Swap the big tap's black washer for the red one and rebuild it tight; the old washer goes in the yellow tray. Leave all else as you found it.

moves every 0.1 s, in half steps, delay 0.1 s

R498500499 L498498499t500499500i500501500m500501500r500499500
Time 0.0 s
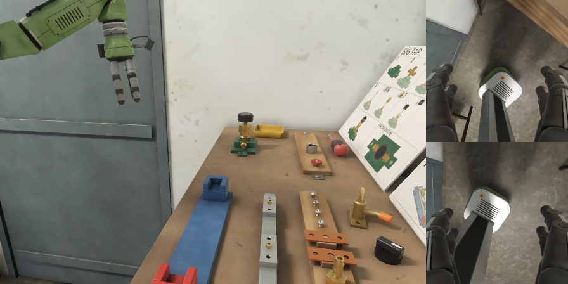C518 R406531345504600505508505400126t518426647i518574647m482574647r482426647e334498327 L447531448512599494529491405126t518574647i518426647m482426647r482574647e378499416

R507498485494504492500 L512502492502514501500t500494500i500506500m500506500r500494500
R522498461486510480500 L534506479504538501500t500488500i500512500m500512500r500488500
R541500440479518463500 L553508459504558501500t500489500i500512500m500512500r500488500
R556506425476526445500 L563508438506570502500t500491500i500511500m500511500r500489500
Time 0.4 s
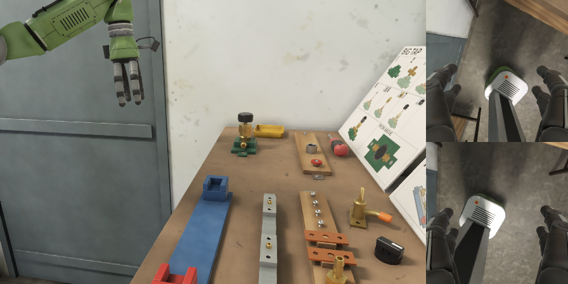C518 R412531337519598495501495400126t518426647i518574647m482574647r482426647e332504326 L453532443509599493504493400110t518563647i518437647m482437647r482563647e383500418

R564502425479530429500 L564506418507576501500t500494500i500511500m500511500r500489500
R562494437489528420500 L561504404506576500500t500495500i500511500m500511500r500489500
R549490458500520423500 L551500397503576500500t500495500i500504500m500504500r500496500
R532492478505514436500 L540498392503574500500t500493500i500504500m500504500r500496500
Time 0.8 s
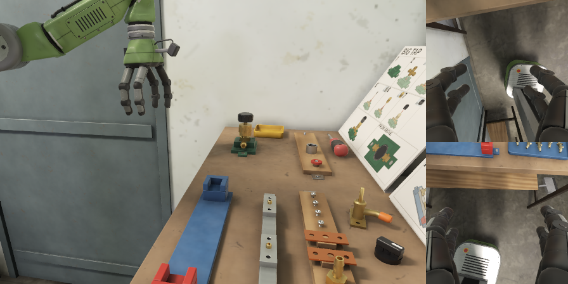C518 R426530323563575479477493403126t518426647i518574647m482574647r482426647e320519324 L467534424503600494449497414091t518556647i518449647m482449647r482551647e394500417

R515494492506508456500 L529498388504570498500t500492500i500503500m500503500r500497500e528488477
R504496498503502479500 L521498383501568498500i500516499m500516499r500484499e522488471
L511496383501566498500t500502500i500502500m500502500r500498500e520490470
L503496382501566498500t500501500i500501500m500501500r500499500
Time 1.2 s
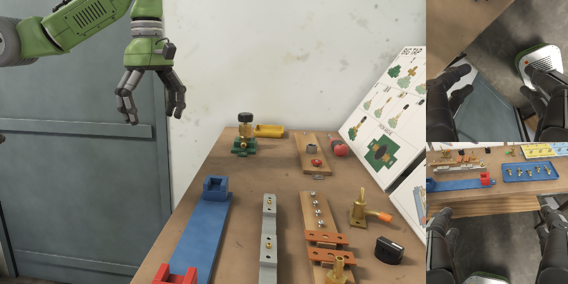C518 R429529322576562478472500404126t518426647i518574647m482574647r482426647e312521323 L472533399501600497413499450075t518549647i518458647m482458647r482542647e399497411

L493496381501564498500t500499500i500494500m500494500r500506500
L482496385501562498500
L473496387501560498500
Re500502500 L466496389500560500500e499484465
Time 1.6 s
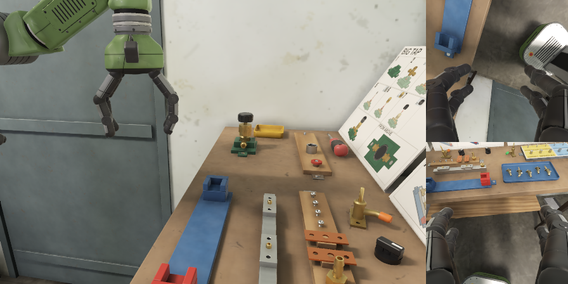C518 R429529322576562478472500404126t518426647i518574647m482574647r482426647e312521323 L469533374500600499400500495080t518548647i518452647m482452647r482547647e402496403

L460496395500558500500
L456496407501552498500
R499500502 L460498427500542500500
L470496448500530500500
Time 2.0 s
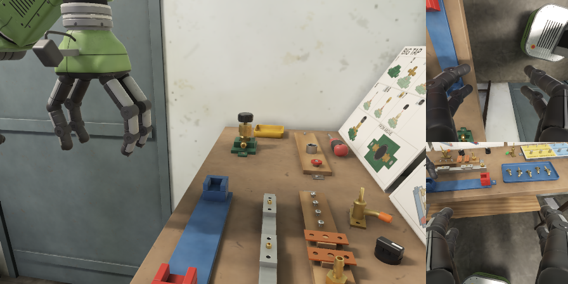C518 R429529322576562478473500404126t518426647i518574647m482574647r482426647e312521323 L460533354500600501406500534080t518548647i518452647m482452647r482548647e401494396

L481498470500516500500
L492498488497506500500
hold
hold
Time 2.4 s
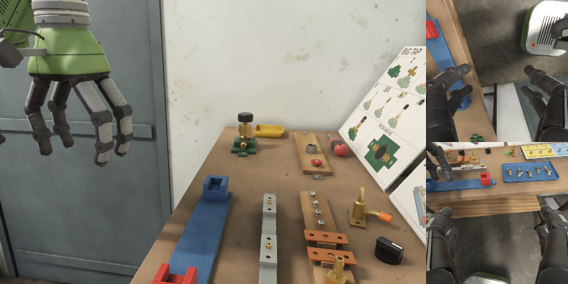C518 R429529322576562478473500404126t518426647i518574647m482574647r482426647e312521323 L458532350500600500409500541080t518548647i518452647m482452647r482548647e400494395

L497500503500500500500
hold
L499498502
R496498502
hold
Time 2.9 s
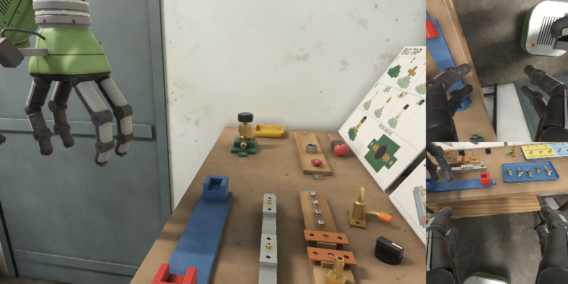C518 R429529322576562478473500404126t518426647i518574647m482574647r482426647e312521323 L458532350500600500409500541080t518548647i518452647m482452647r482548647e400494395

hold
hold
R499494502e498492499 L499494502
R499480502e500478500 L499480502e500476500
R499464502e498462499 L499462502e499458502
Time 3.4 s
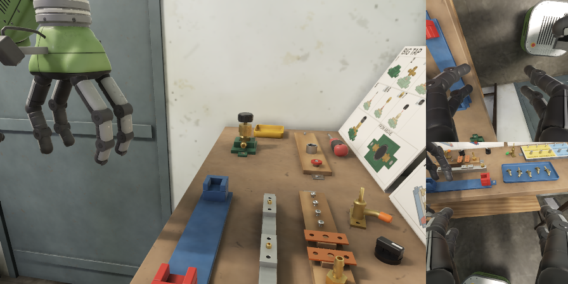C518 R429527322576562478473500404126t518426647i518574647m482574647r482426647e312519322 L458530350500600500409500541080t518548647i518452647m482452647r482548647e400492395

R499454502e498452499 L497454500e500452500
R497452500e500452500 L497452500e500454500
R497460500e500460500 L497460500e500462500
R499474502e500476500 L499476502e500478500
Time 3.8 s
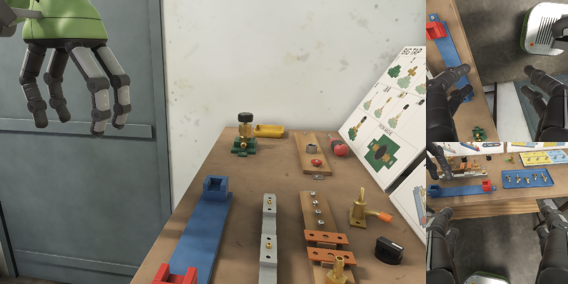C518 R429518322576562478473500404126t518426647i518574647m482574647r482426647e312509322 L458521350500600500409500541080t518548647i518452647m482452647r482548647e400482395

L499492502e501492498
R499498502 Le501500498
hold
hold
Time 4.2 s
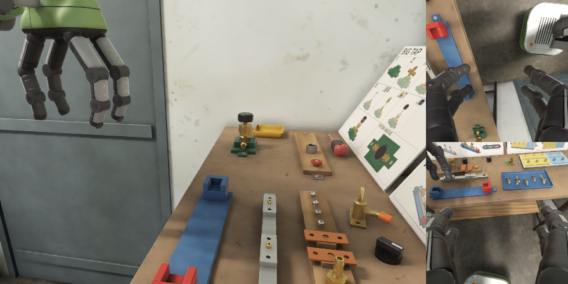C518 R429517322576562478473500404126t518426647i518574647m482574647r482426647e312509322 L458520350500600500409500541080t518548647i518452647m482452647r482548647e400481395

hold
B501502502
B505508507
B512517515
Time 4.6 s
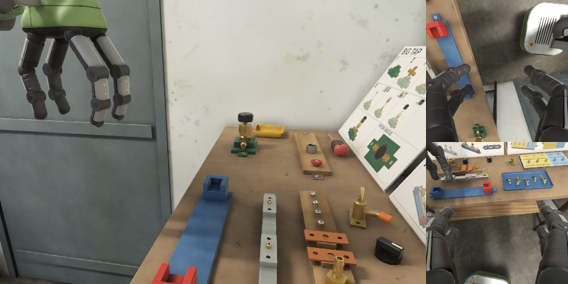C518 R430516323576562479473500404126t518426647i518574647m482574647r482426647e313508323 L459520351500600500408500540080t518548647i518452647m482452647r482548647e401481396

B518527523
B524536530
B528543536
B531549541
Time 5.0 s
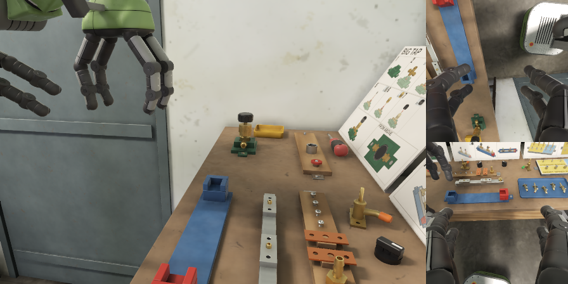C518 R450517341577562486482500402126t518426647i518574647m482574647r482426647e334509330 L476520371500600500405500532080t518548647i518452647m482452647r482548647e415481411

B533553545
B535555547
B535555547
B534554546
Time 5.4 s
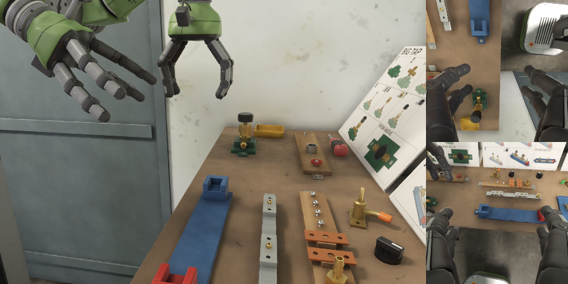C518 R478517372579562497496500400126t518426647i518574647m482574647r482426647e364508345 L500520406500600500402500519080t518548647i518452647m482452647r482548647e433481436

B532551543
B528545538
B525538533
B520529526
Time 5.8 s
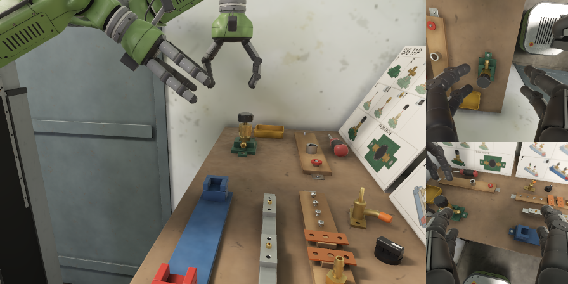C518 R498517402578562505507500400126t518426647i518574647m482574647r482426647e387508361 L516520438500600499400500507080t518548647i518452647m482452647r482548647e445481460

B514521518
B507511509
hold
hold
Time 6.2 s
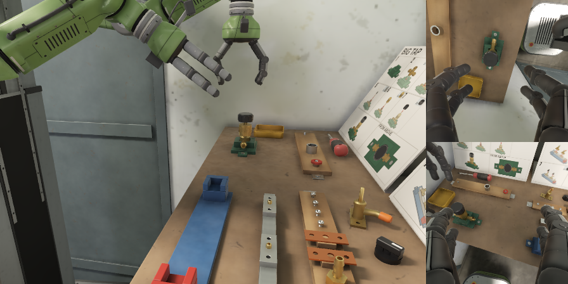C518 R503517411578562508511500401126t518426647i518574647m482574647r482426647e394508366 L520520448500600500400500503080t518548647i518452647m482452647r482548647e449481467

hold
hold
hold
hold
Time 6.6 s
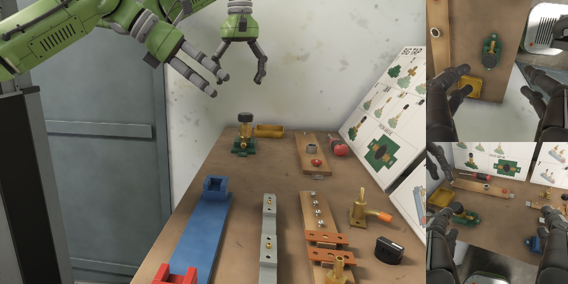C518 R502517410578562509511500401126t518426647i518574647m482574647r482426647e394508366 L519520447500600500400500504080t518548647i518452647m482452647r482548647e449481467

hold
hold
hold
hold
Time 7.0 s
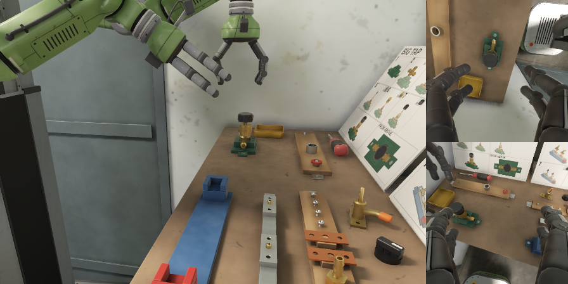C518 R503517410578562508511500401126t518426647i518574647m482574647r482426647e394508366 L519520447500600500400500503080t518548647i518452647m482452647r482548647e449481467

R512514505 L504514495t500494500i500506500m500506500r500494500
R528534511 L510532495499498502500t500489500i500511500m500511500r500489500e508508497
R535556514498500499500 L514544496t500488500i500512500m500512500r500488500
R532572512 L515546497t500494500i500506500m500506500r500494500
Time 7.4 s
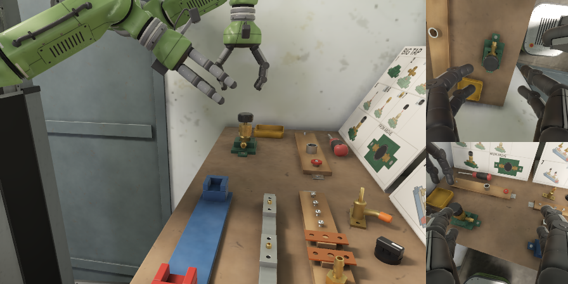C518 R508524412578562508511499401126t518426647i518574647m482574647r482426647e397510369 L521526446499600500400499502061t518538647i518461647m482461647r482539647e450483466

R525576511 L513540498t500491498i500514498m500514498r500486498
R519572508 L507526498501502496500t500498500i500502500m500502500r500498500
R510556506503500500500 L501512498t500493499i500510499m500510499r500490499
R505538504 Lt500501501i500498501m500498501r500502501
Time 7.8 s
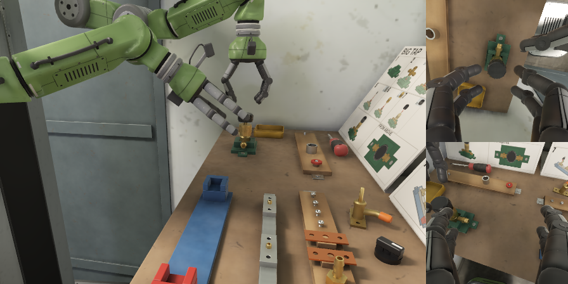C518 R513539414578562508510500401126t518426647i518574647m482574647r482426647e398513370 L524533445500600500400500503047t518532646i518469646m482469646r482531646e451487466

R500520503 Lt500501500
hold
L499500502
hold
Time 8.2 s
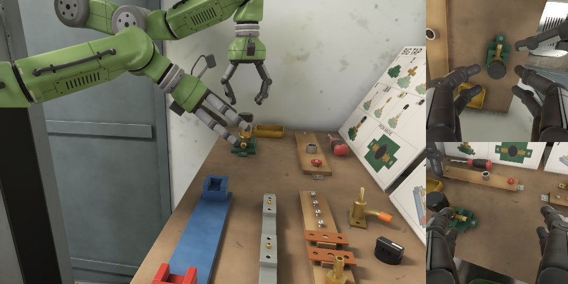C518 R513542414578562508511500401126t518426647i518574647m482574647r482426647e398513370 L524533446501600500400500503049t518533646i518468647m482468647r482532647e451487466

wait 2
L496498499
hold
L497498500
R498500499
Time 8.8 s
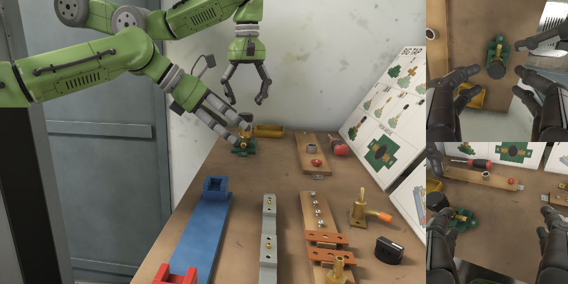C518 R513541414578562508511500401126t518426647i518574647m482574647r482426647e398513370 L524532445501600500400501503049t518533646i518468647m482468647r482532647e451487466

L497498500
hold
R506504505 L497508500t500495500i500505500m500505500r500495500
R522516511 L499524502
R535524517 L500536503t500495500i500505500m500505500r500495500
R541528519 L499538504t500495500i500505500m500505500r500495500
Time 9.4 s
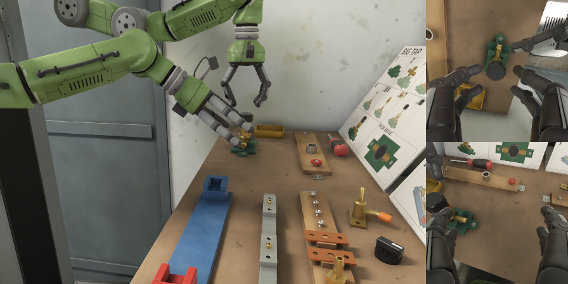C518 R515543415578562508511500401126t518426647i518574647m482574647r482426647e400513371 L523535445500600500400500503043t518530647i518471647m482471647r482529647e451488466

R535528517 L499532502t500495500i500505500m500505500r500495500
R528526513 L499528502500500500500t500497499i500505499m500505499r500495499
R519522508500498500500 L497520500t500486496i500521493m500521493r500479493
R510520506 Lt500496499i500506498m500506498r500494498
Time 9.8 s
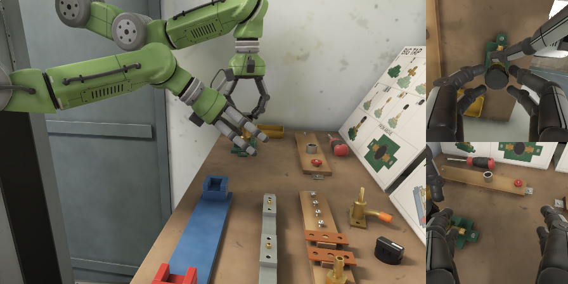C518 R525550419578562508511500401126t518426647i518574647m482574647r482426647e408515376 L524543446500600500400500503030t518524646i518477646m482477646r482523646e450492467

R503516503 Lt500488496i500516494m500516494r500484494
Lt500506502i500492503m500490503r500508503
Li500491503m500489503r500510503
Lt500508503i500489504m500487504r500511504
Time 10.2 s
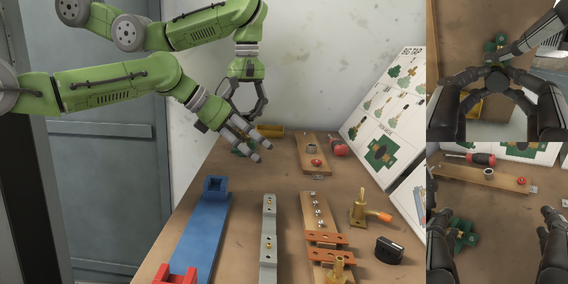C518 R526553419578562509511500401126t518426647i518574647m482574647r482426647e409515376 L524544446500600500400500503022t519520645i518482645m482483645r482518645e450492467

Lt500503501i500496501m500495501r500505501
Lt500499500i500501500m500501500r500499500
Lt500493499i500507499m500507499r500492499
Lt500489499i500510499m500512499r500488499
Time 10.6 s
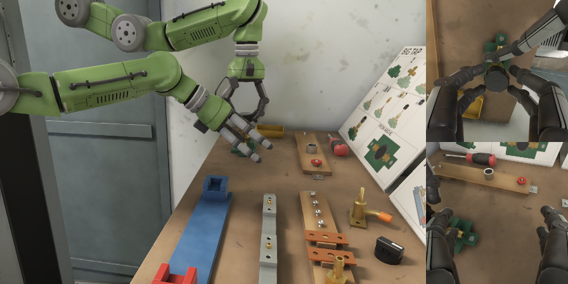C518 R526553419578562509511500401126t518426647i518574647m482574647r482426647e409515376 L524544446500600500400500503032t519524647i518476647m482475647r482524647e450492467

Lt500495500i500506500m500511500r500494500
Lt500495500i500506500m500505500r500495500
Lt500494498i500509497m500507497r500491497
Lt500481491i500526487m500524488r500473487
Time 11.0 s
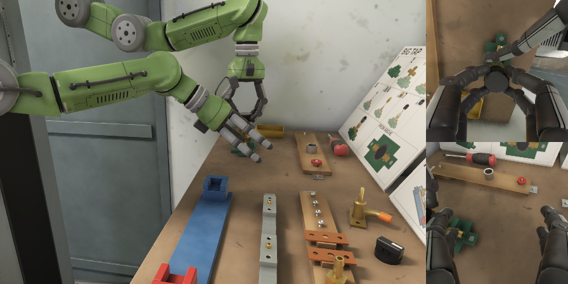C518 R526553419578562509511500401126t518426647i518574647m482574647r482426647e409515376 L524544446500600500400500503018t519516647i518483647m482484647r482517647e450492467

Lt500473485i500539476m500537477r500462476
Li500538476r500463476
Lt499476486i500538476m500536477r500463476
Lt499476486i500539475r500462475
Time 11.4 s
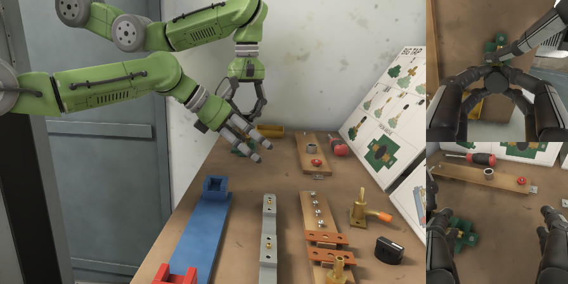C518 R526553419578562509511500401126t518426647i518574647m482574647r482426647e409515376 L524544446500600500400500503010t519512645i518485645m482487645r482513645e450492467

R497500500 Lt499475486m500537476
R500502500 Li500540474r500461474
R500504500 L498494499
R497504500 L498490499
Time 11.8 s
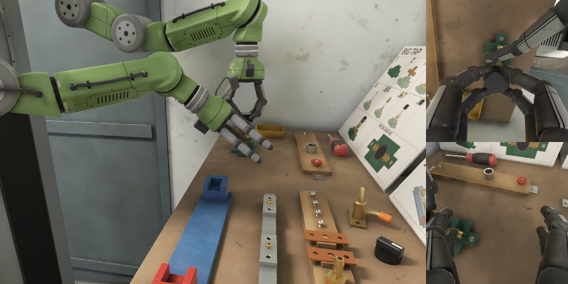C518 R526553419578562509511500401126t518426647i518574647m482574647r482426647e409515376 L524544446500600500400500503010t519511644i518486645m482487645r482513645e450492467

R497504500 L498486499
R496506499 L497482500t499473484i500542471m500540473r500459471
L498480499i500542470m500540472
L497486500i500542471
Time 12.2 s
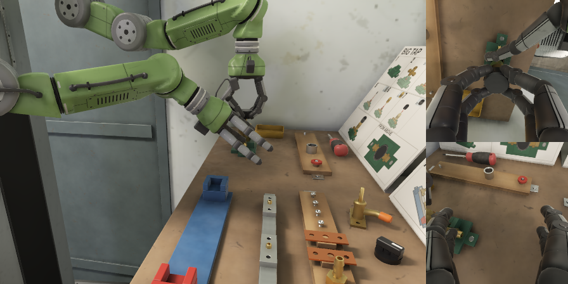C518 R526554419578562509511501401126t518426647i518574647m482574647r482425646e409515376 L524541446501600500400501503009t520511644i518486645m482487645r482513645e450491467

Rr500502501 L499488502t498478487i500537477m500534478r500464477
R500498500 L499482502t498481490i500533481m500530482r500468481
R500494500 L497482500t499483492i501530484m501527485r501471484
Lt499484492i501528485m501526486r501473485
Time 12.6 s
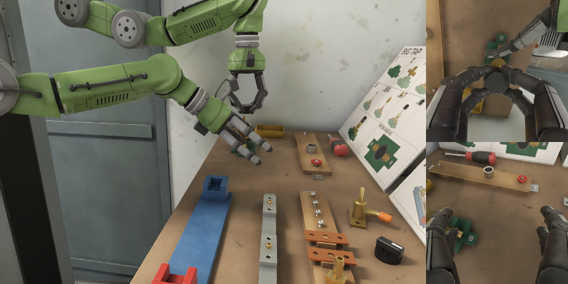C518 R526554419578562509511500401126t518426647i518574647m482574647r482426647e409515376 L524538446500600500400500503010t519512645i518486645m482487645r482513645e450489466

Lt499485493i501527487m501524488r501474487
Lt499486493i501525487m501523488r501475487
Li501525488m501522489r501476488
Lt499487493i501524488m501521489r501476488
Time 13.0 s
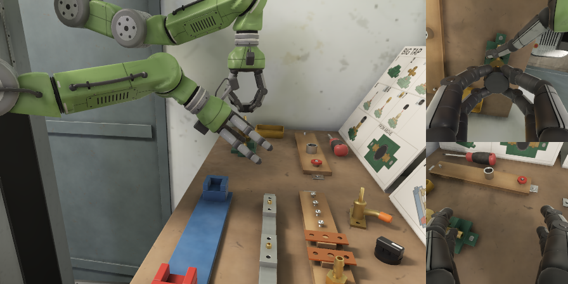C518 R526554419578562509511500401126t518426647i518574647m482574647r482425646e409515376 L523537446500600500400500503010t519512645i518485646m482487645r482513645e450489466

R497492500r500502501 L506498492t499487494i501523489m501521490r501477489
R493480499 L521498478i501523489m501521490r501477489
R484468497r500502500 L531500466500510500500t499486494i501525488m501522489r501475488
R470462495r500500499 L534504463500526500500i501525488m501522489r501475488
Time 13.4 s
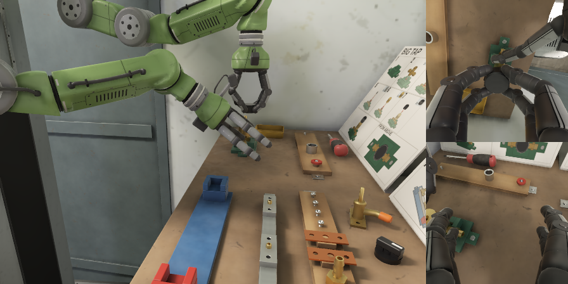C518 R524550419578562509511500401126t518426647i518574647m482574647r482427647e408515376 L528538442500600500400500506011t519512645i518486646m482487645r482514646e455488464

R450458500500498500500r500499499 L531512463498548499500
R433456508500492500500 L527520468500568497500i501524488m501521489r501476488
R428466520499486502500t500506500i500495500m500495500r500505500 L522530474500582497500t499487494i501523489m501521490r501477489
R433484535499478504500t500511500i500489500m500489500r500511500e482492484 L518536479498590499500e522524487
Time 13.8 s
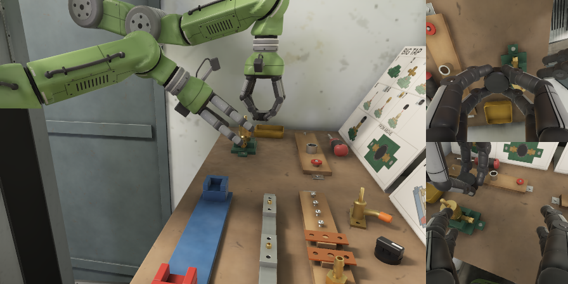C518 R511542421577562513517500401126t518428647i518573647m482573647r482428647e400513370 L534542435500600500414500551011t519512645i518486646m482487645r482514646e462489460

R444496541499476504500t500512500i500489500m500489500r500512500e480494477 L518542482498596499500i501523489m501520490r501477489e512516495
R457502535500480503500t500509500i500489500m500489500r500511500 L517544483500598497500
R475500523502486501500t500506500i500489500m500489500r500512500 L515544486501596498500i501522489m501520490r501478489
Rt500505500i500489500m500489500r500512500 L513546485501596498500i501522489m501520490r501478489
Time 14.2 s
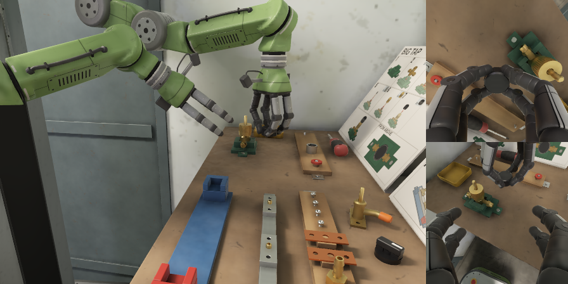C518 R502542428573564523530500405103t518440647i518560647m482560647r482441647e397512366 L538551431500600500460500592011t519513645i518486646m482487645r482514646e465491458

R496500502t500505500i500489500m500489500r500512500 L512542486498592499500i501522489m501520490r501478489
Rt500507500i500489500m500489500r500512500 L509536489498588499500i501523489m501520490r501477489
Rt500508500i500489500m500489500r500512500 L505528494500576497500i501523489m501520490r501477489
Rt500508500i500489500m500489500r500512500 L501518498500558497500i501523489m501520490r501477489
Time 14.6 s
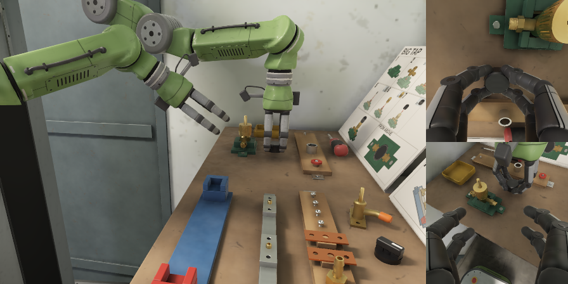C518 R502542428573564524531500405079t518449647i518544647m482544647r482458647e396512366 L541560428500600500532500595011t519513645i518486646m482487645r482514646e469493456

Rt500509500i500489500m500489500r500512500 L498514499498538499500i501523489m501520490r501477489
Rt500509500i500488500m500488500r500512500 L500510500i501523489m501520490r501477489
Rt500509500i500488500m500488500r500512500 L499508502501504498500i501523489m501520490r501477489
Rt500510500i500489500m500489500r500505500 Li502522489m502520490r501477489
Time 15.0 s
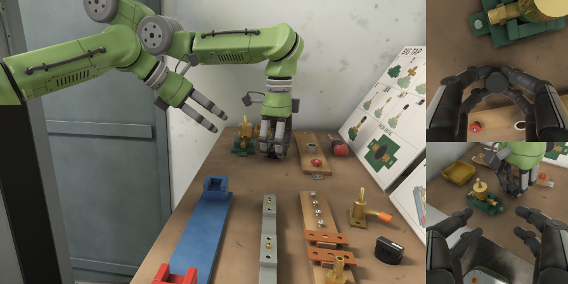C518 R502542428573564524531500405055t518460647i518531647m482531647r482472647e396512366 L541563428500600500548500588011t519513645i518486646m482487645r482514646e469494456

Rt500512500i500494500m500494500r500505500 Li502522489m502520490r502477489
Rt500512500i500496500m500496500r500502500 Li502522489m502520490r502477489
Rt500504499i500492498m500492498r500508498 L497498500t498487494i502523489m502520490r502477489
Rt500515495i500476491m500476491r500523491 Li502523489m502520490r502477489
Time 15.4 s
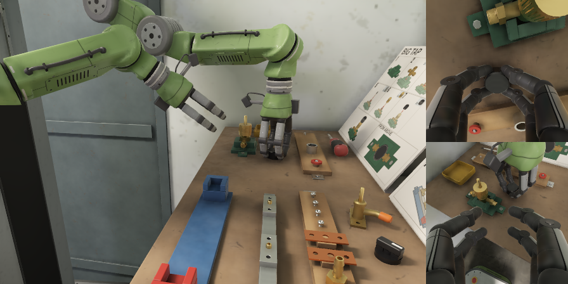C518 R502542428573564524531500405034t518473647i518523647m482523647r482477646e396512366 L541563428500600500548500588011t519513645i518486646m482487645r482514646e469494456

Rt500503499i500497499m500497499r500503499 Lt499493497i501512495m501511496r501488495
Rt500513497i500489496m500489496r500511496 Lt501500500i500501500m500501500r500499500
Rt500496502i500513504m500513504r500487504 Lt501501500i500499500m500499500r500501500
Rt500496502r500489503 Lt500501500i500499500m500499500r500501500
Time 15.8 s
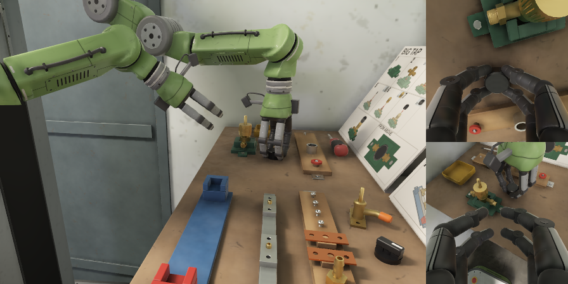C518 R502542428573564524531500405013t518483644i518511643m482511643r482489643e396512366 L541563428500600500548500588013t519514646i518484646m482486646r482515646e469494456

Lt500502500i500498500m500499500r500501500
Lt499502500i500498500m500498500r500502500
Lt499509500i500491500m500491500r500509500
Lt499511500m500489500r500511500
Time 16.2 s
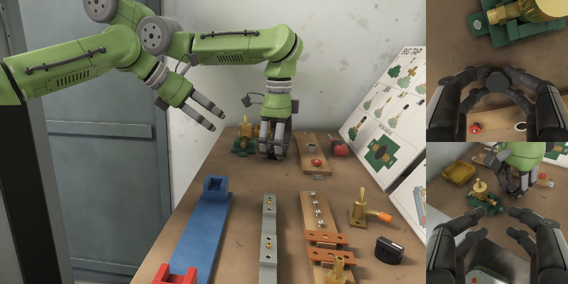C518 R502542428573564524531500405030t518477647i518523646m482523646r482477646e396512366 L541563428500600500548500588021t519518646i518481646m482482646r482518646e469494456

Li500494500m500492500r500508500
Lt500503500r500503500
L497488500t500502500i500497500m500497500r500502500
Re502498501 L497468500t500501501m500498501e502502501
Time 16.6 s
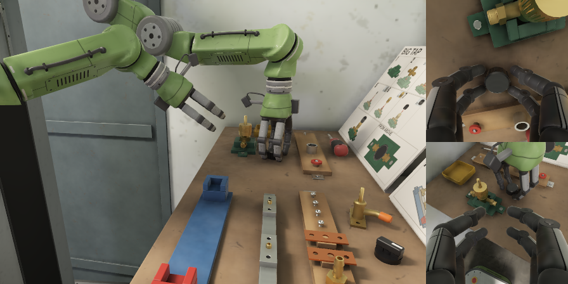C518 R502542428573564524531500405030t518476647i518523646m482523646r482476646e396512366 L541563428500600500548500588036t519527646i518474646m482474646r482526646e469494456

L495450503
L489442509
L483434517499516502500
L478426523500544503500
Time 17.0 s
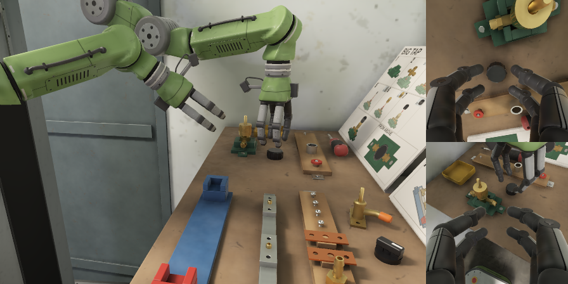C518 R502542428573564524531500405030t518476647i518523646m482523646r482476646e396511366 L539550430501600500552500586039t519528647i518472646m482472647r482527646e467494457

L469430534502570501500
L458444543502584501500
L447464552502590501500
L444484560502596501500
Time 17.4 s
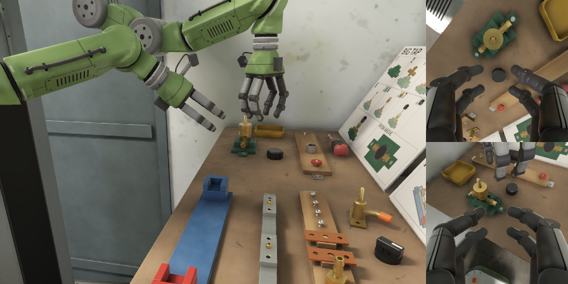C518 R502542428573564524531500405030t518476647i518523646m482523646r482476646e396511366 L531538439501600500590499543039t519528647i518472646m482472647r482527646e459495462

L450510552502600501500
L470534532503600503500
L485546514503596503500
L495546503502594501500
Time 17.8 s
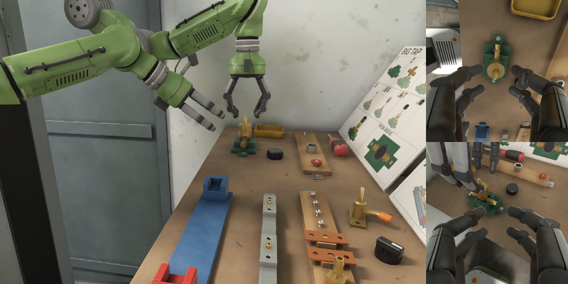C518 R502542428573564524531500405030t518476647i518523646m482523646r482476646e396511366 L524542446501600500598499479039t519527647i518472646m482472647r482527646e453501466

L497542500500586500500t500498500i500501500m500502500r500499500
L497536500500578500500t500491498i500511498m500512497r500489498
L496524502500558500500t500498500i500502500m500502500r500498500
L497510500501528498500t500493498i500509498m500510497r500491498
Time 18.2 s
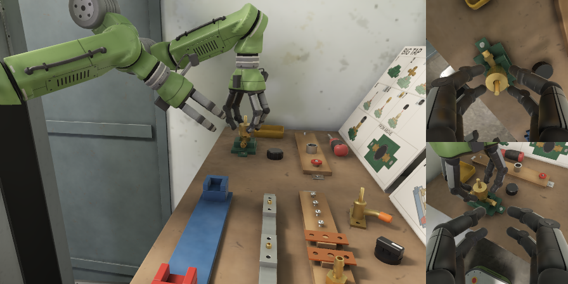C518 R502542428573564524531500405030t518476647i518523646m482523646r482476646e396511366 L524552446500600500565500424028t519522646i518478645m482479646r482522646e452507466

Lt500503501i500497501m500496501r500503501
Lr500503501
hold
Lt500494501i500505501m500505501r500495501
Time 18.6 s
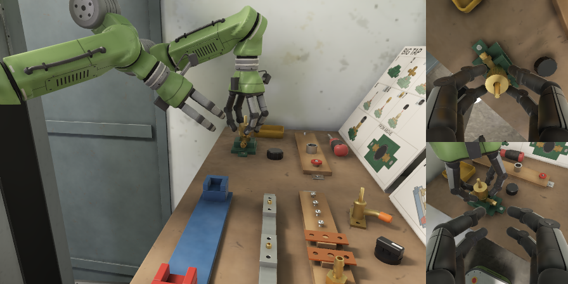C518 R502542428573564524531500405030t518476647i518523646m482523646r482476646e396511366 L524552446500600500563500422032t519524647i518476646m482476646r482524646e452507466

L497498500t500488500i500511500m500511500r500489500
Lt500491497i500512496m500513496r500487496
Lt500498500i500501500m500502500r500498500
Lt499500500i500499500m500502500r500501500
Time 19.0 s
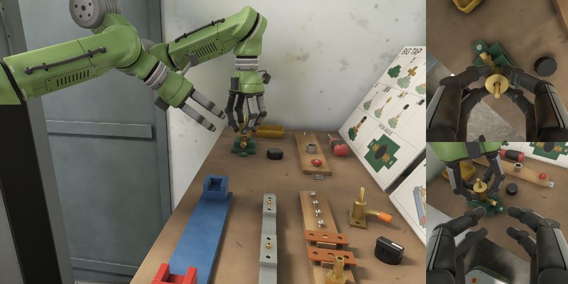C518 R502542428573564524531500405030t518476647i518523646m482523646r482476646e396511366 L524552446500600500563500422015t519515646i518485645m482486645r482514645e451507466

Lt500487495i500517494m500516494r500484494
Lt500474486i500535480m500534480r500465480
Lt500467479i500543469m500542469r500457469
L498496499500476500500t499471482i500539473m500538472r500462473
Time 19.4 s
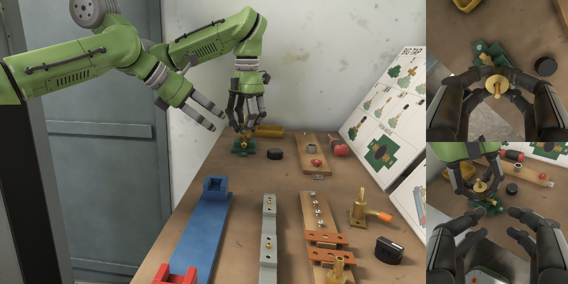C518 R502542428573564524531500405030t518476647i518523646m482523646r482476646e396511366 L524552446500600500563500422006t520510644i518488644m482490644r482511644e451507466

L498496499498432499500t499474484i500538474m500537474r500463474
L500496500498402499500t497483489i500535477m500534476r500464476
L500496500500392500500t497486492i500532481m500531480r500468480
L500498500500390500500t497488493i500529484m500528483r500471483
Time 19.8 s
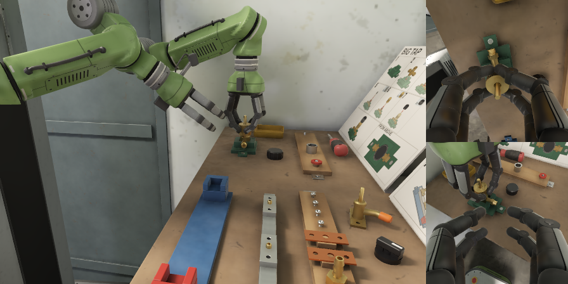C518 R502542428573564524531500405030t518476647i518523646m482523646r482476646e396511366 L524552446500600500597500474000t521504642i518489644m482490644r482511645e451505466

L500498500500390500500t497490494i500527485m500526485r500473484
L497498500500390500500t497491495i500525487m500524487r500475486
L497498500500390500500t497492496i500523489m500522488r500476488
Re500498500 L497498500500392500500i500522489m500521489r500477488e499496502
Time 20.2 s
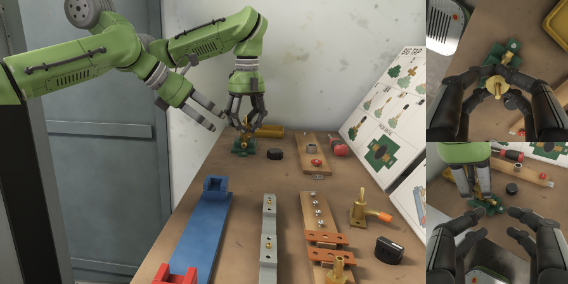C518 R502542428573564524531500405030t518476647i518523646m482523646r482476646e396511366 L524552446500600500590500544000t521505642i518489644m482491644r482511645e451503466

L499498502500392500500t497492496i500520490m500520490r500478489
L499498502500390500500t497493496i500518491m500518491r500480490
L497498500500390500500t497495497i500517492m500516492r500482491
L496498502500392500500t497496498i500515493m500515493r500483492
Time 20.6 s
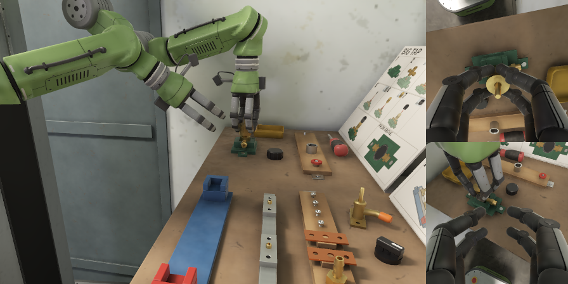C518 R502542428573564524531500405030t518476647i518523646m482523646r482476646e396511366 L524552446500600500519500598000t521505643i518489644m482490645r482512645e450501467

L496498502500392500500i500514494m500514493r500484493
L497498500499390502500i500515493r500483492
Re500498500 L497498500499390502500e503492500
L497500500500392500500
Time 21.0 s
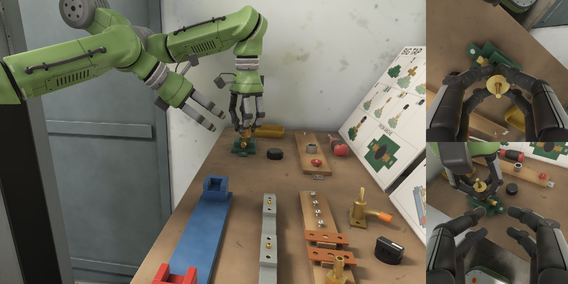C518 R502542428573564524531500405030t518476647i518523646m482523646r482476646e396511366 L524552446500600500441500581001t521506643i518489644m482490645r482512645e450499467

L497500500500392500500
L496500499500392500500i500514494r500484493
L496500499498390499500
L496500499497390500500t497496498m500513494
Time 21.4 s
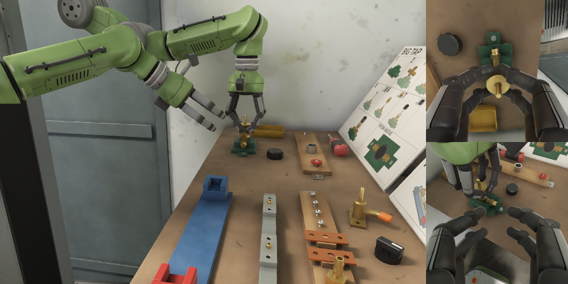C518 R502542428573564524531500405030t518476647i518523646m482523646r482476646e396511366 L524552446501600501401500512001t521506643i518489644m482490645r482512645e450496467

L497500500497392500500i500513494
L497500500500390500500e500490500
L497500500500390500500
L498500499500392500500
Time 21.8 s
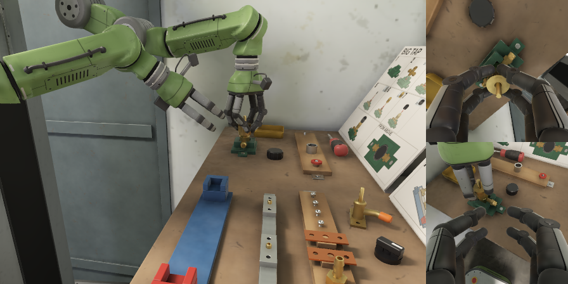C518 R502542428573564524531500405030t518476647i518523646m482523646r482476646e396511366 L524552446500600500423500436001t521506643i518489644m482490645r482512645e450493467

L498500499498392499500
L498500499498390499500t499497498i500512495m500512494r500486494e499490502
L497500500500390500500t499504501i500503499m500502498r500495498
L497500500500416500500t499513503i500492501m500492501r500506501
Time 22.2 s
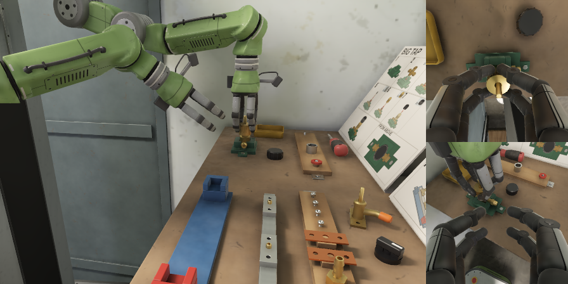C518 R502542428573564524531500405030t518476647i518523646m482523646r482476646e396511366 L524552446500600500484500401001t521507643i518489644m482490645r482512645e450491467

L498498499500460500500t498515503i500488502m500488502r500510501
L498498499500514500500t498515503i500487502m500487502r500511501
L500496500500568497500t498508501m500492501r500509501
Re500498500 L499498502501602498500t499502501i500497501m500497501r500503501e500520500
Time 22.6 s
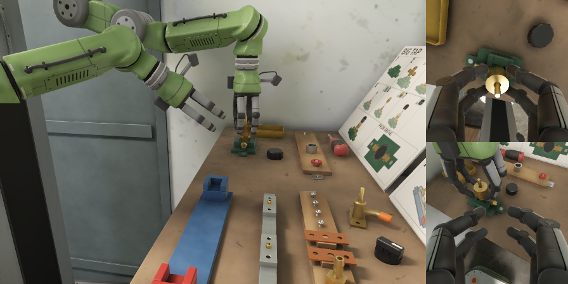C518 R502542428573564524531500405030t518476647i518523646m482523646r482476646e396511366 L524552446500600500488500401031t519524647i518477646m482477646r482523646e449490467

L497498500500610500500t499499500i500501500
L498498499500612500500m500501500r500499500
L499498502500612500500
L499500502500612500500
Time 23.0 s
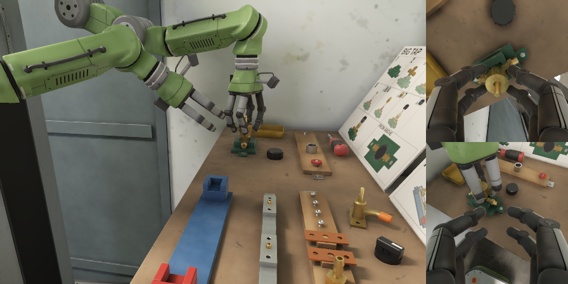C518 R502542428573564524531500405030t518476647i518523646m482523646r482476646e396510366 L524552446500600500425500434030t518523647i518477647m482477647r482523647e449493467

L497498500500610500500
L497498500500610500500
L497498500500612500500
Re500498500 L498500499500612500500e504520498
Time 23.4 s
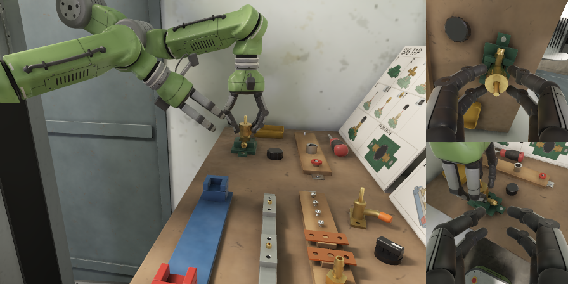C518 R502542428573564524531500405030t518476647i518523646m482523646r482476646e396510366 L524551446500600500402500522029t518523647i518477647m482477647r482523647e450496467

L498500499501612498500
L499498502501612498500
L499498502500610500500
L499498502502610501500
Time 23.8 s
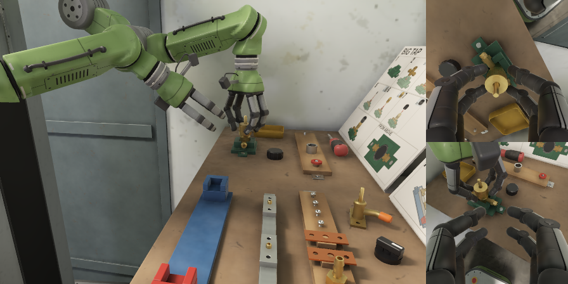C518 R502542428573564524531500405030t518476647i518523646m482523646r482476646e396510366 L524551446500600500451500587029t518523647i518477647m482477647r482523647e450499467

L498500499500610500500
L498500499500612500500
L499498502501612498500
L497498500501612498500
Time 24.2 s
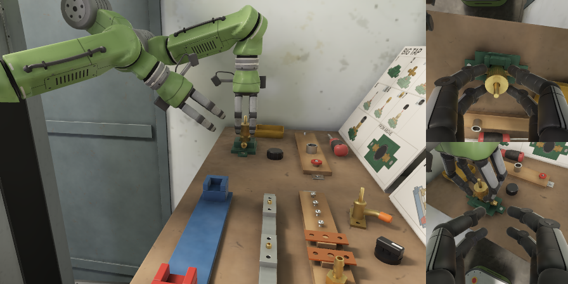C518 R502542428573564524531500405030t518476647i518523646m482523646r482476646e396510366 L524551446500600500532500595029t518523647i518477647m482477647r482523647e450501467

L497500500500612500500
L498498499500612500500
L497498500500610500500
L497500500501610498500t500495500i500505500m500505500r500494500
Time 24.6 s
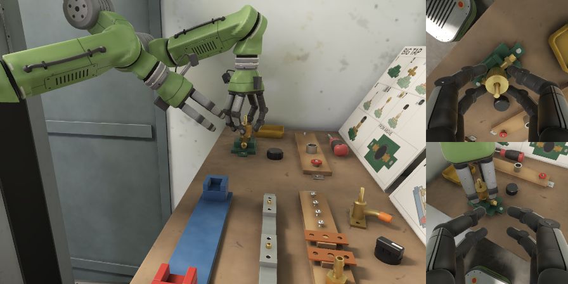C518 R502542428573564524531500405030t518476647i518523646m482523646r482476646e396510366 L524552446500600500592500540029t518523647i518477647m482477647r482523647e451503467

L499498502501612498500r500490500
L497498500500612500500t500495500i500505500m500505500r500495500
L497500500500612500500t500495500i500505500m500505500r500495500
L499500502501586498500t500495500i500505500m500505500r500499500
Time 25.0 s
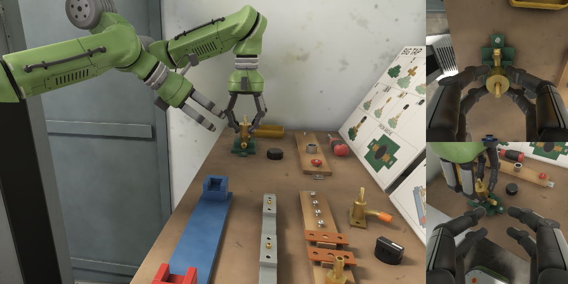C518 R502542428573564524531500405030t518476647i518523646m482523646r482476646e396510366 L524552446500600500591500458017t518517647i518483647m482483647r482517647e451505466

L498498499500542500500t500495498i500508497m500508497r500490497
Lt500483492i500525487m500525487r500472486
Lt500477486i500533479m500534479r500463477
Lt500484491i500523487m500525486r500473485
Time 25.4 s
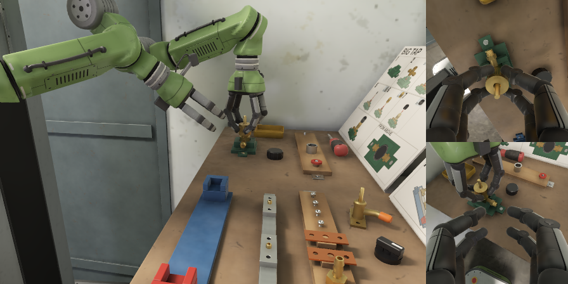C518 R502542428573564524531500405030t518476647i518523646m482523646r482476646e396510366 L524552446500600500582500442004t519510644i518490644m482488645r482512645e451506466

L499496502t500487494i500521489m500523489r500475487
Lt499488494i500522488m500524487r500474486
Lt499487493i500524487m500525486r500472485
L498496499501492498500i500523487r500473485
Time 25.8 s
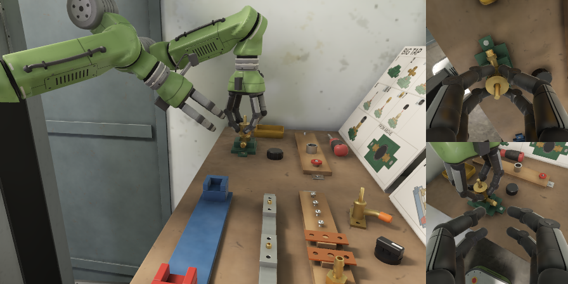C518 R502542428573564524531500405030t518476647i518523646m482523646r482476646e396510366 L524552446500600500582500442003t520509644i518490644m482488645r482512645e451506466

L498496499501454498500t499488494i500522488m500524488r500474486
L497496500500412500500
L499496502500392500500t499487493i500524487m500525486r500473485
L499498502500390500500t499485491i500527484m500528483r500469482
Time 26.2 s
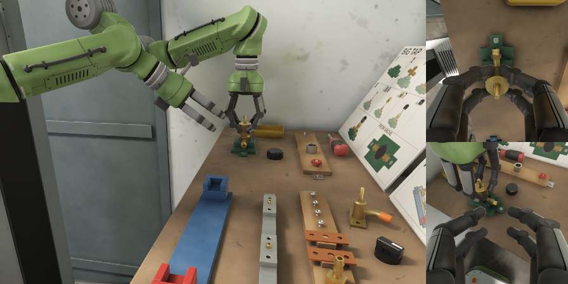C518 R502542428573564524531500405030t518476647i518523646m482523646r482476646e396510366 L524552446500600500600500493003t520509644i518490644m482488645r482512645e451504466

L498498499498388499500t499482490i500530482m500531481r500467480
L497498500498388499500t499482489i500531481m500532480r500465478
L497496500500388500500t499482489i500531480m500533479
L500496500500388500500t498483490i500531481m500532480
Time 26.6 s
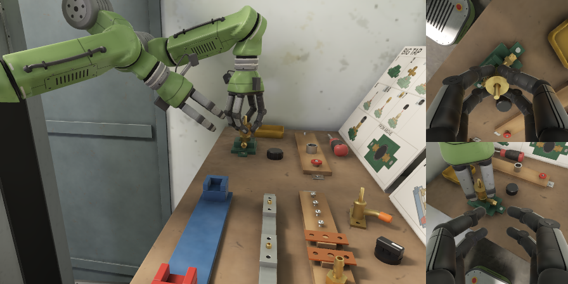C518 R502542428573564524531500405030t518476647i518523646m482523646r482476646e396510366 L524552446500600500572500570001t520507643i518490644m482489645r482512645e450501467

L499496502500388500500i500530481
L497496500500390500500
L497496500500388500500e500492500
L497498500500388500500
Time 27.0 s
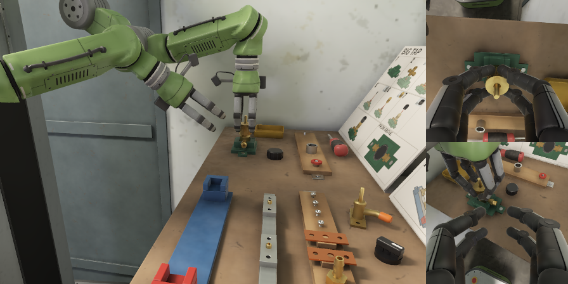C518 R502542428573564524531500405030t518476647i518523646m482523646r482476646e396510366 L524552446500600500496500600001t520507643i518490644m482489645r482512645e450499467

L497498500500388500500
L496496502500390500500
L496496502498388499500
L497498500498388499500
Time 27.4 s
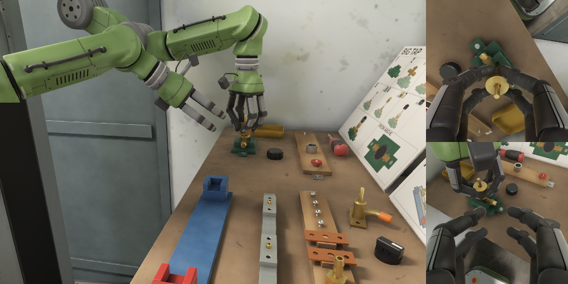C518 R502542428573564524531500405030t518476647i518523646m482523646r482476646e396510366 L524552446501600500423500564002t520507643i518490644m482489645r482512645e449496467

L497498500499388502500
L497498500499388502500e503488500
L497498500500388500500
L497498500500388500500
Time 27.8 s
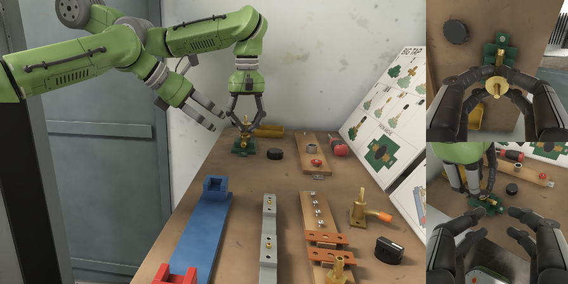C518 R502542428573564524531500405030t518476647i518523646m482523646r482476646e396510366 L524552446500600500401500486002t520507643i518490644m482489645r482512645e450493467

L497498500499388502500
L497498500497388500500
L496498499500388500500e499490502
L496498499500388500500i500530482m500531481r500466479
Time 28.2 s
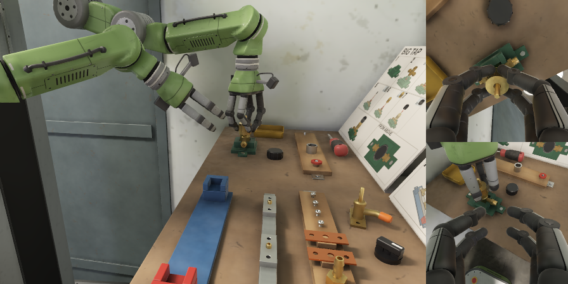C518 R502542428573564524531500405030t518476647i518523646m482523646r482476646e396510366 L524552446500600500444500417001t520507643i518490644m482489645r482512645e449490467

L497498500500388500500t499490495i500521489m500523488r500475487
L497498500500396500500t499504501i500503498m500504498r500494497
L497496500500436500500t499514503i500490502m500491501r500508501
L499496502500484500500t499515503i500487503m500488502r500511501
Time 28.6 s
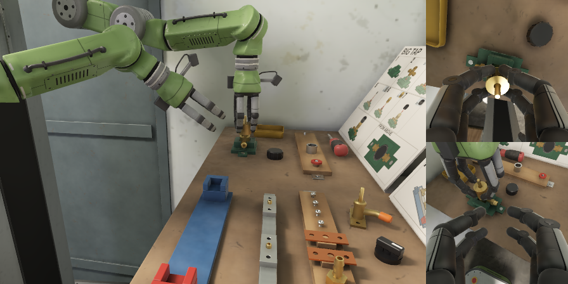C518 R502542428573564524531500405030t518476647i518523646m482523646r482476646e396510366 L524552446500600500508500400005t520511644i518489644m482488645r482513646e449487467

L499496502500542500500t499513503i500486503m500488502r500511501
L498498499500588500500t499506501i500492501m500494501
Re500498500 L498498499500610500500t499500500i500498500m500499500r500501500e500522500
L497498500500612500500t500498500i500501500
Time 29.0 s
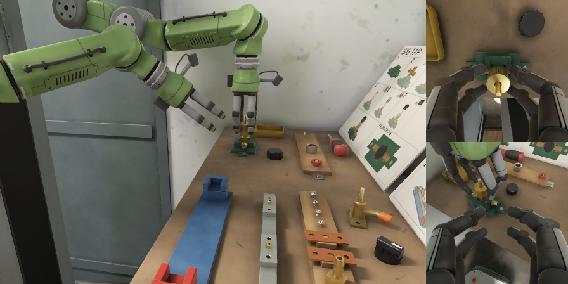C518 R502542428573564524531500405030t518476647i518523646m482523646r482476646e396510366 L524551446500600500458500409033t518525647i518476647m482477647r482524647e450489467

L499500502500612500500
L500498500500612500500
L497498500500610500500
L497498500500612500500
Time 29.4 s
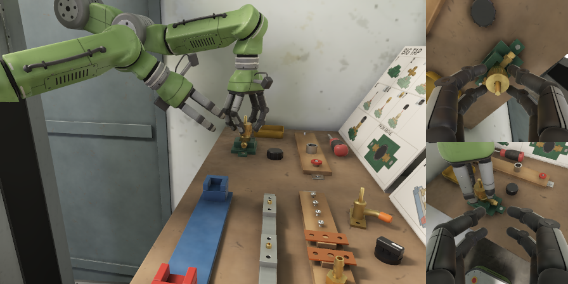C518 R502542428573564524531500405030t518476647i518523646m482523646r482476646e396510366 L524551446500600500405500470029t519523647i518477647m482477646r482523647e450492467

L497500500500612500500
L498500499500612500500
L499498502500610500500
Re500498500 L499498502500610500500e503520500
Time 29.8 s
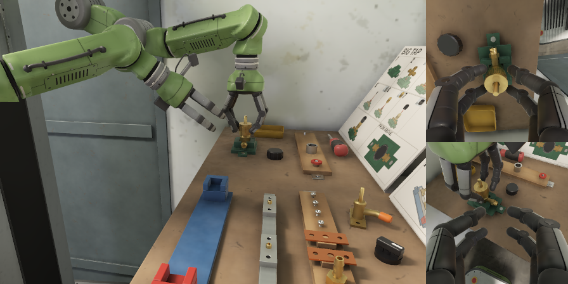C518 R502542428573564524531500405030t518476647i518523646m482523646r482476646e396510366 L524551446500600500414500551029t519523647i518477647m482477646r482523647e450495467

L497500500500612500500
L498500499500612500500
L500498500500612500500
L497498500500610500500
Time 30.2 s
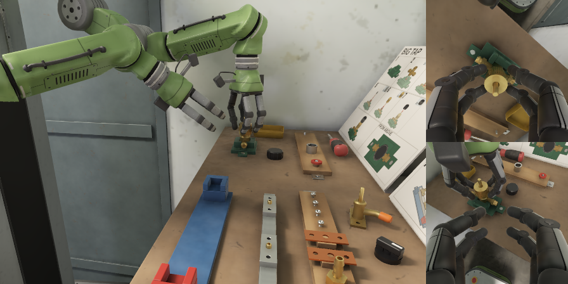C518 R502542428573564524531500405030t518476647i518523646m482523646r482476646e396510366 L524551446500600500470500596029t519523647i518477647m482477646r482523647e450498467

L497498500501610498500
L500498500501610498500
L497500500500612500500
L497500500500612500500
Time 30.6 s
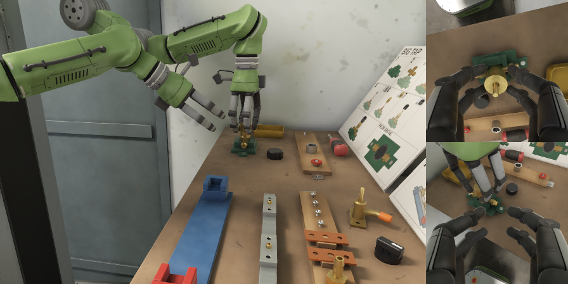C518 R502542428573564524531500405030t518476647i518523646m482523646r482476646e396510366 L524551446500600500560500580029t519523647i518477647m482477646r482523647e450501467

L499498502500612500500
L498498499500612500500t500496500i500504500m500503500r500497500
L497500500501610498500t500494500i500506500m500508500r500492500
L497498500501610498500t500494500m500506500r500493500
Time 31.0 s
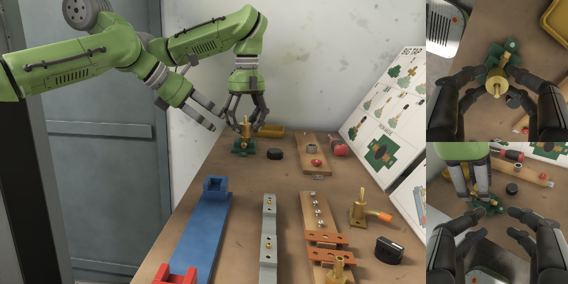C518 R502542428573564524531500405030t518476647i518523646m482523646r482476646e396510366 L524551446500600500598500519026t519521647i518479647m482478646r482522647e451502467

L497498500500610500500t500494500i500506500m500505500
L500498500500604500500t500498500i500503500r500499500
L499498502500566500500t500492496i500513495m500512495r500487495
L497500500t500482490i500527486m500527486r500472486
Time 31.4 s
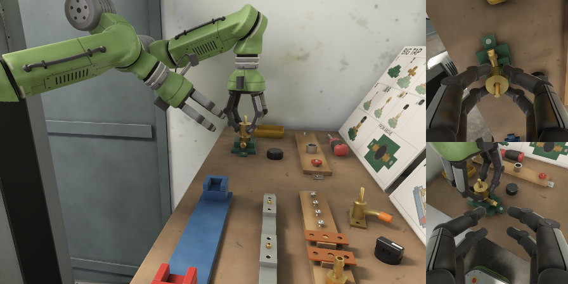C518 R502542428573564524531500405030t518476647i518523646m482523646r482476646e396510366 L524551446500600500582500443011t519514646i518486646m482486646r482516646e451505466

Lt500478488i500531482m500531482r500467482
Lt500484492i500523488m500524488r500475487
Lt499484492i500524487m500525487r500474486
Li500524486
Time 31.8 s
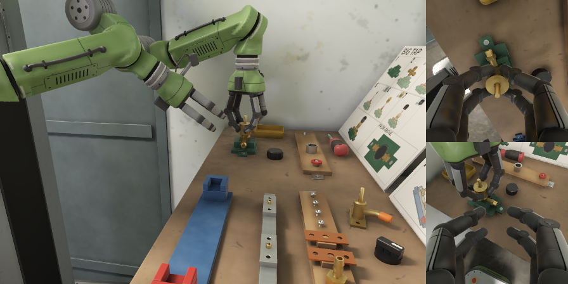C518 R502542428573564524531500405030t518476647i518523646m482523646r482476646e396510365 L524552446500600500582500443004t520510644i518490645m482489644r482512645e451505466

L499494502i500524487m500524487
Lt499486493i500523488m500523488r500475487
hold
Lt499487493i500522488m500522488r500476487
L498496499i500521489r500477488
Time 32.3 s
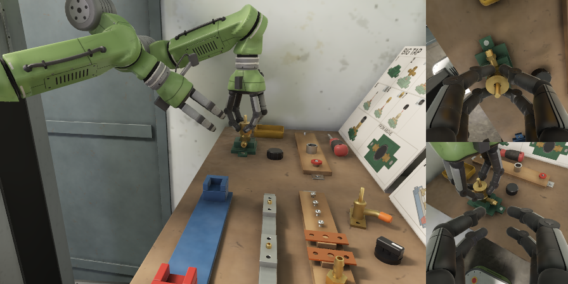C518 R502542428573564524531500405030t518476647i518523646m482523646r482476646e396510365 L524551446500600500582500443003t520509644i518490644m482489645r482512645e451505466

Lt498488494m500521489
L498496499501476498500
Re500498500 L497496500500432500500e500500500
L499496502500400500500
L500498500500390500500t499486493i500522488m500523488r500475487
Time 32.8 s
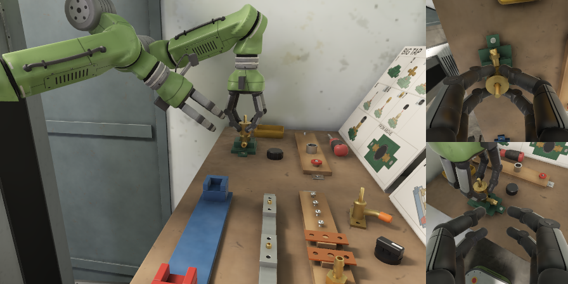C518 R502542428573564524531500405030t518476647i518523646m482523646r482476646e396509366 L524551446500600500599500483004t520510644i518490645m482489645r482512645e451504466

L498498499500388500500t499484491i500526485m500526485r500472484
L497496500498388499500t499481489i500529482m500529482r500469481
L499496502498388499500i500530481m500530481r500468480
L499496502500388500500t498485491i500529482m500529482r500469481
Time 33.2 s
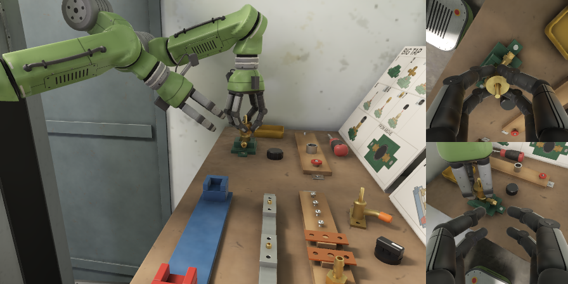C518 R502542428573564524531500405030t518476647i518523646m482523646r482476646e396509365 L524551446500600499578500562000t521505642i518490644m482490644r482512645e450501467

L500498500500390500500t498487492i500527483m500528483r500470482
L499498502500388500500t498488493i500526484m500527484r500471483e501492498
L497496500500388500500i500525485m500526485r500472484
L497496500500388500500
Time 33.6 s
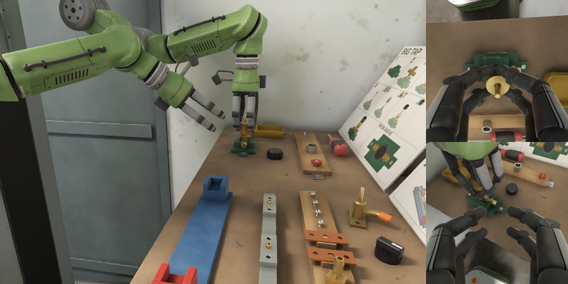C518 R502542428573564524531500405030t518476647i518523646m482523646r482476646e396509365 L524551446500600500507500600000t521505642i518490644m482490644r482513645e450499467

L497496500500388500500t498489494i500525486
L497498500500388500500m500525486r500472485
L497498500500390500500i500524486
Re500498500 L497496500500390500500e502490501
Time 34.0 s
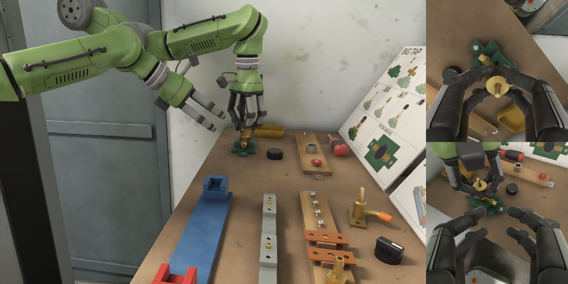C518 R502542428573564524531500405030t518476647i518523646m482523646r482476646e396509365 L524551446500600500430500572000t521506642i518490644m482490644r482513645e450496467

L497496500497388500500t498489494i500523487m500524486r500473485
L497496500497388500500
L496498502500390500500t498490494m500523487r500474486
L497496500500388500500
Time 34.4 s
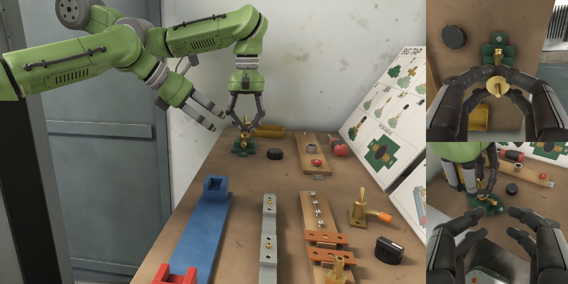C518 R502542428573564524531500405030t518476647i518523646m482523646r482476646e396509365 L524551446500600500400500497000t521506643i518490644m482490644r482513645e450493467

L497496500500388500500t498490495i500522488
L497496500500388500500e503488500
L497496500500388500500
L497496500500388500500
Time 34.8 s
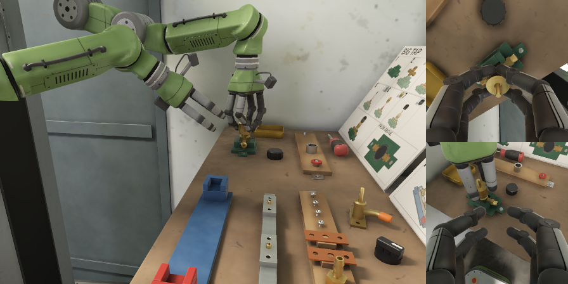C518 R502542428573564524531500405030t518476647i518523646m482523646r482476646e396509365 L524551446500600500436500423000t521506643i518490644m482490644r482513645e449490467

L497496500500390500500t499492495i500519489m500520489r500477488
L497496500498388499500t499502500i500507496m500508496r500490495
L498496499498414499500t499513503i500493501m500493501r500504500
Re500498500 L500494500500458500500t499516504i500487503m500488503r500509502e503500500
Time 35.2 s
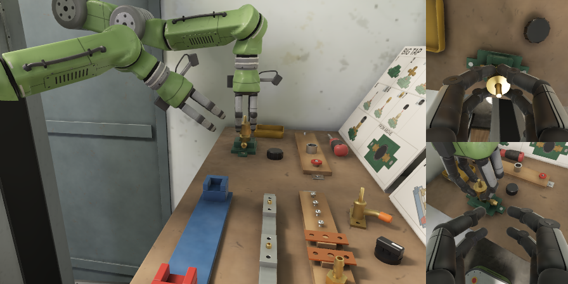C518 R502542428573564524531500405030t518476647i518523646m482523646r482476646e396509365 L524551446500600500502500400002t521508643i518490644m482489644r482514645e449487467

L500494500500514500500t499515503i500485503m500487502r500510501
L497498500500568500500t498509501i500488502r500509501
L497500500500602500500t499502500i500496500m500497500r500504500
L497500500500612500500t499499500i500501500r500500501
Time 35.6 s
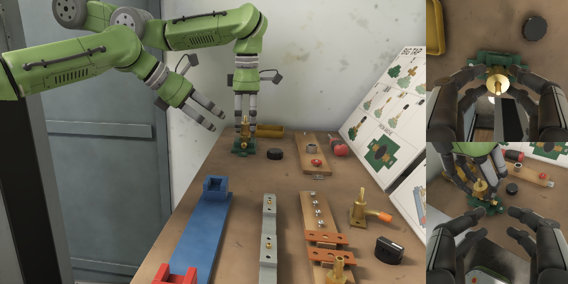C518 R502542428573564524531500405030t518476647i518523646m482523646r482476646e396509365 L524551446500600500468500405033t519524646i518475647m482476647r482524647e449488467

L499498502501612498500i500502500m500501500r500498500
L497500500501612498500
L498498499500612500500
L497500500502610501500
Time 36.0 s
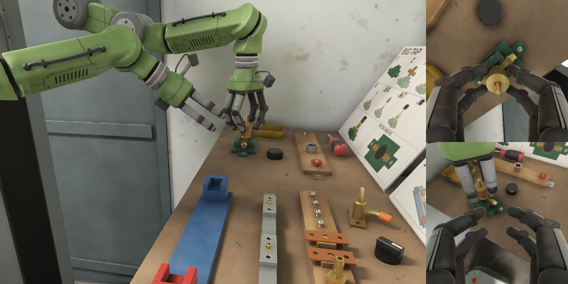C518 R502542428573564524531500405030t518476647i518523646m482523646r482476646e396509365 L524551446500600500408500461030t518523646i518477647m482477647r482523647e449491467

L499498502500610500500
L499498502500612500500
L497500500500612500500
L497500500500612500500
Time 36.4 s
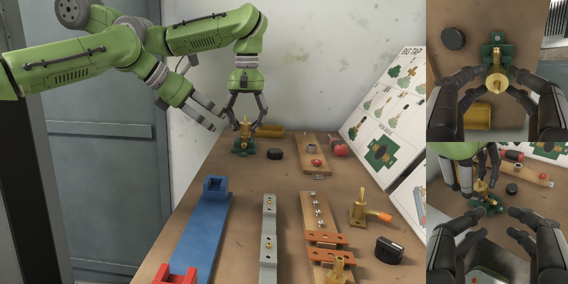C518 R502542428573564524531500405030t518476647i518523646m482523646r482476646e396509365 L524551446500600500409500542029t518523646i518477647m482477647r482523647e450494467

L498498499500610500500
L498498499501610498500
L497498500501612498500
L499500502500612500500
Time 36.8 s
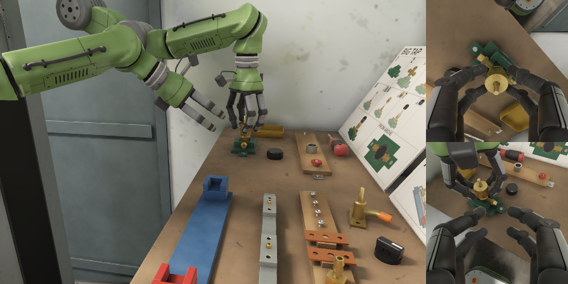C518 R502542428573564524531500405030t518476647i518523646m482523646r482476646e396509365 L524551446501600500460500592029t518523646i518477647m482477647r482523647e450496467

L499500502502610501500
L498498499500610500500
L498498499500612500500
L499498502501612498500
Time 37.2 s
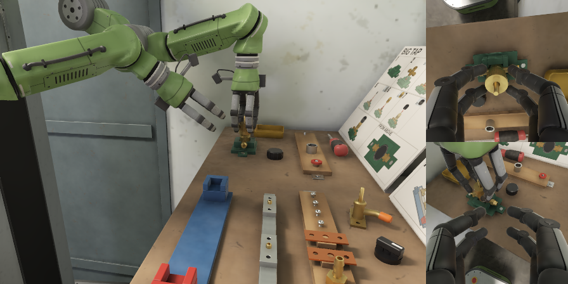C518 R502542428573564524531500405030t518476647i518523646m482523646r482476646e396509365 L524551446500600500541500591029t518523646i518477647m482477647r482523647e450498467

L497498500501612498500
L497500500500610500500
L497500500500612500500t500495500i500506500m500505500r500495500
L500498500500612500500t500490500i500510500m500510500
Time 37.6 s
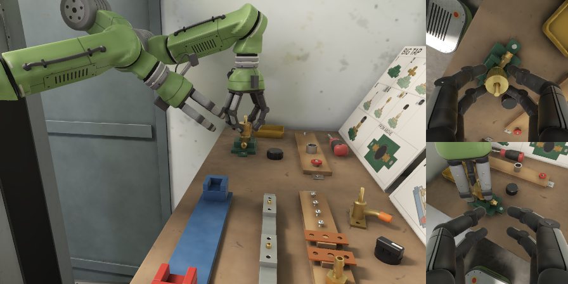C518 R502542428573564524531500405030t518476647i518523646m482523646r482476646e396509365 L524551446500600500598500520028t518522646i518478647m482478647r482522647e451501467

L498498499500610500500t500495500i500505500m500505500r500495500
L497498500501610498500t500495500i500505500m500505500r500495500
L497498500501586498500i500503500m500503500r500495500
L499498502500542500500t500494498i500510497m500510497r500491497
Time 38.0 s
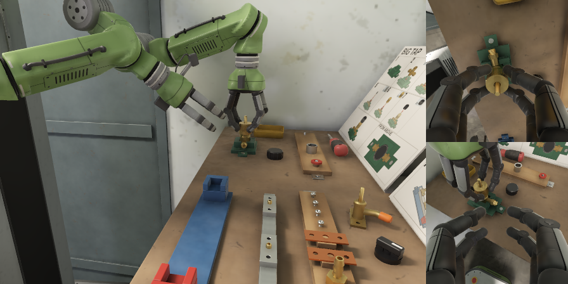C518 R502542428573564524531500405030t518476647i518523646m482523646r482476646e396509365 L524551446500600500584500446013t518514647i518485647m482485647r482516647e451503466

Lt500482491i500527486m500527486r500474486
Lt500477487i500533480m500534480r500467480
Lt500482491i500526485m500528484r500472485
Lt499487494i500522488m500524487r500475487
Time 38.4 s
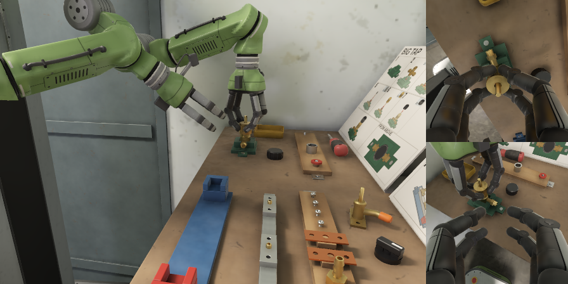C518 R502542428573564524531500405030t518476647i518523646m482523646r482476646e396509365 L524551446500600500582500442000t520507643i518491645m482489645r482514645e451503466

L498496499t498490495i500520489m500522488r500476488
L498496499500474500500t498491495i500519490m500520489r500478489
L497496500500430500500t498492495i500517491m500519490r500480490
L499496502498400499500t499493496i500516492m500518491r500481491
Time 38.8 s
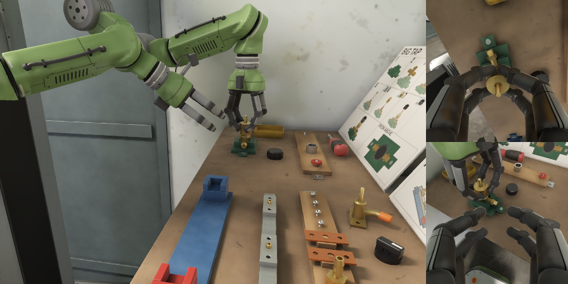C518 R502542428573564524531500405030t518476647i518523646m482523646r482476646e396509365 L524551446500600500593500464001t520508644i518491645m482489645r482514646e451502466

L497498500500390500500t499492496m500519491r500480491
L498498499500388500500t499490495i500518490m500521489r500478489
L498498499500390500500t499489494i500520489m500522488r500476488
L500498500500390500500
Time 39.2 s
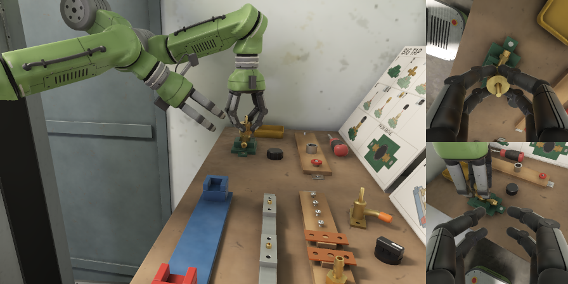C518 R502542428573564524531500405030t518476647i518523646m482523646r482476646e396509365 L524551446500600500594500534001t520508644i518491644m482489645r482514646e451500467

L500498500500388500500m500523488
L499498502500388500500t499488494i500521488r500475487
L499498502500388500500i500522488m500524487r500474487
L499498502500388500500e499492502
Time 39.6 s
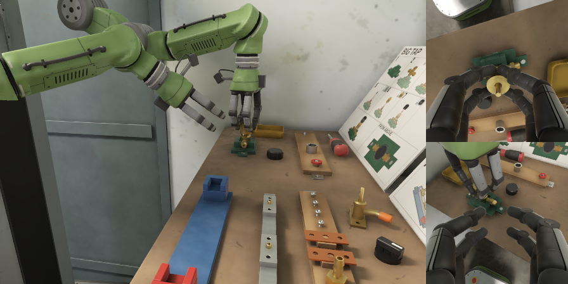C518 R502542428573564524531500405030t518476647i518523646m482523646r482476646e396509366 L524551446500600500527500596000t520508643i518491644m482489645r482514645e450496467

L499498502500388500500
L499498502500390500500
L497498500500390500500t498489495i500521489m500523488r500476488
L497498500500388500500
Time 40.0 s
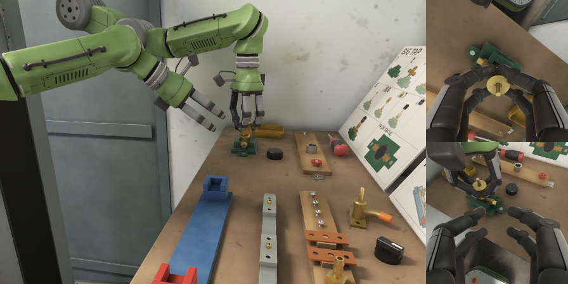C518 R502542428573564524531500405030t518476647i518523646m482523646r482476646e396509365 L524551446500600500456500590000t520507643i518491644m482489645r482514645e450494467

L497498500500388500500
L496498502500388500500t498490495i500519490m500521489r500477489
L497498500500388500500t498491495i500518491m500520490r500478490
L497498500500388500500i500517491m500519490r500479490e500490500
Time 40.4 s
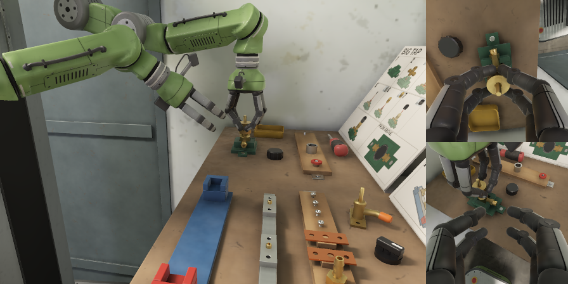C518 R502542428573564524531500405030t518476647i518523646m482523646r482476646e396509365 L524551446500600500401500517000t520508644i518491644m482489645r482514645e450490467

L497498500500388500500t499492496m500519491r500480491
L497498500498388499500
L497498500498390499500t499490495i500518490m500521489r500478489
L497498500500390500500
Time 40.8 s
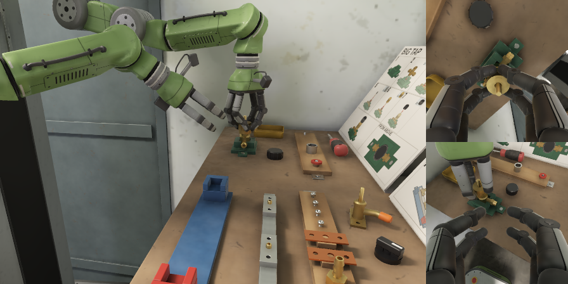C518 R502542428573564524531500405030t518476647i518523646m482523646r482476646e396509365 L524551446500600500421500439000t520508644i518491644m482489645r482514645e449487467

L497498500500388500500
L497498500500388500500t499493496i500515492m500518491r500480491
L497498500500388500500t499501499i500504497m500507496r500491496e500488500
L497498497500414500500t499511502i500491501m500494500r500504500
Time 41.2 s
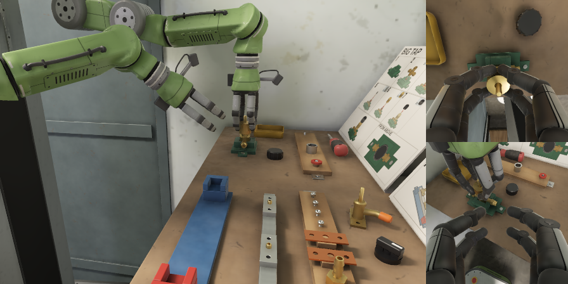C518 R502542428573564524531500405030t518476647i518523646m482523646r482476646e396509365 L524551446500600500483500401001t520508644i518491644m482489645r482514645e450484467

L498498499500458500500t499514503i500486503m500489502r500508501
L497496500500514500500t499514503i500485503m500489502r500509501
L497496500500568500500t499507502i500488502m500491502
L497498500500600500500t499502500i500497500m500497500r500502500
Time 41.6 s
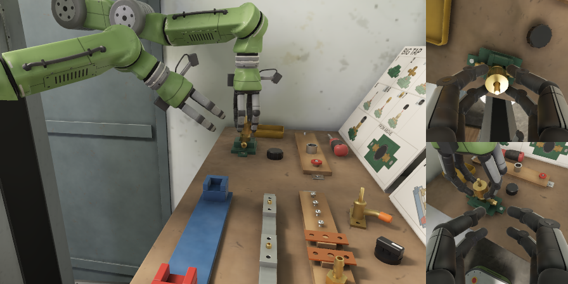C518 R502542428573564524531500405030t518476647i518523646m482523646r482476646e396509365 L524550446500600500489500401031t519524647i518476647m482477647r482523646e450483467

L500500500500612500500t500499500
L500500500500612500500i500502500m500501500
Re500498500 L499498502500612500500i500502500e500522500
L497498500500612500500
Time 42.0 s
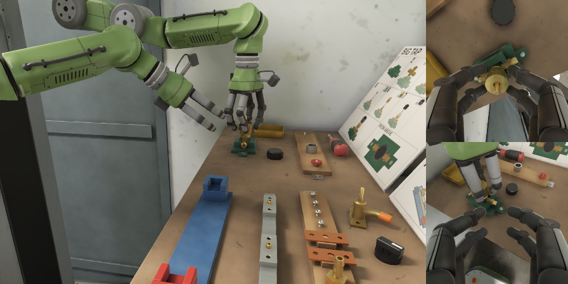C518 R502542428573564524531500405030t518476647i518523646m482523646r482476646e396508365 L524550446500600500419500442030t519523647i518477647m482477647r482523646e450487467

L497498500500612500500
L497498500500610500500
L499500502500612500500
L499500502500612500500
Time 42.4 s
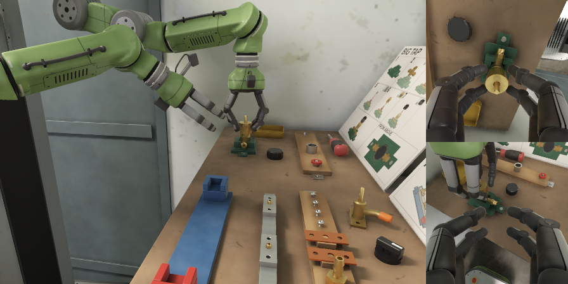C518 R502542428573564524531500405030t518476647i518523646m482523646r482476646e396508365 L524550446500600500401500511029t519523647i518478647m482477647r482523646e450490467

L498498499500610500500
L498498499500612500500
L498500499500612500500
L499500502500612500500
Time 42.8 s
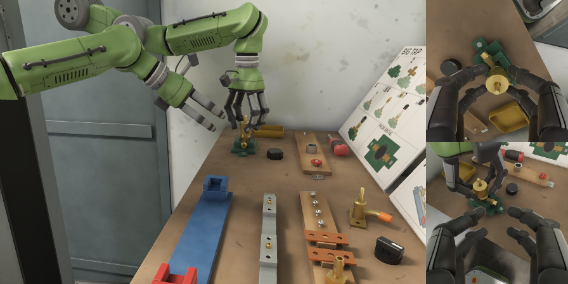C518 R502542428573564524531500405030t518476647i518523646m482523646r482476646e396508365 L524550446500600500442500581029t519523647i518478647m482477647r482523646e450492467

L499498502500612500500
Re500498500 L497498500501610498500e501522498
L497498500501610498500
L497500500500612500500
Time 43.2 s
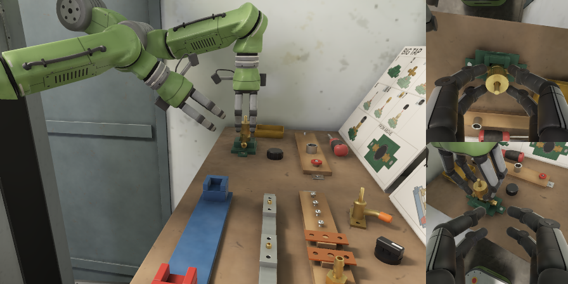C518 R502542428573564524531500405030t518476647i518523646m482523646r482476646e396508365 L524550446500600500532500595029t519523647i518478647m482477647r482523646e450497467

L498498499500612500500
L497498500500610500500
L497498500500612500500
L499500502501612498500t500494500i500505500m500506500r500495501
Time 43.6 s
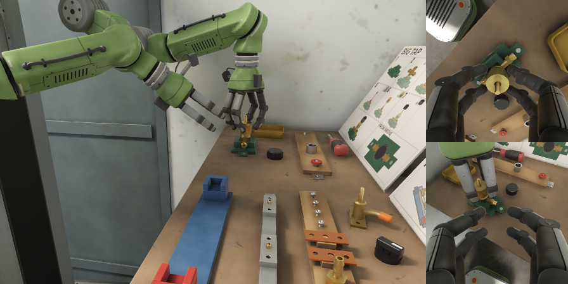C518 R502542428573564524531500405030t518476647i518523646m482523646r482476646e396508365 L524550446500600500592500540029t519523647i518478647m482477647r482523646e450500467

L500500500501610498500r500490501
L498498499500610500500t500494500i500505500m500506500r500494500
L497498500500612500500t500495500i500505500m500506500r500494500
L499498502501586498500t500496500i500505500
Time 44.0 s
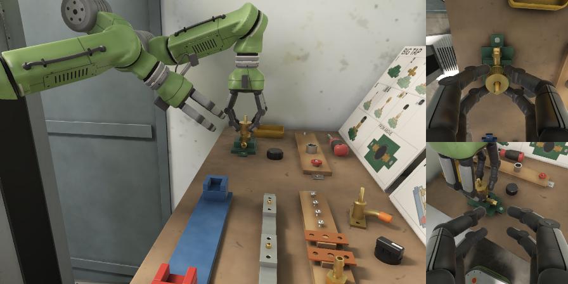C518 R502542428573564524531500405030t518476647i518523646m482523646r482476646e396508365 L524550446500600500595500468018t519516647i518482647m482483647r482516647e451501466

L497500500500542500500t500490496i500514495m500514494r500485494
Lt500481490i500528485m500529484r500469483
Lt500479488i500530483m500530482r500467481
Lt499487494i500519491m500519491r500479490
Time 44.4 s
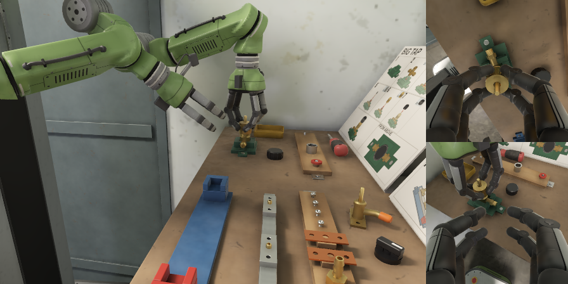C518 R502542428573564524531500405030t518476647i518523646m482523646r482476646e396508365 L524551446500600500582500442006t519511645i518488645m482490645r482511645e451503466

L498492499t499493497i500513494m500513495r500484493
L500488500r500485493
L499490502501476498500m500512494
L499494502500430500500t498494497i500512494m500512494r500485493
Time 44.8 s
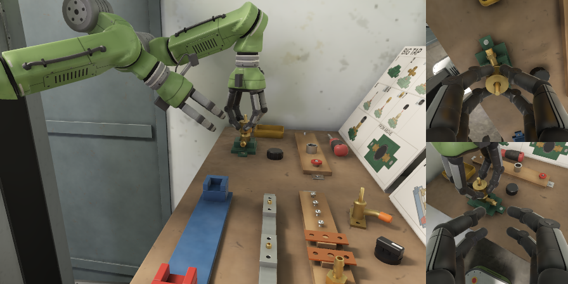C518 R502542428573564524531500405030t518476647i518523646m482523646r482476646e396508365 L524549446500600500586500448006t520510645i518488645m482489645r482511646e451502466

L497496500500400500500
Re500498500 L497496500500390500500t499492497i500514494m500514494r500484493e500492500
L497496500500388500500t499488494i500518491m500519491r500479489
L497498500500388500500t499485493i500521489m500522489r500476487
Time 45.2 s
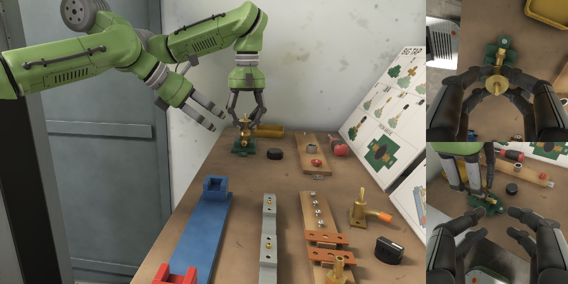C518 R502542428573564524531500405030t518476647i518523646m482523646r482476646e396508365 L524549446500600500597500525006t519511645i518488645m482489645r482511646e451500467

L497498500500390500500t499486493
L497498500500390500500t499487494i500521490r500477488
L497496500500388500500t499488494i500520490m500520490
L497496500500388500500
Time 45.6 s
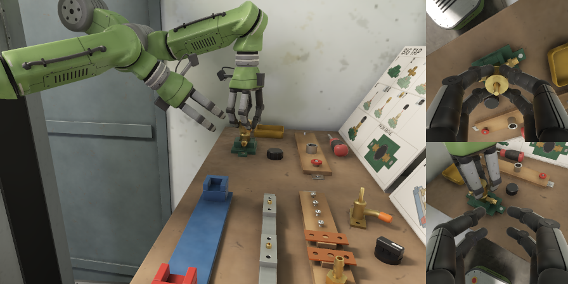C518 R502542428573564524531500405030t518476647i518523646m482523646r482476646e396508365 L524549446500600500556500583006t519510645i518488645m482489645r482511645e450497467

L497496500500388500500t499489495i501519491m501519491r501478489
L497498500498388499500e500490500
L497498500498388499500
L497498500499388502500i501518491r501479489
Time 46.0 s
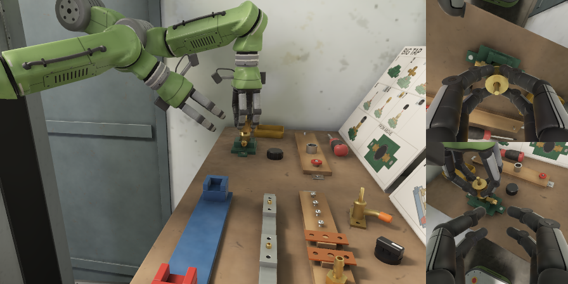C518 R502542428573564524531500405030t518476647i518523646m482523646r482476646e396508365 L524549446501600500465500594006t519510645i518488645m482489645r482511645e449494467

L497496500499388502500i501518492m501518491r501479490
L499496502500390500500i501518492m501518492r501480490
L497496500500390500500t498490495i501518492m501518492r501480490
L498496499498388499500e500488500
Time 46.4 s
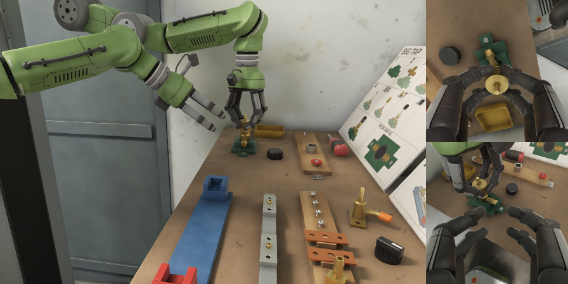C518 R502542428573564524531500405030t518476647i518523646m482523646r482476646e396508365 L524549446500600500407500538006t519510645i518488645m482489645r482511645e450490467

L498496499500388500500
L497498500500388500500i501517492m501517491r501480490
L497498500500388500500
L499498502498388499500
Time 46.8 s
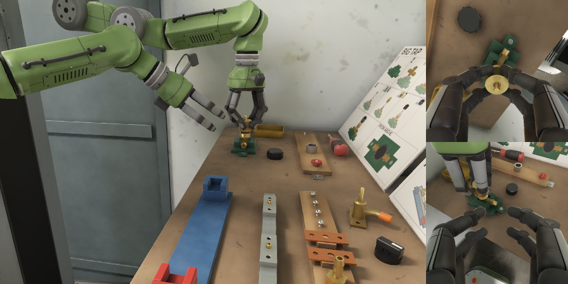C518 R502542428573564524531500405030t518476647i518523646m482523646r482476646e396508365 L524549446500600500410500456006t519510645i518488645m482489645r482511645e450486467

L499498502498388499500i501518492m501518492r501480490
L497500500500388500500t499489495i501519491m501519491r501479489e501488498
L498498499500390500500
L498498499500388500500
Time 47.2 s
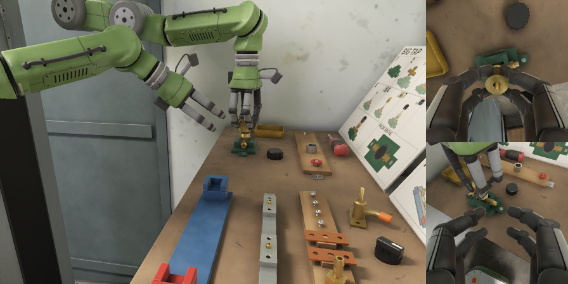C518 R502542428573564524531500405030t518476647i518523646m482523646r482476646e396508365 L524549446500600500463500407006t519510645i518488645m482489645r482511645e450484467

L497494500500414500500
L497486500500458500500
L499486502i501518491m501518491r501479489
L497492500
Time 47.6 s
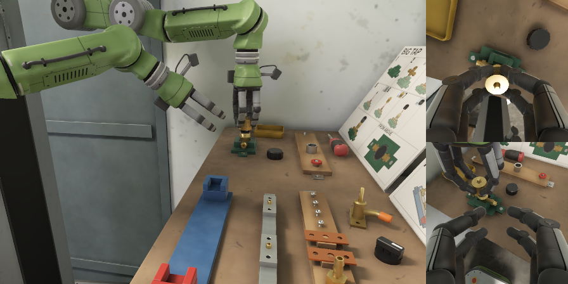C518 R502542428573564524531500405030t518476647i518523646m482523646r482476646e396508365 L524548446500600500512500401006t519510645i518488645m482489645r482511645e450481467

Li501518491m501518491r501479489
Li501518491m501518491r501479489
Li501518491m501518491r501479489
Li501518491m501518491r501479489
Li501518491m501518491r501479489
L499500502i501518491m501518491r501479489
Li501518491m501518491r501479489
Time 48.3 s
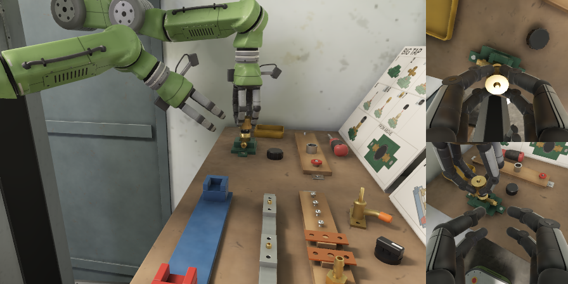C518 R502542428573564524531500405030t518476647i518523646m482523646r482476646e396508365 L524547446500600500512500401006t519510645i518488645m482489645r482511645e450481467

Li501518491m501518491r501479489
Li501519491m501518491r501479489
Li501519491m501518491r501478489
Re500484500 L498494499i501518492m501518492r501478489
L497476500i501518492m501518492r501479489e500488500
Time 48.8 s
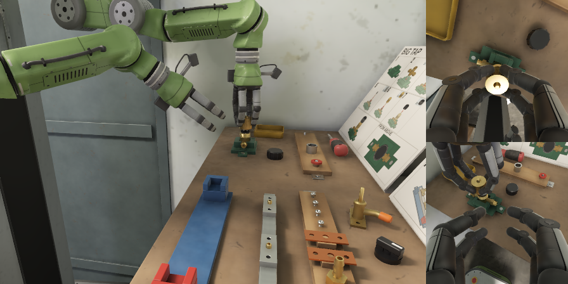C518 R502542428573564524531500405030t518476647i518523646m482523646r482476646e396506365 L524547446500600500512500401006t519510645i518488645m482489645r482511645e450480467

L499458502i501518492m501518492r501479489e500492500
Re500502500 L504452501i502518491m502518491r501479489e506500500
L517452501t498491496i502516493m502516493r502481491e521496497
L547474506t498493497i502513494m502513494r502484492
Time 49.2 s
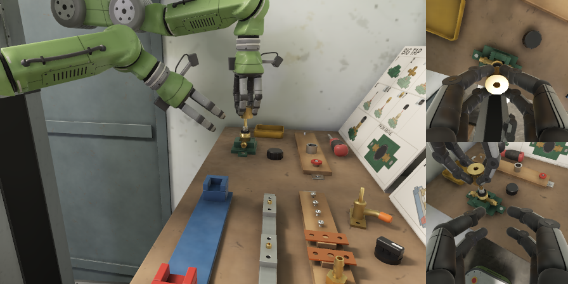C518 R502542428573564524531500405030t518476647i518523646m482523646r482476646e396506365 L526538446500600500512500401006t519510645i518488645m482489645r482511645e451479467

L576500510t498494498i502511496m502511496r502486494
L577534511t499495498i502510496m502509496r502487494
L563562509t499496498i502509497m502508497r502488495
L543572505t499497498i502507497m502507497r502490495
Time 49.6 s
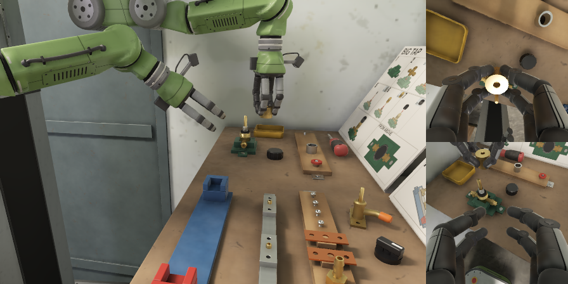C518 R502542428573564524531500405030t518476647i518523646m482523646r482476646e396506365 L541545448498600500512500401007t519511645i518488645m482488645r482511646e466478465

L527568505t499497499i502506498m502506498r502491497
L515556505i502506497m502507498r502491496
L509544502t499494498i502511496m502511496r502487495
L503538500i502510496m502511496r502487494
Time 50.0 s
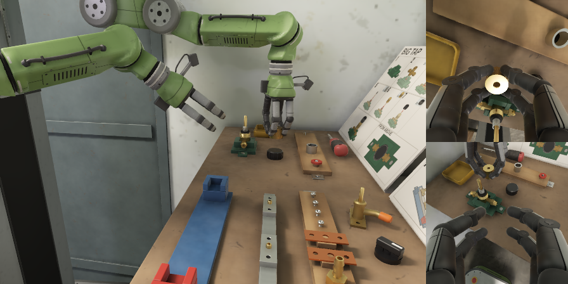C518 R502542428573564524531500405030t518476647i518523646m482523646r482476646e396506365 L546557449499600500512500401008t519511646i518487645m482488646r482511646e472481464

L500532500t499496498i502509497m502509497r502489495
L498518499t499497499i502507498m502507498r502491496
Lt499498499i502505498m502505498r502492497
L497498500i502505498m502505498r502493497
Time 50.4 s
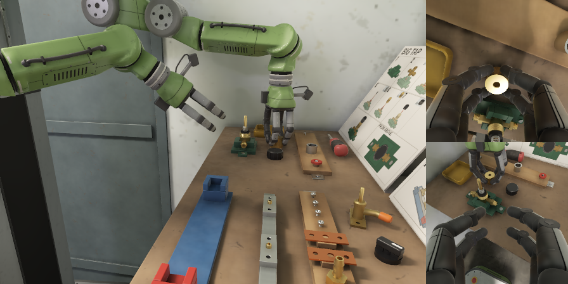C518 R502542428573564524531500405030t518476647i518523646m482523646r482476646e396506365 L546562449500600500512500401008t519512646i518487646m482488646r482511646e472483464

Lt499499499i502504498m502504498r502494497
Lt499499500i501503499m501503499r501496498
Lt500499500i500501500m500501500r500498500
Lt500501500i500499500m500499500r500500501
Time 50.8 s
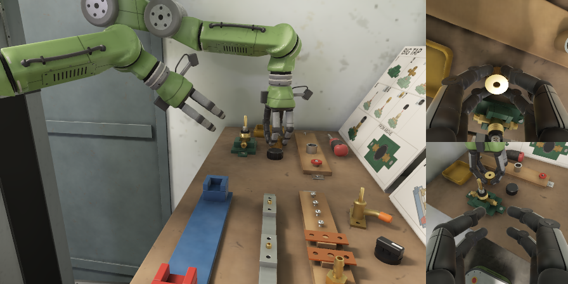C518 R502542428573564524531500405030t518476647i518523646m482523646r482476646e396506365 L546562449500600500512500401009t519512646i518487646m482487646r482512646e472483464

Li500499500m500499500r500501500
Lt500502500i500498500m500498500r500501499
Lt500503500i500497500m500497500r500502499
Lt500507500i500494500m500493500r500507500
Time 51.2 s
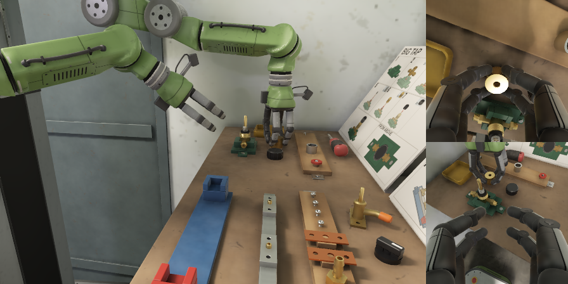C518 R502542428573564524531500405030t518476647i518523646m482523646r482476646e396506365 L546562449500600500512500401013t519514646i518485646m482486646r482513646e472483464

Lt499509500i500491500m500491500r500510500
Li500493500
Lt499503501i500497501m500497501r500504501
L497496500t500502501i500498501m500498501r500503501
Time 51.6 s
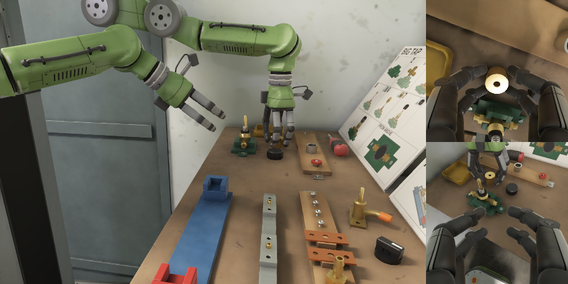C518 R502542428573564524531500405030t518476647i518523646m482523646r482476646e396506365 L546562449500600500512500401030t518523646i518477646m482477646r482523646e472483464

L497476500i500499500
L497454500m500499500
L484436500t500501500
L469428497e469488502
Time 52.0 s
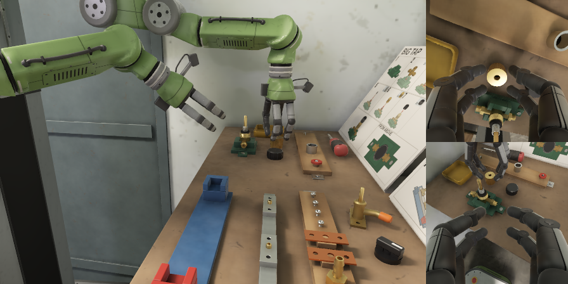C518 R502542428573564524531500405030t518476647i518523646m482523646r482476646e396506365 L545553449500600500512500401032t518524647i518476646m482476647r482524647e470480465

L453426494e458494503
Re502502501 L438432492e449490504
L424454490
L413480489
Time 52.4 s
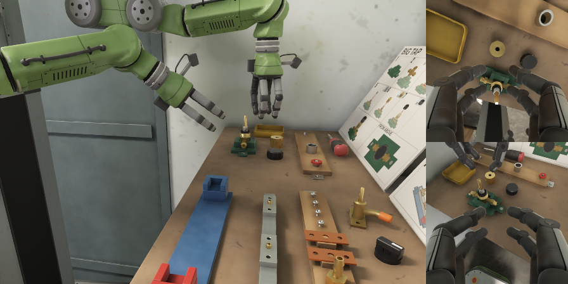C518 R502542428573564524531500405030t518476647i518523646m482523646r482476646e396506365 L533540447501600500512500401032t518525647i518476646m482476647r482524647e457479466

L420502489
L436520492t500497500i500502500m500503500r500497500e449518507
Re502504501 L464538496t500495499i500506499m500507498r500493498e473526504
L487548500t500484494i500522492m500523491r500477491
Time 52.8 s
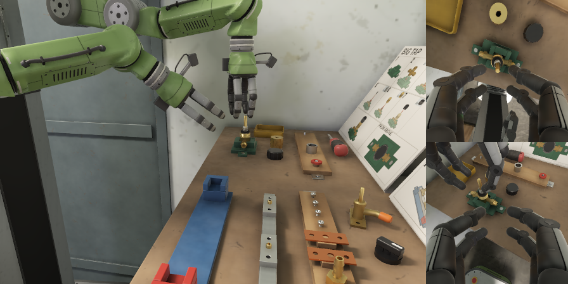C518 R502542428573564524531500405030t518476647i518523646m482523646r482476646e396507365 L520543446501600500512500401028t518522647i518478646m482478647r482522647e445483468

L497544500t500499500i500501500m500502500r500498500
L500536500t500491497i500513496m500513496r500487496
L498520499t500507503i500490504m500489504r500511504
hold
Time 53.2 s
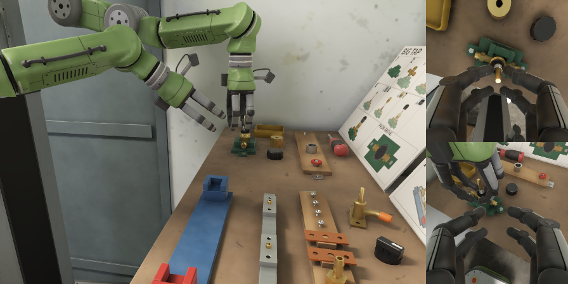C518 R502542428573564524531500405030t518476647i518523646m482523646r482476646e396506365 L520551446500600500512500401011t518515645i518487644m482490643r482510643e446486467

Lt500507502i500491503
Lt500502501i500496501
Lt500498500i500502500m500502500r500498500
Lt500495500i500505500m500504500r500496500
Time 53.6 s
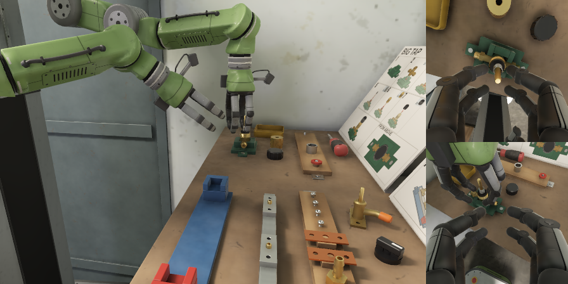C518 R502542428573564524531500405030t518476647i518523646m482523646r482476646e396506365 L519551446500600500512500401025t518520647i518480647m482480646r482520646e446486467

L498498499t500495500i500505500
Lt500495500i500505500m500504500r500496500
Lt500498500i500501500m500501500r500499500
Lt500492497i500513495m500512496r500488496
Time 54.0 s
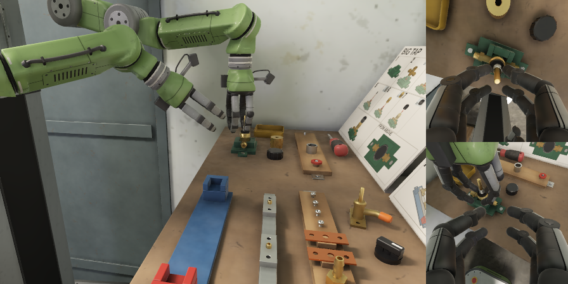C518 R502542428573564524531500405030t518476647i518523646m482523646r482476646e396506365 L519551445500600500512500401013t518514647i518485647m482485646r482515646e446486467

L497496500t500499500i500502500m500501500r500499500
L497478500t500494497i500509496m500508497r500492497
L497456500t500484493i500522490m500517492r500483492
L498446499t500477488i500531482m500527484r500473484
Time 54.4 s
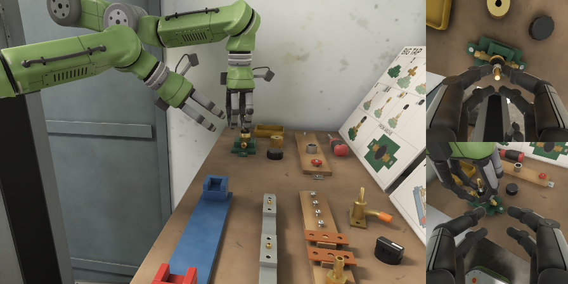C518 R502542428573564524531500405030t518476647i518523646m482523646r482476646e396506365 L519546445500600500512500401009t518513646i518488646m482494643r482506643e445484467

L503448503t500480490i500528484m500520488r500480488
L528456511t500481491i500526486m500518490r500482490
R502500504i500501500m500501500 L558466521t500484493i500524489m500515493r500485493
R517500520 L582472530t500485493i500522490m500513494r500487494
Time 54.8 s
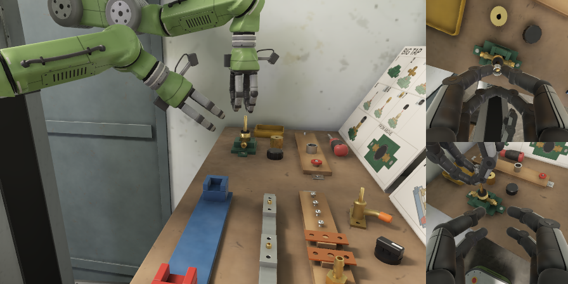C518 R502542429573564524531500405030t518476647i518523646m482523646r482476646e396507366 L526537447500600500512500401008t518512646i518488645m482495642r482505642e452479467

R534500537 L594474535t500486494i500521491m500512495r500488495
R550500553 L598476536t500488495i500518492m500509496r500490496
R559500561e536504528 L598474536t500489496i500516494m500507497r500493497e590472506
R557508554 L597472538t500491497i500513495m500505498r500495498
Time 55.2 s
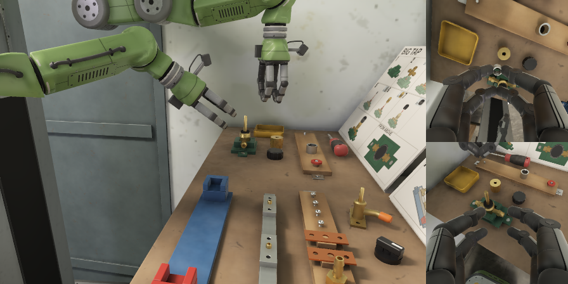C518 R512542439573564524531500405031t518476647i518524646m482524646r482476646e407508374 L547532455499600500512500401008t518512646i518488646m482494643r482506643e471472467

R550518543499500502500 L595472536t500493497i500510496m500502499r500498499
R542526528 L592474534t500495498i500508497m500499500r500501500
R537530516 L589474531t500496498i500505498m500498501r500502501
R529528509 L571478524t500497499i500504499m500497501r500503501
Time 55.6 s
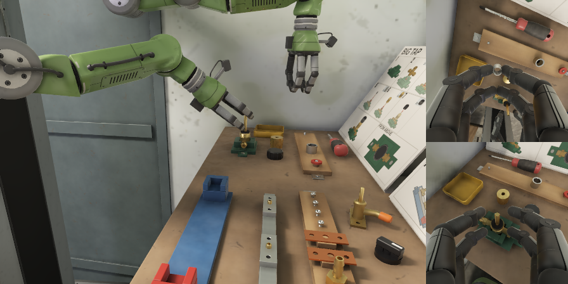C518 R523548446573564524531500405031t518476647i518524646m482524646r482476646e417509382 L567527462498600500512500401010t518513646i518487646m482493644r482507644e491460469

R522520505 L551484517i500503499m500497501r500503501
R510510503 L525490508i500504499
R500502500e505498504 L506494502e504516501
R496498499 Lt500496499i500506498m500501500r500499500
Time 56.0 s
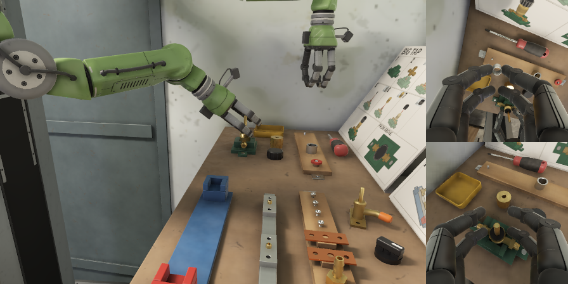C518 R526551447573564524531500405031t518476647i518524646m482524646r482476646e419509384 L575525465499600500512500401010t518513647i518486647m482490645r482510645e498455470

Lt500495498i500507497m500502499r500498499
Lt500494498i500508497m500503499r500497499
Lt500495498i500507498m500501500r500499500
Lt500496499i500506499
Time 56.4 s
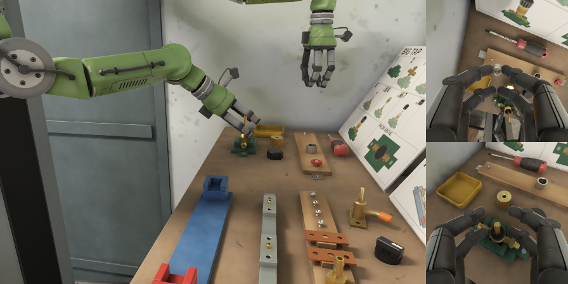C518 R526551447573564524531500405031t518476647i518524646m482524646r482476646e419509384 L575525465500600500512500401010t518513647i518487647m482492644r482508644e498456470

Lt500497499i500505499m500498501r500502501
R496498499 Li500504498m500497501r500503501
Rt500505500i500496500m500496500r500504500 Lt500498499i500504498
Li500503499m500497501r500503501
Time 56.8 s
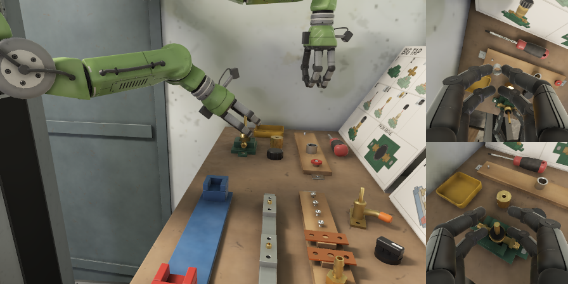C518 R526551447573564524531500405031t518477647i518524646m482524646r482477646e419509384 L575525465500600500512500401010t518513647i518486647m482490645r482510645e497456470

Rt500505500i500496500m500496500
Rt500505500i500496500m500496500r500504500
Rt500505500i500496500m500499500r500504500 Li500504498m500501500r500499500
Rt500505500i500496500m500501500r500499500 Lt500497499i500505498
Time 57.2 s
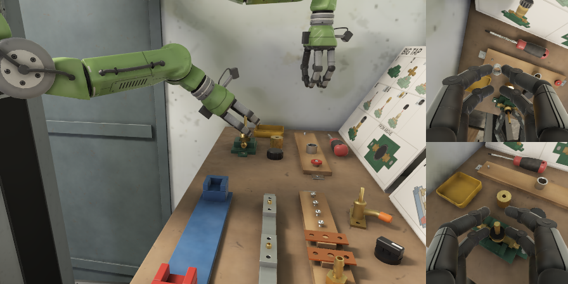C518 R526551447573564524531500405018t518484647i518518646m482520647r482480647e419509384 L575525465500600500512500401011t518513647i518486647m482488646r482512646e498456470

Rt500505500i500496500
Rt500505500i500496500
Rt500505500i500496500 Li500504499
Rt500505500i500496500 Lt500498499i500503499m500499500r500501500
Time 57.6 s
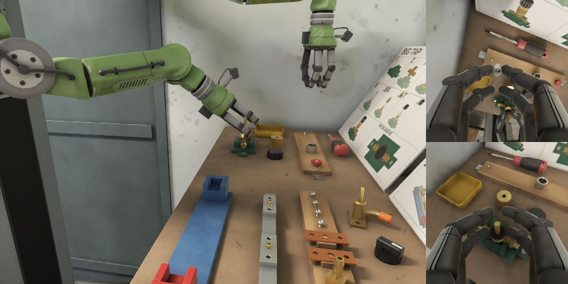C518 R526551447573564524531500405008t518490647i518514646m482521647r482479646e419509384 L575525465500600500512500401010t518513647i518486647m482489646r482511646e498456470

Rt500505500i500496500
Ri500496500 Lm500498500r500502500
Ri500495500 Lt500497499i500504499m500501500r500499500
Rt500501500i500495500 Lt500494498i500508497m500504498r500496498
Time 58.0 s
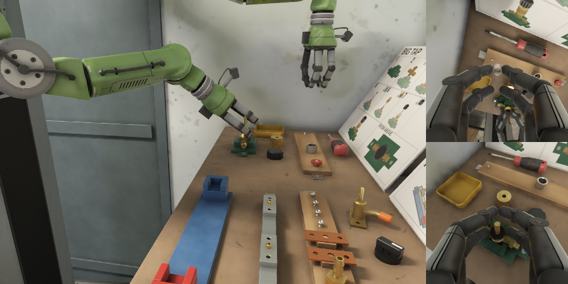C518 R526551447573564524531500405000t518495647i518509647m482521647r482479646e419509384 L575525465500600500512500401011t518513647i518486647m482488646r482512646e498456470

Ri500495500 Lt500492497i500511496m500507497r500493497
Rt500504498i500495498m500495499r500504499 Lt500493498i500510496m500506498
Rt500505497i500495497m500494498r500506498 Lt500495498i500509497m500502500r500498500
Rt500501499i500496499m500495500r500504500 Lt500496499i500507498m500499501r500501501
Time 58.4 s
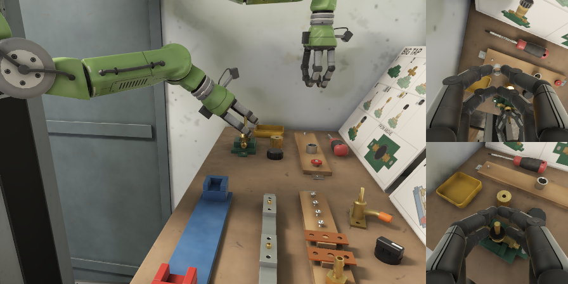C518 R526551447573564524531500405000t518495647i518508647m482520646r482480646e419509384 L575525465500600500512500401009t518512647i518487647m482493644r482507644e498456470

Rt500503499i500494498m500497499r500503500 Lt500497499i500505498m500497501r500502501
Rt500504499i500493498m500496499r500504499 Lm500497501r500503501
Rt500505498 Lt500497499i500504499m500497501r500503501
Lt500498499i500503499m500497501r500503501
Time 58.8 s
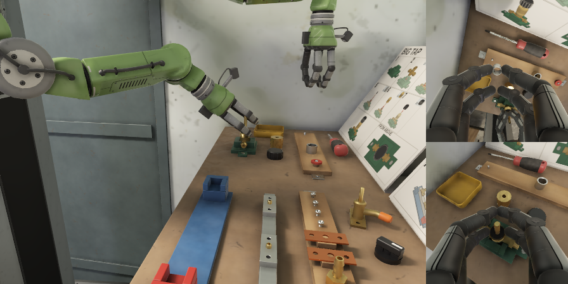C518 R526551447573564524531500405000t518495647i518507647m482520647r482481646e419509384 L575525465500600500512500401010t518513647i518486647m482490645r482510645e498456470

R497496497
R497492497t500504498i500494497 Li500503499r500502501
R498488499t500503498
R497484500
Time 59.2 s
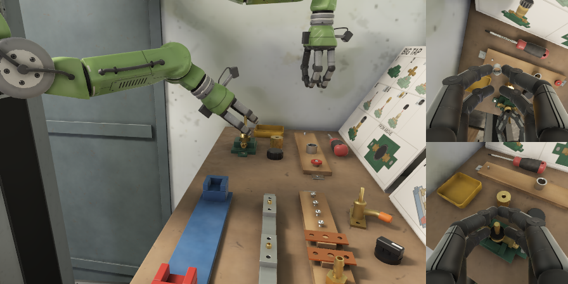C518 R526550446573564524531500405000t518495647i518507647m482518646r482482646e419508384 L575525465500600500512500401011t518513647i518486647m482488646r482512646e498456470

R497472500m500497499 Lm500499500
R500458500i500495498 Lt500498499r500501500
R500452500 Li500502499
R498454499 Li500503499
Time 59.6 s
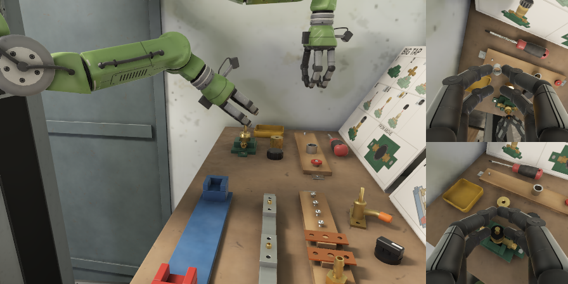C518 R526543447573564524531500405000t518495646i518507647m482518646r482482646e419508384 L575525465500600500512500401011t518513647i518486647m482488646r482512646e498456470

R498464499 Lt500496499i500506498m500503500r500497499
R498482499 Lt500494498i500510496m500507498r500493497
Rt500503498 Lt500493497i500511496r500492497
Ri500496498 Lt500495498i500508497m500503499r500497499
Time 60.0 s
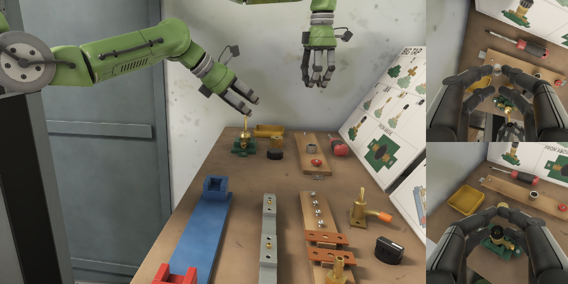C518 R526537446573564524531500405000t518494646i518507647m482518646r482482646e420506384 L575525465500600500512500401009t518513647i518487647m482493644r482507644e498456470

Lt500496499i500506498m500499500r500501501
R505498512 Lt500497499i500504499m500497501r500503501
R520496532t500503499 Lt500498499m500496501r500504501
R534496553499500502500 Li500503499
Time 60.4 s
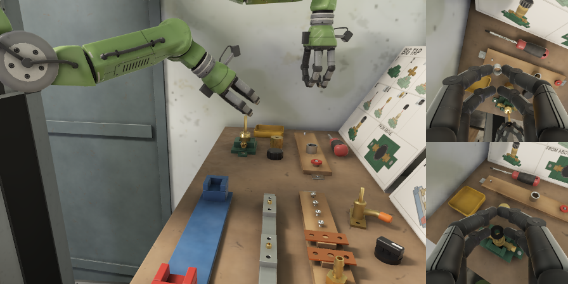C518 R528537450573564524531500405000t518494646i518507646m482518646r482482646e423506387 L575525465500600500512500401010t518513647i518486647m482490645r482509645e497456470

R547496569498500506500 Lr500503501
R552500578499500507500
R553508579499500507500 Lt500496499i500506498m500502500r500498500
R550522574498500506500 Lt500495498i500508497m500504499r500496499
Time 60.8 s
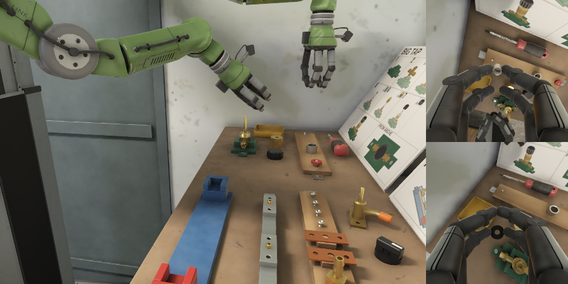C518 R540538466570568522531500405000t518494646i518507646m482518646r482482646e437501401 L575525465500600500512500401011t518513647i518486647m482489645r482512646e497456470

R542534568499498504500
R533536554 Li500507497m500501499r500498499
R524530539t500502498 Lt500497499i500505498m500499500r500501500
R513518522 Li500504499m500497501r500502501
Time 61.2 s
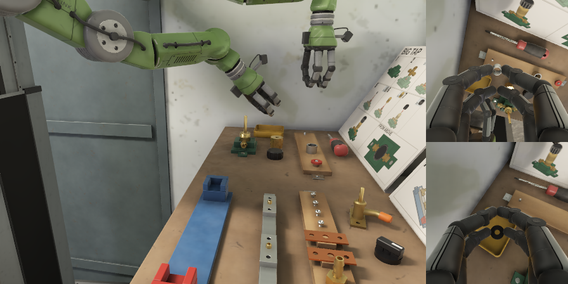C518 R547545477568570522531500405000t518494646i518507646m482518646r482482646e447496410 L575525465500600500512500401010t518513646i518487647m482492644r482508645e497456470

R503508508i500497498 Lt500498499m500497501r500503501
Rt500503499 Li500503499m500497501
Lt500498500r500502501
Lt500497499i500504498m500499500
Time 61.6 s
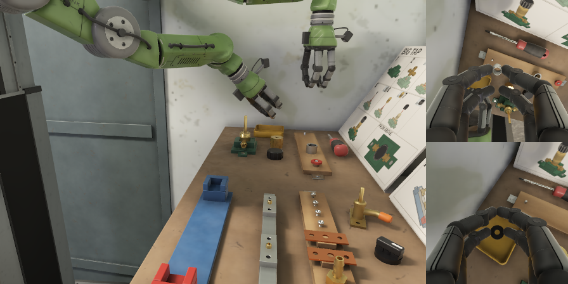C518 R549547480568570523531500405000t518494646i518507646m482518646r482482646e449494413 L575525465500600500512500401011t518513646i518486647m482489645r482511646e497456470

Lt500495498i500507497m500503499r500497499
Rt500502499 Lt500496498i500506498m500502499r500498499
Lt500497499i500505499m500501500r500499499
R498498496
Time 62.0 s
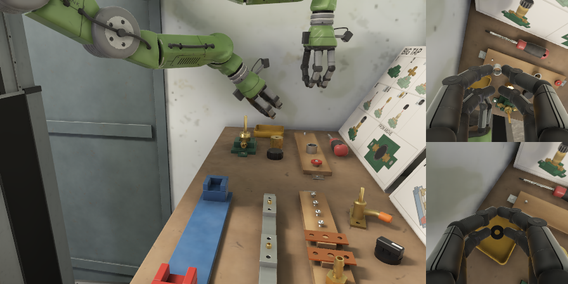C518 R549547480568569523532500405000t518494646i518507646m482518646r482482646e449494413 L575525465500600500512500401010t518513646i518487647m482490645r482510645e497456470

Lt500496499i500506498m500501500r500499500
Lm500501500
Lt500497499i500504498m500499500r500501500
Li500504499
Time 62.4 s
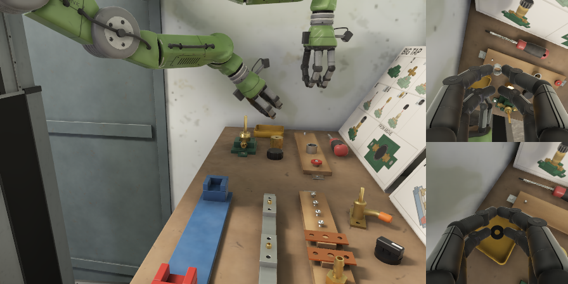C518 R549547479568569523532500405000t518494646i518507646m482518646r482482646e449494413 L575525465500600500512500401010t518513647i518487647m482490645r482509645e497456470

Lt500498499i500503499m500498501r500502501
Lm500498501r500502501
Li500503499
Lr500501500
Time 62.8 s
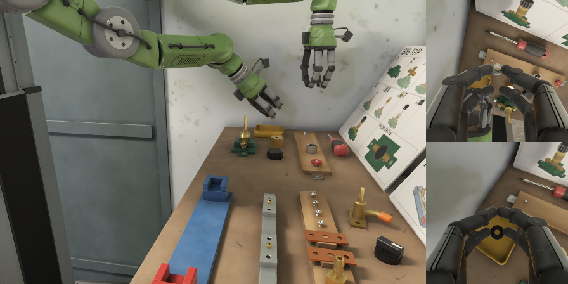C518 R549547479568569523532500405000t518494646i518507646m482518646r482482646e449494413 L575525465500600500512500401011t518513647i518486647m482488646r482512646e497456470

Lr500501500
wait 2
Ri500496499 Lt500497499i500505498m500501499r500499499
Lr500498499
Lt500496499m500502499
Lt500495498i500507497m500503499r500496499
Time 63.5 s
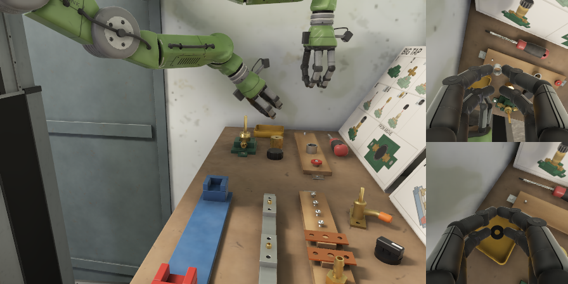C518 R549547479568569523532500405000t518494646i518507646m482518646r482482646e449494413 L575525465500600500512500401010t518513647i518487647m482489645r482511645e497456470

Lt500494498i500508497m500504499r500496499
Lt500495498m500503499r500497499
Lt500496498i500506498m500500501r500501500
Lt500496499i500505499m500498501
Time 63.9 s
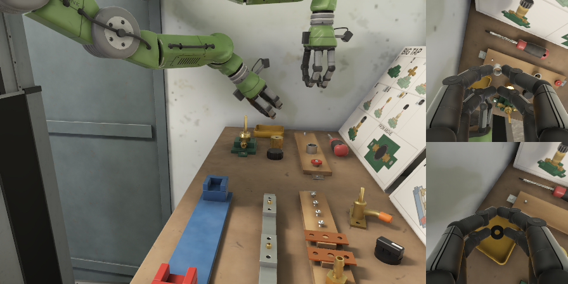C518 R549547479568569523532500405000t518494646i518507646m482518646r482482646e449494413 L575525465500600500512500401010t518513647i518487646m482492644r482508644e497456470

Lt500497499i500504499r500503501
Li500504499m500498500
Lt500498499m500498500r500502501
R498508499 Li500503499m500497501r500502501
R497526500
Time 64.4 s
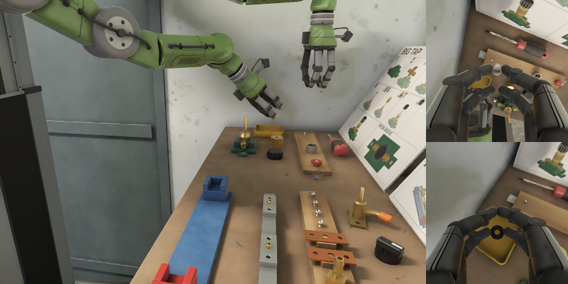C518 R549547479568569523532500405000t518494646i518507646m482518646r482482646e449494413 L575525465500600500512500401011t518513647i518486647m482489645r482511645e497456470

R499538502
R497540500
R498534499
R497532497
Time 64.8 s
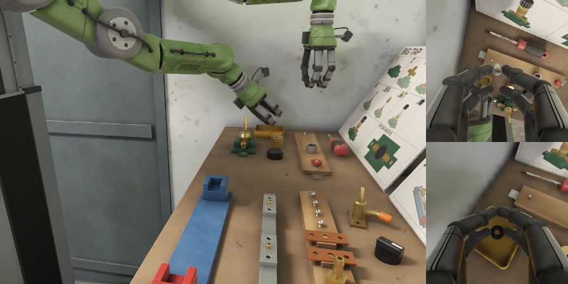C518 R549555480568570522531500405000t518494646i518507646m482518646r482482646e451494415 L575525465500600500512500401011t518513647i518486647m482488646r482512646e497456470

R497522497
hold
hold
hold
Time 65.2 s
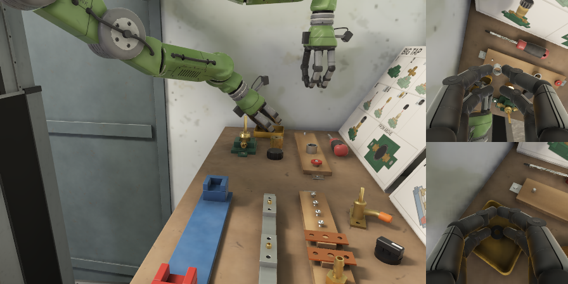C518 R549559480568569523531500405000t518494646i518507646m482518646r482482646e451494415 L575525465500600500512500401011t518513647i518486647m482488646r482512646e497456470

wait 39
Ri500497498
hold
hold
Ri500497499
hold
hold
Rt500501499i500498499
Rt500494500i500505500m500499500r500501500
Rt500486501i500513501m500502501r500498501
Rt500484501i500515501m500503501
Rt500489501r500498501
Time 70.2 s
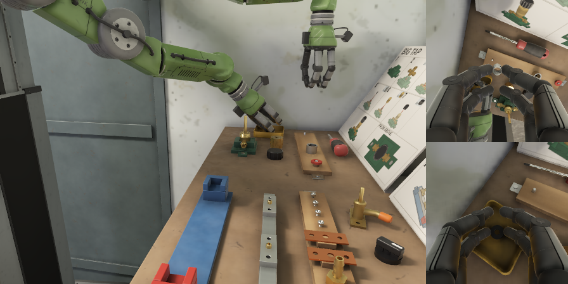C518 R549559480568569523531500405019t518482646i518517647m482519646r482481646e451494415 L575525465500600500512500401011t518513647i518486647m482488646r482512646e497456470

Rt500496500i500505500m500503500r500498500
R497488497r500498500
R497466497t500501500r500498500
R499444492t500496500i500504500m500505500r500494500
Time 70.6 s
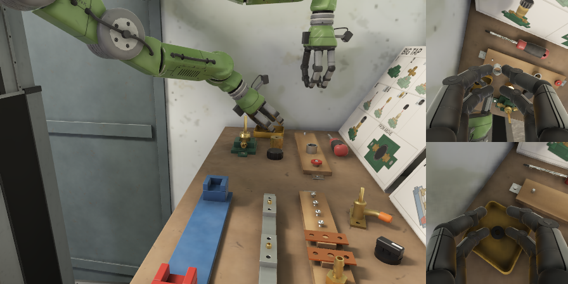C518 R549558480568570523531500405028t518478646i518522647m482521647r482479647e451494415 L575525465500600500512500401011t518513647i518486647m482488646r482512646e497456470

R501434477r500495500
R504430459500502500500
R507428440500504500500t500499500i500501500r500499500
R508440423500506497500
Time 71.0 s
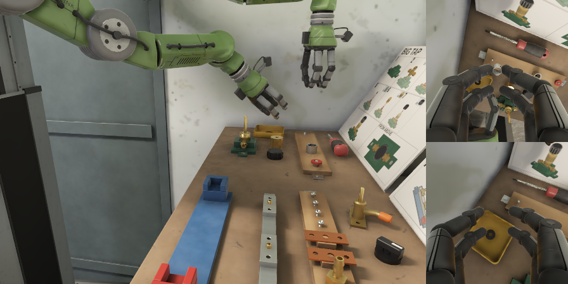C518 R550542472568569522531500405036t518474647i518526647m482525647r482474647e447495408 L575525465500600500512500401011t518513647i518486647m482488646r482512646e497456470

R508464407500512497500
R508484399500516497500
R506492397500520497500
R506498397498520496500
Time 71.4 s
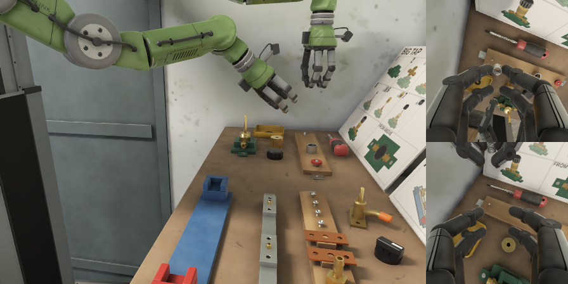C518 R552537454571568517523500403036t518474647i518526647m482526647r482475647e444498401 L575525465500600500512500401011t518513647i518486647m482488646r482512646e497456470

R507500396500520494500
R507500396501520496500
R506498397501520496500
R506504400498518496500
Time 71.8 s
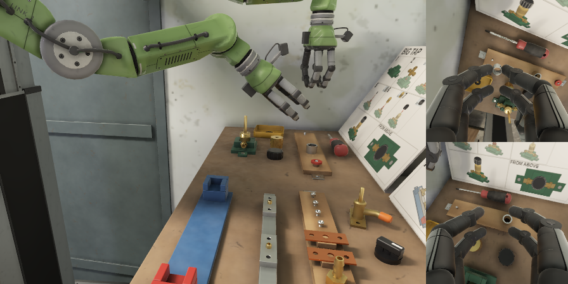C518 R554537429575566505506501400036t518474647i518526647m482526647r482475647e437502391 L575525465500600500512500401011t518513647i518486647m482488646r482512646e497456470

R510514406498516496500
R515528418500512497500
R518542436498508499500
R519546453
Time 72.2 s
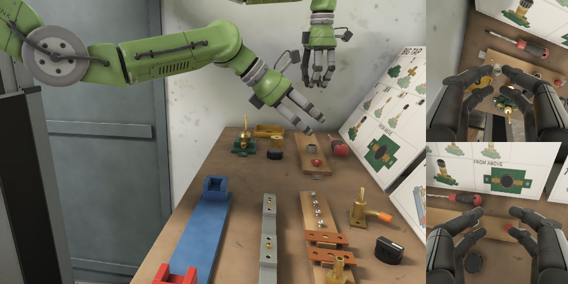C518 R557543411576565498498500400036t518474647i518526647m482526647r482475647e436505386 L575525465500600500512500401011t518513647i518486647m482488646r482512646e497456470

R516542466
R510530479
R502514491
R497502497501500498500
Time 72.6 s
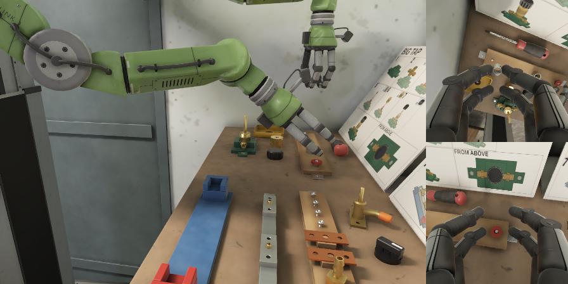C518 R560549406577564498497500400036t518474647i518526647m482526647r482475647e437505385 L575525465500600500512500401011t518513647i518486647m482488646r482512646e497456470

hold
R497498500
hold
hold
R499500502
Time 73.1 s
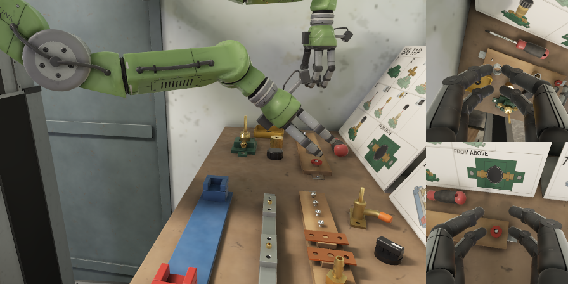C518 R560549406577564498497500400036t518474647i518526647m482526647r482475647e437506385 L575525465500600500512500401011t518513647i518486647m482488646r482512646e497456470

hold
hold
hold
R503516500i500499500m500499500r500501500
R509532502t500506499i500491498m500492498r500508498
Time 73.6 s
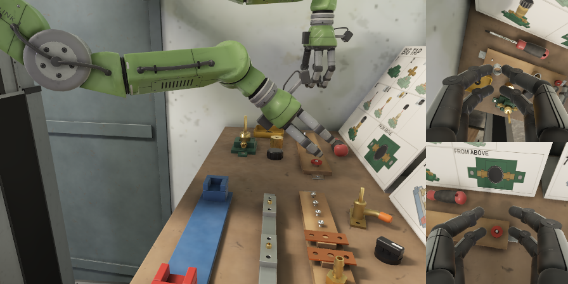C518 R560551406577564498497500400035t518474647i518525647m482526647r482475647e438506385 L575525465500600500512500401011t518513647i518486647m482488646r482512646e497456470

R509534502t500502500i500498500m500498500r500502500
R503528500t500505499i500493498m500493498r500507498
R498516499t500500501i500502501m500502501r500498501
hold
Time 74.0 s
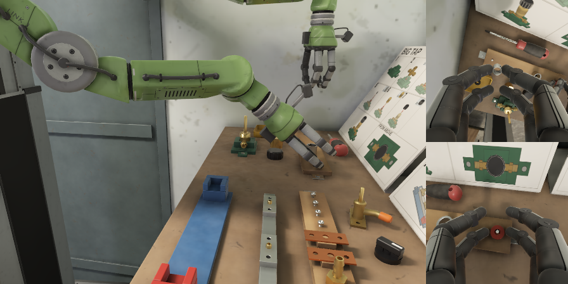C518 R561557407577564498497500400026t518478646i518520646m482520645r482480645e440506386 L575525465500600500512500401011t518513647i518486647m482488646r482512646e497456470

hold
Rt500499500
Rt500504499i500497500m500498500r500502500
Rt500506500i500495500m500495500r500504500
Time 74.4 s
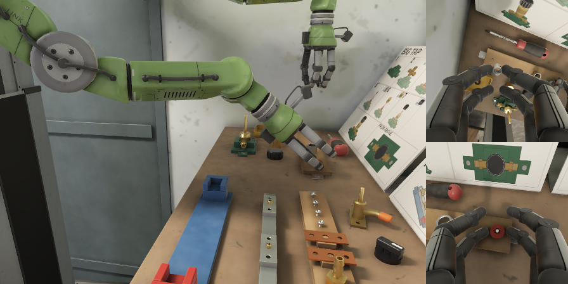C518 R561557407577564498497500400028t518478647i518522647m482522646r482478646e440506386 L575525465500600500512500401011t518513647i518486647m482488646r482512646e497456470

Ri500495500r500505500
Rt500505500i500495500m500495500r500505500
Rt500505500i500495500m500495500r500505500
Rt500505500i500495500m500498500r500502500
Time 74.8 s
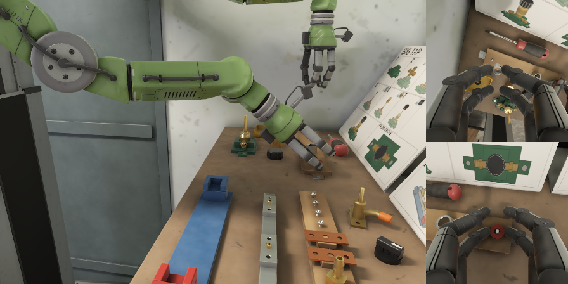C518 R561557407577564498497500400016t518484647i518517647m482518647r482482647e440506386 L575525465500600500512500401011t518513647i518486647m482488646r482512646e497456470

Rt500505500i500495500m500500499r500500499
Rt500505500i500495500
Rt500505500i500495500
Rt500505500i500495500
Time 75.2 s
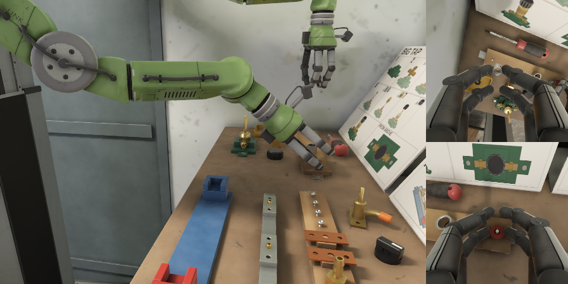C518 R561557407577564498497500400003t518492647i518510647m482518646r482481646e440506386 L575525465500600500512500401011t518513647i518486647m482488646r482512646e497456470

Rt500504500i500494500m500501501r500499501
Rt500502499i500497499m500498500r500502500
Rt500507496i500489494m500489496r500511496
Rt500508495i500487493m500487495r500513495
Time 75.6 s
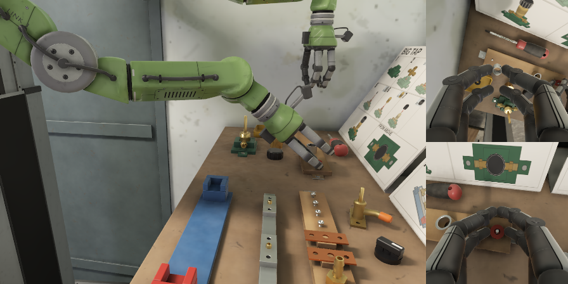C518 R561557407577564498497500400000t518494646i518507647m482517646r482482646e440506386 L575525465500600500512500401011t518513647i518486647m482488646r482512646e497456470

Rt500502499i500497498m500497499r500503499
hold
hold
Rt500502499
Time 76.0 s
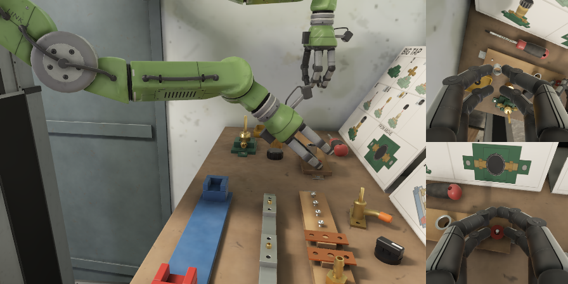C518 R561557407577564498497500400000t518494646i518507646m482517646r482482646e440506386 L575525465500600500512500401011t518513647i518486647m482488646r482512646e497456470

Rr500503499
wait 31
R497496500
R497480500
R496462502
R485450514
R475446529
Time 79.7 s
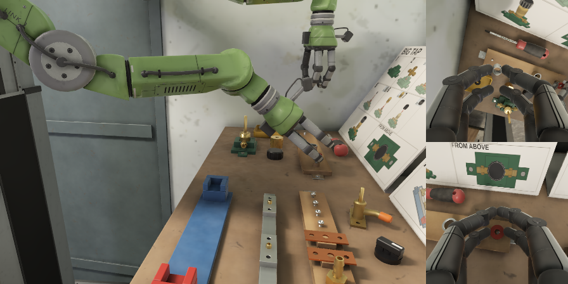C518 R560551408577564498497500400000t518494646i518507646m482517646r482482646e438506386 L575525465500600500512500401011t518513647i518486647m482488646r482512646e497456470

R465438544
R456434557500498500500
R447446568500490500500
R441464576499482502500
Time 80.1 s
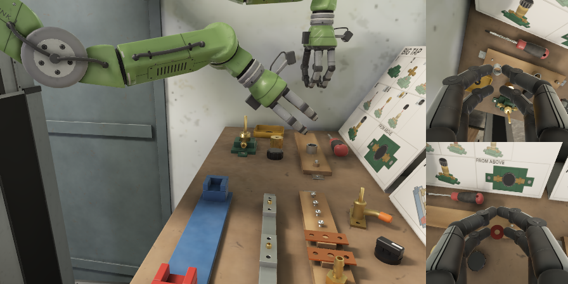C518 R551538420577564501500500400000t518494646i518507646m482517646r482482646e433504387 L575525465500600500512500401011t518513647i518486647m482488646r482512646e497456470

R437484580499476502500
R438496582500474500500
R438502579500472500500
R441504576502472501500
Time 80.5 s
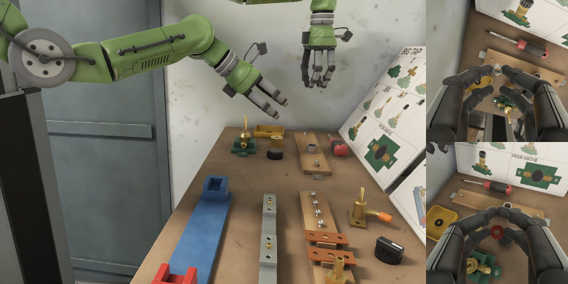C518 R538536438575564514519499402000t518494646i518507646m482517646r482482646e426505387 L575525465500600500512500401011t518513647i518486647m482488646r482512646e498456470

R452504562502476501500
R465500544501484498500
R482502521500492500500
hold
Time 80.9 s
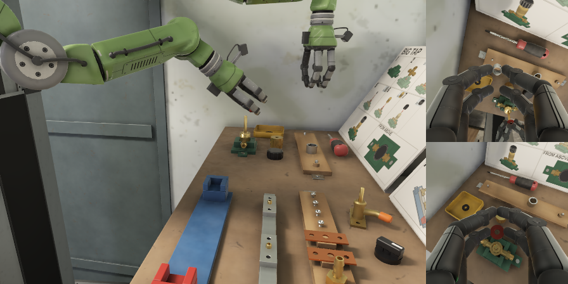C518 R531537448573564523531499405000t518494646i518507646m482517646r482482646e424506387 L575525465500600500512500401011t518513647i518486647m482488646r482512646e498456470

R498498499
hold
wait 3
R497498497
hold
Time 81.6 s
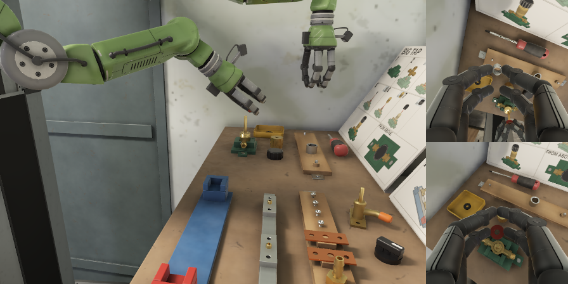C518 R531537448573564523531500405000t518494646i518507646m482517646r482482646e424505387 L575525465500600500512500401011t518513647i518486647m482488646r482512646e497456470

hold
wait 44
R487500497
R478502492
R477504491
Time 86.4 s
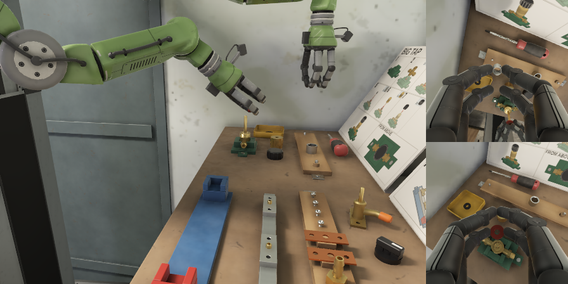C518 R529537448573565523531500405000t518494646i518507646m482517646r482482646e422506386 L575525465500600500512500401011t518513647i518486647m482488646r482512646e497456470

R480504493
R487500497
R494500498
R498510499
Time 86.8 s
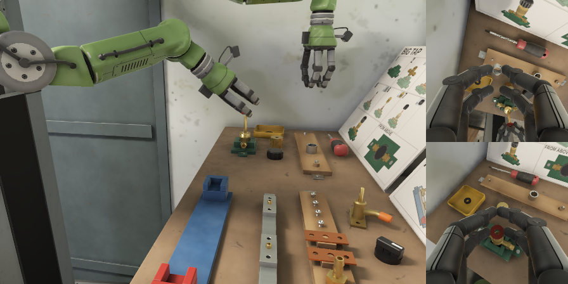C518 R526538446573564523531500405000t518494646i518507646m482517646r482482646e420506384 L575525465500600500512500401011t518513647i518486647m482488646r482512646e498456470

R498520499
R497528500
R497532500
R498532499
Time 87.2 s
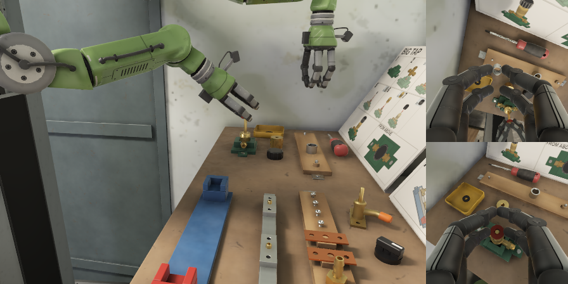C518 R526543447573565523531500405000t518494646i518507646m482517646r482482646e420507384 L575525465500600500512500401011t518513647i518486647m482488646r482512646e497456470

R497534497
R496528499
R497520500
R498510499
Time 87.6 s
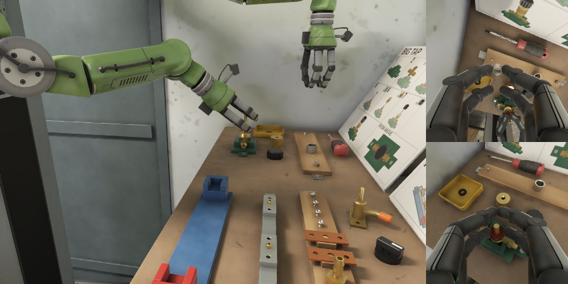C518 R526549446573564523531500405000t518494646i518507646m482517646r482482646e419509384 L575525465500600500512500401011t518513647i518486647m482488646r482512646e497456470

hold
hold
hold
hold
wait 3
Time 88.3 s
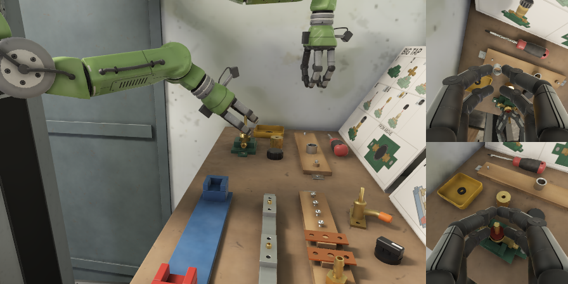C518 R526550446573564523531500405000t518494646i518507646m482517646r482482646e419509384 L575525465500600500512500401011t518513647i518486647m482488646r482512646e498456470

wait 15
Rt500497500i500502500m500499500r500501500
Rt500488500i500510500m500503500r500497500
Rt500484501i500515501m500505501r500495501
Ri500514501m500506501
Rt500493500r500496500
Rm500502500r500499500
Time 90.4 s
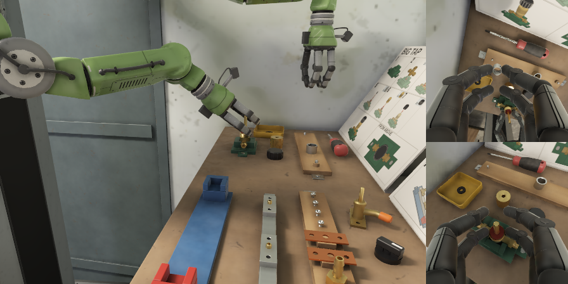C518 R526550446573565523531500405027t518478647i518521647m482522647r482478647e419509384 L575525465500600500512500401011t518513647i518486647m482488646r482512646e498456470

hold
R493494499t500497500i500503500m500502500r500498500 L490498497
R481480494t500495500i500505500m500505500r500495500 L471504491
R466466487 L447508481
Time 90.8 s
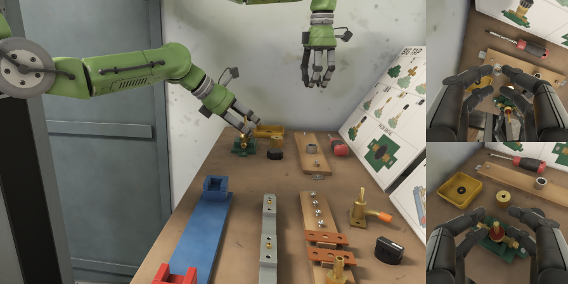C518 R525550446573565523531500405033t518475647i518524647m482524647r482476647e418508383 L574525465500600500512500401011t518513647i518486647m482488646r482512646e495459470

R453462481r500497500 L426512473
R447466473t500498500i500503500m500503500r500497500 L413514470
R440474462t500497500i500503500m500503500r500497500 L408518469e424556490
R432482453e442496451 L408520466e424550490
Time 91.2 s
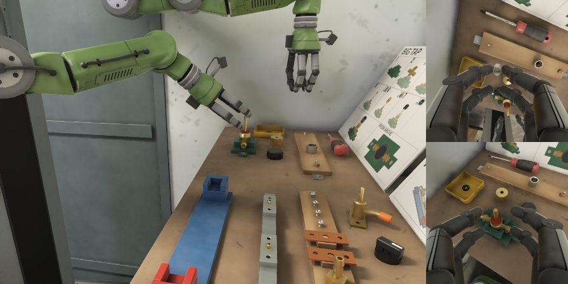C518 R515542442573564524531500405041t518471647i518529647m482529647r482471647e409507376 L558528459501600500512500401011t518513647i518486647m482488646r482512646e478472468

R430492446e436496445 L409520467e424540493
R436498445500500500500e438494447 L409520467e424536493
R450498457 L409518467
R462500470 L409520467
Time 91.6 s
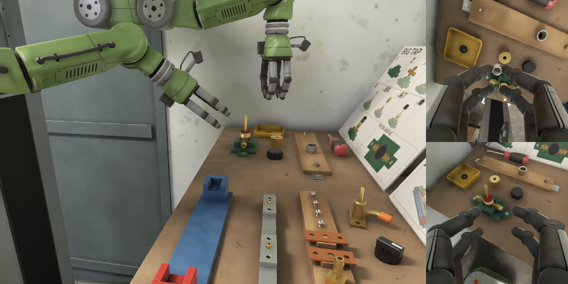C518 R503540432573564524531500405045t518469647i518530647m482531647r482470647e399506367 L541531453501600500512500401011t518513647i518486647m482488646r482512646e465478467

R480498486 L414518471
L421518475
L439514479
L456510484
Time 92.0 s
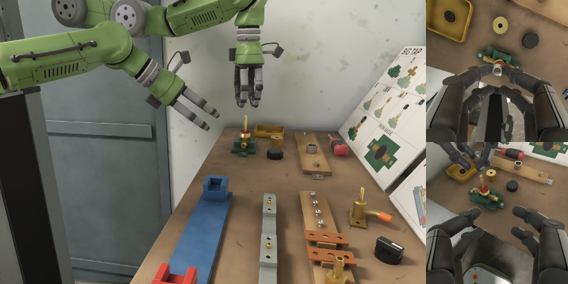C518 R498540428573564524531500405045t518469647i518530647m482531647r482469647e394505363 L521536446501600500512500401011t518513647i518486647m482488646r482512646e446483467

L478504492
L491502498
hold
hold
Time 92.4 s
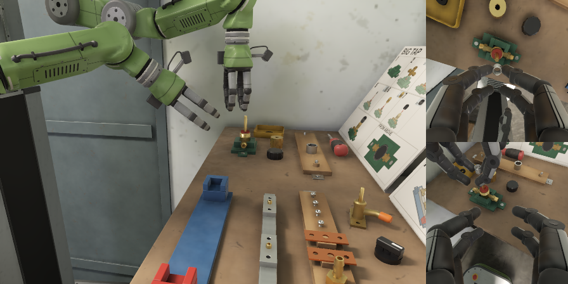C518 R498540428573564524531500405045t518469647i518530647m482531647r482469647e394505363 L518537445500600500512500401011t518513647i518486647m482488646r482512646e444484468

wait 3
R499500502
hold
hold
L500500500
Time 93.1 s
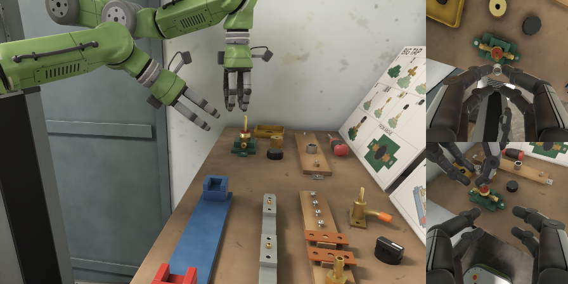C518 R498541428573564524531500405045t518469647i518530647m482531647r482469647e394505363 L518537445500600500512500401011t518513647i518486647m482488646r482512646e444484468

L506506502
L510514503
hold
L502504501
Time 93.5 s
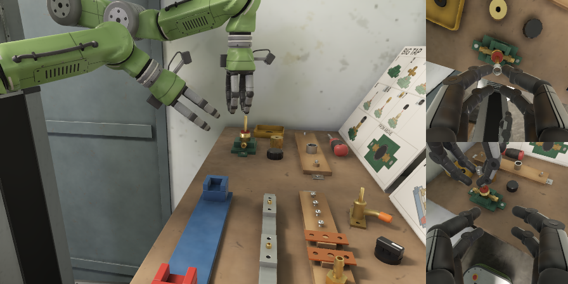C518 R498541428573564524531500405045t518469647i518530647m482531647r482469647e394505363 L519539445500600500512500401011t518513647i518486647m482488646r482512646e446484467

L497512500
L497526500
L497538500
L498542499
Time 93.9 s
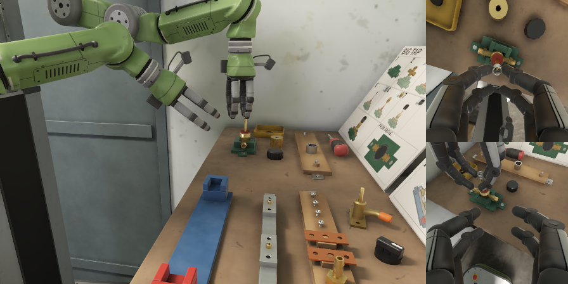C518 R498541428573564524531500405045t518469647i518530647m482531647r482469647e394505363 L519544445500600500512500401011t518513647i518486647m482488646r482512646e446487467

Re500498500 L500538500e497524500
L499528502i500504499m500501500
L497514500
hold
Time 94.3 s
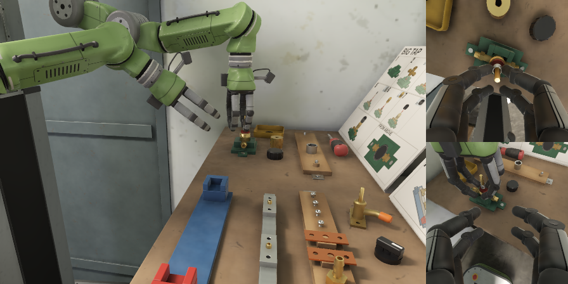C518 R498541428573564524531500405045t518469647i518530647m482531647r482469647e394505363 L520551445500600500512500401011t518513647i518486647m482488646r482512646e446490467

hold
Li500503499m500499500
Lt500499500i500502499
Li500501500m500499500
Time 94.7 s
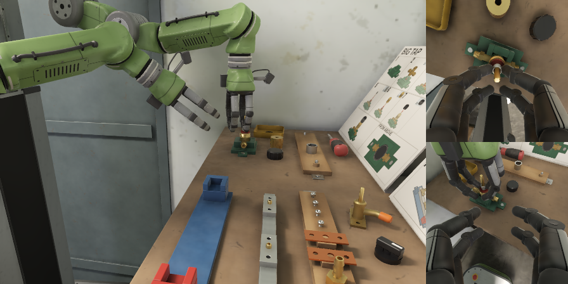C518 R498541428573564524531500405045t518469647i518530647m482531647r482469647e394505363 L519551445500600500512500401011t518513647i518486647m482488646r482512646e446490467

Lt500501500i500499500
Lt500501500m500499500r500502500
Lt500502500i500498500m500498500r500503500
Lt500503500i500497500m500497500r500504500
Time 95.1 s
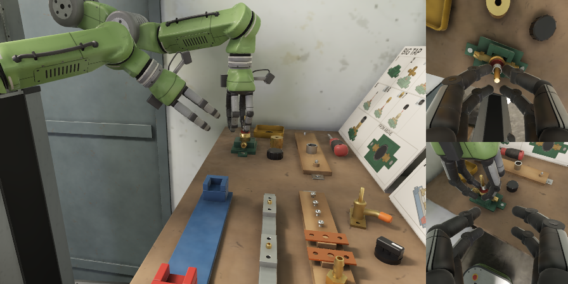C518 R498541428573564524531500405045t518469647i518530647m482531647r482469647e394505363 L519551445500600500512500401014t518515647i518485647m482487646r482513646e446490467

Lt500504500i500495500m500495500r500505500
hold
Li500498499
Lm500498500
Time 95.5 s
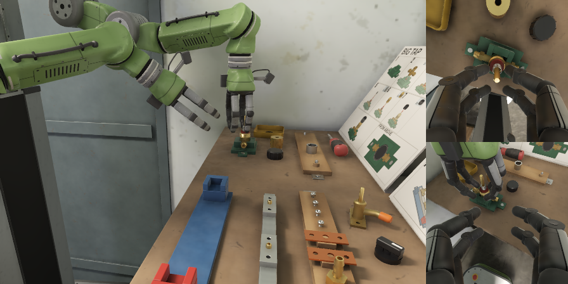C518 R498541428573564524531500405045t518469647i518530647m482531647r482469647e394505363 L519551445500600500512500401022t518519647i518481647m482482646r482518646e446490467

L499496502t500502500i500499500m500497501r500503501
L499476502t500507499i500493500m500492500r500508500
L497456500t500512499i500488500m500488500r500512500
L500446500t500510500r500510500
L509448502
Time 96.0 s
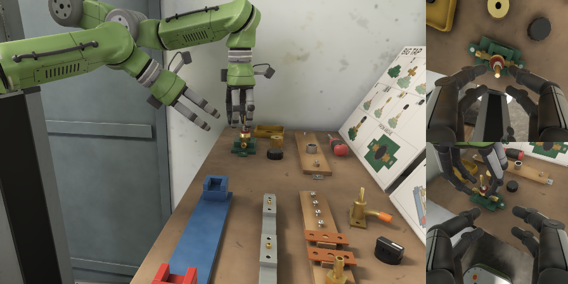C518 R498541428573564524531500405045t518469647i518530647m482531647r482469647e394505363 L519544445500600500512500401038t518528646i518473647m482473646r482526646e446487467

L539466507
L570488510
L585508512
L582520512
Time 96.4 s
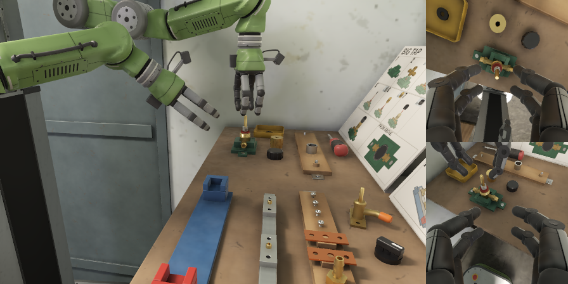C518 R498540428573564524531500405045t518469647i518530647m482531647r482469647e394505363 L530539447500600500512500401046t518531647i518469647m482469646r482530646e458482466

L567530510
L552538507
R494498500 L535538506
L522530505
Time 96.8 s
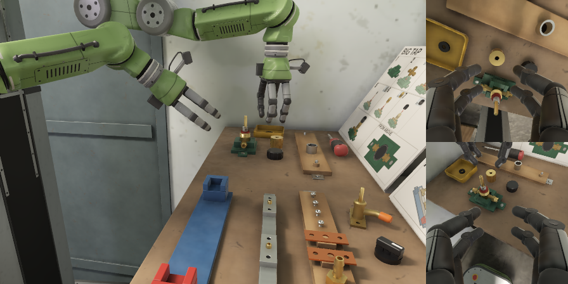C518 R498541428573564524531500405045t518469647i518530647m482531647r482469647e394504363 L544546449498600500512500401046t518531647i518469647m482469646r482530646e470482465

L509518502
hold
hold
hold
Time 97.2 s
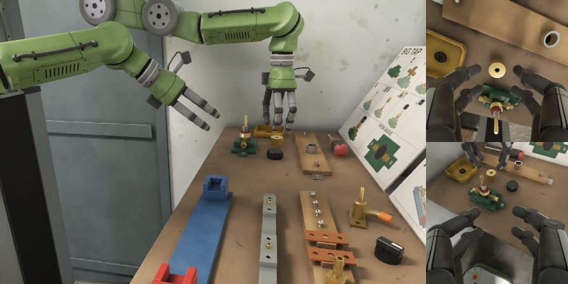C518 R498541428573564524531500405045t518469647i518530647m482531647r482469647e394504363 L546550449500600500512500401046t518531647i518469647m482469646r482530646e471482465

L498518499t500495500i500505500m500505500r500495500
L500536500
L499540502t500494500i500505500
L499536502t500495500i500505500m500505500r500496500
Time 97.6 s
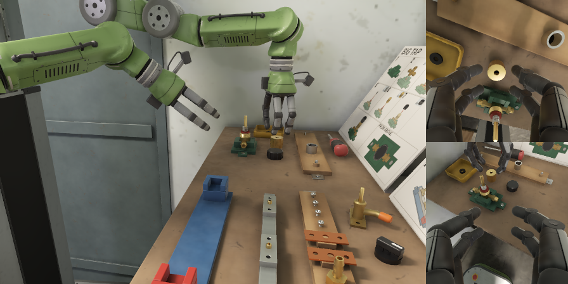C518 R498541428573564524531500405045t518469647i518530647m482531647r482469647e394504363 L546555449500600500512500401038t518527647i518473647m482473646r482526646e471484464

L497532500t500496499i500506499m500505499r500495499
L497528500t500485495i500521493m500521493r500479493
L498516499t500497500i500503500m500502500r500498500
Lt500503501i500496502m500496502r500504502
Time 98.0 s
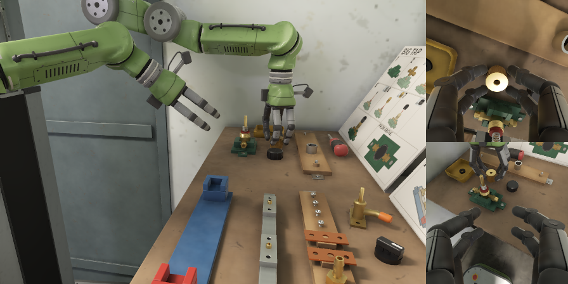C518 R498541428573564524531500405045t518469647i518530647m482531647r482469647e394504363 L546561449499600500512500401022t518519645i518481645m482481645r482519645e472486464

Lt500508503i500490504m500490504r500510504
Lt500504501i500495502r500505502
Lt500497500i500503500m500502500r500498500
Lt500494500i500507500m500506500r500494500
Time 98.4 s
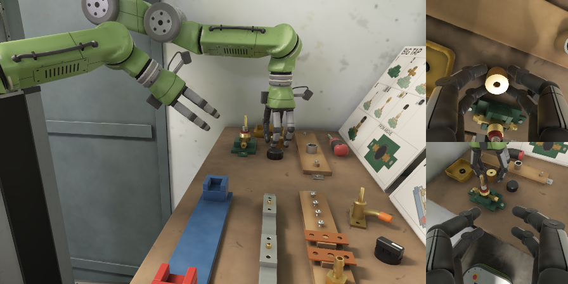C518 R498541428573564524531500405045t518469647i518530647m482531647r482469647e394504363 L546562449500600500512500401029t518523647i518477647m482477647r482523647e472486464

Lt500494500
Lt500495500i500506500m500506500r500494500
Lt500496499i500506498m500506498r500494498
Lt500486494i500521491m500520491r500480491
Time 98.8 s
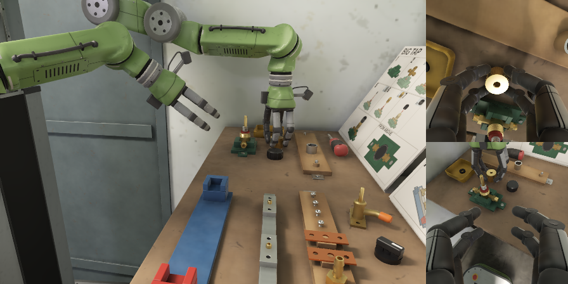C518 R498541428573564524531500405045t518469647i518530647m482531647r482469647e394504363 L546562449500600500512500401015t518516647i518484647m482484647r482516647e472486464

Lt500481491i500527486m500526487r500474487
Lt500485493i500521489m500520490r500479490
Lt500488495i500518492m500516493r500482492
Lt499490496i500516493m500515494r500484493
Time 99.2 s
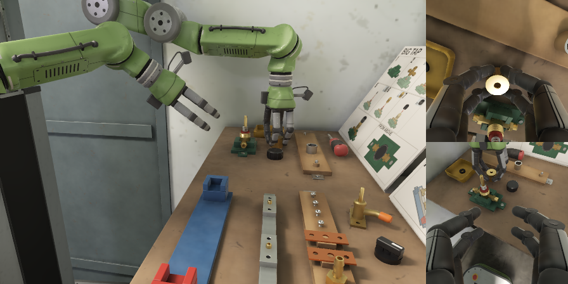C518 R498541428573564524531500405045t518469647i518530647m482531647r482469647e394504363 L546562449500600500512500401006t519511645i518489645m482489645r482512645e472486464

Re502498501 L497494500t499491496i500515493m500514494e499506502
L497478500i500514494m500513495r500486494
L496460502t499492497i500513495m500511496r500487495
L490442499
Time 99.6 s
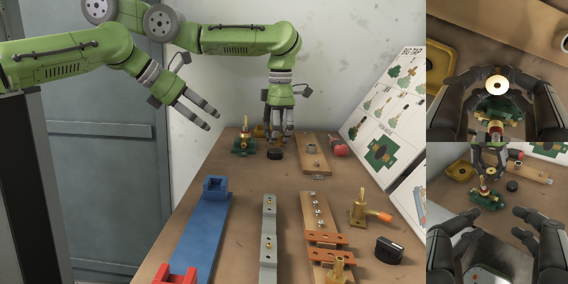C518 R498541428573564524531500405045t518469647i518530647m482531647r482469647e394504363 L546558449500600500512500401007t519511645i518489646m482488645r482512645e471486465

L483432499i500513494m500512495
L477420496i500514494
L467414496
L448428493t499493497i500512495m500511496r500489496
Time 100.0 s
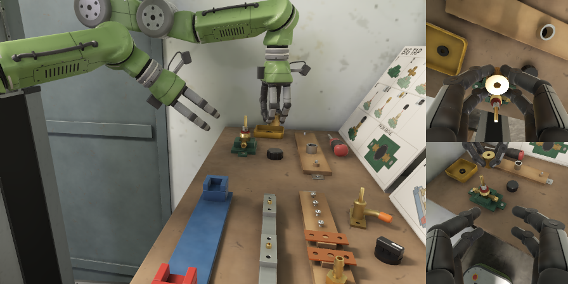C518 R498541428573564524531500405045t518469647i518530647m482531647r482469647e394504363 L541541448501600500512500401007t519512646i518489646m482488645r482512645e465481465

L428448491t499494497i500511495m500509496r500490496e445496503
L417468490i500510496m500508497r500491497e435510505
Re500504500 L418486488t500494497i500509496e434506507
L431496491i500510496m500509496r500490496e447504507
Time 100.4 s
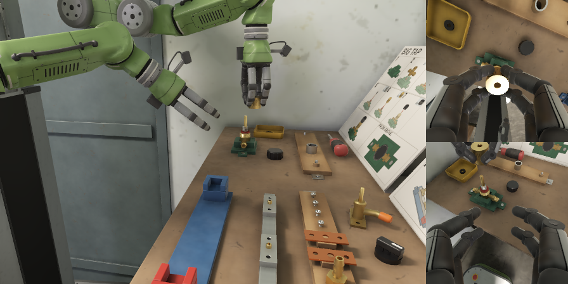C518 R498541428573564524531500405045t518469647i518530647m482531647r482469647e394504363 L525534446501600500512500401007t519512646i518489646m482488645r482513646e451482467

L451498493t500492497i500512495m500510496r500488495
L474498496i500513494m500512495r500486494
Lt499491496
Lt499492496
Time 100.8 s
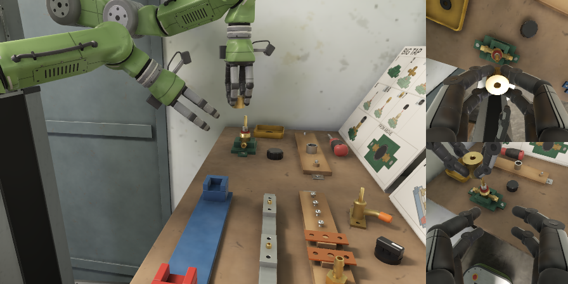C518 R498541428573564524531500405045t518469647i518530647m482531647r482469647e394504363 L519533445500600500512500401007t519512645i518489646m482488645r482512645e446483467

Lt499493497i501512495m501510496r501488495
L500500500
L510510503m501511495r501487494
L522522505
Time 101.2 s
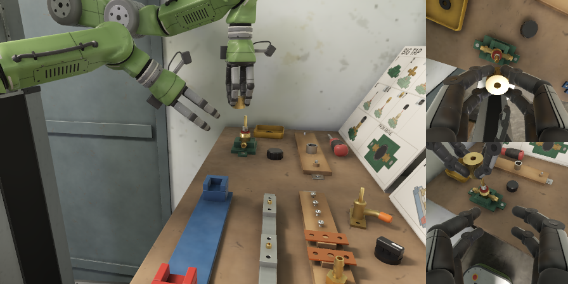C518 R498540428573564524531500405045t518469647i518530647m482531647r482469647e394504363 L520534445500600500512500401007t519512645i518489646m482488645r482512645e447483467

L523530504
L516534503
L506538502t499492496i501513494m501511495r501487494
L499540502
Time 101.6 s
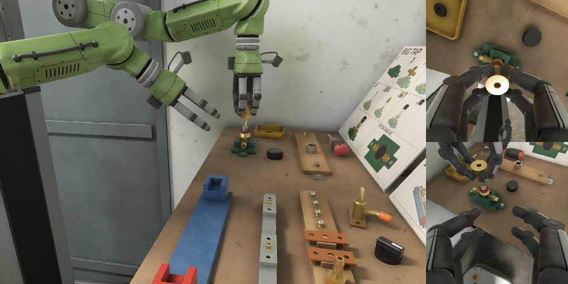C518 R498541428573564524531500405045t518469647i518530647m482531647r482469647e394504363 L524542446499600500512500401007t519512645i518489646m482488645r482512645e450486467

L497536500
L497532500t499489495i501518492m501516493r501483492
L497526500t499482491i501527485m501526486r501473485
L500520500t499480489i501529483m501528484r501471483
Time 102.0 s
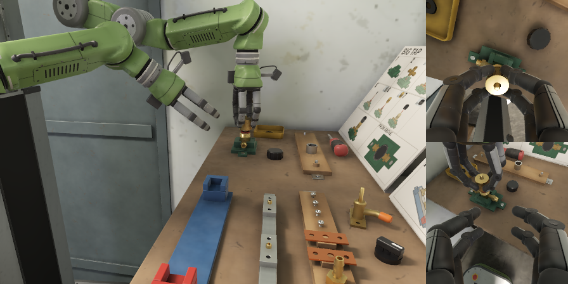C518 R498541428573564524531500405045t518469647i518530647m482531647r482469647e394504363 L524550446500600500512500401006t519511645i518489645m482489645r482512645e450489467

L500510500t499481490i501528484m501527485r501471484
L497502500t499482491i501527485m501525486r501473485
L497502500t499483491i501527485m501525486r501473485
Li501526485m501525486
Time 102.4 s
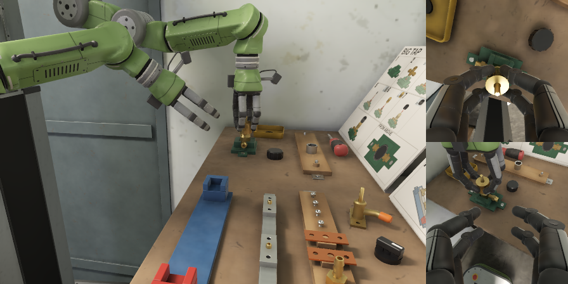C518 R498541428573564524531500405045t518469647i518530647m482531647r482469647e394504363 L524551446500600500512500401005t519510645i518489645m482489645r482512645e450489467

Lt499484492i501526486m501524487r501474486
L497502500500508500500
L497502500500544500500
L497502500500584500500
Re500498500 L497502500500604500500e500520500
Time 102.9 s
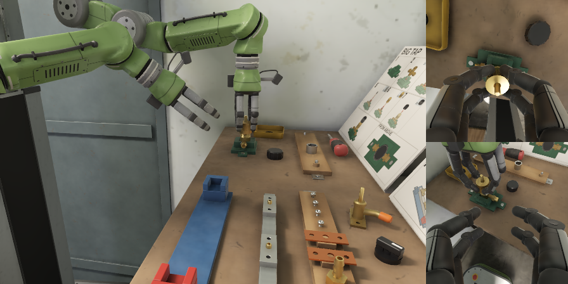C518 R498541428573564524531500405045t518469647i518530647m482531647r482469647e394504363 L524551446500600500480500402005t519510645i518489645m482489645r482512645e450490467

L497502500500608500500
L497502500500608500500i501525486m501523488r501474486
L497502500500608500500
L497502500500608500500i501525486m501523488r501474486
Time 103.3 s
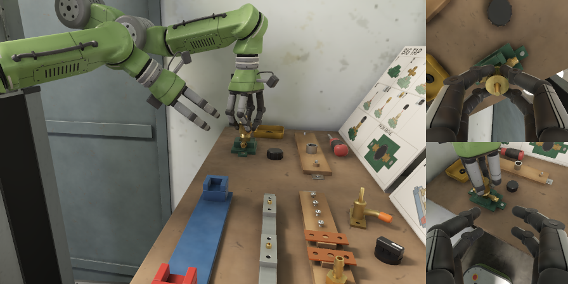C518 R498541428573564524531500405045t518469647i518530647m482531647r482469647e394504363 L524551446500600500416500446005t519510645i518489645m482489645r482512645e450493467

L497502500500608500500i501525486m501523487r501474486
L497502500500608500500i501525486m501523488r501474486
L497502500500608500500i501525486m501523488r501474486
L497502500502608501500i501525486m501523488r501474486
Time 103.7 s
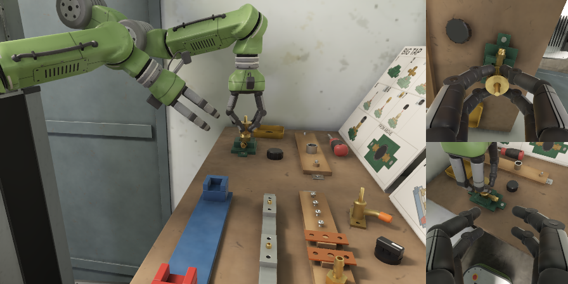C518 R498541428573564524531500405045t518469647i518530647m482531647r482469647e394504363 L524551446501600500403501523005t519510645i518489645m482489645r482512645e450496467

L497500500502606501500i501525486m501523488r501474486
L497500500500608500500i501525486m501523488r501474486
L496500502500608500500i502525486m502523488r502474486
L497500500500608500500i502525486m502523488r502474486
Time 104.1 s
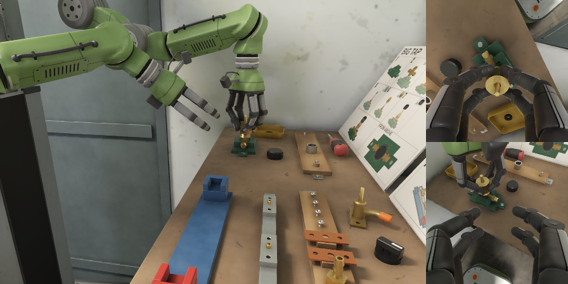C518 R498541428573564524531500405045t518469647i518530647m482531647r482469647e394504363 L524551446500600500441500581005t519510645i518489645m482489645r482512645e450497467

L497500500502606501500i502525486m502523488r502474486
L499500502500608500500i502525486m502523488r502474486
L499500502500608500500i502525486m502523488r502474486
L497500500501606498500i502525486m502523488r502474486
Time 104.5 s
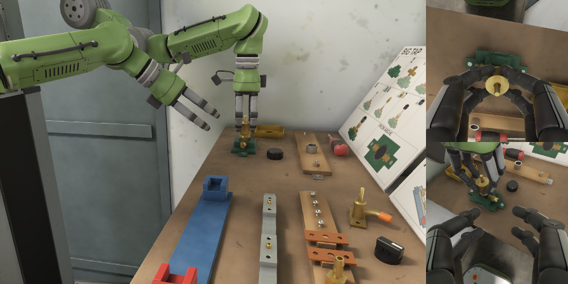C518 R498541428573564524531500405045t518469647i518530647m482531647r482469647e394504363 L524551446500600499517501599005t519510645i518489645m482489645r482512645e451500467

L497500500501606498500t498485492i502525486m502523488r502474486
L499500502500606500500i502525486m502523488r502474486
L499500502500608500500i502525486m502523488r502474486
L499500502501608498500t498484492i502526485m502524487r502474485
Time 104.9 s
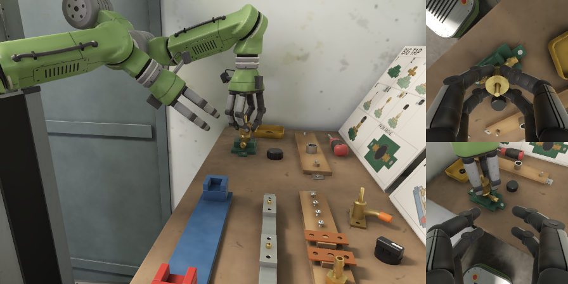C518 R498541428573564524531500405045t518469647i518530647m482531647r482469647e394504363 L524551446500600500588501548005t519510645i518489645m482489645r482512645e451502467

L499500502501606498500i502526485m502524487r502474485
L500500500501606498500i502526485m502524487r502473485
L500500500500608500500t499488494i502520490m502519491r502479490
L497500500500608500500t500496498i501507497m501507497r501493497
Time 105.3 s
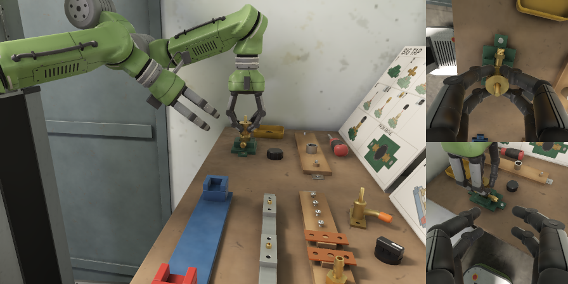C518 R498541428573564524531500405045t518469647i518530647m482531647r482469647e394504363 L524551446500600500595500470005t519510645i518489645m482489645r482512645e452504466

L497500500498600499500t500501500i500499500m500499500r500501500
L498498499498562499500t500501500i500499500r500501500
L498496499500514500500t500502500i500499500m500498500r500501500
L497496500501458498500t500502500i500499500m500498500r500502500
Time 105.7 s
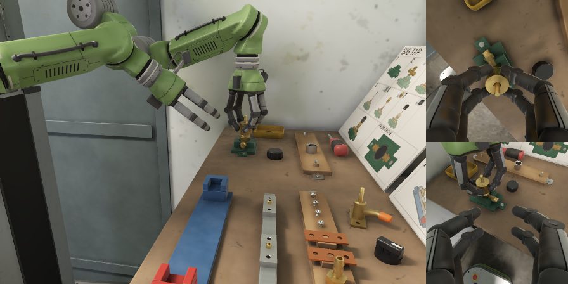C518 R498541428573564524531500405045t518469647i518530647m482531647r482469647e394504363 L524551446500600500572500431010t519513645i518487646m482487645r482514645e452505466

L499496502501414498500t499506500i500494500m500494500r500506500
L499496502500394500500t499509501i500491501m500491501r500509501
L497498500500390500500i500490500m500491501r500509501
L497500500500390500500i500495500m500495501r500504501
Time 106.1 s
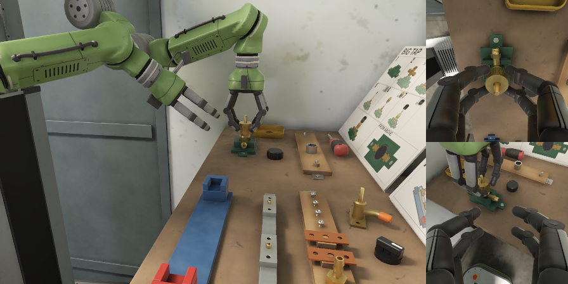C518 R498541428573564524531500405045t518469647i518530647m482531647r482469647e394504363 L524551446500600500600500496026t519521646i518479646m482479646r482522646e451503466

L498500499498390499500m500499500
L500498500498390499500
L499498502500392500500
L499498502500392500500
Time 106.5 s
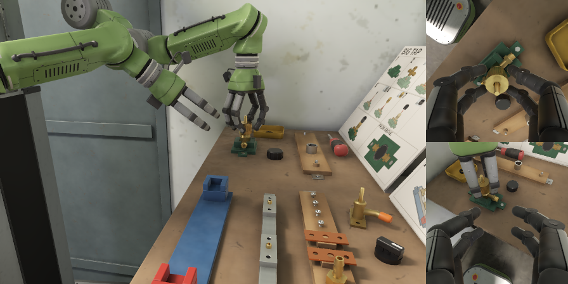C518 R498541428573564524531500405045t518469647i518530647m482531647r482469647e394504363 L524551446500600500571500570029t518523646i518477646m482477646r482523647e450500467

L497498500500390500500
L498498499497392500500
L497500500500392500500
L499500502500392500500
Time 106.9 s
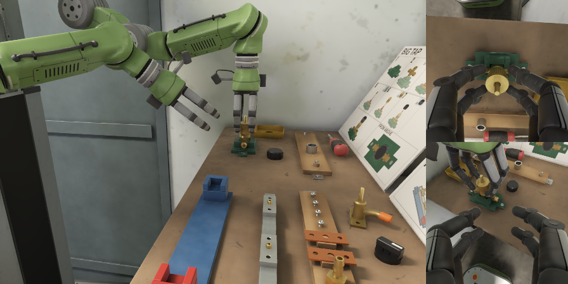C518 R498541428573564524531500405045t518469647i518530647m482531647r482469647e394504363 L524551446500600500497500600029t518523646i518477646m482478646r482523647e450497467

L497500500498390499500
L499498502500390500500
L498498499500392500500
L498498499500392500500
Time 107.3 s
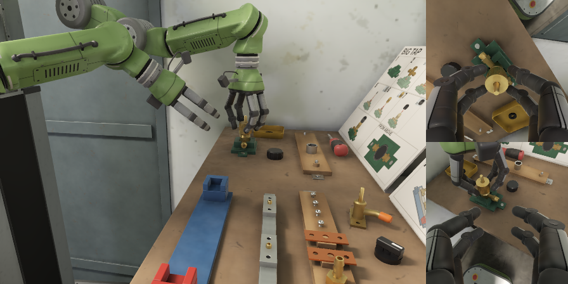C518 R498541428573564524531500405045t518469647i518530647m482531647r482469647e394504363 L524551446500600500432500573029t518523646i518477646m482478646r482523647e450494467

L497498500498390499500
L499498502498390499500
L499500502500392500500t500498501i500502501m500502501r500497500
L499498502500392500500t500493501i500507501m500507501r500492500
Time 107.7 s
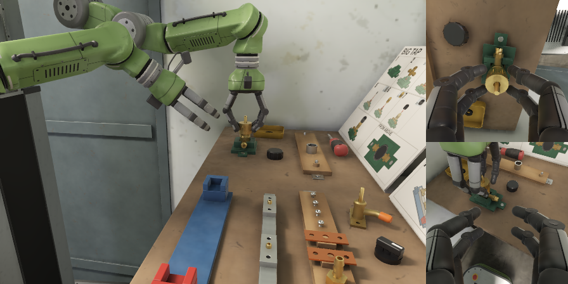C518 R498541428573564524531500405045t518469647i518530647m482531647r482469647e394504363 L524551446500600500401500490029t519522646i518477646m482478646r482522647e450489467

L497498500498392499500t500497500i500502500m500501500r500498500
L497498500498390499500t500490496i500515495m500515495r500485495
L497500500500398500500t500497500i500503500m500503500r500498500
L498498499500436500500t500497501i500503501m500503501r500497501
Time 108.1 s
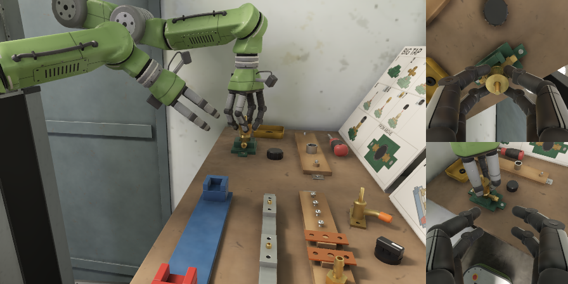C518 R498541428573564524531500405045t518469647i518530647m482531647r482469647e394504363 L524551446500600500438500422013t519515645i518486645m482486645r482513645e450486467

Lt500494498i500509497m500509497r500491497
L499500502t500481490i500527485m500528485r500472485
L499500502500500500500t500480489i500529483m500530483r500471483
Lt500484492i500524487m500524487r500475486
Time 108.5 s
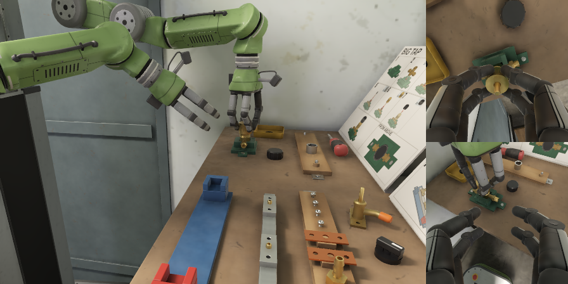C518 R498541428573564524531500405045t518469647i518530647m482531647r482469647e394504363 L524551446500600500446500416006t519511644i518489644m482490644r482512645e450485467

Lt499485492i500525486m500525486r500473485
Li500526485r500472484
hold
hold
L498496499
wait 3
L499498502
L499500502500508500500
L497500500500546500500
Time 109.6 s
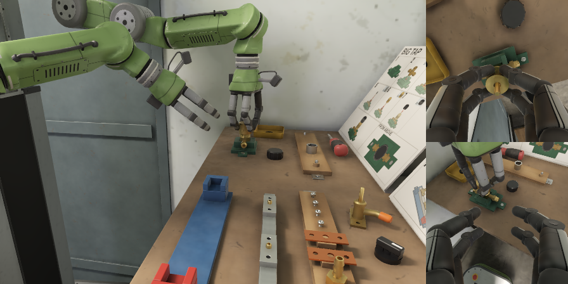C518 R498541428573564524531500405045t518469647i518530647m482531647r482469647e394504363 L524551446500600500445500416005t520510644i518489644m482490644r482511645e450486467

L497500500500586500500
L497500500500604500500t498484492i501528484m501527484r501470482
L497498500500608500500t498481489i501531480m501531480r501467478
L497498500500610500500t498479487i501535476m501534476r501463474
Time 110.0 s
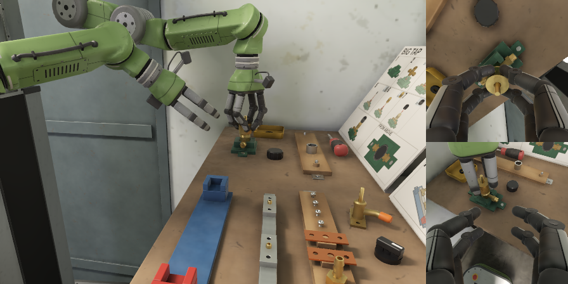C518 R498541428573564524531500405045t518469647i518530647m482531647r482469647e394504363 L524551446500600500407500464005t519510644i518489644m482490644r482511645e450488467

L497498500500610500500t498478486i501536475m501536475r501462473
L497498500500610500500m501536474r501461472
Re500498500 L497498500500610500500t498477486i501538473m501537473r501460471e503520500
L497498500500608500500i501539472m501538472r501460470
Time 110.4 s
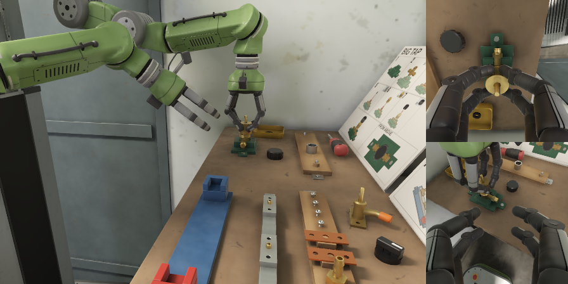C518 R498541428573564524531500405045t518469647i518530647m482531647r482469647e394504363 L524551446500600500411500545004t519509643i518489644m482490644r482511645e449491467

L497498500500608500500i501539472m501538472r501460470
L499498502502610501500i501539472m501538471r501459469
L499498502502610501500i501539472m501538471r501459469
L497498500500610500500i501539472m501538472r501460470
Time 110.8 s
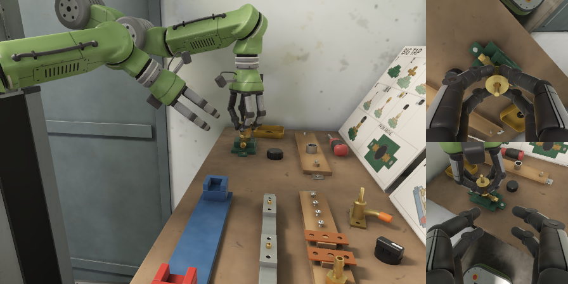C518 R498541428573564524531500405045t518469647i518530647m482531647r482469647e394504363 L524551446500600500461500592004t519509643i518489644m482490644r482511645e450494467

L497498500500610500500
L497498500501610498500
L497498500501610498500
L499498502500608500500
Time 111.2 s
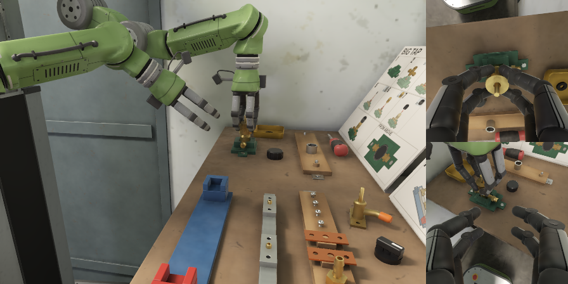C518 R498541428573564524531500405045t518469647i518530647m482531647r482469647e394504363 L524551446500600500551500586004t519509643i518489644m482490644r482511645e450497467

L499498502500608500500
L499498502501610498500i501539472m501538471r501459469
L500498500501610498500i501539472m501538471r501460470
L498498499501610498500i501539472m501538471r501460469
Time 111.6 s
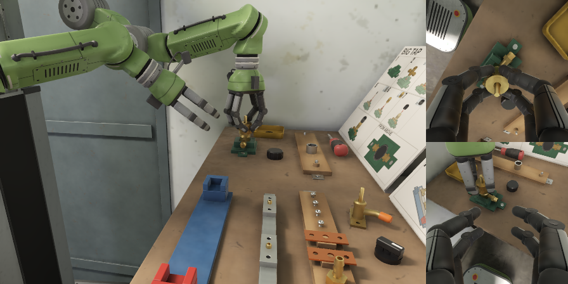C518 R498541428573564524531500405045t518469647i518530647m482531647r482469647e394504363 L524551446500600500595500532004t519509643i518489644m482490644r482511645e450499467

L498496499501610498500t499483491i501531481m501531480r501467479
L500496500500610500500t500494497i500512495m500511495r500488495
L500496500500602500500t500501500i500499500m500499500r500501500
L498496499498562499500
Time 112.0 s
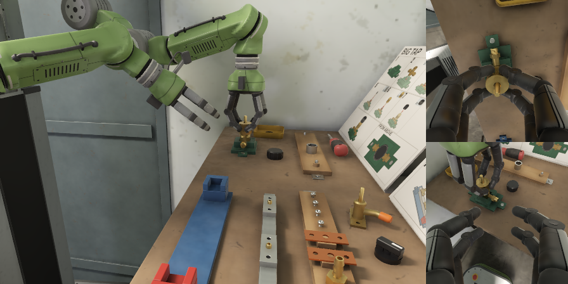C518 R498541428573564524531500405045t518469647i518530647m482531647r482469647e394504363 L524551446499600500583501444005t520510644i518489644m482490644r482512645e451502466

Re500498500 L497496500500516497500t499501500i500498500m500498500r500501500e500510500
L497496500500458500500t499502500i500499500m500498500r500501500
L497496500500414500500t499506500i500495500m500494500r500506500
L497498500500394500500t499509502i500492501m500492501r500508501
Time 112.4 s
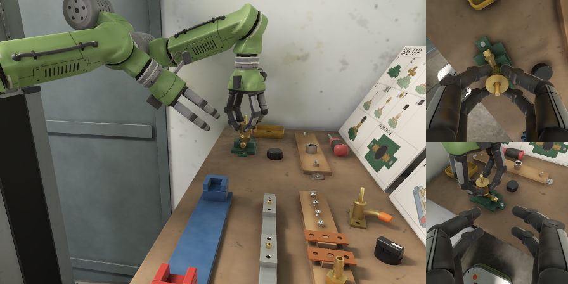C518 R498541428573564524531500405045t518469647i518530647m482531647r482469647e394504363 L524551446500600500580500440011t520512644i518486645m482486645r482514645e451502466

L497500500500390500500t499510502i500491501m500492501r500509501
L497500500500390500500t499506502i500495501m500495501r500505501
L500498500500390500500t500502501i500498501r500502501
L499500502500390500500
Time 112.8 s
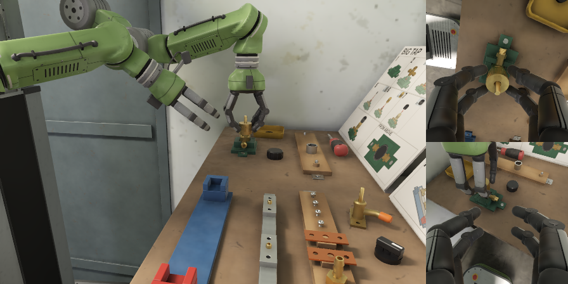C518 R498541428573564524531500405045t518469647i518530647m482531647r482469647e394504363 L524551446500600500596500526030t518523646i518477646m482478646r482523646e450499467

Re500498500 L499500502500392500500e499494502
L497498500500392500500
L498498499500390500500
L497500500500390500500
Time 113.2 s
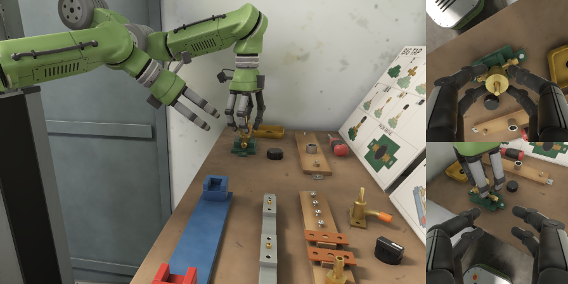C518 R498540428573564524531500405045t518469647i518530647m482531647r482469647e394503363 L524551446500600500555500583029t519523647i518477646m482478646r482523647e450497467

L499498502498392499500
L499498502498392499500
L497498500500392500500
L498498499500390500500
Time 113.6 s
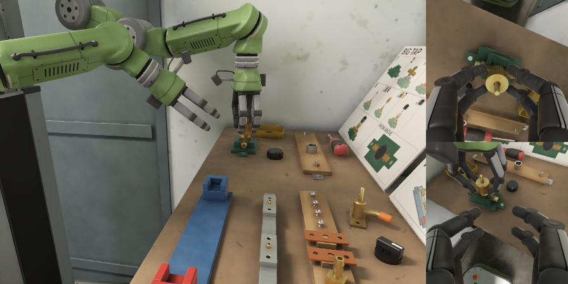C518 R498541428573564524531500405045t518469647i518530647m482531647r482469647e394503363 L524551446500600500477500597029t519523647i518477646m482478646r482523647e450494467

L498498499500390500500
Re500498500 L500498500498390499500e500492500
L499498502498392499500
L499500502500392500500
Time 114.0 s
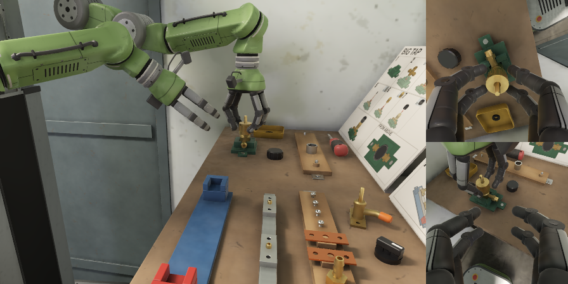C518 R498541428573564524531500405045t518469647i518530647m482531647r482469647e394503363 L524551446500600500408500540029t519523647i518477646m482478646r482523647e450490467

L497498500500390500500t500497500i500502500m500502500r500496500
L497498500498390499500t500495500i500508500m500507500r500494500
L497500500498392499500t500495500i500510500m500509500
L497500500500390500500t500495500i500505500m500504500r500494499
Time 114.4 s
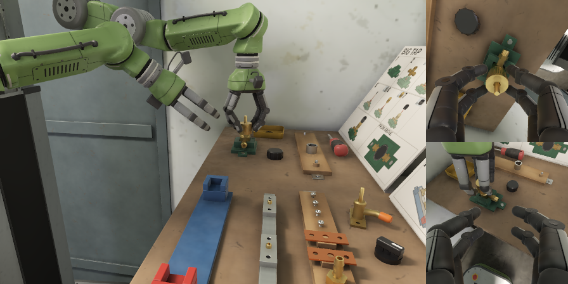C518 R498541428573564524531500405045t518469647i518530647m482531647r482469647e394503363 L524551446500600500408500460022t519519647i518481647m482481646r482519647e449487467

Re500498500 L500498500500398500500t500495500i500504500m500504500r500495500e503490500
L500498500500436500500t500497499i500505498m500504498r500495498
Lt500488494i500520491m500520491r500481491
L497498500t500479489i500532482m500532482r500469482
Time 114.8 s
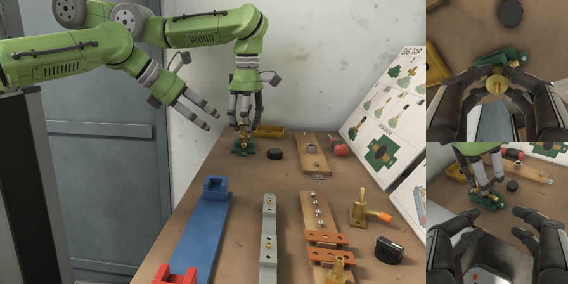C518 R498541428573564524531500405045t518469647i518530647m482531647r482469647e394503363 L524551446500600500445500417012t519515647i518486646m482485646r482514647e450485467

Lt500484492i500525487m500524488r500474487
Lt499483491i500526485m500524487r500473485
Lt499485492i500525486m500523488
L497498500
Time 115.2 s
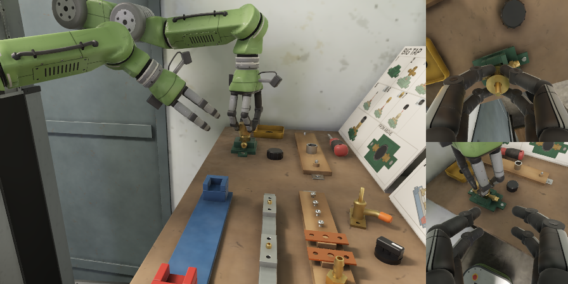C518 R498541428573564524531500405045t518469647i518530647m482531647r482469647e394503363 L524551446500600500446500416005t519511644i518490645m482490644r482512645e450485467

L497500500500506500500t499486493m500522488r500474486
L497500500500544500500
L499500502500586500500
L499500502500606500500t499484492i500526485m500524487r500472485
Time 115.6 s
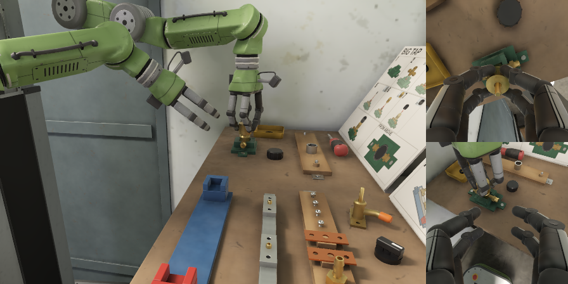C518 R498541428573564524531500405045t518469647i518530647m482531647r482469647e394503363 L524551446500600500428500430005t519511644i518490645m482490644r482512645e450486467

L497500500500610500500t499482490i500530482m500527484r500469481
L497498500500610500500t499479488i500533478m500530481r500465478
L497498500500610500500i500534477m500532480r500464477
L497498500500608500500
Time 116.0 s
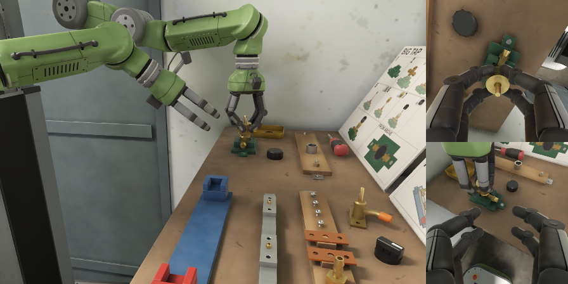C518 R498541428573564524531500405045t518469647i518530647m482531647r482469647e394503363 L524551446500600500400500505004t520510644i518490645m482490644r482512645e449489467

L497498500500608500500
L497498500500610500500t498480489
L499498502502610501500i501534478m501531481r501465477
L499498502503610500500
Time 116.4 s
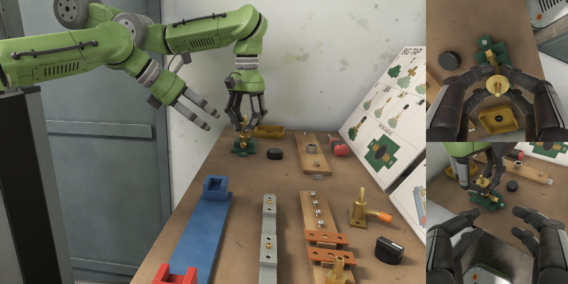C518 R498541428573564524531500405045t518469647i518530647m482531647r482469647e394503363 L524551446500600499435501576004t520510644i518490645m482490644r482512645e450492467

L497498500500610500500
L496498502500608500500t498481489i501533478m501530481r501466478
L497498500500610500500
L497498500501610498500
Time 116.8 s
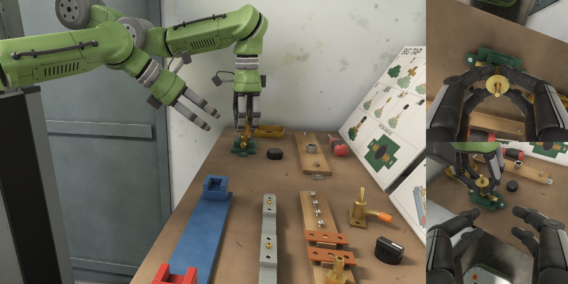C518 R498541428573564524531500405045t518469647i518530647m482531647r482469647e394503363 L524551446500600500512500599004t520510644i518490645m482490644r482512645e450495467

L497498500501610498500
L499498502502610501500i501534478m501530481r501465478
L500498500502608501500
L500498500501608498500
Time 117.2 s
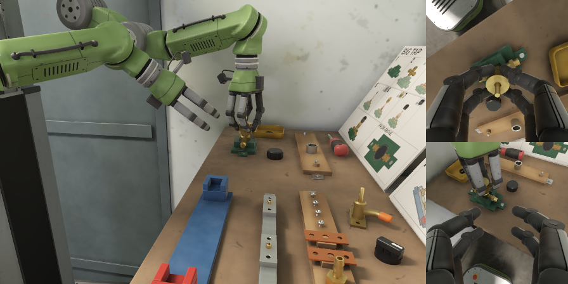C518 R498541428573564524531500405045t518469647i518530647m482531647r482469647e394503363 L524551446500600500574500567004t520510644i518490645m482490644r482512645e450497467

L498498499500608497500
L500498500498610499500
L500498500500610500500t499485493i501527485m501524487r501472485
L498498499501610498500t500495498i500510496m500509497r500490496
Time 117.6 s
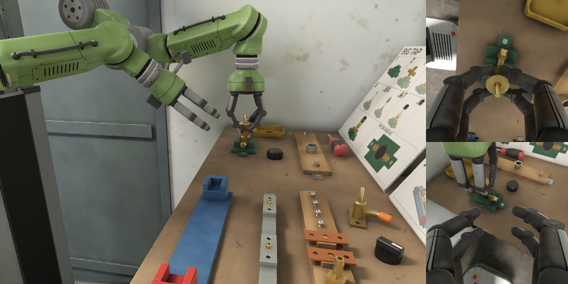C518 R498541428573564524531500405045t518469647i518530647m482531647r482469647e394503363 L524551446500600500600500492004t520510644i518490645m482490644r482512645e450499467

L498496499500602497500t500501500i500499500m500499500r500501500
L498496499498564499500t500501500i500499500r500501500
L497496500500516500500t499501500i500499500m500498500r500501500
L497496500500458500500t499502500i500499500m500498500r500501500
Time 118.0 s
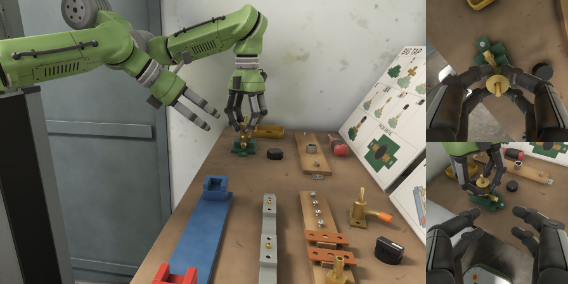C518 R498541428573564524531500405045t518469647i518530647m482531647r482469647e394503363 L524551446500600500572500430009t520512645i518487646m482488645r482514646e451501467

L498498499500414500500t499506500i500493500m500493500r500505500
L500498500500394500500t499509500i500490500m500491500r500508500
L497498500500390500500t499509501i500489500m500491500r500508500
L497500500500390500500t500504502i500494501m500495501r500504501
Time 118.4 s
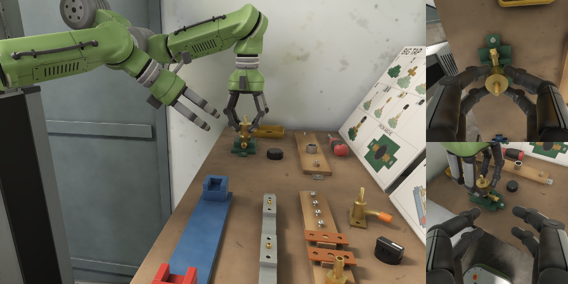C518 R498541428573564524531500405045t518469647i518530647m482531647r482469647e394503363 L524551446500600500599500486024t519520645i518480646m482481645r482520646e450498467

L499500502500392500500i500499501
L499498502500392500500m500500501
L497498500500390500500
L497498500500390500500
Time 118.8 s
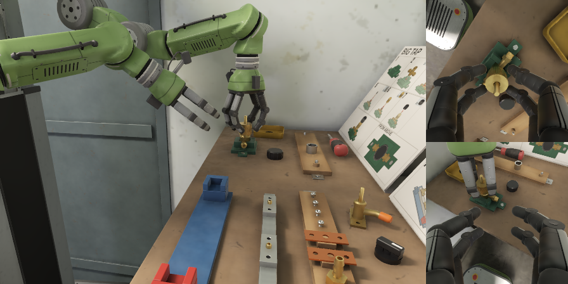C518 R498541428573564524531500405045t518469647i518530647m482531647r482469647e394503363 L524551446500600500578500562029t519522647i518477647m482477646r482523647e450495467

L497500500500392500500
L499500502500392500500
L500498500498390499500
L498498499498390499500
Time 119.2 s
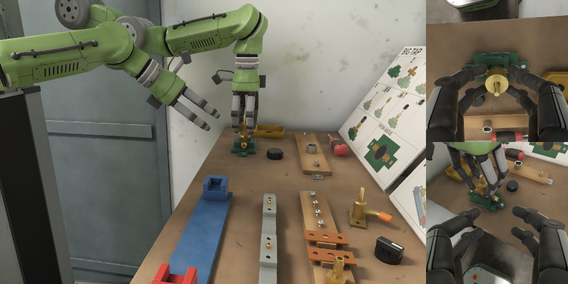C518 R498541428573564524531500405045t518469647i518530647m482531647r482469647e394503363 L524551446500600500507500600029t519522647i518477647m482477647r482522647e450492467

L497500500500392500500
L499498502500392500500
L499498502500392500500
L497498500500390500500
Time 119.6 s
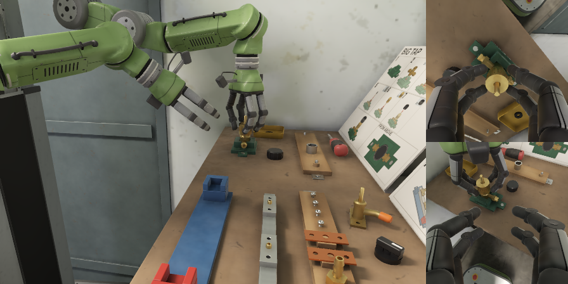C518 R498541428573564524531500405045t518469647i518530647m482531647r482469647e394503363 L524551446500600500432500574029t519522647i518477647m482477647r482522647e450488467

L497500500498390499500
L497500500498390499500
L499498502500392500500t499497500i500503500m500503500r500497500
L500498500500392500500t499495500i500505500m500508500r500495500
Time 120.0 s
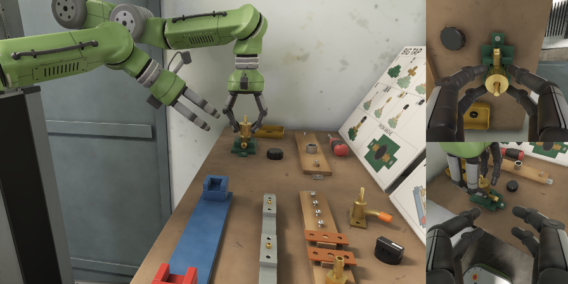C518 R498541428573564524531500405045t518469647i518530647m482531647r482469647e394503363 L524551446500600500400500500028t519522647i518477647m482477647r482522647e450484467

L498498499498392499500t500495500i500505500m500505500r500495500
L497498500498392499500t500495500i500505500m500505500r500495500
L497498500500398500500t500495500i500505500m500505500r500495500
L497498500500436500500t500499499i500502499m500502499r500498499
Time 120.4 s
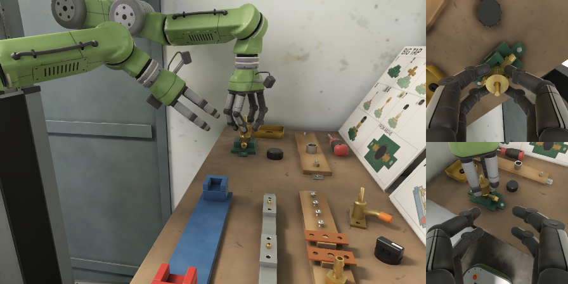C518 R498541428573564524531500405045t518469647i518530647m482531647r482469647e394503363 L524551446500600500424500435018t518516647i518482647m482483647r482517647e450482467

L500498500500478500500t500490495i500514494m500514494r500486494
L499500502t500480490i500527485m500528485r500472485
Lt500475487i500534480m500535479r500465479
Lt500475486i500534479m500535478r500465478
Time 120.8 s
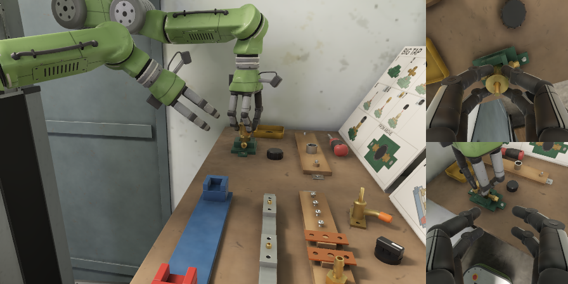C518 R498541428573564524531500405045t518469647i518530647m482531647r482469647e394503363 L524551446500600500446500416006t519511645i518489644m482489645r482512645e450481467

Lt499483491i500526486m500527485r500472485
L498498499t498485492i500524487m500524487r500474486
L498500499498508499500t498490494i500521489m500522488r500476487
Re500498500 L498500499498546499500t498491496i500519491m500519490r500479490e499516502
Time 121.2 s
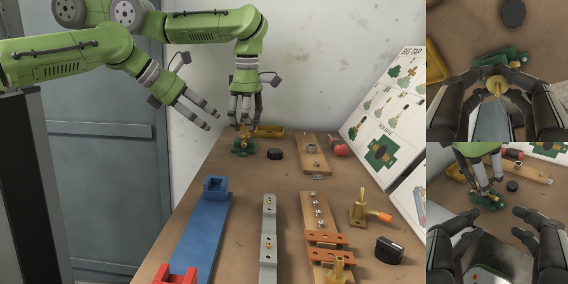C518 R498541428573564524531500405045t518469647i518530647m482531647r482469647e394503363 L524551446500600500446500416001t521507643i518490644m482490645r482512645e450481467

L497500500500586500500t498492496i500517492m500518491r500480491
L497500500500604500500r500480490
L499500502500608500500t498491495i500519491m500519490r500478489
L497500500500610500500t498490495i500520490m500521489r500477488
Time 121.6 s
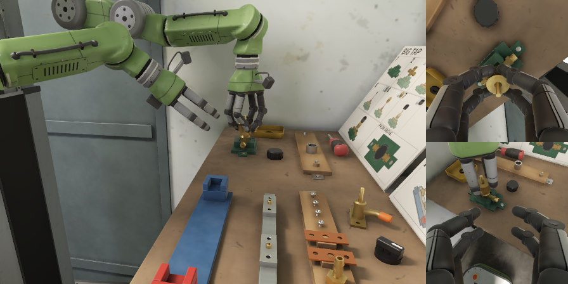C518 R498541428573564524531500405045t518469647i518530647m482531647r482469647e394503363 L524551446500600500407500464001t521507644i518490644m482490645r482512645e450484467

L497500500500610500500
L496500502500610500500m500520489
L497500503501610498500t498491495i500519491m500519490r500478489
L497500503501610498500
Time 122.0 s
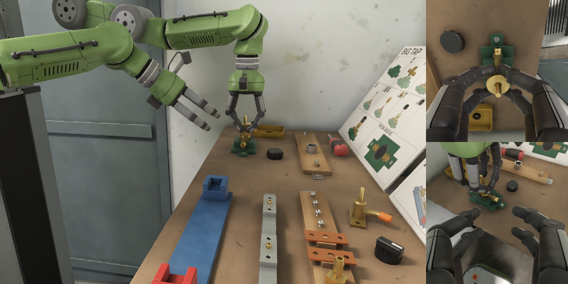C518 R498541428573564524531500405045t518469647i518530647m482531647r482469647e394503363 L524551446500600500410500544001t521507644i518490644m482490645r482512645e449487467

L497500500502610501500t498492496i500518492m500518491r500479490
L497500500502610501500
L499500502500608500500
L497500503500608500500i500517492r500480490
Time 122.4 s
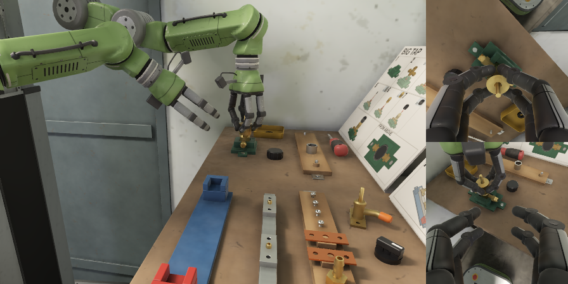C518 R498541428573564524531500405045t518469647i518530647m482531647r482469647e394503363 L524551446500600500471500596001t521507644i518490644m482490645r482512645e450490467

L497500500500610500500m500517492r500481491
L497500500500610500500t498493496i500516492
L499500502501610498500m500516492
L499498502501608498500
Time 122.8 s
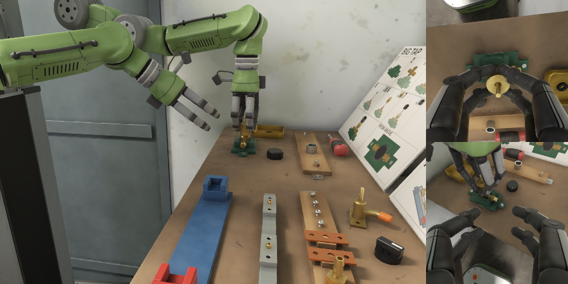C518 R498541428573564524531500405045t518469647i518530647m482531647r482469647e394503363 L524551446500600499551500586001t521507644i518490644m482490645r482513645e449493467

L500498500502608501500
L500498500502610501500t498491495i500518491m500518490r500479489
L500498500501610498500
L497498500500608497500i500519490m500520490r500478489
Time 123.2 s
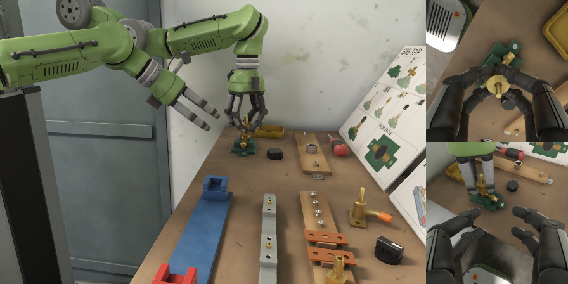C518 R498541428573564524531500405045t518469647i518530647m482531647r482469647e394503363 L524551446499600500598500522001t520507643i518490644m482490645r482513645e450496467

L498498499498608499500t499491495m500519490
L500498500500610500500t499496498i500512494m500512494r500485493
L500498500501602498500t499507502i500498500m500499500r500499499
L498498499501564498500t499514503i500489502m500489502r500509501
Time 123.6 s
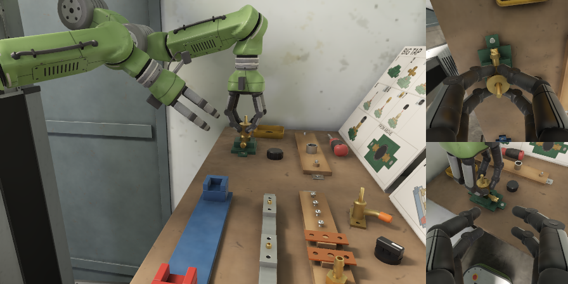C518 R498541428573564524531500405045t518469647i518530647m482531647r482469647e394503363 L524552446500600500588500452001t521507643i518490644m482490644r482513645e450498467

L498496499500516500500t499515503i500487502m500487502r500510501
Re500498500 L497498500500458500500t498513502i500487502m500487502r500510501e502506501
L499498502500412500500t498504501i500493501m500493501r500505501
L497498500498394499500t499500500i500498500m500499500r500501500
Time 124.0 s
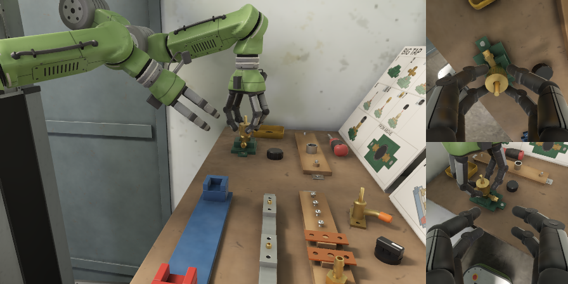C518 R498541428573564524531500405045t518469647i518530647m482531647r482469647e394502363 L524551446500600500585500447031t519524647i518477646m482477647r482523646e451499467

L497498500500390500500i500501500
L497500500500392500500i500502500r500499500
L499500502500392500500
L499500502500390500500
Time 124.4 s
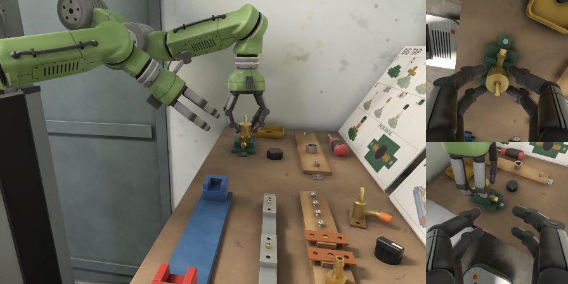C518 R498541428573564524531500405045t518469647i518530647m482531647r482469647e394502363 L524551446500600500599500516030t518523647i518477646m482477647r482523646e450497467

L497500500500390500500
L497498500500392500500
L500498500498392499500
L497500500498390499500
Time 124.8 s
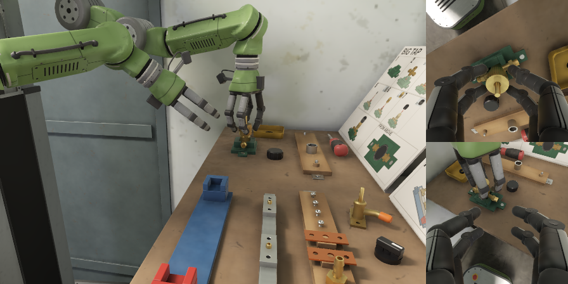C518 R498541428573564524531500405045t518469647i518530647m482531647r482469647e394502363 L524551446500600500546499589029t518523647i518478646m482477647r482523647e450492467

L497500500499392502500
L500498500499392502500e503490500
L500498500500390500500
L497498500500392500500
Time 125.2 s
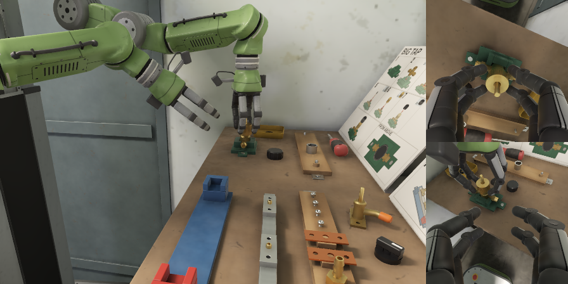C518 R498541428573564524531500405045t518469647i518530647m482531647r482469647e394502363 L524551446500600500467500594029t518523647i518478646m482477647r482523647e450490467

L497498500500392500500
L497500500500390500500
L497498500498390499500
L499498502498392499500
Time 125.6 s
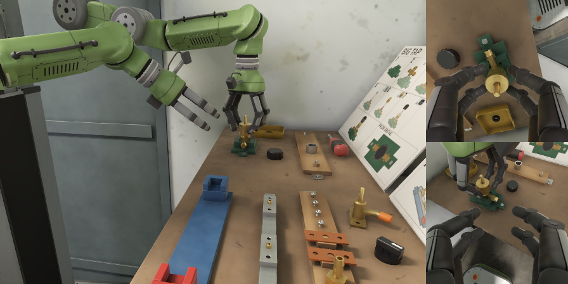C518 R498541428573564524531500405045t518469647i518530647m482531647r482469647e394502363 L524551446500600500408500540029t519523647i518478646m482477647r482523647e450486467

L499498502500392500500t500497500i500502500m500503500r500497500
L497500500500392500500t500492500i500508500m500508500r500492500
L498498499500390500500t500497499i500505499m500505499r500495499
Re500498500 L497498500500390500500t500486495i500521492m500521492r500479492e501492498
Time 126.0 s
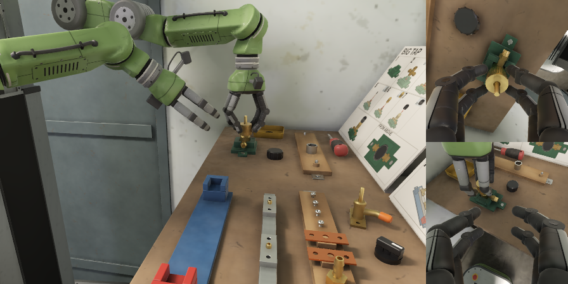C518 R498541428573564524531500405045t518469647i518530647m482531647r482469647e394502363 L524551446500600500408500461020t518518647i518481647m482481647r482518647e450482467

L499498502500398500500t500496500i500503500m500503500r500497500
L497500500500438500500t500501502i500496502m500497502r500503502
L498498499500478500500t500492497i500514495m500514495r500485494
Lt500478487i500532480m500533480r500467480
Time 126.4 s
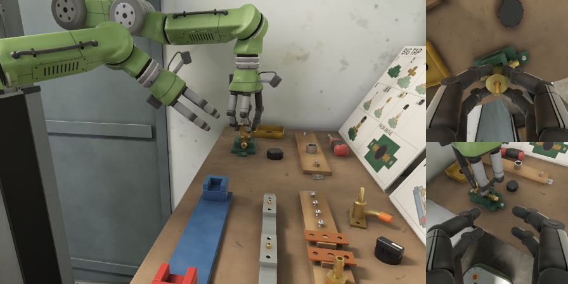C518 R498541428573564524531500405045t518469647i518530647m482531647r482469647e394502363 L524551446500600500446500416013t519515646i518485646m482485646r482515646e450481467

Lt500471482i500542470m500542470r500458470
Lt499475484i500537473m500537474r500462473
Li500538472m500537473r500461471
Lt498482488i500537474r500460472
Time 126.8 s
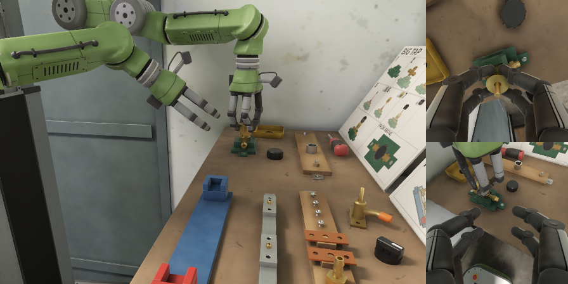C518 R498541428573564524531500405045t518469647i518530647m482531647r482469647e394502363 L524551446499600500446500416000t521504641i518490644m482491644r482512645e450481467

Lt497485490i500535476m500534475r500462474
L499498502t497486491i500533478m500533477r500463476
L499500502t497487492i500533479m500532478r500464477
L499502502498524499500i500532479
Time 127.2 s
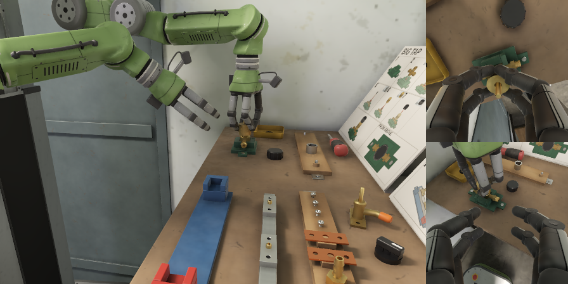C518 R498541428573564524531500405045t518469647i518530647m482531647r482469647e394502363 L524551446500600500445500416000t521503641i518490644m482491644r482513645e450481467

L497502500498566499500t497488492i500532480m500531479r500465478
L497502500501598498500
L497502500501610498500t497488493i500531481m500530480r500466479
L497502500500610500500
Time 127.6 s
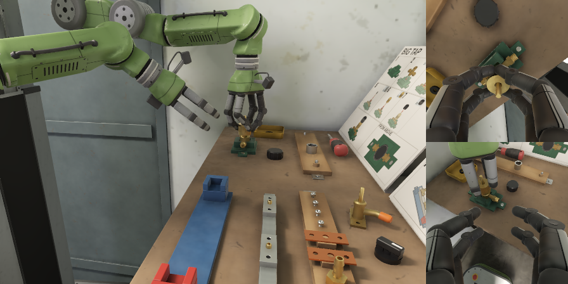C518 R498541428573564524531500405045t518469647i518530647m482531647r482469647e394502363 L524551446501600500406501465000t521504641i518490644m482491644r482513645e450484467

L497502500502608501500
L496502502502610501500i500530482m500530481
L496502502500610500500t497489493m500529481r500467480
L496502505500610500500i500529482
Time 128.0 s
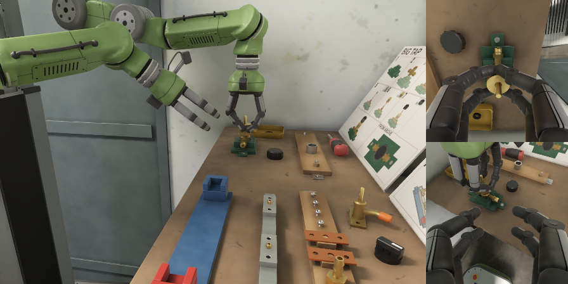C518 R498541428573564524531500405045t518469647i518530647m482531647r482469647e394502363 L524551446500600500406500535000t521504641i518490644m482491644r482513645e450486467

L496502505502610501500i500529483m500528483r500468481
L496502502502610501500
L496502502502608501500
L497502503502610501500
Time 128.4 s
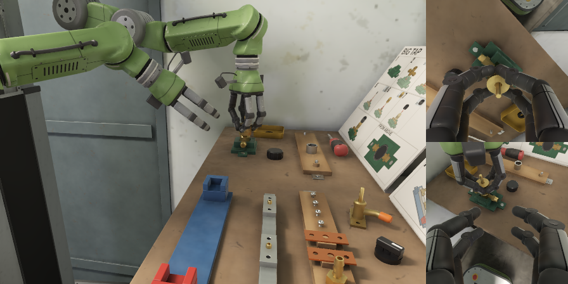C518 R498541428573564524531500405045t518469647i518530647m482531647r482469647e394502363 L524551446501600500472500596000t521504641i518490644m482491644r482513645e449490467

L497500503502608501500
L497500503500608500500
L497500503500610500500
L496500502503610500500
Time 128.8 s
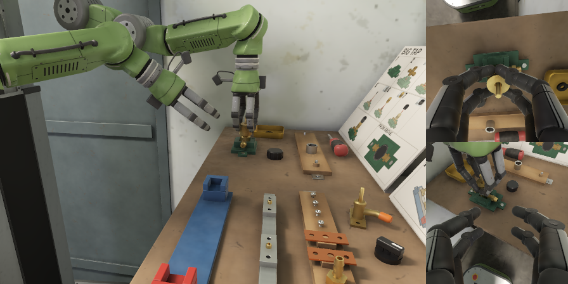C518 R498541428573564524531500405045t518469647i518530647m482531647r482469647e394502363 L524551446500600499551501586000t521504641i518490644m482491644r482513645e450493467

L497500500503608500500
L499500502500610500500
L499500502500610500500
L500500500501608498500t497490494i500528484
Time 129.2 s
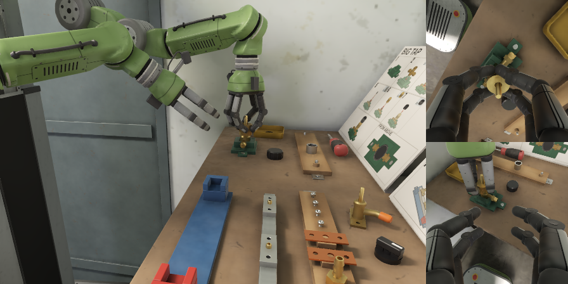C518 R498541428573564524531500405045t518469647i518530647m482531647r482469647e394502363 L524552446500600500598500521000t521504641i518490644m482491644r482513645e450495467

L500500500501608498500
L500500500501610498500t499492495i500525486m500524485r500472484
L501500498501610498500t499502500i500511494m500510494r500486493
L501500498500584500500t499514504i500494501m500493501r500503500
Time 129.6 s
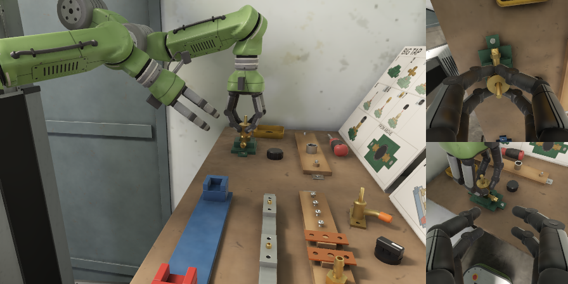C518 R498541428573564524531500405045t518469647i518530647m482531647r482469647e394502363 L524552446500600500583500444000t521505641i518490644m482491644r482513645e450498467

L500498497498542499500t499517505i500487503m500487503r500510502
L498498499498486499500t498518505i500485504m500485503r500510502
L497498500500430500500t497511503i500487503m500487503
L497498500500398500500t498503501i500495501m500496501r500503501
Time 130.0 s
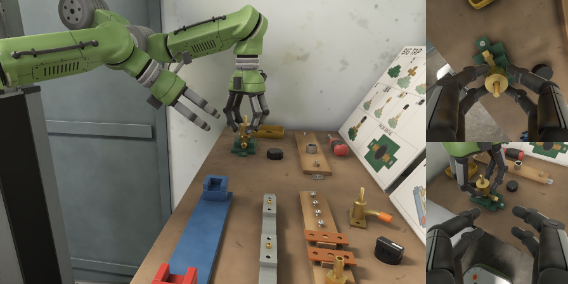C518 R498541428573564524531500405045t518469647i518530647m482531647r482469647e394502363 L524552446500600500585500448031t519524647i518477647m482477647r482523647e450498467

L497498500500390500500t499499500i500500499
L499498502500390500500i500502499m500502499r500499499
L499498502500388500500m500502499r500499499
L498500499500388500500t500499500
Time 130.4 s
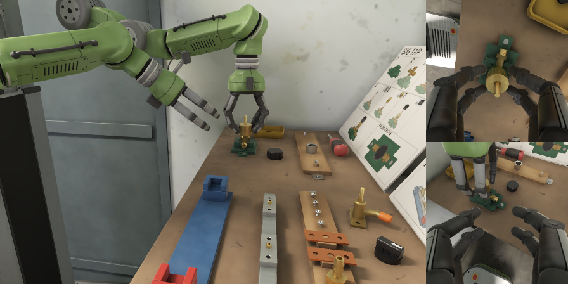C518 R498541428573564524531500405045t518469647i518530647m482531647r482469647e394502363 L524551446500600500596500529031t518523647i518477646m482477647r482522646e450494467

L498498499500390500500i500501500
L499498502500388500500
L499498502500388500500
L499498502500388500500
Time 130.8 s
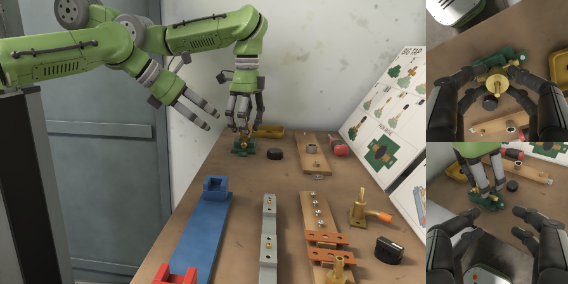C518 R498541428573564524531500405045t518469647i518530647m482531647r482469647e394502363 L524551446500600500543500590029t518522647i518477646m482477646r482522646e450491467

L498498499498390499500
L497500500498388499500
L497500500500388500500
L500498500500388500500
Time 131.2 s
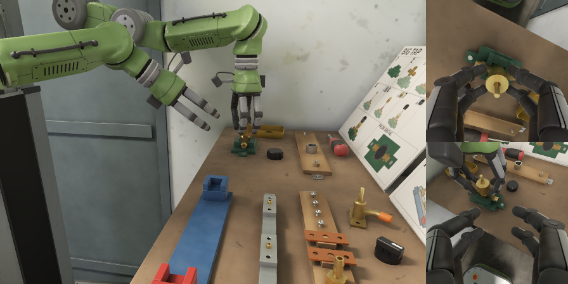C518 R498541428573564524531500405045t518469647i518530647m482531647r482469647e394502363 L524552446500600500461500592029t518522647i518477646m482477646r482522646e449487467

L500498500500390500500
L499498502498390499500
L497498500498390499500
L497498500499388502500
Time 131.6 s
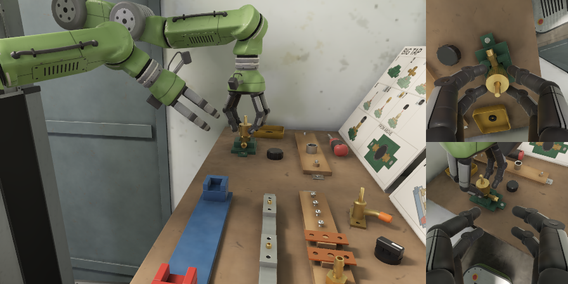C518 R498541428573564524531500405045t518469647i518530647m482531647r482469647e394502363 L524551446500600500406500534029t518522647i518477646m482477646r482522646e450484467

L497500500499388502500
L499500502500388500500
L497500500500388500500
L498498499500388500500
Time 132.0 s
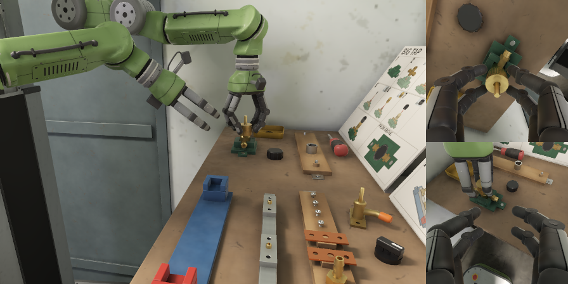C518 R498541428573564524531500405045t518469647i518530647m482531647r482469647e394502363 L524552446500600500412500452029t518522647i518477646m482477646r482522646e450480467

L498498499500390500500
L499498502501390498500t500494500i500505500m500505500r500495500
L499498502501388498500i500510500m500510500r500490500
L497498500498388499500t500494499i500504500m500504500r500496500
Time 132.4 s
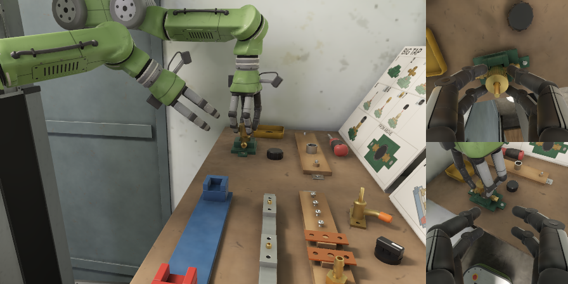C518 R498541428573564524531500405045t518469647i518530647m482531647r482469647e394502363 L524552446500600500477500403021t518518647i518481646m482481646r482518646e451476466

L498498499498388499500t500495500i500505500m500505500r500495500
L497498500500414500500t500496498i500505498m500505498r500495498
L497498500500458500500t500484493i500523489m500523489r500477489
Lt500473484i500537477m500538476r500463477
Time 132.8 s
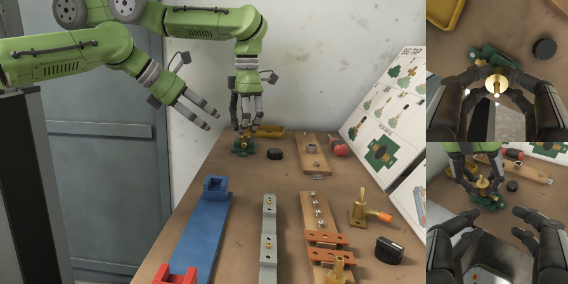C518 R498541428573564524531500405045t518469647i518530647m482531647r482469647e394502363 L524552446500600500536500407009t518513645i518488645m482487645r482512645e451474466

Lt500473484i500538475m500538475r500462475
L500496500t499481490i500529483m500529484r500470483
Lt499485493i500528485m500527485r500471484
Lt498486493i500527485m500526485r500472484
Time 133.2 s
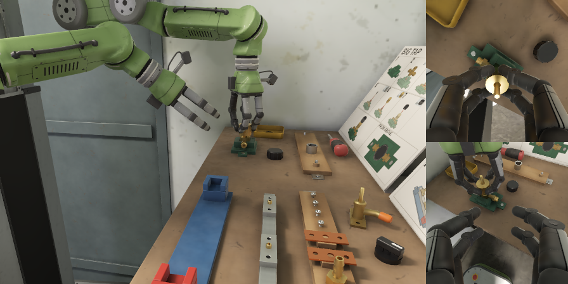C518 R498541428573564524531500405045t518469647i518530647m482531647r482469647e394502363 L524552446500600500536500407004t520509644i518489645m482489645r482511645e451474466

Li500526486m500525486r500473485
Lt498487493i500524486m500524487r500475486
Lt499490495i500520490m500519490r500479490
L498498499t499494497i500515493m500514493r500484493
Re500498500 L498500499500508500500t498496498i501511495m501510495r501488495e499514502
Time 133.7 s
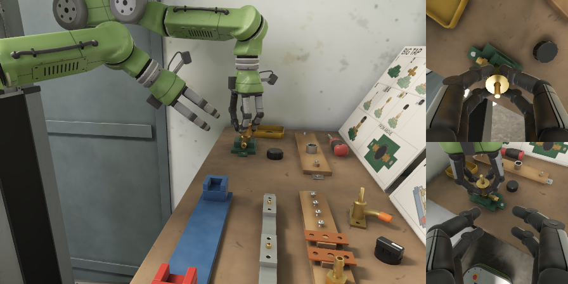C518 R498541428573564524531500405045t518469647i518530647m482531647r482469647e394502363 L524552446500600500536500407005t520510644i518489645m482489645r482512645e451474466

L497500500500546500500t498498499i501508497m501508497r501491496
L497500500500588500500i501507498m501507498r501492497
L497500500500608500500t499499500i501505498m501505498r501493497
L497500500500610500500i501506498m501506498
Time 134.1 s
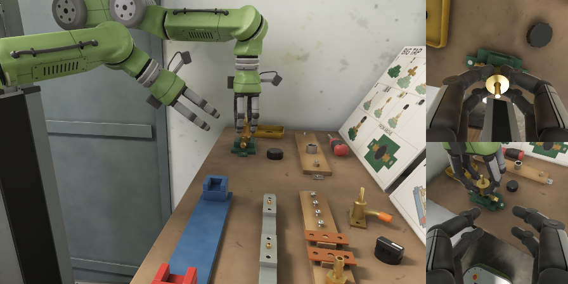C518 R498541428573564524531500405045t518469647i518530647m482531647r482469647e394502363 L524552446500600500482500402007t519511645i518488645m482488645r482513645e451477467

L497502500500612500500t499498499i501506497m501506497r501492497
L497500500500612500500i501506497m501506498r501492497
L497500500500612500500t499498499i501505497m501505498r501493497
L499500502500612500500t499499500i501505498m501505498r501493498
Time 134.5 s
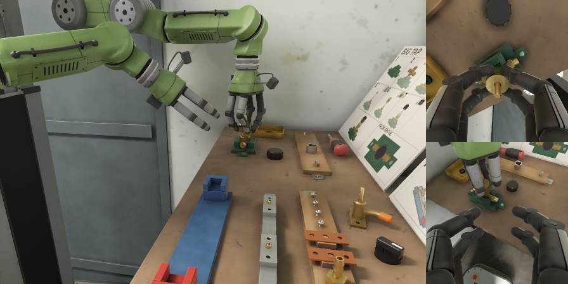C518 R498541428573564524531500405045t518469647i518530647m482531647r482469647e394502363 L524552446500600500415500447007t519512645i518488645m482488645r482513645e450480467

L497500500500612500500i501505498m501505498r501494498
L497500500500612500500i501505499m501505499r501494498
L497500500500612500500i501504499m501504499r501494498
L499500502500612500500i501505499m501504499r501494498
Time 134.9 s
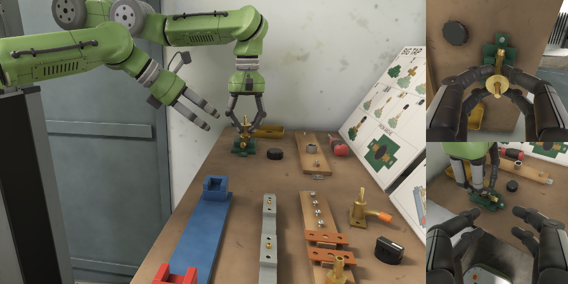C518 R498541428573564524531500405045t518469647i518530647m482531647r482469647e394502363 L524552446500600500404500528008t519512645i518488645m482488645r482513645e450483467

L499500502500612500500i501505498m501505498r501494498
L499500502500610500500
L499500502500612500500i501504498m501505498r501494498
L499500502500612500500i501504498m501504498r501494498
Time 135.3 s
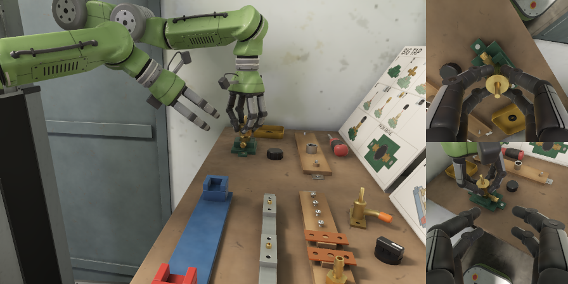C518 R498541428573564524531500405045t518469647i518530647m482531647r482469647e394502363 L524552446500600500457500590007t519512645i518488645m482488645r482513645e450486467

L499500502500612500500i501504499m501504499r501494498
L497500500500612500500i501505499m501504499r501494498
L497500500500612500500i501505499m501505499r501494498
L499500502500612500500i501505498m501505498r501494498
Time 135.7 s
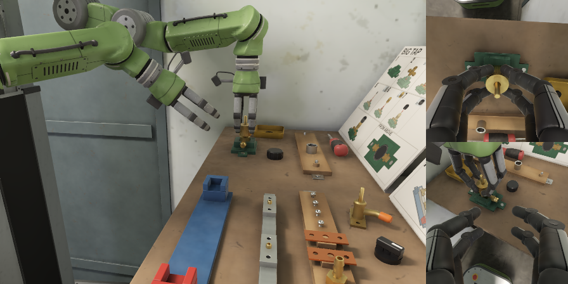C518 R498541428573564524531500405045t518469647i518530647m482531647r482469647e394502363 L524552446500600500538500592007t519512645i518488646m482487645r482513645e450490467

L499500502500610497500i501505498m501505498r501494498
L499500502500610497500i502505498m502505498r502494498
L499500502500612500500i502504498m502504498r502494498
L499500502502612501500i502504498m502504498r502494498
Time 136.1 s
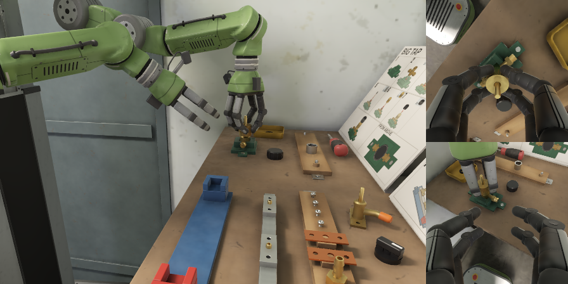C518 R498541428573564524531500405045t518469647i518530647m482531647r482469647e394502363 L524552446500600500594500534007t519512645i518488645m482488645r482513645e450493467

L499500502500612500500i502505498m502504499r502494498
L497500500500612500500t499500500i501504498m501503499r501495498
L497498500501612498500i500501500m500501500r500498500
L498498499501604498500t500501500i500499500m500499500r500500499
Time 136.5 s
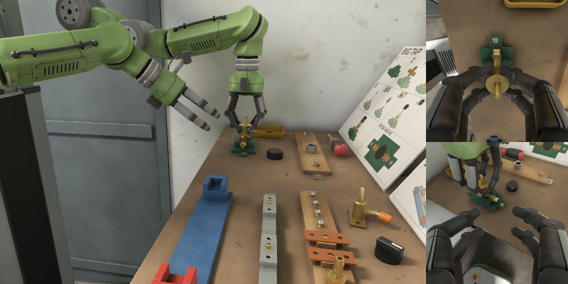C518 R498541428573564524531500405045t518469647i518530647m482531647r482469647e394502363 L524552446500600500588500453008t519511645i518487645m482488645r482514646e450496467

L498500499500566500500t500502500i500499500m500498500r500501500
L498500499500524500500t500504500i500498500m500498500r500500499
Lt500503500i500498500m500497500r500502500
Lt499507501i500495500m500492501r500505500
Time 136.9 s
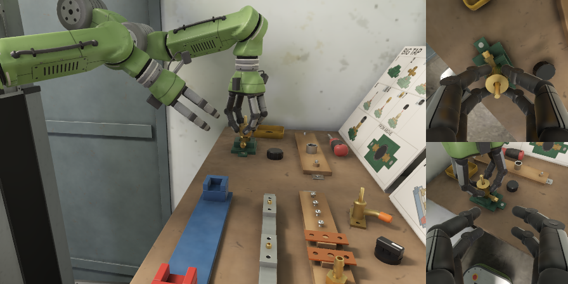C518 R498541428573564524531500405045t518469647i518530647m482531647r482469647e394502363 L524552446500600500571500430013t519514645i518485646m482486645r482515646e450497467

L499498502t499509501i500493500m500490501r500506500
Lt499508501i500494501r500505501
L499500502t500504501m500497501
Lr500502501
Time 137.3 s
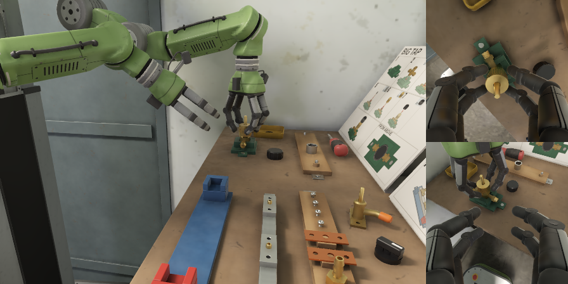C518 R498541428573564524531500405045t518469647i518530647m482531647r482469647e394502363 L524552446500600500571500430028t518523646i518478646m482477646r482521646e450497467

hold
Lt500499500
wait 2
L499498502
L499498502498494499500
L497498500498462499500
L497498500500428500500
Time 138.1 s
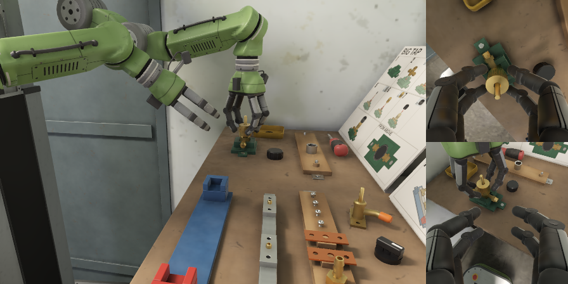C518 R498541428573564524531500405045t518469647i518530647m482531647r482469647e394502363 L524552446500600500575500434028t519522647i518478647m482477647r482522647e450497467

L497498500499410502500
L498498499500406500500t500497500i500503500m500503500r500497500
L500498500500408500500t500492500i500508500m500509500r500492500
L499498502500414500500t500497499i500505499m500505499r500495499
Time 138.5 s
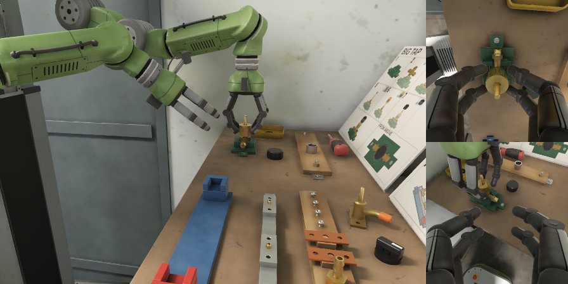C518 R498541428573564524531500405045t518469647i518530647m482531647r482469647e394502363 L524552446500600500599500485027t519522647i518478647m482478647r482522647e450494467

L497500500500446500500t500486495i500521492m500521492r500479492
L497500500500482500500t500496500i500503500m500504500r500497500
Li500497501m500498501r500503501
L499498502500500500500t500493497i500513495m500514494r500485494
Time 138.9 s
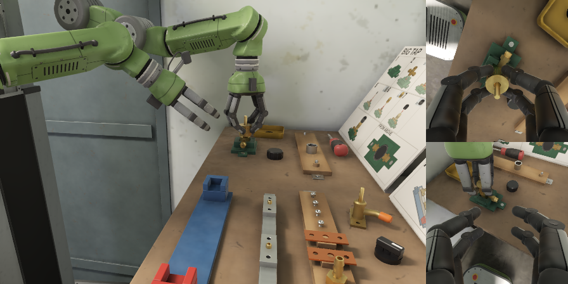C518 R498541428573564524531500405045t518469647i518530647m482531647r482469647e394502363 L524552446500600500597500526009t519513645i518487645m482487645r482514645e450493467

L499504502t500480489i500533481m500533480r500467481
L499506502500504500500t500471481i500543469m500544468r500456469
L499504502500526500500t499474483i500539471m500541471r500459470
L499504502500548500500t498479485
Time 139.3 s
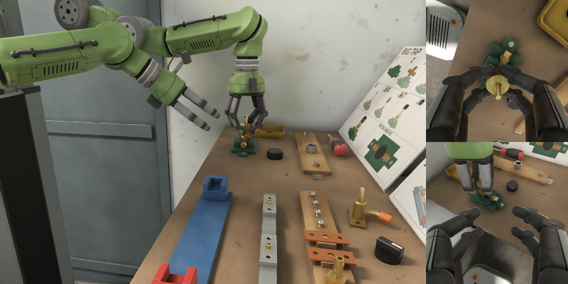C518 R498540428573564524531500405045t518469647i518530647m482531647r482469647e394502363 L524552446500600500597500523000t521505642i518490644m482490644r482513645e450493467

L500502503500558500500t497481487i500538472m500538472
L502502501501562498500m500536473
L504502501501564498500
L504500501501562498500
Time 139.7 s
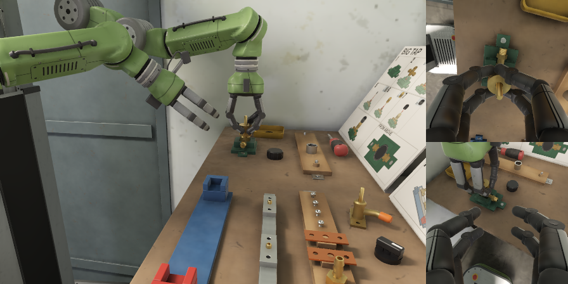C518 R497540428573564524531500405045t518469647i518530647m482531647r482469647e394502363 L523553446499600500598501481000t522502640i518490644m482496643r482511644e450495467

L506500502500562497500t495486490i500537474m500530476r500462473
L506500502500560497500t495488492i500535477m500528479r500464476
L506500500503540497500t495491494i500534479m500526481r500466478
Lt495490495i500535479m500523483r500467479
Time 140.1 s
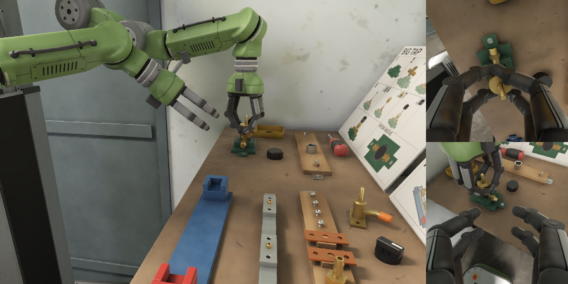C518 R497540428573564524531500405045t518469647i518530647m482531647r482469647e394502363 L523553446499600499582500443000t523497638i518490644m482501641r482508643e450496467

Lt495493497i500532482m500520487r500470483
Lt495496499i500529485m500516490r500473486
Lt496497499i500527487m500514491r500476488
Lt496503502i500519492m500506496r500484493
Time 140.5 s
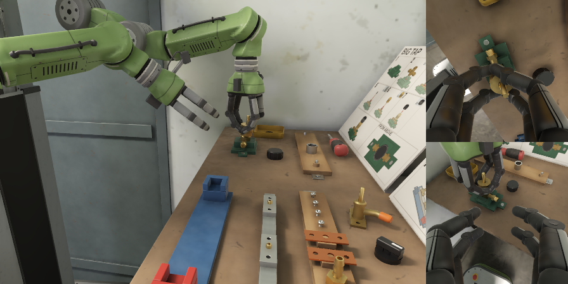C518 R497540428573564524531500405045t518469647i518530647m482531647r482469647e394502363 L523552446500600500581500441000t523496639i518489645m482501642r482508644e450496467

Lt496516505i500501498m500489502r500502499
Lt496526507i500489501m500477505r500514502
Lt496529507i500488501m500474505r500517502
Lt496533509m500480504r500517503
Lt496535509m500492501r500515503
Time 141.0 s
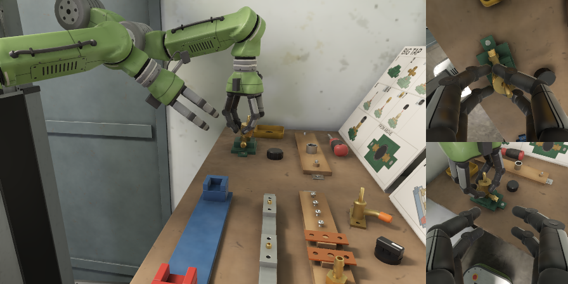C518 R497540428573564524531500405045t518469647i518530647m482531647r482469647e394502363 L522552447500600500581500441007t522503639i518480646m482480646r482517645e449496467

L514504493t495537508r500513502
Lt495540508r500513503
Lt494542507m500501500
Lt493544507r500511503
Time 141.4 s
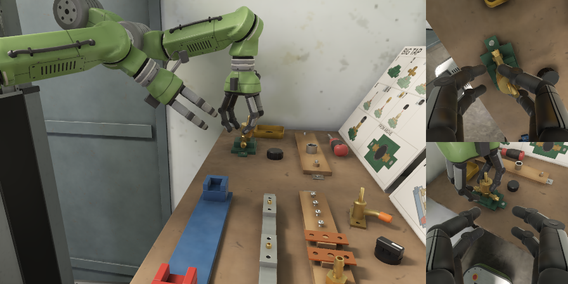C518 R497540429573564524531500405045t518469647i518530647m482531647r482469647e394502363 L521552448500600501580501440015t522508640i518477646m482475647r482523645e449496467

Lt493545507r500511503
Lt492546507
Lt491548506
Lt490549506
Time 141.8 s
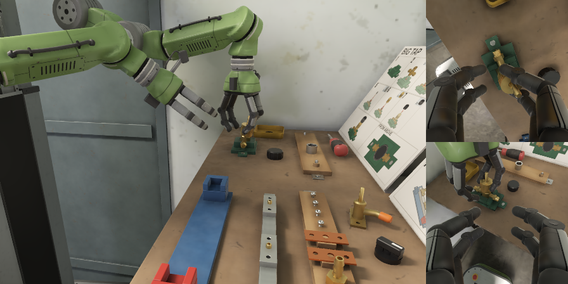C518 R496540429573564524531500405045t518469647i518530647m482531647r482469647e394502363 L521552448499600501580501440017t522510641i518477646m482476647r482525646e449496467

L522508487498496499500t489549506
L523508485498476499500
L523508485498456499500t488549505
L523508488498446499500
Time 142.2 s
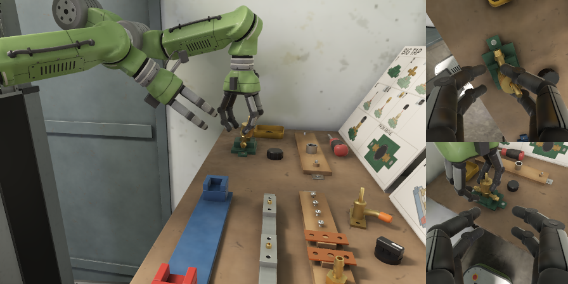C518 R496540428573564524531500405045t518469647i518530647m482531647r482469647e394502363 L521552448499600501586501449019t522512642i518477646m482476647r482523647e449496467

L525508492498442499500
L525510495497442497500
L525508498496446499500r500517501
L526508501496466499500r500520502
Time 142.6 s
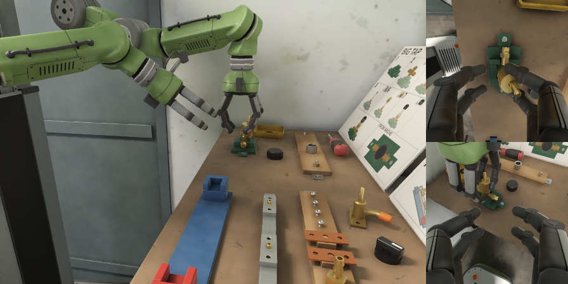C518 R496540428573564524531500405045t518469647i518530647m482531647r482469647e394502363 L521552446500600502599500488028t522521645i518477646m482476647r482515645e449494467

Lt488537501r500523503
L527508505496498502500r500526503
Lt488534500r500528504
Lt489533500r500530503
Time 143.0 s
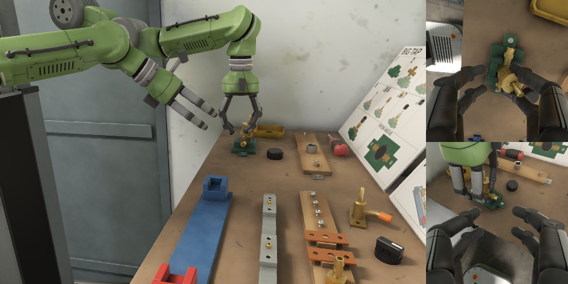C518 R496540428573564524531500405045t518469647i518530647m482531647r482469647e394502363 L520552446501600501600499499032t521525647i518477646m482476647r482515644e448494467

Lt489532500r500532503
Lr500534503
L527510505499498502500t489531500r500535503
L527510505499478502500t489530500r500537503
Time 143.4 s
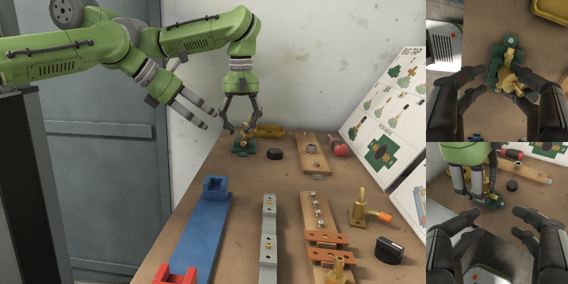C518 R496540428573564524531500405045t518469647i518530647m482531647r482469647e394502363 L520552446501600500600499500033t521526647i518477646m482476647r482515644e448494467

L517510504499456504500t496504499r500521501
L502500501499444502500t505477500r500488500
L490496499499440502500t507473499r500478499
L488494498500440500500t505480498r500480499
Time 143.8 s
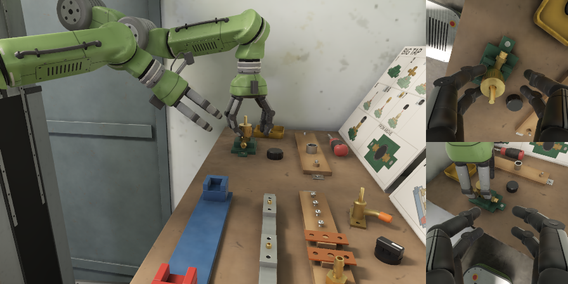C518 R499541428572565524531500405045t518469647i518530647m482531647r482469647e394502363 L526554446500600500596500528051t513544648i518477646m482476647r482544648e450493467

L493496499500446500500t503491499
L500500500500466500500
hold
hold
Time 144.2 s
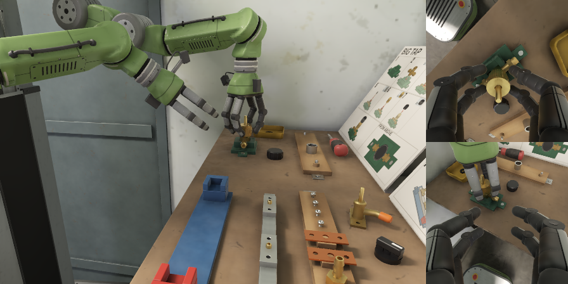C518 R497540428573564524531500405045t518469647i518530647m482531647r482469647e394502363 L524553446500600500579500562032t518524647i518477646m482476647r482525647e450491467

hold
L497494500t500497500i500502500m500503500r500497500
L496490499t500491500i500508500m500508500r500491500
Lt500496500i500502500m500502500r500497500
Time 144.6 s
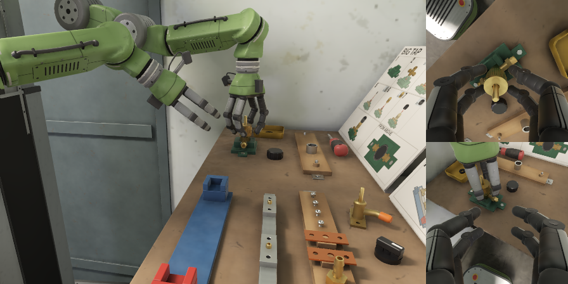C518 R498541428573564524531500405045t518469647i518530647m482531647r482469647e394502363 L524553446500600500579500562029t518523647i518478646m482478647r482523647e450491467

Lt500490496i500514495m500514495r500485495
L500500500t500497500i500502500m500502500r500497500
Lt500496501i500502501m500503501r500496501
Lt500497499i500506499m500505499r500494498
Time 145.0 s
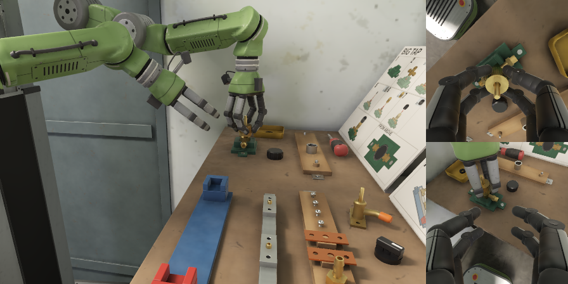C518 R498541428573564524531500405045t518469647i518530647m482531647r482469647e394502363 L524552446500600500579500562014t519515646i518484645m482485645r482515646e450491467

Lt500486493i500523489m500522489r500478489
L497502500t500483491i500527486m500526486r500474486
L499502502498504499500t500481490i500529484m500527485r500473485
L499500502498524499500t499481490i500529484r500473485
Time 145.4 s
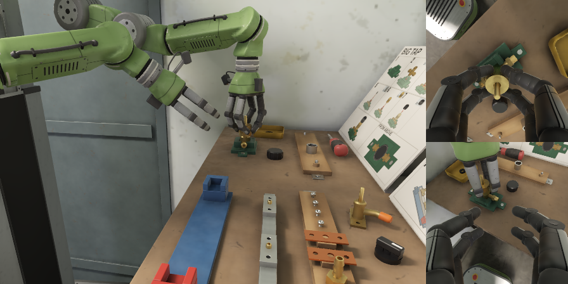C518 R498541428573564524531500405045t518469647i518530647m482531647r482469647e394502363 L524553446500600500579500561007t519512645i518488644m482489644r482511644e450491467

L500500500500548500500t499479488i500533479m500530482r500469481
L500500500500558500500t499477486i500535476m500532479r500467478
L499500502501556498500t498477485i500538473m500533478r500465476
L500498503501536498500t497476485i500539473m500533475r500464474
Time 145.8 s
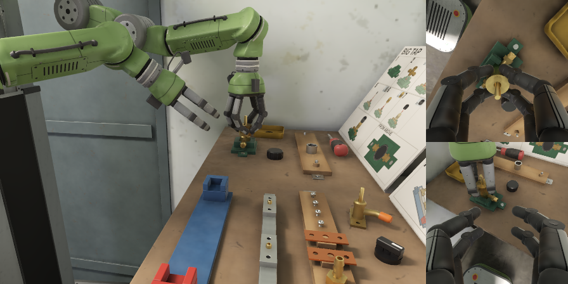C518 R498541428573564524531500405045t518469647i518530647m482531647r482469647e394502363 L524553446500600499595501532005t522508643i518487644m482494643r482508643e450493467

Lt496479486i500538474m500531477r500466475
Lt496480488i500537476m500528479r500467477
Lt496482489i500535478m500526481r500470480
L500496503501498498500t496483490i500534479m500525482r500471481
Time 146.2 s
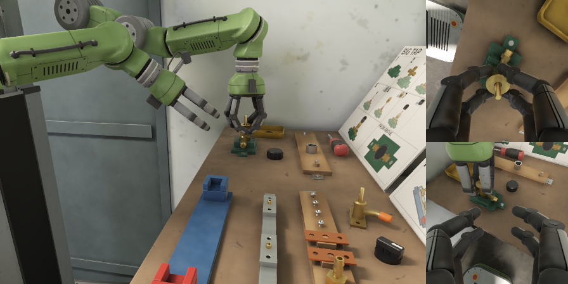C518 R498540428573564524531500405045t518469647i518530647m482531647r482469647e394502363 L524553446499600500598501522003t522507642i518487644m482496642r482507643e450493467

L500496503501484498500t497490494i500525487m500516490r500480489
L502498501501468498500t497504501i500505498m500497500r500500499
L500498503501460498500t497515503i500490502m500482504r500515503
L500498503501460498500t497516503i500488502m500480504r500518503
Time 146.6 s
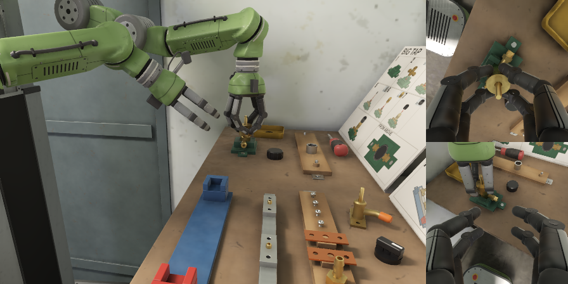C518 R498541428573564524531500405045t518469647i518530647m482531647r482469647e394502363 L524553446500600500592500540010t522512644i518486644m482491643r482509643e450492467

L500498503498474499500t497516504i500486503m500480504r500520504
L499500502t498510502i500493501m500492501r500516503
Lt498502501i500499500m500499500r500505501
Lt499497500r500498500
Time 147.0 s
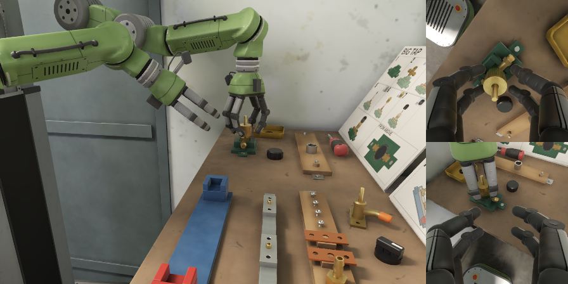C518 R498541428573564524531500405045t518469647i518530647m482531647r482469647e394502363 L524553446500600499586500550037t519528647i518475647m482475647r482529647e450492467

Lt500496499r500496499
hold
Lr500498500
hold
Re500488500 L499486502t500506500i500494500m500494500r500505500e501484498
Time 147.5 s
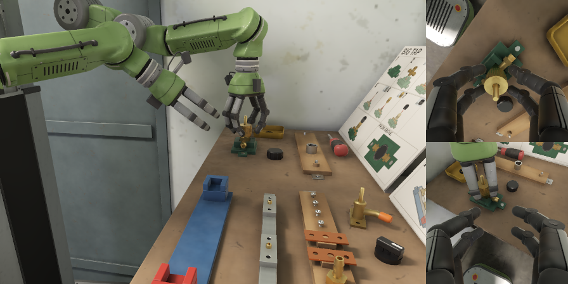C518 R498541428573564524531500405045t518469647i518530647m482531647r482469647e394502363 L524553446500600499586500550032t519524646i518476646m482476647r482525647e450492467

L497462500t500507500i500493500m500493500r500506500
L497444500r500506500
L497438500
L512446486502500501500
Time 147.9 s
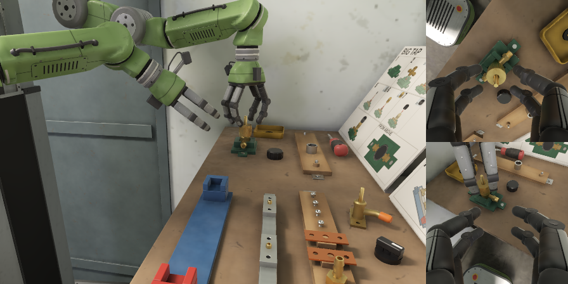C518 R498541428573564524531500405045t518469647i518530647m482531647r482469647e394500363 L524542446501600499586500550045t519531646i518469647m482469647r482530647e450486467

L534470463
L551496446
L559514440
L551532446
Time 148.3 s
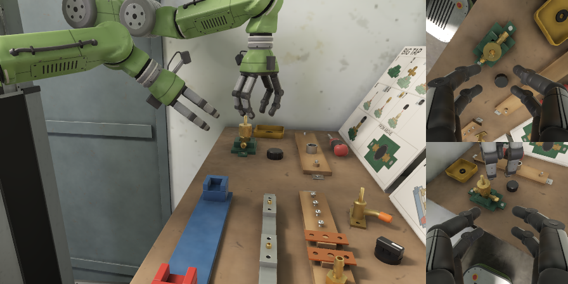C518 R498541428573564524531500405045t518469647i518530647m482531647r482469647e394500363 L534540436499600500586501550046t519531646i518469647m482469647r482531647e462481461

L538546459
L523552473
L514546483
L508532491
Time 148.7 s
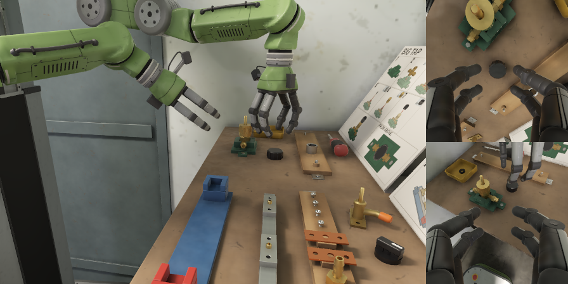C518 R498541428573564524531500405045t518469647i518530647m482531647r482469647e394500363 L540550429499600501586501550046t519531646i518469647m482469647r482531647e468482457

L503514497
hold
hold
hold
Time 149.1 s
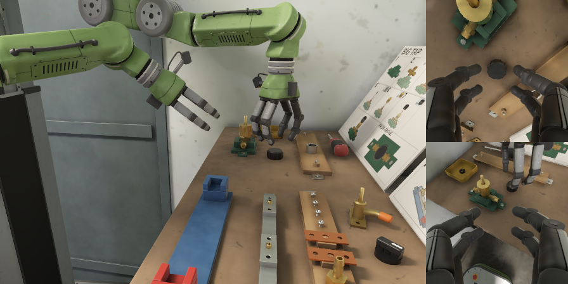C518 R498541428573564524531500405045t518469647i518530647m482531647r482469647e394500363 L541553428500600500586500550046t519531646i518469647m482469647r482531647e470483456

L497514500t500495500i500505500m500505500r500495500
L497530500
L497534503t500495500i500505500m500505500r500495500
L499530502t500495500i500505500m500505500r500495500
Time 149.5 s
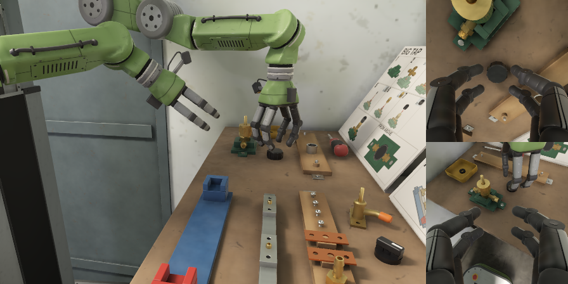C518 R498541428573564524531500405045t518469647i518530647m482531647r482469647e394500363 L541558428499600500586500550037t519526646i518473647m482473647r482526647e470484456

L499528502t500497499i500505499m500505499r500495499
L497524500t500486496i500521493m500521493r500479493
L497514500t500497500i500505499m500505499r500495499
Lt500488496i500517494m500517494r500483494
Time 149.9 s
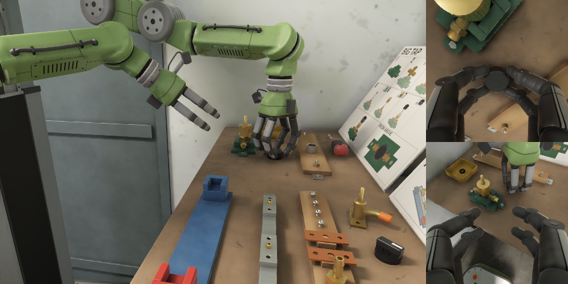C518 R498541428573564524531500405045t518469647i518530647m482531647r482469647e394500363 L541563428500600500586500550018t519518645i518484644m482484644r482517644e470486456

Lt500505502i500493503m500493503r500507503
Lt500506502i500491503m500491503r500508502
Lt500499501i500502501m500502501r500497500
L499500502t500482493i500526489m500526489r500473489
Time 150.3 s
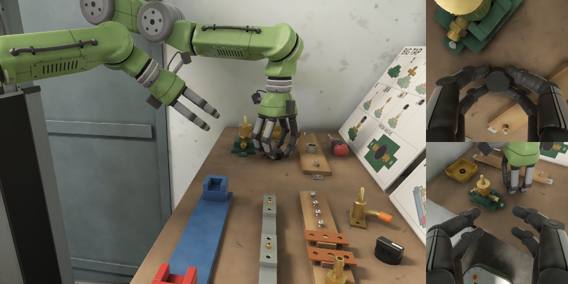C518 R498541428573564524531500405045t518469647i518530647m482531647r482469647e394500363 L541563428500600500586500550027t519521647i518479647m482479647r482521646e470486456

Lt500469484i500543475m500543475r500457475
Lt500499500i500502500m500502500r500499500
Lt499487495i500518492m500518492r500482492
Lt499475487i500534480m500533480r500466480
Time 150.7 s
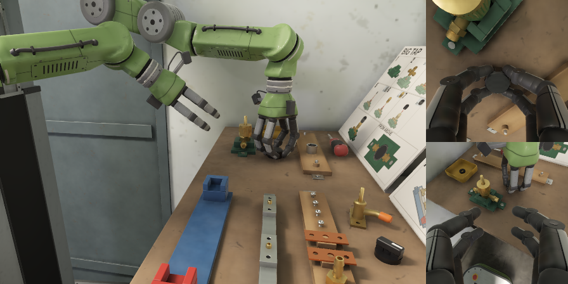C518 R498541428573564524531500405045t518469647i518530647m482531647r482469647e394500363 L541563428500600500586500550014t519516645i518486645m482487645r482514645e470486456

Lt499469482i500541472m500541472r500459472
hold
Lt498473484i500539473m500538474r500462474
Lt498475485i500538475m500536476r500464476
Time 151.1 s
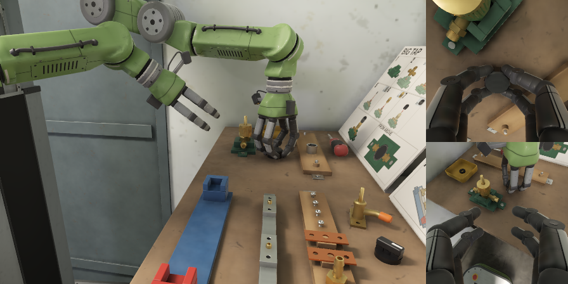C518 R498541428573564524531500405045t518469647i518530647m482531647r482469647e394500363 L541563428500600500586500550010t520513644i518487645m482488644r482512644e470486456

L499494502t498475486i500537476m500535477r500465477
L497478500t498476487i500537477m500535478r500465478
L496456502
L493434505
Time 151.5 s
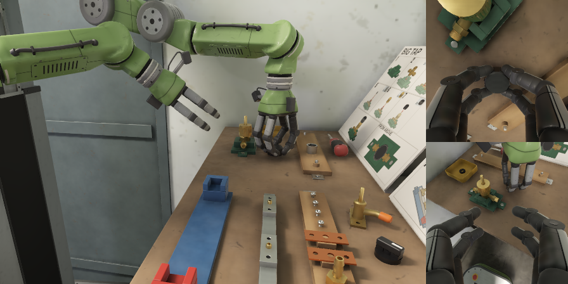C518 R498541428573564524531500405045t518469647i518530647m482531647r482469647e394500363 L541560428500600500586500550011t520513644i518487645m482488644r482513644e470486456

L488422511
L480412517
L472412523i501536477m501534478r501466478
L458430537
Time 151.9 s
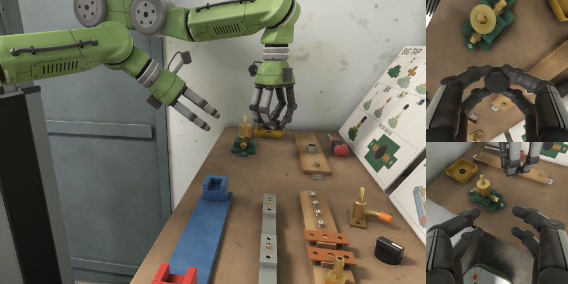C518 R498541428573564524531500405045t518469647i518530647m482531647r482469647e394500363 L537540432501600500586499550011t520513644i518487645m482488644r482513644e464481459

L444456547
L448480545
L460492534
L479498519
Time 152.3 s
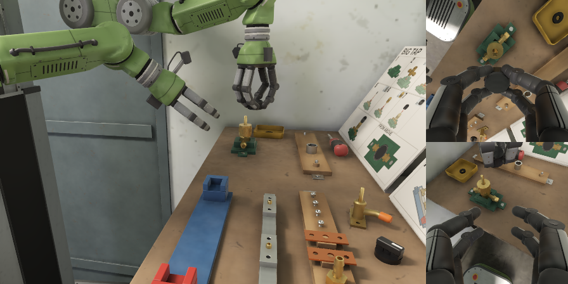C518 R498540428573564524531500405045t518469647i518530647m482531647r482469647e394500363 L528534440501600500586499550011t520513644i518487645m482488644r482513644e456481463

L492500506
hold
hold
hold
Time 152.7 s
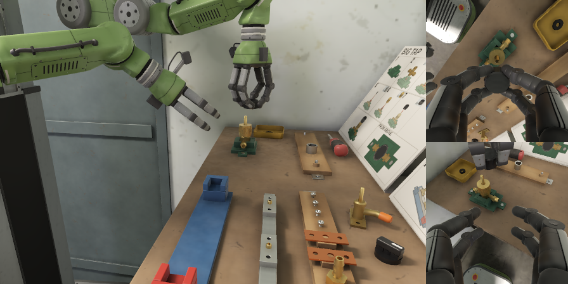C518 R498541428573564524531500405045t518469647i518530647m482531647r482469647e394500363 L527535441500600500586500550011t520513644i518487645m482488644r482513644e454481464

hold
hold
L496500502i501536477m501534478r501465478
Li501536477m501534478r501465478
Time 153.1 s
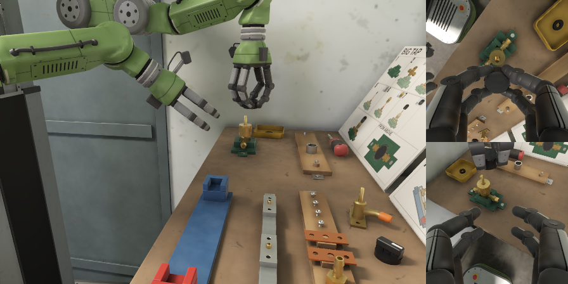C518 R498541428573564524531500405045t518469647i518530647m482531647r482469647e394500363 L526535441500600500586500550011t520513644i518487645m482488644r482513644e453481464

Li501536477m501534478r501465478
Li501536477m501534479r501465478
Lt498477487i501536477m501534479r501465478
L493504505i501536478m501534479r501466478
L487516515i502536478m502534479r502466478
L485524521t498473484i501540472m501538474r501462473
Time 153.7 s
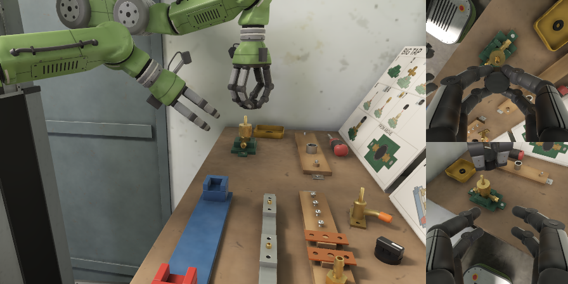C518 R498541428573564524531500405045t518469647i518530647m482531647r482469647e394500363 L526536442500600500586500550011t520513644i518487645m482488644r482513644e452482465

L487526518i501541471m502539473r501461472
L492526512i502541471m502539473r502460472
L495528506i502541471m502539473r502460472
L497524500i502541471m502539473r502460472
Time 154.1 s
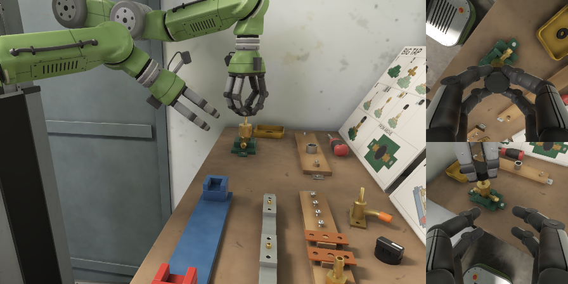C518 R498541428573564524531500405045t518469647i518530647m482531647r482469647e394500363 L524541445500600500586500550010t520513644i518487645m482488644r482513644e450485466

L498516499i502541471m502539473r502460472
L497510500i502541471m502539473r502460472
L496514502i502541471m502539473r502460472
L496520502i502541471m502539473r502460472
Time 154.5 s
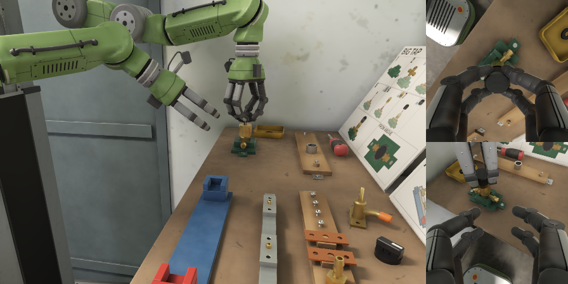C518 R498540428573564524531500405045t518469647i518530647m482531647r482469647e394500363 L524544445500600500586500550010t520513644i518487644m482488644r482513644e450486467

L496524502i502541472m502539473r502460472
L497526500t498472483m500540472
hold
hold
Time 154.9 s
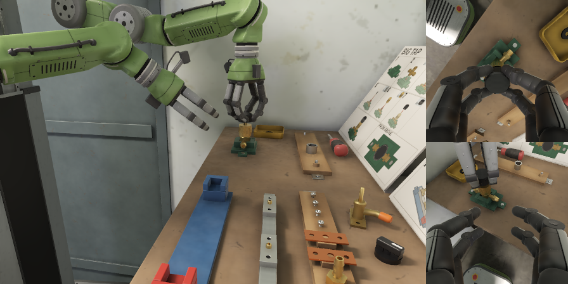C518 R497540428573564524531500405045t518469647i518530647m482531647r482469647e394500363 L524544445501600500587499550010t520513644i518487644m482488644r482513644e450486466

hold
hold
L496518502
L496512502
L497504503
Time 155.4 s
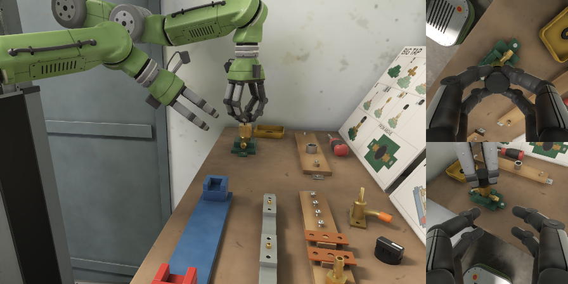C518 R497540428573564524531500405045t518469647i518530647m482531647r482469647e394500363 L524544445500600500587500550010t520513644i518487644m482488644r482513644e450486467

L496498502
L496492502
L497486500
L497484500
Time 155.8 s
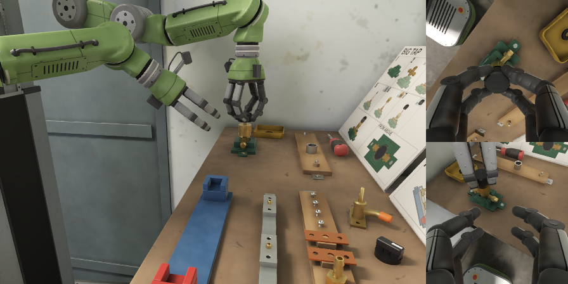C518 R498541428573564524531500405045t518469647i518530647m482531647r482469647e394500363 L524544446499600500586500550010t520513644i518487645m482488644r482512644e450486467

L497490500
hold
hold
L498500499
L498504499
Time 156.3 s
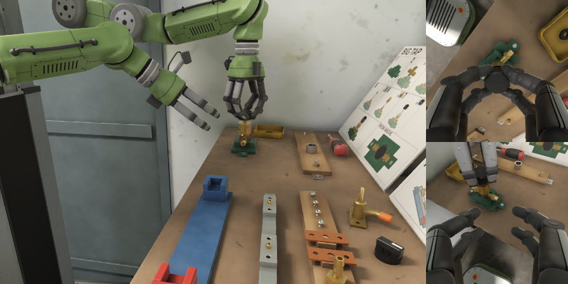C518 R498541428573564524531500405045t518469647i518530647m482531647r482469647e394500363 L524543446500600500586500550010t520513644i518487645m482488644r482512644e450486467

L499504502
L499504502t499478488i500533480m500532480r500468481
L497502500t500492497i500512495m500512495r500488495
Lt500501500i500499500m500499500r500501500
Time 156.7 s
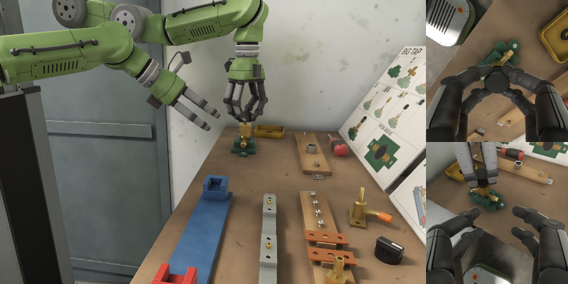C518 R498541428573564524531500405045t518469647i518530647m482531647r482469647e394500363 L524544446500600500586500550011t520513644i518486645m482488644r482513644e450486467

Lr500501500
Lt499501500i500499500m500499500r500501500
Lt499502500i500499500m500498500r500501500
Lt499506500i500494500m500493500r500506500
Lt499509501i500490501m500489501r500510501
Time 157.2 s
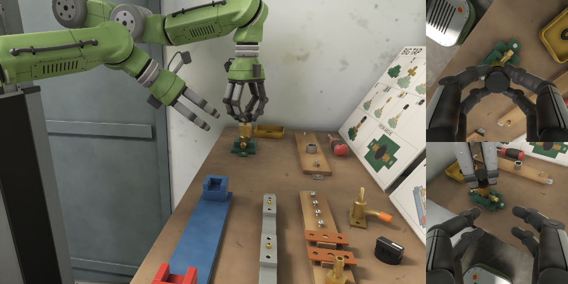C518 R498541428573564524531500405045t518469647i518530647m482531647r482469647e394500363 L524544445500600500586500550016t520516645i518484645m482485645r482515645e450486467

Lt499510501i500490501r500511501
Lt499505501i500495501m500495501r500507501
L499494502t499503501i500496501m500496501r500505501
L499474502t500506501i500492501m500492501r500507501
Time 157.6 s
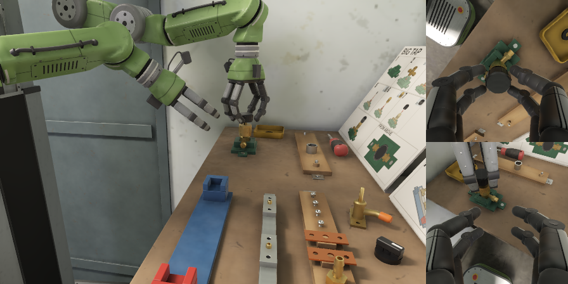C518 R498541428573564524531500405045t518469647i518530647m482531647r482469647e394500363 L524544445500600500586500550036t519527646i518474646m482475646r482526646e450486467

L494452500t500503500i500496500m500495500r500503500
L476440503t500507500i500492500m500492500r500507500
L455438509t500508500i500492500m500492500r500508500e467488508
Re500500500 L439438513t500507500i500493500e456502512
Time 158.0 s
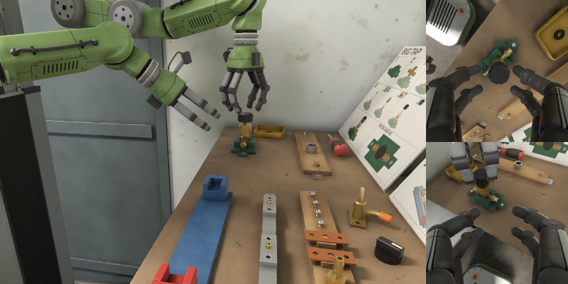C518 R498541428573564524531500405045t518469647i518530647m482531647r482469647e394500363 L521534446500600500586500550049t518533647i518467647m482467647r482532646e446482468

L430442514e453502512
L441454510e458496512
L459470507e474494509
L478484505e488496505
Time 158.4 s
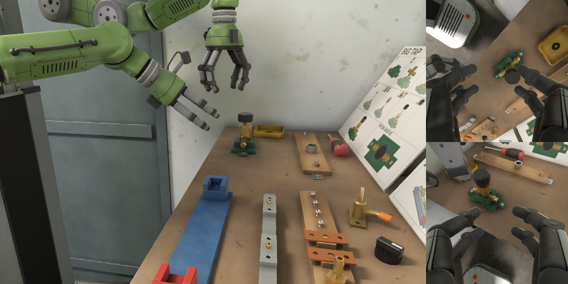C518 R498540428573564524531500405045t518469647i518530647m482531647r482469647e394500363 L509524449501600500586499550060t518538647i518462647m482462647r482538647e438483470

hold
hold
L500500500
hold
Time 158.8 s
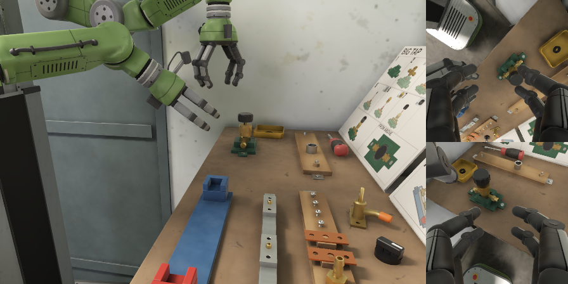C518 R498541428573564524531500405045t518469647i518530647m482531647r482469647e394500363 L506522449500600500586500550060t518538647i518462647m482462647r482538647e436482470

hold
hold
hold
hold
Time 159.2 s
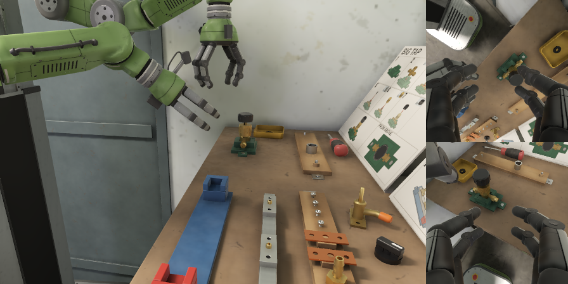C518 R498541428573564524531500405045t518469647i518530647m482531647r482469647e394500363 L506522449500600500586500550060t518538647i518462647m482462647r482538647e436482470

hold
hold
hold
hold
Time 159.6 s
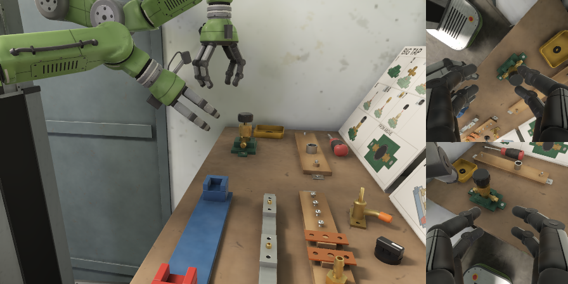C518 R498541428573564524531500405045t518469647i518530647m482531647r482469647e394500363 L507522449500600500586500550060t518538647i518462647m482462647r482538647e436482470

done
